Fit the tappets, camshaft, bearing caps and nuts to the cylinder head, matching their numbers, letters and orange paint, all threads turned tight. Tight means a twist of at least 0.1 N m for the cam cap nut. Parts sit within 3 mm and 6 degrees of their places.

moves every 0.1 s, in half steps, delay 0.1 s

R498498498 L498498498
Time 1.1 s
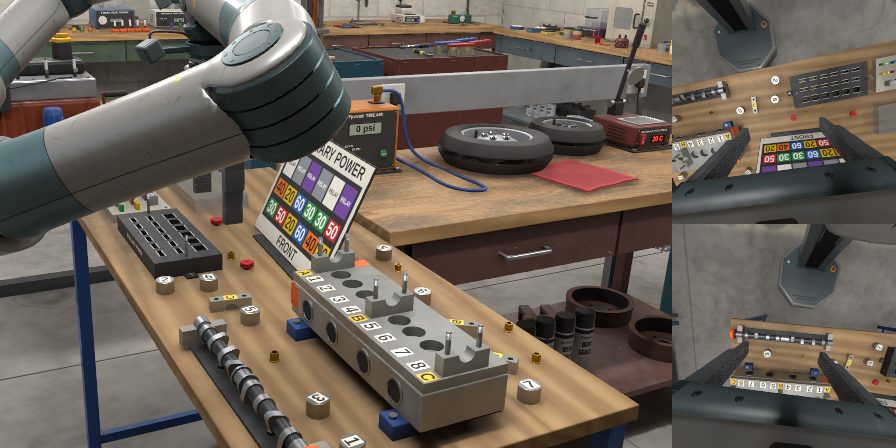C519 R465584505500600500458500591128e489530426 L446578624500600500458500591128e369525658

R509514498500510500500 L493512495500492500500
R525540499500524500500 L486534489500480500500
R547578499500548500500 L473568480500460500500
R567612499500574500460e516558481 L465598473500438500460e482526517
R582636498500598500460e516566479 L456622467500418500460e480530518
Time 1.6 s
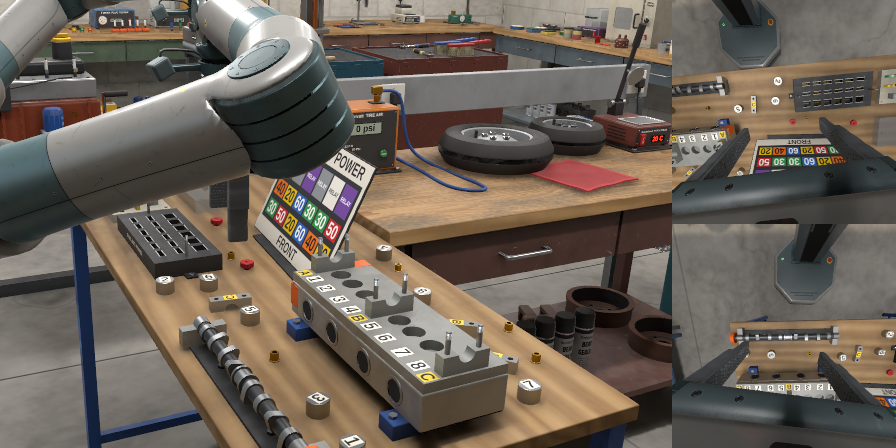C519 R470591506499600500474500597114e490534425 L444586622500600500446500584128e368527659

R588646497500612498460e516570481 L452634464500404500460e484532517
R590650497500618498467e517574487 L449638461500394500467e491536516
R590650499500620498500e518576493 L449638461500390500500e499538516
R588652499500618498500e516578499 L451638462498388500500e507540514
R584652498500612498500e518578503 L451638462498390500500e514544513
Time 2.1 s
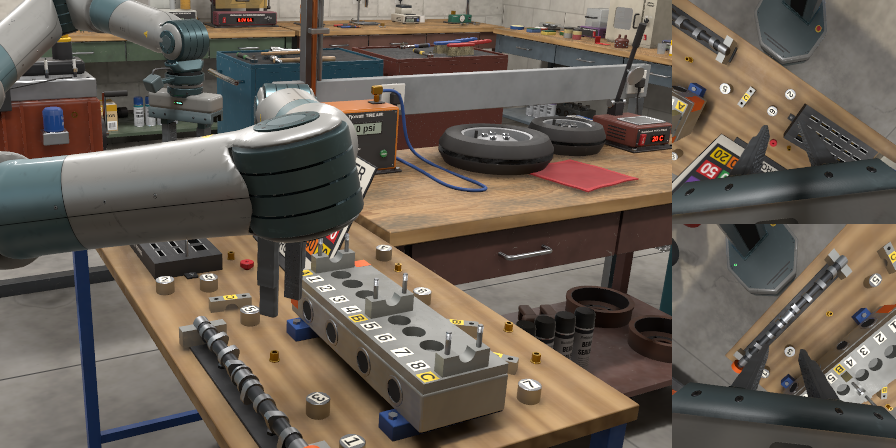C519 R488622506499600500552501585055e494548421 L434614615500600501404500528055e365533662

R568640497501590496500e515572507 L452638464498396500500e520548512
R547618499501564496500 L454636466500404500500e528560514
R525580499501538496500 L463620472500424500500e527574516
R510542500 L473598480500448500500e521576516
L484564489498472498500e513554509
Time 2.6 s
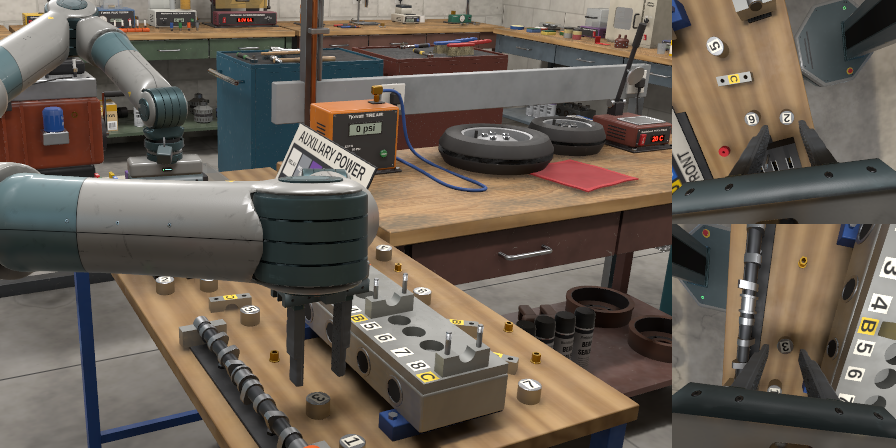C519 R500647505500600499588501547055e497562422 L425642608499600501408499462055e369544665

L493534495e505528505
L496510497500496498500e504510501
hold
hold
hold
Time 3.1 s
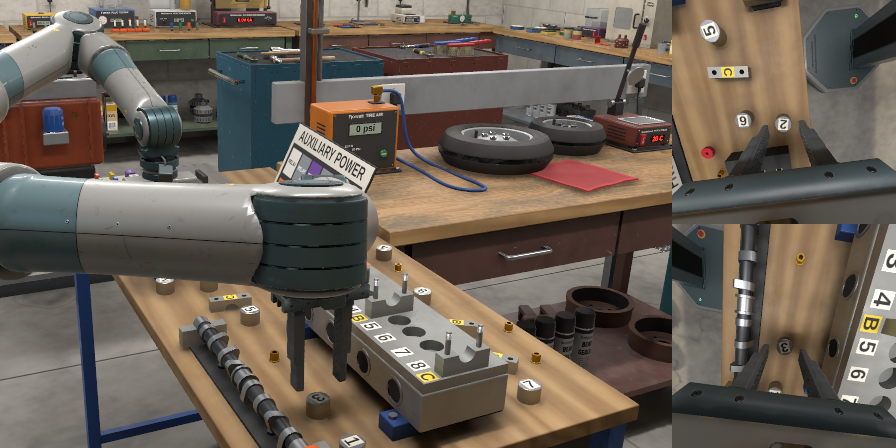C519 R500648505500600500589500546055e497563422 L424648607500600500411500454055e370551666

hold
hold
hold
R496496499
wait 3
R498502498 L498500500
R500516500 L498514500
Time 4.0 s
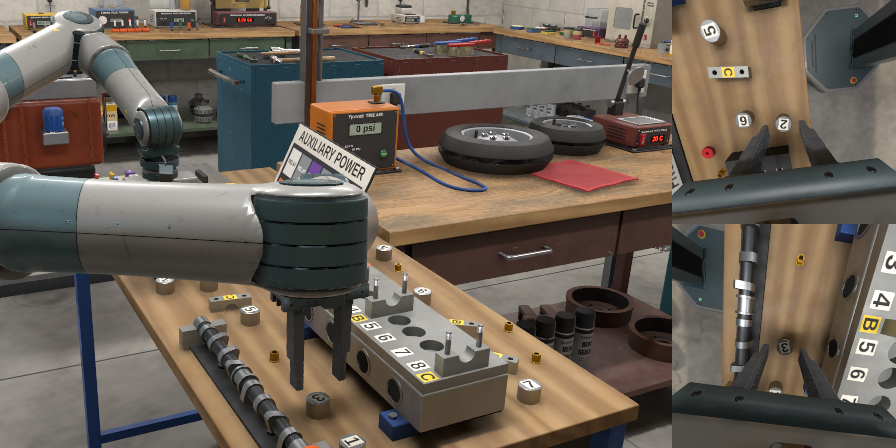C519 R500648505500600500589500546055e497562422 L424648607500600500411500454055e371551666

R500532500 L500530500
R500540500 L500542500
R500540500 L500542500
R500532498 L498532500
R498520500 L498520500
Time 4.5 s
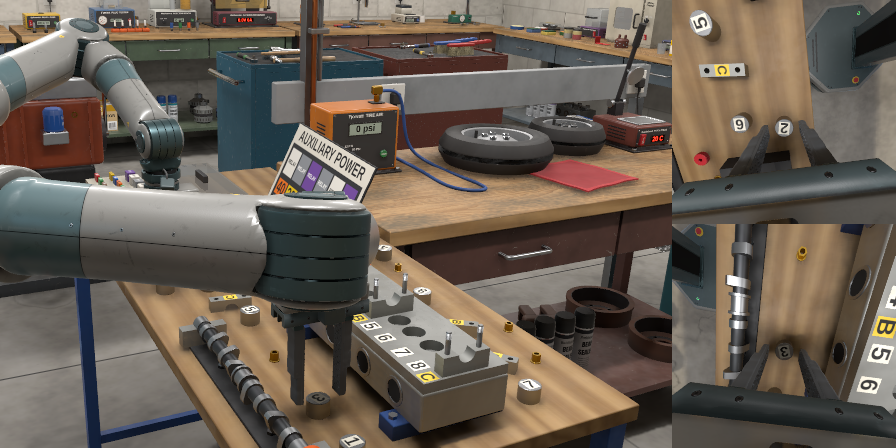C519 R500655506500600500589500546055e497566423 L425655608500600500411500454055e372555666

R498510500
R498502500500500500465 L498502500500500500465
hold
hold
hold
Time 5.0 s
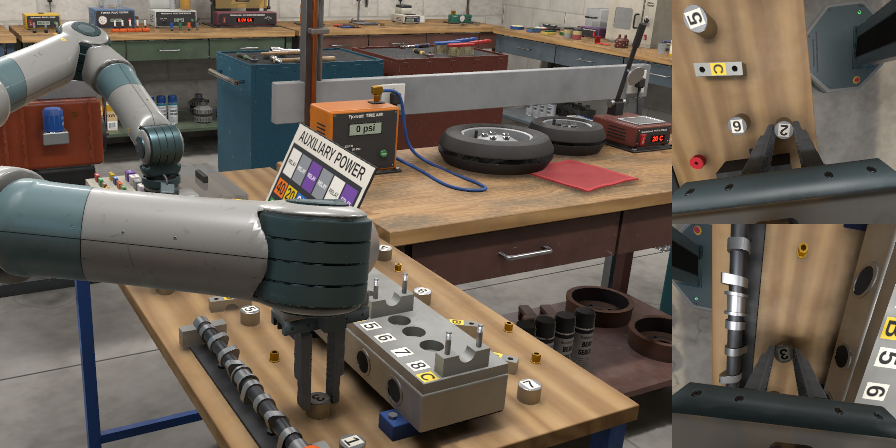C519 R500657506500600500589500546034e498568424 L424657608500600500411500454034e373556666

R498494498
R498472500
R497440504
R496400522e500444512
R491374545
R484376582
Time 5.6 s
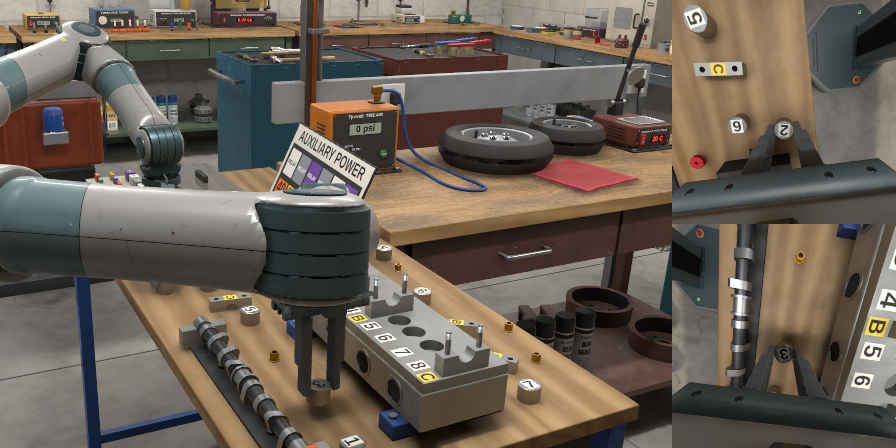C519 R500649506500600500589500546034e497564423 L424657608500600500411500454034e373556667

R481396618
R492422643
R512438657e512466655
R547450652e505478652
R576456640e497486640
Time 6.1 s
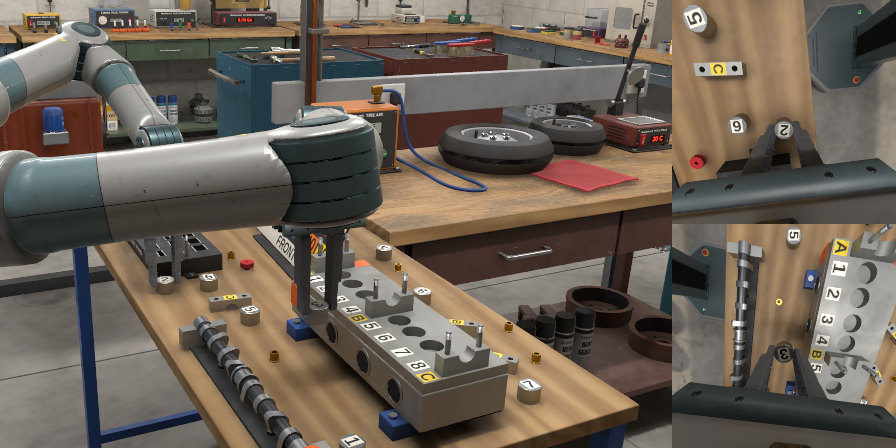C519 R499629530500600499589501546034e500552446 L424657608500600500411500454034e373556667

R593470616e494502625
R594486594e492512604
R570512561e495524575
R542532533e498528540
R520534510
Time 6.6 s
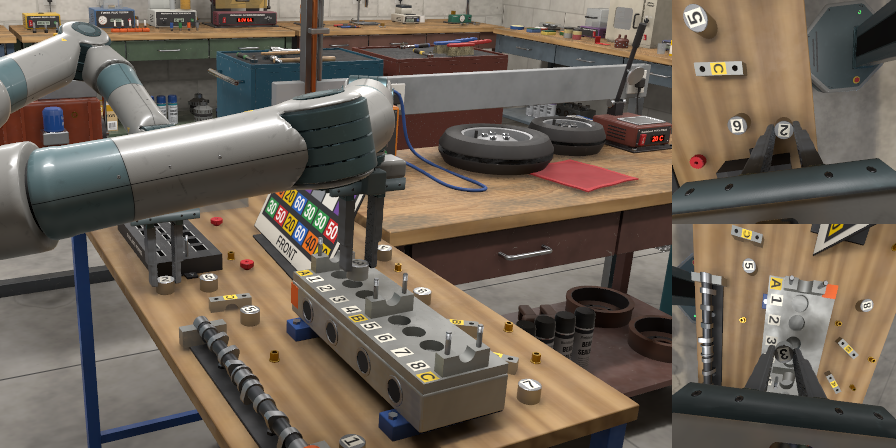C519 R515624554499600499589501546034e499551471 L424657608500600500411500454034e373556667

R508520500
hold
hold
hold
hold
hold
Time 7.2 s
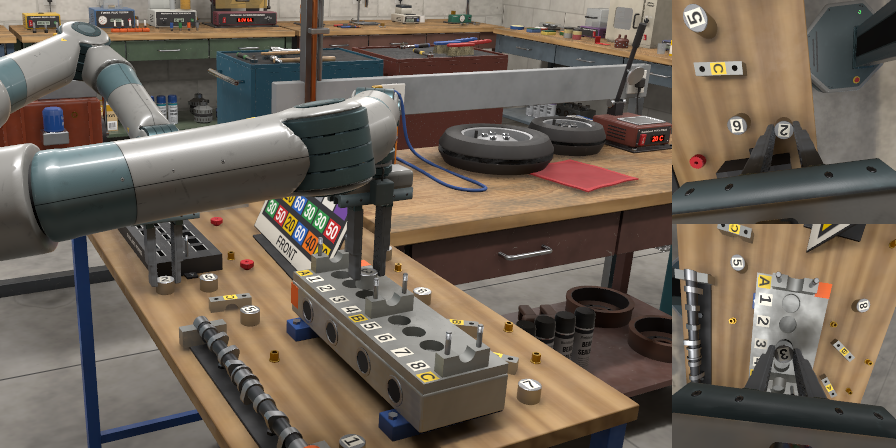C519 R518628556500600500589500546034e499554473 L424657608500600500411500454034e373556667

R499498496 L499500496
R499498494
hold
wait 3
R500510500
R502522500
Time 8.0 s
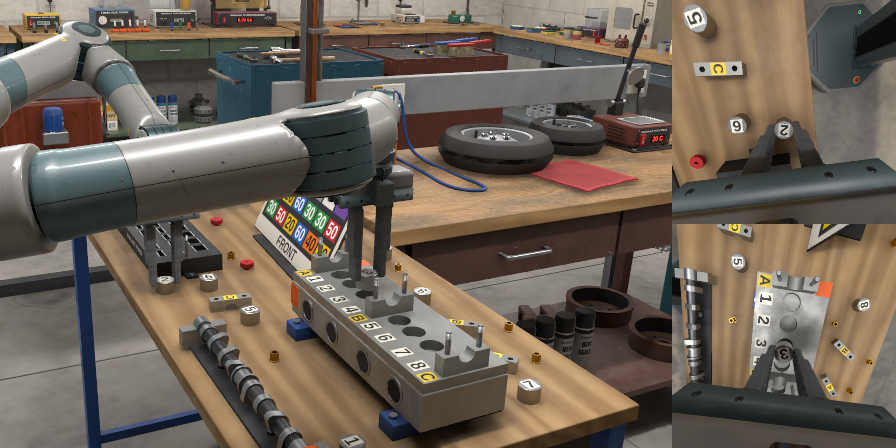C519 R518628556500600499589500546034e499554473 L424657608500600500411500454034e373556666

R500530500
R500528498
R498524498
R498522498
R498516498
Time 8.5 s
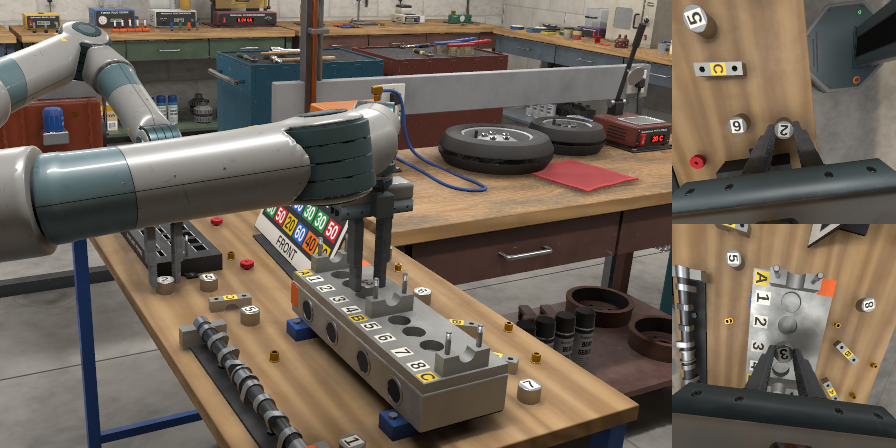C519 R518634556500600499589500546034e500557473 L424657608500600500411500454034e373556666

hold
hold
hold
R498498498502500500512
L499496496
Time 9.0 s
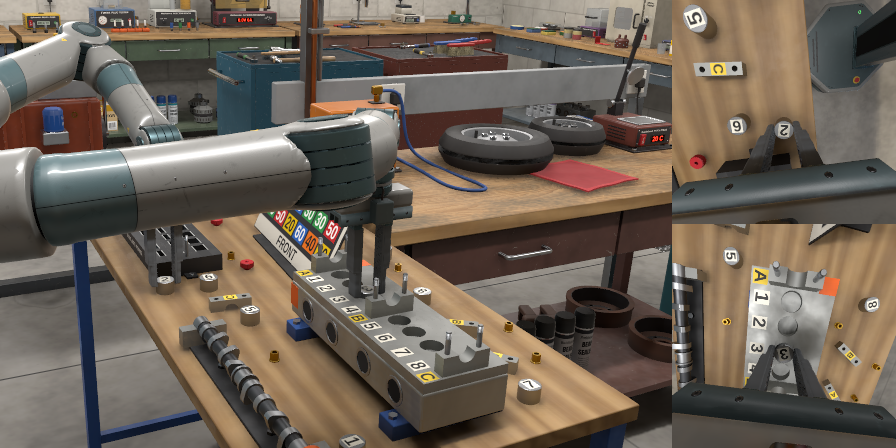C519 R518636556500600499589500546034e500558473 L424657608500600500411500454034e373556666

L499480496
R499496496500500500500 L502458488e503472495
R493476493500502500500 L516430469e523452486
R485458483500504500500 L534414440e562438467
R461452458500512500500 L553416409e600436450
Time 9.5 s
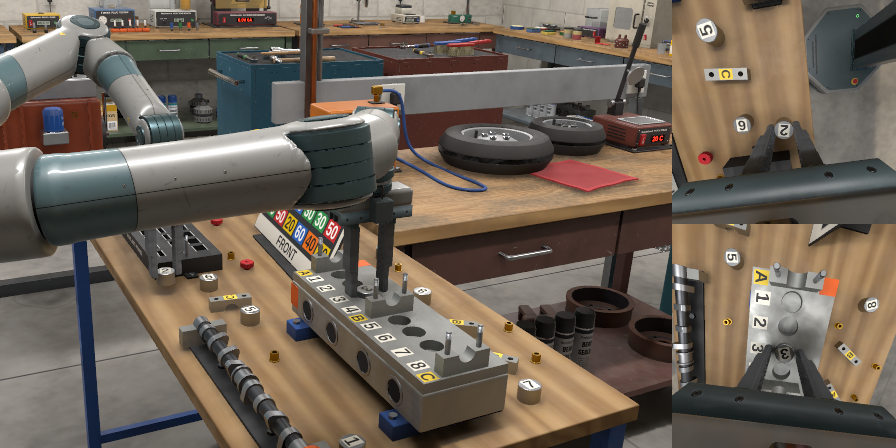C519 R517634556500600500589500546046e500558473 L426650605500600500411500454034e373553666

R435464428500518500500 L568428385e627440433
R407480402500526500500 L576442372e640450420
R392494385500532500500 L584452366e640458410
R391502370500538502500 L591460371e634468402
R403508361500542502509 L599464379e624476398
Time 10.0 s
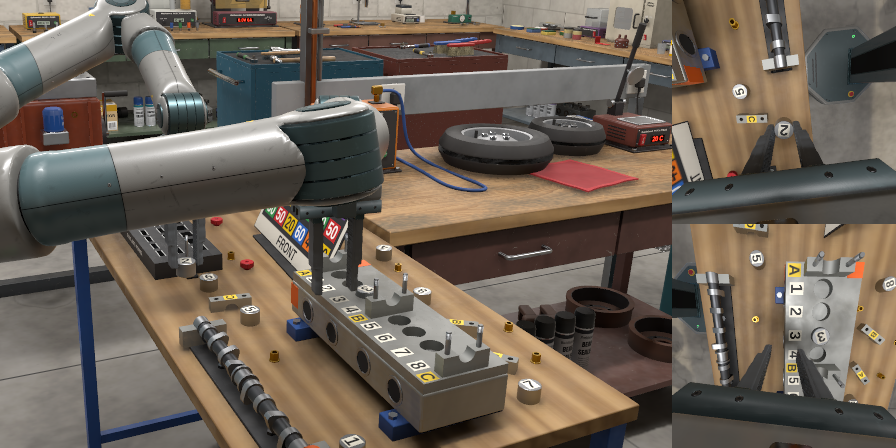C519 R502629540501600500595499531046e500552457 L441637582499600501411500454034e398540652

R432508348500544502500 L614464396e609484401
R467510338500544502500 L627464415e594492408
R510512337500544502500 L640464440
R546512342500544502500e457522345 L648464462
R572518351498542502500e454526360 L653466488
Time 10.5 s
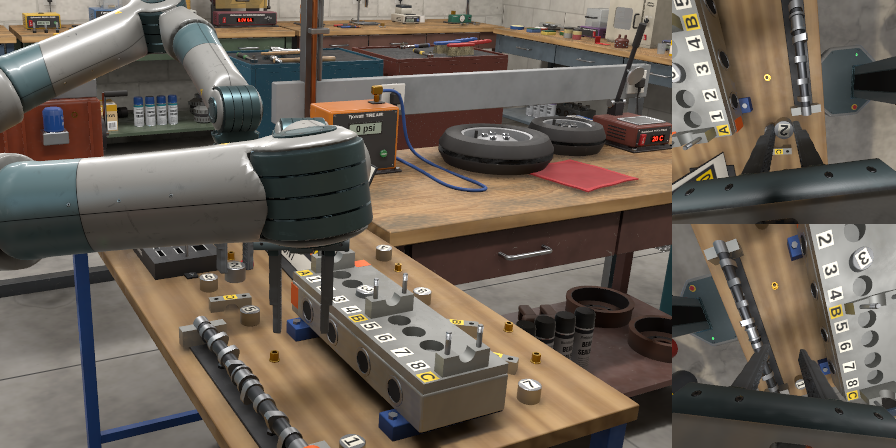C519 R494631508501600501600499500055e496552427 L466629563499600500411499454034e420536632

R583526361498540502500e454532381 L656468506
R579548379498534502500e461540407 L657470521
R567566399498530500500e469540431 L654476526
R544576433498522500500 L639488528
R522570463498514498500 L615504525
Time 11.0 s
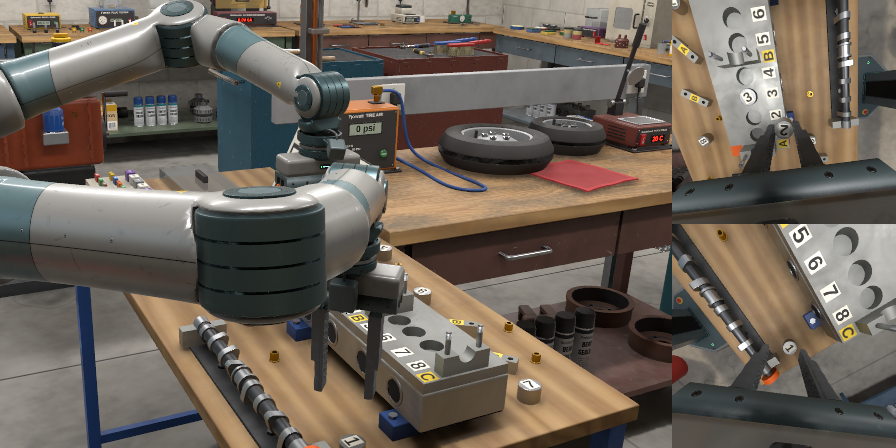C519 R510640482500600500597501474055e487558402 L499623564499600500411499454034e433541618

R507548487 L576520519
L540530514
L512526511
R496498501500500500500 L501514506
hold
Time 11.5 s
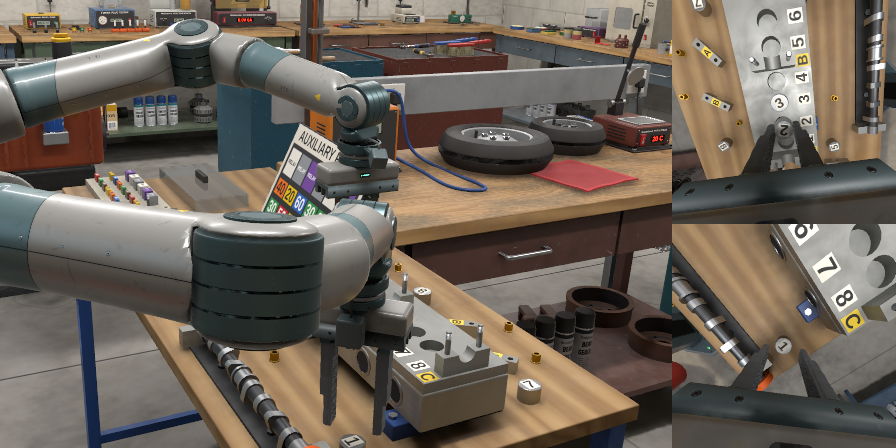C519 R512648479500600500595500470055e486563399 L512628566500600500411500454034e439548609

hold
hold
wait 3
R497496505 L495496503
R496496507 L495496505
hold
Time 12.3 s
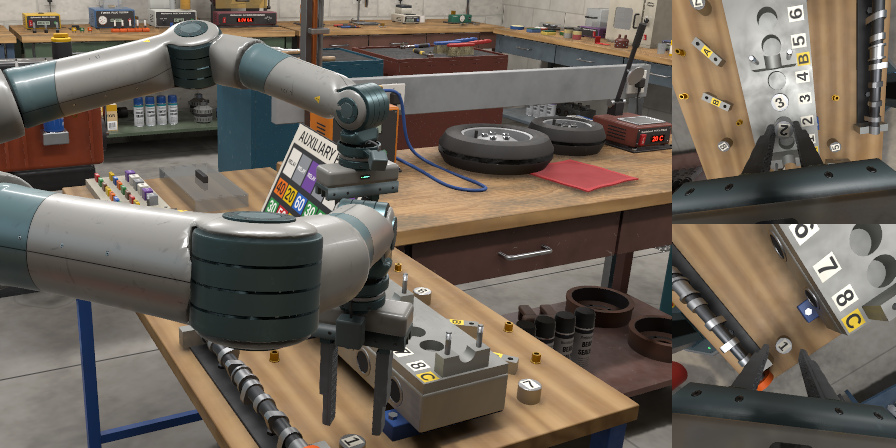C519 R512648479500600500595500470055e486563400 L512628566500600500411500454034e439548609

hold
hold
hold
R498514502 L496510501
R498530502 L496522501
R498542502 L498530502
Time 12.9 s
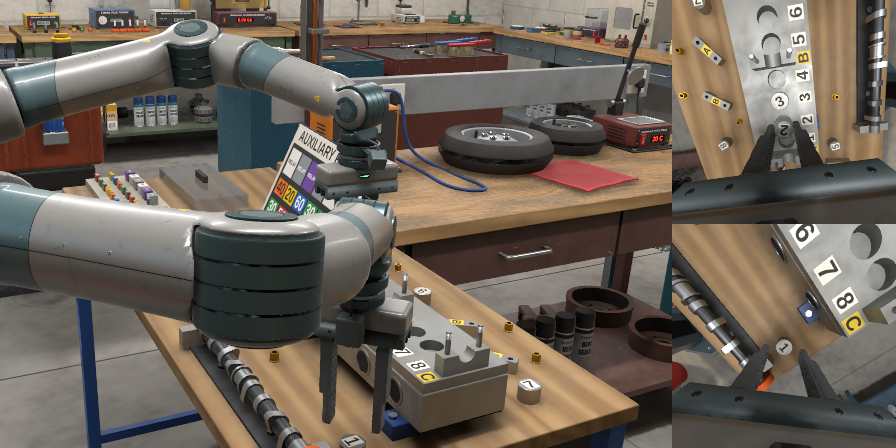C519 R512648479500600500595500470055e487563400 L512628567500600500411500454034e439548610

R498540502 L498528502
R498530500 L498524502
R498518500 L496522501
R496508499 L496514501
R496502501500500500465
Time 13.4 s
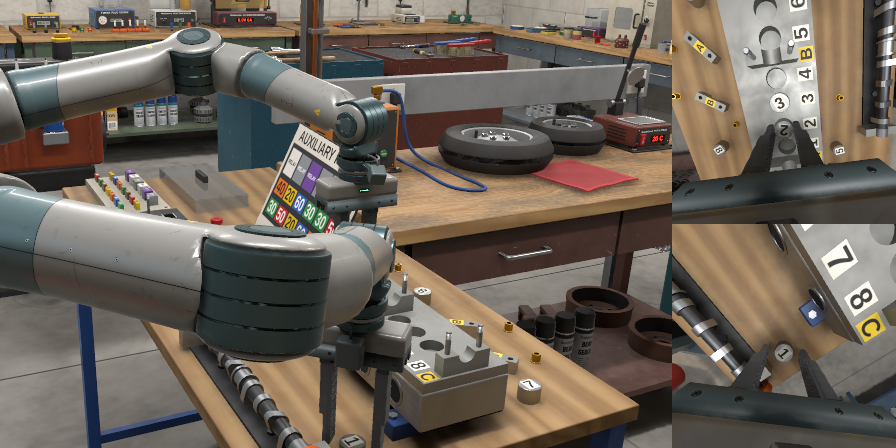C519 R512656480500600500595500470055e488566401 L512635567500600500411500454034e440552610

R496500501500502500500
R498498502
hold
hold
hold
L496498499500498500512
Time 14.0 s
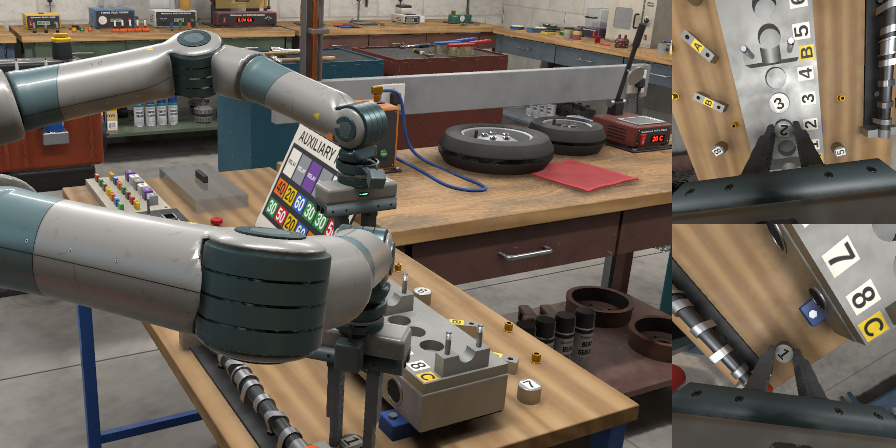C519 R512657480500600500595500469034e488567401 L512636567500600500411500454034e440552610

hold
hold
L498494502
L496474501
R498494502500498498500 L490452500498498500500
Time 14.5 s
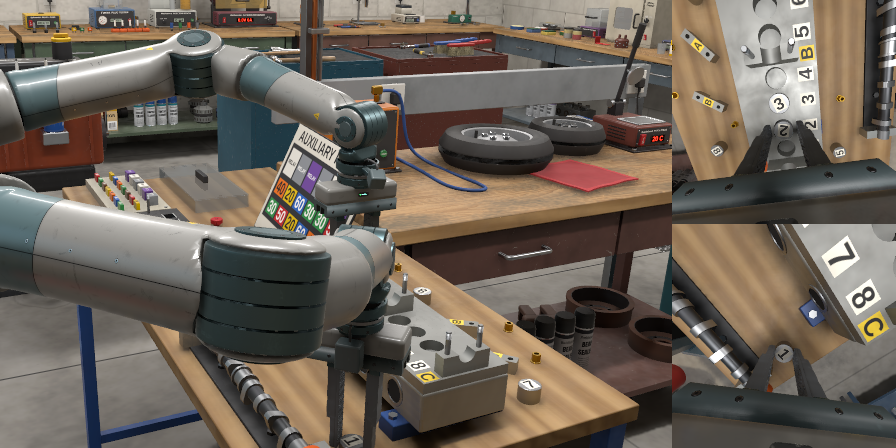C519 R512657480500600500595500469034e488567401 L512636567500600500412500453046e440552610

R495476503500496498500 L468436498498492498500
R494452509500494500500 L438434496496486497500e464444540
R485424536500488500500 L400450492495478497500
R473406566500482500500 L367472490493472496500
R459408602498474500500e537450583 L349500492493468496500
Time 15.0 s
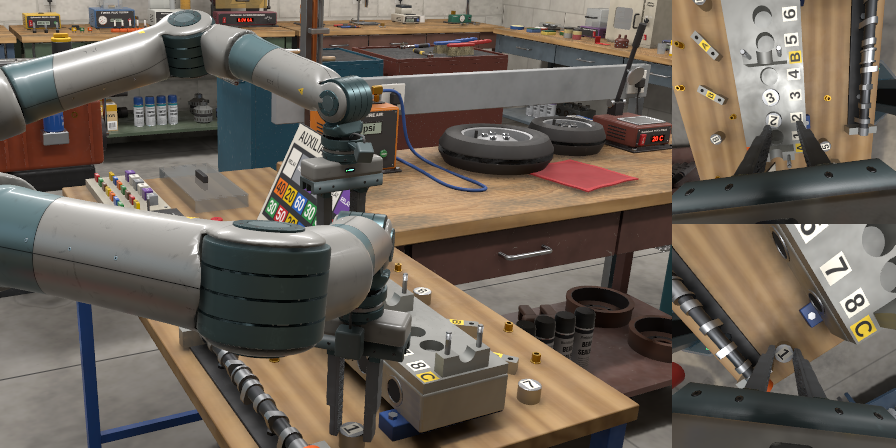C519 R511651481500600500596500472034e488564401 L504625566501600499415501448046e434543616

R452418627500470500500e543450611 L342516497491464496509
R449434643500466500500e546456629 L341528509491462494500
R450446649500464500500e541462641 L346534527491462494500
R455452654500462500500e536466650 L357536555493462495500
R465454658500462500500e528470656 L372536581493462495500
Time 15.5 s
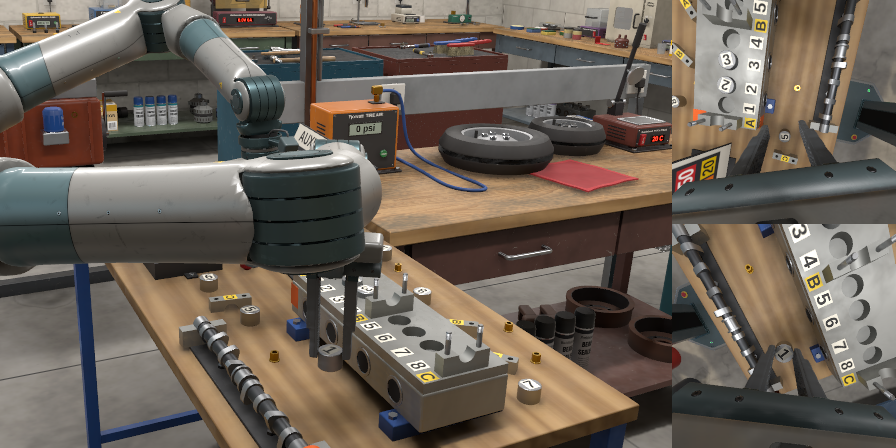C519 R503635506500600500600500493034e496554423 L473628567507600495431501428055e418536634

R478454661502462500500e519476659 L393534609493462495500
R490454663502462500500 L414534628493462495500
R505456662502462500500 L432534639493464493500e357544594
R518456658500464498500 L441536641495466493500e355550583
R528458656502464498500 L451540635497470493500e364552569
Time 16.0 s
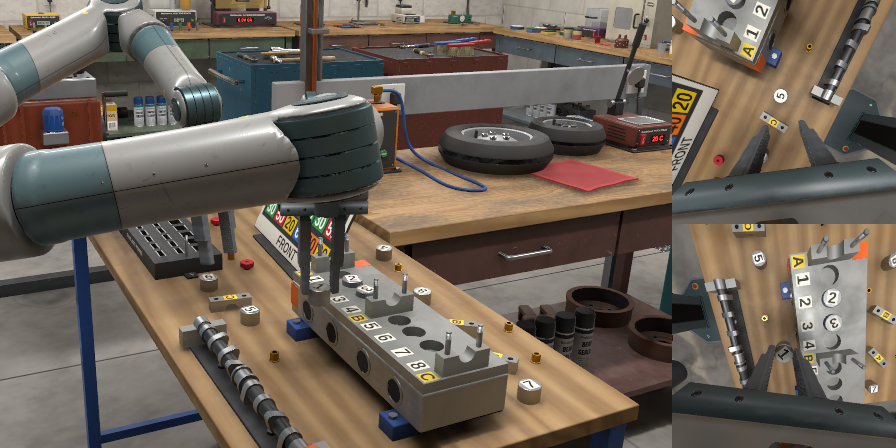C519 R499626540499600499598501521034e500549455 L452635589514599492453500412055e391540656

R533462653502468498500 L455546622499474496500e384552552
R534476639502472498500 L468550588499480496500e422548533
R532492616502478498500 L482552551e462540519
R523514578502484498500 L492536521500494498500
R514528542
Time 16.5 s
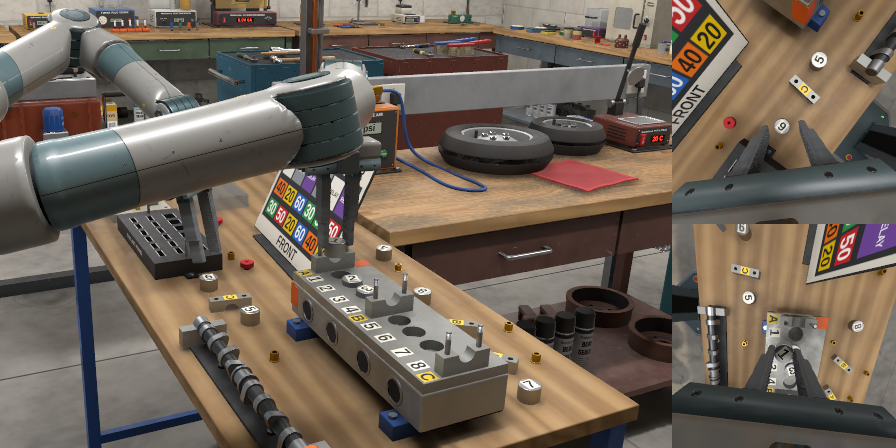C519 R505620571499600499591501542034e495549486 L444645612519598493469499405055e369550666

R508528512 L498504498
R502514500
R501504496500500498500
R498500498
hold
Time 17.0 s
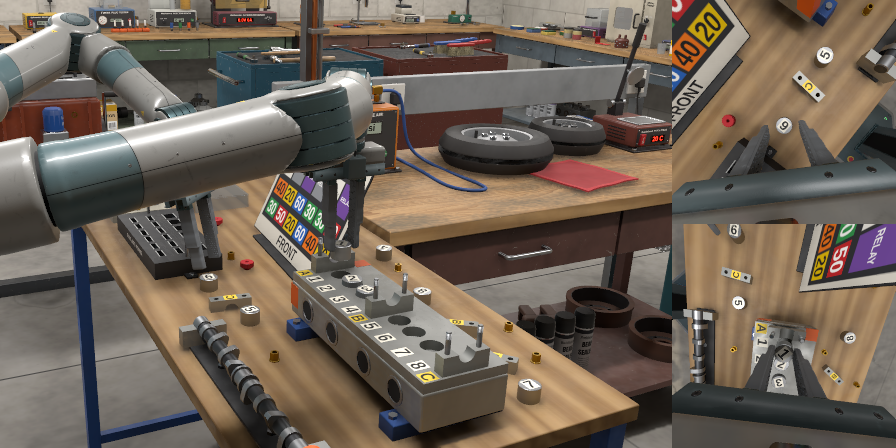C519 R507624576500600500589500546034e494552492 L444648613520598493470500405055e368552667

hold
hold
hold
R500496492 L501496494
R500498490 L504496493
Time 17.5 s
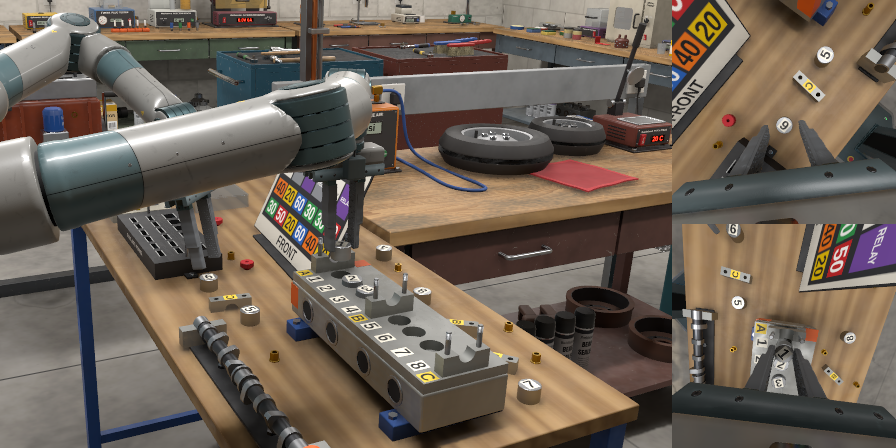C519 R507624577500600500589500546034e494552492 L444648613520598493470500405055e368552667

hold
L501498494
hold
hold
R500510500 L498516498
R500524500 L498532500
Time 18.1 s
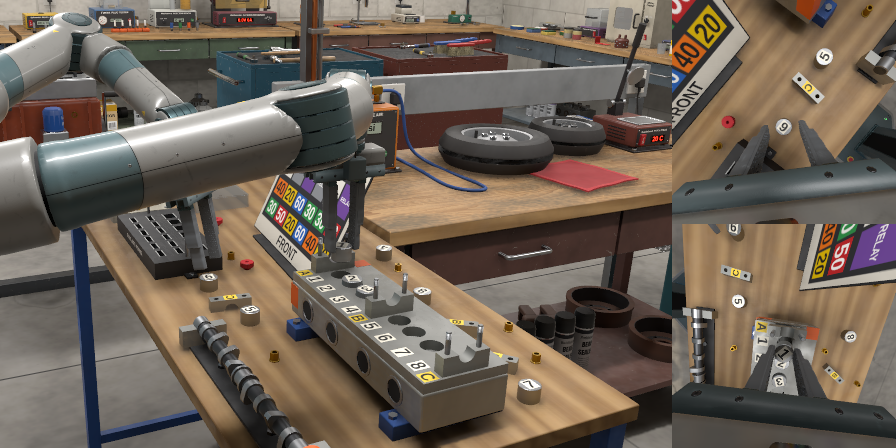C519 R507624576500600500589500546034e494552491 L445647612520598493470500405055e369552667

R500536500 L498544500
R500538498 L500542500
R500534498 L500532498
R498528498 L498520498
R499526496
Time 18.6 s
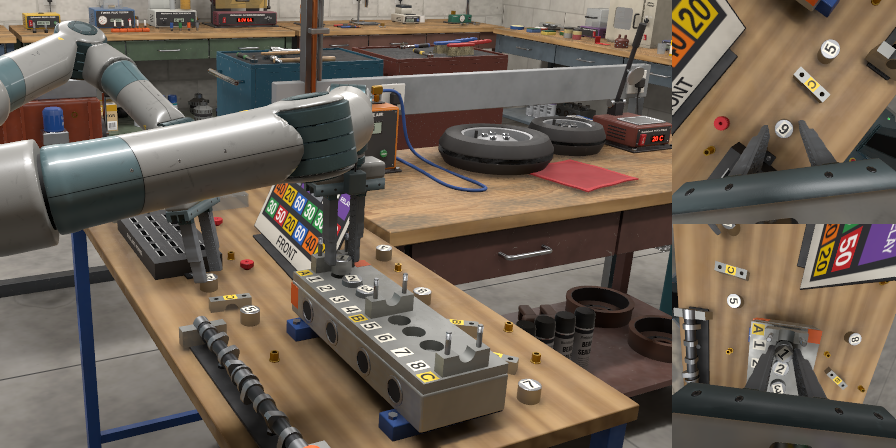C519 R508631576500600500589500546034e495556492 L445655612520598493470499405055e371556667

R498524498 L498502498502500500465
L498500498
R498506498
hold
hold
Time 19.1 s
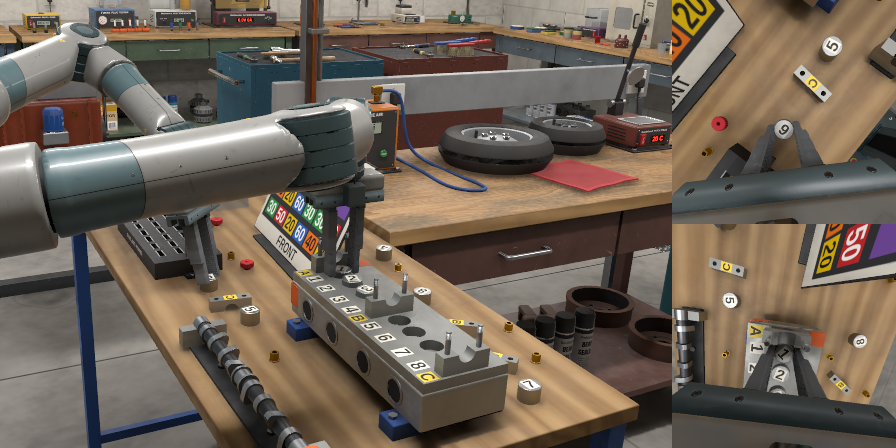C519 R508636576500600500589500546034e495559492 L445656612520598494470500405034e372557667

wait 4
R498496500
hold
hold
hold
R498498498500500500512
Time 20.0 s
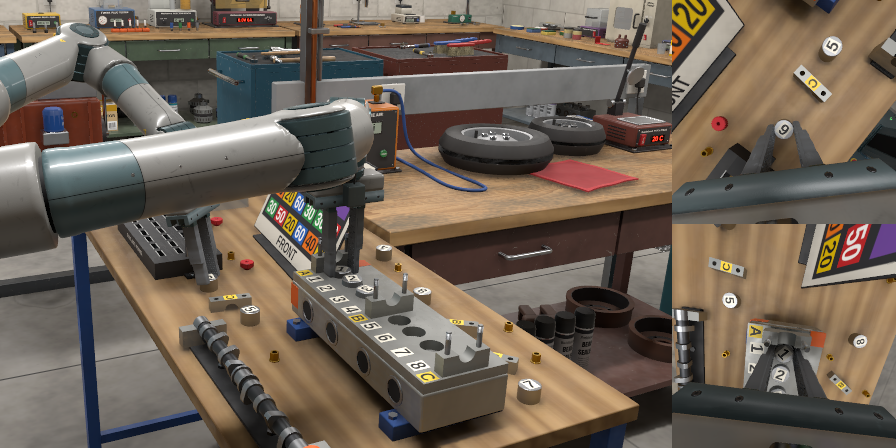C519 R508636576500600500589500546034e495559492 L445656612520598494470500405034e371557667

hold
hold
R499494496 L498496498
R500474490 L499480496e503484496
R499450475 L502458488500502500500e503472495
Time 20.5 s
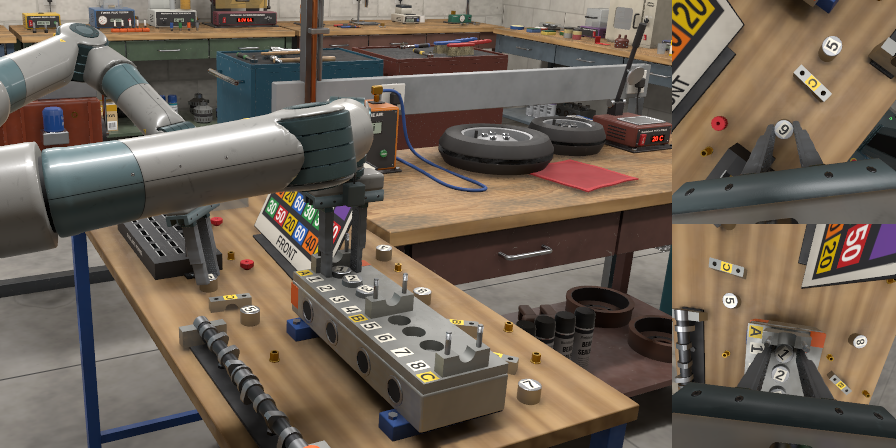C519 R508635576500600499589500546046e495559492 L444656612520598494470500405034e371557667

R498430438 L512428460500508500500e523458486
R496422399 L523406425500514500500e550442473
R497424363 L536404389500518500500e583436459
R496428344 L545414364500522500500e609436444
R496432334 L548430350500524500500e626444429
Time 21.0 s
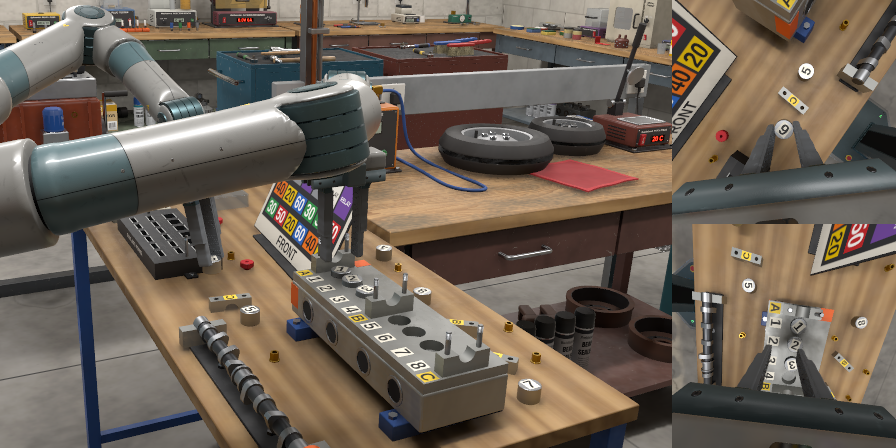C519 R507622560501600500589499546046e498551478 L449641600519598492463500407034e378548663

R494434334500500502500 L551442345500524500500e630450422
R492436333 L555448344500526500500e632456408
R492436333 L561450345498526500500e628464399
R493438331 L572450351498528500500e619470395
R495438332 L583450357498528498500e611480394
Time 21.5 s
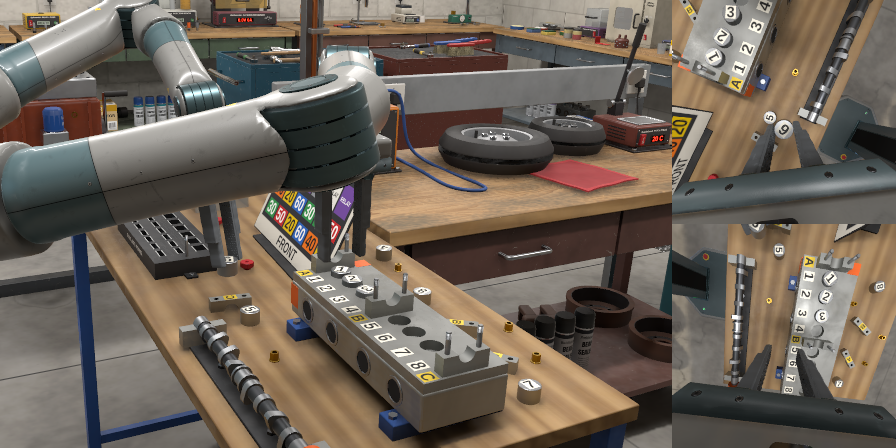C519 R507608526501600501589499546046e498543444 L461630569517598490446500416034e404536646

R495438332 L597450368498528498500e603490394
R492438333 L610450379498528498500e594500394
R492438335 L621452395498528500500e588510395
R492440344 L630452408498528498500
R493448370 L641452424498528498500
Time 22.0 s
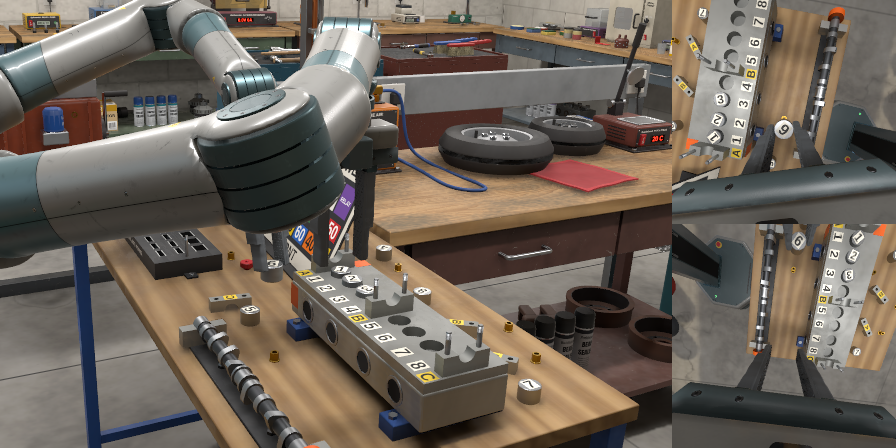C519 R506596491501600501589499546046e488542412 L483620543514598486430499428034e426533623

R493462403 L647454437498526498500
R495476444 L649460448500524498500
L647470456500524498500
R498494491 L636486462501522496500
L623506467499518496500
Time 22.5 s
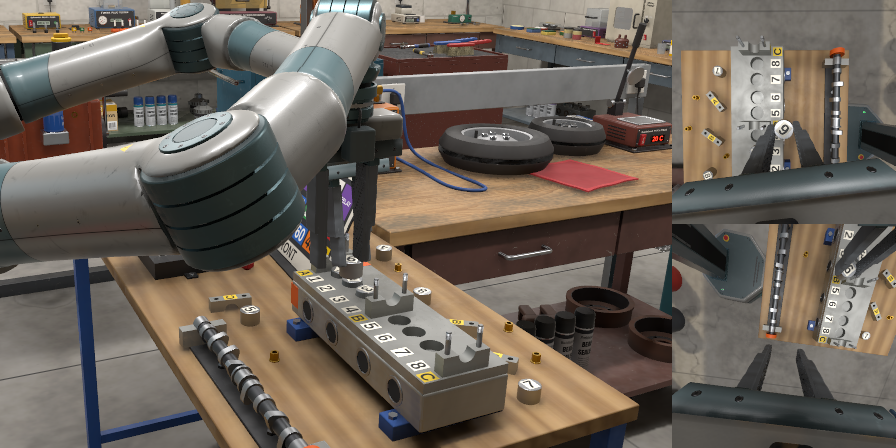C519 R505590475500600500589500546046e481544397 L514612529510598483418498443034e441540600

L608524470501516496500
L586554476501514496500
L564578484501512496500
L538580495501508496500
L516564503
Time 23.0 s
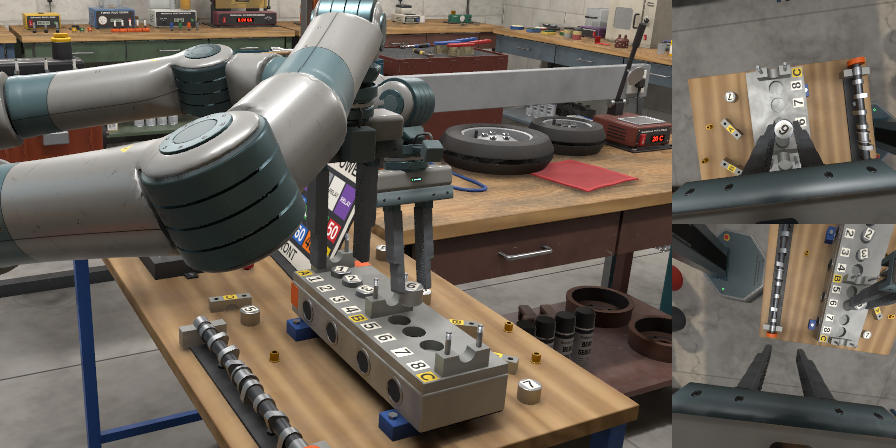C519 R505590475500600500589500546046e480543397 L533621522509598481412499453034e450553575

L503536505
L497516504
hold
hold
hold
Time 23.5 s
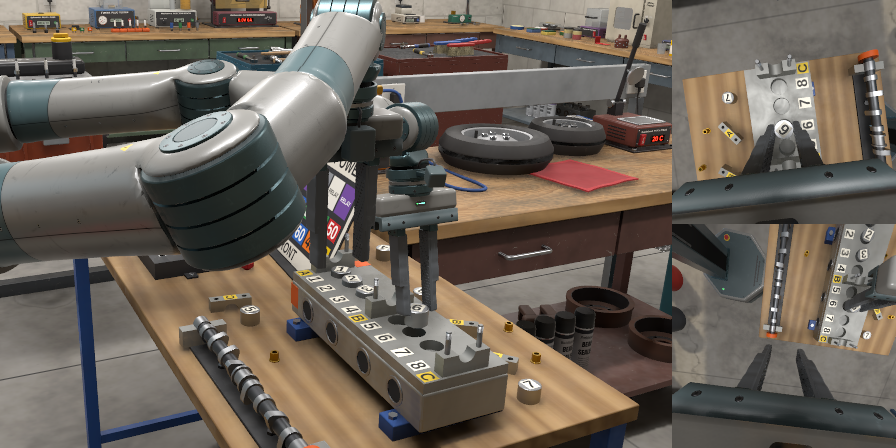C519 R505590475500600500589500546046e481543397 L535628523510598481411500454034e451559573

hold
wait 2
R495498505 L493496505
L491496506
R495496505
hold
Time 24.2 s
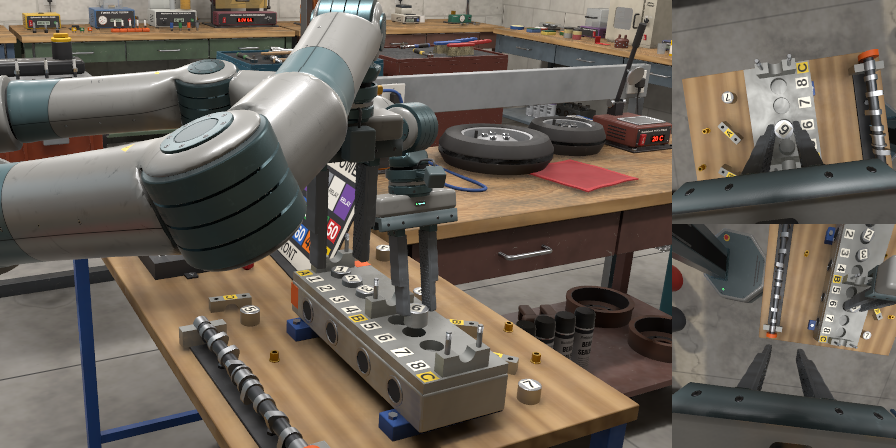C519 R505590475500600500589500546046e481543397 L535628523510598482411500454034e451559574

L495498503
hold
hold
L496510501
L498520502
L498528502
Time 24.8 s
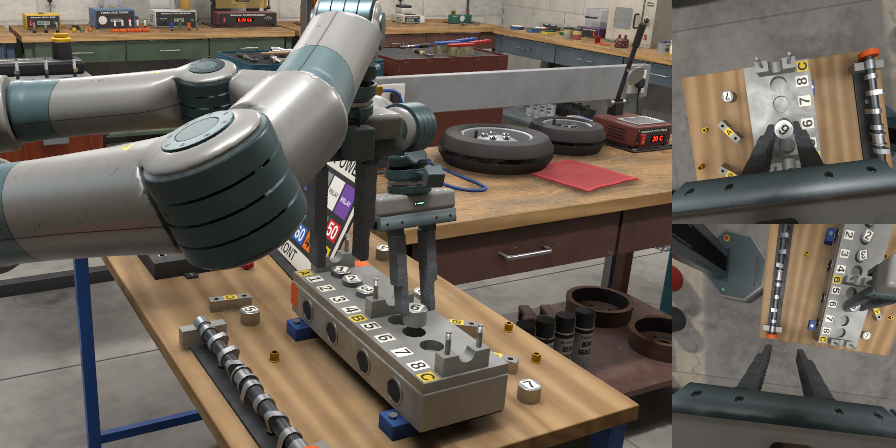C519 R505589475500600500589500546046e481543397 L535628524510598482411500453034e451559575

L498526502
L496524501
L496520501
L496514501
hold
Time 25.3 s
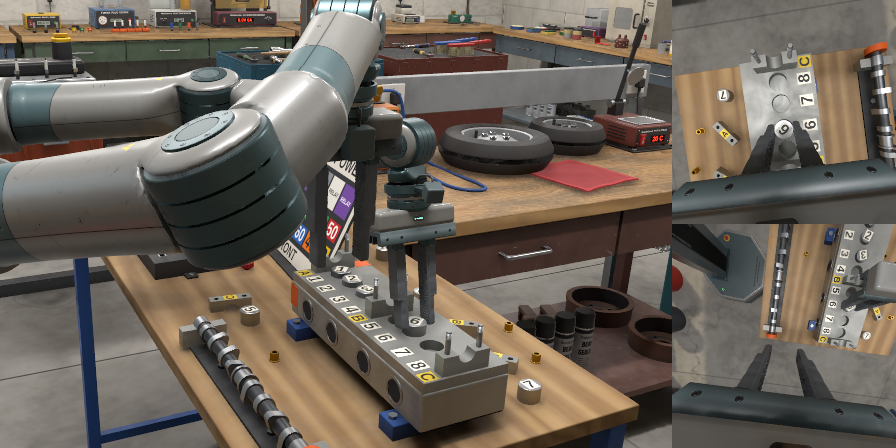C519 R505590475500600500589500546046e481543397 L535634524510598481411500453034e452563575

hold
hold
hold
L496498501500500500512
hold
hold
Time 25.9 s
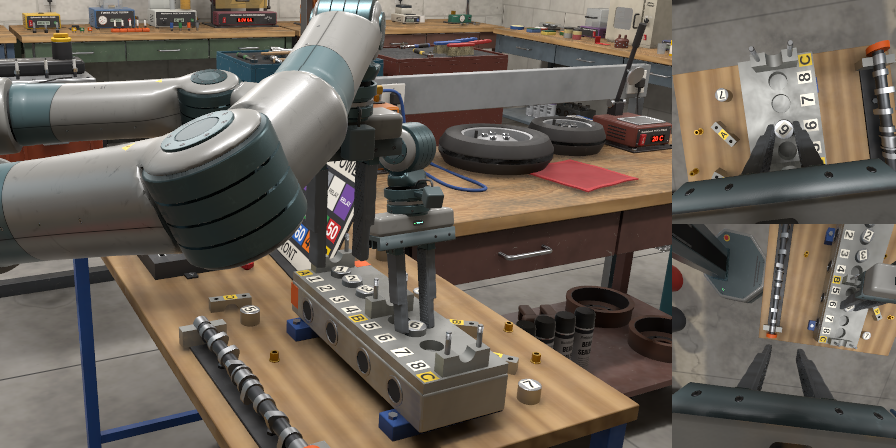C519 R505589475500600500589500546046e481543397 L535635524510598482411500453041e452563575

L495494503
L493472503502500500500
L486446507504500501500
L466420518507502504500
R496498501 L440406533511502506500
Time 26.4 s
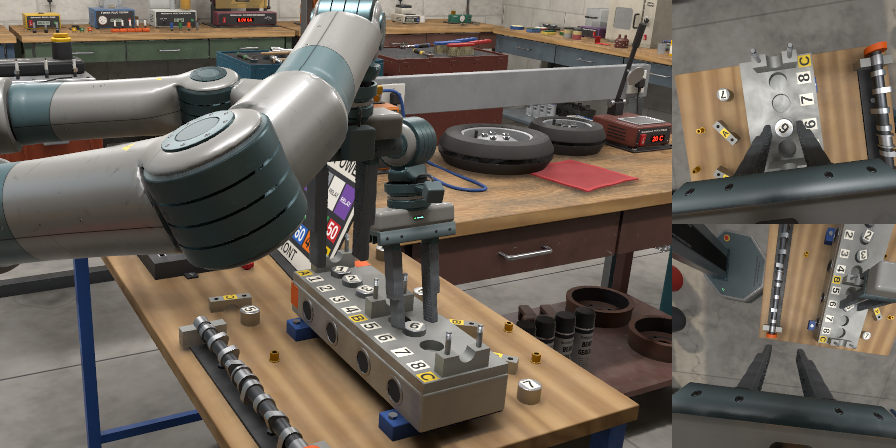C519 R505590476500600500589500546046e481543397 L534632524509598482411500453046e451561574

L411406548515500509500
L390412560516500509500e466408579
Re500496502 L379424566518500510500
L377434567518500510500
L391450558515500509500
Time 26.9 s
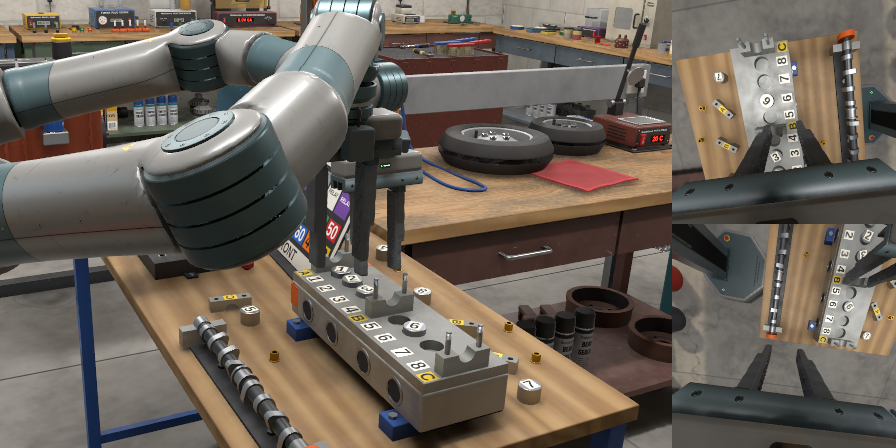C519 R505590476500600500589500546046e481543397 L518614533505600492411501454046e446543589

L413462546511500508500
L445478530
L473490515503500505500
hold
hold
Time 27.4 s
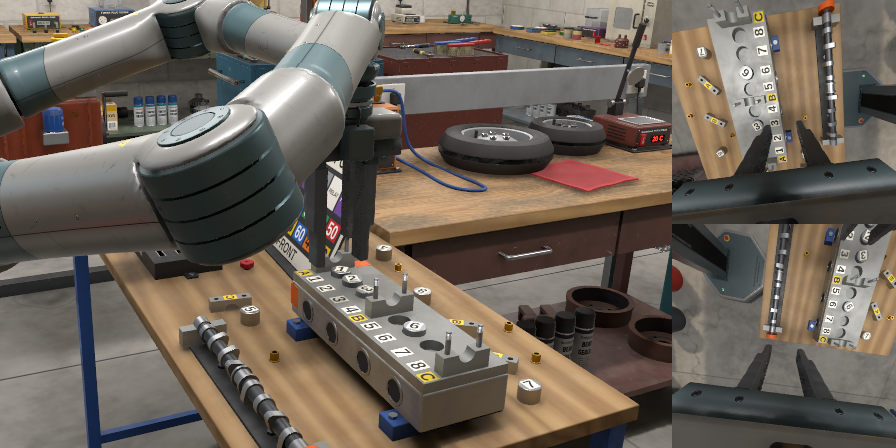C519 R505590476500600500589500546046e480543397 L502607542501600500411501454046e439534600

L496498501
hold
B501502498
B505509493
B512519485
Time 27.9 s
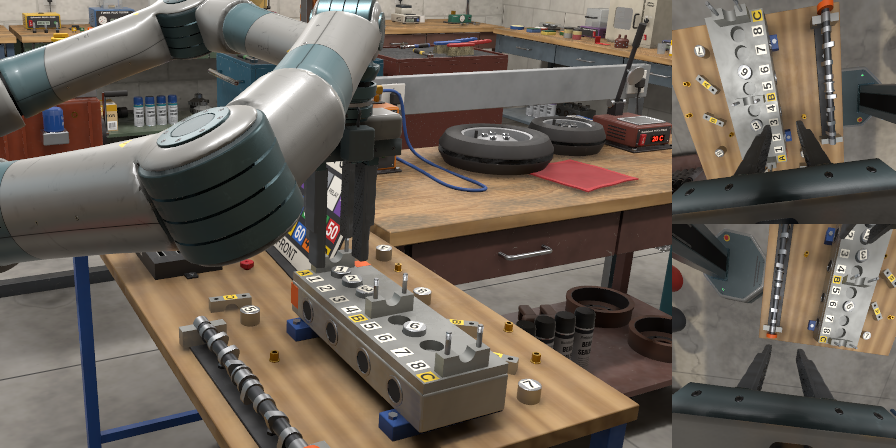C519 R505590475500600500589500546046e480543397 L502607542500600500411500454046e439534600

B519529477
B524537470
B529545464
B532550459
B535553456
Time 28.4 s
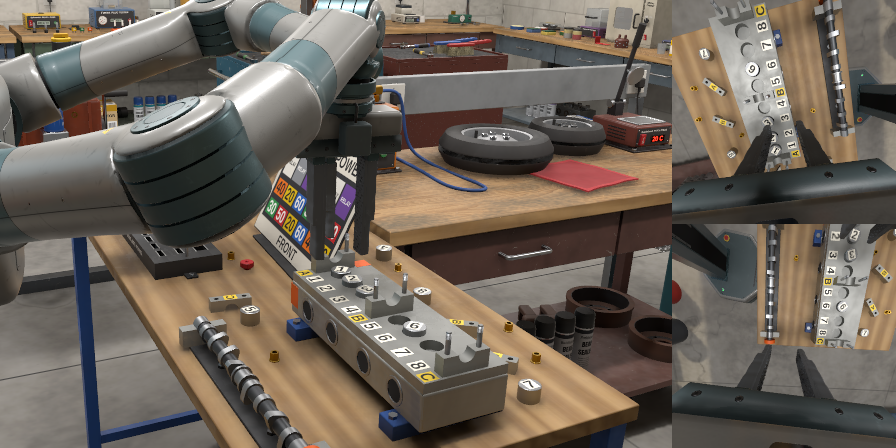C519 R505590482500600500593500536046e474542406 L509607549500600500407500464046e451534611

B536555454
R498498500 B537555454
B535554456
B533550459
B529545463
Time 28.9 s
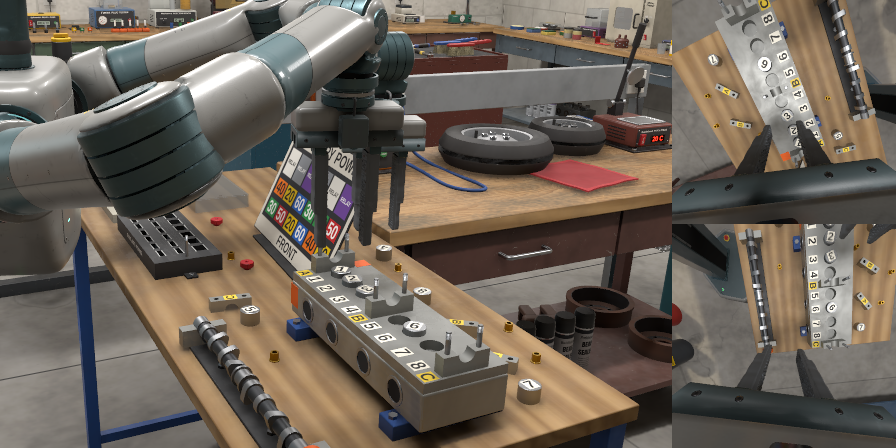C519 R506590491500600500598500520046e462543421 L522607556500600500402500480046e474534627

B525538468
B519531475
B514521482
B507511491
hold
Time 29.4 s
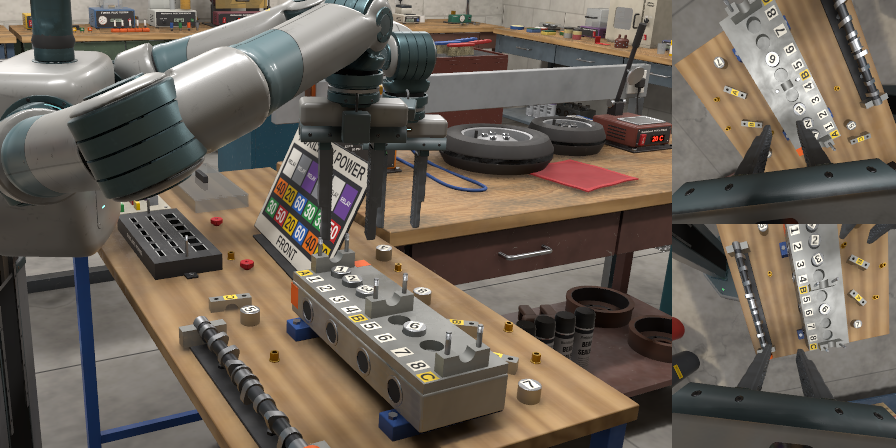C519 R508589497500600500599500510046e456543431 L529607560500600500401500490046e491534635

hold
hold
hold
hold
R489510524500498500500 L513504525500494500500
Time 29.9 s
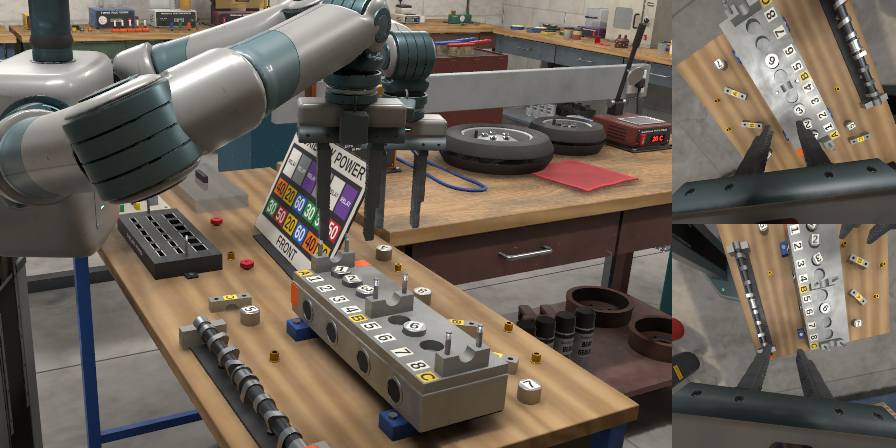C519 R508590496500600500599500510046e456543432 L529607559500600500401500490046e491534636

R475526546500496500500 L528510546500488500500
R458546579500492500500 L551518581500478500500
R448562608500488500509 L570526612500470500509
R440572627500486500500e560498549 L581532634500462500500
R435578634500484500500e570498561 L583536645500456500500
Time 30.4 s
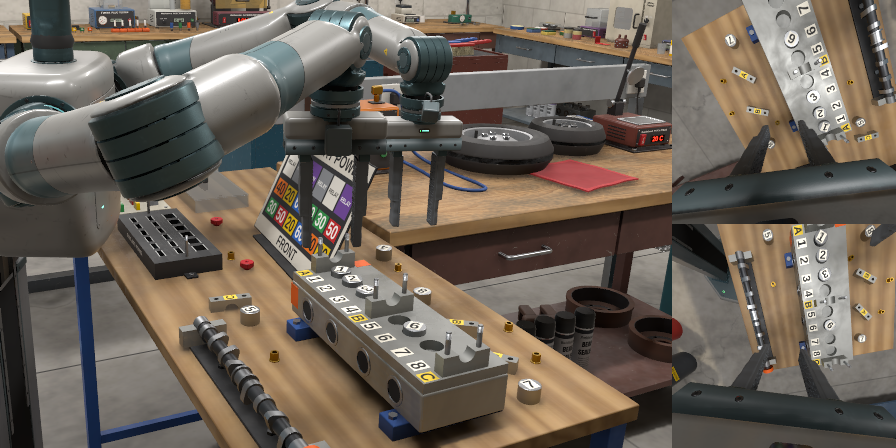C519 R502598509500600500599500515055e460543435 L538610572500600500403500477055e492536643

R433580633500482500500e577498572 L574538651500452498500
R431580633502480500500e585502586 L563538655500450498500
R430580635502480500500 L544540660500448498500
R432580635502480500500 L525540664500448498500
R432582637502480500500 L500540667500448500500
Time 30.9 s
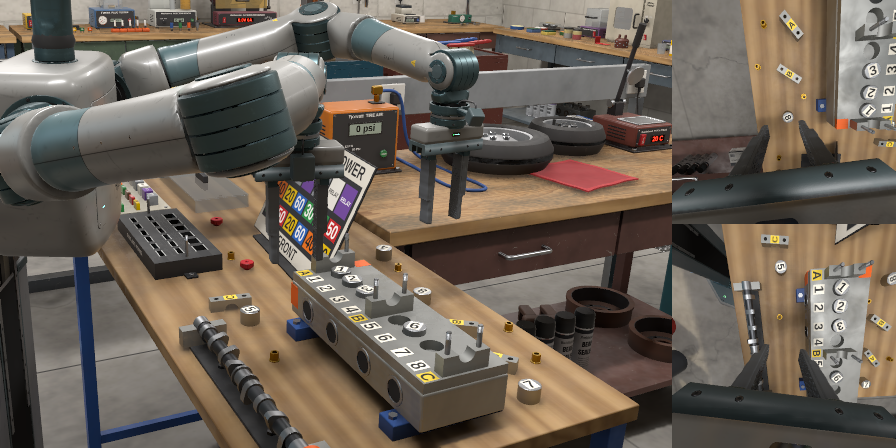C519 R488615537501600499596500528055e477542451 L553619604500600500417500444055e492542661

R432582635502482500500e592528643 L478540665500448500500e458510620
R433584633502482500500e586534654 L452540660500448500500
R433586632502482500500e576542662 L433538654502448500500
R436588626502484500500 L418544647502450500500
R441590615502486500500 L416554638500454500500
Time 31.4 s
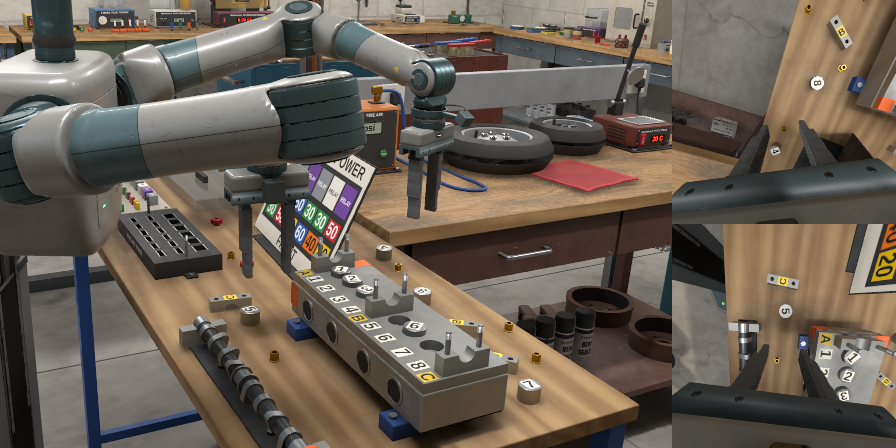C519 R475633565500600499591500540055e496547482 L546628638500600500443500418055e482544687

R457584583502490500500 L423572623500458500500
R471572551502492500500 L433586601500464500500
R487546522 L454588566502472502500
L475574532502482500500e492532519
L490548510
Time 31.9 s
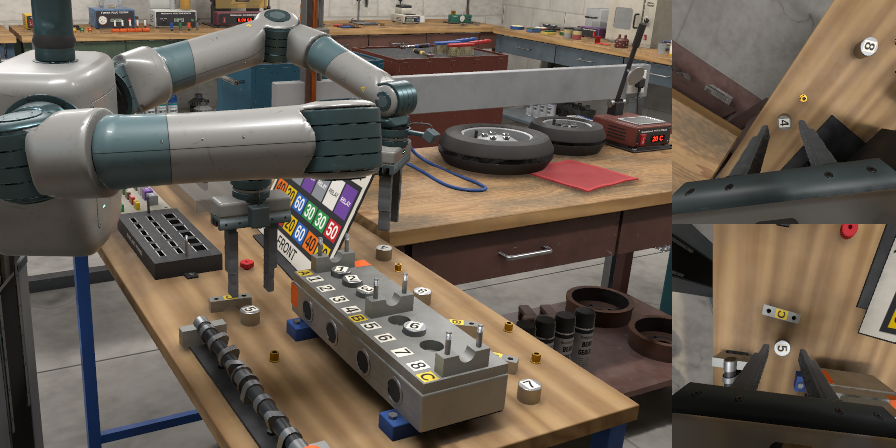C519 R468648579500600499589500546055e504559505 L533644660500600500468500405055e468550709

hold
L496506499
hold
hold
hold
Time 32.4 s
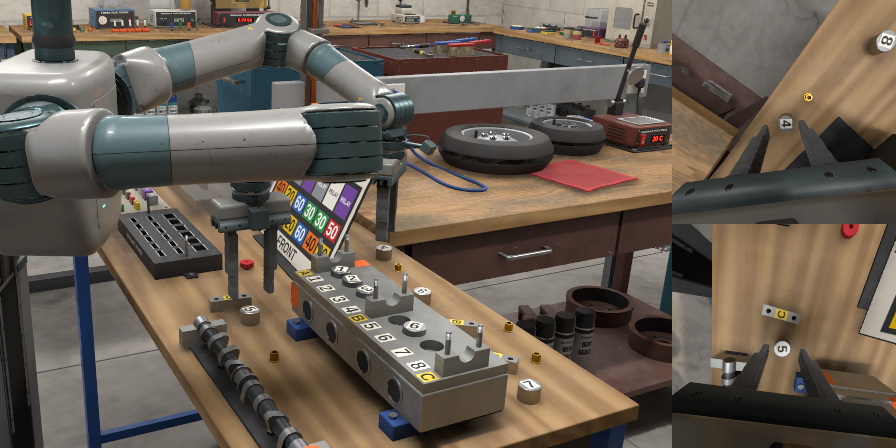C519 R468648579500600500589500546055e504560505 L532648661500600500470500405055e468552710

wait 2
R497500495 L499496494
R498500491 L500496492
L500496492
L499498494
hold
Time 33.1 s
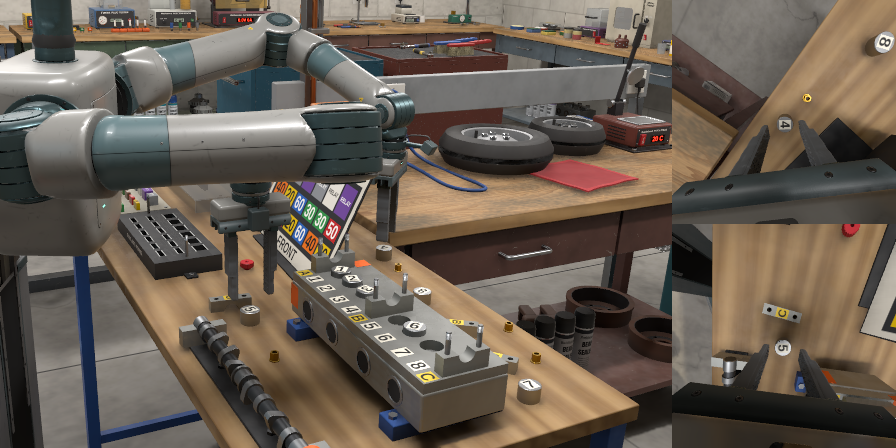C519 R468648578500600500589500546055e504560504 L532648660500600500470500405055e468552709

hold
hold
R496516497 L494514499
R497532495 L492530498
R497542495 L492540498
R498540498e502530502 L496538497
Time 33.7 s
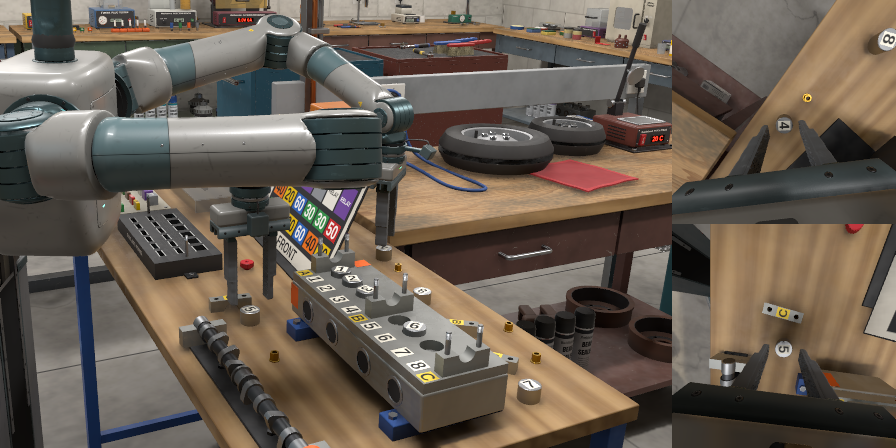C519 R468651578500600500589500546055e504562504 L532651660500600500470500405055e468553709

R496530497e502520500 L498528498
R496520499 L498520498
L498508498500500500500
R498504498500500500465 L498502498500500500465
hold
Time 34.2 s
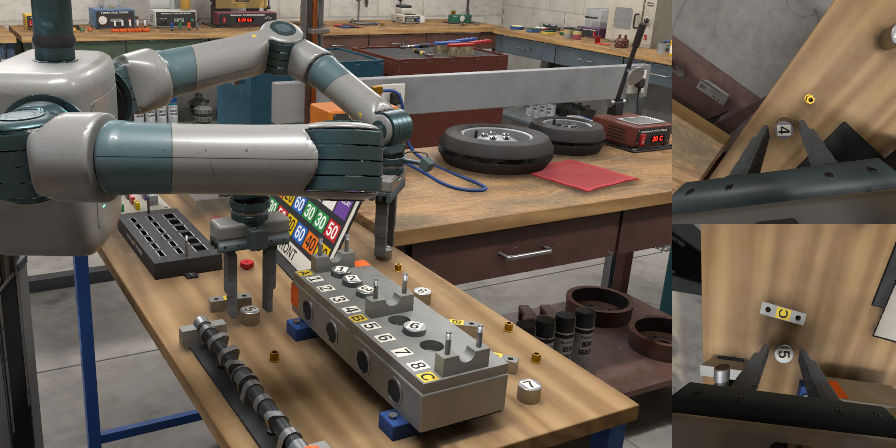C519 R468657578500600500589500546055e504566505 L532657660500600500470500405055e470557709

R498500498500502500500
hold
R498496498
R499474496
R505448493
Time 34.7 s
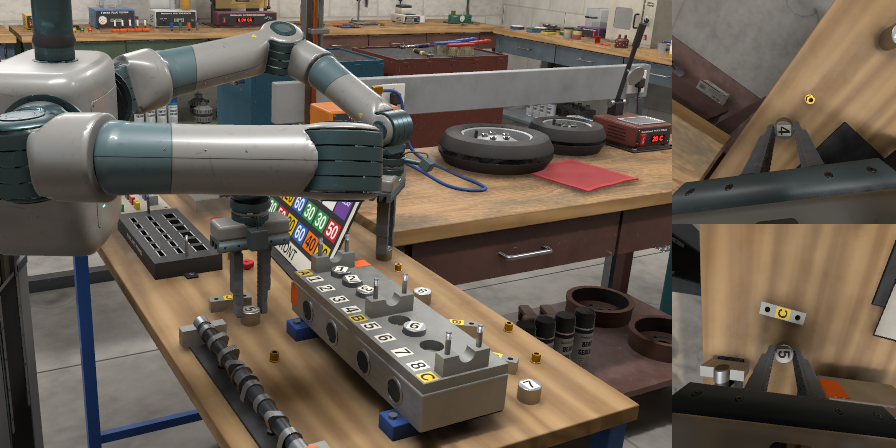C519 R468657578500600499589500545034e504566505 L532657660500600500470500405034e470557709

R522408482
R541382469500498500500e479412433
R567370450e466408402
R586376436e458418384
R603390423
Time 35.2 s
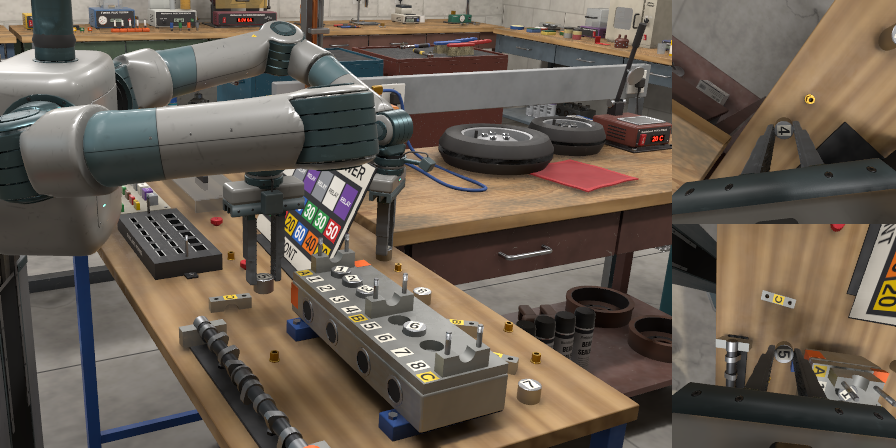C519 R476637572500600500589500546034e501553496 L532657660500600500470500405034e470557709

R612402416
R619414412
R624422408
R627432405
R629440403e466496436
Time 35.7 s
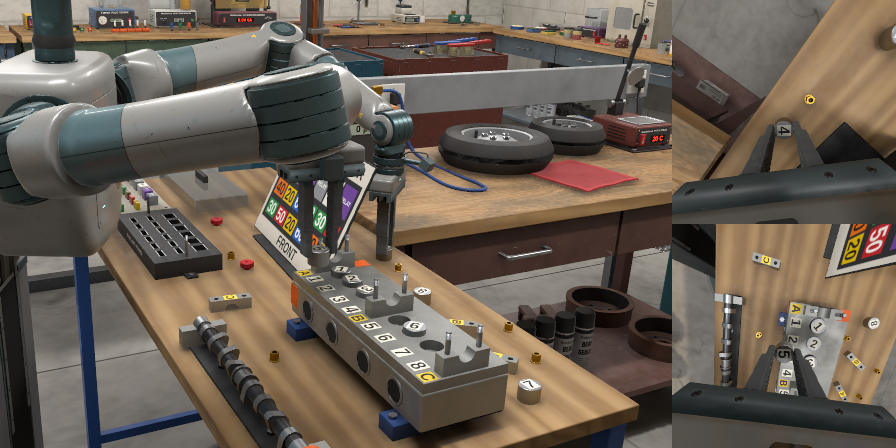C519 R501618555499600500589501546034e491544472 L532657660500600500470500405034e470557709

R629460405e475504452
R624482408e483512464
R605522423e494530476
R579556440e503542486
R548574465e507544493
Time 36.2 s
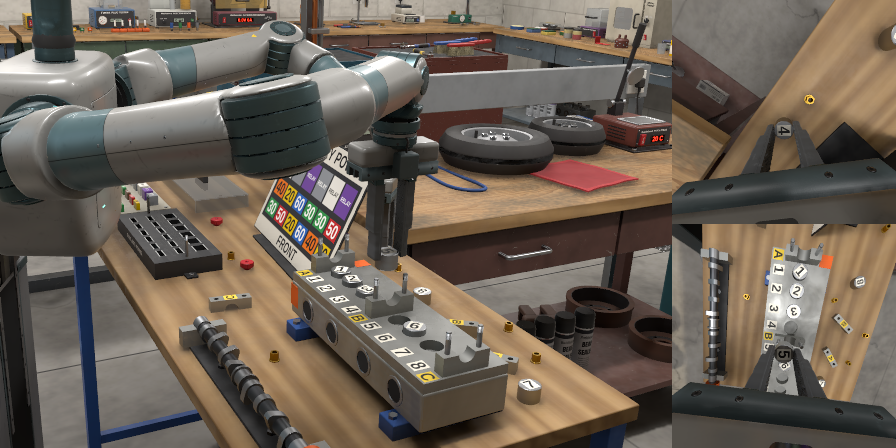C519 R526613537499600500589501546034e486546462 L532657660500600500470500405034e470557709

R522570482
R505546495500500498500
R498524500
hold
hold
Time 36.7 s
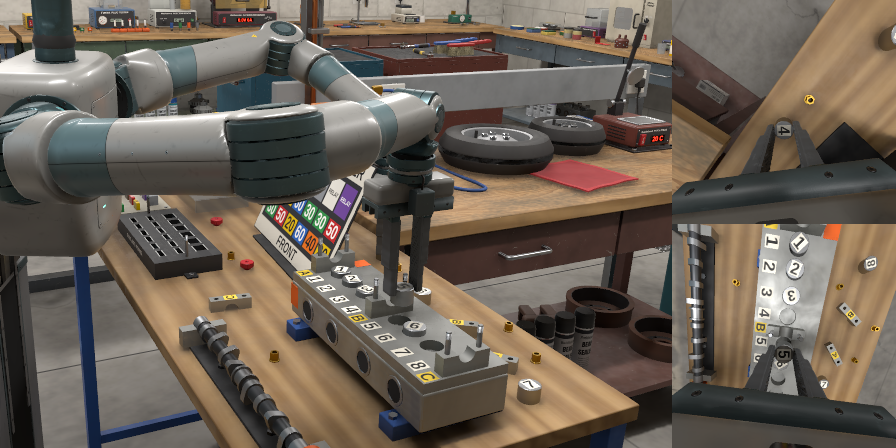C519 R530624533500600500589500546034e486552460 L532657660500600500470500405034e470557709

hold
hold
hold
R498496500
R498496502 L496498501
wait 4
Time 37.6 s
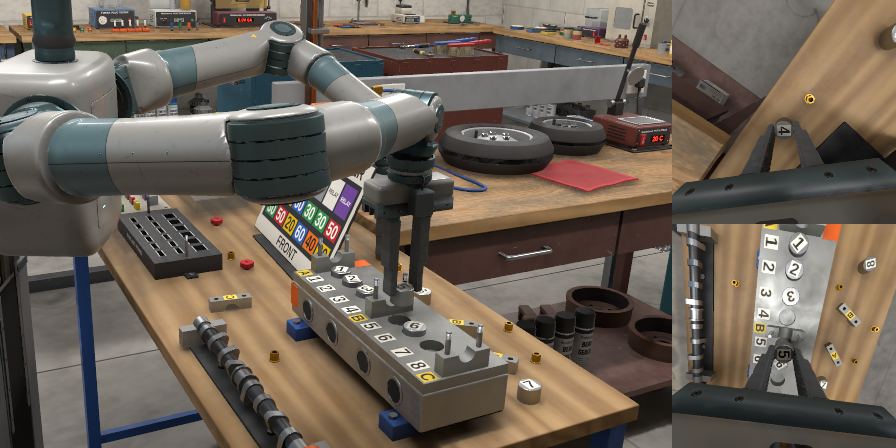C519 R530624534500600500589500546034e487553460 L531657660500600500470500405034e469557709

R496510497
R495524497
R495536497
R495538497
R496536499
R498530500
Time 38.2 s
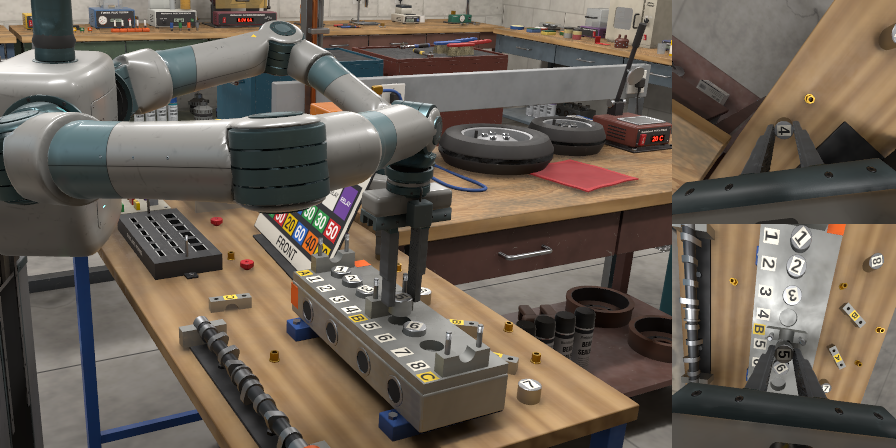C519 R530629533500600500589500546034e487555460 L531657660500600500470500405034e469557709

R498526500
R496524499
hold
R498506500
R498500500
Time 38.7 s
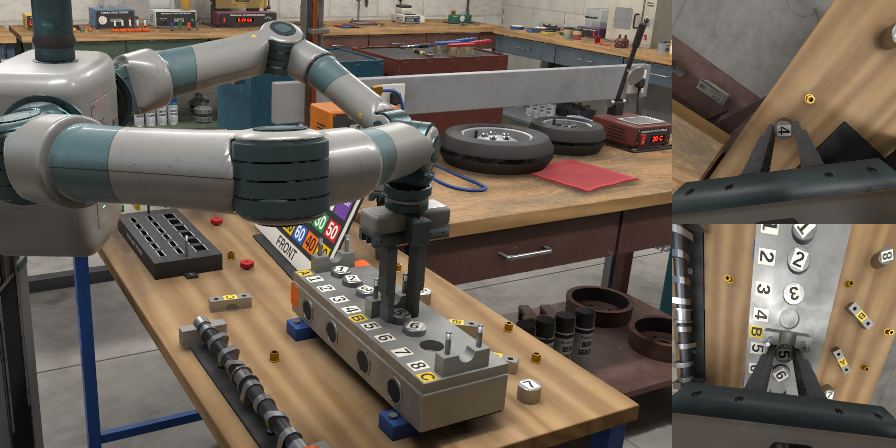C519 R530635533500600500589500546034e487559460 L531657660500600500470500405034e469557709

hold
hold
R498498500500500500512
hold
hold
R498494500
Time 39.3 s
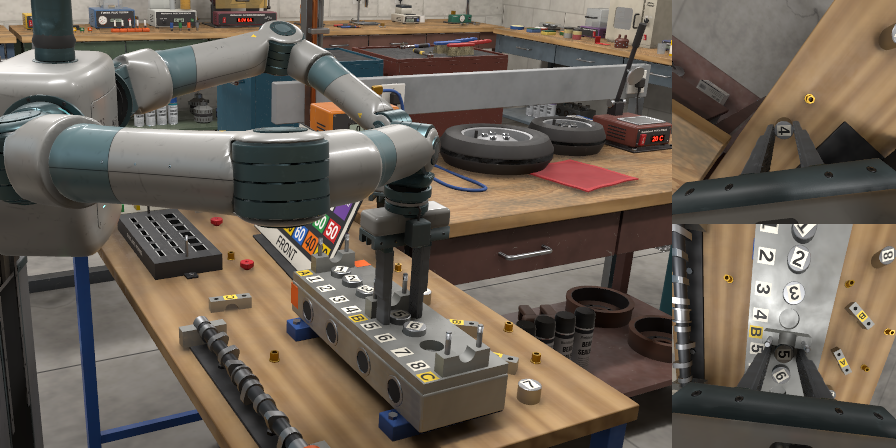C519 R530636533500600500589500546046e487559460 L531657660500600500470500405034e469557709

R498474500
R497446504
R497414518e503456517
R492398539e509444535
R486412573e523446560
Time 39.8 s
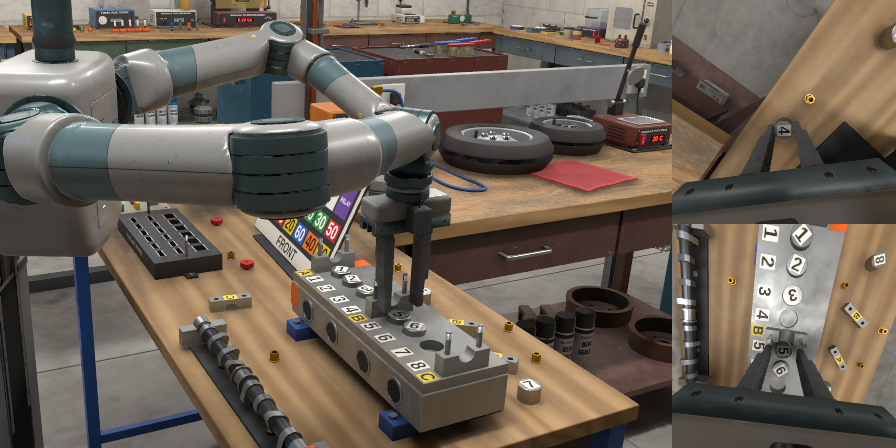C519 R530629534500600500589500546046e487555460 L531657660500600500470500405034e469557709

R481442604500500500509
R476478640
R481508655
R495532660
R514542658e552520651
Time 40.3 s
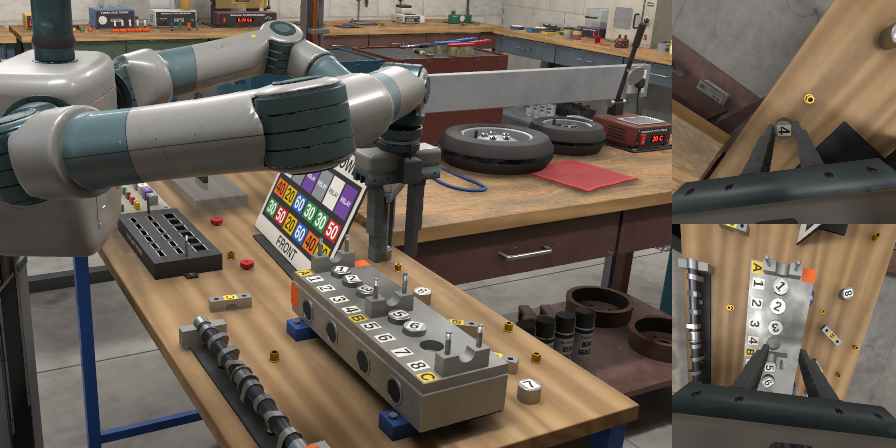C519 R527618555500600500589500546055e494548477 L531657660500600500470500405034e469557709

R535544652
R555544643
R571550636
R579558628
R574576609
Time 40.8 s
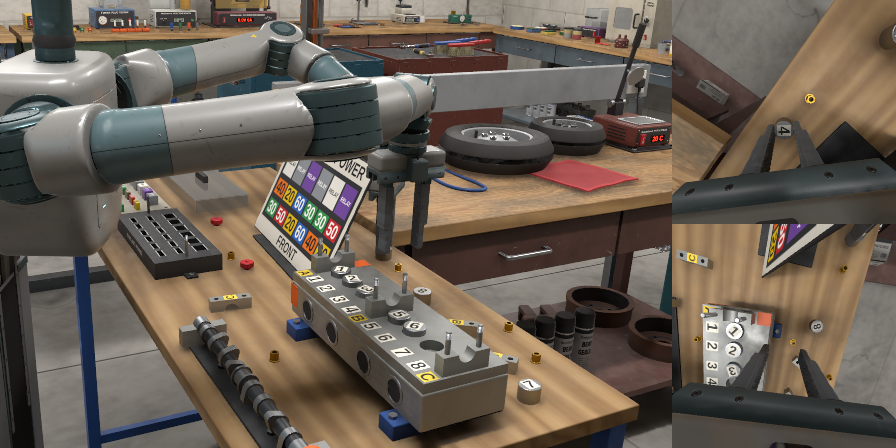C519 R535628587499600500589501546055e503553508 L531657660500600500470500405034e469557709

R563590586
R540592553
R522580525
R509552506
R503526496
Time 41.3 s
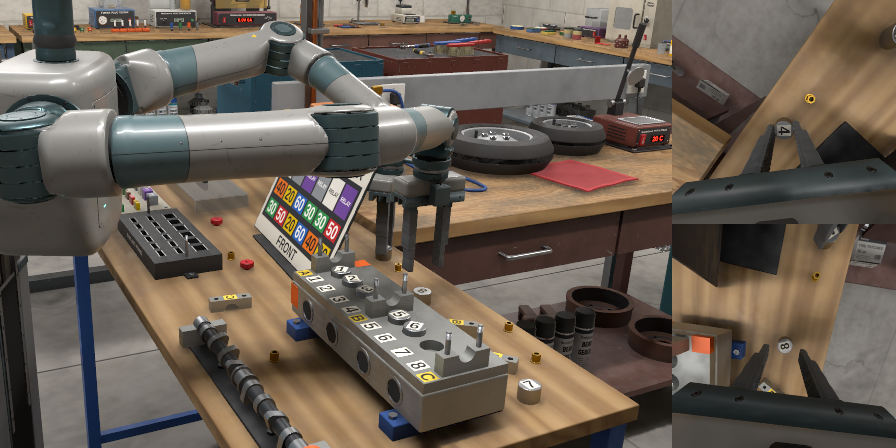C519 R546645605499600500589501546055e504566531 L531657660500600500470500405034e469557709

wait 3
R498498498
hold
hold
R499498496
hold
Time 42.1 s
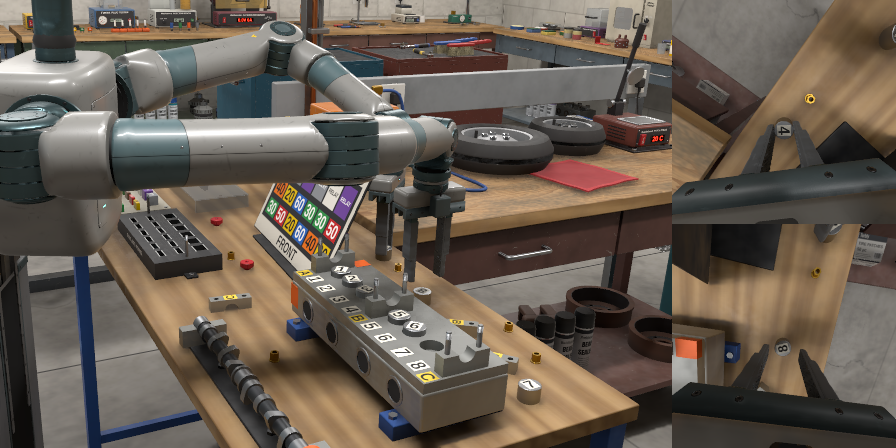C519 R547648605500600500589500546055e504568531 L531657660500600500470500405034e469557709

hold
R497514495
R495530493
R495542493
R497540495
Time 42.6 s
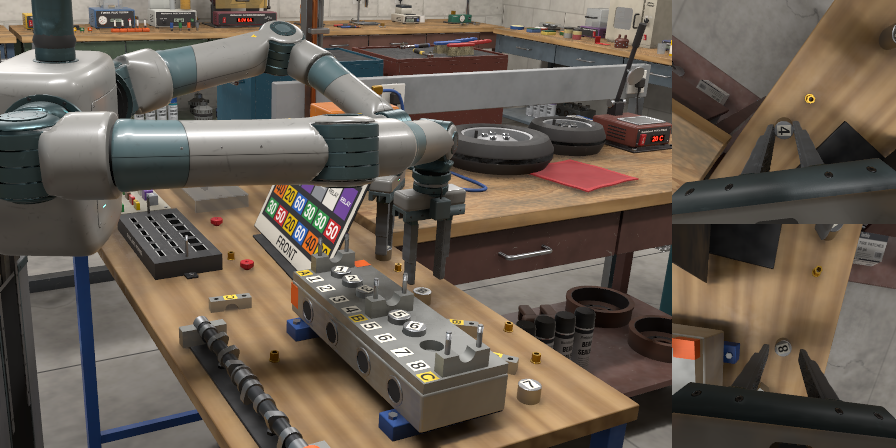C519 R547650604500600500589500546055e504570531 L531657660500600500470500405034e469557709

R498530498
R498518498
hold
R496504497500500500465
hold
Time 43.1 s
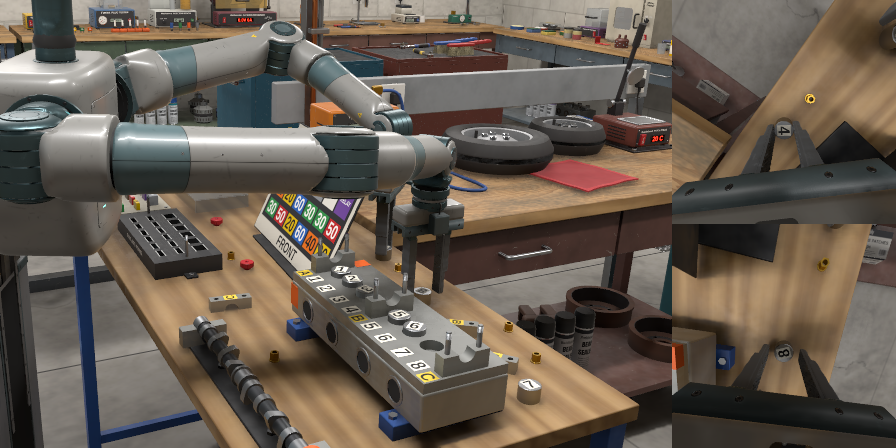C519 R547657604500600500589500546055e504573531 L531657660500600500470500405034e469557709

hold
hold
R498494498
R499476496
R500452488
R508422461
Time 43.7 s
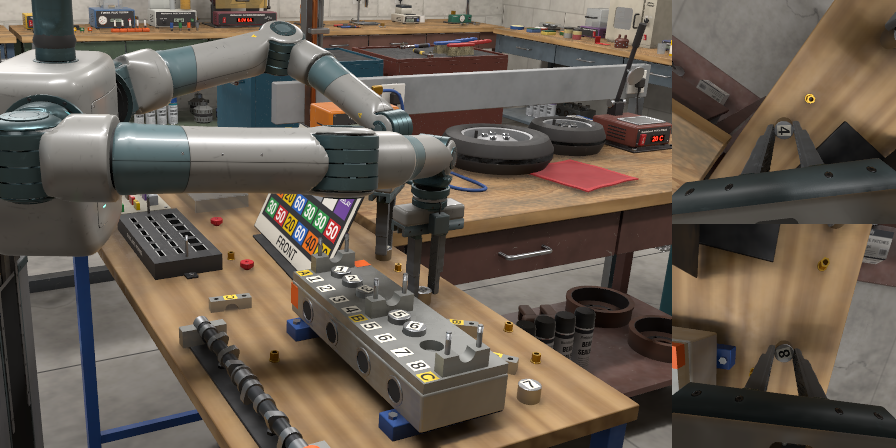C519 R547655603500600500589500546034e504573531 L531657660500600500470500405034e469557709

R518404428
R530406390
R537420367
R538436349e495460393
R535446342e489466390
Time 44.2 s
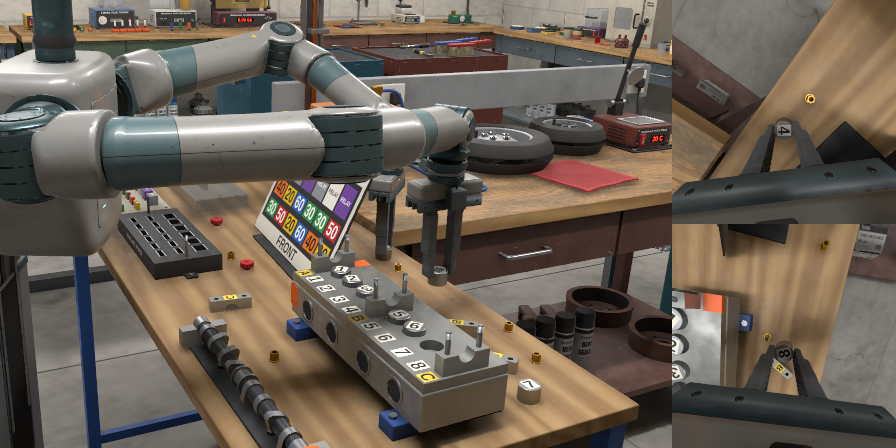C519 R552638585500600501589500546034e505563516 L531657660500600500470500405034e469557709

R528452336e484476385
R518454336e477480381
R504454334
R492454335
R478456335
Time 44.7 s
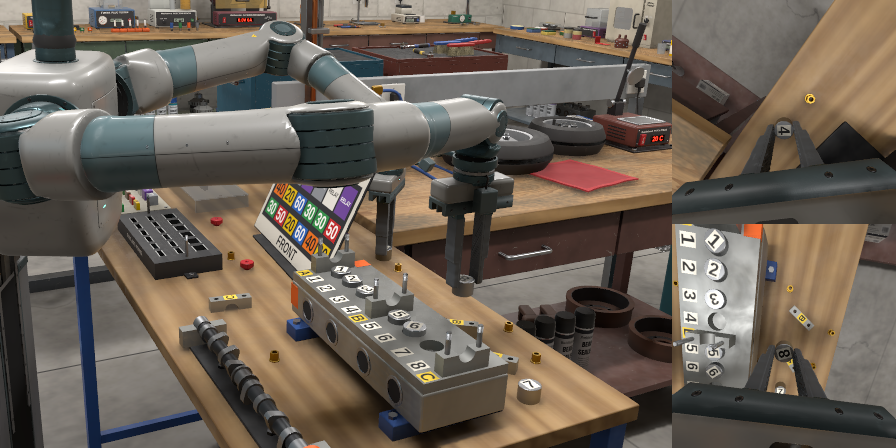C519 R557629552500600501589499546034e501557490 L531657660500600500470500405034e469557709

R467456336
R459458339
R452464342
R453476356e435494397
R459492378
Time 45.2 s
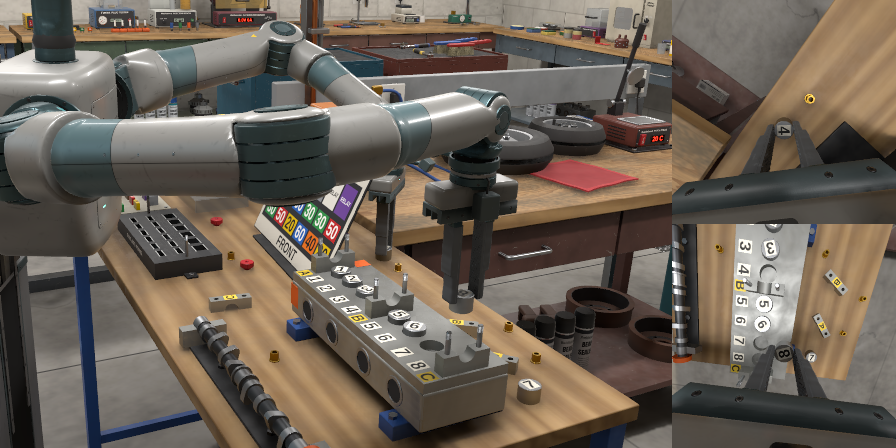C519 R550620518501600501589499546034e488554462 L531657660500600500470500405034e469557709

R470514417
R483528454
R491528482
hold
hold
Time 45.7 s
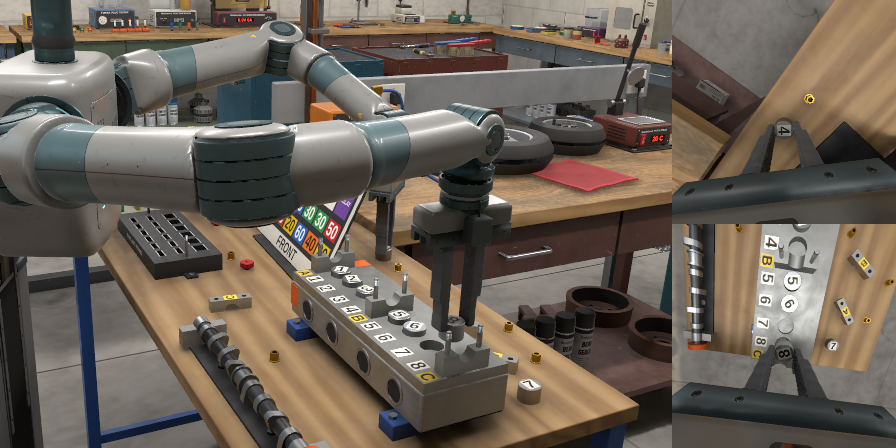C519 R546624504500600500589500546034e479555450 L531657660500600500470500405034e469557709

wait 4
R498498502
hold
hold
R496510499
R495524497
R495534497
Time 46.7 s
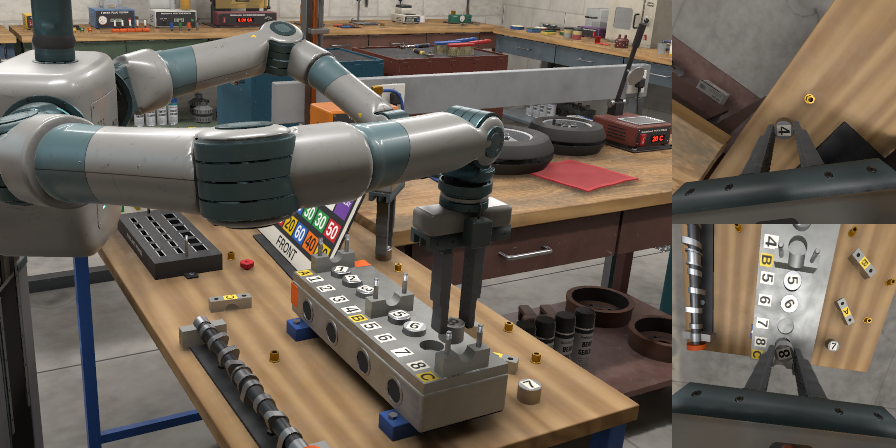C519 R545625504500600500589500546034e479556450 L531657660500600500470500405034e469557709

R495538497
R496534499
R498530500
R498526502
R496524501
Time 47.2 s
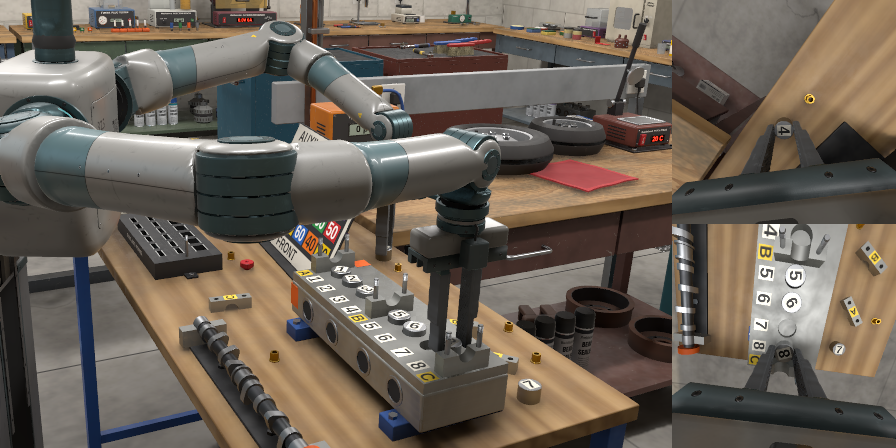C519 R545632504500600500589500546034e479559449 L531657660500600500470500405034e469557709

R498516502
hold
hold
hold
R498498502500500500512
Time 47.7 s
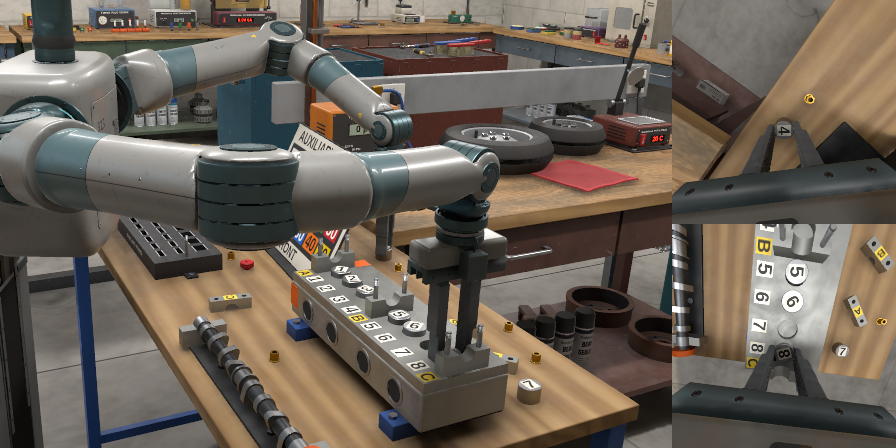C519 R545636504500600500589500546034e480561449 L531657660500600500470500405034e469557709

hold
hold
R498494502
R499476504
R502454511
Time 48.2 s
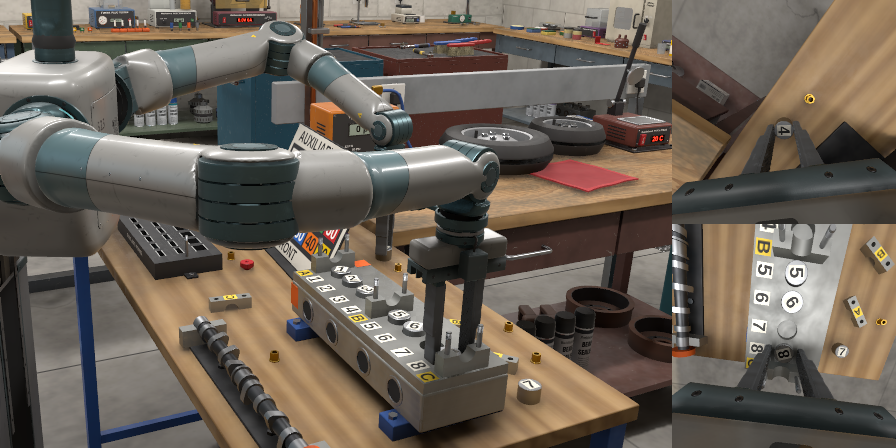C519 R545636504500600500589500546046e480561449 L531657660500600500470500405034e469557709

R515446538e525472538
R532452565e542470563
R553468592
R574482600
R596490580
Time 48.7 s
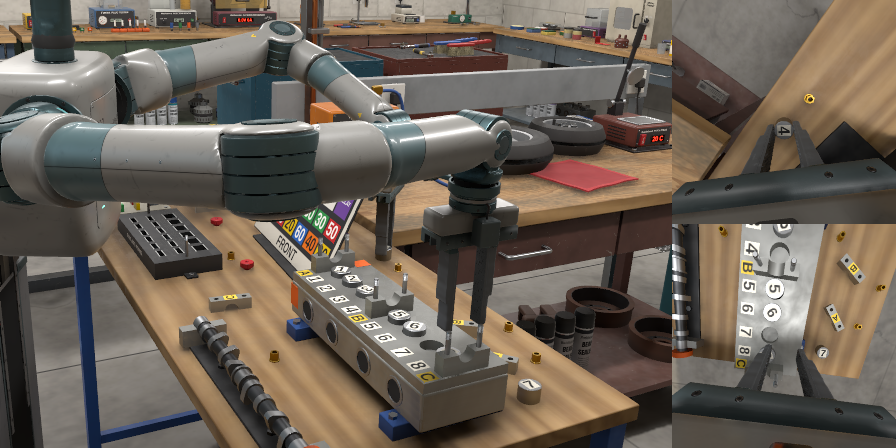C519 R551627515500600500589500546046e485556457 L531657660500600500470500405034e469557709

R611496546500500498509
R614512512
R604534492
R581572483
R556602485
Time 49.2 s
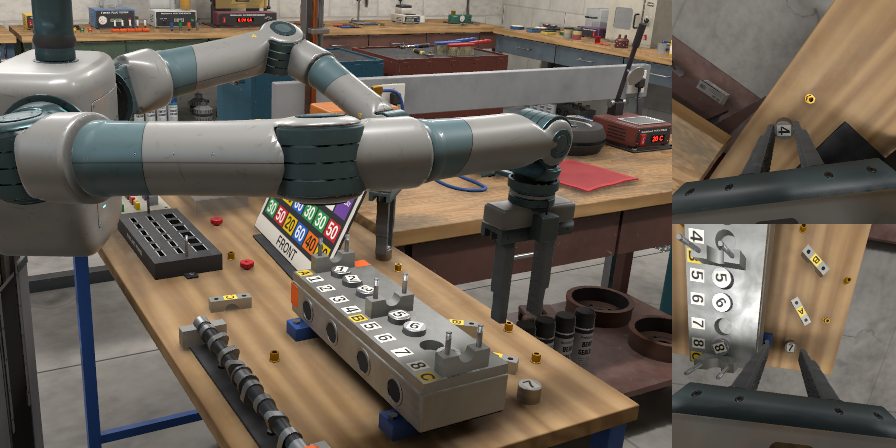C519 R574630522499600500589501546055e498559480 L531657660500600500470500405034e469557709

R531608488
R514592493
R503556495
R499526496
hold
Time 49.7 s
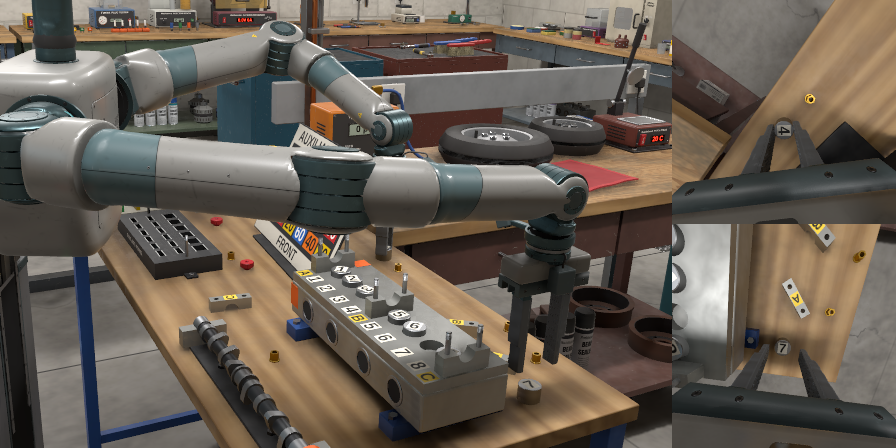C519 R580648521500600500589500546055e501570487 L531657660500600500470500405034e469557709

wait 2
R496498499
hold
R496506497
R495522495
R493536495
R495542495
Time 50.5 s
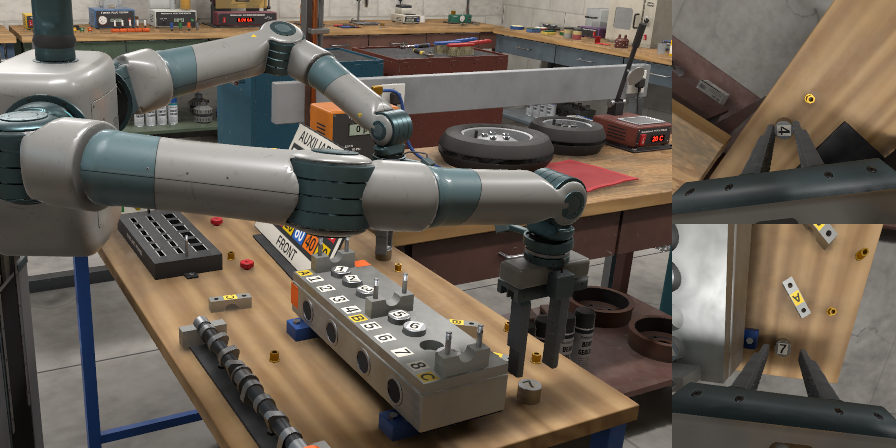C519 R579649521500600500589500546055e501572487 L531657660500600500470500405034e469557709

R496536497
R496526499
R496514499
hold
R496500497500500500465
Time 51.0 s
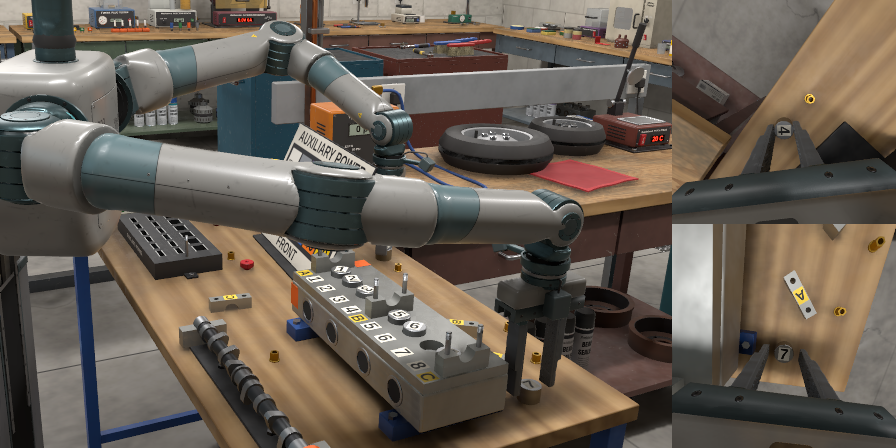C519 R579657520500600500589500546055e501575487 L531657660500600500470500405034e469557709

hold
R498498500
hold
R496484499
R496456499
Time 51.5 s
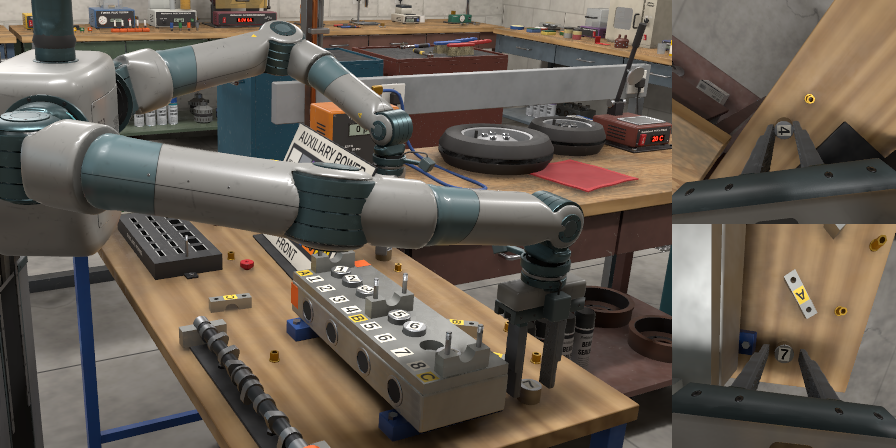C519 R579657520500600500589500546055e501576487 L531657660500600500470500405034e469557709

R490414498
R480374496
R456352493e482412458
R427352490e469410433
R393378483
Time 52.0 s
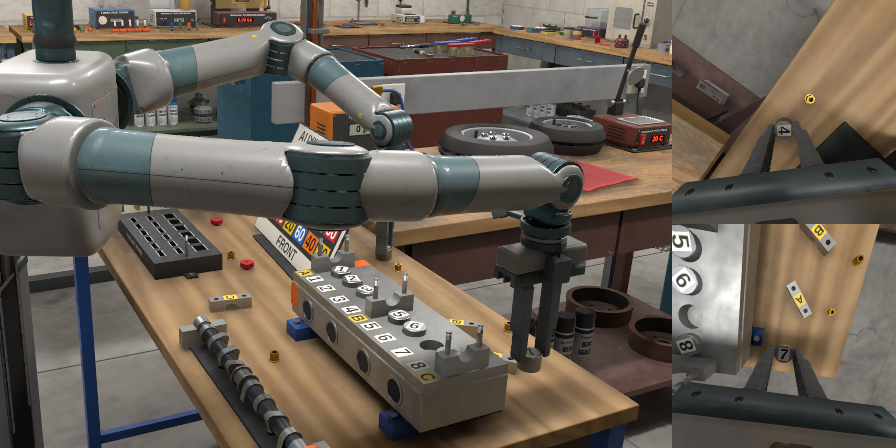C519 R577640520501600500589499546034e499566482 L531657660500600500470500405034e469557709

R366414477
R352452475
R350482474
R374508479
R413532487
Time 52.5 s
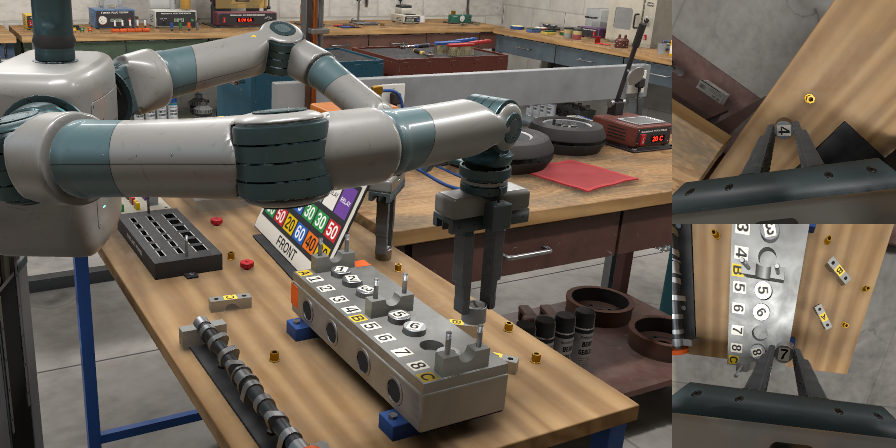C519 R552622516502600500589499546034e486554459 L531657660500600500470500405034e469557709

R453540493
R478532498
hold
hold
hold
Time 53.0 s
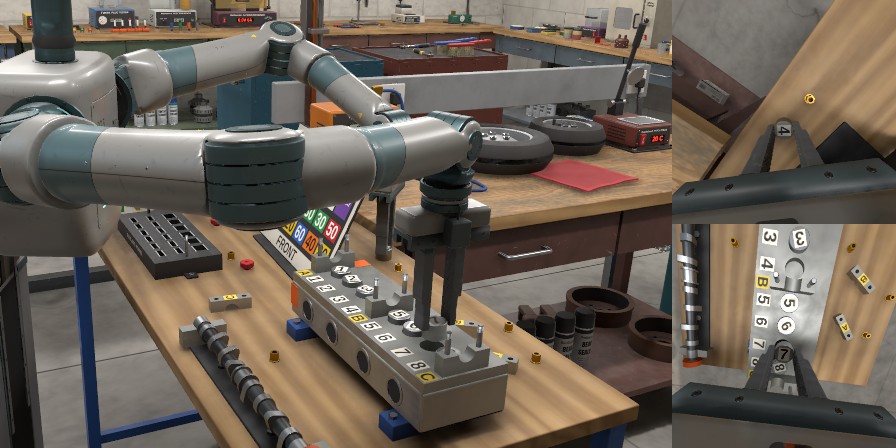C519 R541628514500600500589500546034e481557452 L532657660500600500470500405034e469557709

hold
R498510498
R497520495
R497528495
R496526497
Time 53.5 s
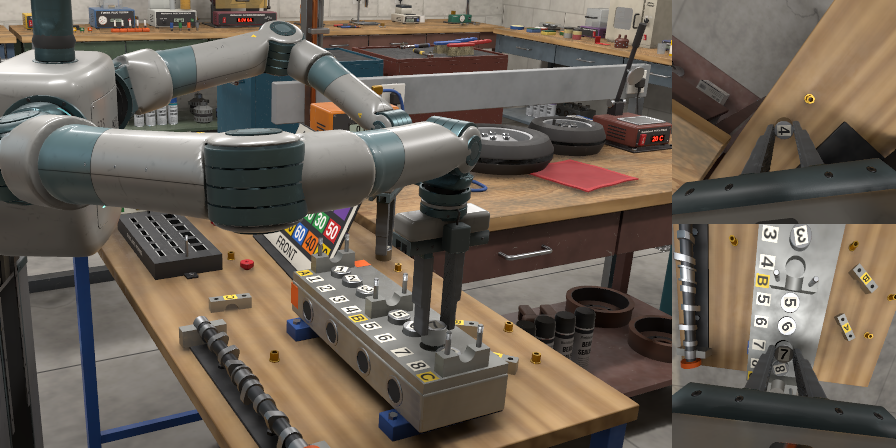C519 R540631513500600500589500546034e481558452 L531657660500600500470500405034e469557709

R496526499e505508505
R498524500
R498516500
hold
hold
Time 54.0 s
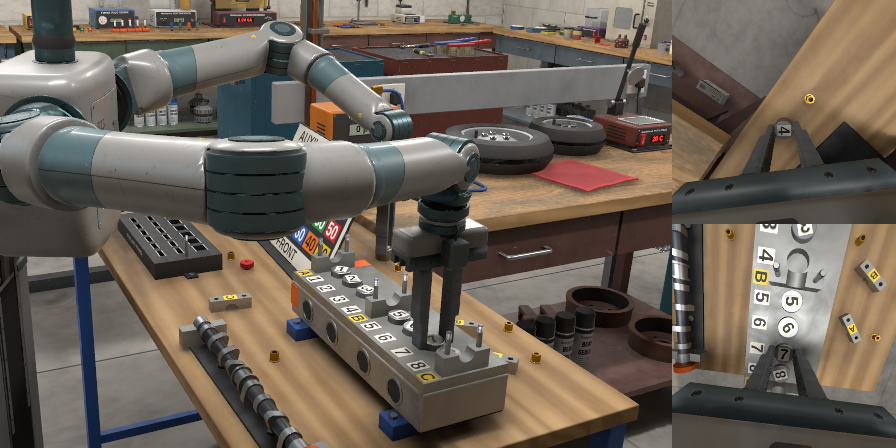C519 R540636513500600500589500546034e482560451 L531657660500600500470500405034e469557709

hold
R498500500500500500512 L501480494
L505462483500504500500
L522442451500508500500
R496494499 L536434420500514500500
R492478498 L551434388500520500500e567472407
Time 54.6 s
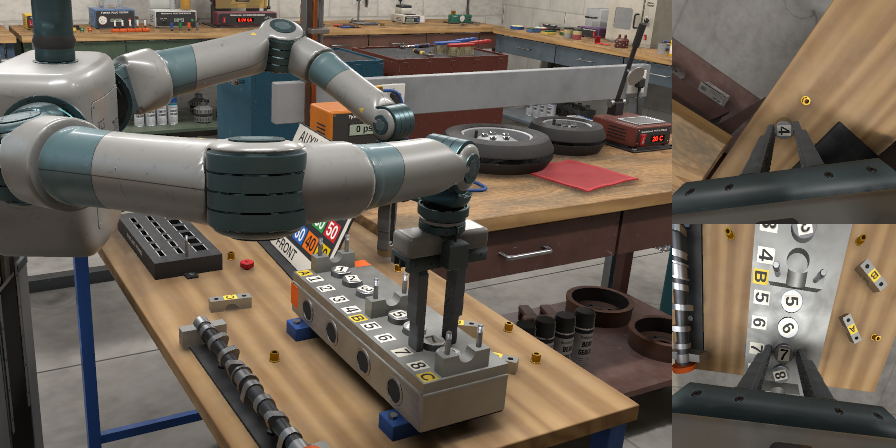C519 R540636513500600500589500546046e482560451 L533652657500600500468500405034e470555708

R480460496 L561438369500524500500e573474390
R449456490 L564442360500526500500e575480376
R412466483 L561444355500528498500
R376480476 L553444354500530498500
R353494471 L544444350498530498500
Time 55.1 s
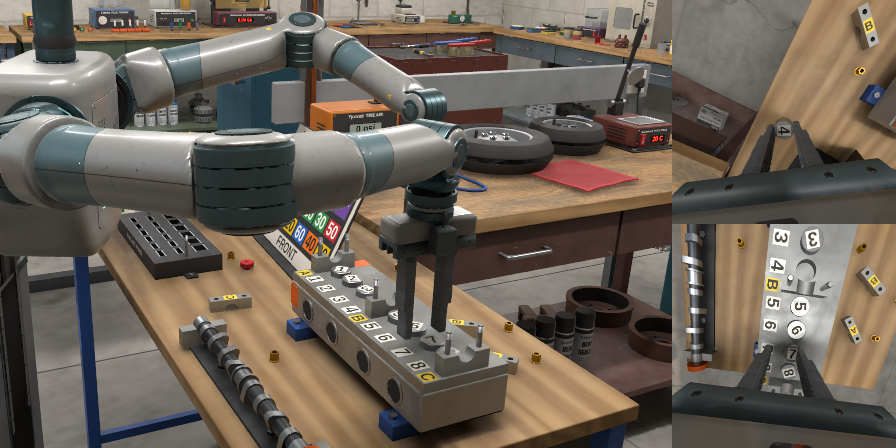C519 R534630512500600500589500546046e478557447 L545640632499600500453500412034e484549686

R339504468 L528442347498530500500
R335510469e418512429 L512442345498530500500
R337520470e416512432 L490442347500532498500
R341530470 L473444350500532498500
R354550475 L452444354500532498500e510472398
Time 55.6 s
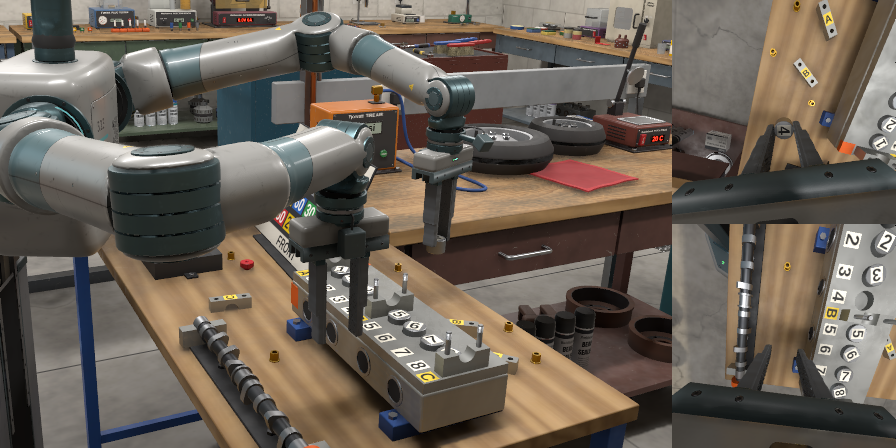C519 R503631505501600500589499546046e460558431 L551629599499600500435500424034e493547660

R376566479 L438444359498530500500e505468405
R415574487 L423448362498528500500e499466412
R450570494 L416454367498528500500e497470414
R478548500 L412464370500526502500e493474411
L413478375500524502500e494486409
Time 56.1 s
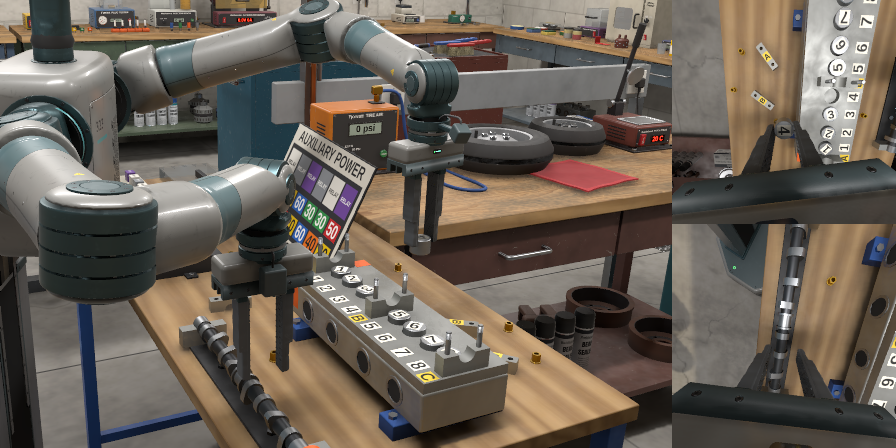C519 R480644501501600500589499546046e449565423 L539618569501600501420501440034e493539641

R496508501 L421506393500522500500
R498500502 L436534414498518500500
L459550449498512500500
L480550476
L493532495
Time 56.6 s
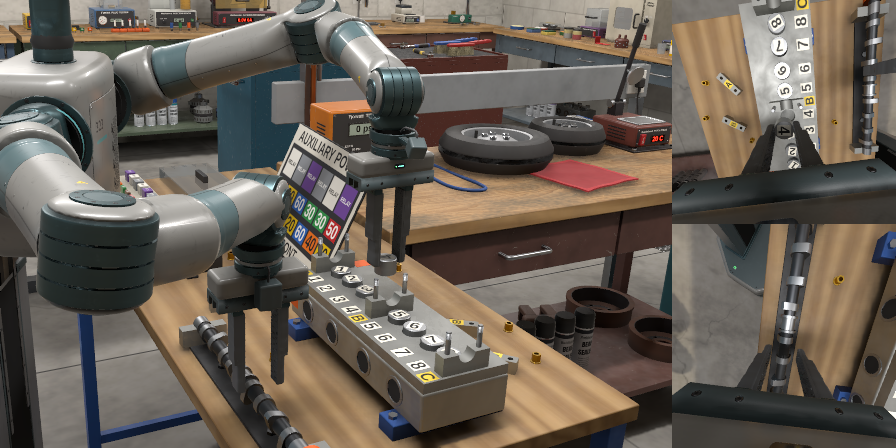C519 R479647501500600500589500546046e449567423 L524620548500600501412501453034e493539626

hold
hold
hold
L498498502
hold
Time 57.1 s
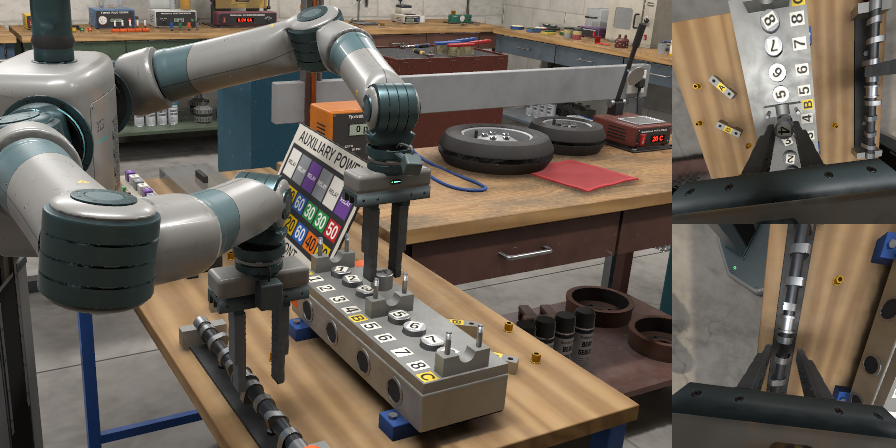C519 R479647501500600500589500546046e449567423 L523624547500600500411500454034e493541626

hold
hold
R499498504 L497498505
hold
hold
L499498504
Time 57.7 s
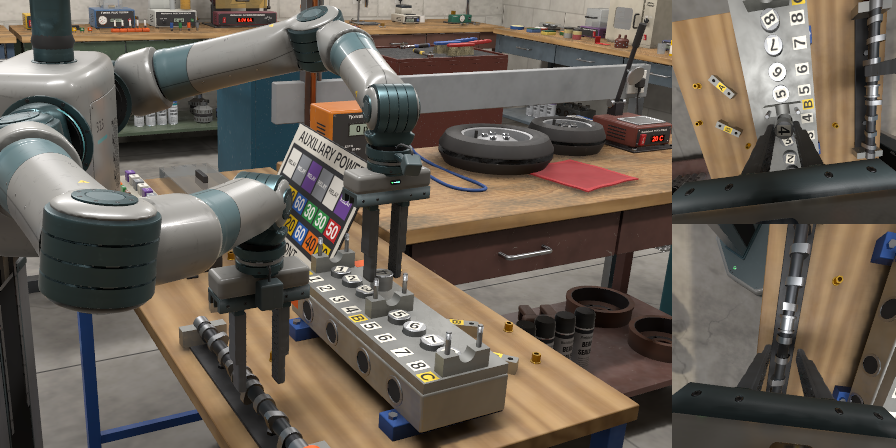C519 R479647501500600500589500546046e449567423 L523625547500600500411500454034e494542626

hold
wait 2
R496514499 L496510501
R496530499 L492522500
R496540499 L492534500
R496540499 L496536501
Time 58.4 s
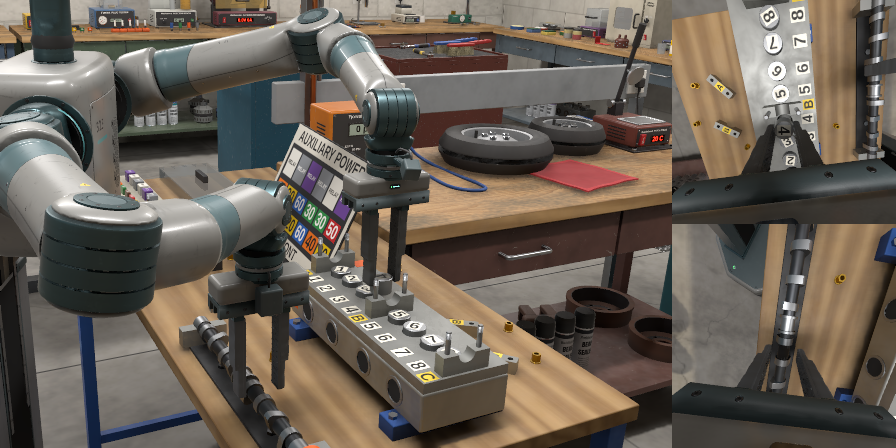C519 R479650501500600500589500546046e449568423 L523627547500600500411500454034e494542626

R496530501 L498534502
R498518502 L498530502
R497508504 L496526501
R498502502500502500460 L498522502
R498500502500502500460 L498514502
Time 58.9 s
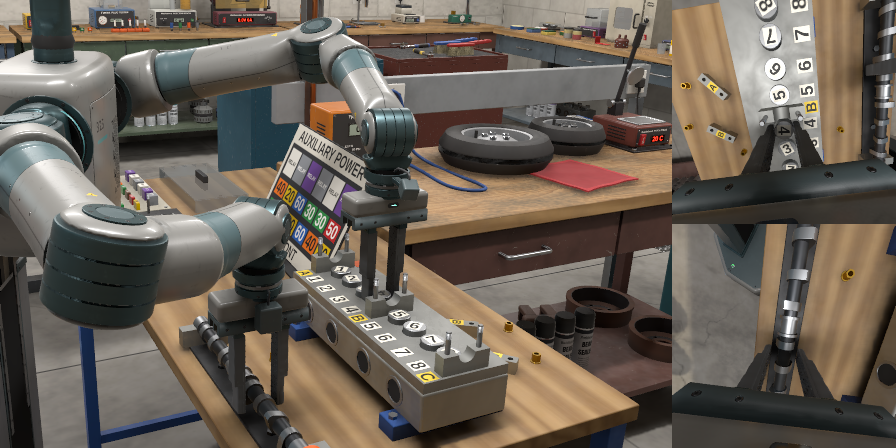C519 R479656501500600500589500546046e450571423 L523634547500600500411500453034e495546626

R498498502500502500465
R498498502
R498498502500500500500
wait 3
R498490502509500506500 L498498502500500500512
R495482503520500510500
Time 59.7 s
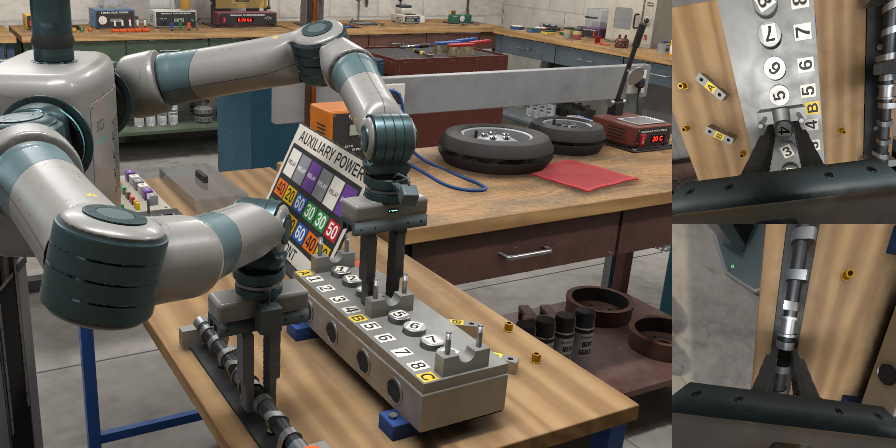C519 R479656501500600500589500546022e450571423 L523636547500600500411500454034e495548625

R495472505530500514500
R495462505532500514500 L497492504
R497450505524500511500 L497472504
R499442506517502507500 L496446509
R501416506509508504500 L497412528
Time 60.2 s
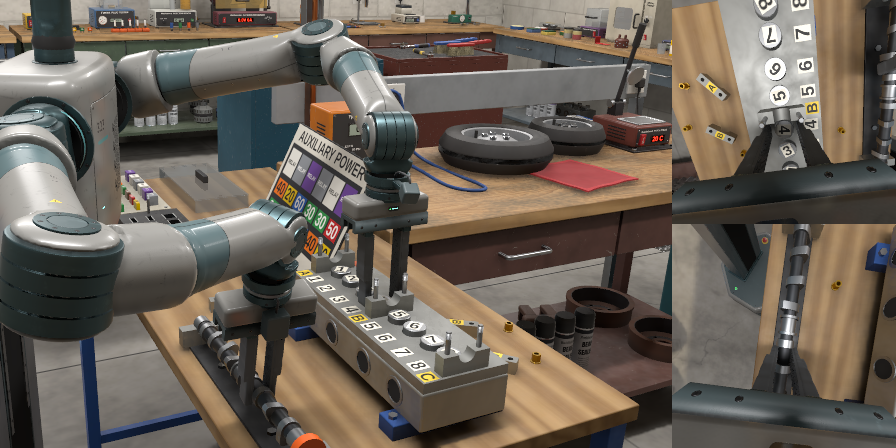C519 R478652501491598517589500545022e441571419 L523634547500600500411500454046e495547626

R501402506506522501500 L498388553
R506390509504544501500e475466491 L499382586
R507390516504562501500 L500390612
R516392524504574501500 L500408633e475446613
R521398529504578501500 L502426645
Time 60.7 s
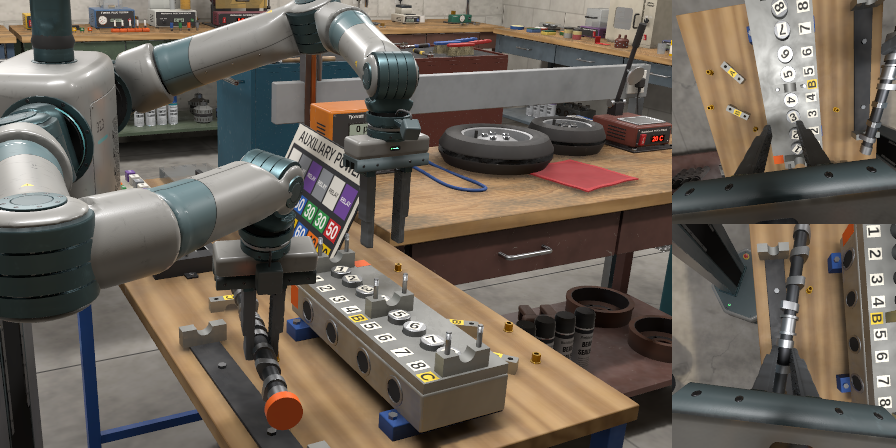C519 R480634502496598521598500519022e437566417 L523612561500600500411500454046e492535638

R526408534504578501500 L502440653
R529418538506578499500 L501448657
R534426543506578499500 L501452657
R535432548504578499500e548458528 L501456659e456490620
R537440550504578499500e556454536 L501458659e451494615
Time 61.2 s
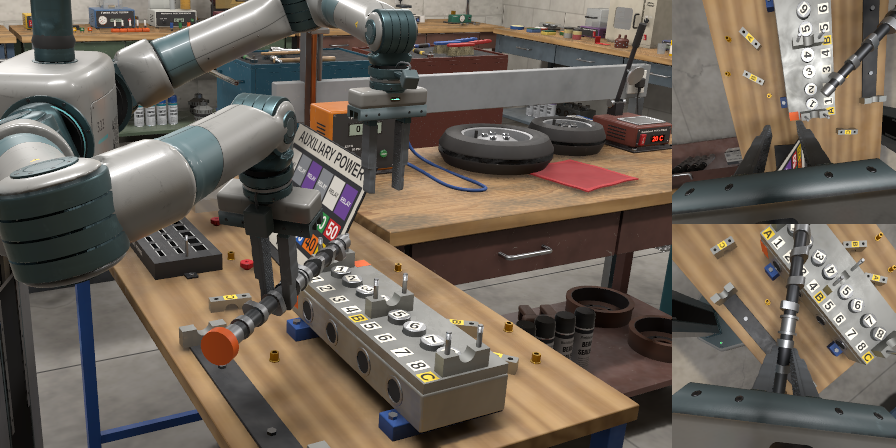C519 R486618509509598519591500459022e441559420 L525600592500600500411500454046e485528666

R539446552505578497500e561452543 L501458659e448496610
R540452553505578497500e564452549 L500458655e447502602
R542456553505578497500e566450556 L499460649e447504591
R542462555505578497500e569448565 L500468624
R542466555505576495500e567448572 L500474594
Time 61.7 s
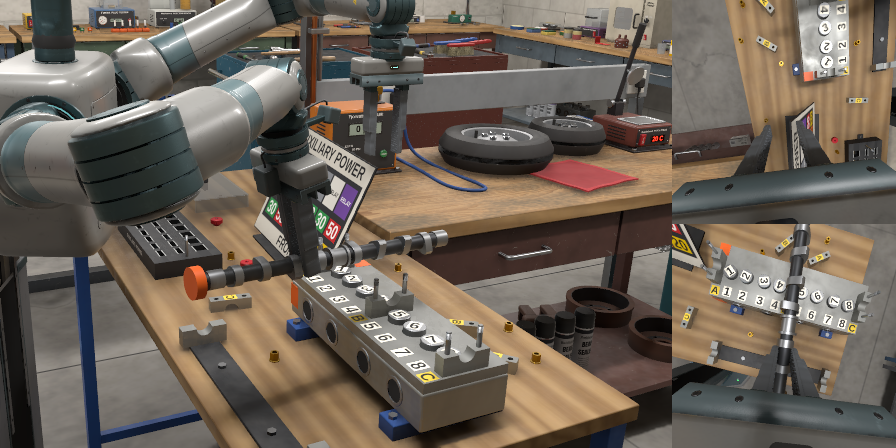C519 R495610519518598510551500414022e456548430 L526592624500600500411500454046e473527690

R544468558504576493500e568450577 L497486556
R542470555504576493500e567452585
R542474557503576495500e566454590 L496496509
R542476557503576495500e563456596
R543478560501578494500e560458600
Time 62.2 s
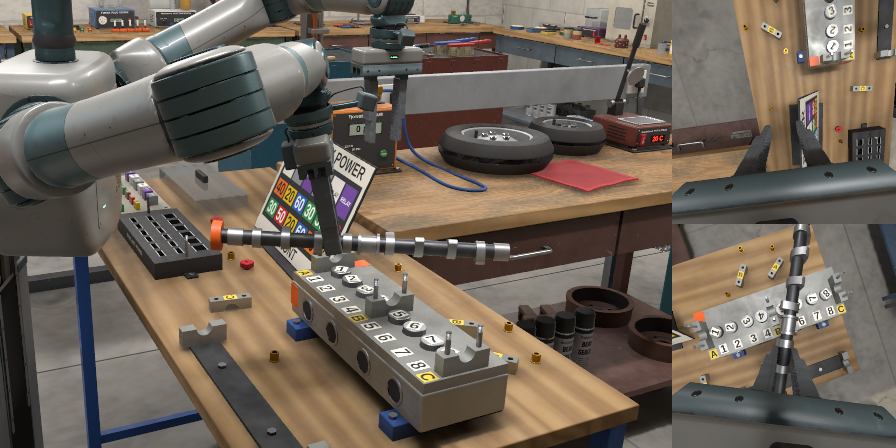C519 R505607531521598498493500400022e471537447 L526590634500600500411500454046e468528697

R545480562499578494500e559462603
R544484564499578494500e556468609
R546490566499576494500e553474612
R544500564499574494500e548484607
R539512559499570496500e545494603
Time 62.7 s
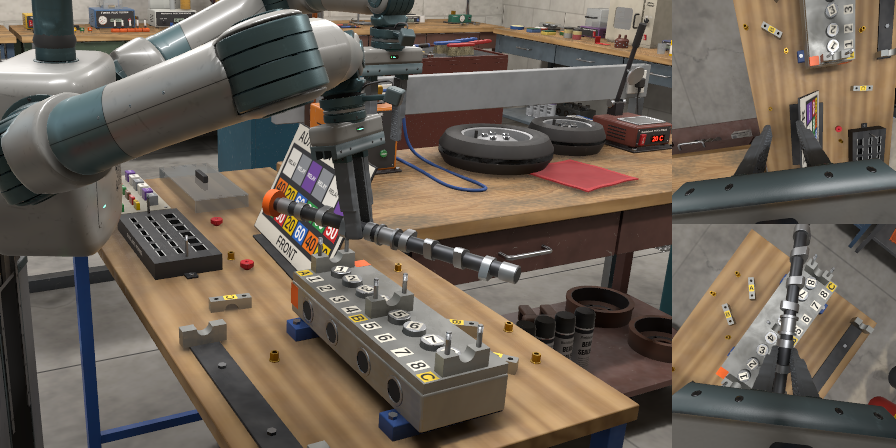C519 R515606544516598487438500422022e484530468 L526590634500600500411500454046e468528697

R531528547499562496500e538504585
R520542533497552495500e535516570
R509546518497532495500e528524546
R501542506e521526529
R498534500e513520517
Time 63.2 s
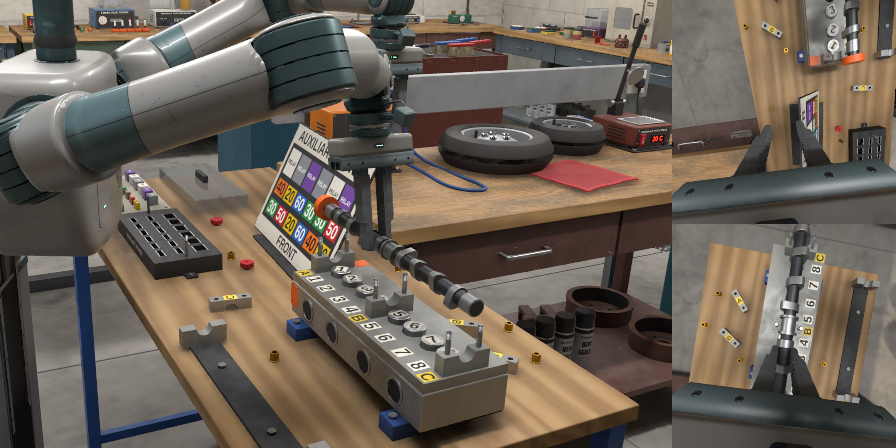C519 R521616552510598481412500453022e492532483 L526590634500600500411500454046e468527697

R496524499496500497500e511516516
Re509508516
R496498499
hold
R496488499495500497500
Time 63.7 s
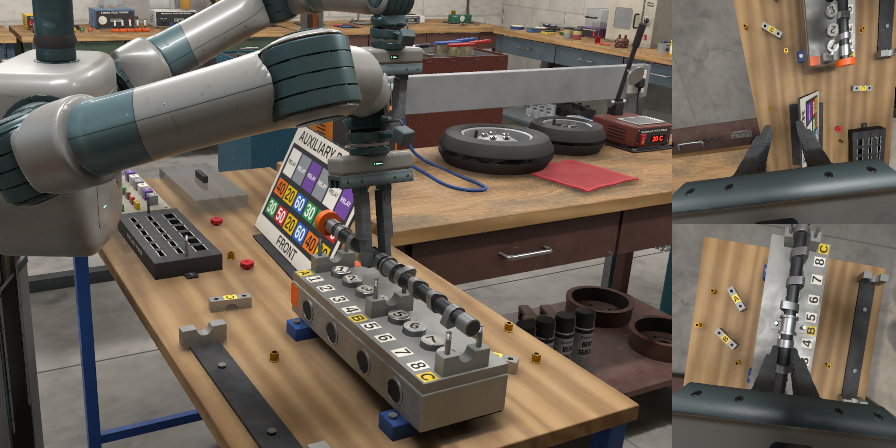C519 R521622552510598482412500453022e493536484 L526590634500600500411500454046e468528697

hold
R496486499493502496500
hold
hold
hold
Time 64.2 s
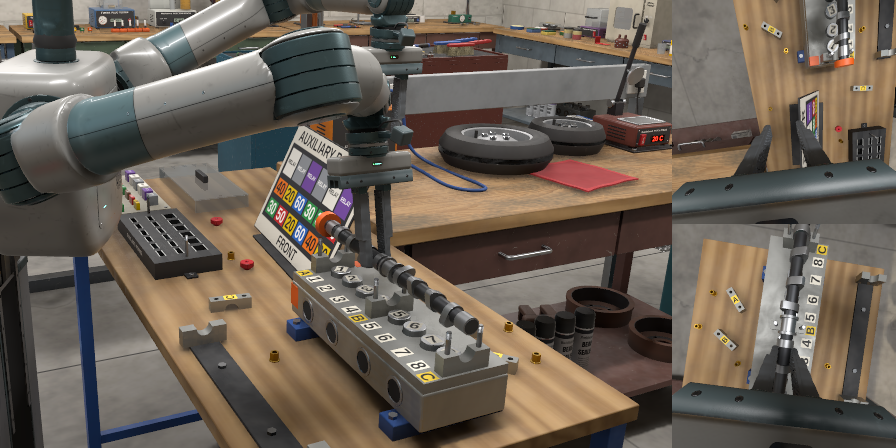C519 R521622552510597480411500454022e494536485 L526590634500600500411500454046e468528697

hold
hold
R497484495 L495496497
hold
hold
R496486497495500497500
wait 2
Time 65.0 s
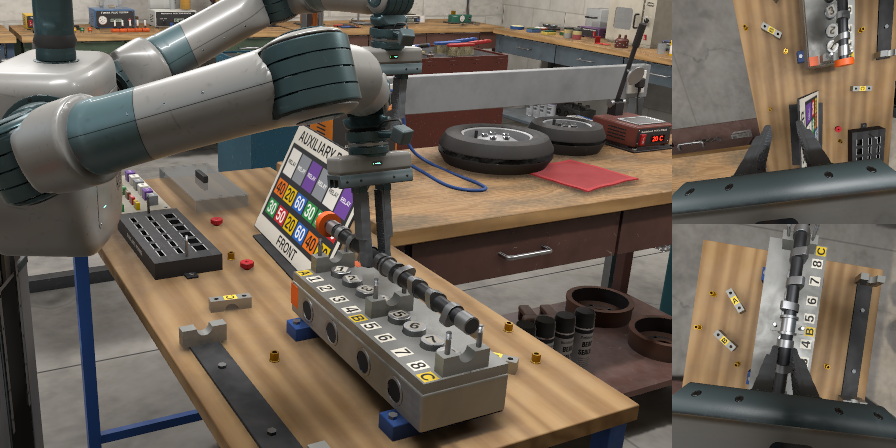C519 R521621551510597480411500454022e493536484 L526590634500600500411500454046e468527697

R496498499
R494508499
R494518499
R494520499e508518502
R496522499e508518502
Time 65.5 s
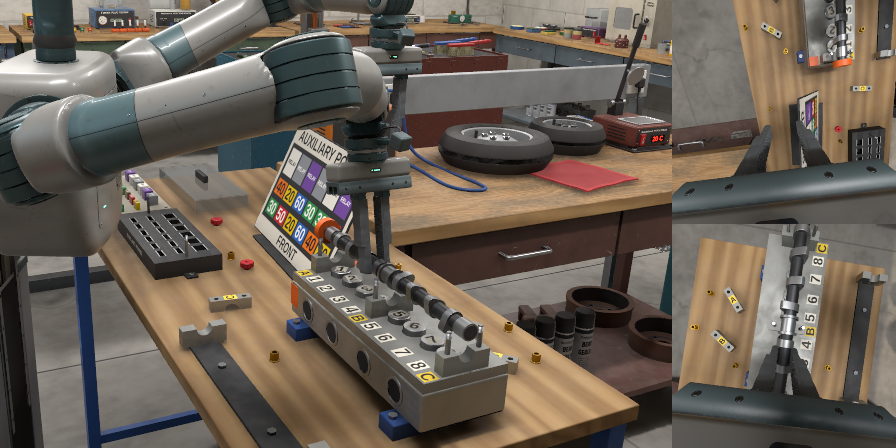C519 R521625551511597479411500454022e494537485 L526590634500600500411500454046e468527697

R496520499498500500500e507516504
R496514499e505510503
R498508500e505506507 L494496499
R496506499495500497500e505504507
R498502502e504500509
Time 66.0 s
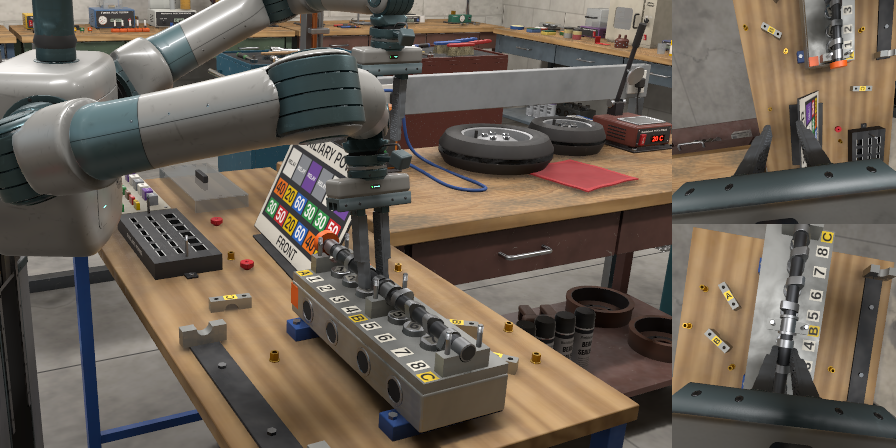C519 R521631551510598481411500454022e495541484 L526590633500600500411500454046e468527697

R496498501e504500509
Re501500504
Re500498502
Re500498502
Re500498502
Re500498502
Re500498502
Re500498502
R496488501
R496488501496500497500
hold
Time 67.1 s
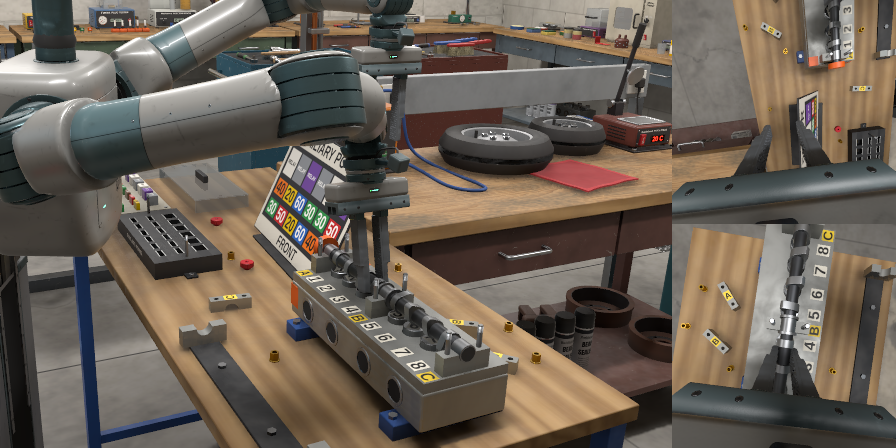C519 R520632551511597479411500454022e496542485 L526590633500600500411500454046e468527697

hold
R498500498500500500526
R498500498502500502500
R497502495
R496500497
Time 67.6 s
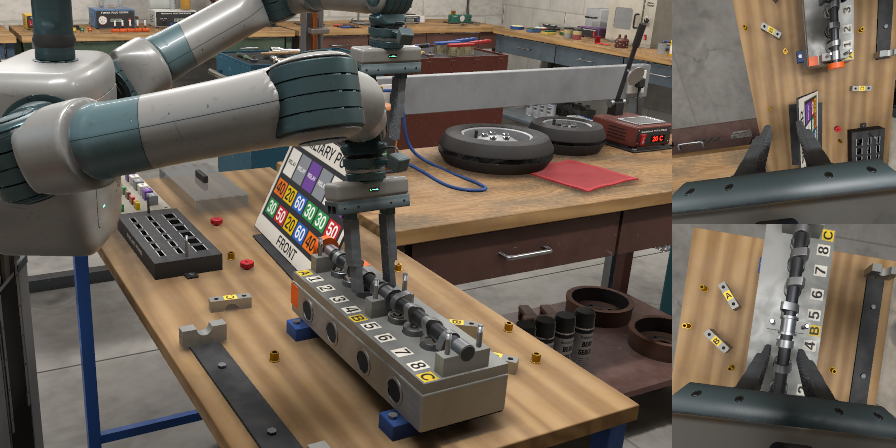C519 R520632551511597480411500454048e496542484 L525590634500600500411500454046e468527697

R498476498
R500444498500496500500
R508408500502474500500
R523392498504446503500 L496496499
R554412494505420505500
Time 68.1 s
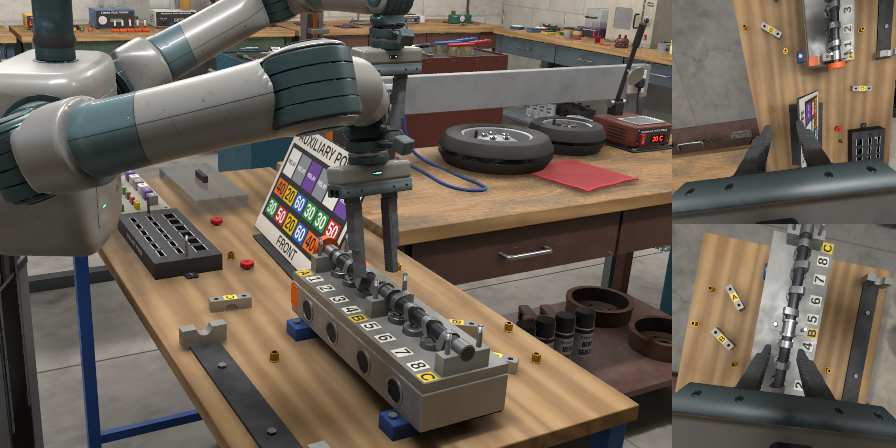C519 R522623551511598482415500447048e494539483 L526590634500600500411500454046e468527697

R582446490507406507500
R598490487506398509500e502536472
R602518488504396509500
R596536488504394509540
R590546489502394509540
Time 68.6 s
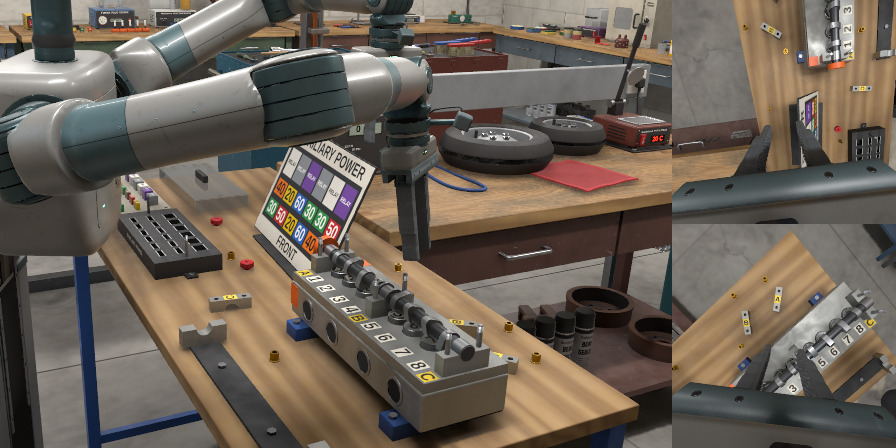C519 R539616549513599495467499405050e492541477 L526590633500600500411500454046e468527697

R584552488502394509530
R582558488500394508500
R580562487498394508500
R580568487496394507500
R576580488495394505500
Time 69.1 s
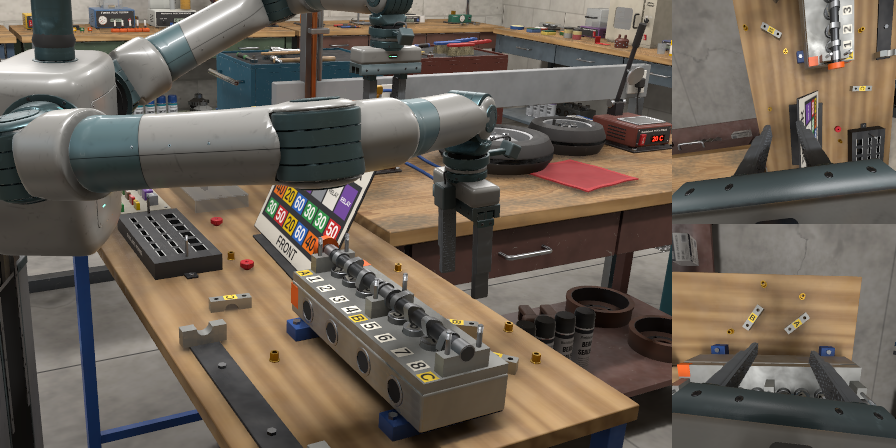C519 R557627547505600503542500409095e497554479 L526590633500600500411500454046e468527697

R572594488493392505500
R558600487493404503500
R538594491493428503500
R517570495496456501500
R504540499498478500500
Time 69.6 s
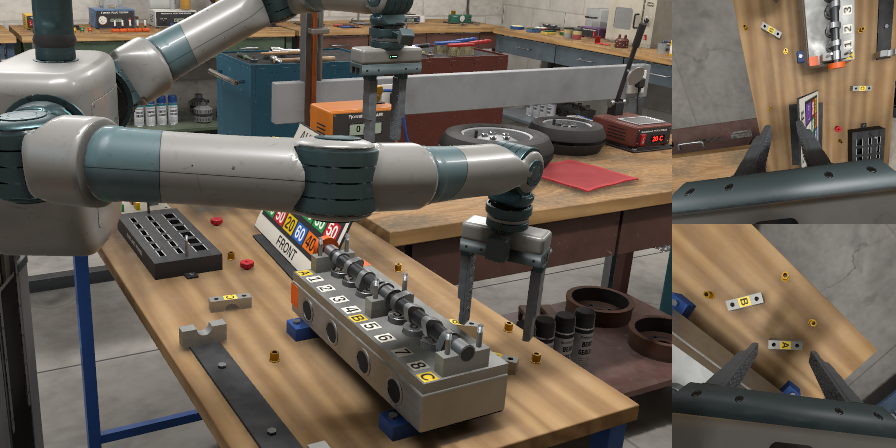C519 R570647544499600501589501454095e502568491 L526590634500600500411500454046e468527697

hold
hold
hold
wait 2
R498498500
R498508500
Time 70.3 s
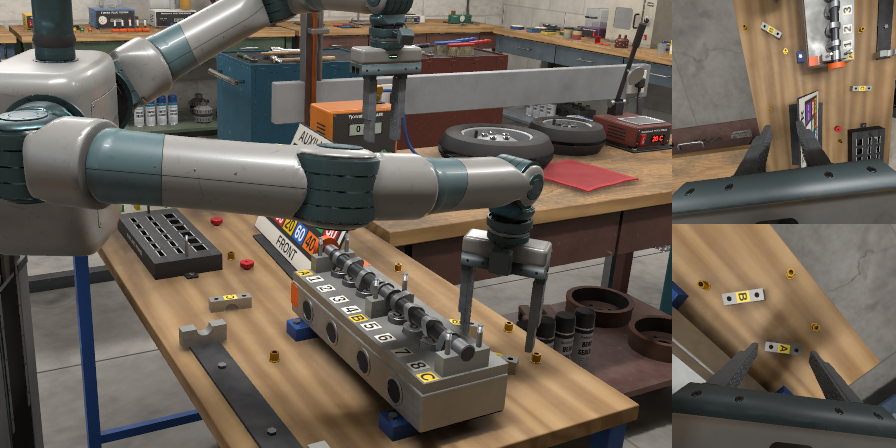C519 R570650544500600500591500459095e502571493 L526590634500600500411500454046e468527697

R496524499
R496536499
R496542499
R498536500
R498526500
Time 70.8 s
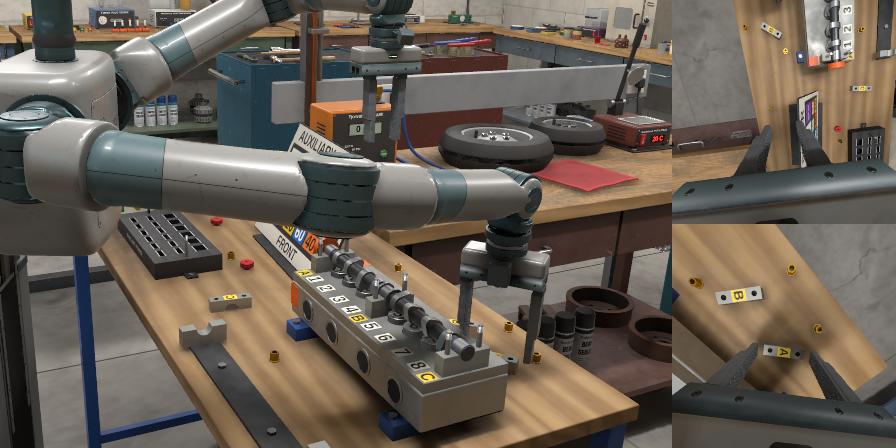C519 R570656544500600500591500459095e502574493 L526590634500600500411500454046e468527697

R498512500
hold
R496500499500500500460
R496500499500500500460
R498500500500500500460
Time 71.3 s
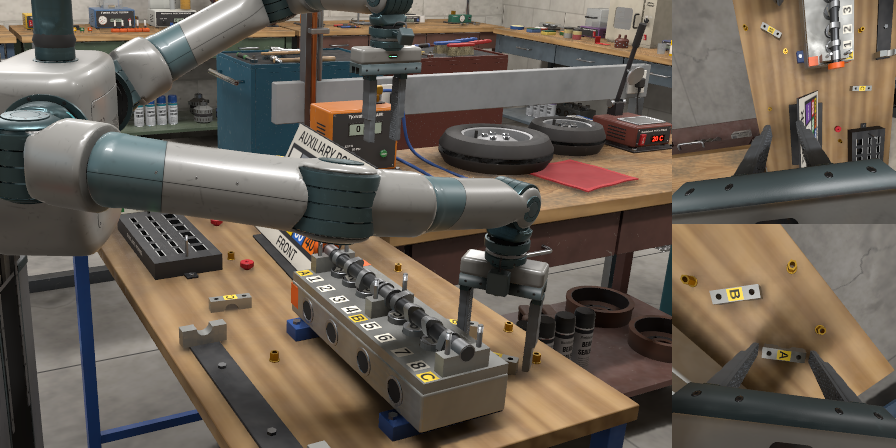C519 R570659544500600500591500459078e502576494 L526590634500600500411500454046e468527697

R498498500500500500490
R498486500500498500490
R496464499500494500490
R489428504500488498500e501456496 Le505502495
R478388510500478498500
R459364522500470500500
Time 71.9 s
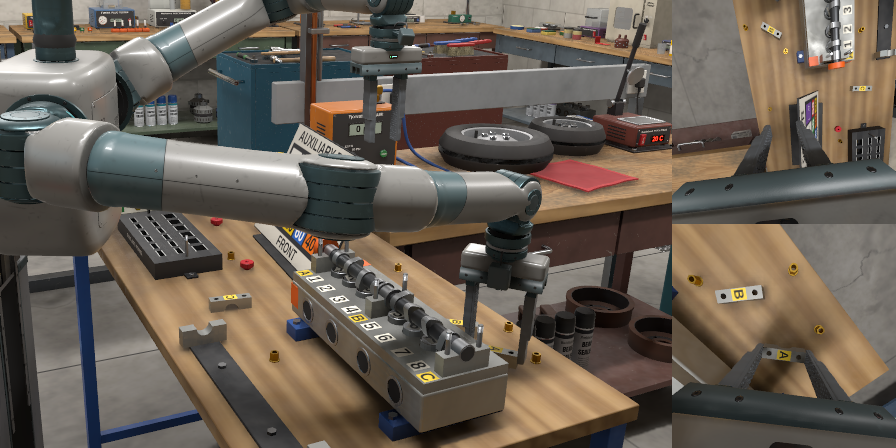C519 R570654544500600500593500462075e502573493 L526590634500600500411500453046e468527697

R434358534500462502500
R411370550500456502500
R392388560500454502500
R379408568500452502500
R367426576500452502500
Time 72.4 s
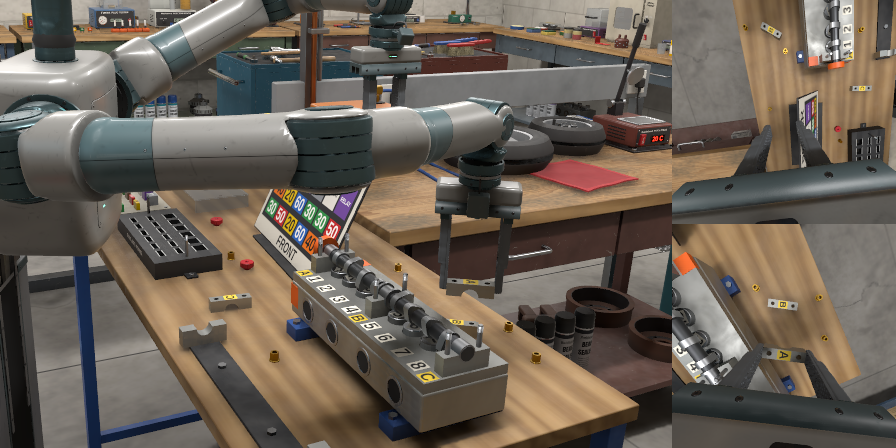C519 R557628552501600500599499488075e500557488 L526590634500600500411500454046e468527697

R360440578500450502500
R357450582500452502500e498464520
R355458583502452502500e500464531
R353464585502454502500e502468539
R360472580502460502500
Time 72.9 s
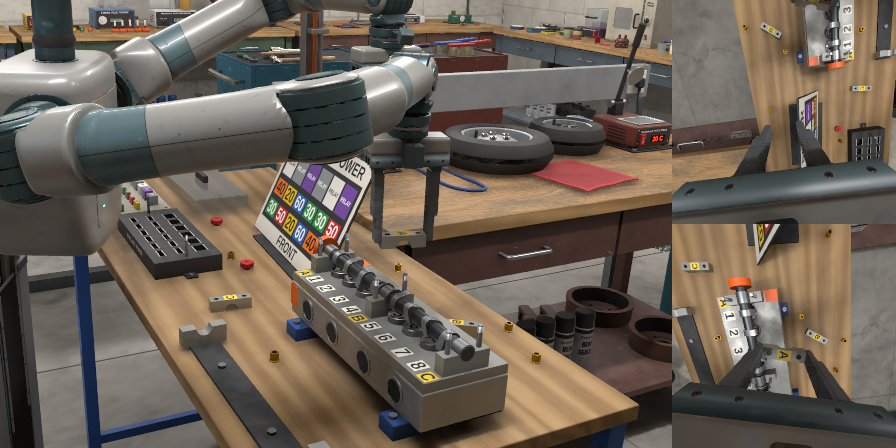C519 R529615568501600500597499523075e498547489 L526590634500600500411500454046e468527697

R371482572500466502500
R399502555500474502500
R433522538
R466530518502492502500
R484522507
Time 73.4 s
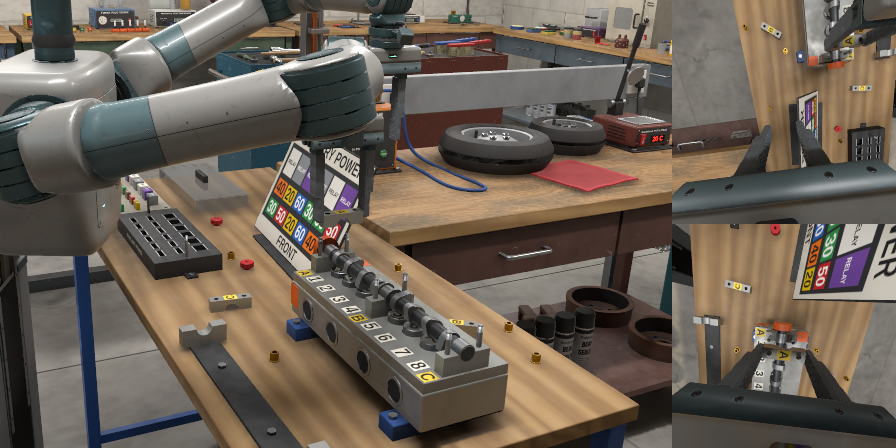C519 R506613582501600500590499545075e500544498 L526590634500600500411500454046e468527697

R494510501
hold
hold
hold
hold
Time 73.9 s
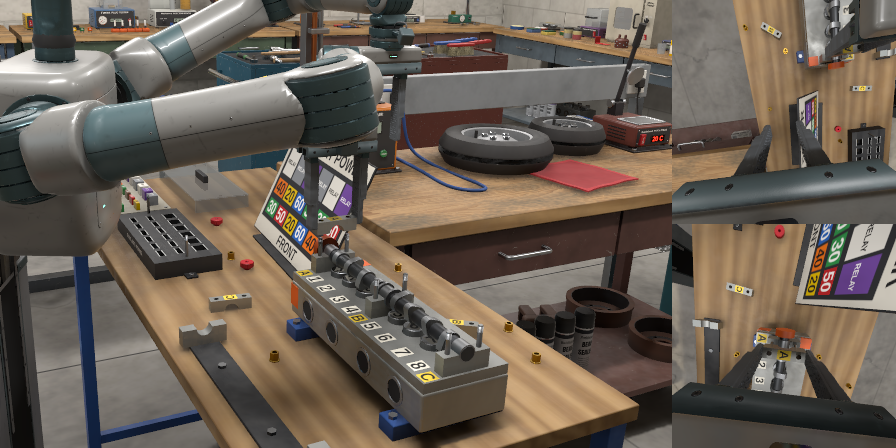C519 R504616583500600500589500546075e500546499 L526590634500600500411500454046e468527697

hold
hold
R500500500
hold
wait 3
R497508495
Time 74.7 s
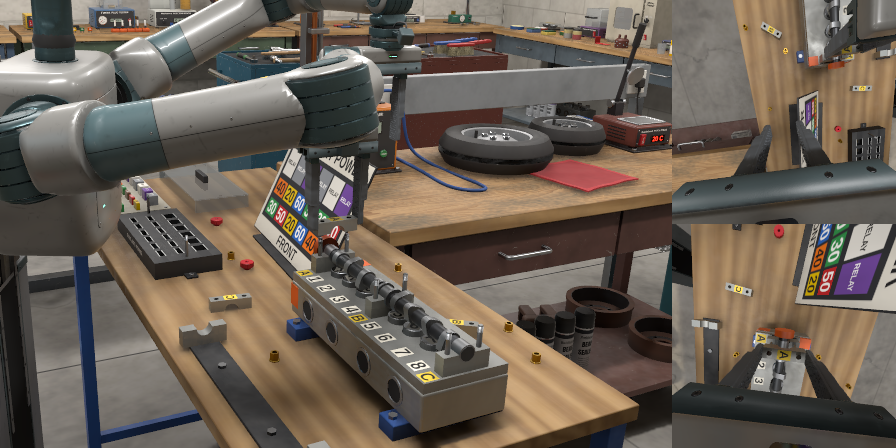C519 R504616584500600500589500546075e500546499 L526590634500600500411500454046e468527697

R495518493500502500500
R495526493
R496528497
R496530497
R496530499
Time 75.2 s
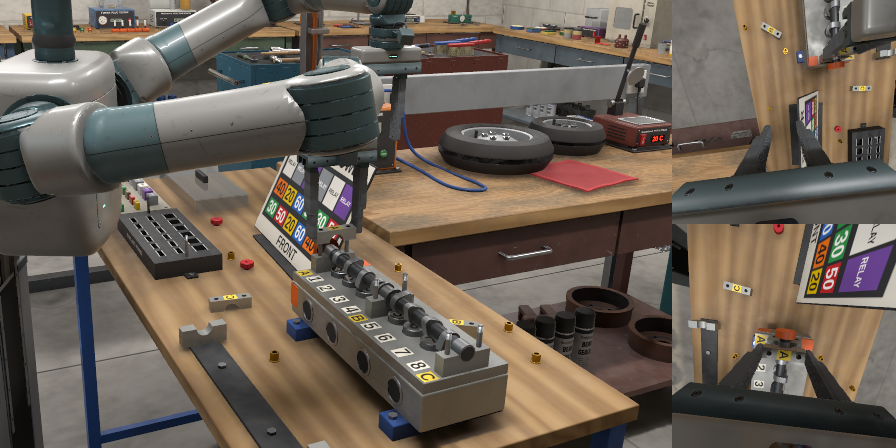C519 R504621583500600500589500545075e501548498 L526590634500600500411500454046e468527697

R496530497
R498526498
R498516498
R498508500
hold
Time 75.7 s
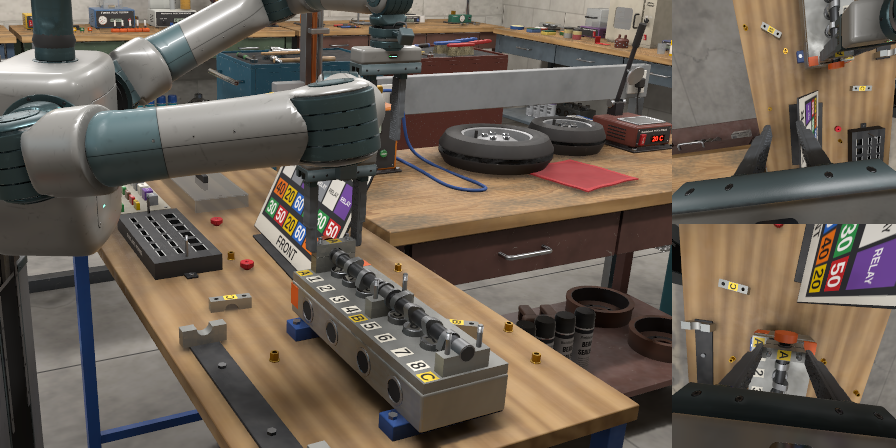C519 R504626583500600500589500545075e502552498 L526590634500600500411500454046e468527697

hold
R498500500500500500515
hold
hold
R498494500
R494474501
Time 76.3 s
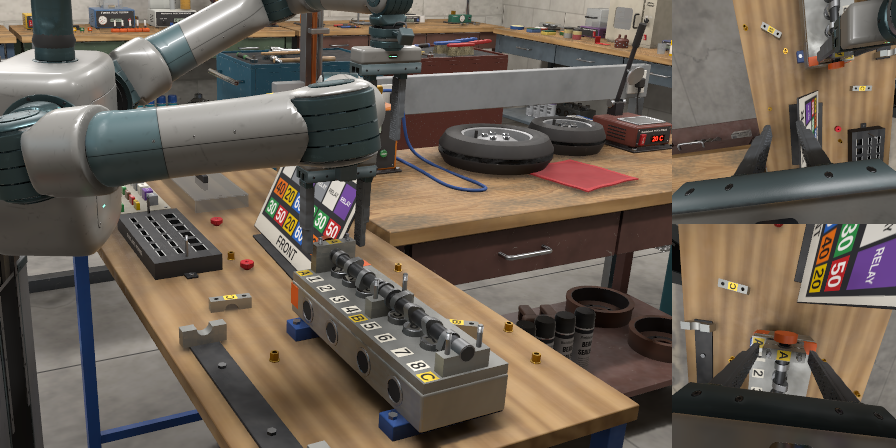C519 R504627583500600500589500545090e502552499 L526590634500600500411500454046e468527697

R489454506 L497500493500502500500
R466454526500502498500e497464528 L499512473500504500500
R441468550 L502528447500510500500
R408494572500504500500 L509550414500516500500
R384512581500506500500 L517568385500522500540
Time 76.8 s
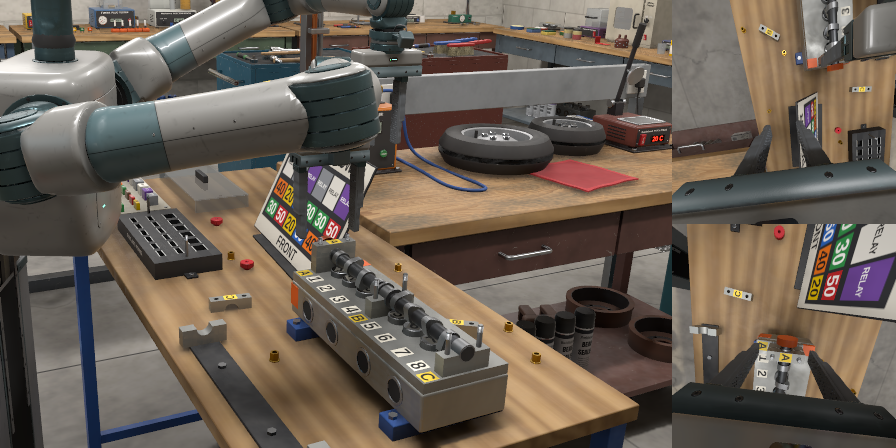C519 R500620587500600500590500544090e501547502 L526592630500600500410500455046e470528695

R362526560500508500500 L524582368500528500540
R350532527500508500505 L532588360500532500529
R351544489502508500500e502506543 L540590361500534498500e572550382
R366560467502508502500e504520529 L551590365498536498500e568558375
R395592463502508502500 L566590374498536498500
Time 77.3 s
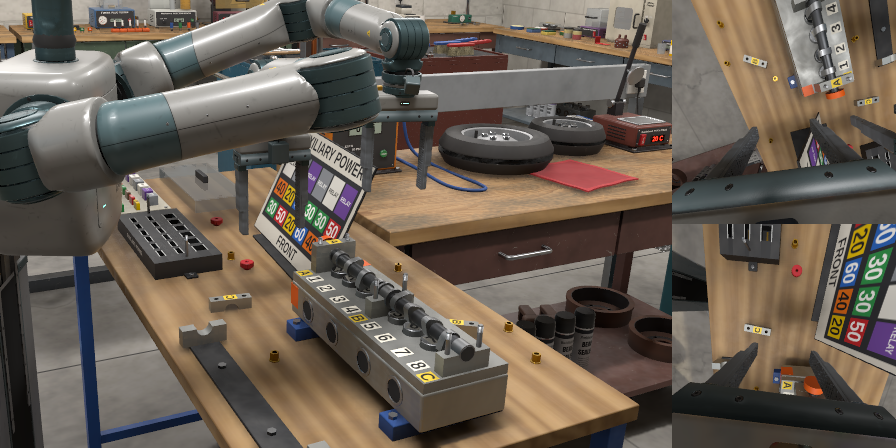C519 R473626598501600499592499540095e502546520 L532608605499600501404499474095e485536675

R426616471 L582592386498536498500
R457616481500504502500 L596596399498536498500
R477596491 L599600410498534498500
R489560496500502500500 L592610426500532498500
L575618441500528498500
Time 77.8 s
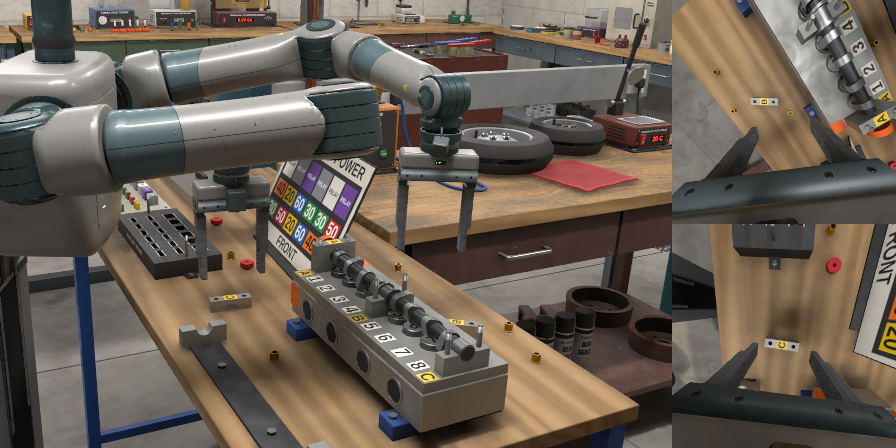C519 R458646592500600500593500536095e504558525 L549628581499600500400499499095e496551648

R496508499 L548610463501522496500
L526592483
L511556496499506496500
hold
hold
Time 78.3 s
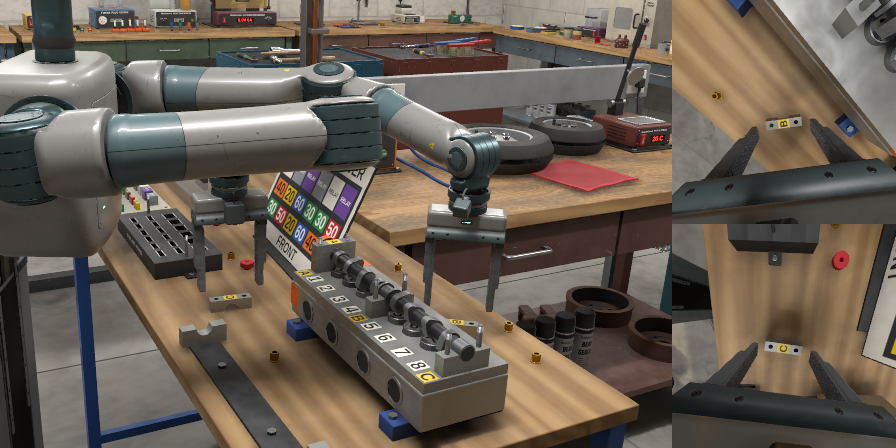C519 R458650592500600500594500535095e504562526 L559649573500600501401499514095e498567632

hold
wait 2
L498498502
L499498504
hold
L500498502
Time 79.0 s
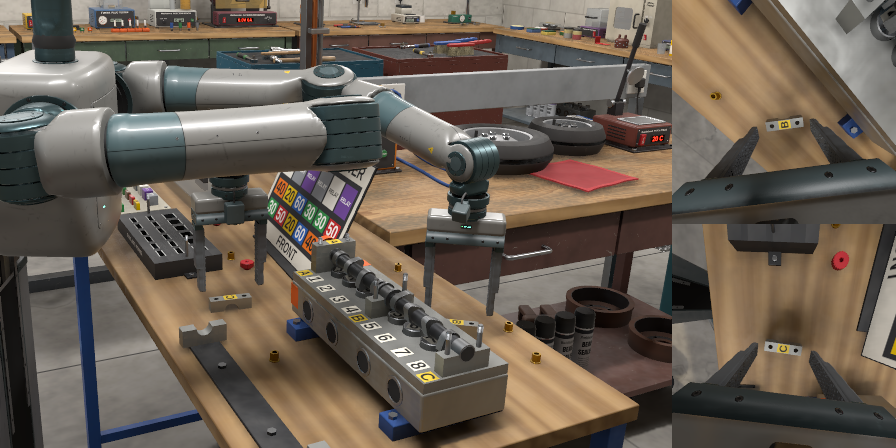C519 R458650592500600500594500535095e504562526 L559650573500600500401500514095e498568632

hold
hold
hold
R496516499
R496532497
R496542497
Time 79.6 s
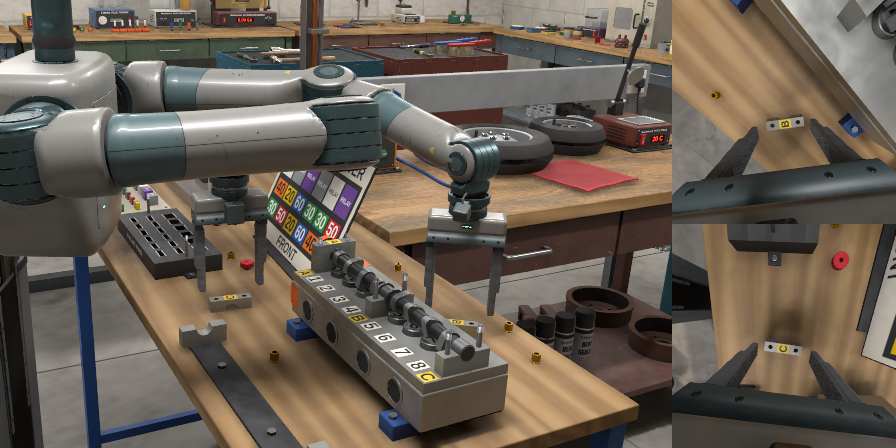C519 R458651592500600500594500535095e504562526 L560650574500600500401500514095e498568632

R498540500e502528500
R498530500
R498518500
R498510500
R498504500500502500460
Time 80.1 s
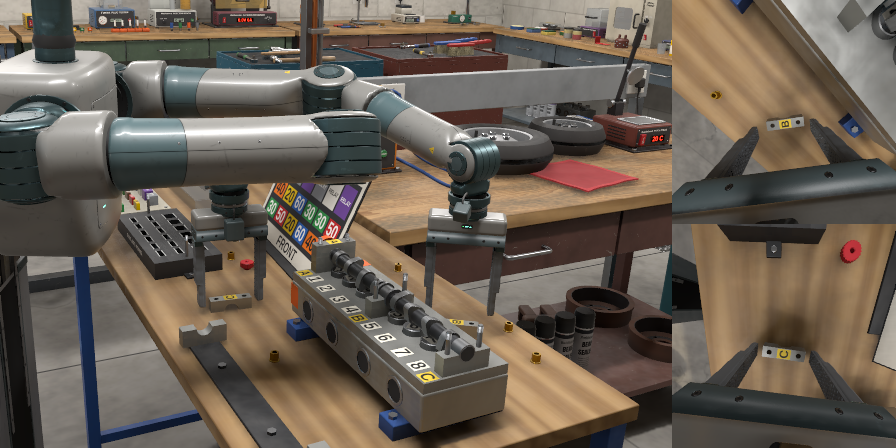C519 R457658592500600500594500535095e505567527 L560650574500600500401500514095e498568632

R498500500500502500460
R498498500500502500466
hold
R498496500
R501480494500504500500
R507460483500512500500
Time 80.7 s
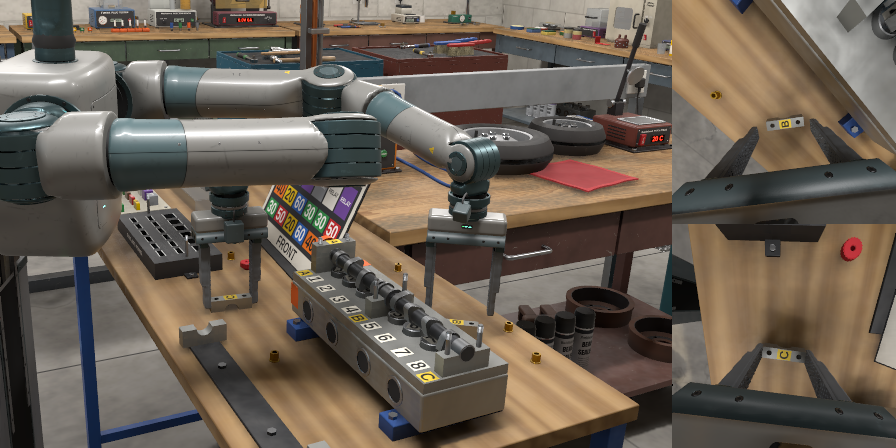C519 R458659592500600500594500534075e505568527 L560650574500600500401500514095e498568632

R525442454500532500500
R544432423500550500500 L496500499
R561430396500570500500e489448341 L496514499
R570432381500580500500e476448324 L495530497
R574434374500590500500e460452319 L494540499
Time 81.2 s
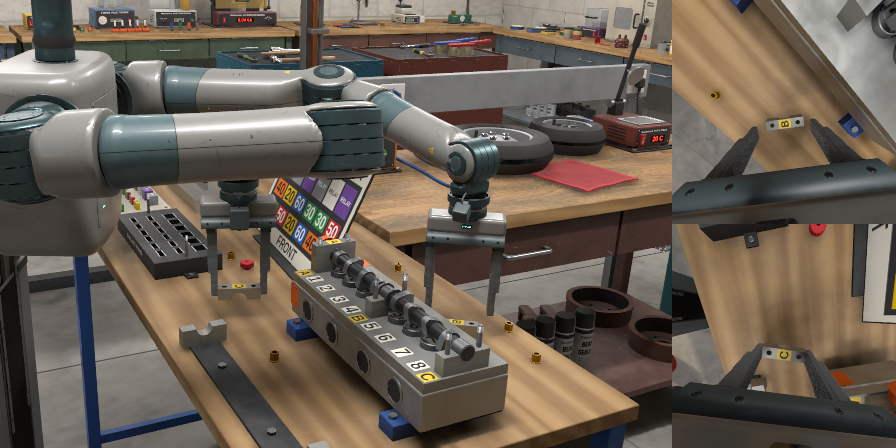C519 R464648581500600500599500510075e504560510 L559651574500600500401500514095e498568632

R576438372498594500500e448454322 L494540499
R578440373498600500500e435460326 L496532501
R582440376498602500500e426466339 L496520501
R587438379498606500500e421472354
R592438384498606500500e421476372 L498502502500500500460
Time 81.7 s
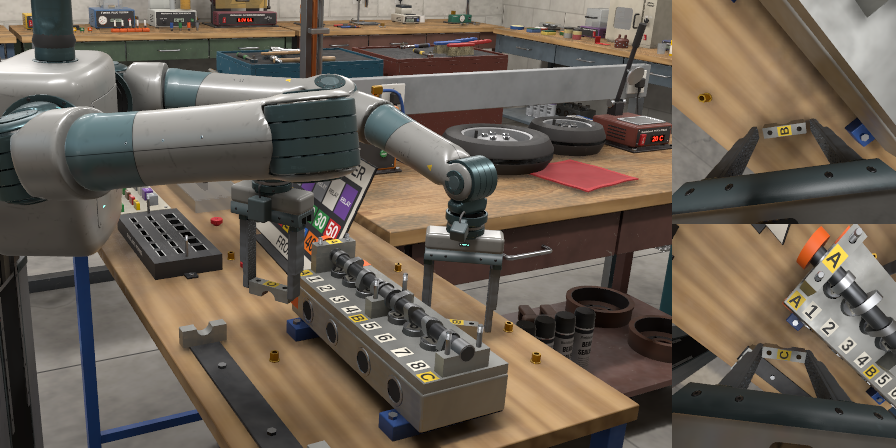C519 R481635555500600501583501445075e493550473 L559658573500600500401500514095e498573631

R598440387498608500500e424480391 L498500502500502500460
R603440392498608500500e432482413 L497498504500502500463
R608440397498608500500
R611438402498608500500 L497494504500498500500
R616440407498606498500 L498472502500496500500
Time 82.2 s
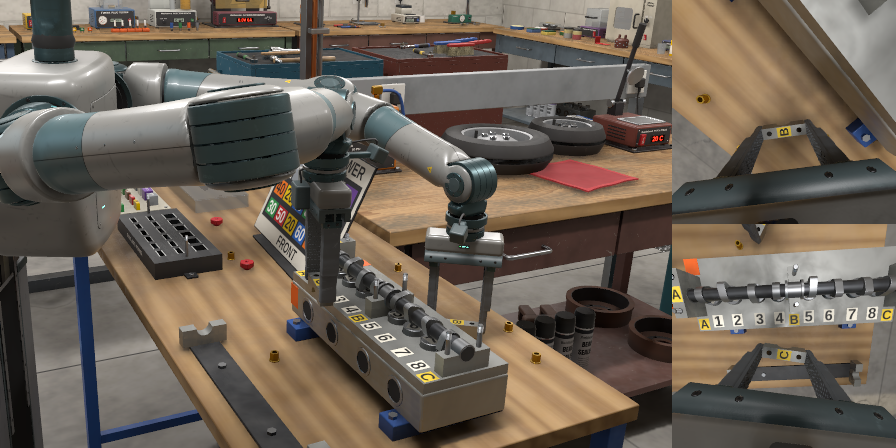C519 R501623531499600501520501402075e477546450 L559659573500600500401500515075e498573631

R619440412496604497500 L496442499500492500500
R623442414496600497500e494480501 L489398494500482500500
R627446417496596499500e505476515 L478364486500472500500
R628454419498590498500 L463348470500462500500
R624470421498584498500 L449348451500458500500
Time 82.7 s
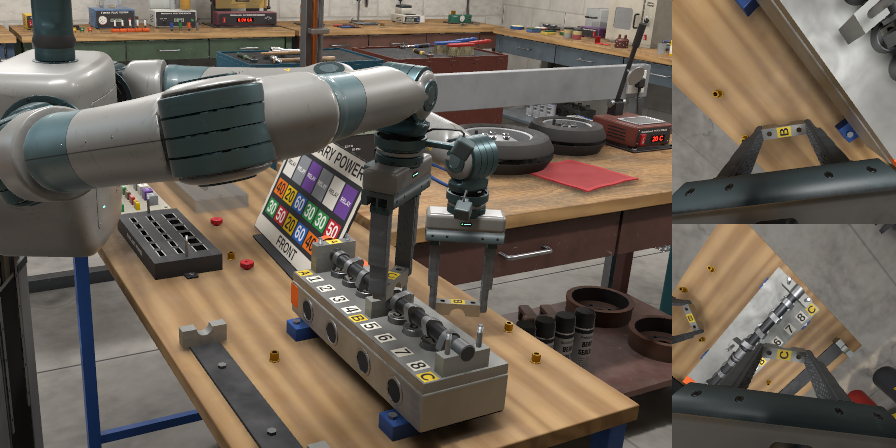C519 R527611511499600501448500415075e472543446 L558645572500600500400500506075e498565633

R607496432498572498500 L428366431500454500500e484410468
R586526446496558497500 L413384413500454502500
R553544468496538497500 L399406401500454502500
R527548487496522497500 L392424395500456502500
R508534500 L395448400500462500500
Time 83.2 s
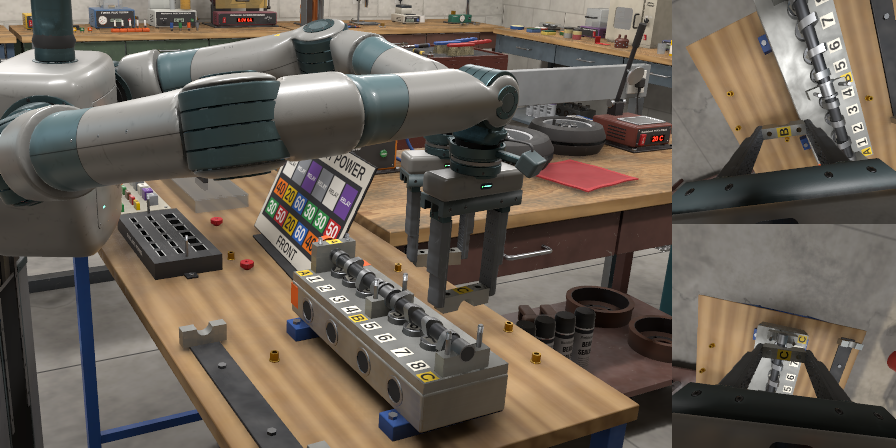C519 R548612497499600501413499451075e476543450 L544619557500600500403500474075e495546628

L409468415500470500500
L436500440500480500500
R499500504 L462522466498488502500
L484526489
L492516498
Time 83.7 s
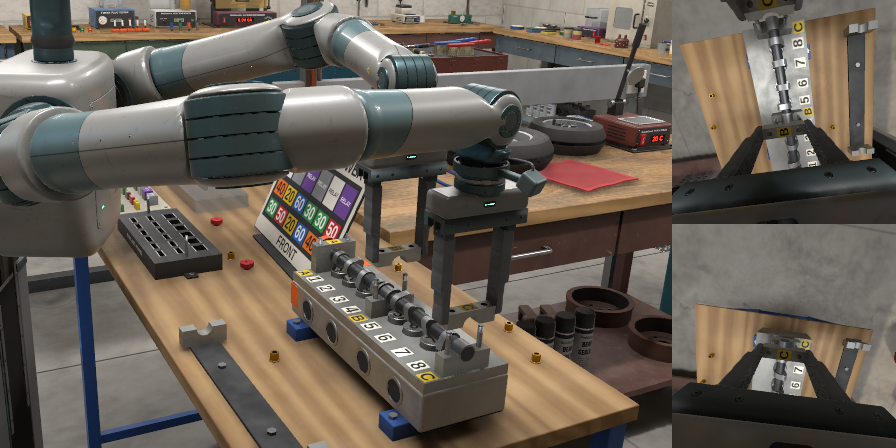C519 R549616497500600500411500454075e477545450 L527614541500600501411501455075e492540618

hold
R495496503
hold
hold
L498498502
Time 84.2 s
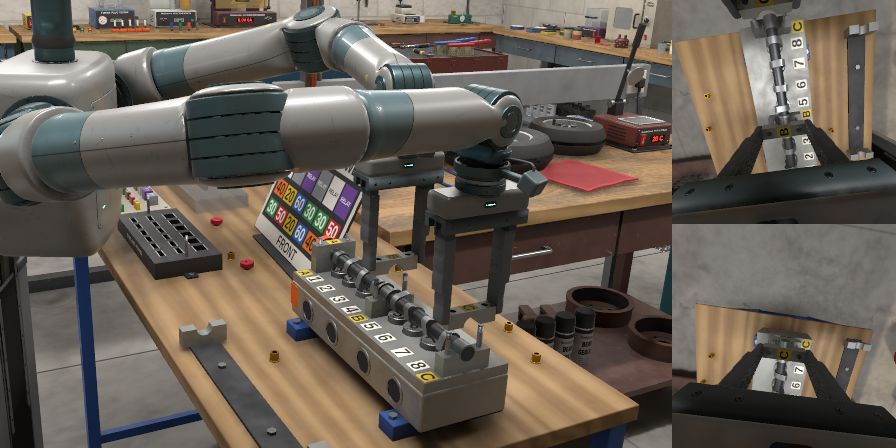C519 R549616497500600500411500454075e477545450 L527616540500600500411500454075e492541618

hold
R497496505
R497496505 L497498504
hold
hold
hold
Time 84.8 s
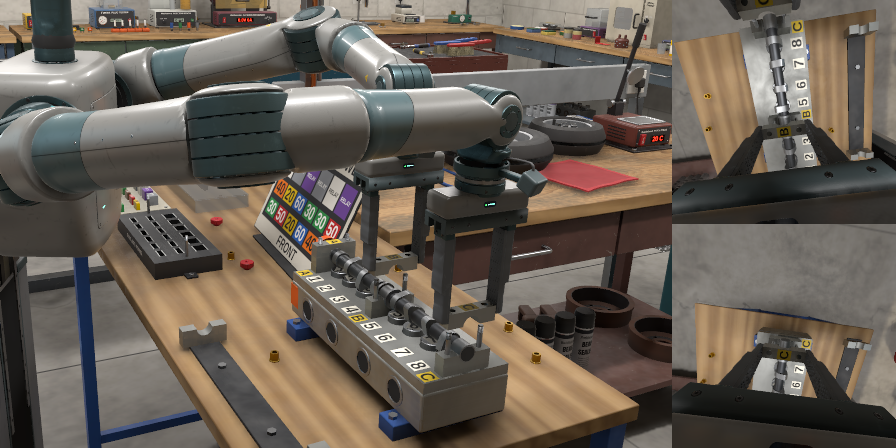C519 R549616497500600500411500454075e478545451 L527616540500600500411500454075e492541618

R496508501 L496508501
R494518499500502500500 L494518499
R494526499 L494528499500498500500
R496528499 L494530499
R498530502 L496530501
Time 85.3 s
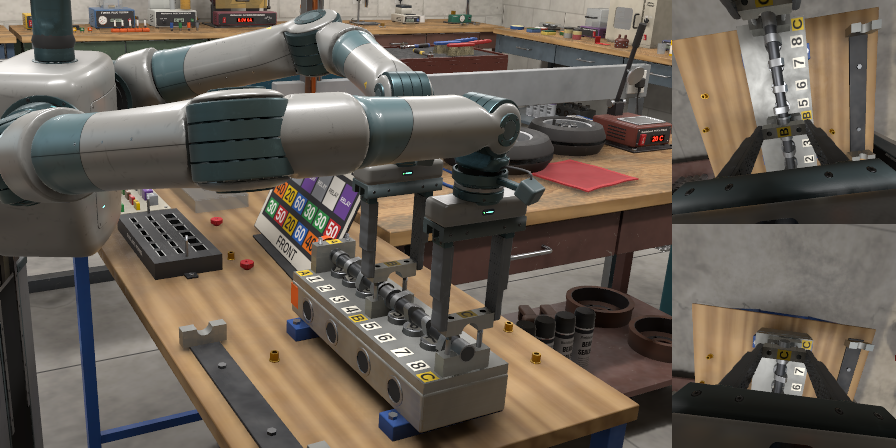C519 R549620497500600500411500455075e478547450 L526620540500600500411500453075e493542618

R498530502 L497530504
R498528502 L497528504
R498524502 L497526504
hold
hold
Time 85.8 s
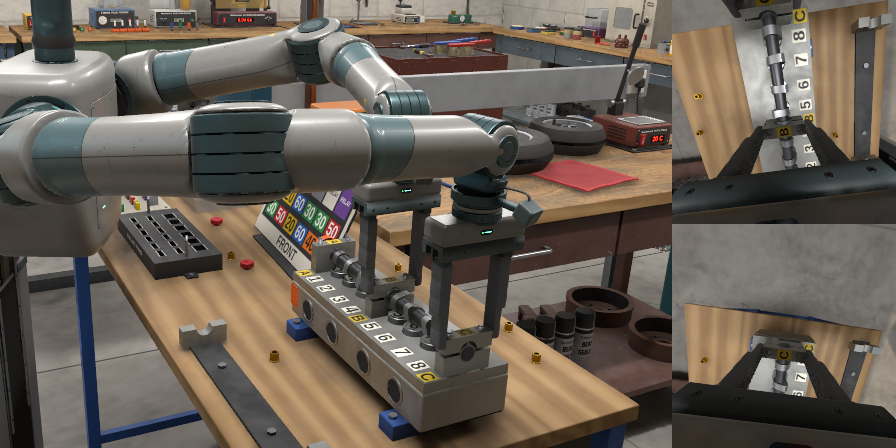C519 R549626497500600500411500455075e478550450 L526626540500600500412500453075e494546618

L498500502
R497498504
hold
hold
R498498502500500500515 L498498502500500500515
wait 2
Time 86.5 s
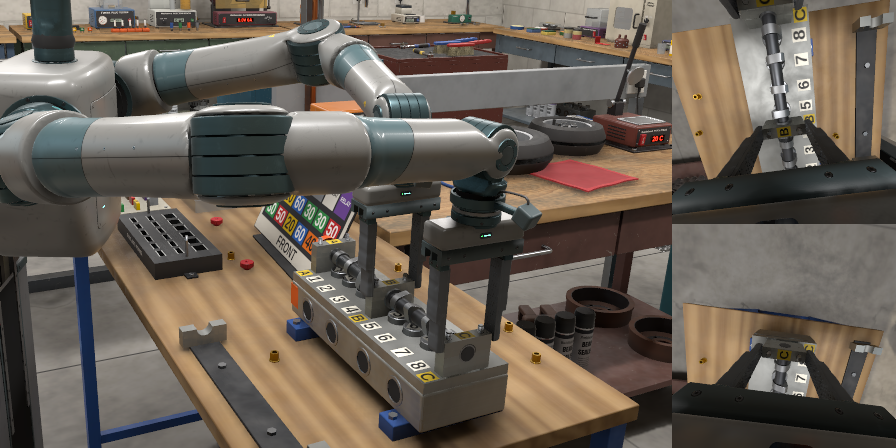C519 R549627497500600500411500455091e478550450 L526627540500600500412500453086e494546618

R498494502 L498494502
R499472504500496500500 L497472504500498500500
R502448509498488498500 L500448510500494500500
R519436528496470497500 L511434537500484498500
R537440552495452497500e537472560 L523438570500474498500
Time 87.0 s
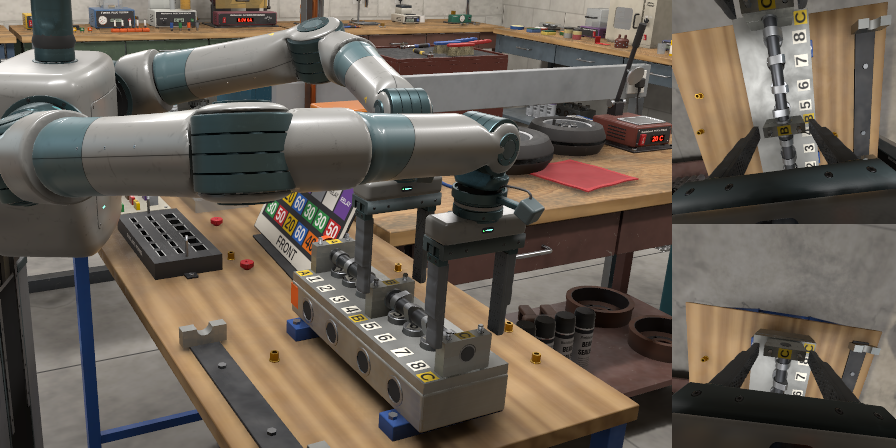C519 R549624497500600500412500453090e478549450 L527623540499600500412500452090e493545618

R563462586495428495500e559484591 L542466608500460500500e503474578
R584488612493410493500 L554496637500450500460
R595514627494394491500 L559524654500440502460
R599530630494384487460 L558540660500436500460
R597542629495378485460 L549548663500432500478
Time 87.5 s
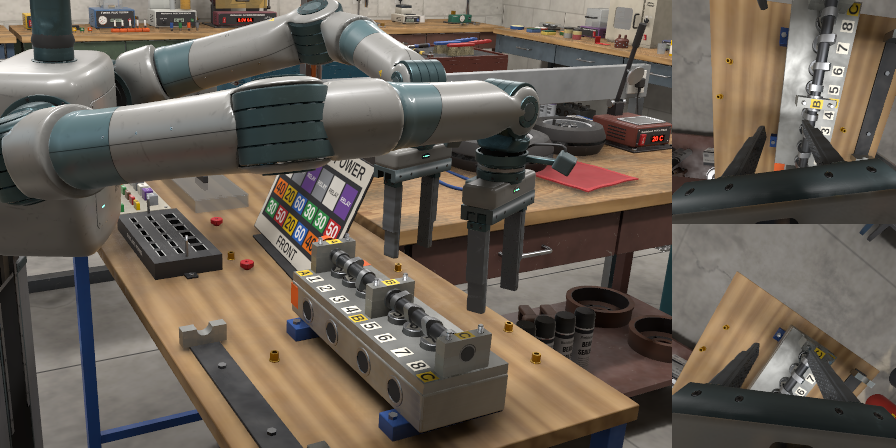C519 R562617514504600497446500416090e489546467 L535618561500600500429500429052e493539635

R593552628499376484460 L537550662500432500500
R587568625501378484475 L524550666500430500500
R583584616503382484500 L516550668500430500500e481516617
R568606599505390487500 L503552670502430500500e473512615
R552620578507402487500 L491552667502432500500
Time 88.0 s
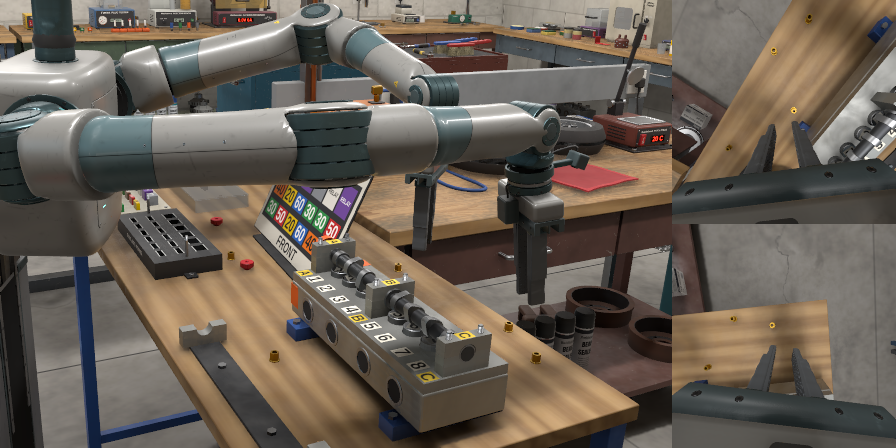C519 R582629540513599505530501405030e501558491 L544628595500600500472500404030e492543661

R531614549506428491500 L481552668502434500500
R515592525504454493500 L474554664500438500500
R505556507501476494500 L471558657500442500500
R498526502501490496500 L472564641500450500500
L479566606502462500500e472530560
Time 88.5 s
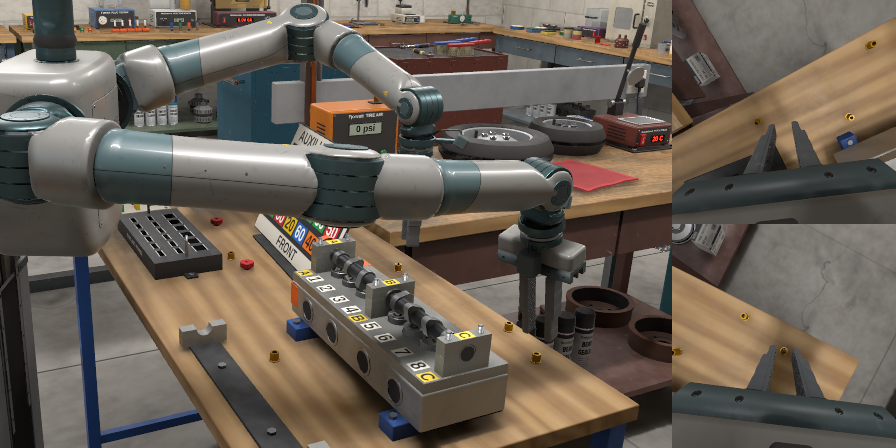C519 R589650551513598514572500431030e504574502 L541640630500600499518499402030e483546687

L488560563502476500500
L493542527
hold
hold
hold
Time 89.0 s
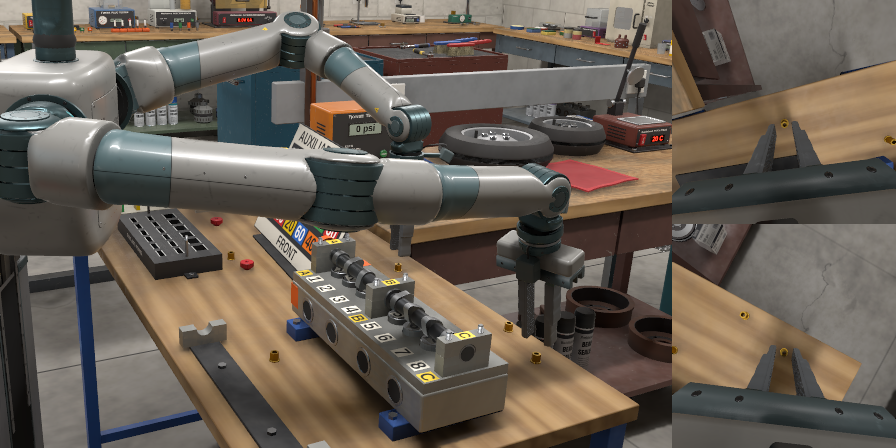C519 R589651551514598515573500432030e504575502 L539651644500600500536500407030e479550695

hold
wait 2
R497498495 L498496498
L499496496
hold
hold
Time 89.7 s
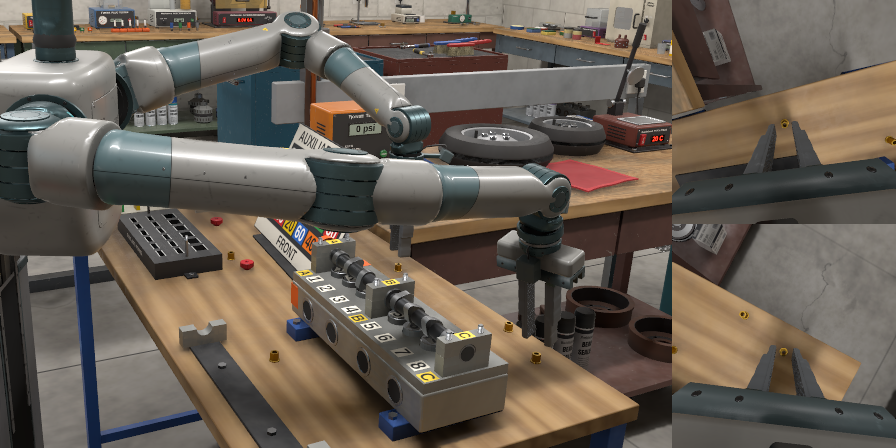C519 R589651551514598515573500432030e504575501 L539651644500600500536500407030e479550695

L498498500
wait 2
R493512496500506500500 L496514499500492500500
R491528494500510500500 L494532499500484500500
R491540492500510500500 L494542499
R495540495 L496540499
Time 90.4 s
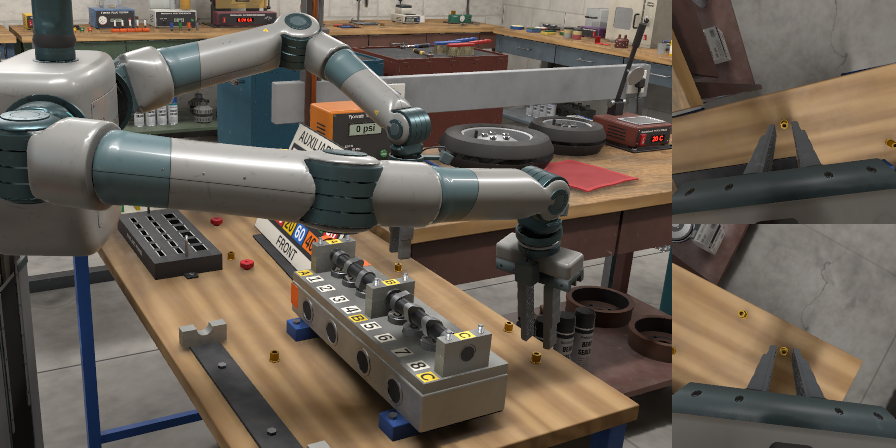C519 R589653550514598515571500430030e504575501 L538653644499600500539500408030e479551695

R496530497 L498530500
R496518499 L498520498
R496508499
R496502499500500500470 L496502499500500500470
hold
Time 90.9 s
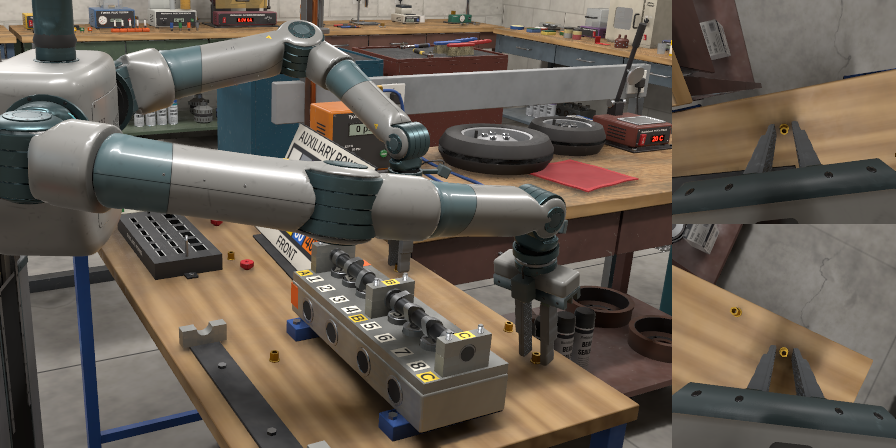C519 R589659550515598514570500428030e504579501 L538660644499600500542500409030e480555694

hold
hold
R496494499 L498496498
R496476499500494498500 L499478496500496498500
R495450497500482498500 L502454490500494498500
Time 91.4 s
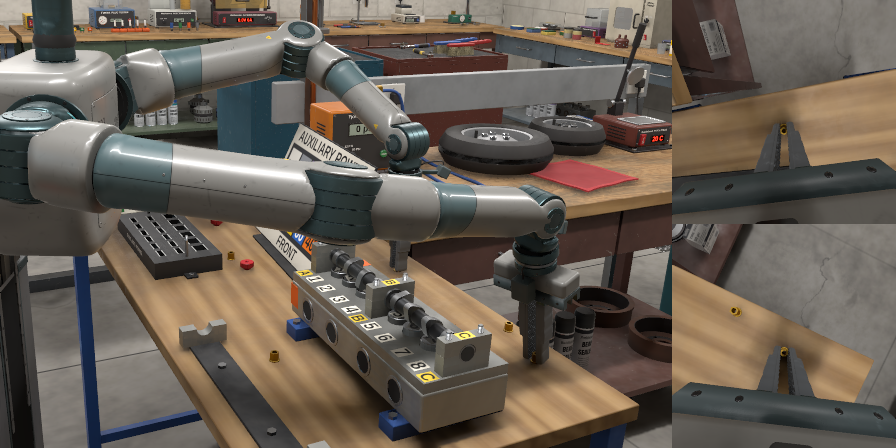C519 R589659550515598514570500428013e504579501 L538660644499600500542500409012e480555694

R487410491500458500500 L517424467500486500500
R476380479500434500500 L533404437500478500500
R461364462500412502500 L552404404500468500500
R446366442502398502500 L564412382500464500500e552466382
R432380423502390502500 L571428367500460500500
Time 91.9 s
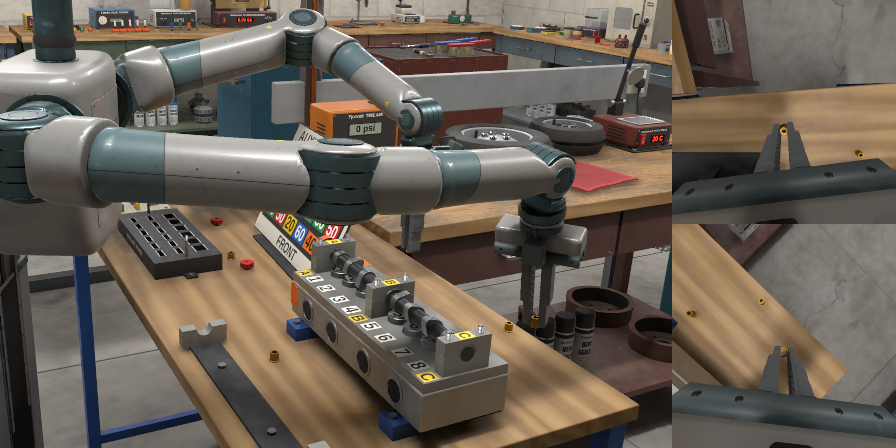C519 R585639546509598518592499461013e503570496 L544644633500600500555500416012e483548688

R418396408502384502500 L573436359500458500500
R410414399500382502500e470462425 L564440354500456498500
R404430389500382502500e468470422 L552442349500454498500
R399444384500382502500e463474419 L531442345500454498500
R396452377500382502500 L509442343500454498500
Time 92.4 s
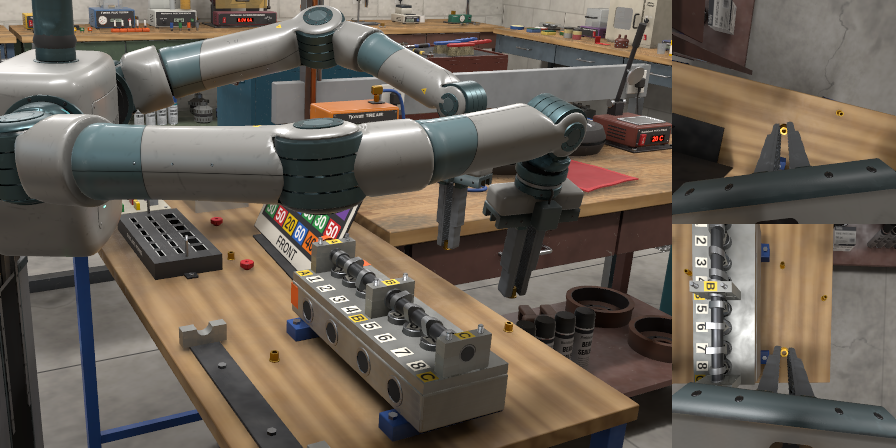C519 R569620527492598519591499542013e497560478 L558631603499600500578501437012e493544659

R395460373500384502500 L482442345500454498500
R397466373500390502500 L459442349500454498500
R405476383498406502500 L437444357498456500500
R419490402498426502500 L419448362498458500500
R444510434498450502500 L410452368498460500500
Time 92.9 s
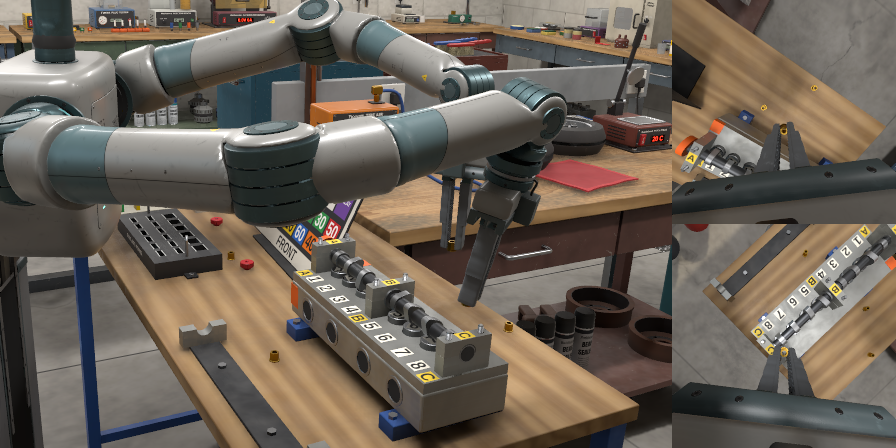C519 R548613501482598508536499593013e486557458 L553620571500600500594500466012e493539633

R467528463500472502500 L405456371500462500500
R485528485500486502500 L411470382500466502500
L424486401500472502500
L446510432498482502500
L468526465498490500500
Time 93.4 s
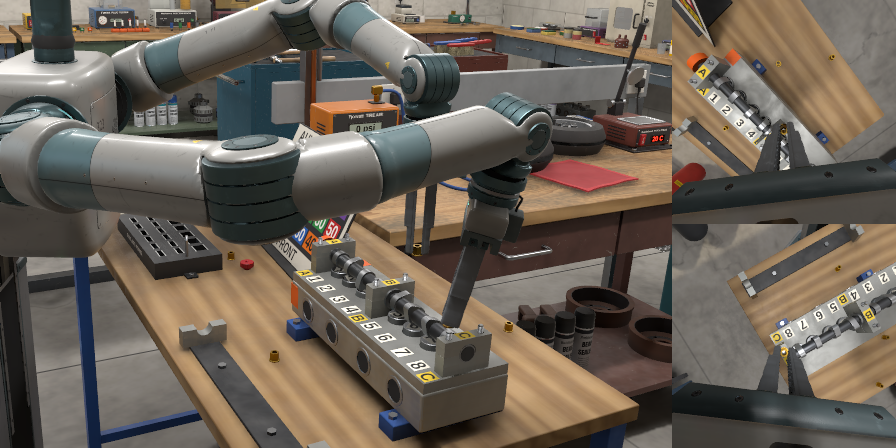C519 R543617494480598505519499598013e481560451 L535613546500600501600500490012e488530617

L484524487
hold
hold
hold
hold
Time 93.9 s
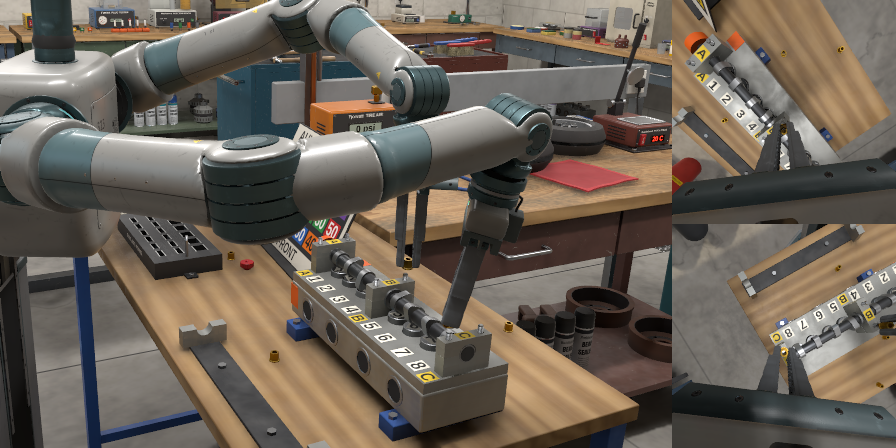C519 R543617494480598504519499598013e481560451 L533617543500600500600500493012e488531614

L497498504
hold
R497498505 L498500508
hold
L496498507
R497496504
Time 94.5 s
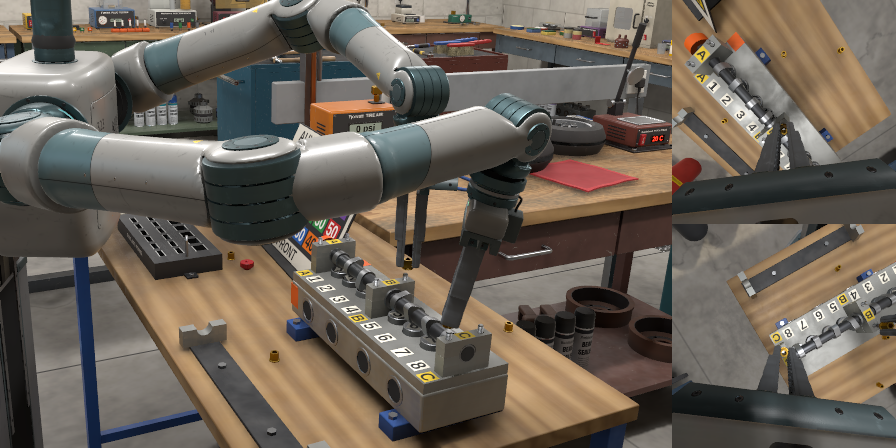C519 R543617494480598504519499598013e481560451 L533617543500600500600500493012e488531614

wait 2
L498498502
R498500502 L498500502
R498504500 L496506499
R498510498 L494510499
R498514498 L494514499
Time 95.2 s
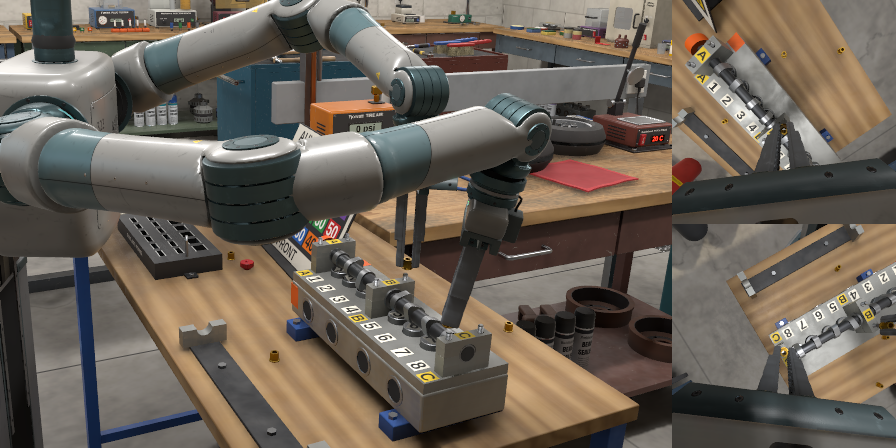C519 R543617495480598504519499598013e482560451 L533618543500600500600500493012e488531614

R498514500 L496516501
R498514502 L496516501
R499512504 L498514502500514500500
L498508502500560500500
R498502502 L498504502498606500500
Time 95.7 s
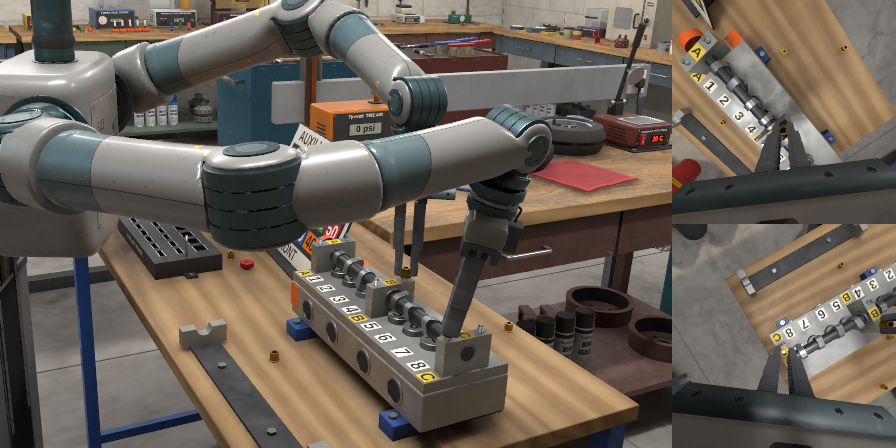C519 R543621494480598504519499598013e482561451 L532621543500600500600500492012e488533614

L498502502498638500500
L498502502498652500500
L498502502500656500500e513536507
L498502502500656500500
L498502502500654500500
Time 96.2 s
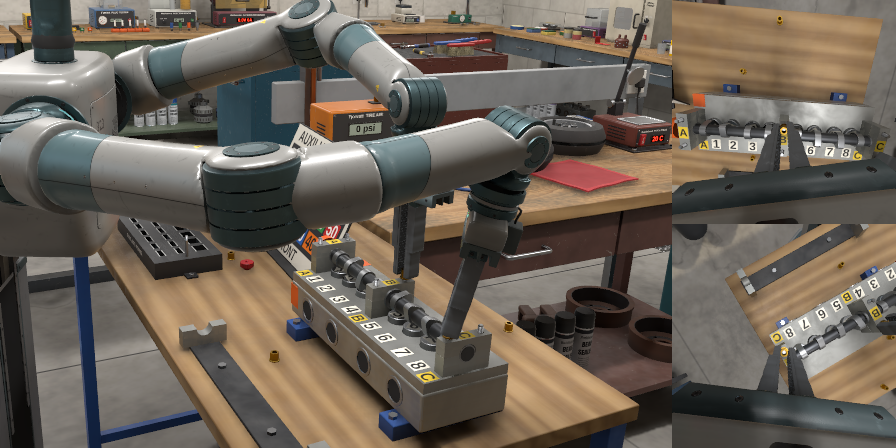C519 R543621494480598504519500598013e482562451 L532621543500600500555500417012e491538617

L498502502500652500500
L498502502500650500500
L498502502500650500500
L498502502500650500500
L498502502500650502500
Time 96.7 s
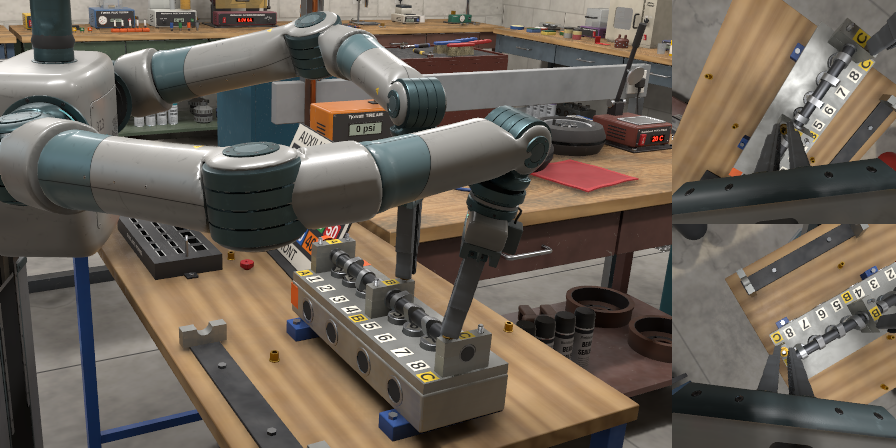C519 R543621494480598504519500598013e482562451 L532621543500600501452501412012e493544618

L498502502500650502500
L498502502500650500500
L498502502500648500500e504520499
L498502502500648500500
L498502502500650500500
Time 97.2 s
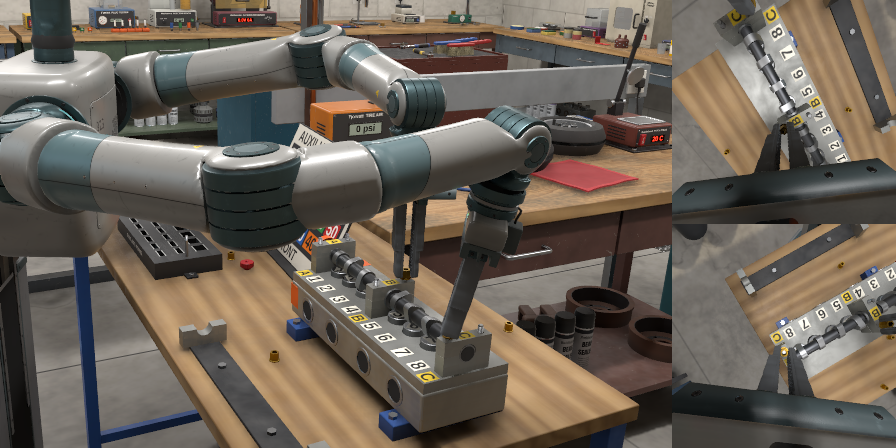C519 R543621494480598504519500598013e482562451 L532621543500600500400500500012e495549620

L498502502500650500500
L498502502500650500500
L498502502500650500500
L498502502500650500500
L498502502500650500500
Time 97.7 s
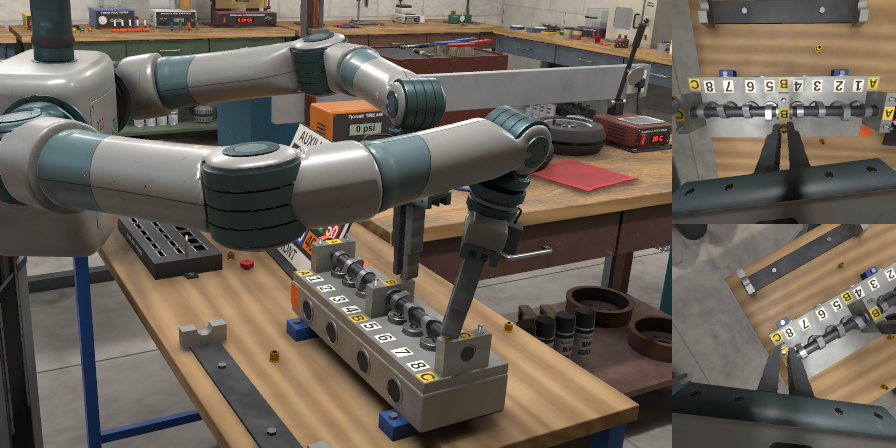C519 R543621494480598504519500598013e482561451 L532622543500600500451500587012e495552620

L498502502500650500500
L498502502500650500500
L498502502500632500500
L498502502500588500500
hold
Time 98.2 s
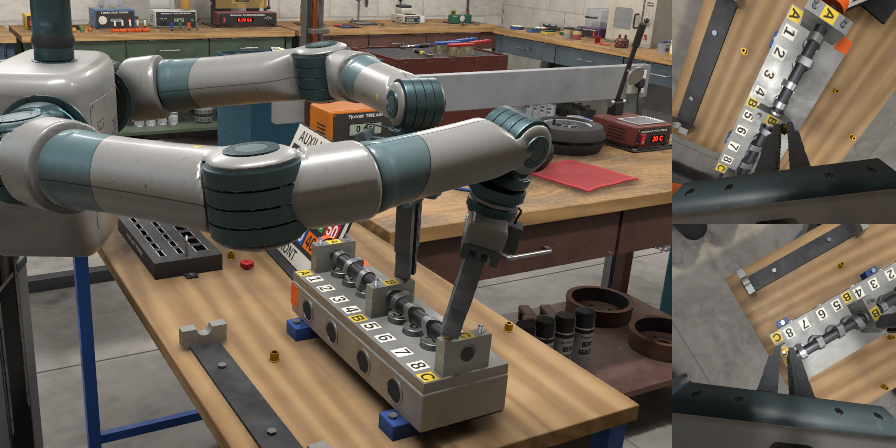C519 R543621494480598504519500598013e482561451 L532622543500600500551500586012e496556621

hold
hold
hold
L498498502
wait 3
R497502504500500500510 L498498502500500500510
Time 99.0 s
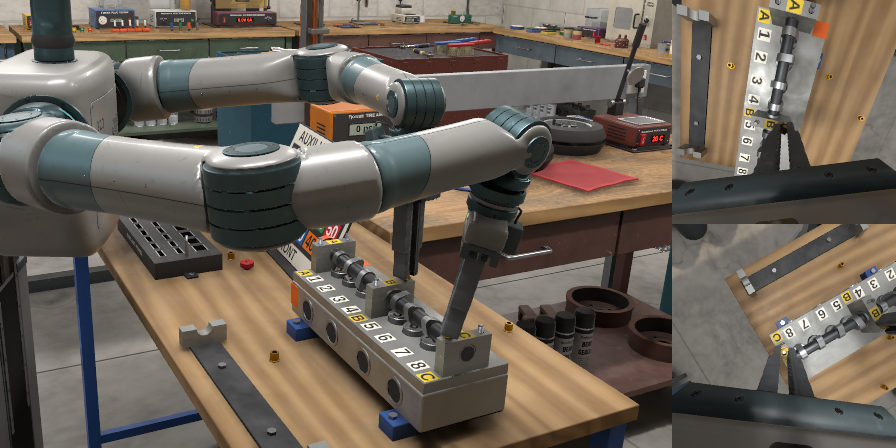C519 R543621494480598504519500598013e482561451 L532622543500600500567500575012e496556621

R497502504500500500508 L498500502500500500509
L498502502500492500500
R498498502497500493500 L498502502500454500500
R496496501498500489500 L498500502500410500500
R496496501497500485500 L498496502500376500500
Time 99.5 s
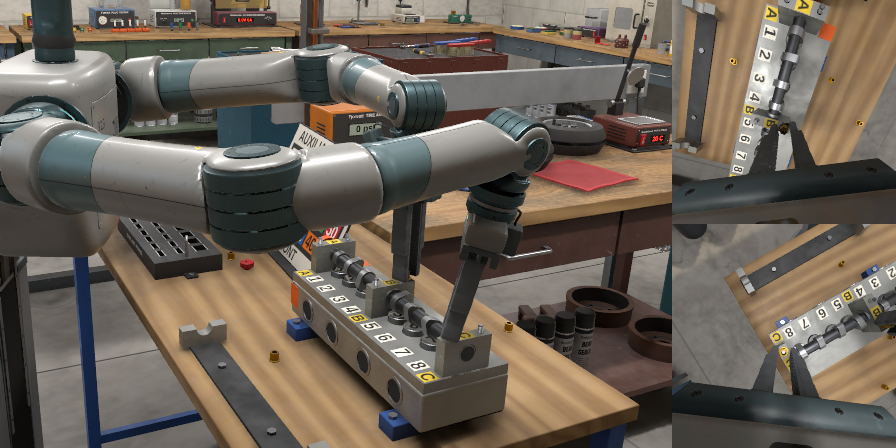C519 R543622494481598504519500598021e481562451 L532622543500600500556500583021e496556621

R496496501497500483500 L497496504500362500500
R497496504497500483500 L497498504500356500500
R497496504497500483500 L497498504500356500500
R499496504497500483500 L498498502500354500500
R497496504497500483500 L498498502500352500500
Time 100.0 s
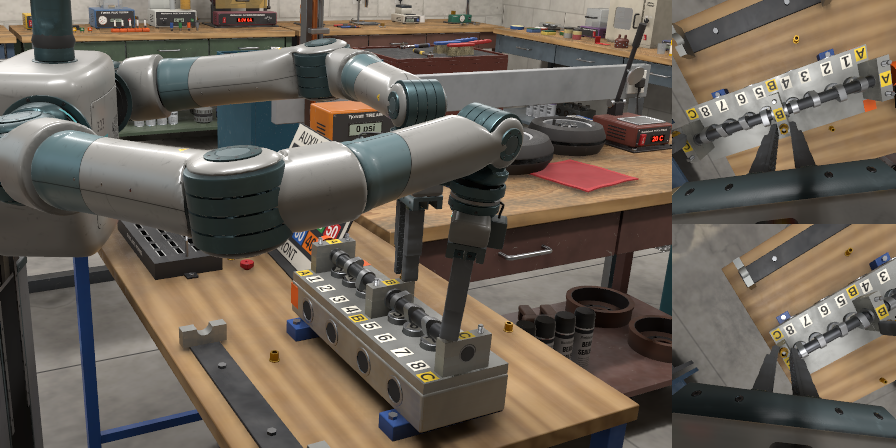C519 R543621494492600502519500598021e478561446 L532622543500600501462500592021e496554620

R498496502497500485500 L498496502498350500500
R498496502498500491479 L498496502498350498500e497484495
L497496504500348500500
R497498504500502500500 L497498504500348500500
R497498504500534500500 L497498504500348500500
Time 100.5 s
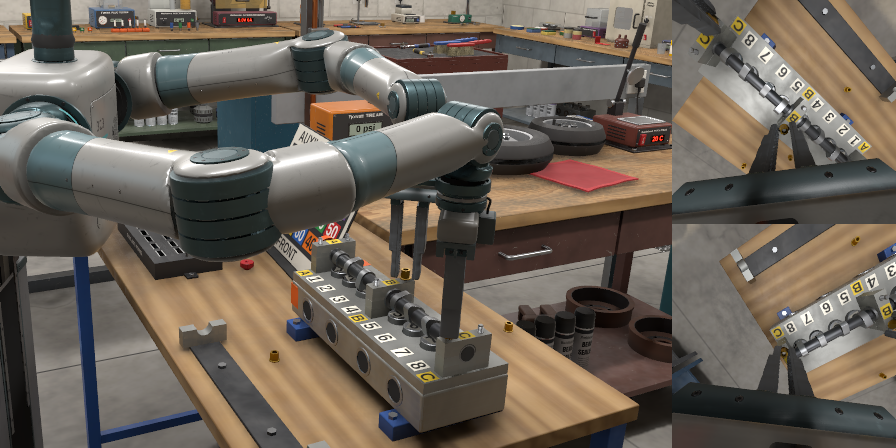C519 R543621494500600500519500598013e475561443 L532622543500600500400500510021e495551620

R497498504500580500500 L497498504500350500500
R497498504500618500500 L496498501500350500500e492478488
R497498504500638500500 L498498502500348500500
R497498504500644500500e500492502 L498496502500348498500
R497498504500646498500 L497496504500348498500
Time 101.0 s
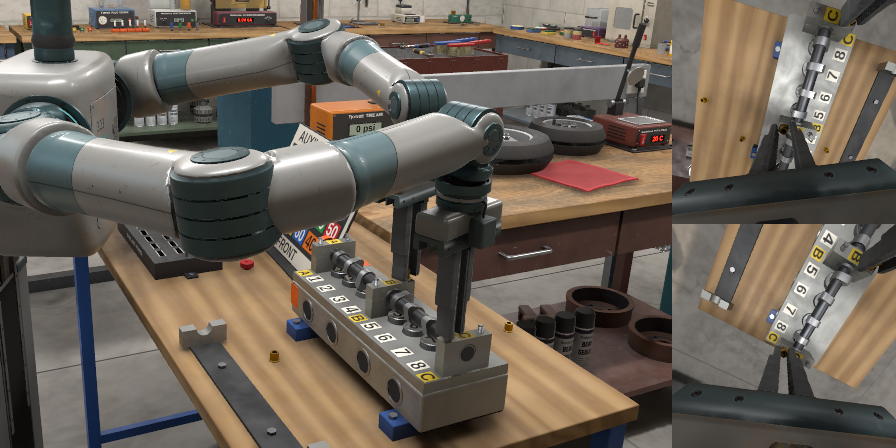C519 R543621494500600500575500566012e475561443 L532622543500600500445500416021e494546619

R497498504500646498500 L497496504500348500500
R499498504500646500500 L497496504500348500500
R499498504500646500500 L498498502500350500500
R499498504500646500500e503494505 L498498502500350500500
R499498504500646498500 L498498502500350500500
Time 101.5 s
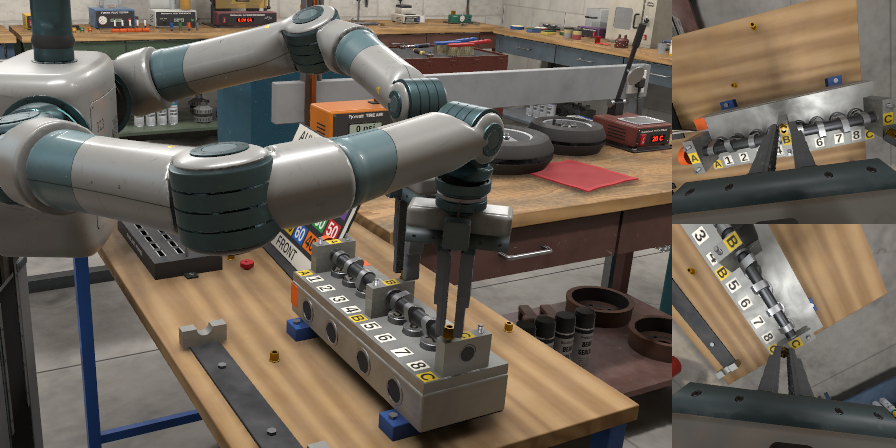C519 R543621494499600500595500468012e475560444 L532622543500600500549500413021e492541618

R499498504500646498500 L498496502500350500500
R499498504500646498500 L497496504500382500500
R499498504500646498500 L497498504500430500479
R499498504500646500500e503492505 L497498504
R499498504500646500500 L497500504500494500500
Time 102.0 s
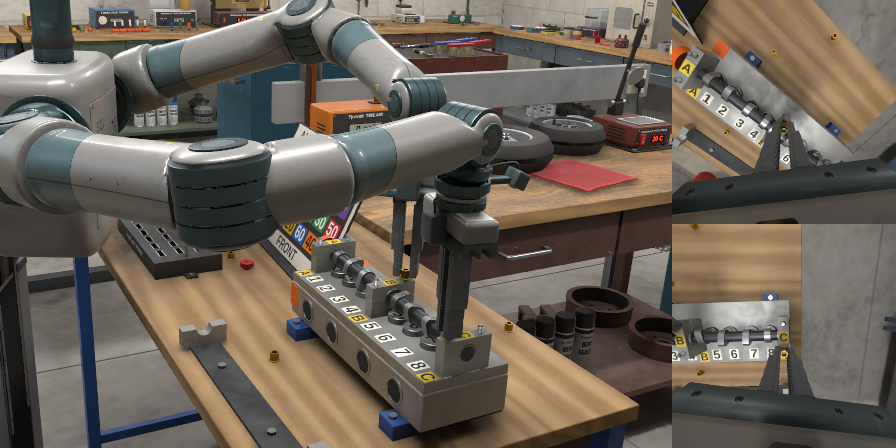C519 R543621494500600500519500402012e475559443 L532621543500600500597500478012e490536616

R500498502500646500500 L497500504500536500500
R500498502498646500500 L497500504500584500500
R500498502498646500500 L497500504500626500500
R500498502498646500500e503492505 L497500504500646500500
R500498502498646500500 L499500504500654500500
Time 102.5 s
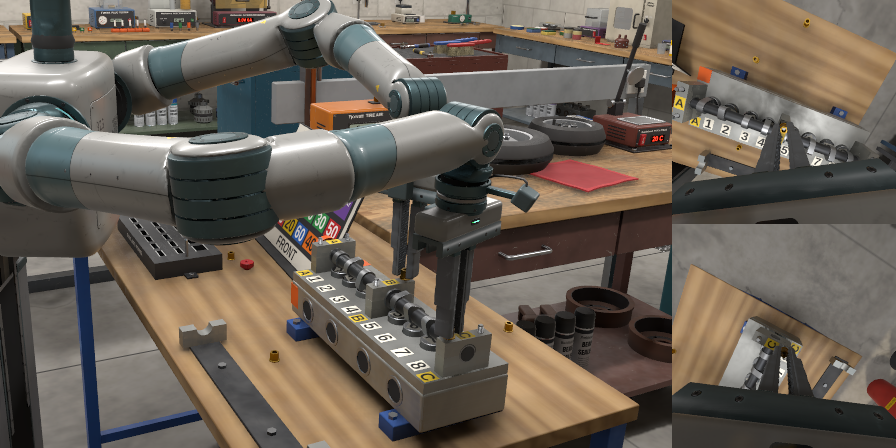C519 R543621494499600500424500435012e474557444 L532621543500600500578500437012e491538617

R500498502498646500500 L499500504500654500500
R500498502498644500500 L500500502500654500500
R500498502500640500500e503494505 L500500502498650500500
R500498502500612500500 L500500502498648500500
R500498502500568500500 L500500502498648500500
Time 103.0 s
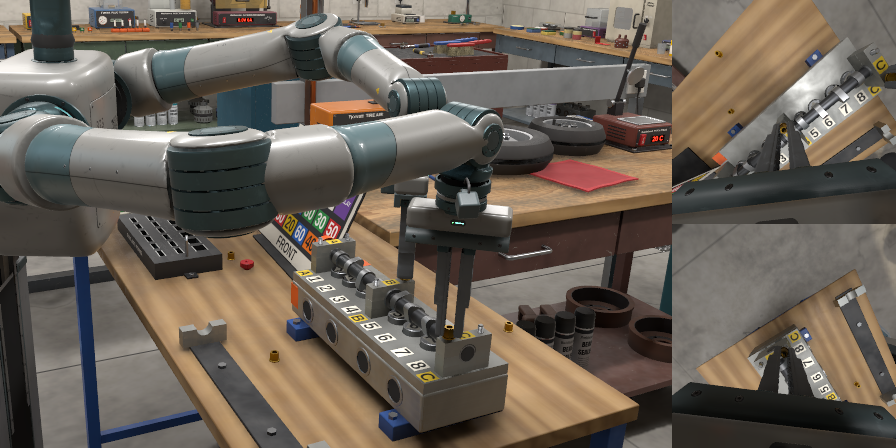C519 R543622494500600500405500531012e474556444 L532621543500600501479500402012e493544619

L500500502498648500500
L500500502500648500500
L498500502500648500500
L498500502500648500500e505522495
L498500500498648500500
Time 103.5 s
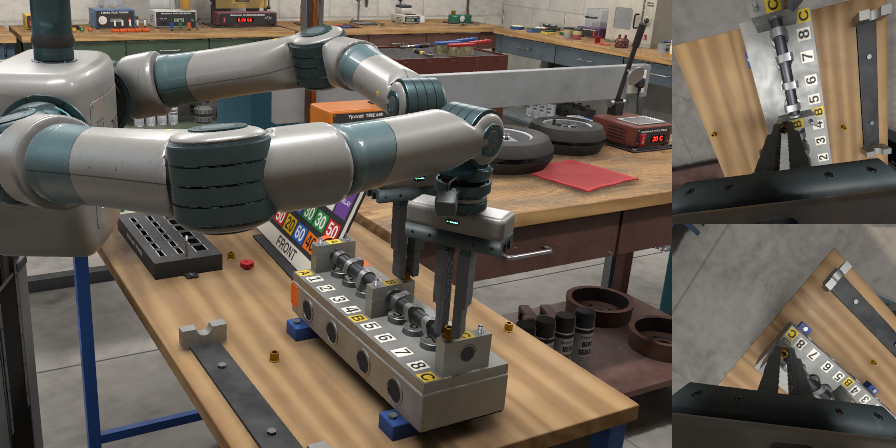C519 R543622494500600500413500550012e474555444 L532621543500600501405500470012e495549620

L498500500500646502500
L498500500500646502500
L498500500500648502500
L498500502498648500500
L498500502498648500500
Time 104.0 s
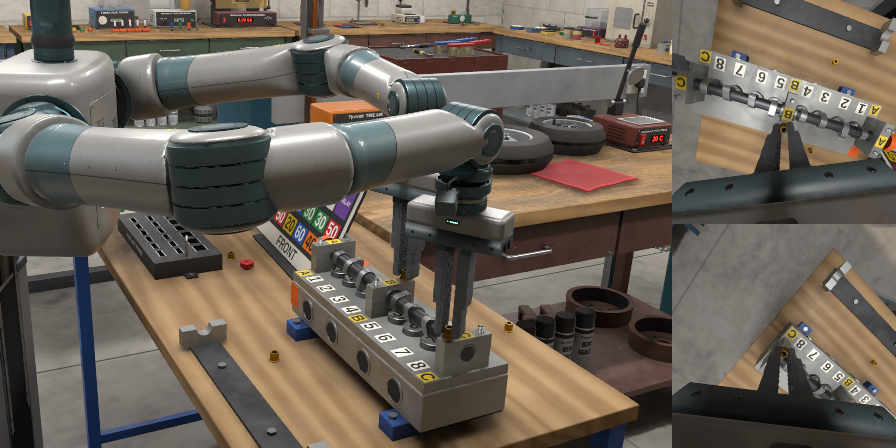C519 R543622494500600500413499550012e474555444 L532622543500600501427500569012e495553620

L498500502498648500500
L496500501500648500500
L496500501500648500500
L496500501500646500500
L496500501500644500500
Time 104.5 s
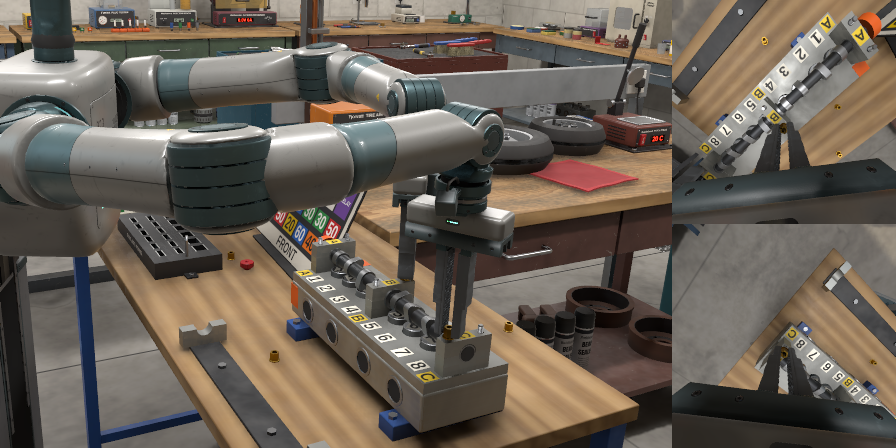C519 R543622494500600500413499550012e474555444 L532622543501600500524500597012e496556621

L496500501500608500500
L498500502500564500500
hold
hold
hold
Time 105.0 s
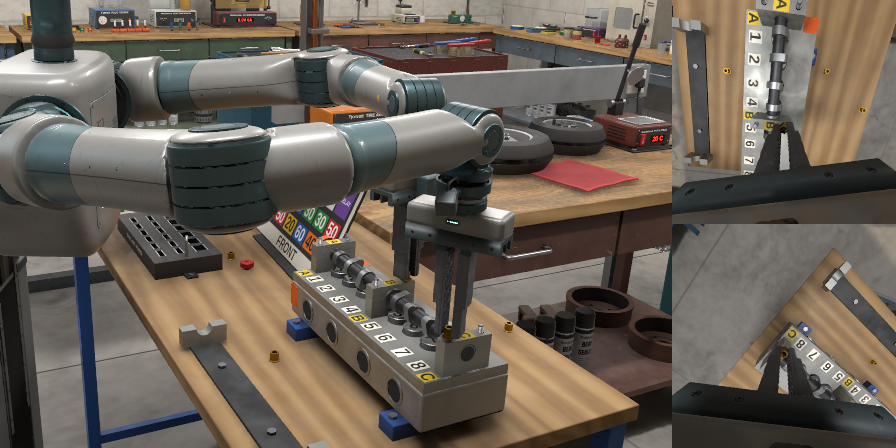C519 R543622494500600500413499550012e474555444 L532622543500600500574500567012e496558621

hold
L497500504500498500510
L497500504500490500509
L497498504500452500500
L498498502500410500500e498488491
R498498502 L498498502500376500500
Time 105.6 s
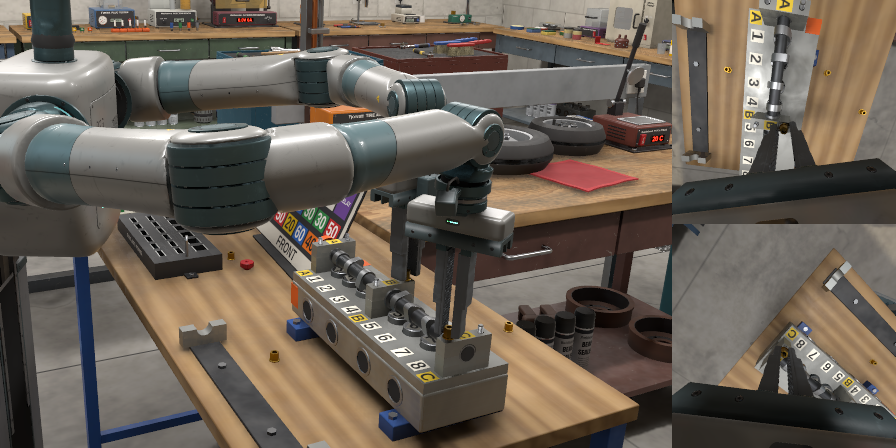C519 R543622494500600500413499550012e474555444 L532622543500600500569500572021e496558621

L498498502500362500500
L498496502500358500500
L498496502500356500500
L498498502500356500500
L498498502500356500500
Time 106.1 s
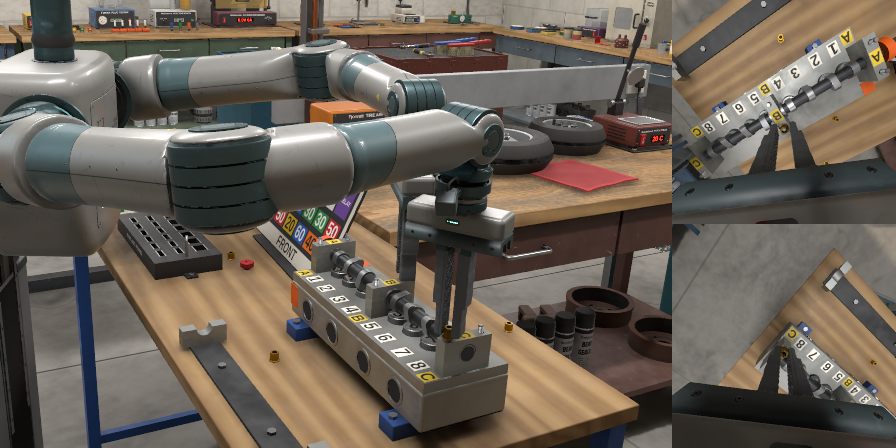C519 R543622494500600500413499550012e474555444 L532622543500600500482500598021e496554621

L497498504500354500500
L497496504498352500500
L497498504500350500500
L497498504500350500500
L498498502500348500500e494482489
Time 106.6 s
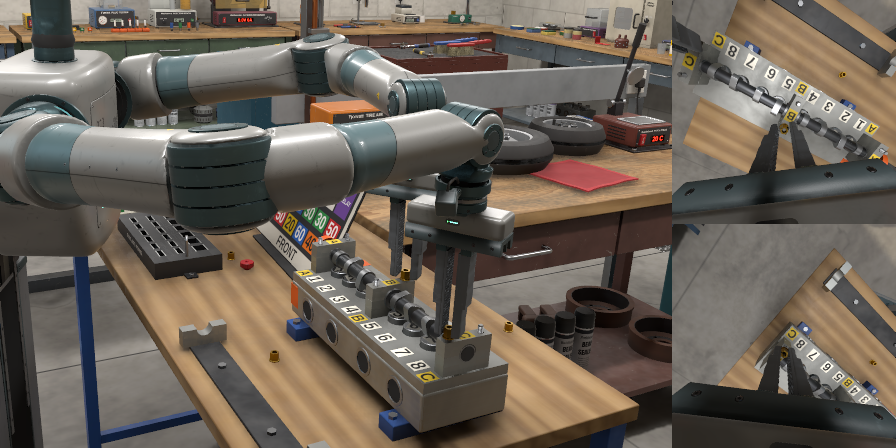C519 R543622494500600500413499549012e474555444 L532622543500600500405500532021e495552620

L498498502500348498500
L498498502500348498500
L498498502500350500500
L498496502500350500500
L498496502500348500500
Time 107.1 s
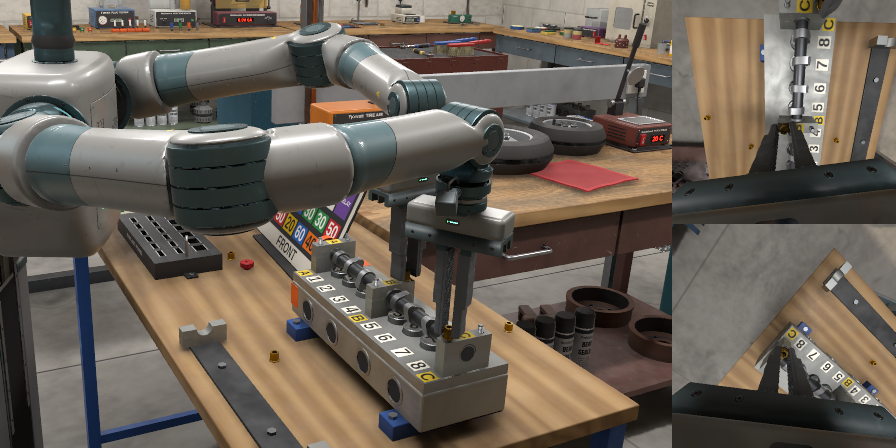C519 R543622494500600500413499549012e474555444 L532622543500600501427500431021e494547619

L498498502500348500500
L498498502500348500500
L498498502500348498500
L498498502500348498500e489472486
L496498501500350500500
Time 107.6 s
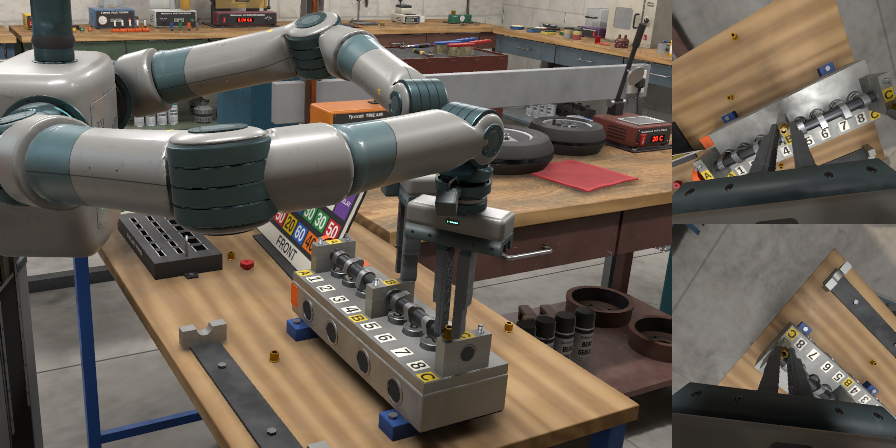C519 R543622494500600500413499549012e474555444 L532622543499600500528500404021e493543618

L497498504500350500500
L497498504500380500500
L499498504500426500479
hold
L498496502
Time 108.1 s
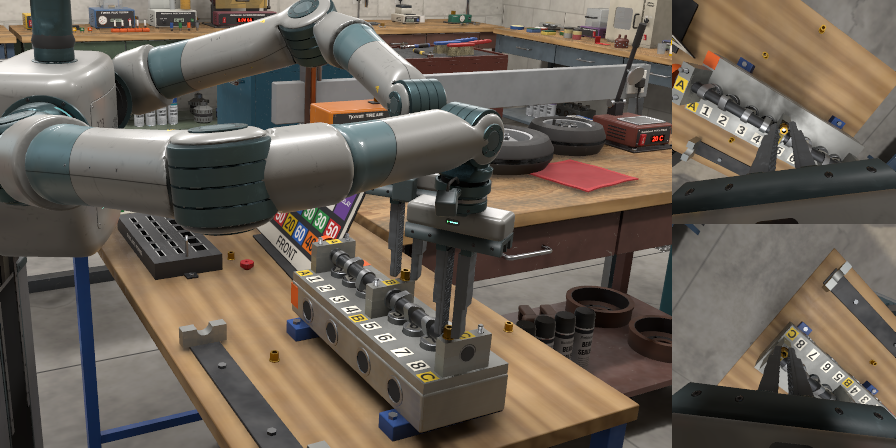C519 R543622494500600500413499549012e474555444 L532622543500600500594500465013e491537616

L498496502500528500500
L498498502500578500500
L498498502500620500500
L498498502500642500500
L498498502498648500500
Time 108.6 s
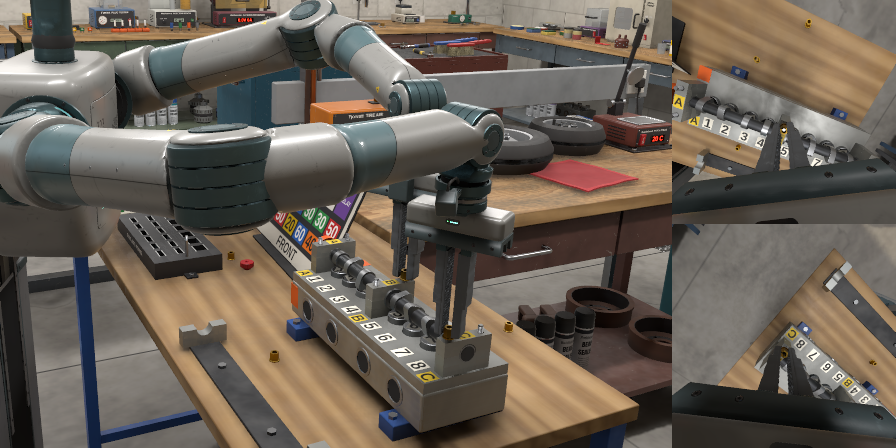C519 R543622494500600500413499549012e474555444 L532622543500600500579500439012e491539617

L498498502498650500500
L498498502498650500500
L498498502500652500500
L498498502500652500500
L498498502500652500500
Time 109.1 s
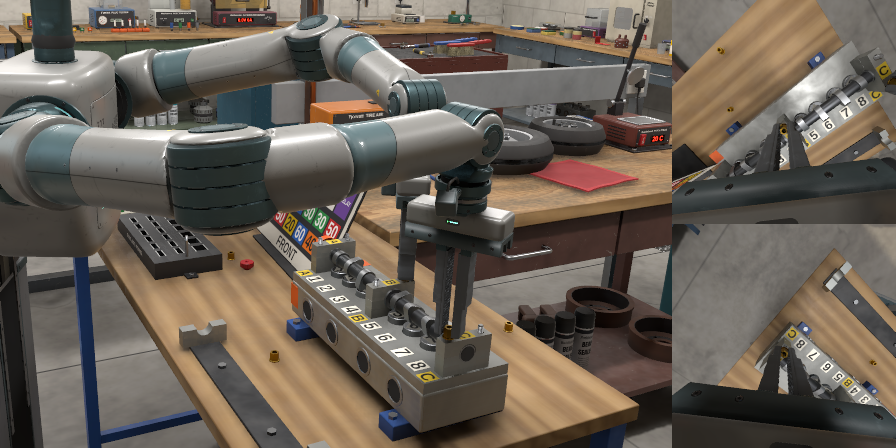C519 R543622494500600500413499549012e474555444 L532622543500600500484500401012e494545619

L498498502500652500500
L498498502500652500500
L498498502500652500500e504520499
L498498502500650502500
L498498502500650502500
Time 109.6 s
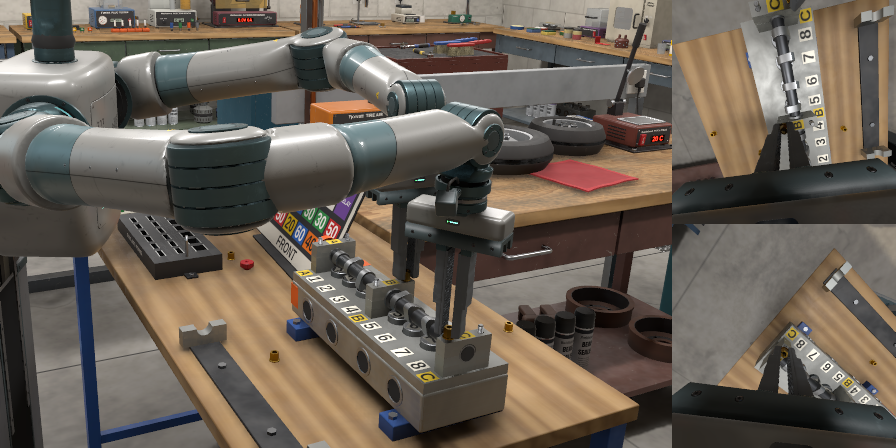C519 R543622494500600500413499549012e474555444 L532622543500600501405501469012e495550620

L498498502500650502500
L498498502500650500500
L498498502500648500500
L498498502500646500500
L498498502500646500500
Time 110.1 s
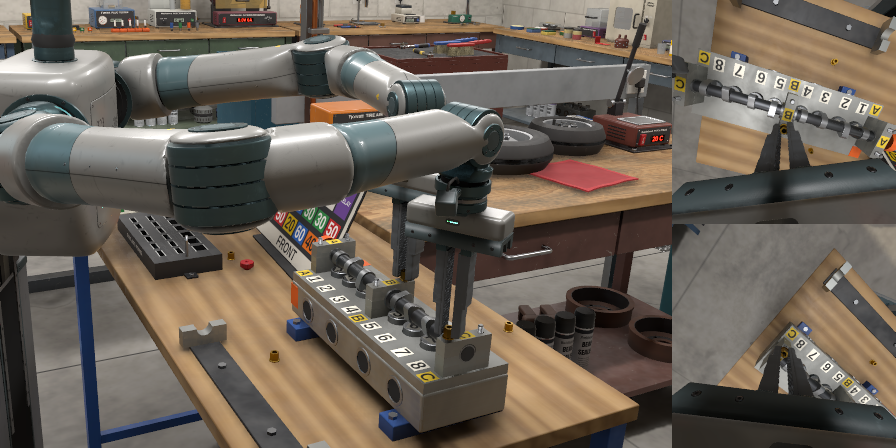C519 R543622494500600500413499549012e474555444 L532622543500600500428500569012e496553620

L498498502500644500500
L498498502500644500500
L498498502500644500500
L498498502500644500500
L498498502500630500500
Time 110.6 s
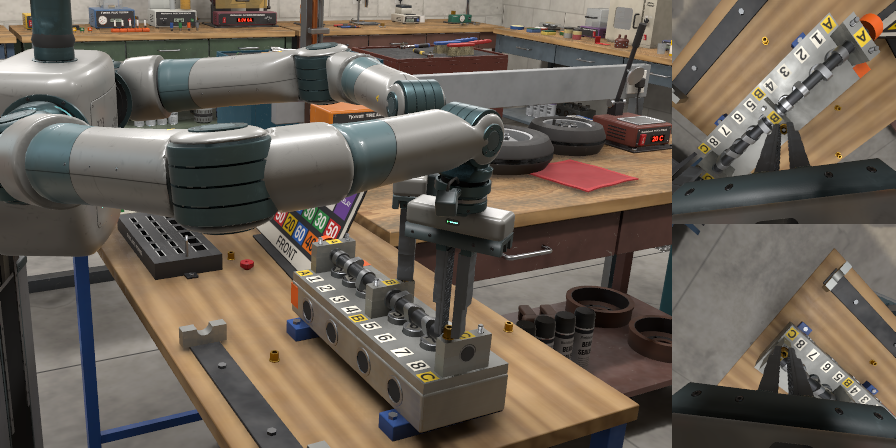C519 R543622494500600500413499549012e474555444 L532622543500600500523500597012e496556621

L498498502500590500500
hold
hold
hold
hold
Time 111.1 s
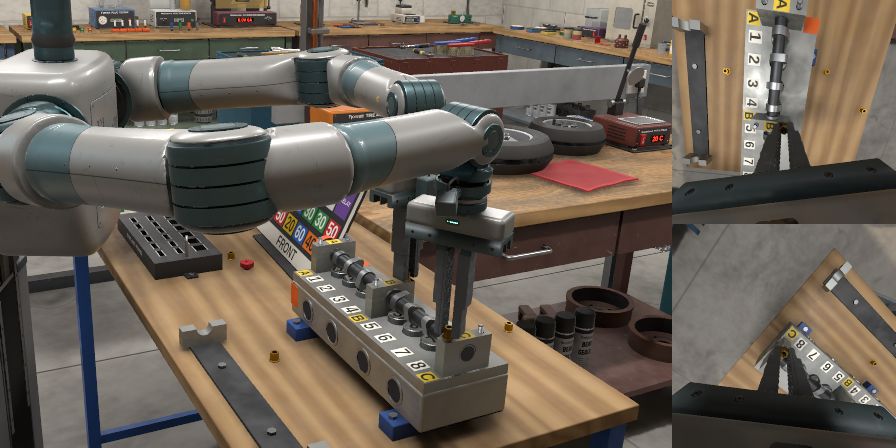C519 R543622494500600500413499549012e474555444 L532622543500600500574500567012e496558621

R498498502500500500510
R498498502500492500509
R498498502500454500500
R498498502500410500500
R498498502500376498500
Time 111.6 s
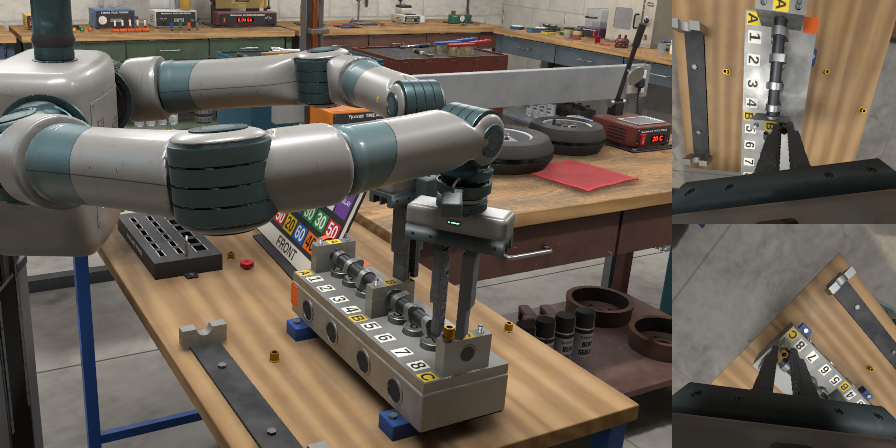C519 R543622494499600500407499537021e474555444 L532622543500600500574500567012e496558621

R500496502500362498500e507508505
R498496502498358498500
R498496502498356500500
R497498504500356500500
R498498502500356500500e504506503
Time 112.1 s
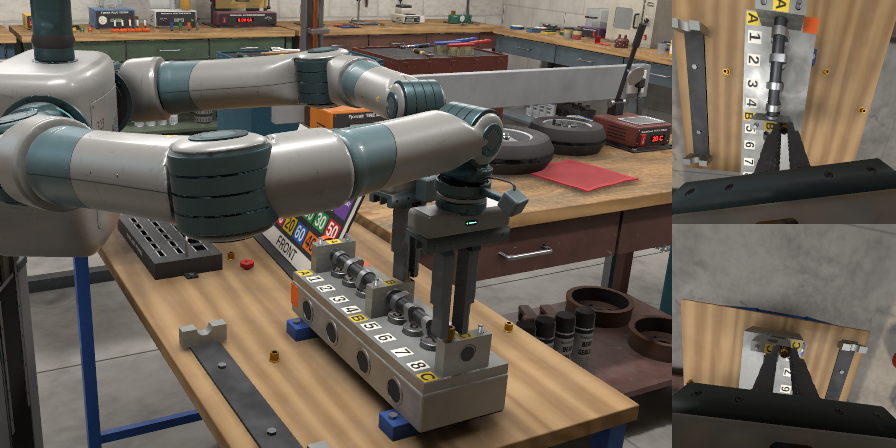C519 R543621494500600500418500443021e474557444 L532622543500600500574500567012e496558621

R498498502500356500500
R498496502500356500500
R498498502500356500500 L498498502500500502510
R498498502500356500500 L498498502500500502509
R498498502500356500500e504506503 L498498502500480500500
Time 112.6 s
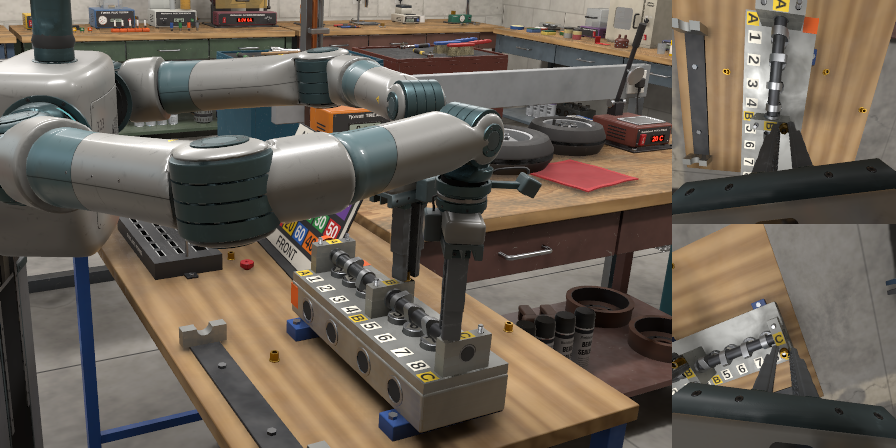C519 R543622494500600500507500400021e475558444 L532622543500600500574500567022e496558621

R498498502500356500500 L498498502500438500500
R497496504500356500500 L497496504500398500500e497488495
R497496504500356500500 L497496504500374500500
R498498502500356500500 L497496504500364500500
R498498502500356500500e504506503 L498498502500362500500
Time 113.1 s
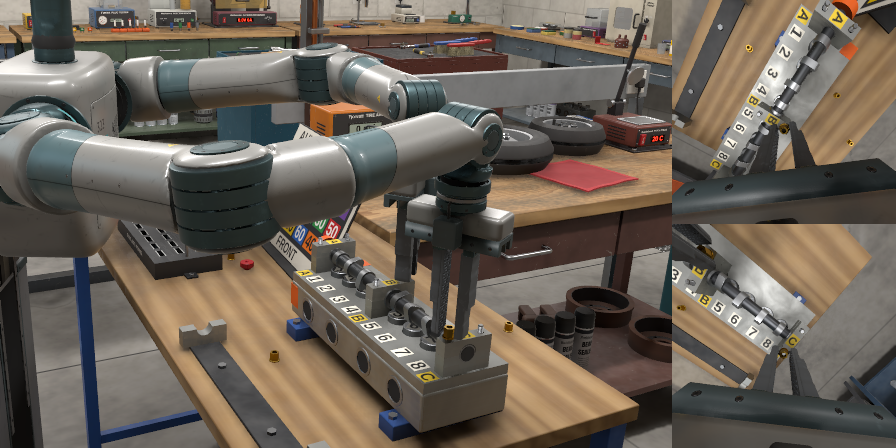C519 R543622494500600500589500455021e475559443 L532622543500600500527500596021e496556621

R498498502500356500500 L498498502500362500500
R498496502500356500500 L498498502500362498500
R498496502500356500500 L498498502500362498500
R498498502500356500500e504506503 L498498502500362500500
R498498502500356500500 L498498502498362500500
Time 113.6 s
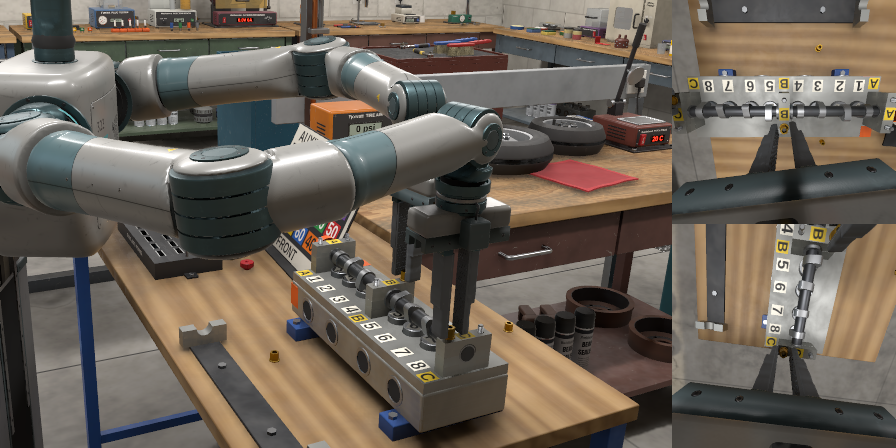C519 R543621494500600500584500554021e475561443 L532622543500600501434500575021e496553620

R498498502500356500500 L497498504500362500500
R497498504500358500500 L495498503500362500500
R497498504500392500500 L498496502500360500500
R498496502500438500479 L498496502500358498500
L497498504500356498500
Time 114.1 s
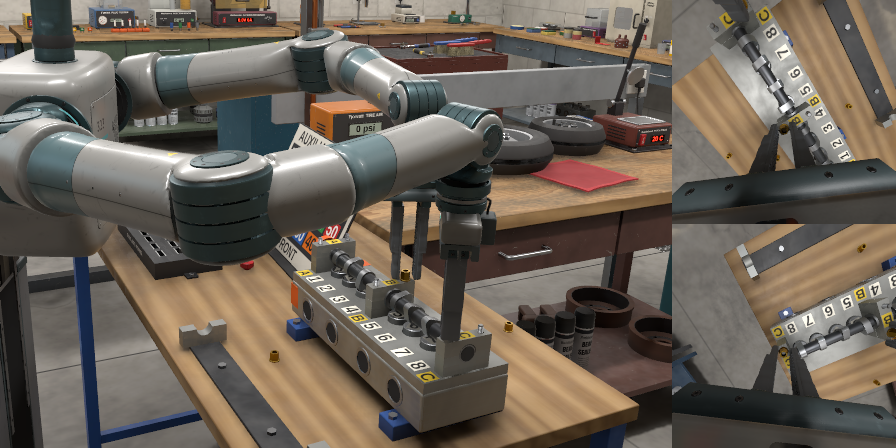C519 R543622494500600501506499600021e475562443 L532622543500600500401500485021e495551620

R497498504500498500500 L497498504500354500500
R497498504498536500500e503494505 L497498504498356500500
R497498504498582500500 L498498502500358500500e492480488
R497498504500620500500 L498496502500360500500
R497498504500638500500 L498498502500362500500
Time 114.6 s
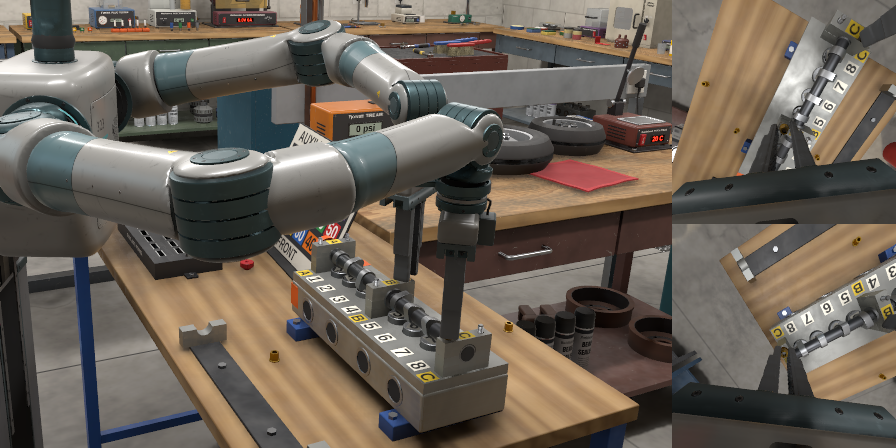C519 R543622494500600500527500596012e475561443 L532622543500600500462500407021e494547620

R497498504500642500500 L497498504500390500500
R497498504500644500500 L497498504500432500500
R497498504500644500500e502496502 L495498503500472500479
R497498504500644500500
R499498504500644500500 L498498502500518500500
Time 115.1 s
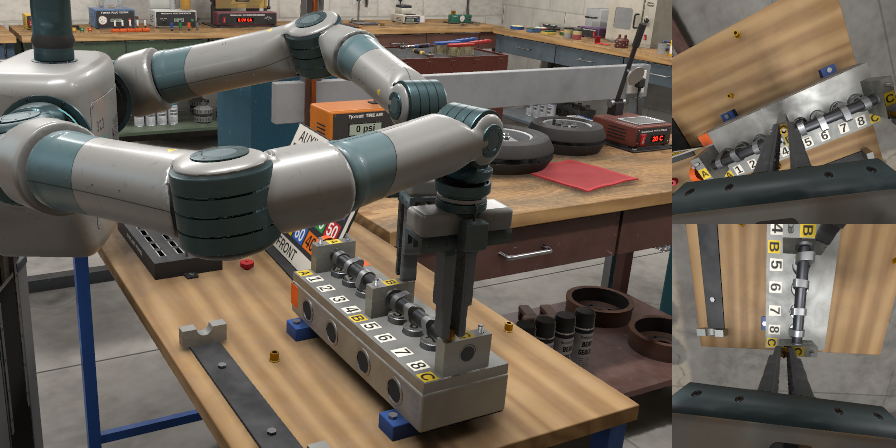C519 R543622494500600500596500527012e475561443 L532622543499600500521500402012e493543619

R499498504500644498500 L498498502500560500500
R499498504500644498500e503492505 L498498502500598500500
R499498504500644498500 L498498502500620500500
R499498504500644498500 L498498502500628500500
R499498504500644498500 L498498502498630500500
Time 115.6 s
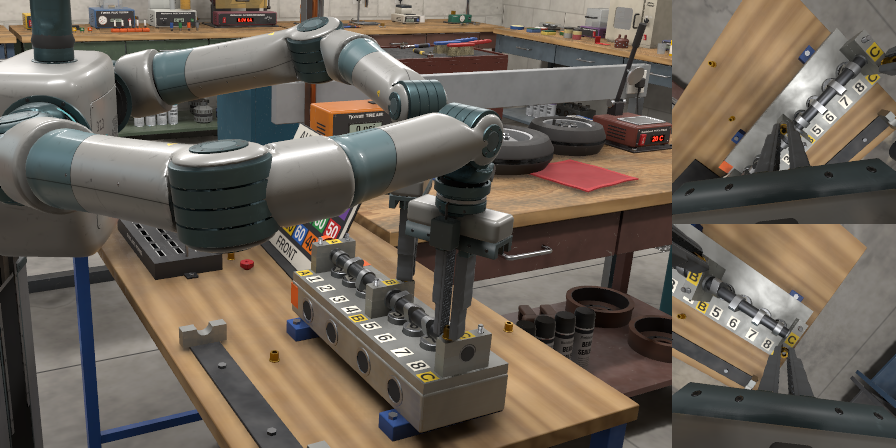C519 R543622494500600500573500431012e475559443 L532622543500600501468500405012e494546619

R499498504500644498500 L498498502498632500500
R501498504500644500500e503492505 L498498502498632500500
R501498504500644500500 L498498502498630500500
R502498502498644500500 L498498502500630500500
R502498502498644500500 L498498502500630500500
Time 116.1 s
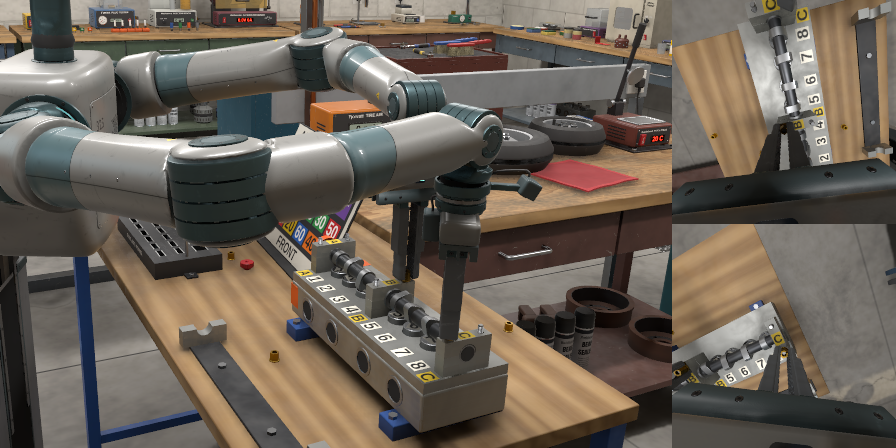C519 R543622494499600500478500402012e474558443 L532622543500600500404500470012e495550620

R500498502498644500500 L498498502500632500500
R500498502498644498500e500492502 L498498502500632500500
R500498502498646498500 L498498502500632500500
R500498502498646500500 L498498502500630500500
R500498502500644500500 L498498502500630500500
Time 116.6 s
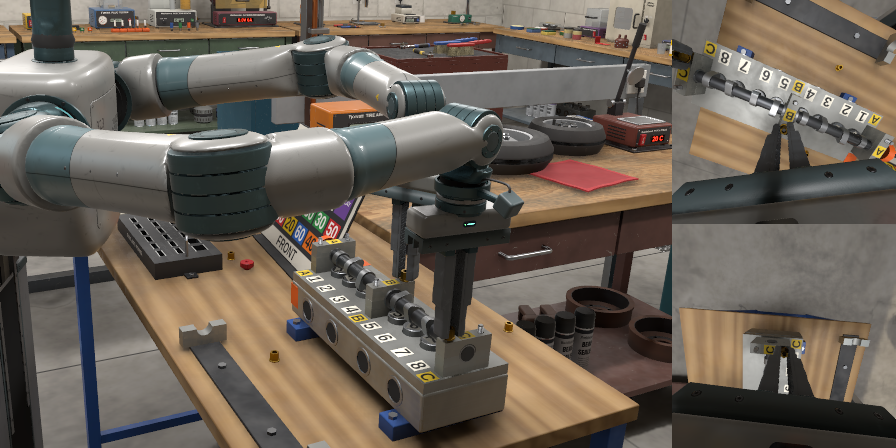C519 R543622494500600500405500470012e474556444 L532622543500600500420500560012e496553620

R500498502500644500500 L498498502500630500500
R500498502500616500500e503494505 L498498502500606500500
R500498502500572500500 L498498502500566500500
hold
hold
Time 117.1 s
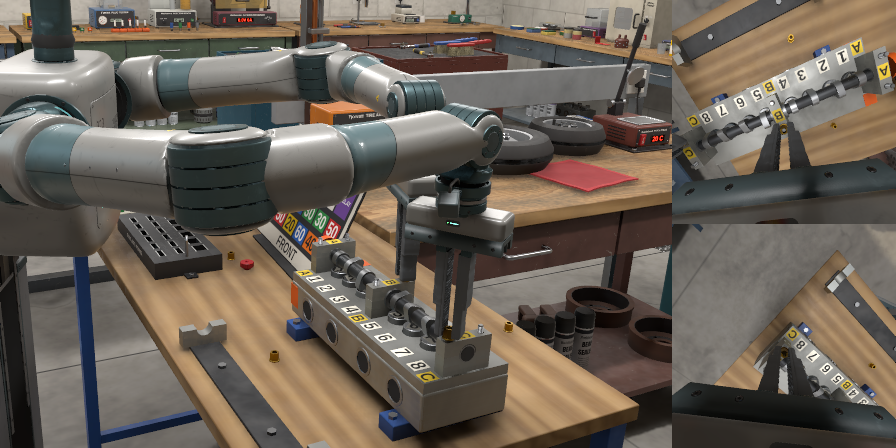C519 R543622494500600500412500548012e474555444 L532622543500600500480500598013e496556621

hold
hold
R498498502500498500510 L498498502500502500515
R498498502500490500509
R498498502500452500500
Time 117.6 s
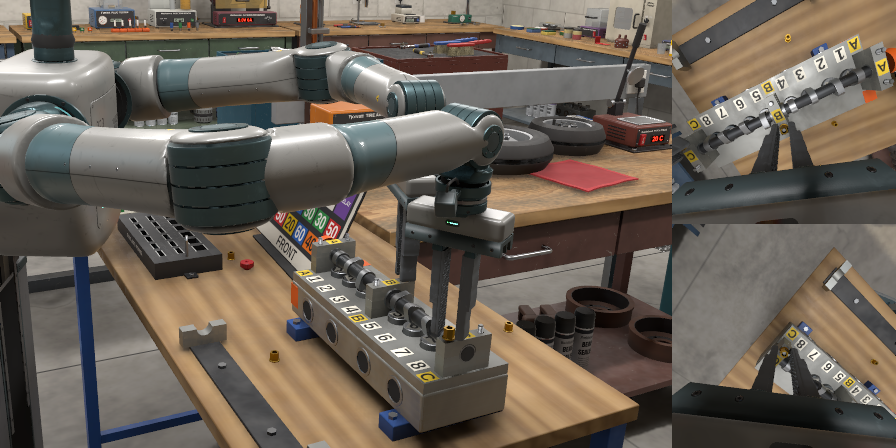C519 R543622494500600500413500550022e474555444 L532622543500600500483500598028e496556621

R496498501500408500500 L497496504
R495496503500374500500 L495476503500494500500
R497496504500360500500e504508503 L493452503500488500500
R498496502500358498500 L475440503500470500500
R498498502500356498500 L453444503500452500500e492454511
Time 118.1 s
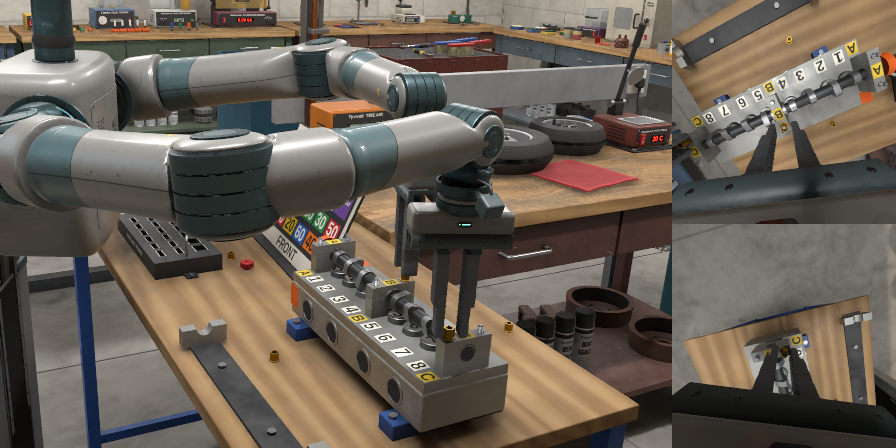C519 R543622494499600500402499481021e474556444 L532618543500600500479500598028e496554621

R498498502500360500500 L426464504500428500500e487436522
R498498502500366500500 L404490503500410500500e478408520
R498496502500370500500 L391514507500398500500e474406517
R498496502500374498500 L388530508500390502500e475424511
R498496502500374498500 L391540507498388502500e479442504
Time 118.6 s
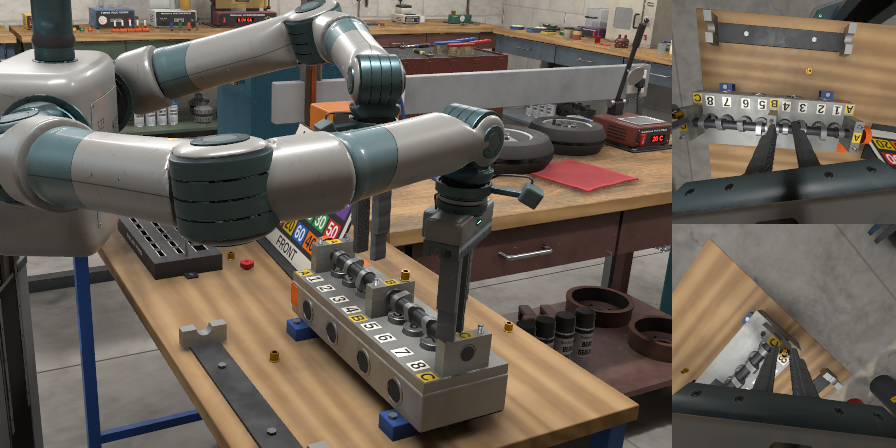C519 R543622494499600500461500408021e475558444 L515614543501600501430500571028e492538624

R498498502500372500500 L395548506498384502500e477448491
R498498502500370500500 L399554506500382502500e477452481
R498498502500368500500 L401564505500380502500e477460471
R498498502500366500500 L405576506500378502500e480470459
R498498502500364500500 L414590503500378500500
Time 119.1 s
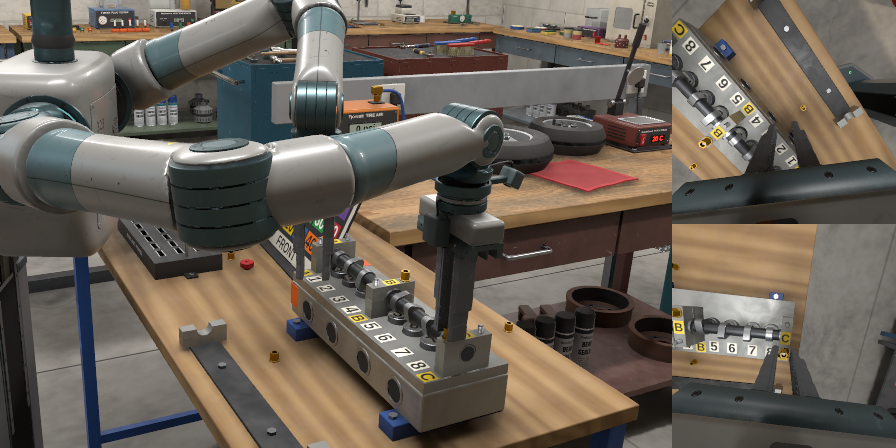C519 R543622494500600500551500414021e475559443 L494626544500600500400500495028e487526623

R497498504500360500500 L428608504500378500500
R497498504500358498500e504504503 L444614505500390500500
R498498502500356498500 L466602506498418500500e507538454
R500496502500356500500 L481576504498448500500e518550479
R498496502500356500500 L491544502498474500500
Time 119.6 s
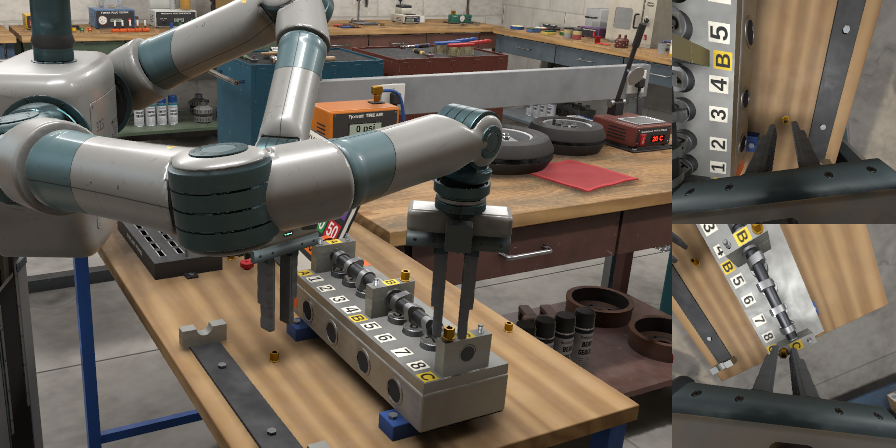C519 R543622494500600500600500498021e475560443 L482647544500600501431501428028e484525610

R499498504500356500500 L495520503
R498498502500356500500
R496498501500356500500
R496498501500356500500e504506503
R498496502500360500500
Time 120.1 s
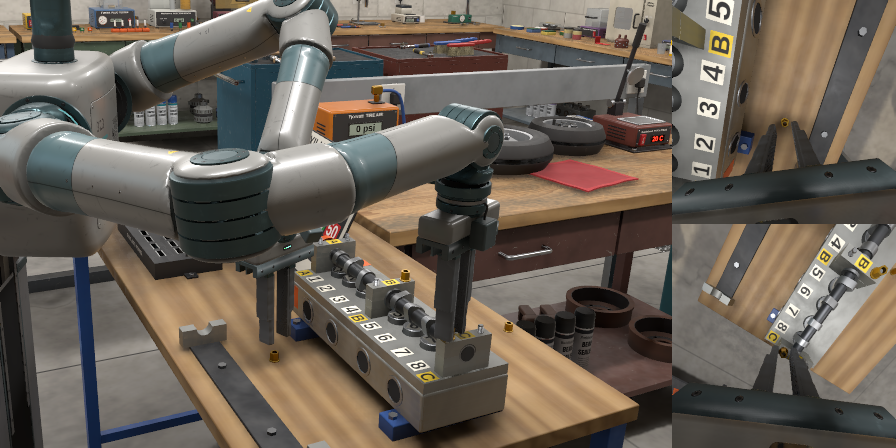C519 R543622494500600500553500585021e475562443 L481651545500600500436500423028e486529610

R498496502500398500500
R497496504498442500479
R497498504
R497498504500500500500
R497498504500542500500 L498498502
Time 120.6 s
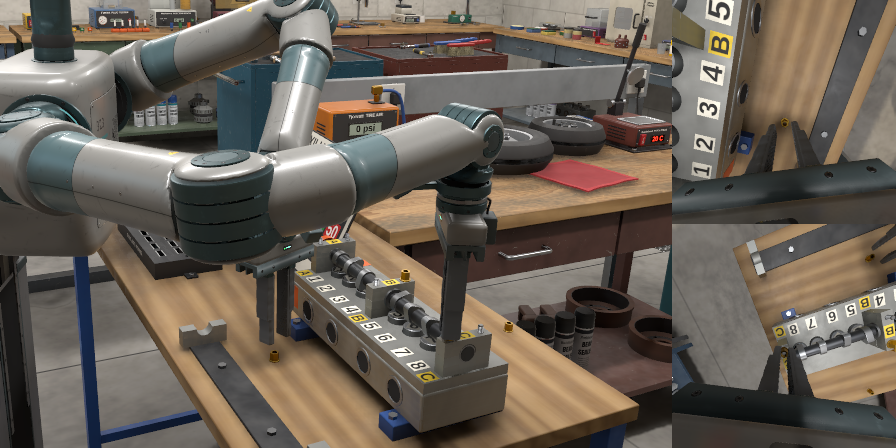C519 R543622494500600500500500600012e475562443 L482652545500600500436500423028e486529610

R497498504500588500500
R497498504500622500500e502496502
R497498504500638500500
R497498504500642500500
R497498504500644500500
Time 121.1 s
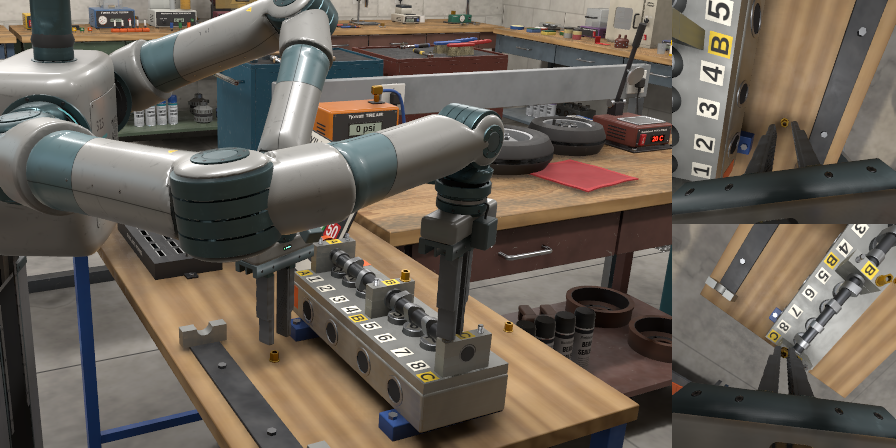C519 R543622494500600500564500577012e475561443 L481651545500600500436500423028e486529610

R497498504500644500500e502496502
R497498504500644500500
R499498504500644500500
R499498504500644500500e503492505
R499498504500644500500
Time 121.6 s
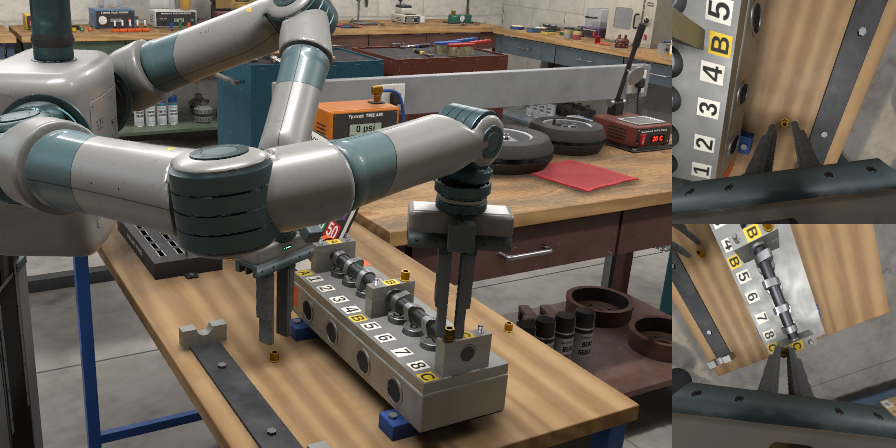C519 R543622494499600500599501485012e475560443 L481651545500600500436500423028e486529610

R499498504498644498500
R499498504498644498500
R499498504498644500500
R499498504500644498500e502494502
R499498504500644498500
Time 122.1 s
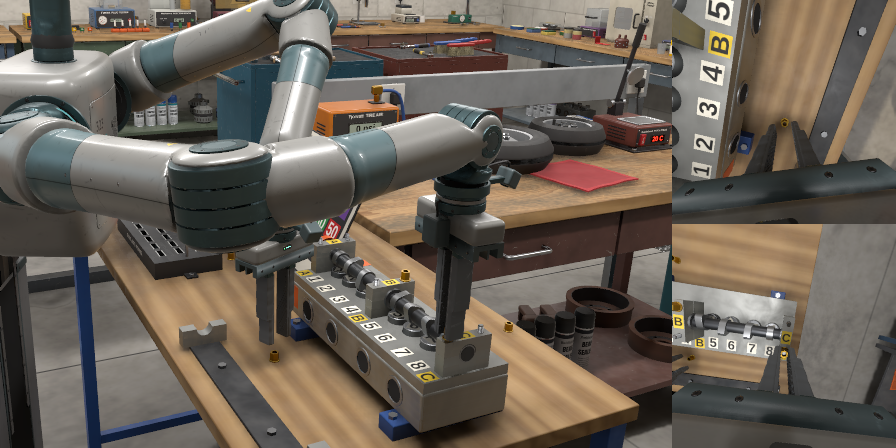C519 R543622494499600500537500407012e475559444 L481651545500600500436500423028e486529610

R499498504500646498500
R500498502500646500500
R500498502500644500500e503492505
R500498502500644500500
R500498502500644500500
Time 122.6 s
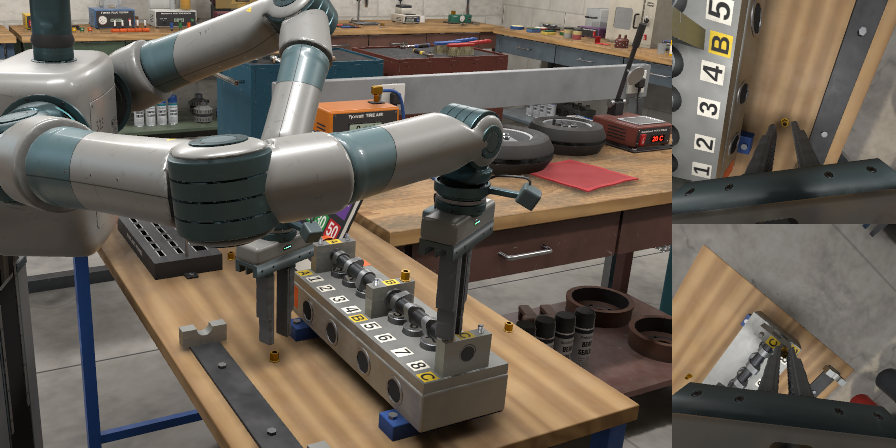C519 R543622494500600500439500421012e474558444 L481651545500600500436500423028e486529610

R500498502500644500500
R500498502500644500500
R500498502498644500500e501490504
R500498502498644500500
R500498502500612500500
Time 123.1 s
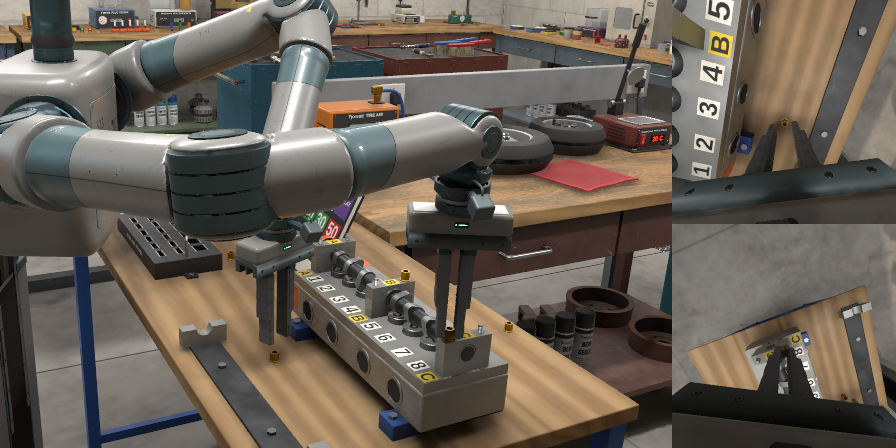C519 R543622494500600500401500512012e474556444 L482652545500600500436500423028e486529610

R500498502500566500500
R498498502500528500500
hold
hold
hold
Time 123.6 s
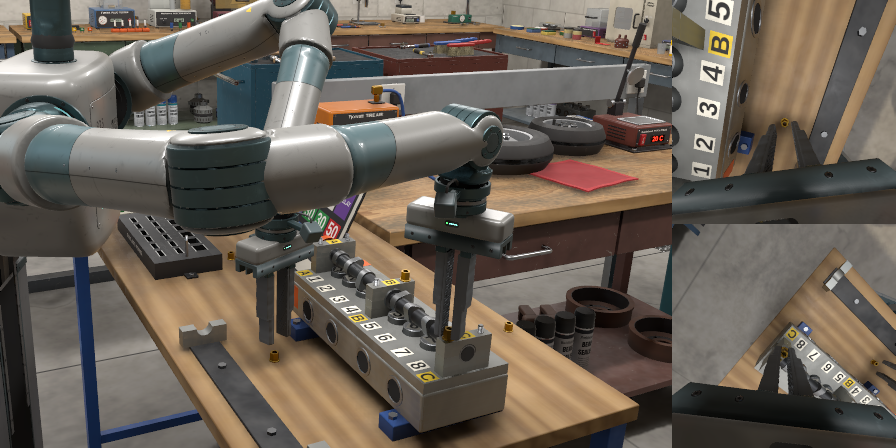C519 R543622494500600500413500550012e474555444 L482651545500600500436500423028e486529610

hold
hold
L498498500
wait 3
R498498502500498500510 L498516500500490500500e512528500
R498498502500490500509 L496532499500482500500e522548504
R498498502500452500500 L496542501e529566510
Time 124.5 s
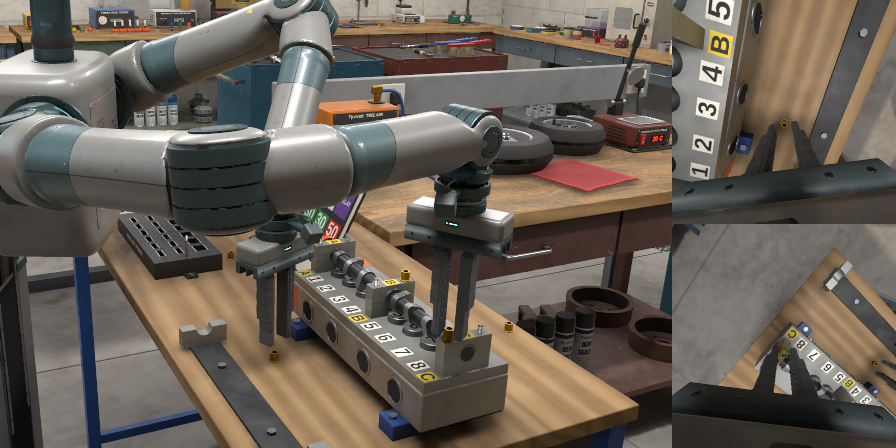C519 R543622494500600500413500550022e474555444 L481653544500600500438500421028e486530610

R500498502500408500500 L498540502500490500500e529570516
R498498502500376500500 L498530502e525560517
R497496504500362500500 L498518502e519548516
R497496504500356498500 L498508502
R498496502500354498500 L498504502500500500472
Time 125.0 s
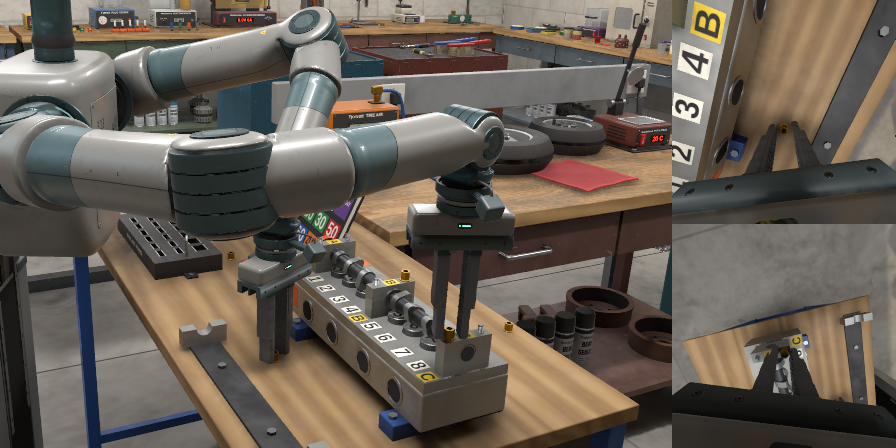C519 R543622494499600500402499481021e474556444 L481660544500600500443500418028e491542612

R498498502500354500500 L498500502
R498498502500354500500e504506503 L498498502500502500500
R498498502500356500500
R498496502500356498500 L498496502500500500500
R498496502500356498500 L498476502500494500500
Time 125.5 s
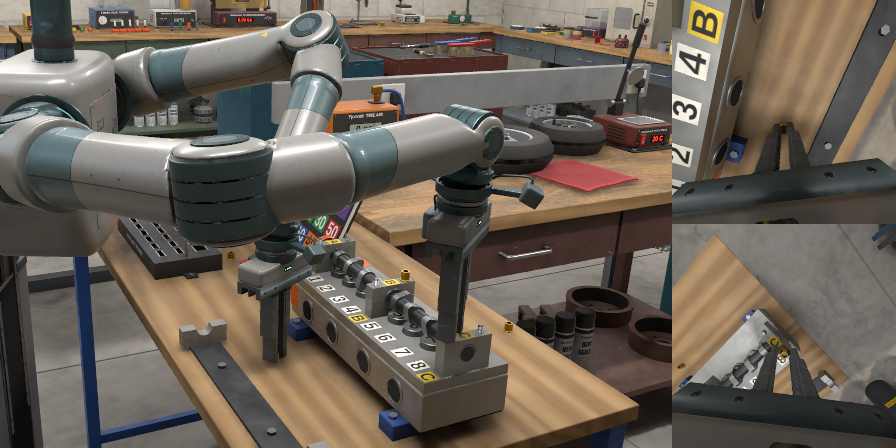C519 R543622494499600500468500405021e475558444 L481660544500600501443500418012e492543613

R498498502500354498500 L499452504500486500500
R498498502500354500500e507508505 L502412509498466500500
R497498504498354500500 L509384518500448500500
R497496504498354500500 L518364532500430500500
R497496504500354500500e502502502 L529362551500420500500
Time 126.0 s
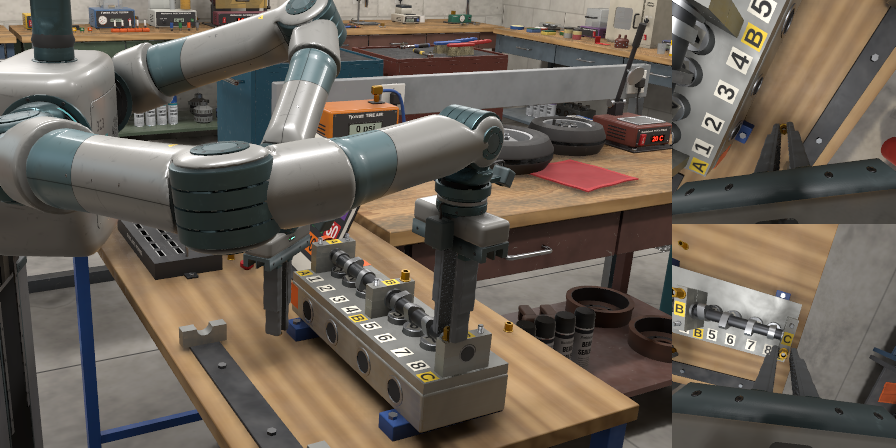C519 R543622494500600500566500425021e475559443 L482646546500600500461500408012e490535616

R498498502500356500500 L543372570500412500500
R498498502500356500500 L554386586500408500500
R498498502500356500500 L565406603502406500500e464432597
R498498502500362500500 L572422612502406500500e464442597
R498498502500400500500 L576438619502410500500e467456595
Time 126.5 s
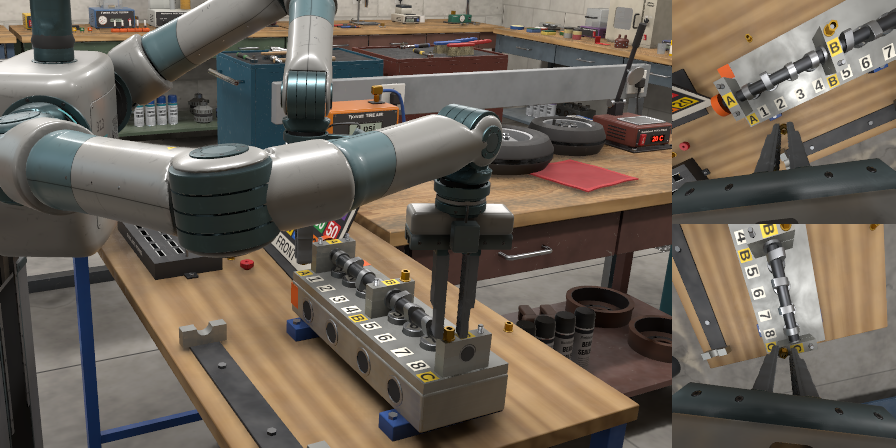C519 R543622494500600500598500519021e475560443 L493621561500600500524500403012e483516635

R498496502500446500479 L578450619500416500500e472470590
L570466610500430500500
R498498502500504500500 L559484593500446500500
R500498502500544500500 L539508563502464500500
R500498502500588500500 L522526535502480498500
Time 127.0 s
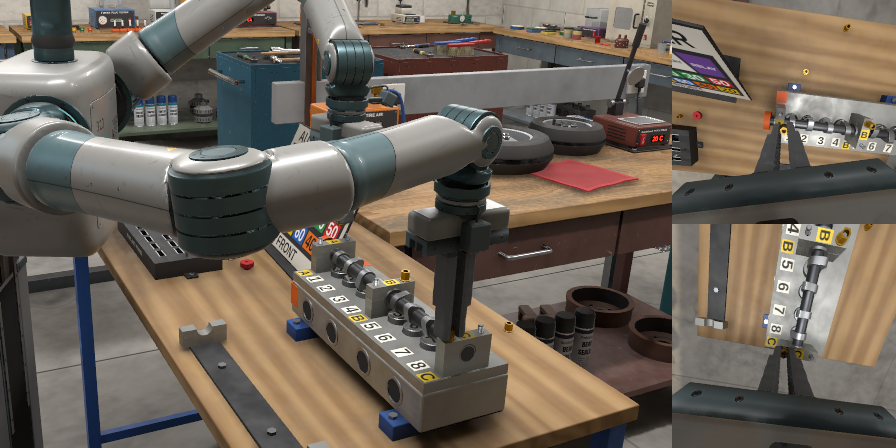C519 R543622494500600500588500548012e475561443 L508614583499600499570500429012e477509653

R500498502500620500500 L507526516
R500498502500636500500e503492505
R500498502500640500500
R500498502500642500500
R500498502498640500500
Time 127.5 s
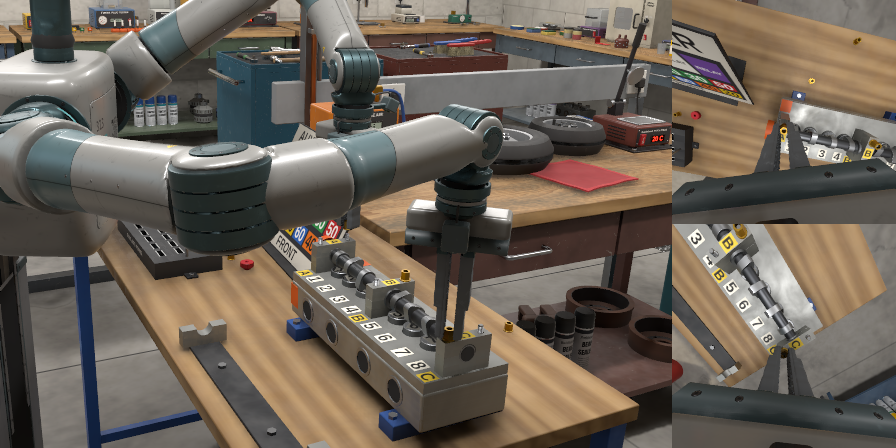C519 R543622494500600500594500465012e475560443 L510617586500600500574500433012e477510655

R500498502498640500500
R500498502498640500500e503494505
R500498502498642498500
R500498502498642498500
R500498502500642500500
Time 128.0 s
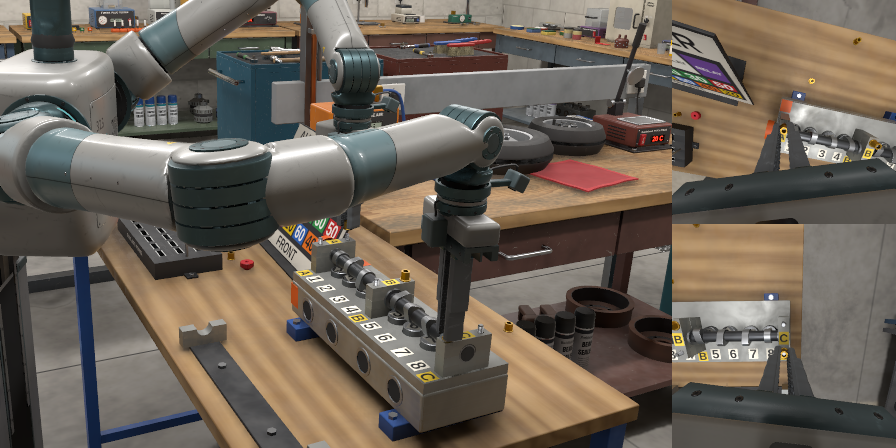C519 R543622494500600500521500402012e475559443 L510617586500600500574500433012e477510655

R500498502500640500500e503492505
R500498502500640500500
R500498502498642500500
R500498502498642500500
R499498504498642500500
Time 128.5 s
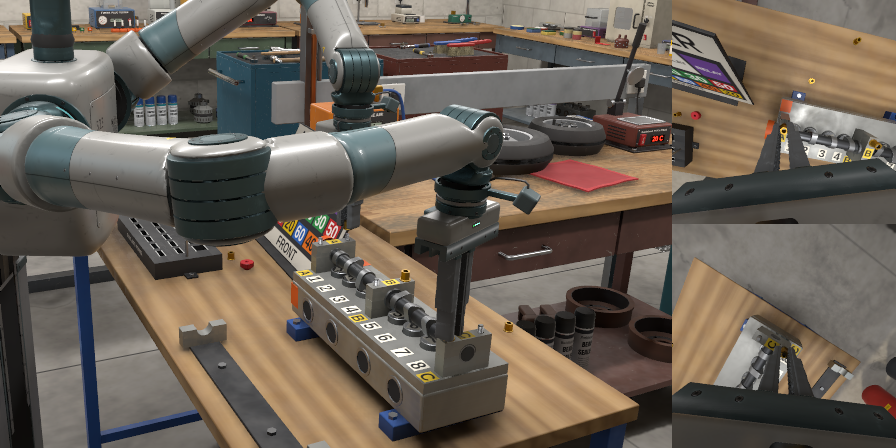C519 R543622494500600500429500429012e474558443 L510617586500600500574500433012e477510655

R499498504498634500500e501490504
R500498502500596500500
R500498502500554500500
hold
hold
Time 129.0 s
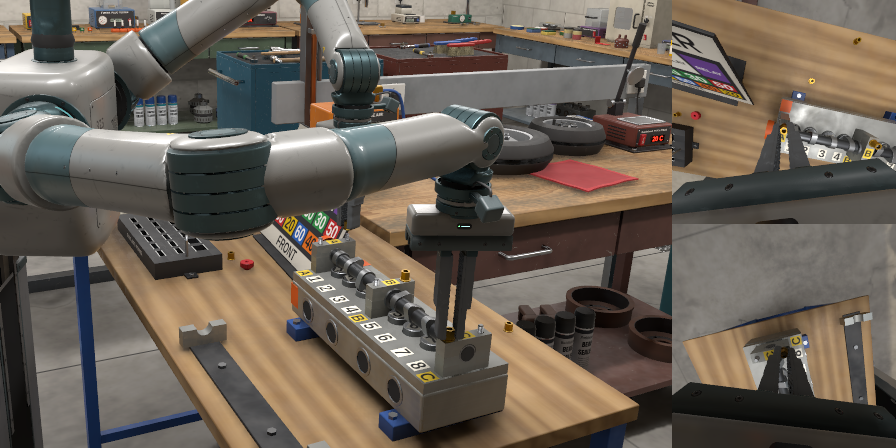C519 R543622494499600500400499492012e474556444 L510617586500600500574500433012e477510655

hold
R499498504
R499498504498502498516 L498502502
L498508502
L498514502
R498496502500500500500 L498516502
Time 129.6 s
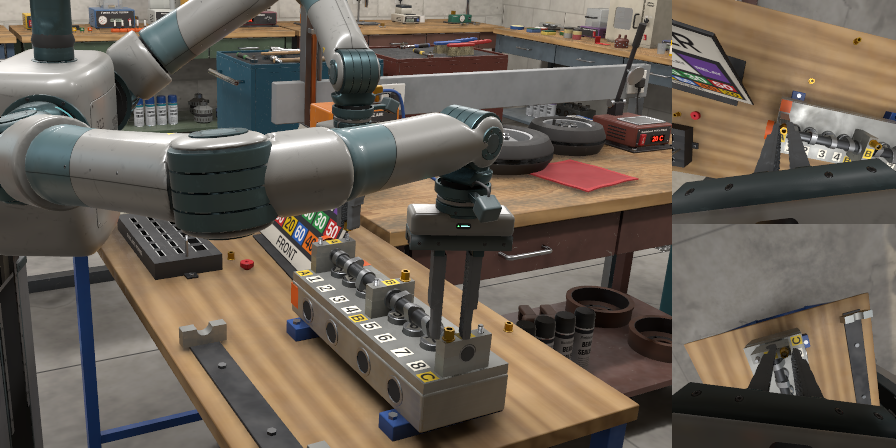C519 R543623494500600500400500494028e474556444 L510618586500600500574500433012e478511655

R498482502500498500500 L496516501
R499458504500492500500 L496514501
R507444524498478500500 L498514502498526500500
R522446553496460499500 L500508502498574500500
R539468591494434499500 L500502502498618500500
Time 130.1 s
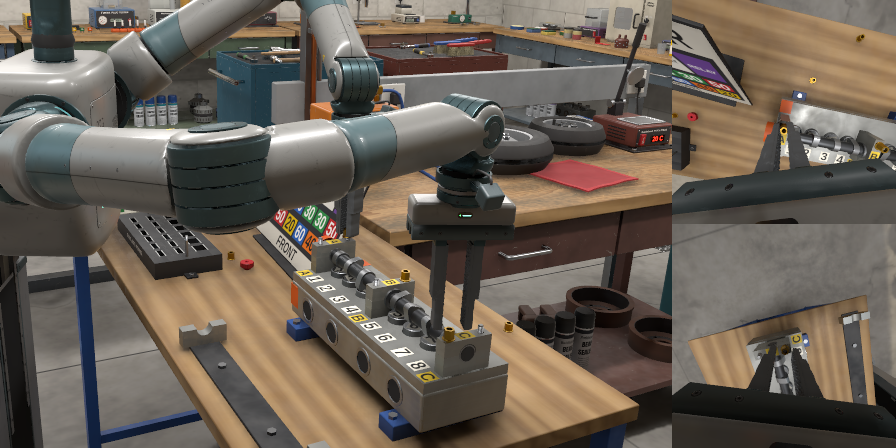C519 R543618495500600500401500490028e475554445 L510621586500600501572501431012e479512654

R556496621493410496500 L500502502500644500500
R566526640491392496500 L500502502500652500500e525558529
R570546649491378492500e581520624 L500502500500656500500
R572556651492370490500e572528622 L500502500500656500500
R572562653494364489500e562538618 L500502500498656500500
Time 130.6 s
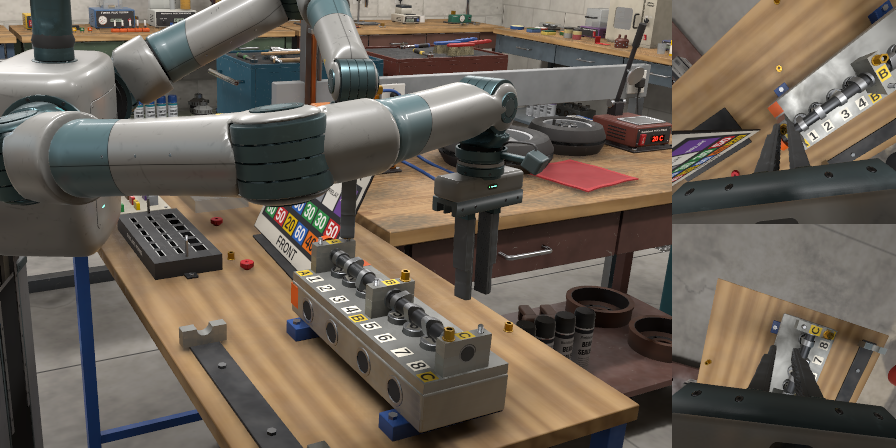C519 R555618518503600496426499433028e489553464 L510621586500600501486501401012e483522660

R572566653496362487500e554542617 L498502500498656500500
R572568653500362488500 L498502500500658500500
R570566650503366486500 L498502500500656500500
R567566648505372487500 L498502500500654500500e516548513
R563570645505380487500 L498502500500652500500
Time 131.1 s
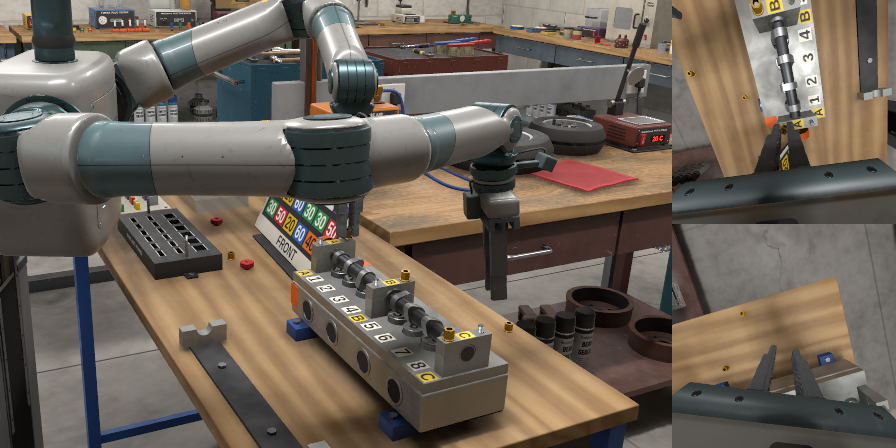C519 R570631550512599502514500401028e501562489 L510622586500600501405500470012e487532665

R558574638506390489500 L498502500500650500500
R550576620506408491500 L498502502500650500500e510538510
R536570585505434493500 L498502502500650500500
R521560547503460495500 L498502502500650500500
R510538520503480496500 L498502502500650500500
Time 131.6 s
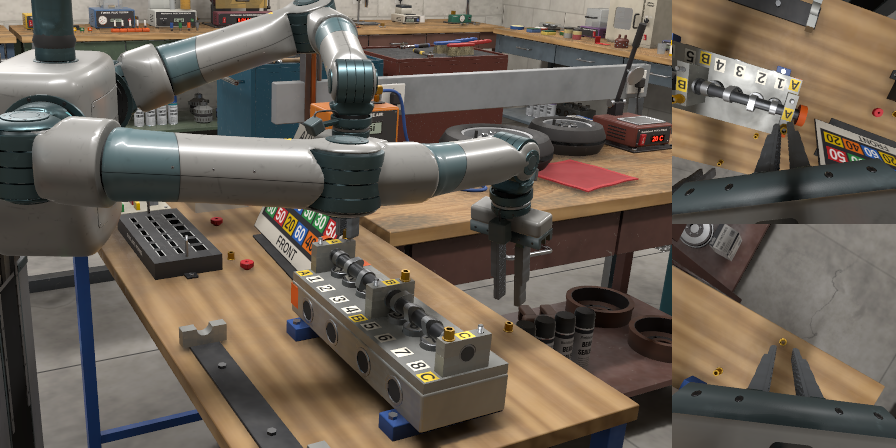C519 R582647576511598515578501437028e505575516 L510622586500600500428500570012e489539667

L498502502500650500500e509536506
L498502502500650500500
L498502502500650500500
L498502502500650500500e508532502
L498502502500644500500
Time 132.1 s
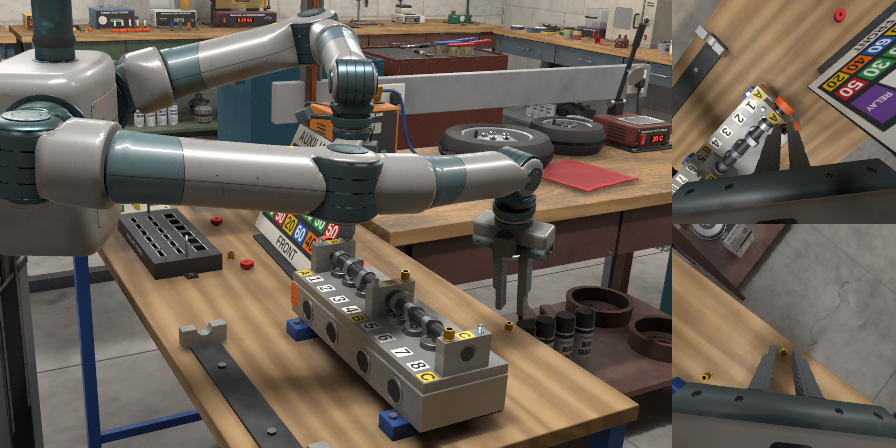C519 R584652579511598517583500444028e505578520 L510622586500600500527500596012e490546669

L498502502500606498500
L498502502500560498500
hold
L498502502500508500500
hold
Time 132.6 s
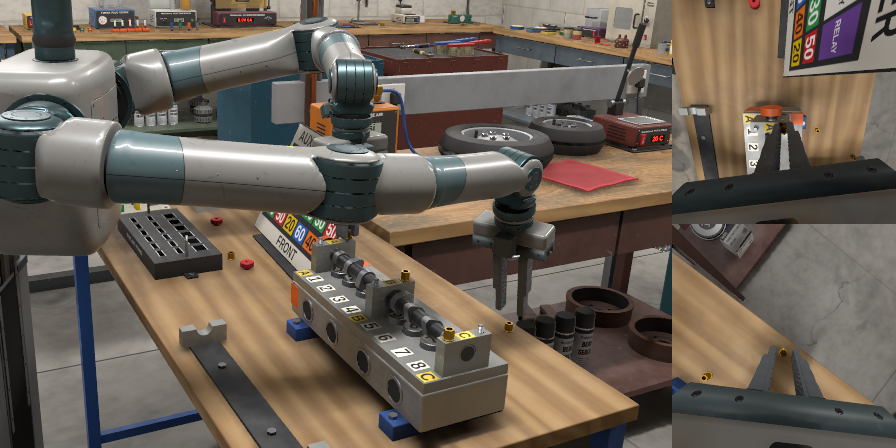C519 R584652579511598517583500444028e505578520 L510622586500600499581500559012e491550669

hold
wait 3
R496498497
hold
hold
hold
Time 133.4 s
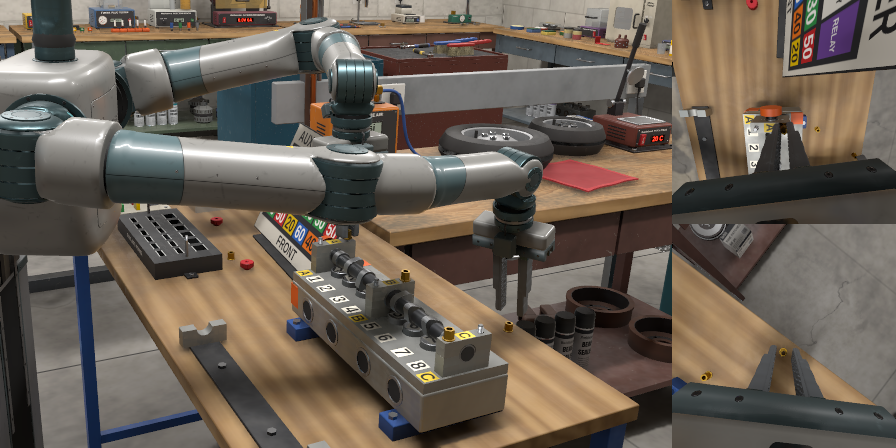C519 R584652579511598517583500444028e505578520 L510622586500600499582500558012e491550669

hold
L498498500
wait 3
L498500502500500500510
L498502502500490500509
L498502502500450500500
L498500500500404500500
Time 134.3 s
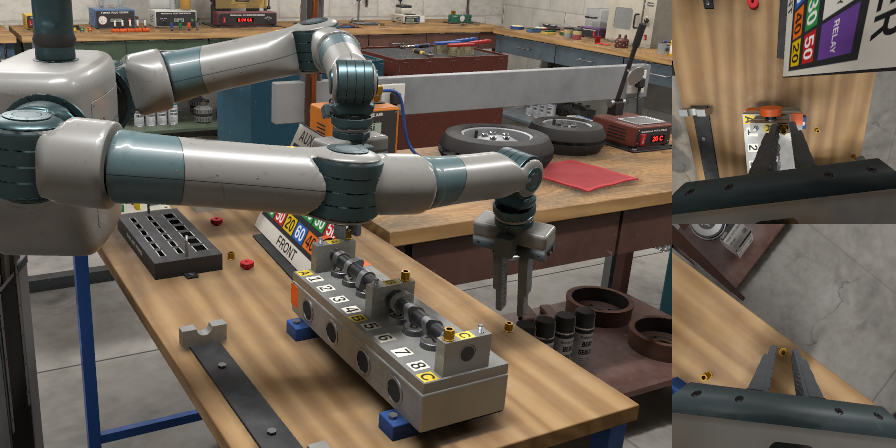C519 R584652579511598517583500444028e505578520 L510622586500600499580500560021e491550669

L498498500500370500500e497480493
L498498500500356500500
L498498500500350500500
L498496500500348500500e495474493
L496498499500348500500
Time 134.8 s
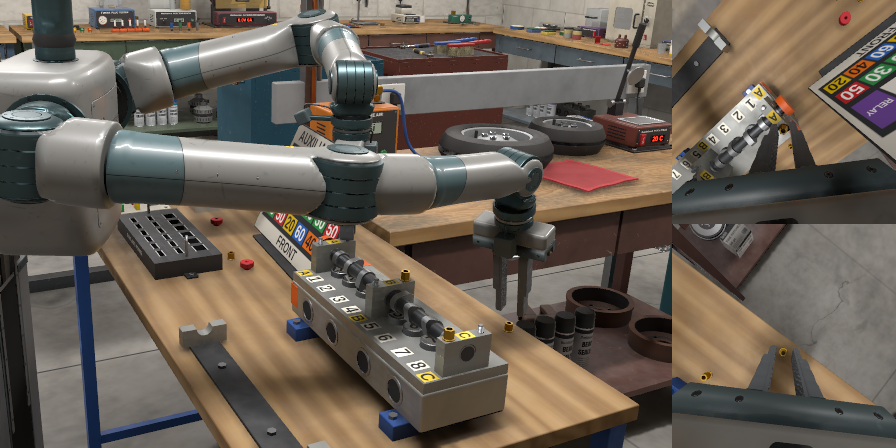C519 R584652579511598517583500444028e505578519 L510622586501600500499500600021e490546669

L498496500500350500500e494470491
L498498500500350500500
L498496500500348500500e494470491
L496498499500348500500
L498498500500348500500e492466488
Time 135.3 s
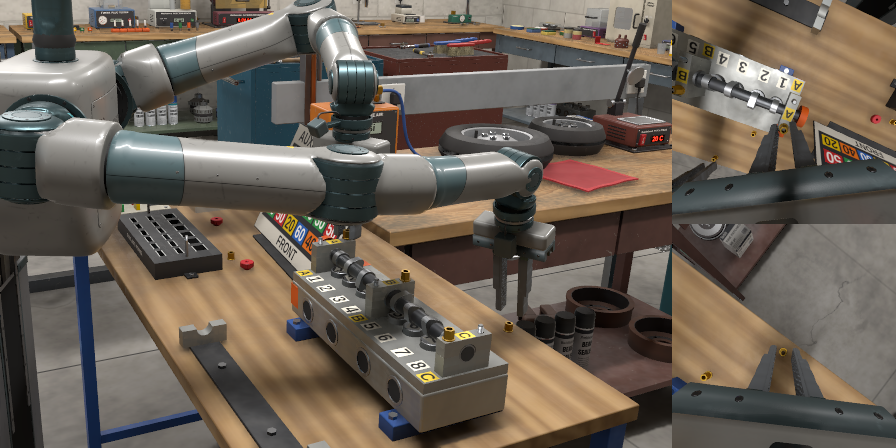C519 R584652579511598517583500444028e505578520 L510622586500600501411500546021e489539667

L498498500500350500500
L498496500500348500500
L498496500500348500500e489464486
L498496498500348498500
L498498500500350498500
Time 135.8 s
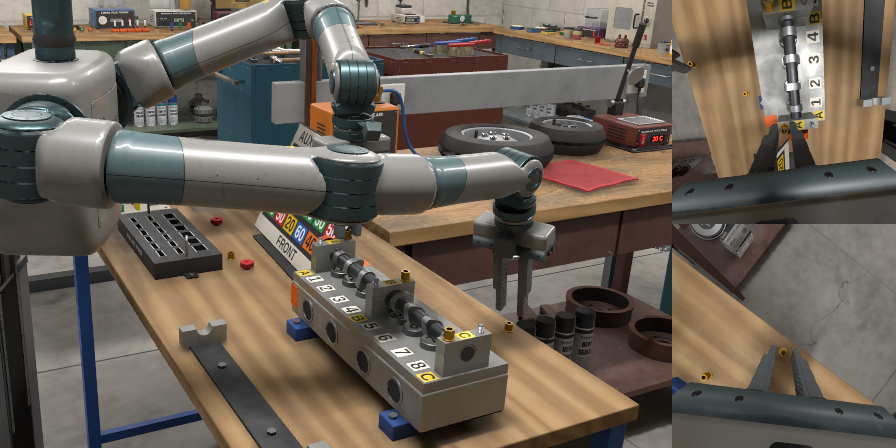C519 R584652579511598517583500444028e505578520 L510622586499600500419500442021e487531665

R496498497500506500500 L498498500500350498500e488460479
R495508495500538500500 L498498500500356500500
R493520493500572500500 L498498500500360500500
R493532493500576498500 L498498500500362500500e485460473
R495536497500556498500 L498498500500358500500
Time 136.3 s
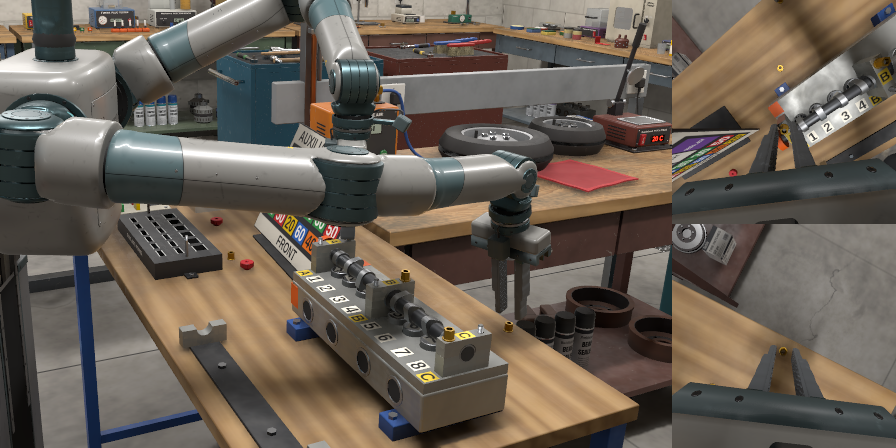C519 R583654578515598514567500426028e505578518 L510622586500600500510500400021e484522661

R494532499500530500500 L498496500500352500500
R496522499 L496496499500352500500
R496512499 L498496500500384500500
R498504500500500498472 L498498500500430500479
R498500500500500498500 L498498500
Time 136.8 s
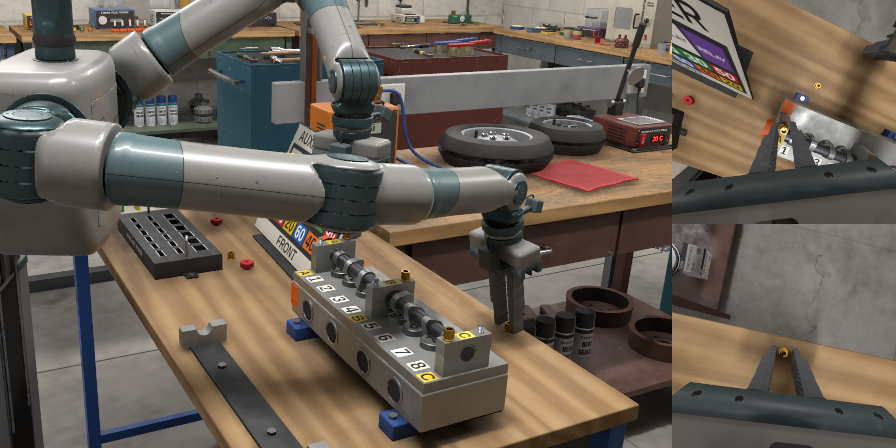C519 R583660578517598511552500415026e505581518 L510621586500600500587500451020e479512654

L500498500500494500500
L498500500500536500500
L498500500500584498500e517532518
R494480499500490500500 L498500500500626498500
R490456498500476500500 L498500500500646500500
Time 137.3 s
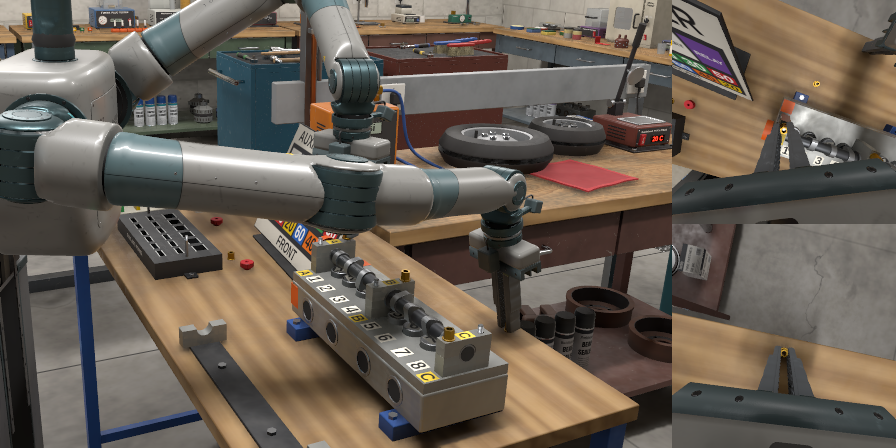C519 R583660578518598511552500415012e505581518 L510621586500600500576500436012e479513655

R474426489500448500500 L498500500500654500500
R454406477500416500500 L498500500500654500500e524558531
R434402464500392502500 L498500500498654500500
R423406458500380502500 L498500500498654500500
R417416455500374502500 L498500500498656500500e520552522
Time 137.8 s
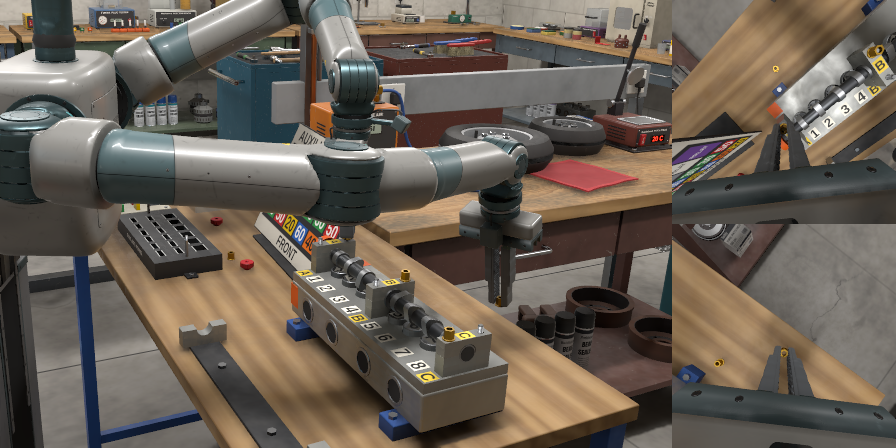C519 R576644574511598518587499450012e505574507 L510621586500600500478500402012e484523661

R415424455500372502500 L498500500500656500500
R414430452502372502500 L498500500500654500500
R414436450500374502500 L498500500500654500500
R416440449500374502500 L498500500500652500500e514546513
R418444449500376502500 L498500500500650500500
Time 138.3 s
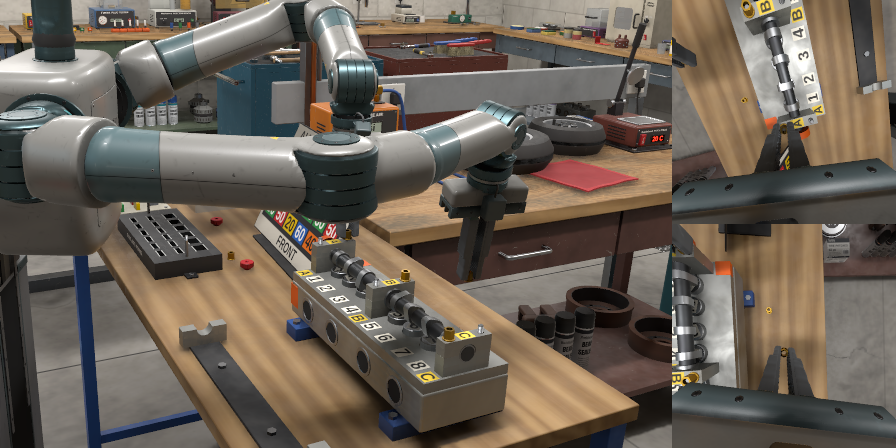C519 R559629564494598520593499537012e502568493 L510622586500600501403500477012e487533665

R418444449499378504500 L498500500500648502500
R419446447500380502500 L498500500500648502500e511538508
R419446447498380502500 L498500500500648502500
R417448445498378502500e487460473 L498500500500648500500
R416448441498378502500e480430467 L498500500500648500500
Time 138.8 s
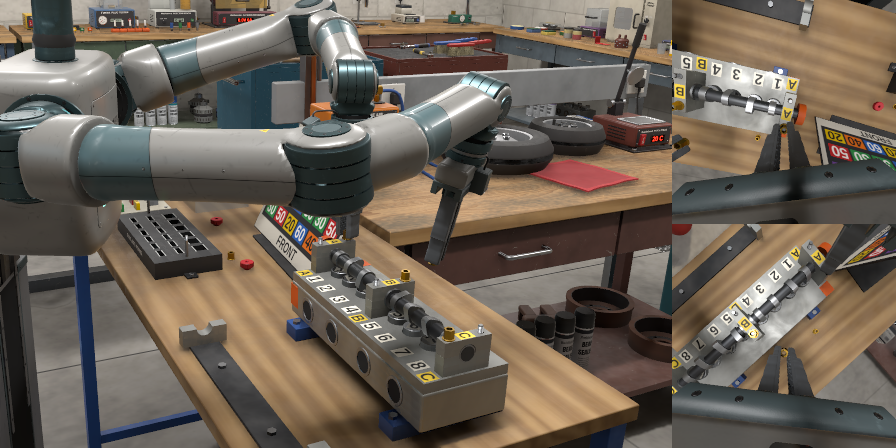C519 R543618554481598507531499595012e500563485 L510622586500600500433500574012e489540667

R410452437498378502500e474430456 L498500500498646500500
R411462435500384502500e473448452 L498500500500646500500
R414484438499394504500 L498500500500646500500
R427508447499410504500 L498500500500648500500e505528503
R450530464498436502500 L498500500500648500500
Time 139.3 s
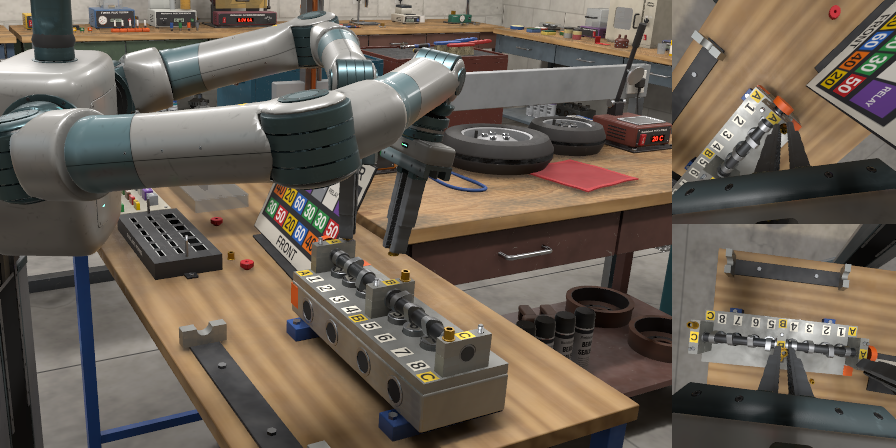C519 R525611541482598490451500587012e495552475 L510622586500600500531500595012e491547669

R473542482500460502500 L498500500500636500500
R487534493500480502500 L498500500500596500500
hold
hold
hold
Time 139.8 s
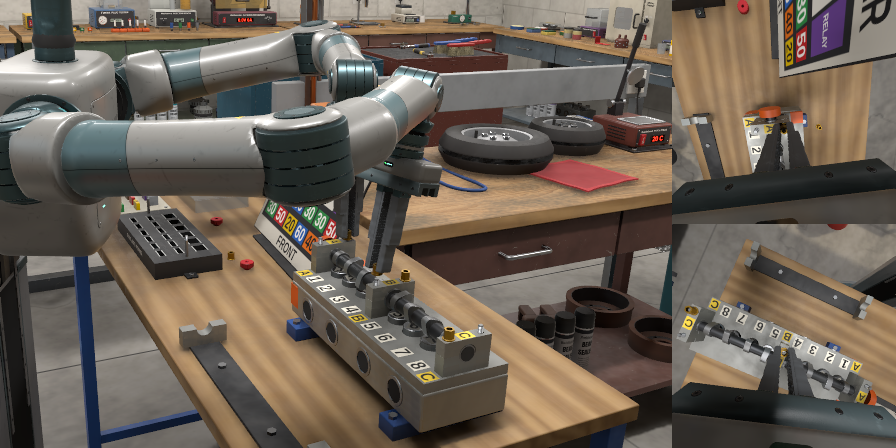C519 R521617537484598486432499573012e493556471 L510622586500600500587500550012e491551669

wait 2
R498506500
R498514500
R498520498
R498520500
R498514500
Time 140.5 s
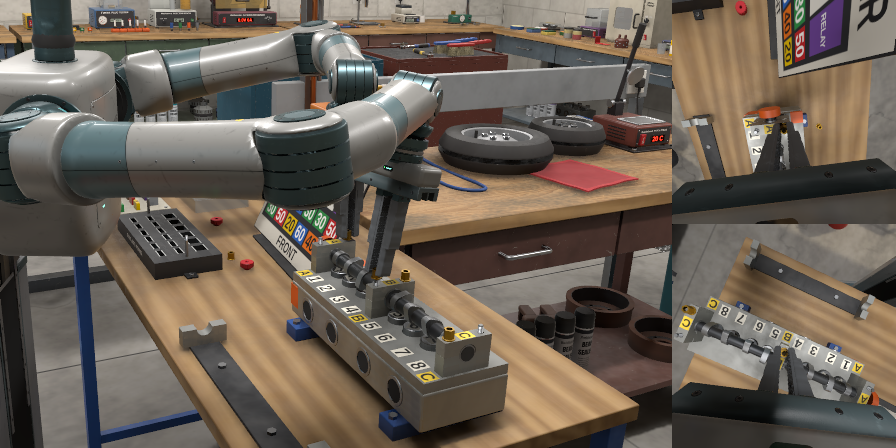C519 R521619537484598486432499573012e493557471 L510622586500600500587500549012e492551669

hold
hold
R500502502500500498510 L498500500500500500510
R500502500500498498509 L498500500500492500509
R498500500503498495500 L498500500498452500500
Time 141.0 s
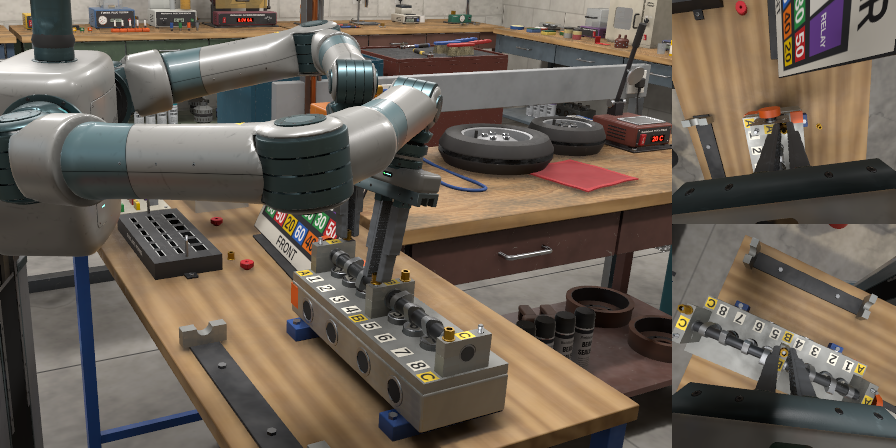C519 R521621537484598486432499573022e493558470 L510622586500600500587500549016e492551669

R496496499508500491500 L498498502498404500500e496482499
R496496501511500488500 L498496502500370500500
R498496502513500486500 L498496502500354500500
R498498502513500486500 L498498500500350500500
R500498502513502488500 L500498502500348500500e495474495
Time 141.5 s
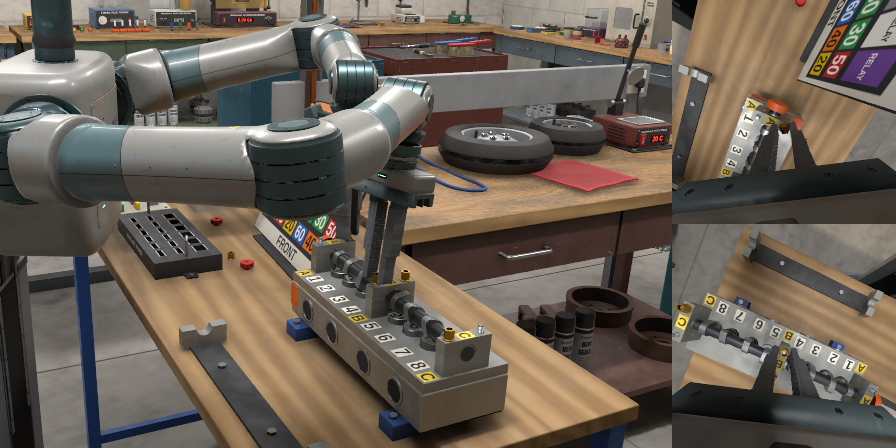C519 R521621537491599491431500573021e491559466 L510622586500600500541500591021e491548668

R498498502513502488500 L498498502500348500500
R498496502511500488500 L498498502500348500500
R498496502508500491500 L498498502500350500500
R498496502505500495479 L498498502498350500500e493472493
L498498502500348500500
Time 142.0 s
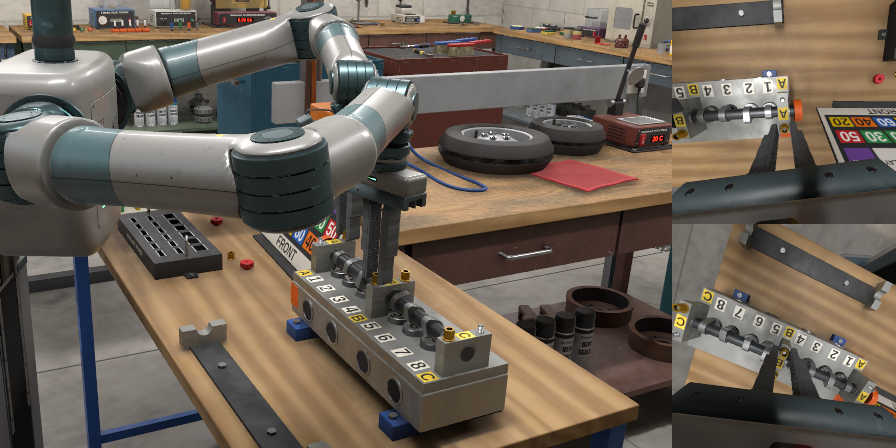C519 R521621537499600499432500573021e488560460 L510622586500600501438500579021e490542667

R498500502500508500500 L498498502500348500500
R498500500500548500500e501492504 L498498502500350500500
R498500500500594500500 L498498502500354500500
R498500500500628500500 L498498502500356498500e490464488
R498500500500644500500 L498498502500356498500
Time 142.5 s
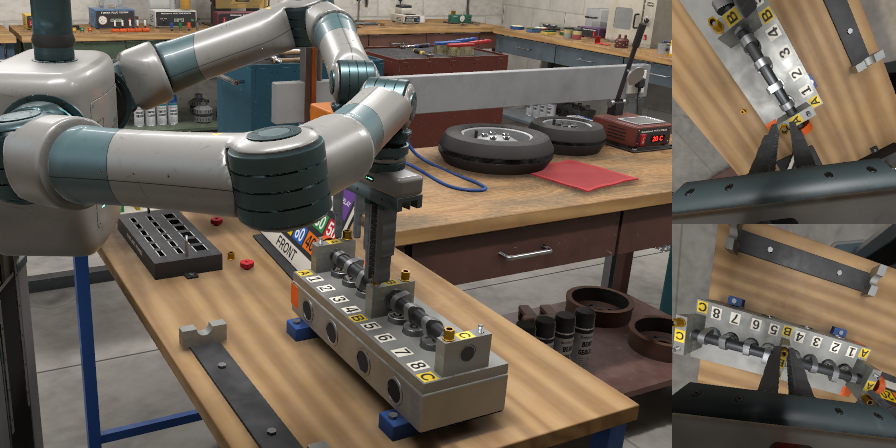C519 R521621537500600500449500586012e487559459 L510622586500600500402500482021e488535666

R498500500500648500500 L498498500500356498500e489462484
R498500502500648500500 L498498500500356500500
R498500502500648500500e501486504 L498498502500356500500e486460479
R498500502500648500500 L500498502500356500500
R500500502500648500500 L498498502500356500500
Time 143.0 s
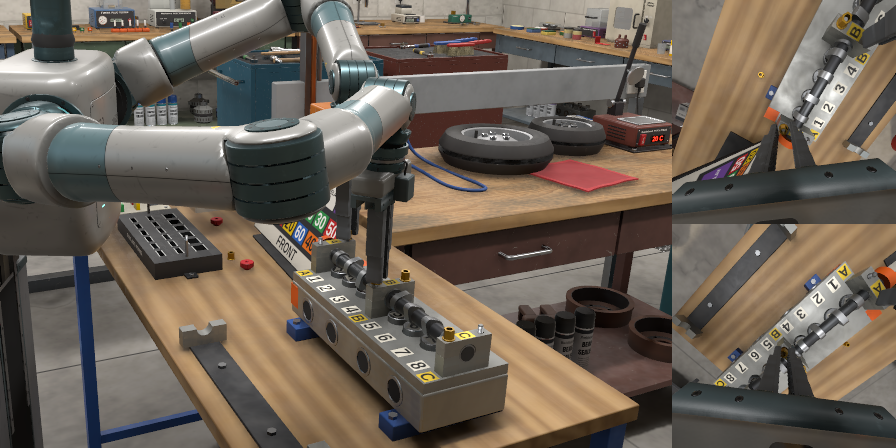C519 R521621537500600500549500587012e487557459 L510622586500600500465500406021e485527662

R500500502500650500500e501486504 L498498502500356500500e483456472
R500500502500650500500 L498498502500356500500
R500500502500650500500 L500498502500356498500
R500500502500648500500 L500498502500376500500
R500500502500648500500e501484506 L500498502500420500500
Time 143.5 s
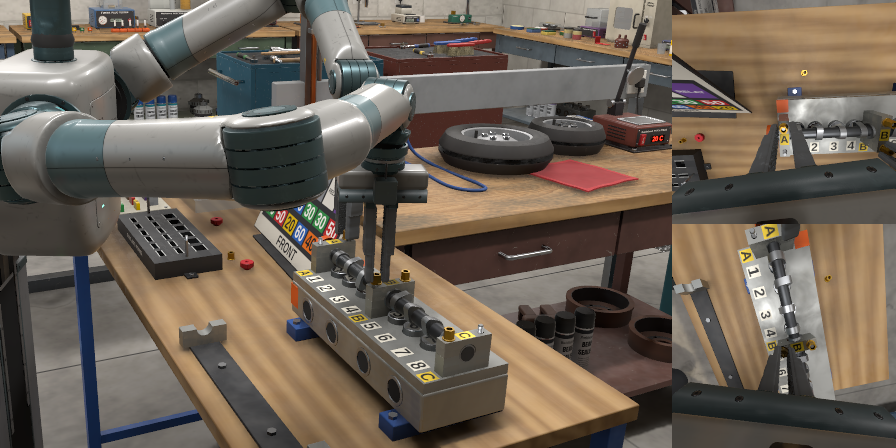C519 R520621537500600500600500498012e486553459 L510622586500600500563500422021e481517657

R500500502500648500500 L498498502500462500479
R500500502500648500500
R500500502498648500500 L500498500500512500500
R502500502498650500500e500482508 L500498500500556500500
R502500502500650500500 L500498500500600500500
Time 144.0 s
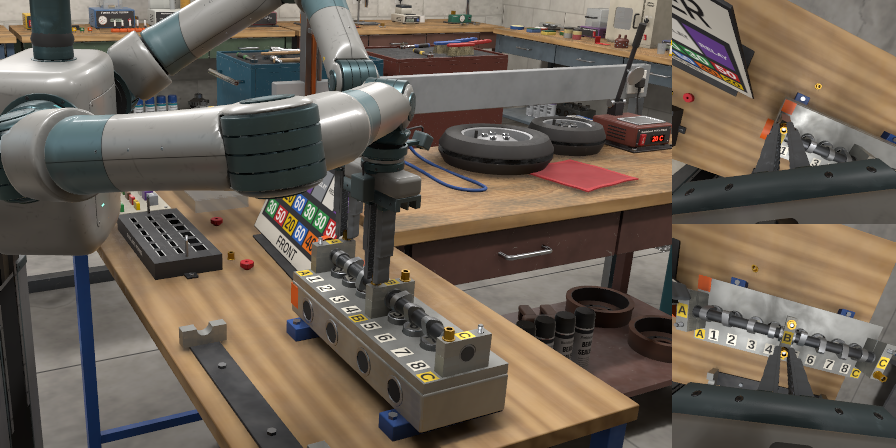C519 R520621537500600500547500412012e486550459 L510622586500600500585500448012e480513654

R502500502500650500500 L500500502498630500500
R502500500498648500500e499480506 L500500500498642500500e522550531
R502500500498648500500 L500500500498644500500
R500500500498648500500 L500500500498644500500
R500500500498648500500 L500500500498644500500
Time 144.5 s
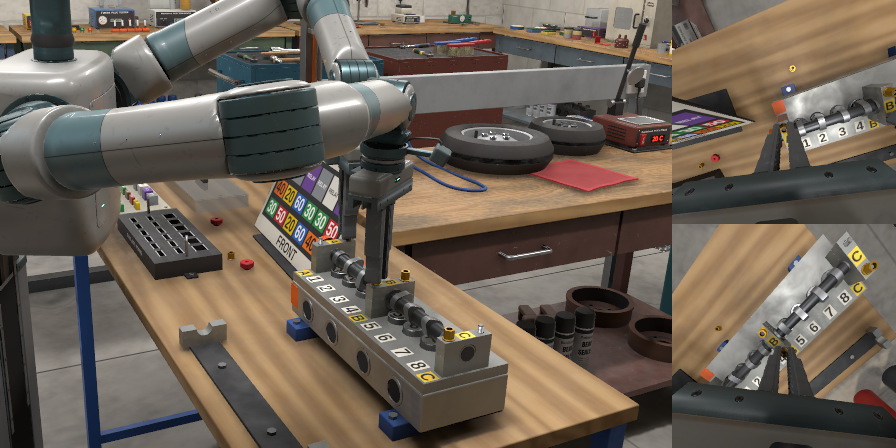C519 R520621537499600500445500417012e485546460 L510622586500600501517501402012e483522660

R500500500498646500500e498478508 L500500500498644500500
R500500500498610500500 L500500500498646500500
R500500500498564500500 L500500500498648500500e513542515
L500500500498650500500
L500500500500652500500
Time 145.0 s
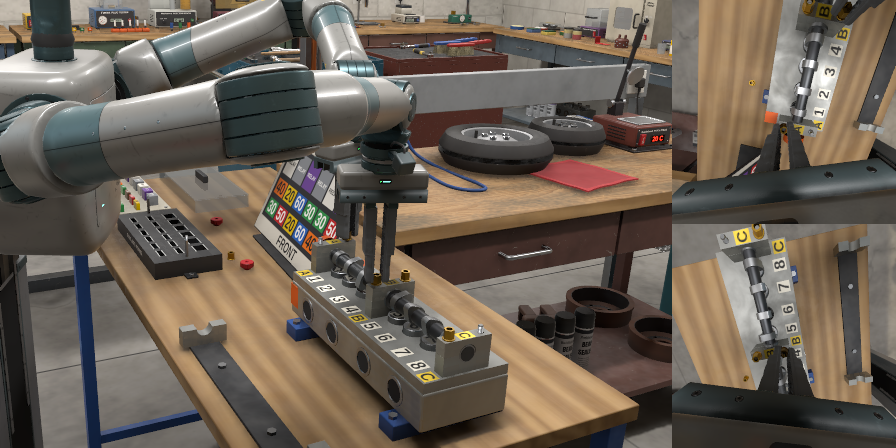C519 R520621537500600500401500490012e484542461 L510622586500600501424500435012e487531664

L500500500500652500500
L500500500500652500500e512542511
L498500500500652500500
L498500500500652500500
L498500500500652500500e509536506
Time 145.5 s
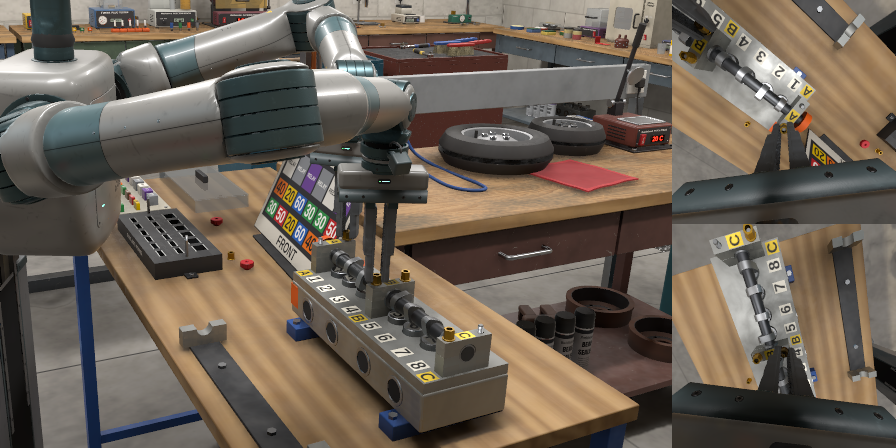C519 R520621537499600500400499493012e484542461 L510622586500600500407500538012e489539667

L498500500500652502500
L498500500500652502500
L498500500500652500500e507532504
L498500500500652500500
L498500500500652500500
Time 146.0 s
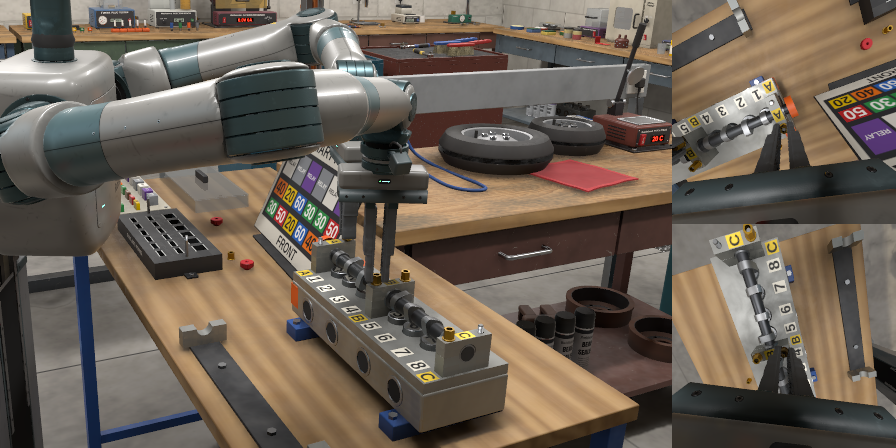C519 R520621537499600500400499493012e484542461 L510622586500600500491500600012e491546668

L498500500500650500500e506526501
L498500500500648500500
R500500500500500498500 L498500500500612500500
L498500500500566500500
hold
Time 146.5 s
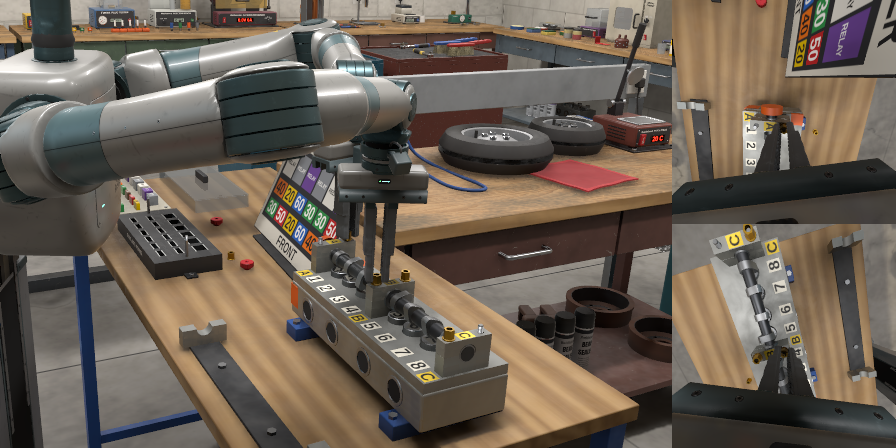C519 R520621537499600500400499494012e484542461 L510622586500600500581500558012e492551669

hold
hold
hold
L498500502500498500510
L498500502500490500509
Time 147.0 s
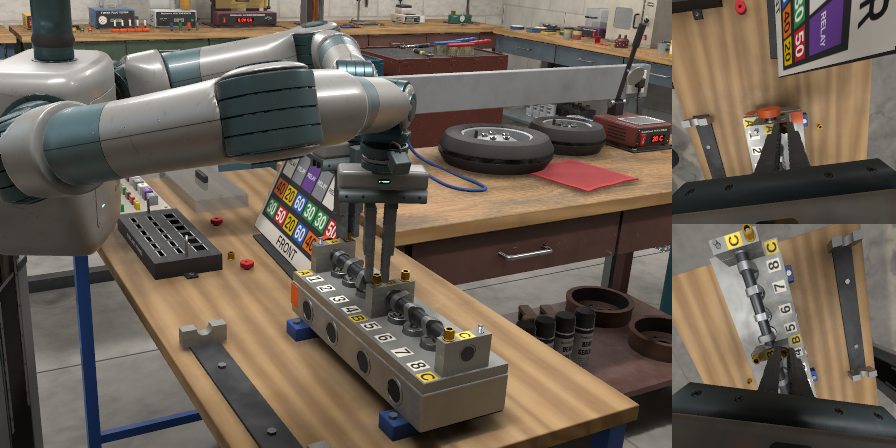C519 R520621537500600500400500494012e484542461 L510622586500600500587500549012e492551669

L498500502500452500500
L500498500500408500500e498488498
L500498500500376500500
R500500500498498500510 L498496500500362500500e497478495
R500500500498498500509 L498498502500356500500
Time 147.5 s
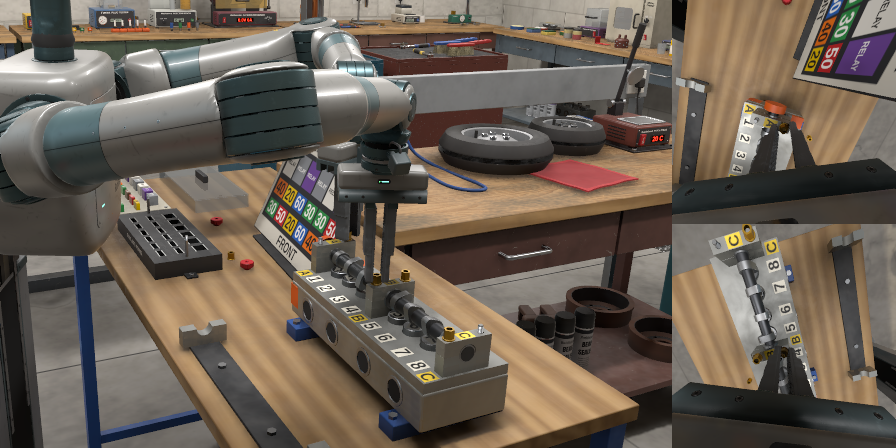C519 R520621537500600500400500494012e484542461 L510622586500600500552500585021e491550669

R498498500500490500500 L498498502500354500500e495474497
R498496502500450498500 L498498502500354500500
R496496501500404498500 L496496501500356500500
R498498502500368500500e506520499 L496498501500356500500e495472495
R498500502500354500500 L498498502500354500500
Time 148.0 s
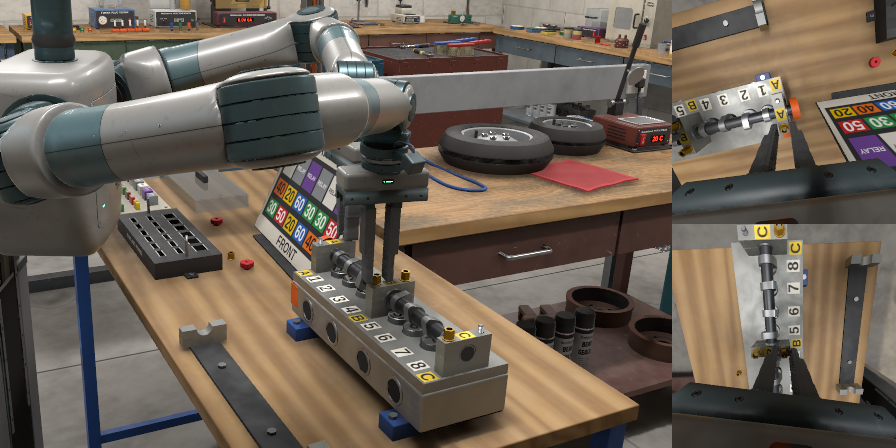C519 R521621537500600500407500462021e484543461 L510622586500600500453500588021e490544668

R500498502500350500500 L500498502500354500500
R498498502500350500500 L498498502500354500500e493472493
R498498502500348500500 L498498502500356498500
R498498502500348500500e504518499 L498498502500356498500
R498498502500350498500 L498498502500356498500
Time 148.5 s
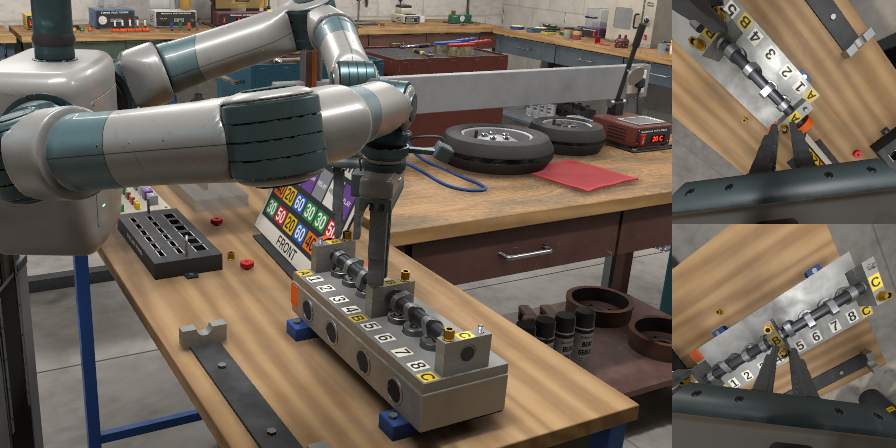C519 R521622537500600500490500401021e485548460 L510622586500600501400500503021e489537666

R498498502500354500500 L498498502498358500500e490466488
R498498502500356500500 L498498502500360500500
R498498502500356500500 L498498500500362500500
R498498502500356500500e504516501 L498498500500362500500
R498498502500356500500 L498498502500364500500
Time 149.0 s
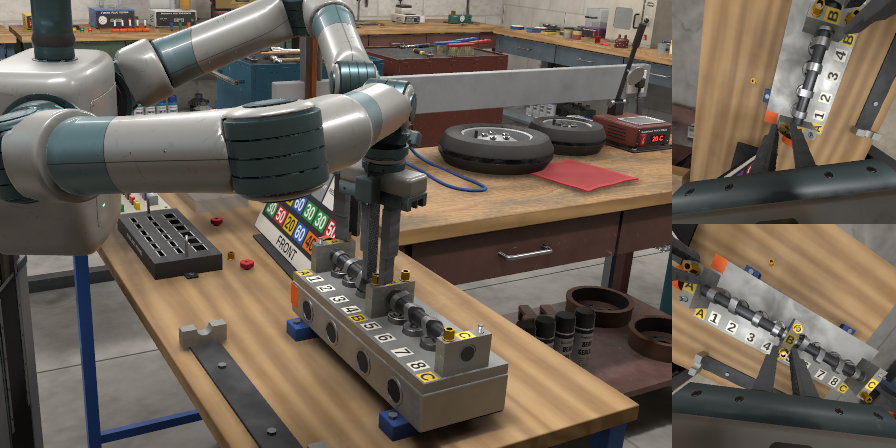C519 R521622537500600500581500442021e486551460 L510622586499600500444500417021e486530664

R498498502500356500500 L498498502500394498500
R498498502500356500500 L498498502500436498479
R498498502500356500500e504516501
R498498502500356500500 L498498502500494500500
R498498502500356500500 L498498500498524500500e502504500
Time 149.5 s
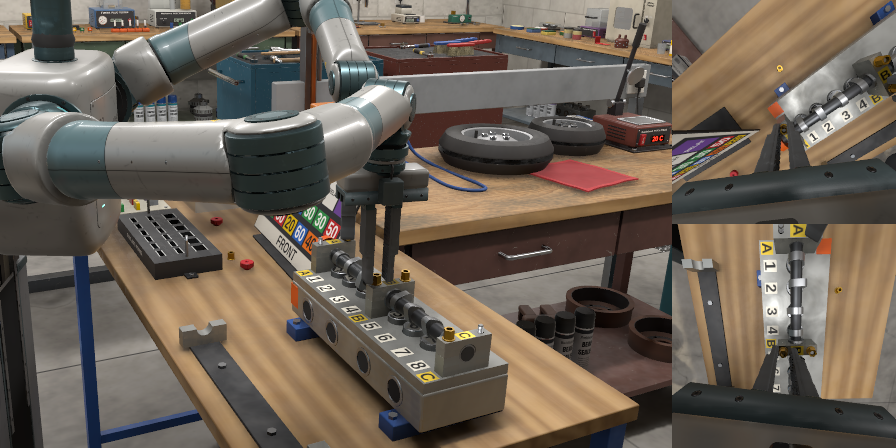C519 R521621537500600500591500541021e487555459 L510622586500600501499501400012e485525662

R498500502500356500500 L498498500498564500500
R498498502500356500500e504510503 L498498500500602500500
R498498502500356500500 L498498500500622500500
R498498500500356500500 L498498500500630500500
R498498500500356500500 L498498502498632500500
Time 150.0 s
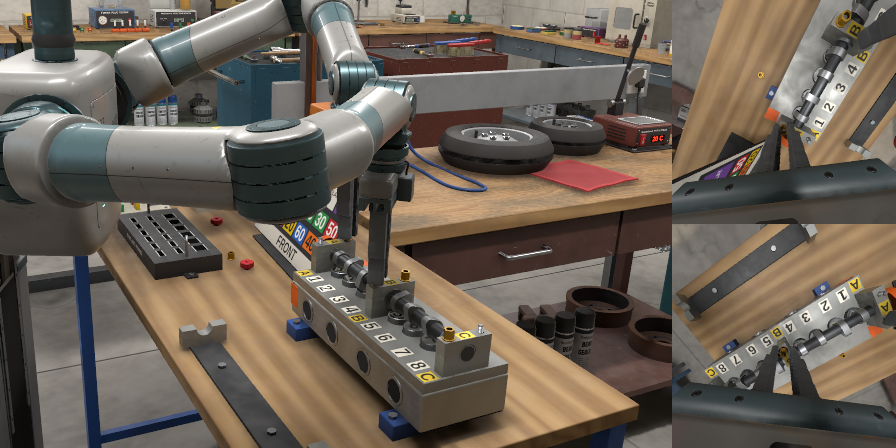C519 R521622537500600500512500599021e487557459 L510622586500600501446501416012e486528663

R498498500500370500500 L498498502498634502500e513542515
R498498502500410500500 L498498502500636502500
R498498502500454498479 L498498502500638500500
L498498502500638500500
R498498500498512500500 L498498502500638500500e511538508
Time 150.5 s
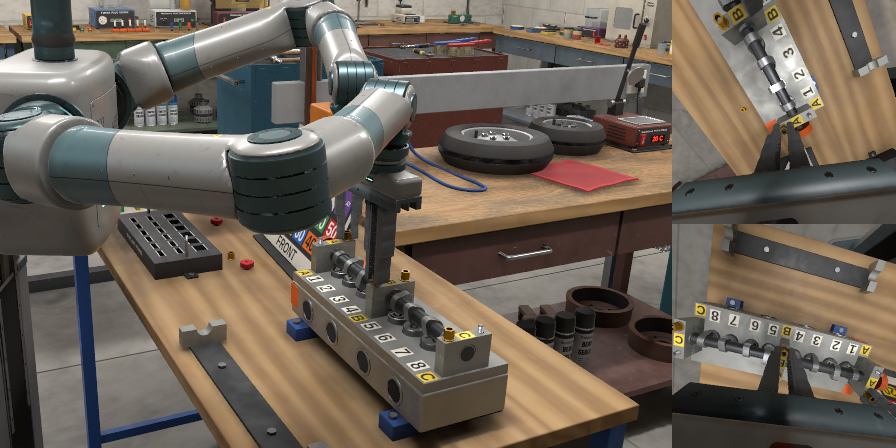C519 R521622537500600501445499583012e487560459 L510622586500600500400500498012e488536666

R498498500498556500500 L500498502500636500500
R498498500498602500500e501488504 L500498502500636500500
R498498500500632500500 L500498502500634500500
R498498500500642500500 L500498500500634500500e507530504
R498500502500646500500 L500498500500632500500
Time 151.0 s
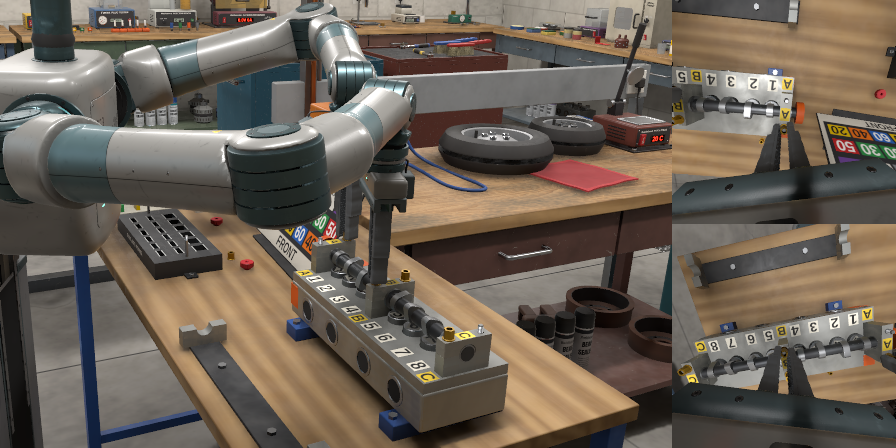C519 R521622537500600500497500600012e487558459 L510622586500600500442500582012e490543668

R498500502500646500500e501484506 L500498500500632500500
R498500502500646500500 L500498500500632500500
R498500502500646500500 L500498500500630500500e506524501
R498500502500646500500 L500498500500598500500
R498500502500646500500 L500498500500558500500
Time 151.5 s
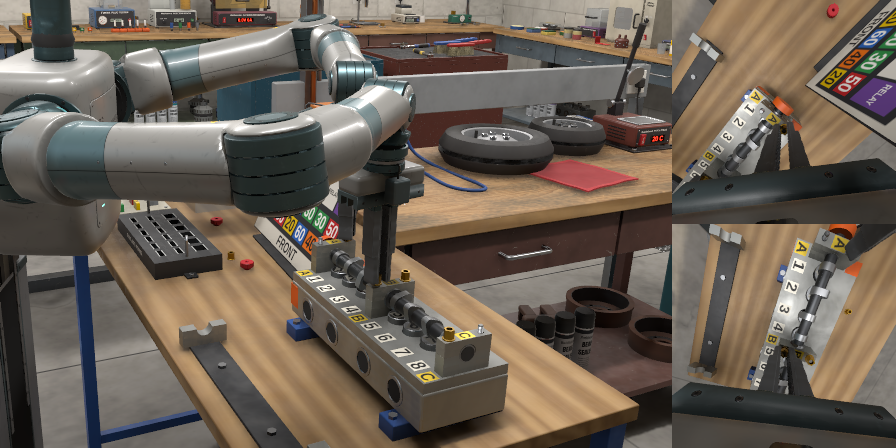C519 R521622537500600500585500553012e486555459 L510622586500600500531500595012e491548669

R500500502500646500500e501486506
R499500504500646500500
R500500502500648500500
R500500502500648500500
R502500502500646500500e501486506
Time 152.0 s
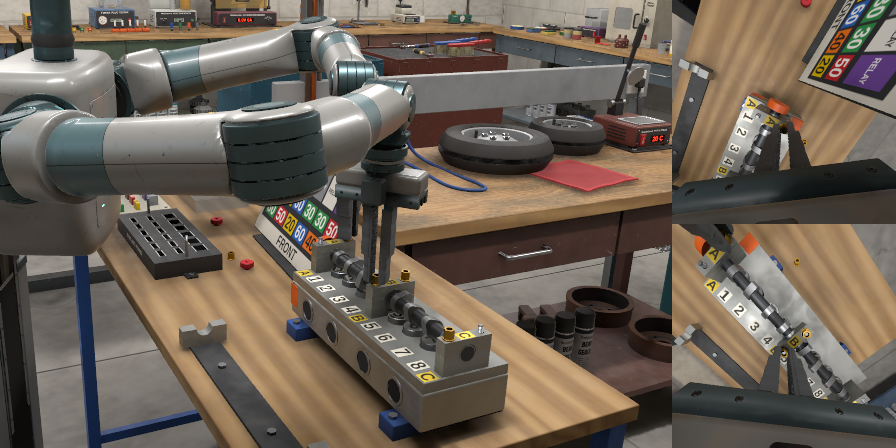C519 R520622537500600500588500452012e486552459 L510622586500600500546500589013e491549669

R502500502500646500500
R502500502500646500500
R502500502498648498500
R502500502498648498500e500482508
R502500500498646498500
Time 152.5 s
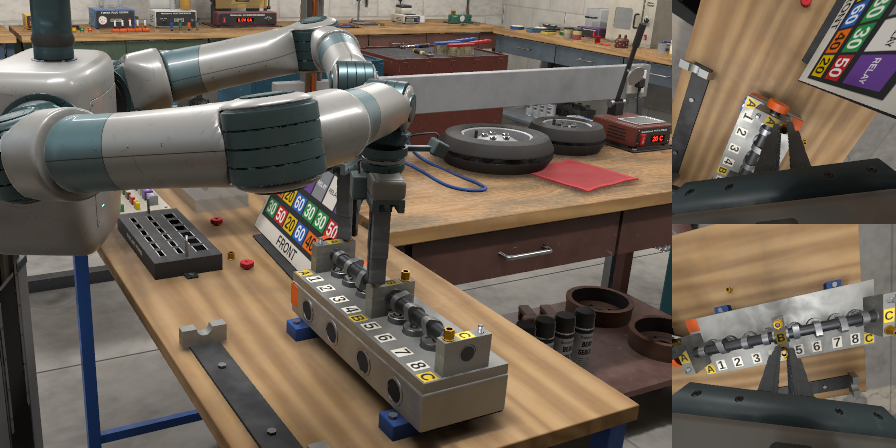C519 R520622537499600500501500400012e486549460 L510622586500600500547500588013e491549669

R502500500498646500500
R502500500498646500500e498478508
R502500500498646500500
R502500500498646500500
R500500500498640500500
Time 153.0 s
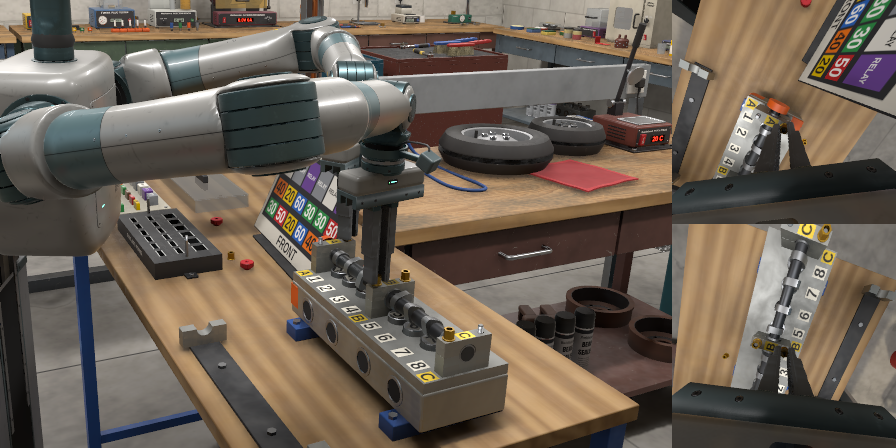C519 R520622537499600500414500449012e485545461 L510622586500600500547500588013e491549669

R500500498498600500500
R500498498498556500500
hold
hold
hold
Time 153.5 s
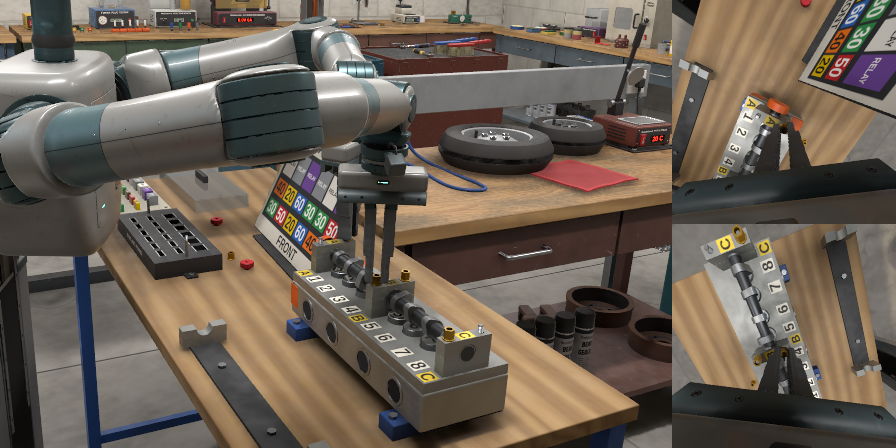C519 R520622537499600500400499502012e484543461 L510622586500600500547500588013e491549669

hold
R498498500500500500500
hold
hold
hold
R498498502500500500500
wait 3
R498498500500498500510 L498498500500500500515
R500498498500488500509
R500498498498448498500
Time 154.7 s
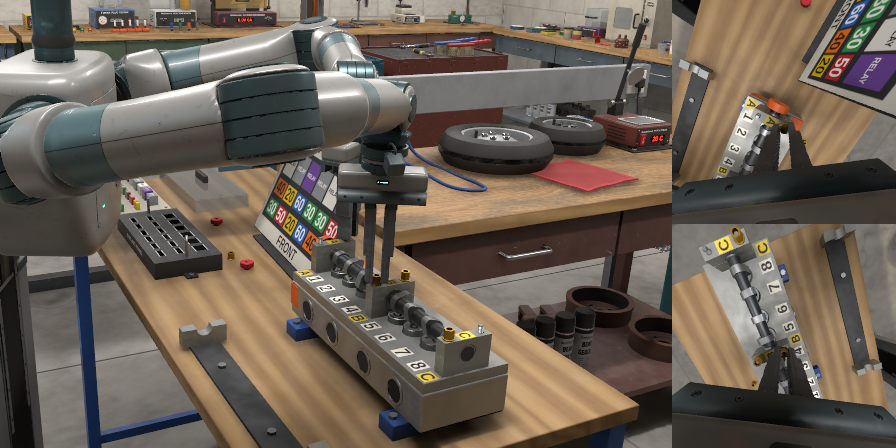C519 R520622537499600500400499503013e484543461 L510622586500600500547500588028e491549669

R498498500500404498500 L498496502
R498500502500370500500 L495480505
R498500502500354500500e506522499 L487464514500498500500
R498498502500350500500 L468468537501492504500
R497496504500348498500 L445486562503486507500
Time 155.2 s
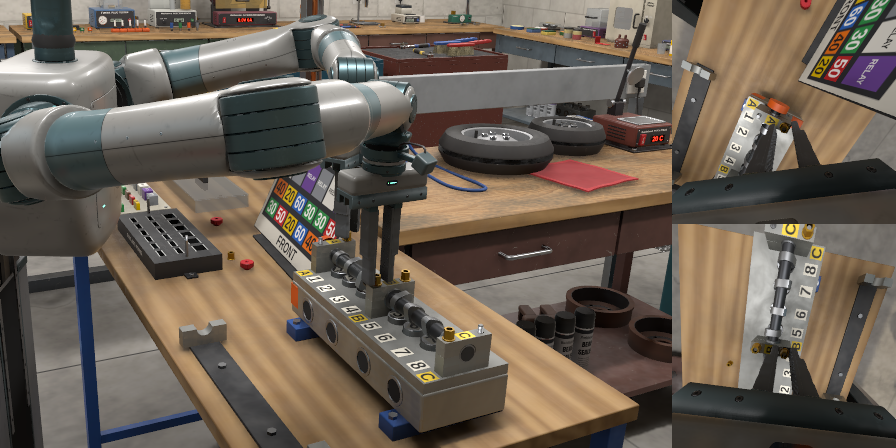C519 R521622537499600500419500442021e485546460 L509620586500600500546500589028e491548669

R495498503500348500500 L419510590504478511500
R498498502500348500500e506518501 L403528607506472513500e461514596
R498498502500352500500 L395540616507468518500e455524603
R500498502500354498500 L393546617506466520503e449530604
R498498502500356498500 L394548615506464522500e442536607
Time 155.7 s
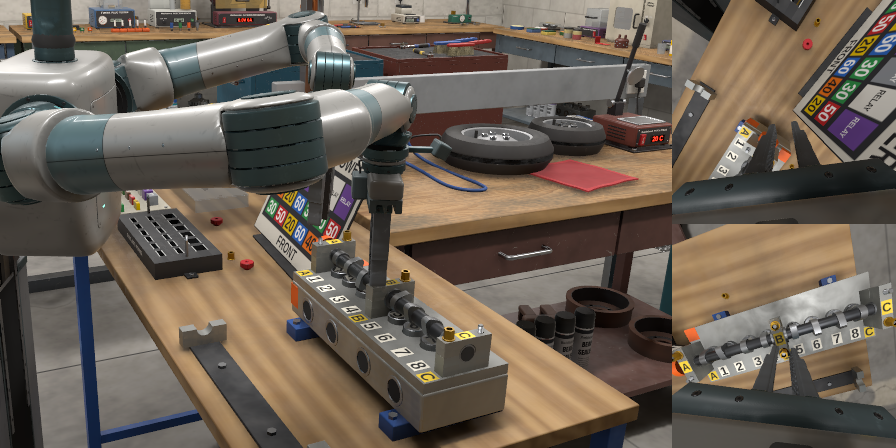C519 R521622537499600500514500401021e486550460 L494622604493600502532500595028e484548686

R498498500500356500500 L394550614504462523500e431540611
R498498502500356500500 L394550614504462523500e423546609
R498498502500356500500 L396552612502462523500e410548613
R498498500500356500500 L397552610502464521500e401550611
R498498500500356500500 L397552608500466520500e387550608
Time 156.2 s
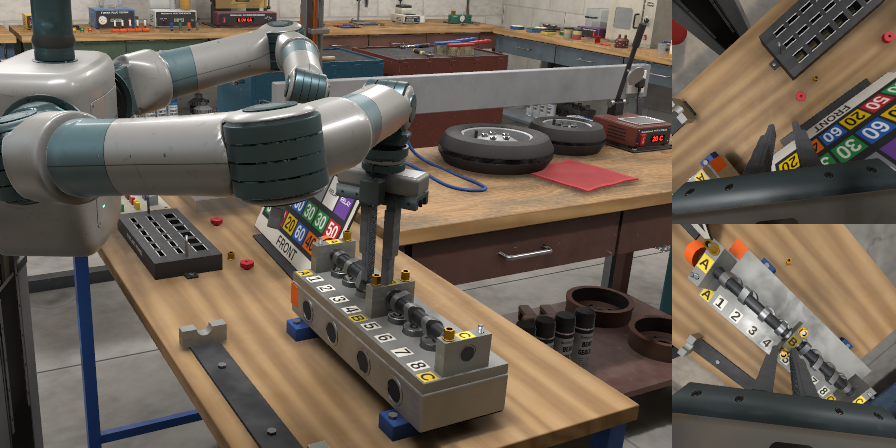C519 R521622537500600500592500462021e486553459 L473632628477597501506501600031e469556709

R498500500500356500500 L400556603500468518500e383552597
R498500500500356500500 L408560596500472518500e380550590
R498498500500356500500 L423562579499476514500
R498498498500356500500 L447560553500484510500
R498500498500356500500 L470548529
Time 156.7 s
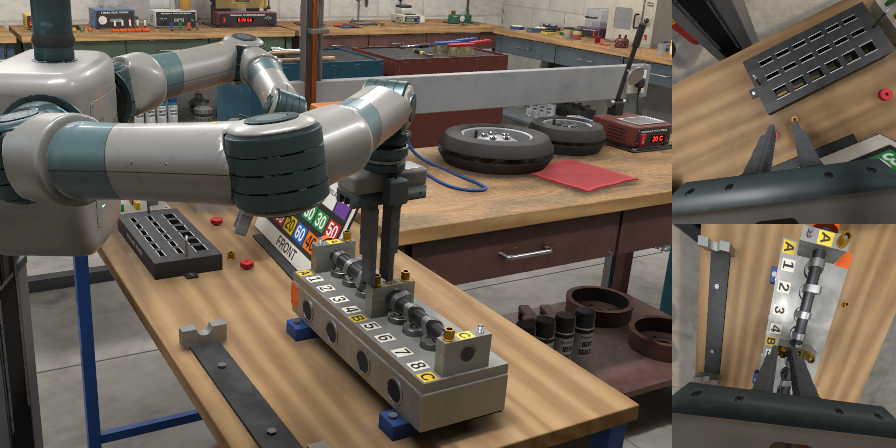C519 R521622537500600500580500560021e487556459 L454645649465594493483501599031e445567730

R498500498500356500500e504512503 L487530512502496502500
R498500498500356500500 L495512503
R498498498500356500500
R496498499500368500500
R498498500500410500500
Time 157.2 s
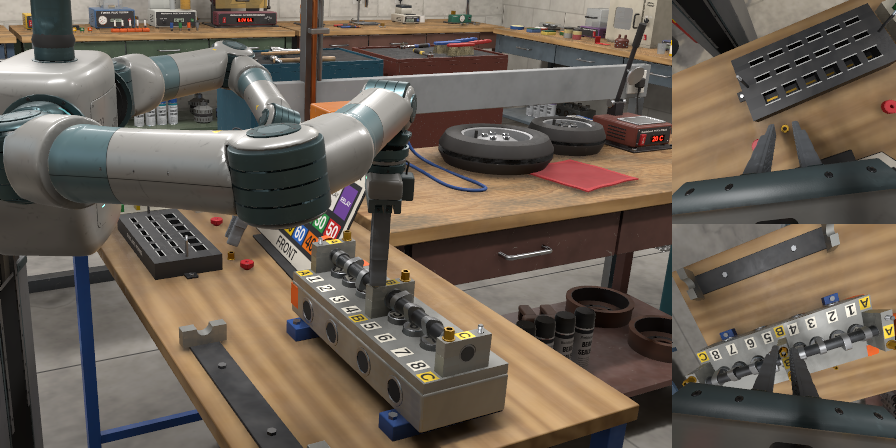C519 R521622537500600500489500599021e487559459 L450651652463593492479500598031e439571733

R498498500500454500479
hold
R496498499500512500500
R496500499500556500500e500490502
R496500499500600498500
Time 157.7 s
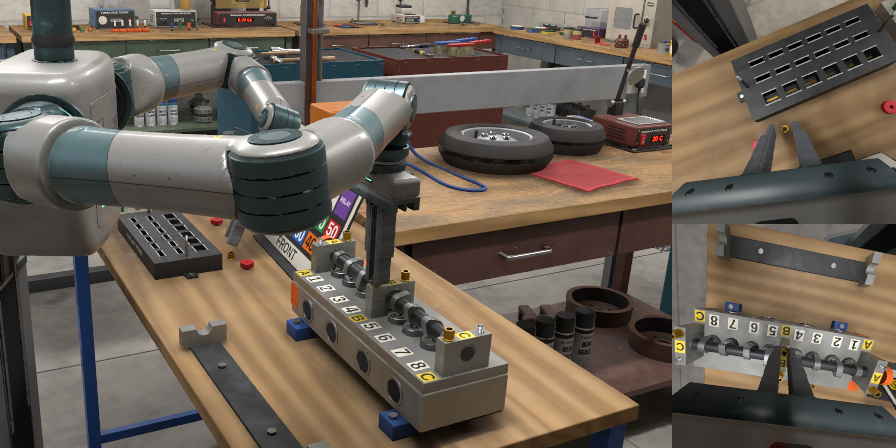C519 R521622537500600500453500588012e487560459 L450651652463593492479500598031e439571733

R496500499500628498500
R496500499500640500500
R496500501502644500500e500490502
R496500501502644500500
R498500502502644500500
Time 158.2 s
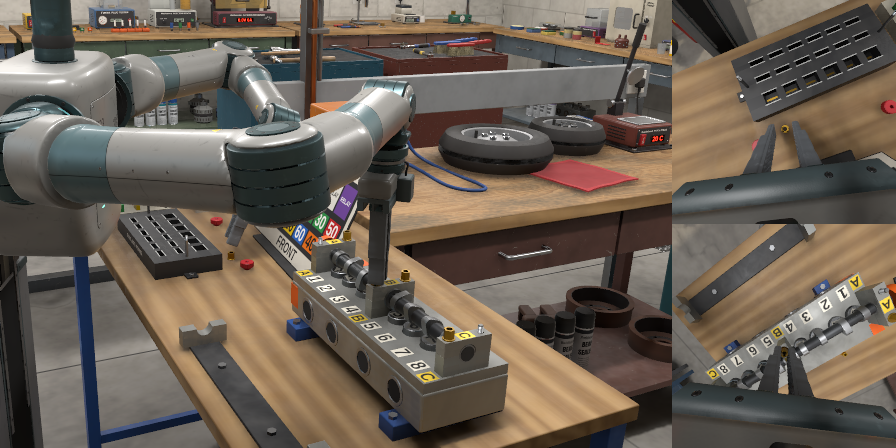C519 R521622537500600500534500594012e487558459 L450651652463593492479500598031e439571733

R498500502502644500500e500490502
R497500504502646500500
R497500504500646500500
R499500504500646500500e500488502
R499500504500644498500
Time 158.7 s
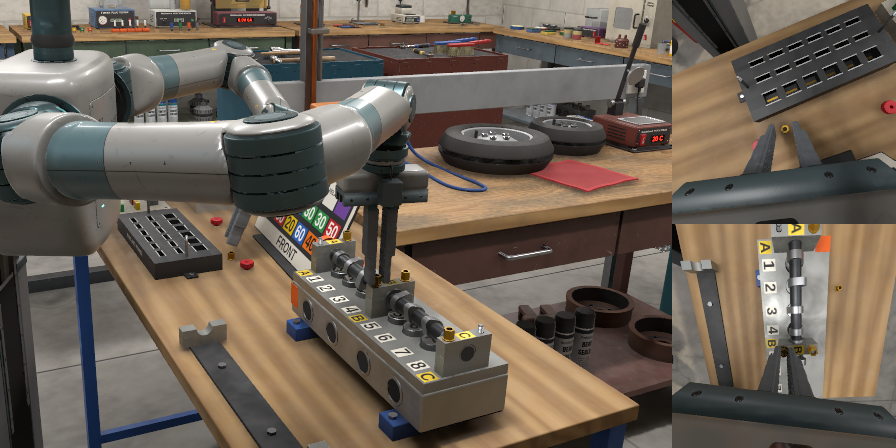C519 R521622537500600500598500519012e487555459 L450651652463593492479500598031e439571733

R499500504500644498500
R499500504500644498500e499484504
R501500504500646498500
R502500502500646498500
R502500502500646498500e499480506
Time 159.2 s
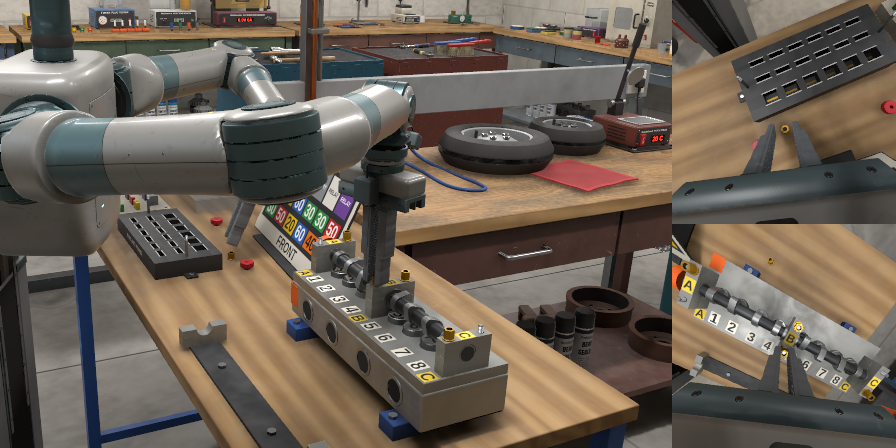C519 R520622537499600500566500425012e486552460 L450651652464593492479500598031e439571733

R502500502500646498500
R502500502500646498500
R502500500500648498500
R502500500498650498500
R502500500498652498500e499480506
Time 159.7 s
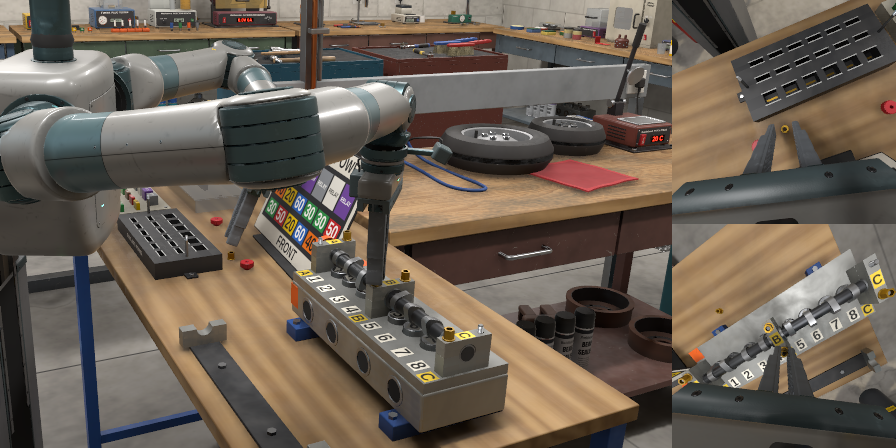C519 R520622537499600500468500405012e485548460 L450651653463593492479500598031e439571733

R502500500498652498500
R502500498500652500500
R502500498500634500500e498480508
R500500498500590500500
hold
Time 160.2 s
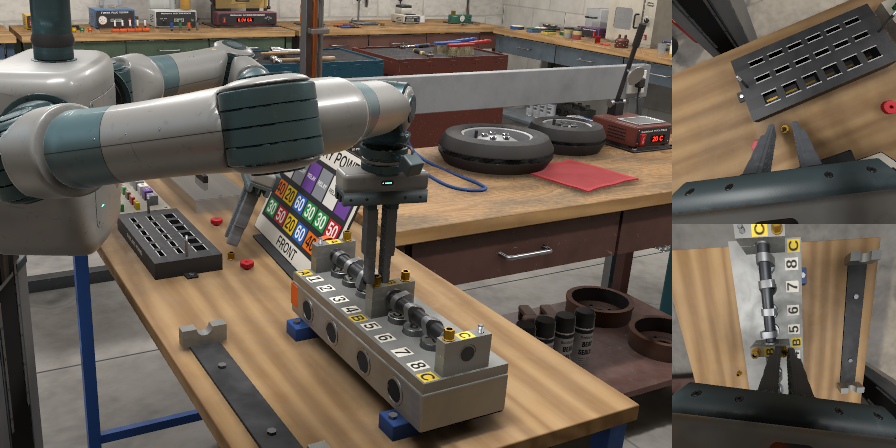C519 R520622537500600500402500482012e485545461 L450651653463593492479500598031e439571733

hold
hold
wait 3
L498498498
L499498496
hold
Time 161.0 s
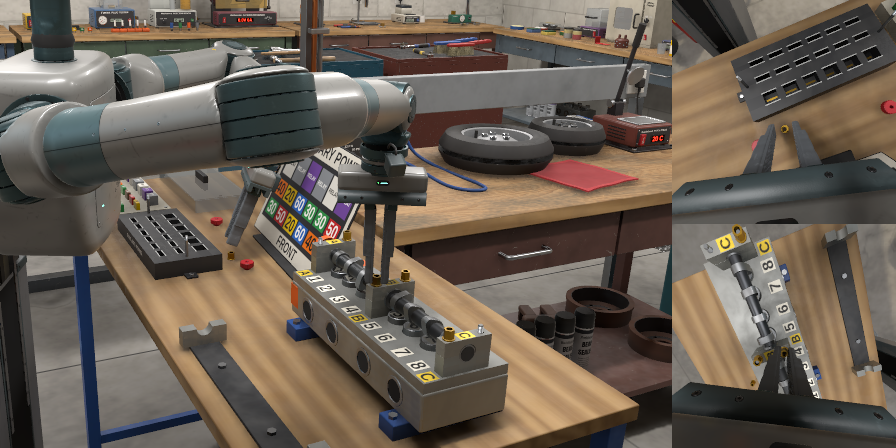C519 R520622537500600500400500501012e484543461 L450651653463593492479500598031e439571733

hold
hold
R500500498498500500510 L498514498500474500500
R500500498498492500509 L498530500500452500500
R500500498500454500500 L498540502500454500500
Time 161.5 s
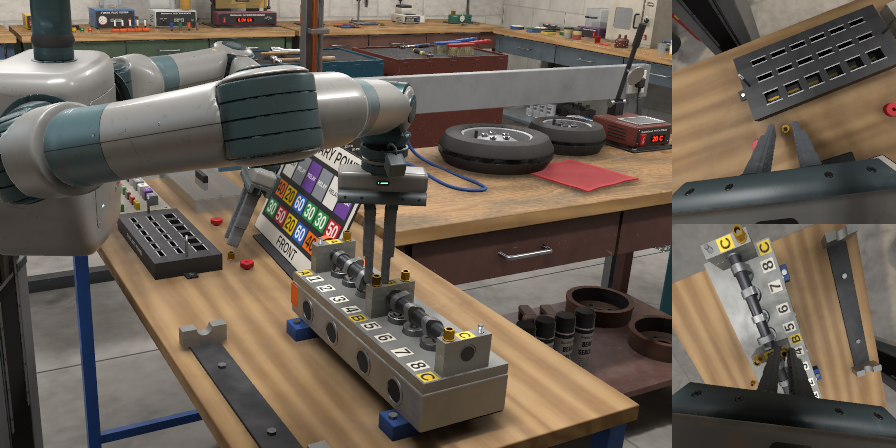C519 R521622537500600500400500501022e485543461 L450652652464593490473500596031e439571733

R498498500500408500500 L498540502500472500500
R496498499500374500500 L498530500
R498498498500360500500e505520497 L498520498
R498498498500356500500
R498498500502356500500 L498502498500500498469
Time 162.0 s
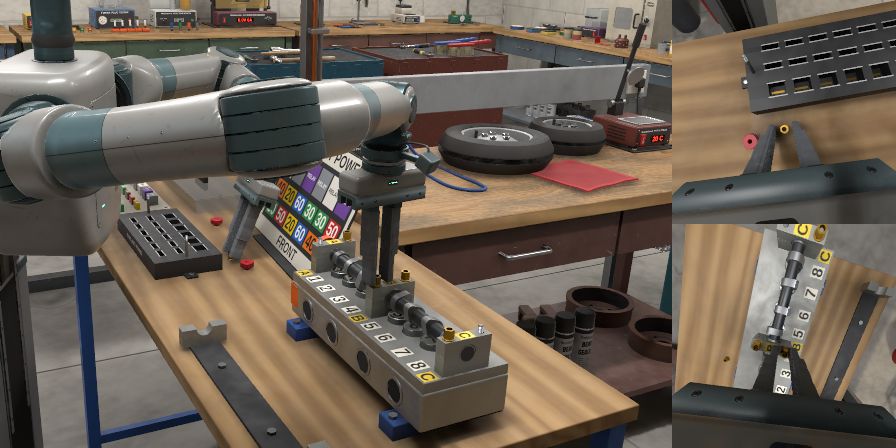C519 R521622537500600500424499435021e485546461 L450659652466593484457500590031e434575735

R496498499500356500500e503518496
R496498499500356500500
R498498498500354500500
R498500498500354500500e504518499 L498496500
R498498498502354500500 L500480498500494500500
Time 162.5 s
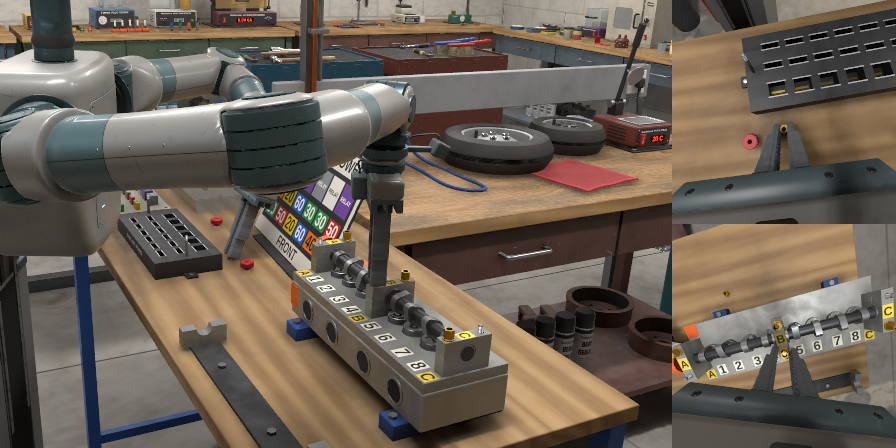C519 R521622537500600499518499402021e486550460 L450659652467593484457500590012e434575735

R498500500502354500500 L504460493500482500500
R496498499502354500500e504518501 L518434479500462500500e484470507
R498498500500356500500 L533414466500440500500e487462504
R498498498500356500500 L553406449500422500500
R498500498500356500500 L567406440500410500500
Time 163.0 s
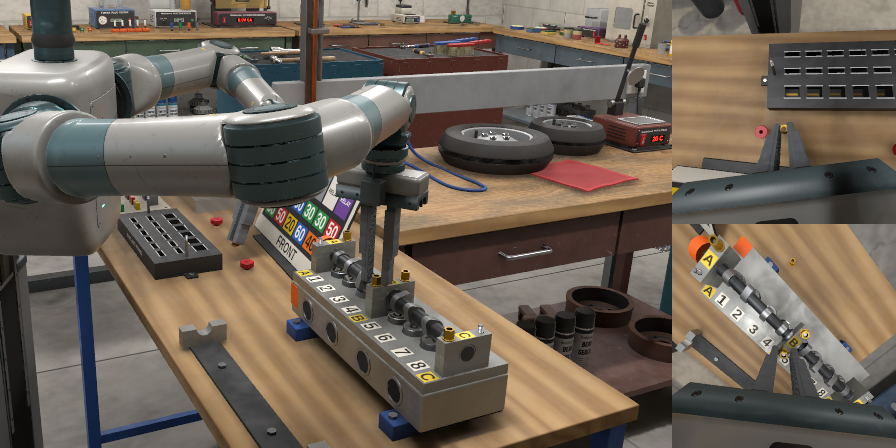C519 R521622537500600500594500466021e486553459 L454649649472593477437500577012e431571737

R498500498500354500500 L577414432498402500500
R498498498500354500500e502512500 L581422428498398500500e525464489
R498498500500354500500 L582430427498396500500e536464483
R496498499500362500500 L582436427498396500500e550460473
R496498499500402500500 L577442430498398500500e558456467
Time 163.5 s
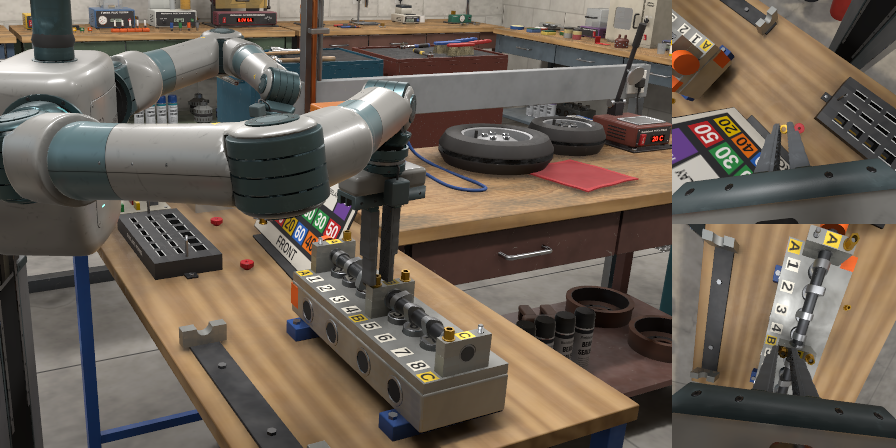C519 R521622537500600500577500564021e487556459 L470632635494593464402500518012e435564735

R498500498500446500479 L571444430498400500500e567452458
R498498498 L565446431498404500500e576444448
L558446432498404500500
R500498500500526500500 L554448431498404500500
R500498500500566498500 L549448430500404500500
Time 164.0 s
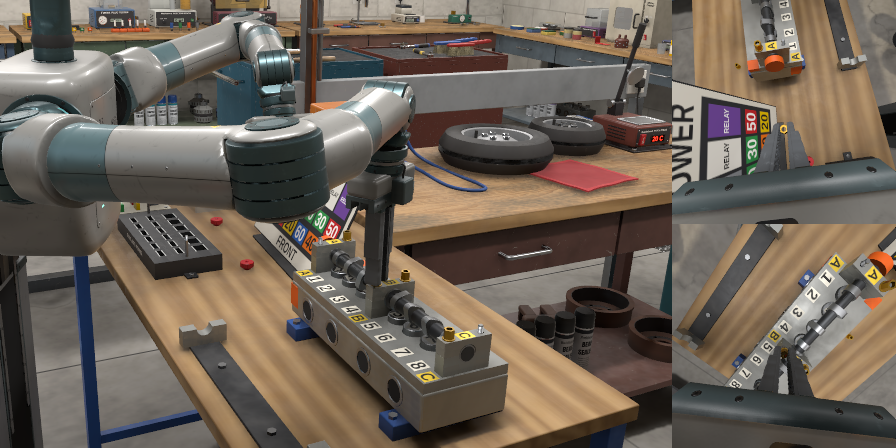C519 R520622537500600500551501586012e487557459 L485621621518593468414500450012e449553725

R500498500500602498500 L543446427500404498500e605416380
R500498500500622498500 L540446422500402498500e603406359
R500498500500630498500 L534444419500400498500e595402341
R500498500500634498500 L529446414498398498500e583404327
R500498500500636498500 L524448409498398498500e569410314
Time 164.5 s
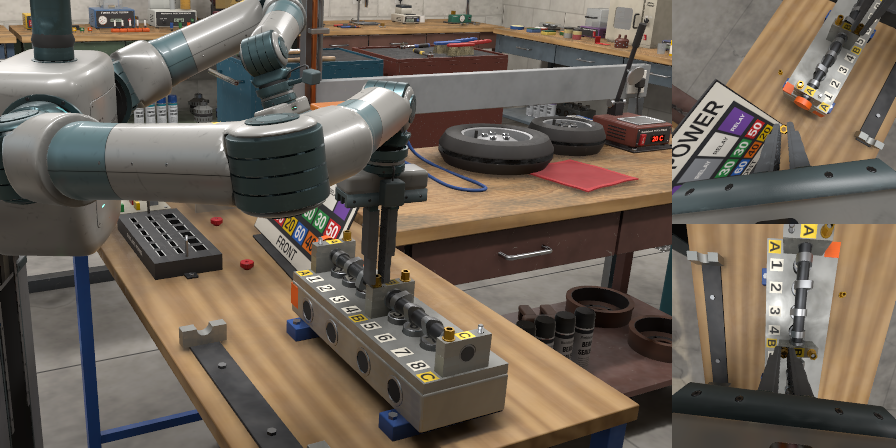C519 R520622537499600500596501529012e487556459 L494610605535593488467500406012e470535700

R500498500500638498500 L521458404498400498500e556422309
R500498500500640498500 L517474405500406498500e545440313
R500498500500640498500 L515496413500412500500e538466330
R500498500500640498500 L510522429500420498500
R500498502498638498500e499482504 L506548448498428498500
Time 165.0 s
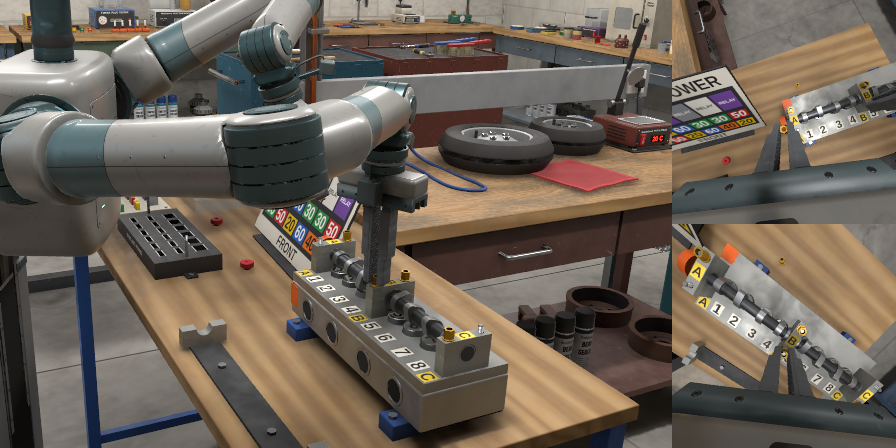C519 R520622537499600500577501436012e486553460 L498604586535593513534501406012e481519662

R500498502498638500500 L503564466498442498500
R500498502498638500500 L499564484498460500500
R500498502498638500500e499486504 L499552496498478500500
R500498500498638500500 L498530502
R500498500498622500500
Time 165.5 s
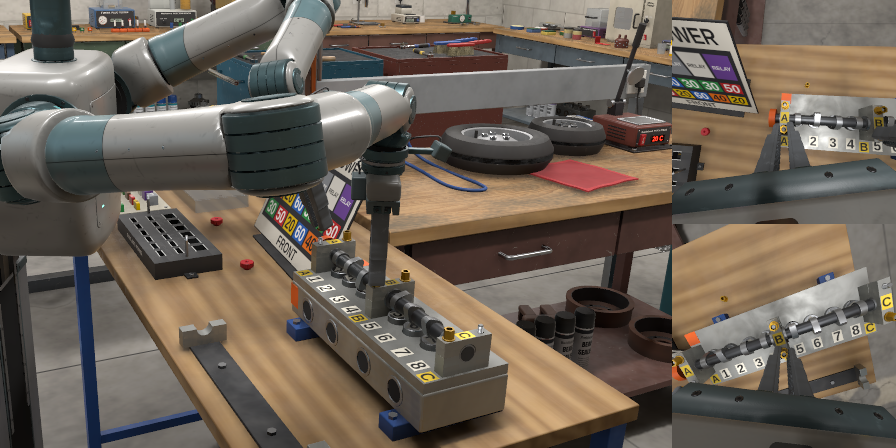C519 R521622537500600500489500401012e486550460 L499616580529593524563500423012e487524643

R500498500498582500500
Re501488506
hold
hold
R498498502500504498500 L498498502500498500500
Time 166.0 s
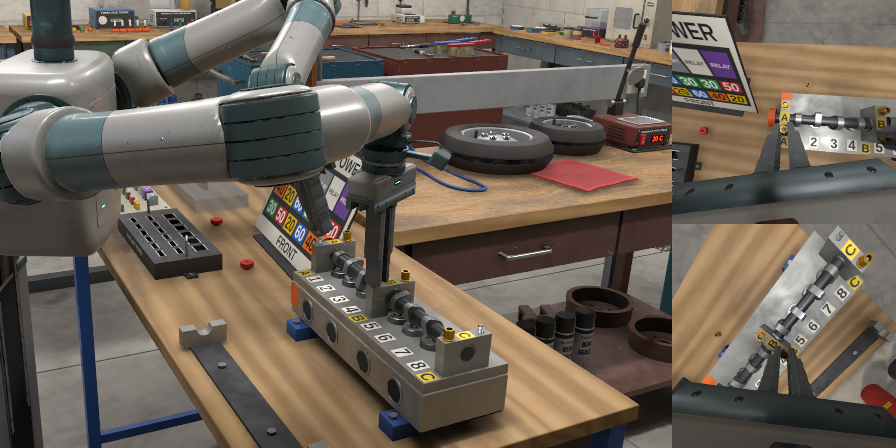C519 R521622537499600500447500415013e485548460 L499617580529593524564500423012e487525643

hold
hold
L498498502500500500500
hold
hold
R499500504
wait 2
R499500504500500500515 L497504504
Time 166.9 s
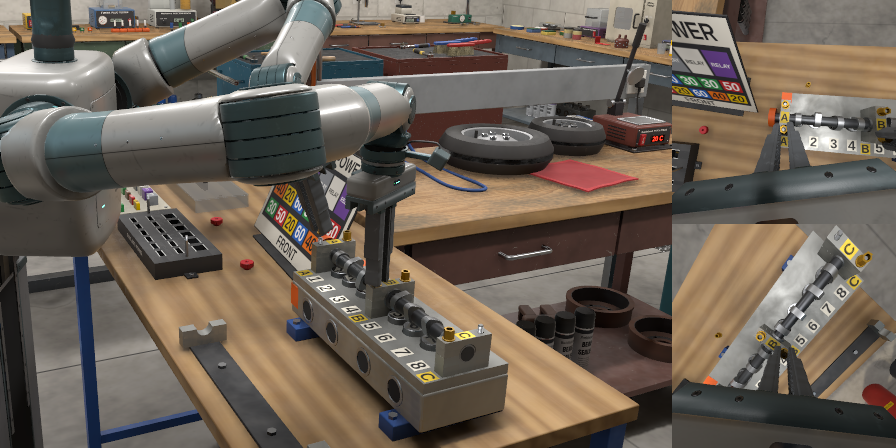C519 R521622537500600500446500416012e485547460 L499617580529593524564500423012e487525643

L495510505
L495516505
R497492504 L495516503
R499474506500498500500 L495516503
R503456517500490500500 L496514501
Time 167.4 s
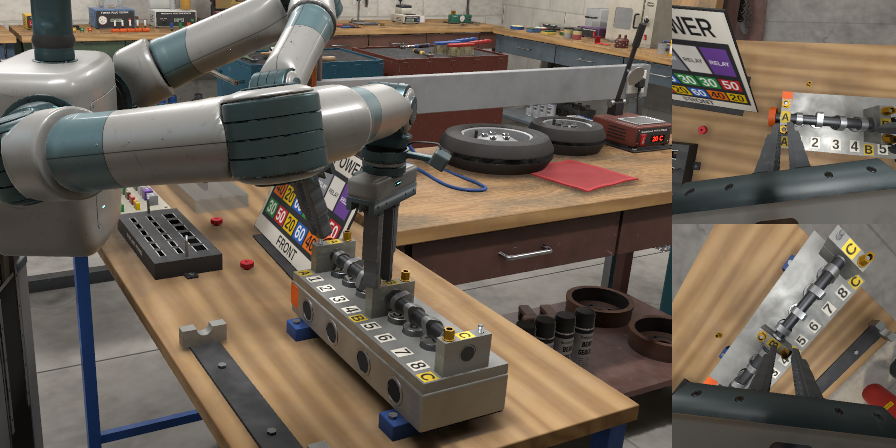C519 R521623537500600500446500416027e485547460 L499619580528593524564500423012e488526643

R519454549500472500500
R534466584498452500500
R550486620498430500500
R558504642500412500500
R562524651500398498500
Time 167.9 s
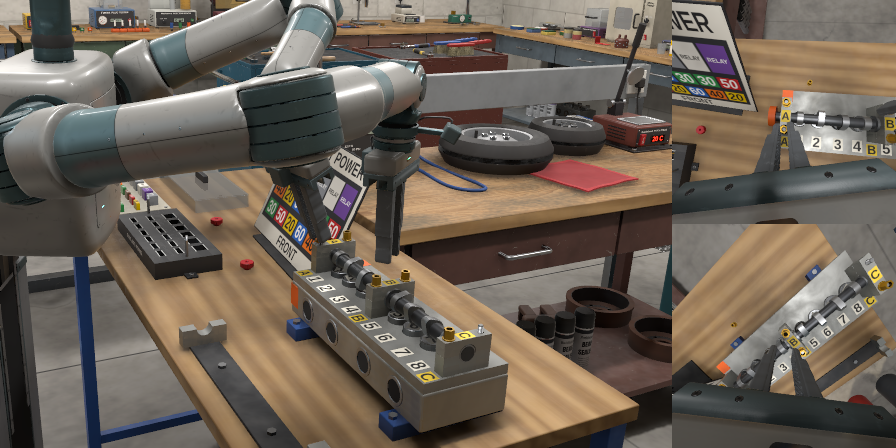C519 R526616548500600500467499405027e491545472 L498621580529593524564500423012e489527642

R562542651500390498503
R557572636500388498500
R548602618502388498500
R534632586502396498500e526588593
R523644558502406498500
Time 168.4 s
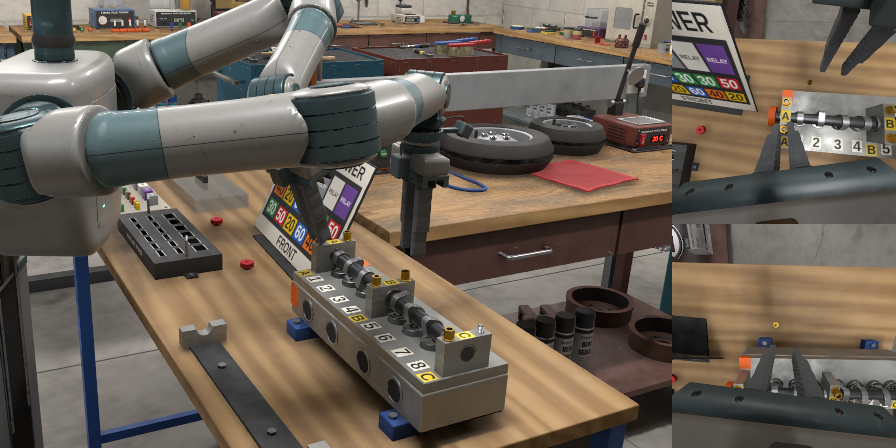C519 R539626578499600499542500409030e503555501 L498621580529593524564500423012e489527642

R512632531500428498500
R506606513501452496500
R501564504
R498530500502490498500
hold
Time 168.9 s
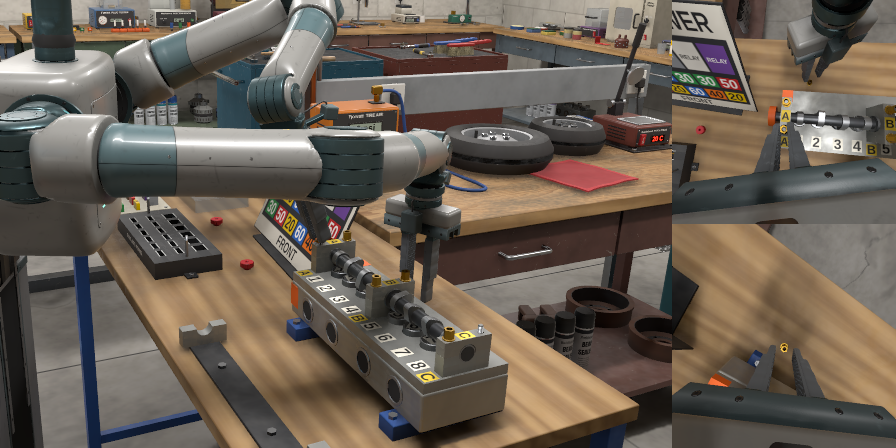C519 R542651585500600499580500439030e505570510 L498621580529593524564500423012e489527642

hold
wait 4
R498498500
hold
hold
R497514495500526500500
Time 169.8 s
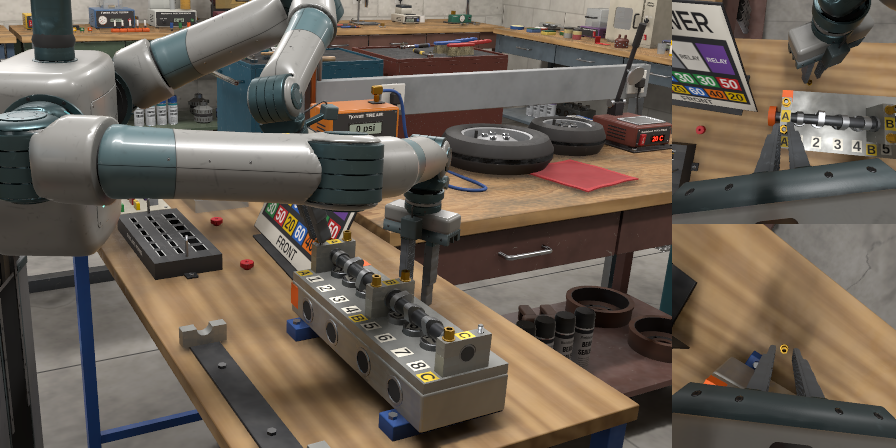C519 R542652585500600500580500441030e505570510 L498621580529593524564500423012e489527642

R497530493498546500500
R495538493498544500500
R496534497
R498526500500510498500
R498518500
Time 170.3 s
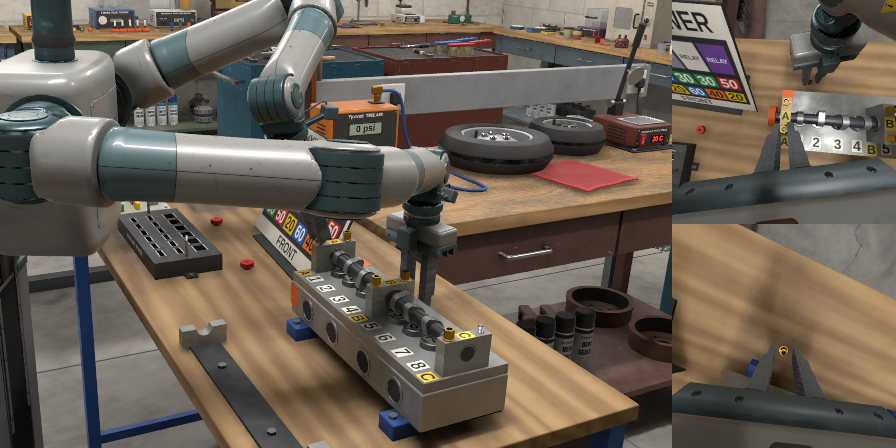C519 R541658584500600500566500425030e505573509 L498621580529593524564500423012e489527642

hold
R498502500500500500469
hold
hold
hold
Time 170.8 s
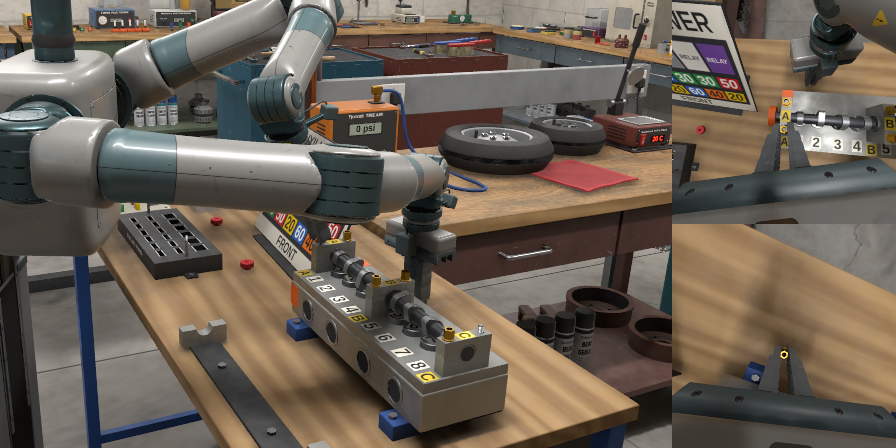C519 R541660584500600500565500424012e505575509 L498621580529593524564500423012e489527642

R498494502 L498500502500500500510
R498476500500492500500 L498500502500500500509
R503452495500482500500 L500500502498500502500
R514420470500456500500 L498500502492498509500
R527400444500430500500 L498498500487500516500
R543398417500408500500 L498498500482500521500
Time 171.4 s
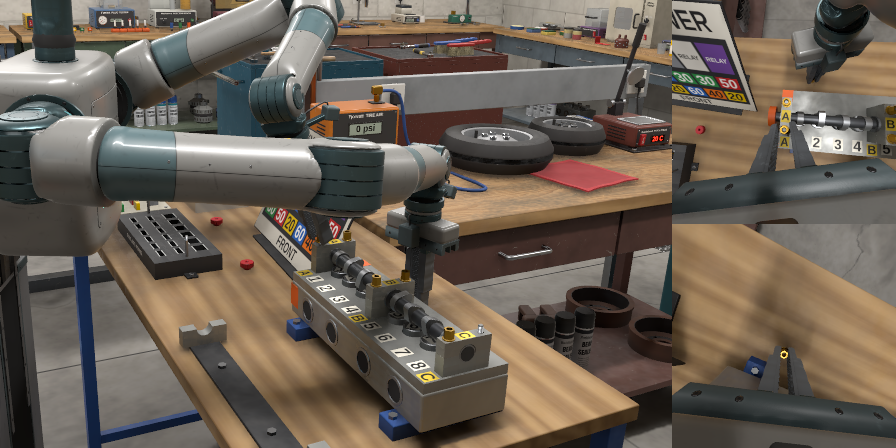C519 R542654583500600500572500431012e505571508 L498621581527593523564500423021e489528643

R553410398500396502500 L498498500479500522500
R557424387500390502500 L498500500479500524500
R555436385500386500500 L498500500479500524500
R550440381500384500500 L498498500479500524500
R543444376498382498500 L496498499479500524500
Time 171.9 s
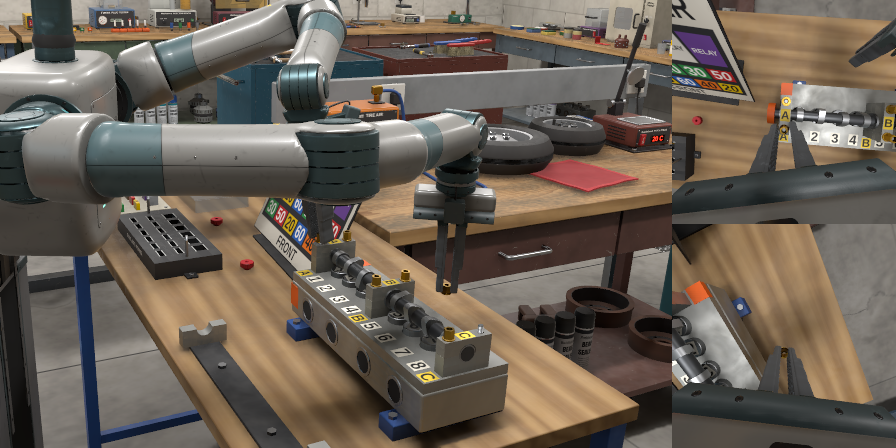C519 R553636563500600501600500496012e502563494 L499621580511599510564500423021e490534656

R532442372498380500500 L496496499484500517500
R520442369498378500500 L496498501492500511479
R506440367500378500500
R495442360500380500500e462480415 L498498502500504502500
R484444356500382500500e455478409 L498500500500540500500
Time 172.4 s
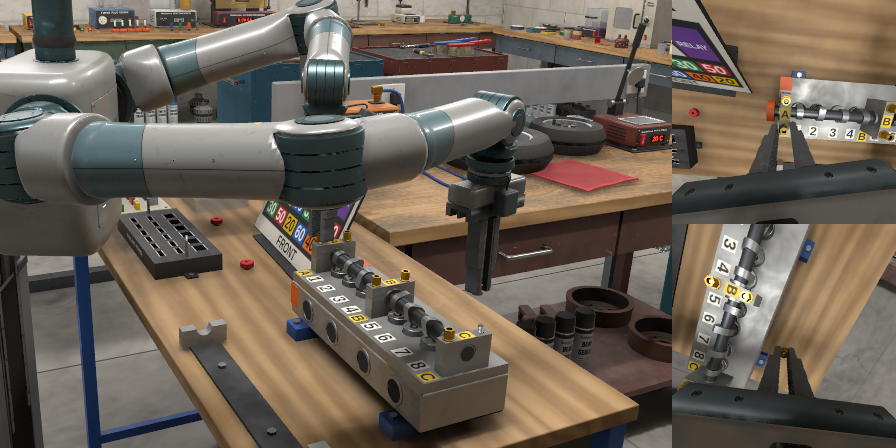C519 R560624536500600500568500573012e497559478 L498621580500600500564500423021e490539663

R478444355498384500500 L498500502500584500500
R473456366498398500500 L498500502500622500500e508526502
R476472383498416500500 L498500502498638500500
R482498417498442502500 L498500502498644500500
R487522453498464502500 L498500502498646500500
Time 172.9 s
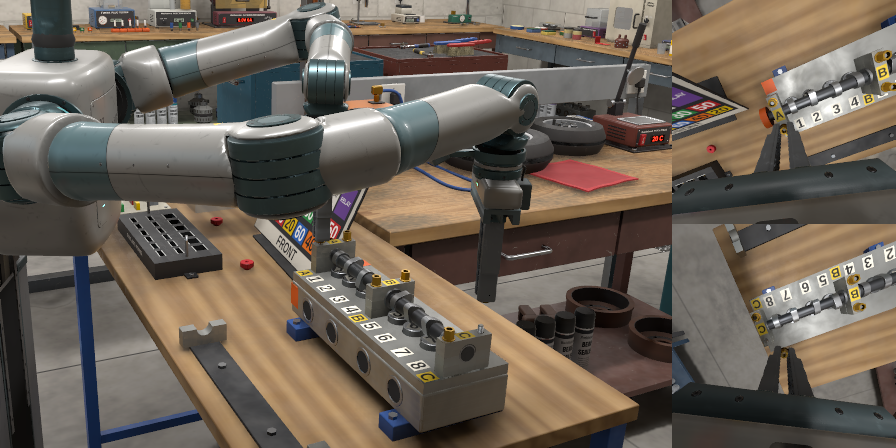C519 R556614507500600501497499600012e486556458 L498621580499600500512501401012e491543664

R493528482 L498500502500646500500
R497518495 L498500502500646500500
L498500502500646500500e506528501
L498500502498646500500
L498500502500646500500
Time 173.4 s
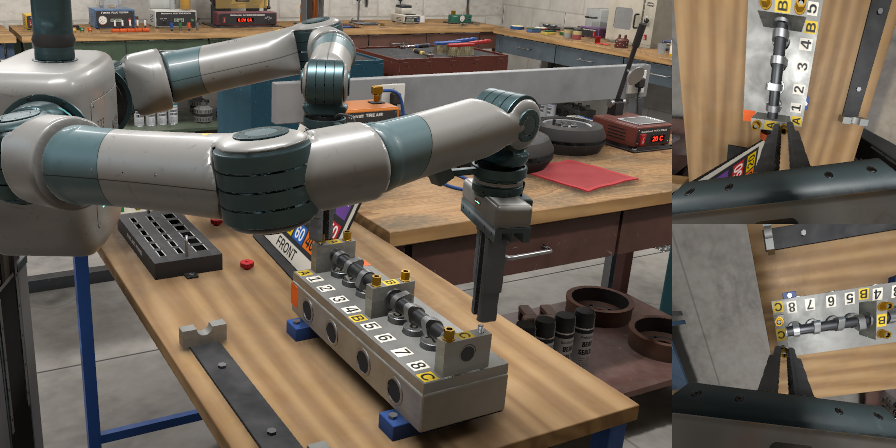C519 R555618501500600500482500598012e484558454 L498621580500600501420500440012e493549664

L498500502500646500500
L500500502500646500500
L500500502500646500500e504522501
L500500502500646500500
L500500502500646500500
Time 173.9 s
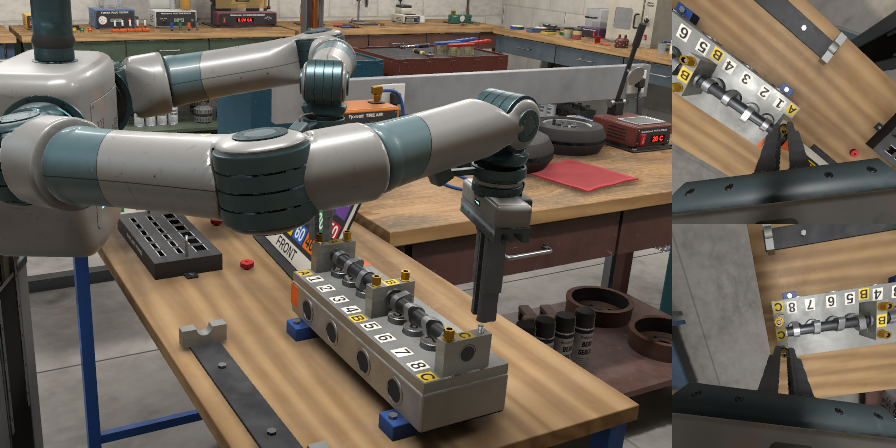C519 R555618501500600500482500598012e484558454 L498621580500600500408500540012e493555665

L500500502500644500500
L500500502500644500500
L500500502500646500500
L500500502500646500500e502518498
L500500502500646500500
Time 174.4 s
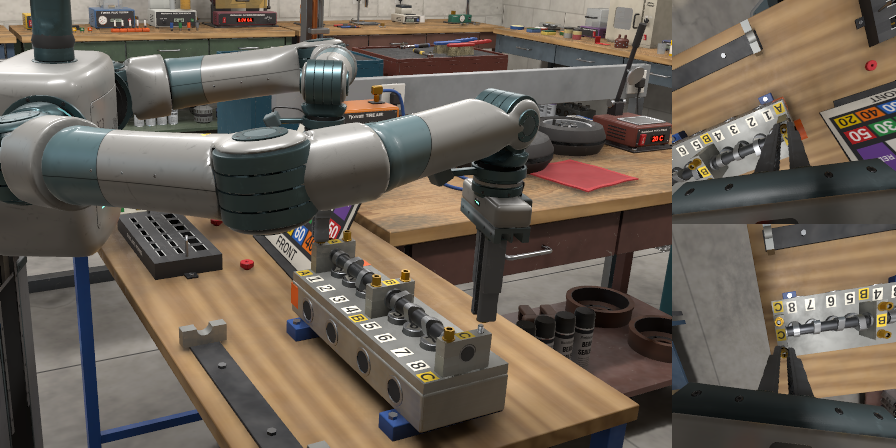C519 R555618501500600500482500598012e484558455 L498621580500600500488500599012e494559665

L500500502500646500500
L500500500500646500500
L500500500498642500500
L500500500498608500500
L500500500498562500500
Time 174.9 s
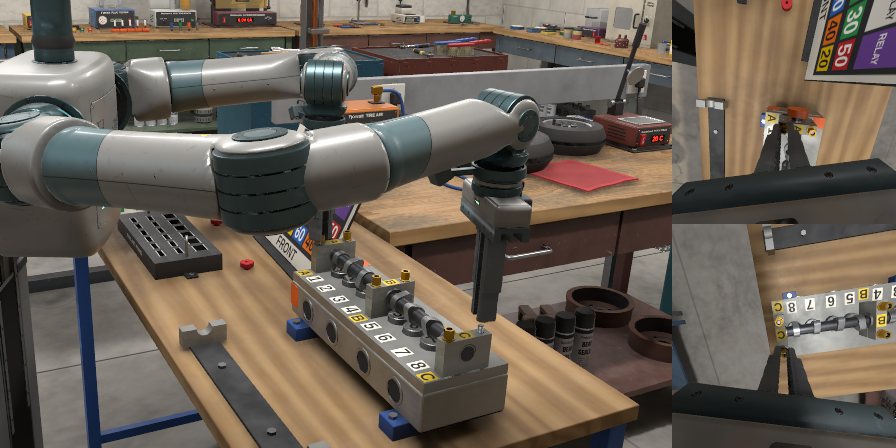C519 R555618501500600500482500598012e484559455 L498621580500600500580500560012e495563664

hold
L500500500500508500500
hold
hold
hold
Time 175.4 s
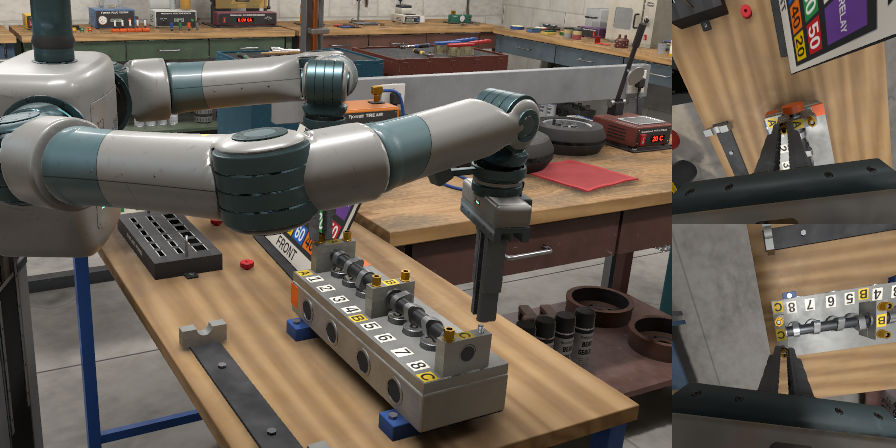C519 R555618501500600500482500598012e484559455 L498621580500600500594500535012e495564664

L498498502500500500500
hold
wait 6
R496504499 L498498502500498500510
R495512497 L500500500498490500509
R495518497 L500500500498452500500
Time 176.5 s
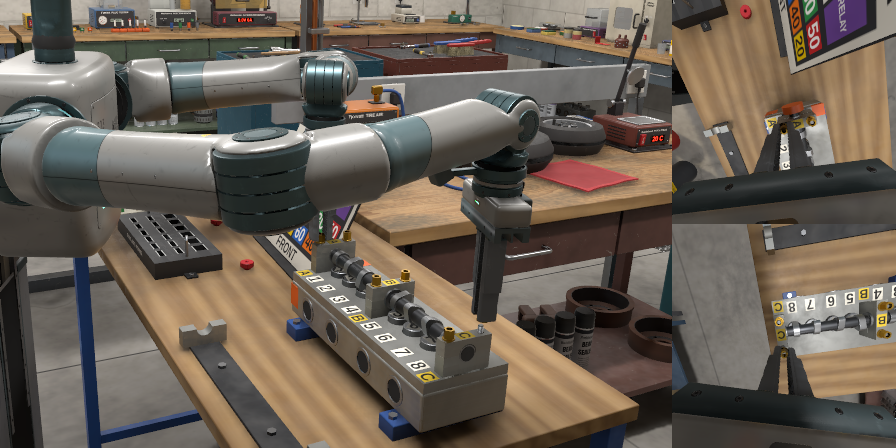C519 R555618501500600500482500598012e484559454 L498621580500600500594500535023e495564664

R494518499500504500500 L498500502500408500500
R496514501500542498500 L498498502500376500500
R498508502500588498500 L498498502500362500500
R498500502500626498500 L498498502500358500500
R498500502500642500500 L497498504500356500500e497482504
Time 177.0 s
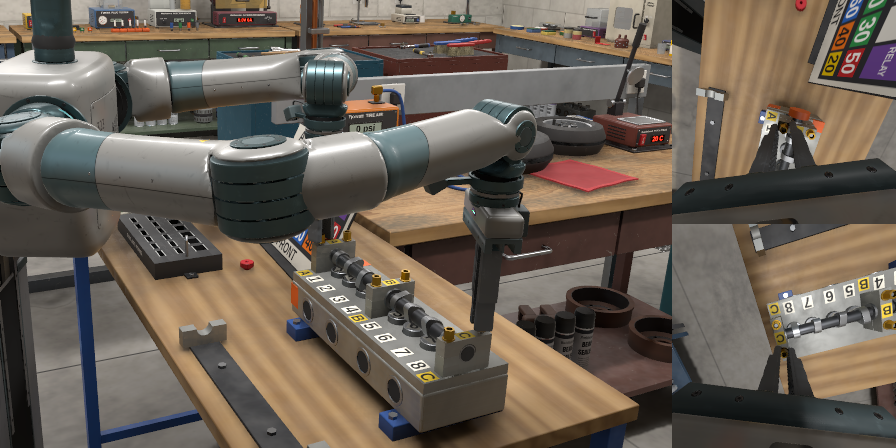C519 R554621500500600500501500600012e483560453 L498621580500600500556500583021e495563664

R500500502500648500500 L498498502500356500500
R500500502500648500500e503492507 L498498502500356500500
R499500504500650498500 L498500502500356500500
R499500504500650498500 L500498502500356500500
R500500502500648500500 L500498502500356500500e496476499
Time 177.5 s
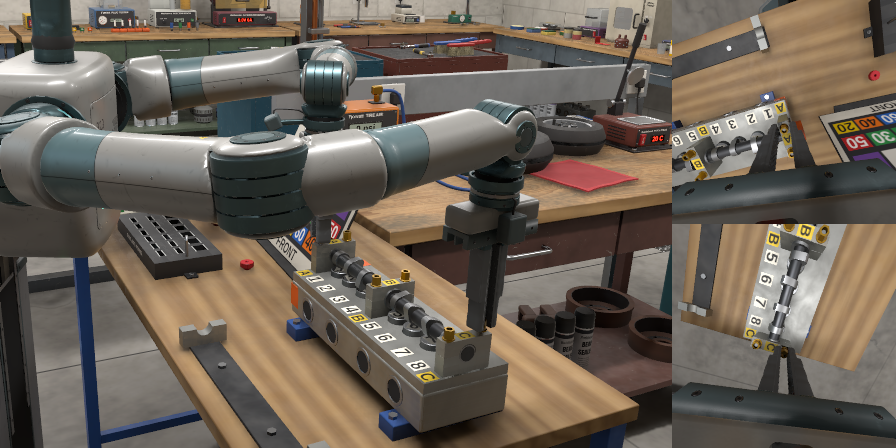C519 R554622500500600500587500550012e483559454 L498622580500600500458500591021e494559665

R500500502500648500500 L498498502500356500500
R500500502500648498500 L498498502500356500500
R500500502500650498500e503490505 L498498502500356500500
R500500502500650498500 L500500502500356500500
R500500502500648500500 L500498502500356498500
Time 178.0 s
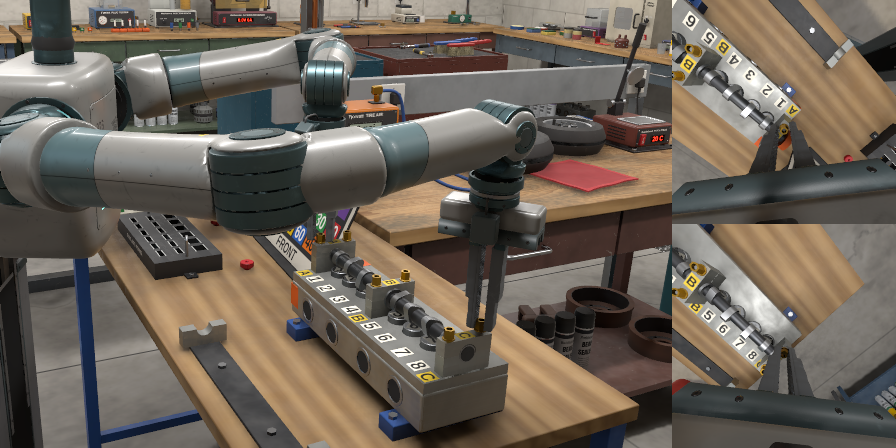C519 R554622500500600500586500448012e483558454 L498622580500600501400500510021e493554664

R500500502500648500500 L498498502500354498500
R500500502498648500500 L498498502500356500500
R500500502498650500500 L498498502498356500500
R500500502498648500500e503492507 L500500502498356500500e494472501
R500500502498648500500 L498498502500356500500
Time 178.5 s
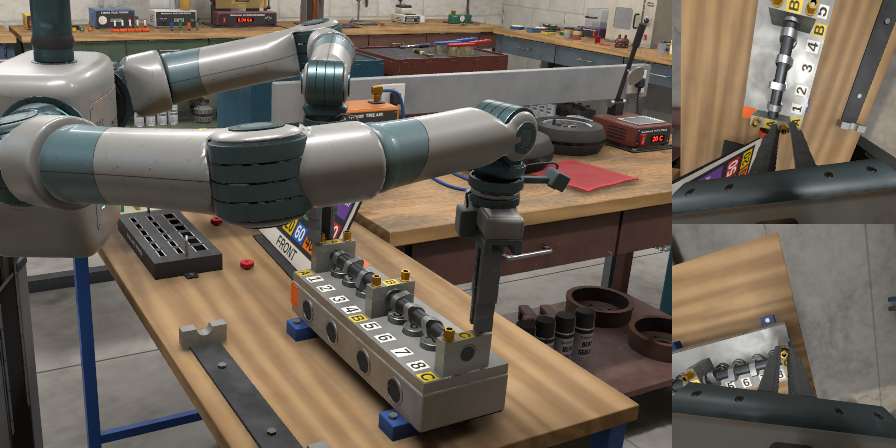C519 R554622500500600500496500400012e483556454 L498621580500600500441500419021e492550664

R500500502498648500500 L498498502500356500500
R500500502500650500500 L498498502500356500500
R500500502500650500500e503490507 L498500502500356500500
R500500502500648500500 L500498502500358500500
R500500502498648500500 L498498502500392500500
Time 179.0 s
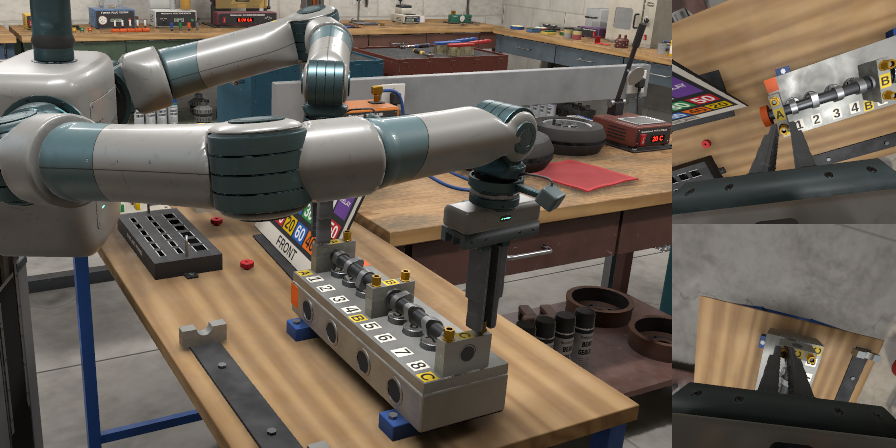C519 R554622500500600500410500456012e482555454 L498622580500600500540500408021e491543664

R500500502500646500500 L500498502500438500479
R500500502500616500500
R500500502500570500500 L497500504500496500500
L500500502500534500500
L500500502500582500500
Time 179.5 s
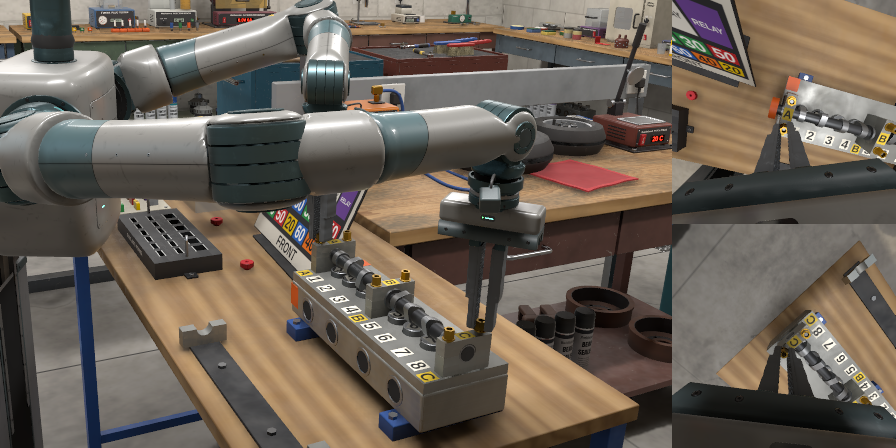C519 R554622500500600500410500543012e482553454 L498621580500600500577500437012e490540664

L500500502500622500500e508528502
L500500502500644500500
L500500502500650500500
L500500502500652500500
L500500502498652500500
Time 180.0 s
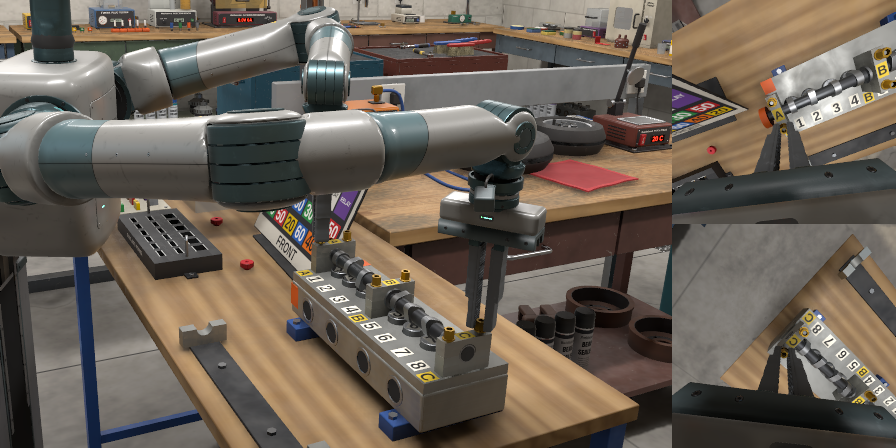C519 R554622500500600500411500546012e482553454 L498621580499600500510500400012e491545664

L500500502498652500500e505530503
L500500502498650500500
L500500502498650500500
L500500502500652500500
L500500502500652500500
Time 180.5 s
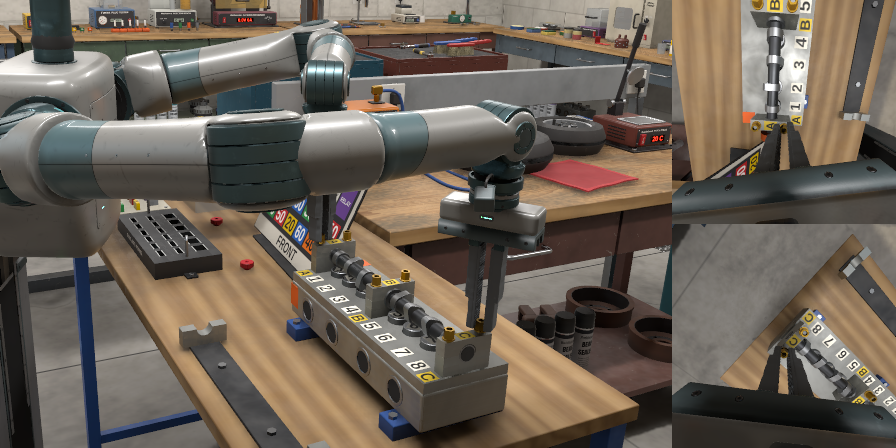C519 R554622500500600500411500546012e482553454 L498622580500600500416500445012e493551665

L500500502500650500500
L500500502498648500500e504524503
L500500502500646500500
L500500502500644500500
L498500502500644500500
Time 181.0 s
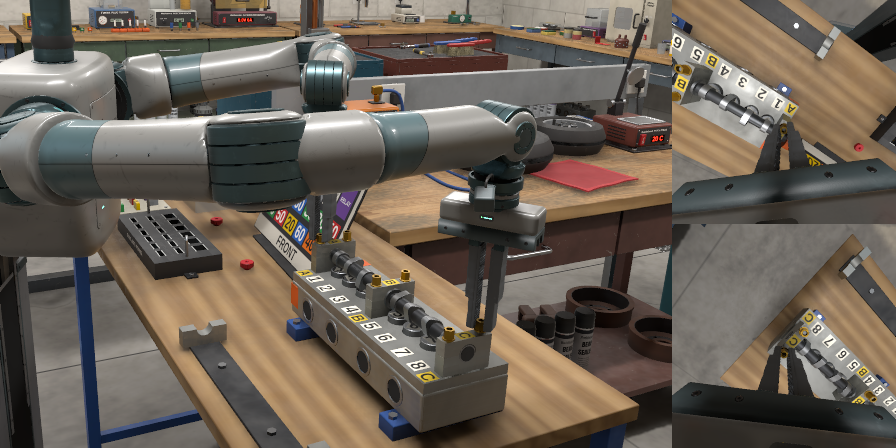C519 R554622500500600500411500546012e482553454 L498622580500600500412500548012e494556665

L498500502500644500500
L498500502500644500500
L498500502500644500500e502518500
L498500502500644500500
L498500502500644500500
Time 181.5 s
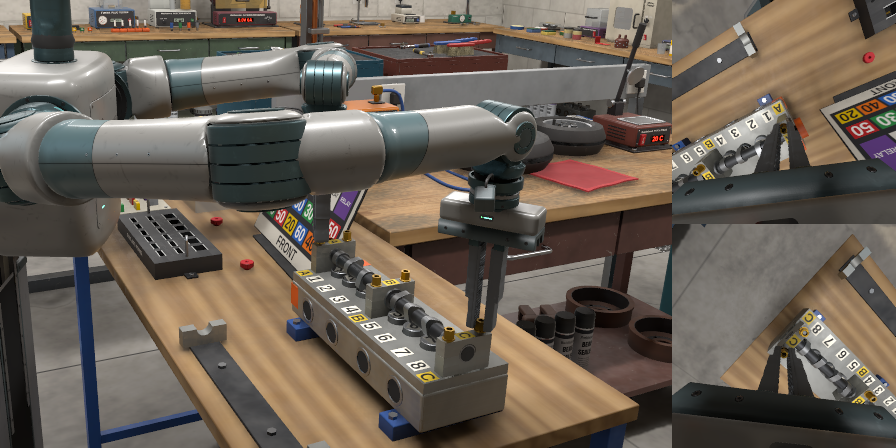C519 R554622500500600500411500546012e482553454 L498622580500600500496500600012e494561665

L498500502500644500500
L498500502500644500500
L498500502500634500500
L498500502500594500500
L500500502500550500500
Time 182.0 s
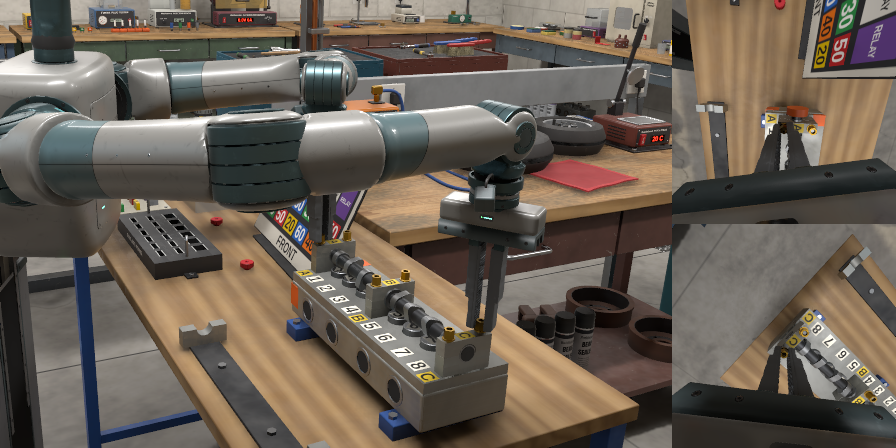C519 R554622500500600500411500546012e482553454 L498622580500600500583500555012e495565664

hold
hold
hold
R500500502500498500510 L500500502500500500510
R498500502500498500509 L500500502500500500509
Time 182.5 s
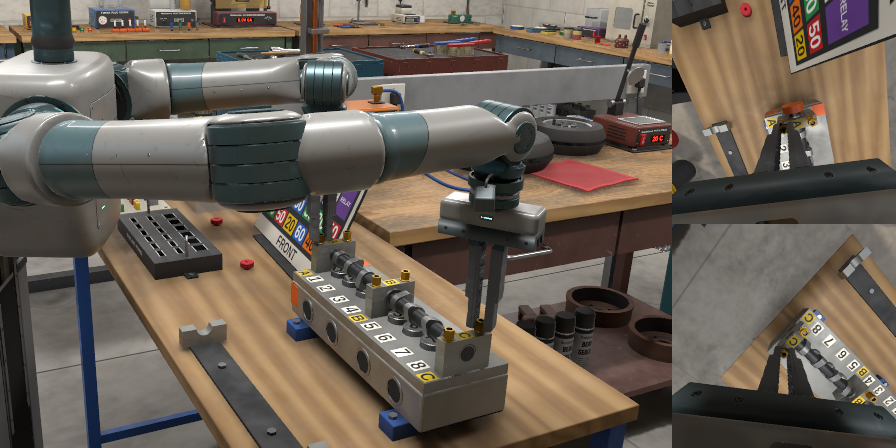C519 R554622500500600500411500546012e482553454 L498622580500600500593500536012e495565664

R498500502500490500500 L498500502500492500500
R498496502500452500500 L496498501500452500500e499492504
R496496501500408500500 L496496501500408500500
R496496501500376500500 L498496502500376500500
R498498502500362500500e503506505 L498498502500362500500
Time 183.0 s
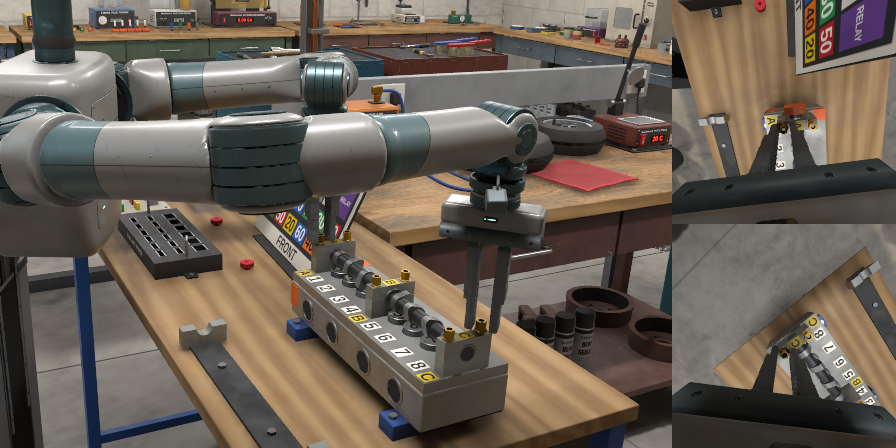C519 R555622500500600500403500525021e482553454 L498622580500600500583500555021e495564664

R500496502500358498500 L498500502500358500500e498482502
R499496504500356498500 L497500504500356500500
R497496504500356498500 L497498504500356500500
R496496501500356500500 L496498501498356500500
R498498502498356500500 L498498502498356500500
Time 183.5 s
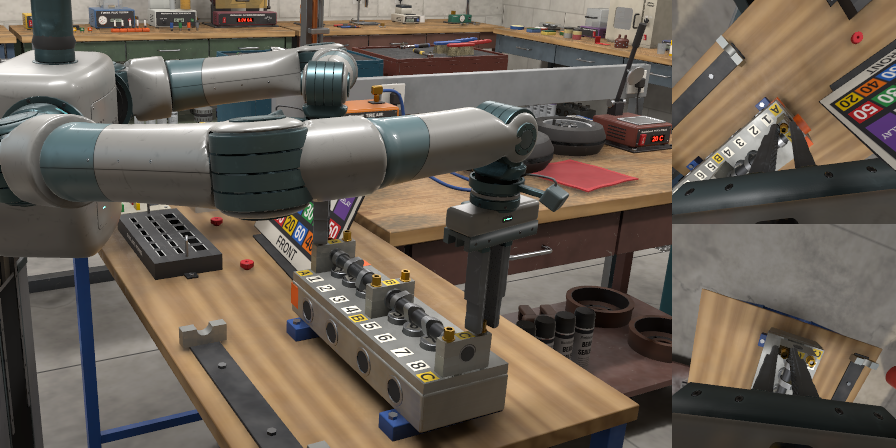C519 R555622500500600500427500431021e482555454 L498622580500600500498500600021e494560664

R498498502500356500500 L498498502500356500500
R497498504500356500500 L498498502500356500500e498482502
R498496502500356500500 L498498502500356500500
R498496502500356500500e503504505 L498498502500356500500
R498498502500356500500 L498498502500356500500
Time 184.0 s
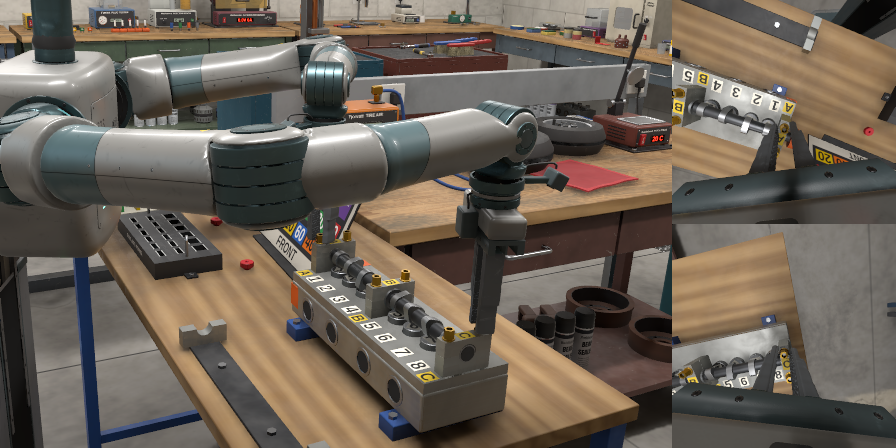C519 R555622500500600500522500402021e483557454 L498622580500600500413500549021e494557665

R498498502500356500500 L498498502500356500500e496476501
R498496502500356500500 L498498502500356500500
R498496502500356500500 L498498502500356498500
R498496502500356500500 L498498502500356500500
R498498502500356500500 L498498502500356500500
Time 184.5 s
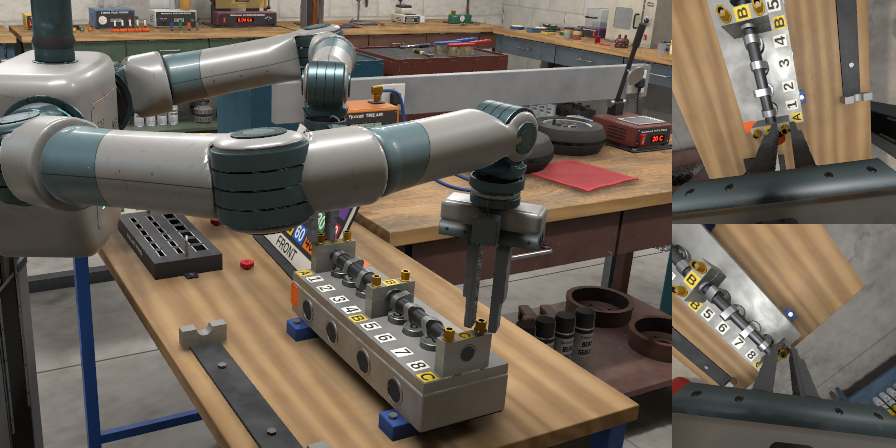C519 R555622500500600500595500469021e483558454 L498622580500600500414500450021e493552664

R498496502500356500500e503504505 L497498504500356500500e494474499
R498496502500356500500 L497498504500356498500
R496496501500356500500 L498498502500356498500
R496496501500356500500 L498498502500356500500
R498498502500356500500 L498498502500356500500
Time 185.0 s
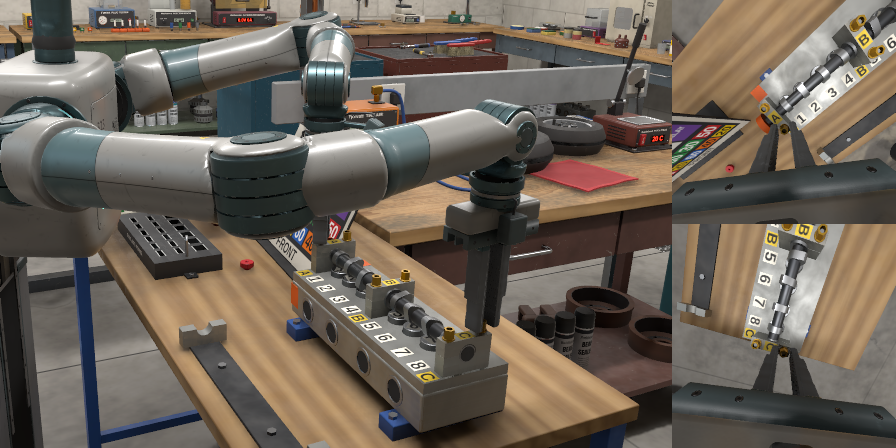C519 R555621500500600500575500566021e483559453 L498622580500600500500500400021e492546664

R497498504500358500500 L498498502500358500500
R497498504500394500500e507504507 L498498502500392500500
R497496504500438500479 L498498502500438500479
R498496502 L498498502
R498496502500498500500 L498498502500498500500
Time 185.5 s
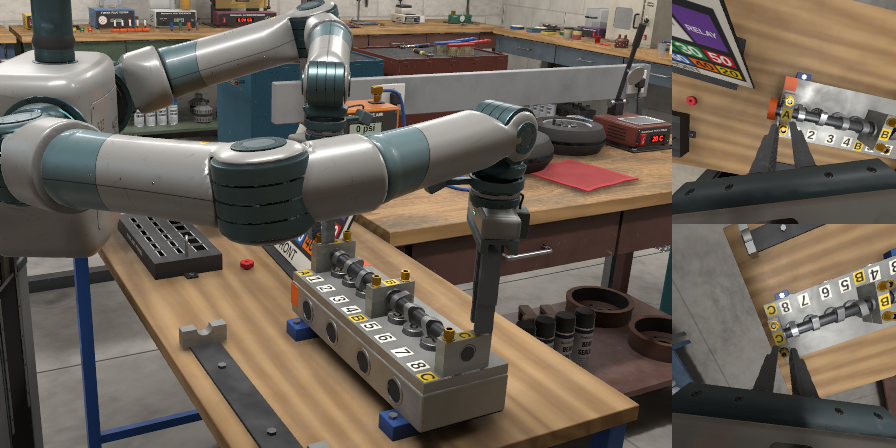C519 R554622500500600500498500600012e483561453 L498622580500600500576500435017e490541664

R498496502500538500500 L498498502500538500500e502506500
R498496502500584500500 L498498502498584500500
R498496502500622500500 L498498502498620500500
R498496502500640500500 L498498502498638500500
R498496502498646500500e503490507 L498500502500642500500
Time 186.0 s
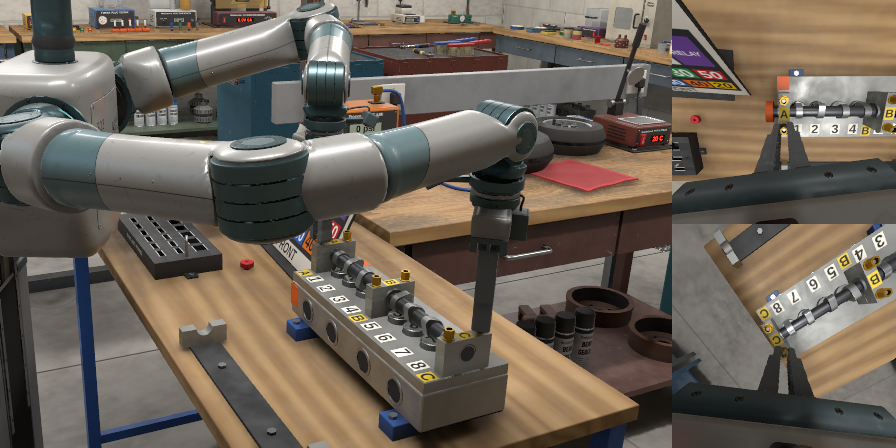C519 R554622500500600500532500595012e483560453 L498622580500600500550500413012e491543664

R498496502498646500500 L498500502500644500500
R498496502498646500500 L498500502498644500500e506526501
R498496502500646500500 L498500502498644500500
R500496502500648500500 L498500502498644500500
R500496502500648500500 L498500502500644500500
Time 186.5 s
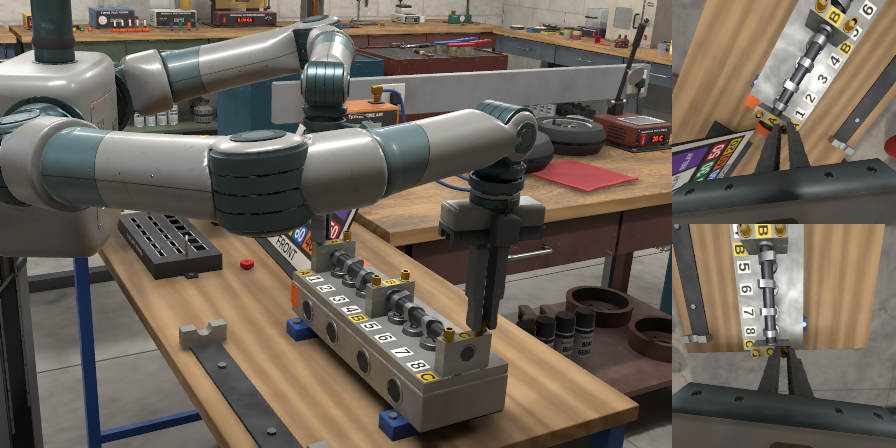C519 R554622500500600500598500519012e483559453 L498622580500600500451500413012e492549664

R500496502500648500500 L498500502500644500500
R500496502498648498500e501492504 L498500502500644500500
R500496502498648498500 L498500502500644500500
R500496502498646498500 L500500502500644500500
R500496502500646500500 L500500502500644500500
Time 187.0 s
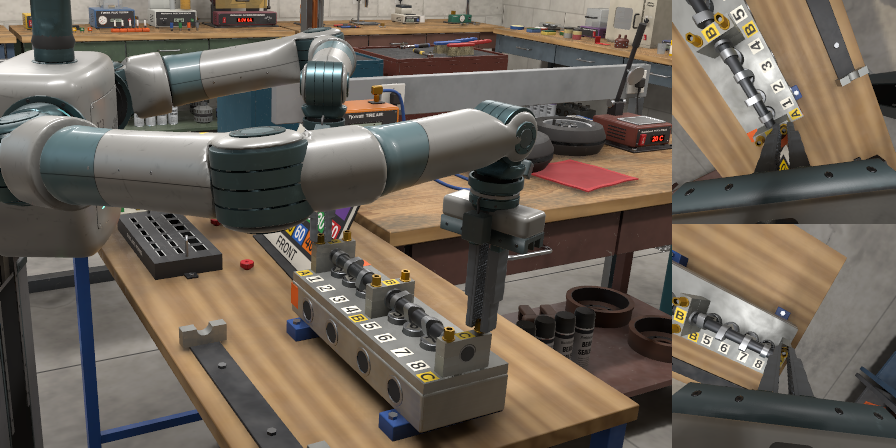C519 R554622500500600500565500424012e483558453 L498622580500600500400500498012e493554665

R500498502500646500500e503490507 L500500502500644500500e504522501
R500498502500648500500 L500500502500644500500
R500498502498648500500 L500500502500644500500
R500498502498648500500 L500500502500644500500
R500498502498648500500 L500500502500644500500
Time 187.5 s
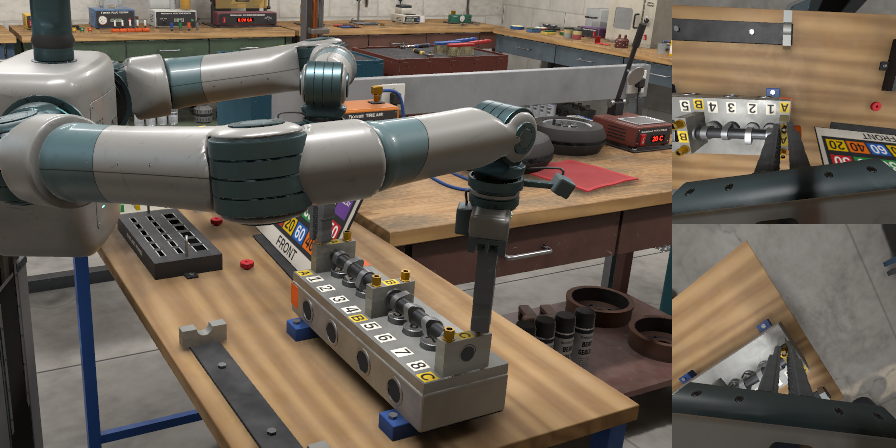C519 R554622500500600500465500406012e483556454 L498622580500600500447500585012e494559665

R500498502500648500500 L500500502500644500500
R500498502500646500500e502488509 L500500502500644500500e504518501
R500498502500646500500 L500500502500644500500
R500498502500646500500 L500500502500644500500
R500498502500648500500 L500500502500644500500
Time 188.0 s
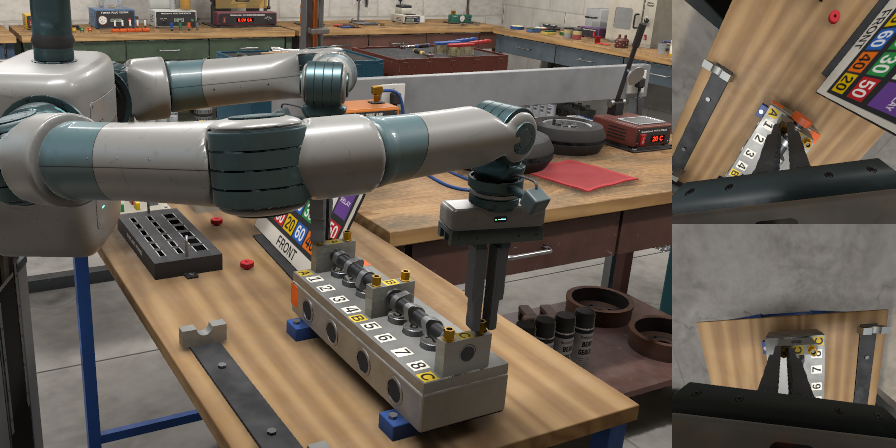C519 R554622500500600500401500484012e482554454 L498622580500600500546500589012e495563665

R500498502500618500500 L500500502500616500500
R498498502500572500500 L500500502500572500500
hold
hold
hold
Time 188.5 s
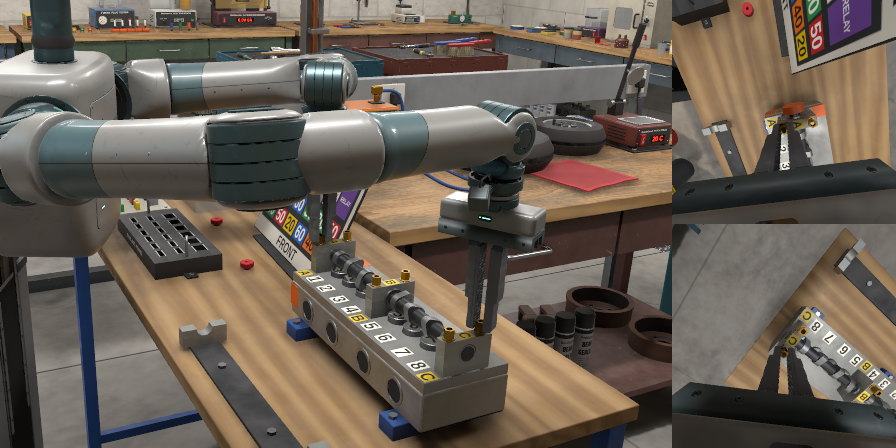C519 R554622500500600500416500554012e482552454 L498622580500600500593500536012e495566664

hold
L498498502500500500500
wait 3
R498496502500500500510 L498498502500498500510
R498496502500492500509 L500500500500490500509
R498496502500454500500 L500498500500454500500
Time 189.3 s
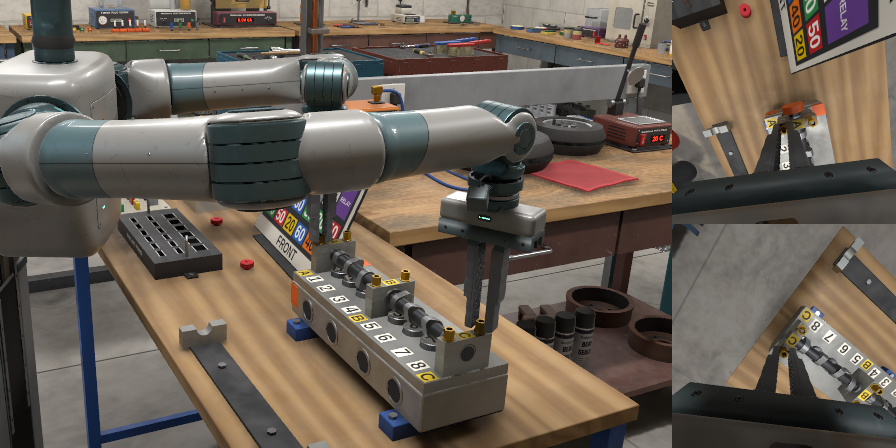C519 R554622500500600500416500555022e482552454 L498622580500600500594500535021e495566664

R498498502500410500500 L498498502500412500500
R498498502500376500500 L497498504500380500500
R498498502500362500500 L497498504500366500500
R498498502498358500500 L498498502500362500500
R498498502498356500500e505508505 L498498502500362500500e498484502
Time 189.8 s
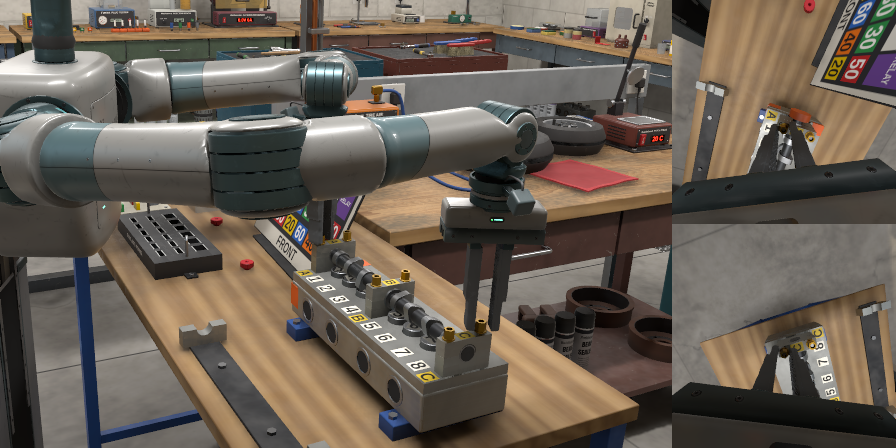C519 R554622500500600501401500487021e482554454 L498622580500600500550500587021e495564664

R498498502500356500500 L498498502500362500500
R497498504500356500500 L498498502500362500500
R497496504500356500500 L498498502500362500500
R498498502500356498500 L498498502500362500500
R498496502500356500500e502508502 L498498502500362500500
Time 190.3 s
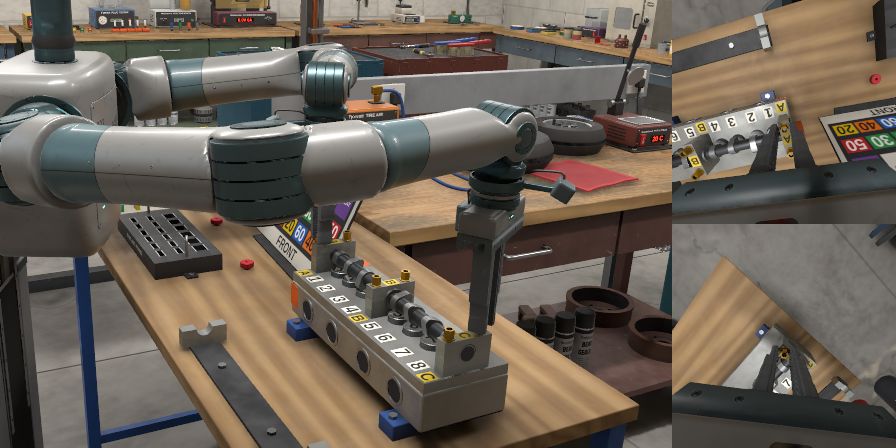C519 R554622500500600500460500408021e483556454 L498622580500600500454500589021e494561664

R498496502500356500500 L498498502500362498500
R498496502500356500500 L498498502500362498500e498480502
R498498502500356500500 L496498501500362498500
R498498502500356500500 L498498502498362500500
R498498502500356500500 L498498502498362500500e495480503
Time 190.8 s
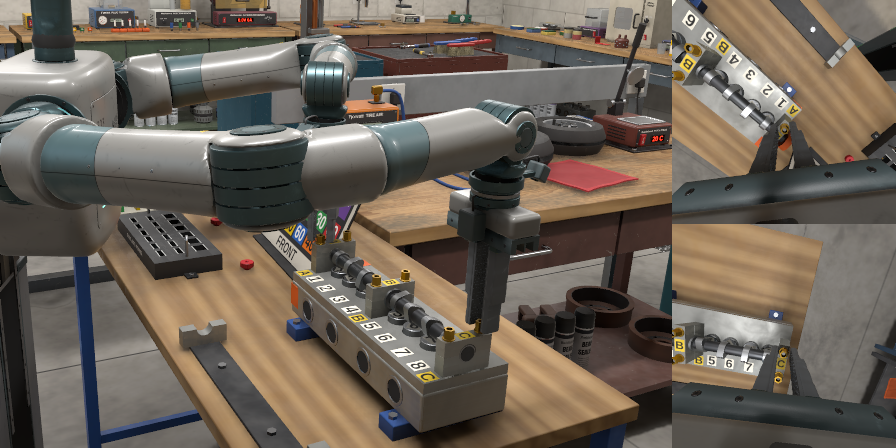C519 R555622500500600500559500419021e483557453 L498622580500600501401500510021e494557664

R498498502500356500500 L497498504500362500500
R498498502500356500500e503504505 L497498504500362500500
R498496502500356500500 L498498502500362500500
R498496502500356500500 L498498502500362500500
R497496504500356500500 L498498502500368500500
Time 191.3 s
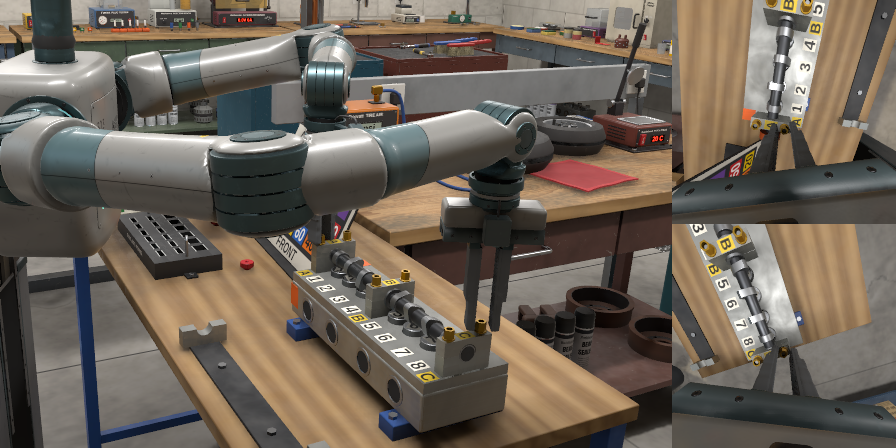C519 R555622500500600500600500510021e483559453 L498622580500600500437500422021e493552665

R498498502500356500500 L498498502500406500500
R498498502500356500500 L498498502500448500479
R498498502500356500500
R497498504500358500500e505500507 L498498502500498500500
R498498502500392500500 L498498502500536500500
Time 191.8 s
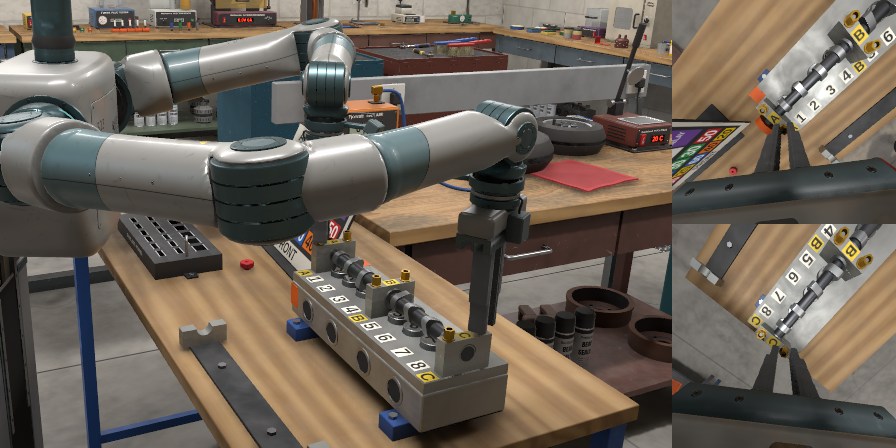C519 R555622500500600500542500591021e483561453 L498622580499600500484500401012e492550665

R498498502500438500479 L498498502500580500500e502510498
R498496502 L498498502500616500500
R496496501498498500500 L498498502498632500500
R496496501498536500500 L498498502498636500500
R496498501500582500500 L497498504498636500500
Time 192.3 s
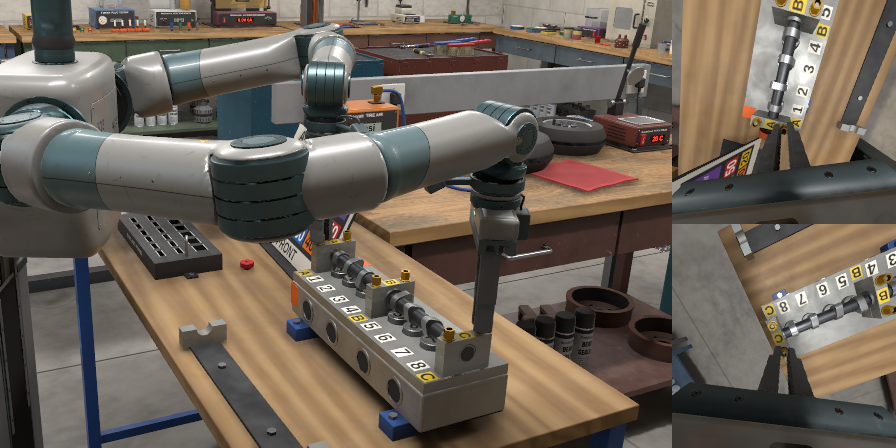C519 R555622500500600500508500600012e483560453 L498622580500600501428500431012e493552664

R496498501500620500500 L497498504498634500500
R496498501500638500500 L497498504500632500500
R497498504500642500500 L499498504500632500500e504520501
R497498504500644500500 L499498504500632500500
R497498504500644500500 L499498504500632500500
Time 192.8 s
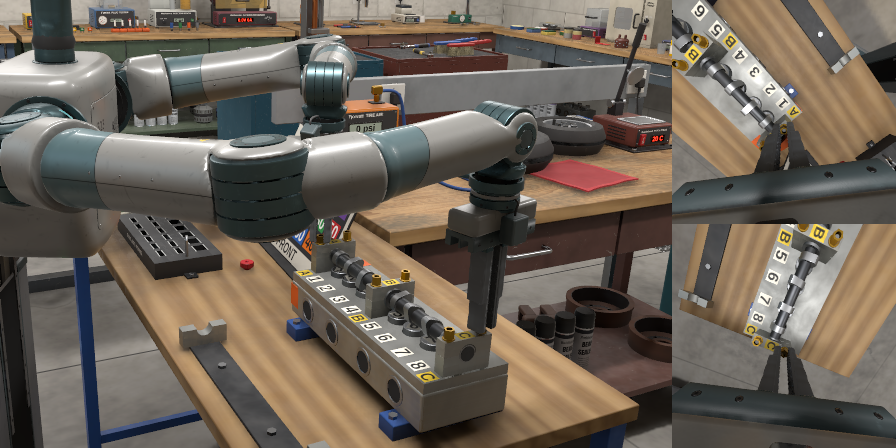C519 R554622500500600500581500559012e483560453 L498622580500600500402500520012e494557665

R497498504500644500500 L499498504500632500500
R497498504500644500500 L500498502500632500500
R497498504500644500500e503490507 L500498502500632500500
R499498504500644500500 L500498502500632500500e502518498
R499498504500644500500 L500498502500634500500
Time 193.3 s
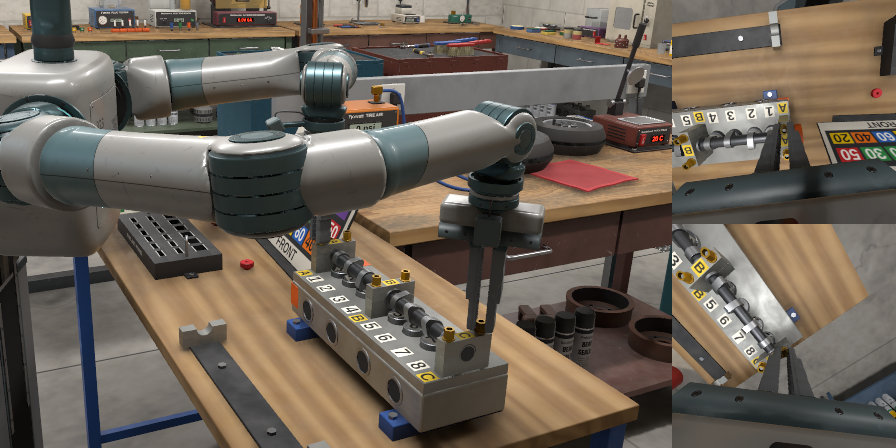C519 R554622500500600500592500461012e483559453 L498622580500600500459500591012e494561665

R499498504500644500500 L500498502498634500500
R499498504500644500500 L500498502498632500500
R502498502500644500500 L500498500498622500500e500510498
R502498502500644500500 L500498500500586500500
R502498502498644498500
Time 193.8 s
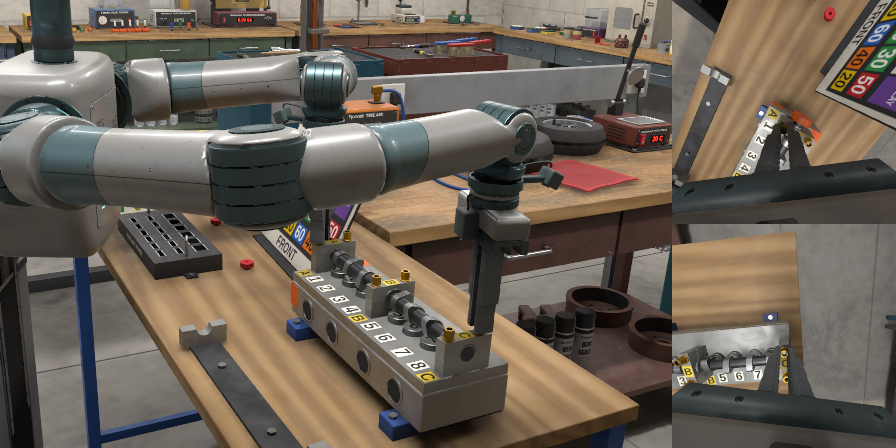C519 R554622500499600500513500401012e483557454 L498622580500600500548500588012e495564665

R502498502498644498500e505488507
R502498502498644498500
R502498500498646500500
R502498500498646500500
R500498500498644500500
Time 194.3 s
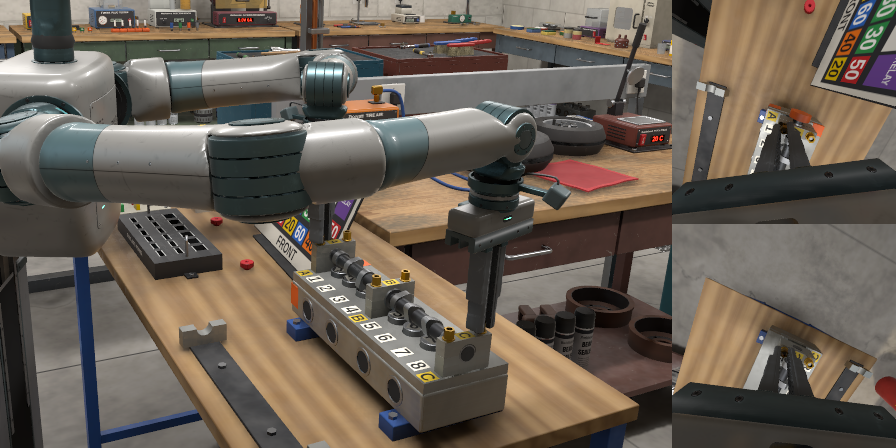C519 R554622500499600500421500438012e483555454 L498622580500600500558500581012e495564664

R500498500498644500500
R500498500498644500500e501488506
R500498500498644500500
R498498500498616500500
R498498500498572500500
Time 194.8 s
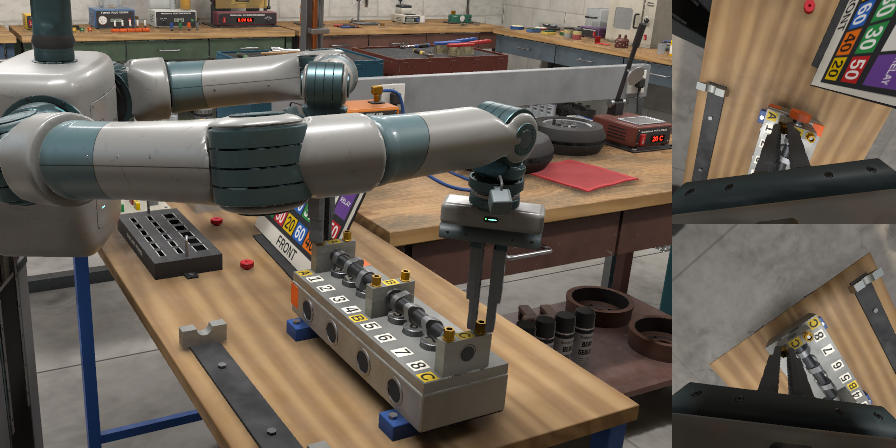C519 R554622500500600500407500536012e482554454 L498622580500600500558500581013e495563664

hold
hold
hold
hold
R498498500500498500510 L500498502498500498515
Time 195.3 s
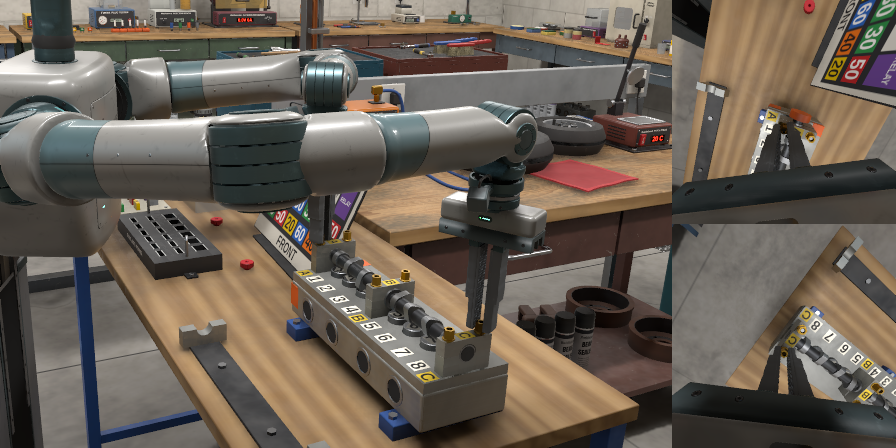C519 R554622500500600500417500555012e482553454 L498622580500600500559500581013e495563664

R498498500500490500509
R498496502500452500500
R497496504500408500500 L498496502500502500500
R497496504500376500500 L495480503
R498498502500360498500 L491460506
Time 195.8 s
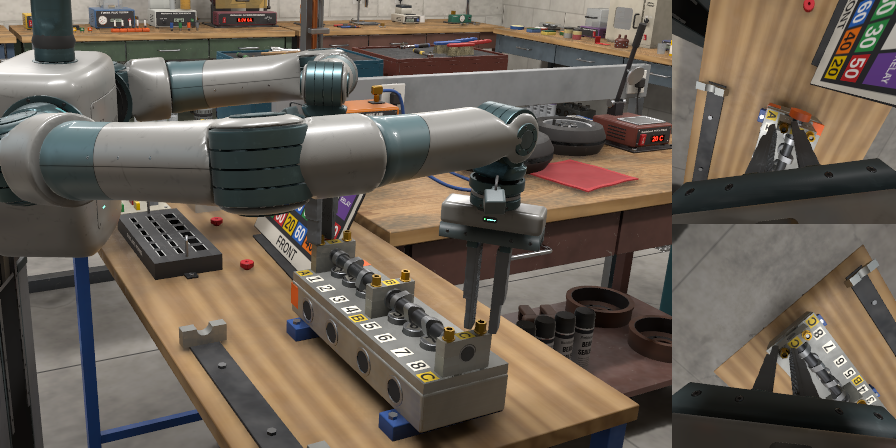C519 R554622500499600500404499527021e482554454 L498622580500600500559500581028e495563664

R498496502500356498500e504508503 L470448518
R496498501500354498500 L446446534
R496496501498356500500 L418450553
R497496504498356500500 L404454564
R497498504500356500500 L409462559
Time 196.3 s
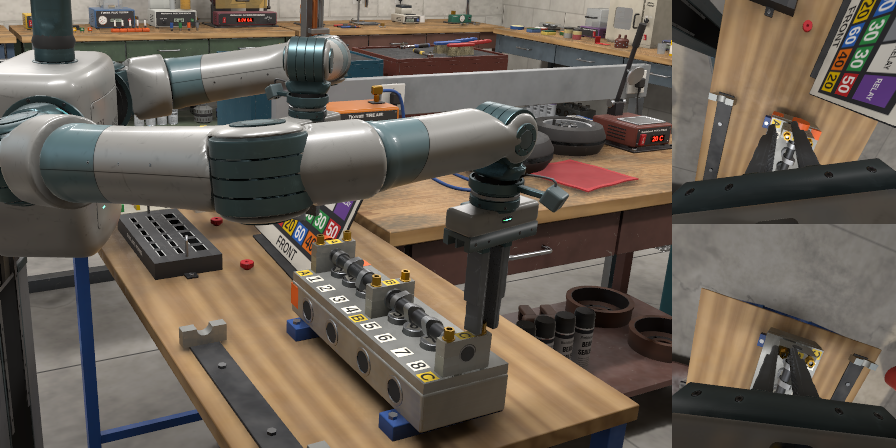C519 R554622500500600500428500431021e483555454 L489612586501600500559500581028e493558669

R498498502500354500500e505508505 L428472547
R498498500500354500500 L456484528
R498498500500354500500 L477492514
R500498502500354500500
R498498502500356500500
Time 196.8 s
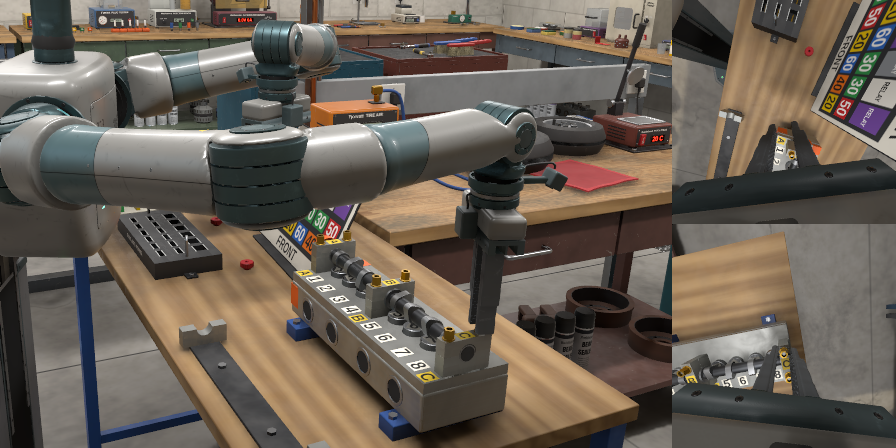C519 R554622500500600500524500403021e483557454 L478608593501600500559500580028e489554676

R498498502500356500500e502504502
R498496502500356500500
R498496502500354500500
R498496502500354500500
R498498502500354500500
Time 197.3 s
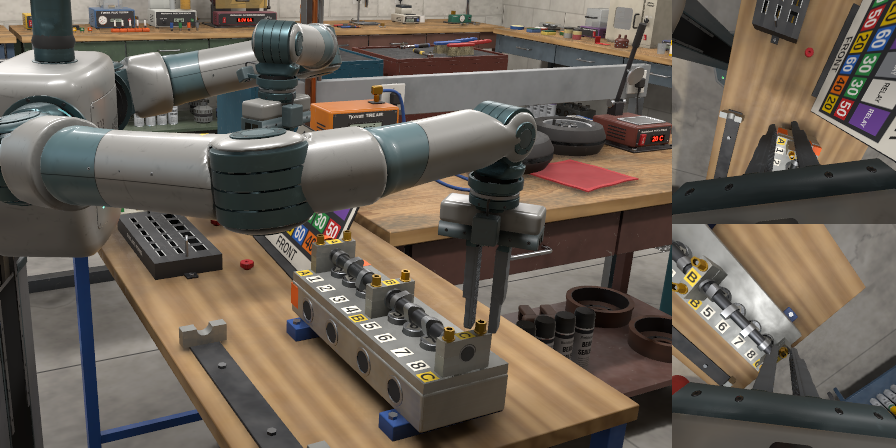C519 R554622500500600500596500472021e483558453 L478608593500600500559500581028e489553676

R498498502500362500500
R498498502500402500500
R498498502500446500479
hold
R497498504500504500500
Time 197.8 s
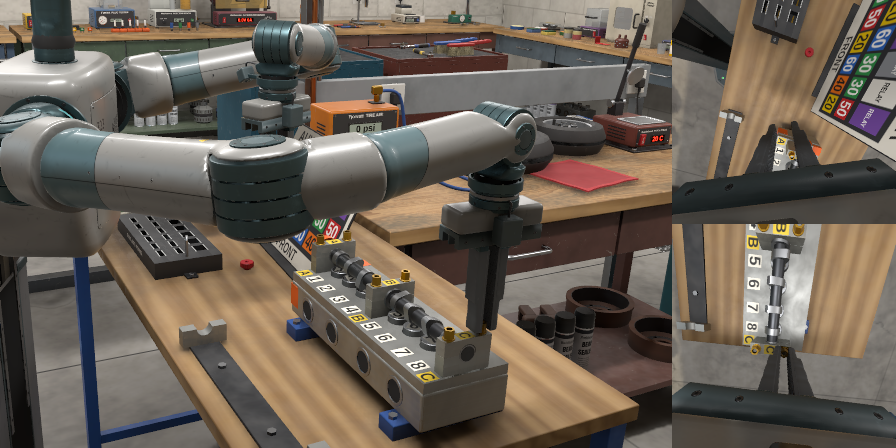C519 R554622500500600500590500544012e483560453 L478608593500600500559500581028e490553676

R497498504500544500500
R497498504500588500500e505494507
R497498504500620500500
R497498504500632500500
R499498504500636500500
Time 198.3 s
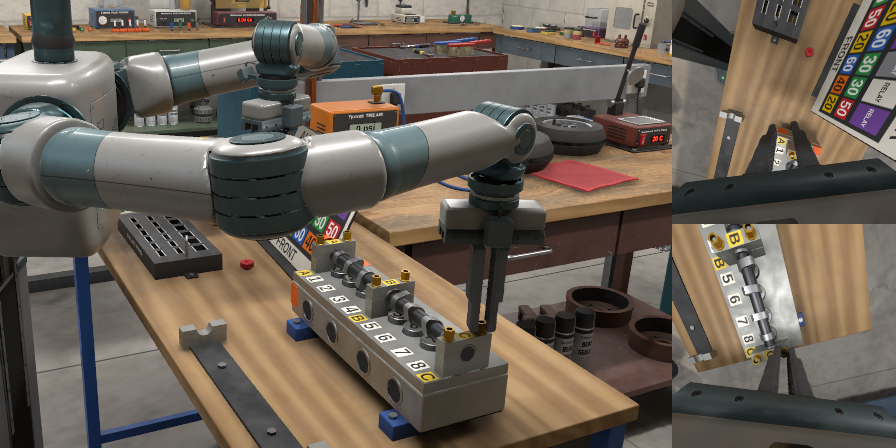C519 R554622500500600500600500497012e483559453 L478608593500600500559500581028e490553676

R500498502500636500500e503492507
R500498502500638500500
R500498502500638498500
R500498502500638498500
R500498502500638498500
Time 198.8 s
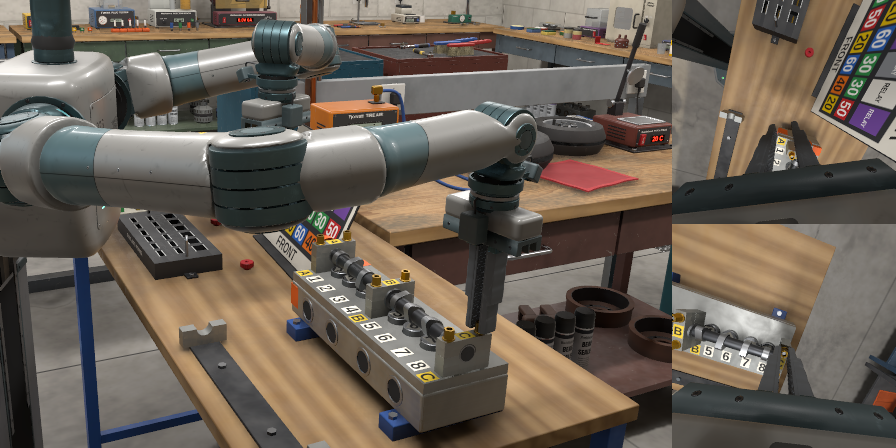C519 R554622500500600500553500415012e483558453 L478608593500600500559500581028e489554676

R500498502500638500500
R500498502498638500500e503492507
R500498502498638500500
R500498502498638500500
R500498502498638500500
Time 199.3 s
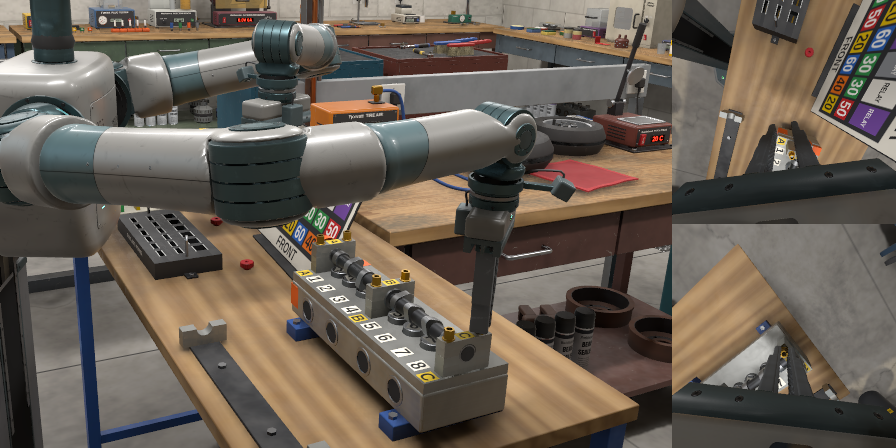C519 R554622500499600500458500409012e483557454 L478608593500600500559500581028e489554676

R500498500500630500500
R500498500500594500500
R500498500500552500500
hold
R500498502498508498500
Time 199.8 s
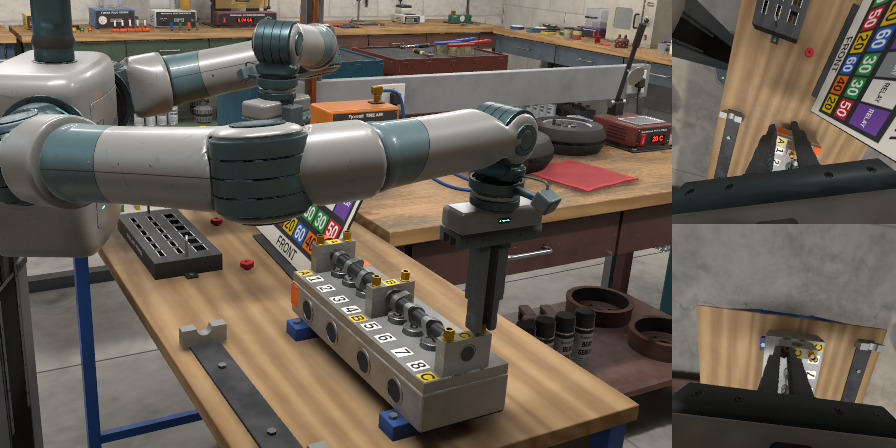C519 R554622500499600500410500457013e483556454 L478608593500600500559500581028e489554676

hold
hold
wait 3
L497498505
hold
hold
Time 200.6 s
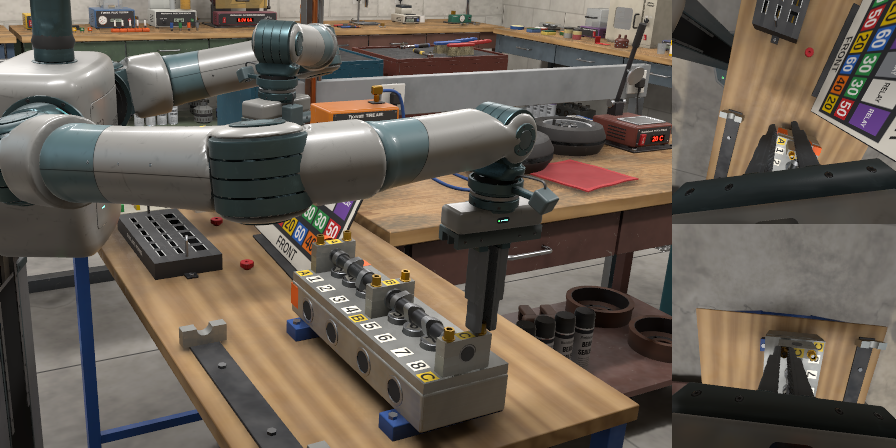C519 R554622500500600500409500459012e483556454 L478608593500600500559500581028e489554676

hold
hold
R500498502500500500516
hold
R498498502
R496494501
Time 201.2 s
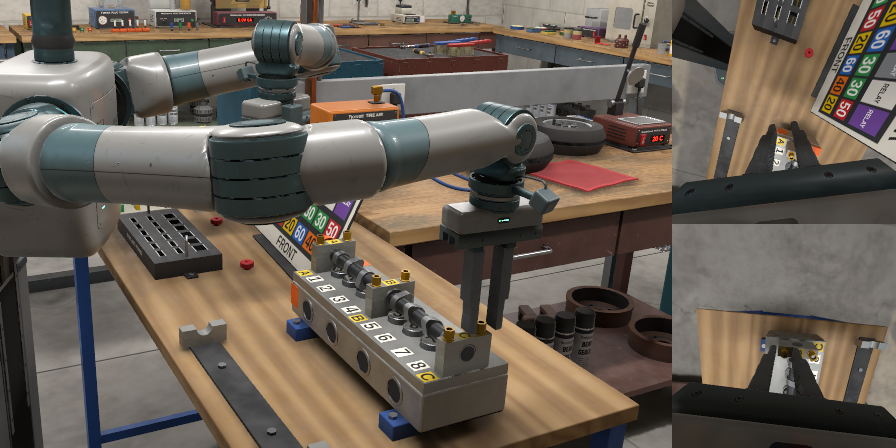C519 R555622500500600500409500459028e483556454 L478608594500600500559500581028e489554676

R492472500e499484504
R486448499
R464418497
R438396494
R414382489
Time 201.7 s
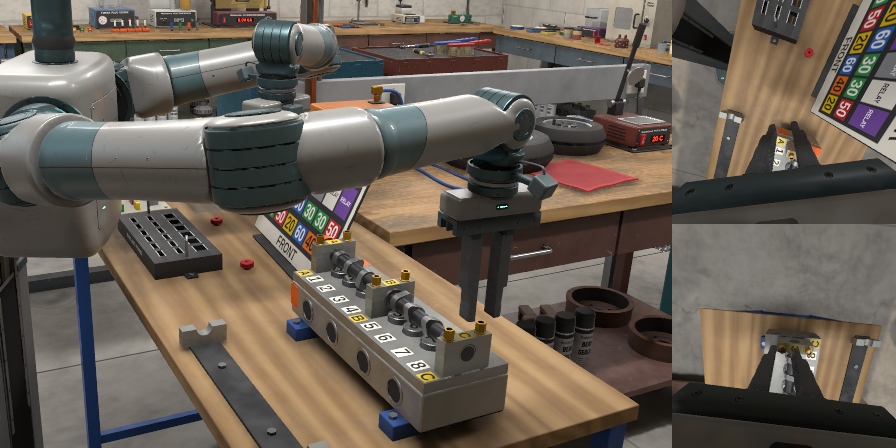C519 R553616500500600500409500459028e481552453 L478608594500600500559500581028e489554676

R402380489
R411396488
R426418491
R454450495
R476474499
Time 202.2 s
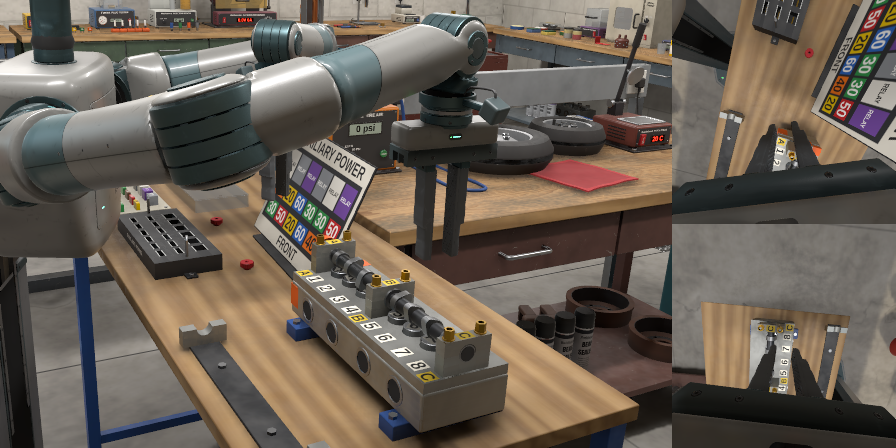C519 R536594497501600500409501459028e471543444 L478608594500600500559500581028e489554676

hold
hold
hold
hold
hold
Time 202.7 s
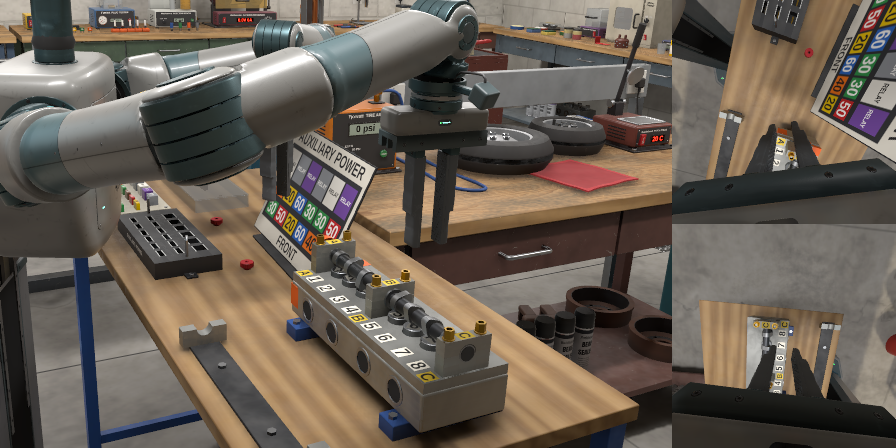C519 R533591497500600500409500459028e469542443 L478608594500600500559500581028e489554676

hold
R497498504
hold
hold
R497498504
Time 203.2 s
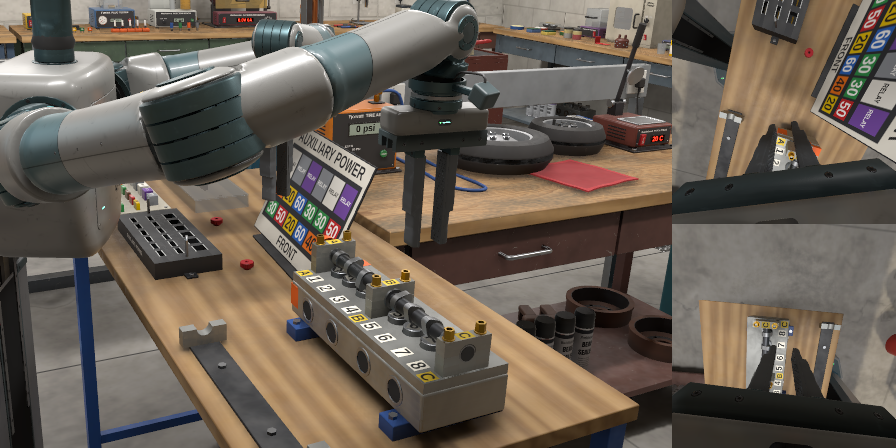C519 R533591497500600500409500459028e469542443 L478608594500600500559500581028e489554676

done
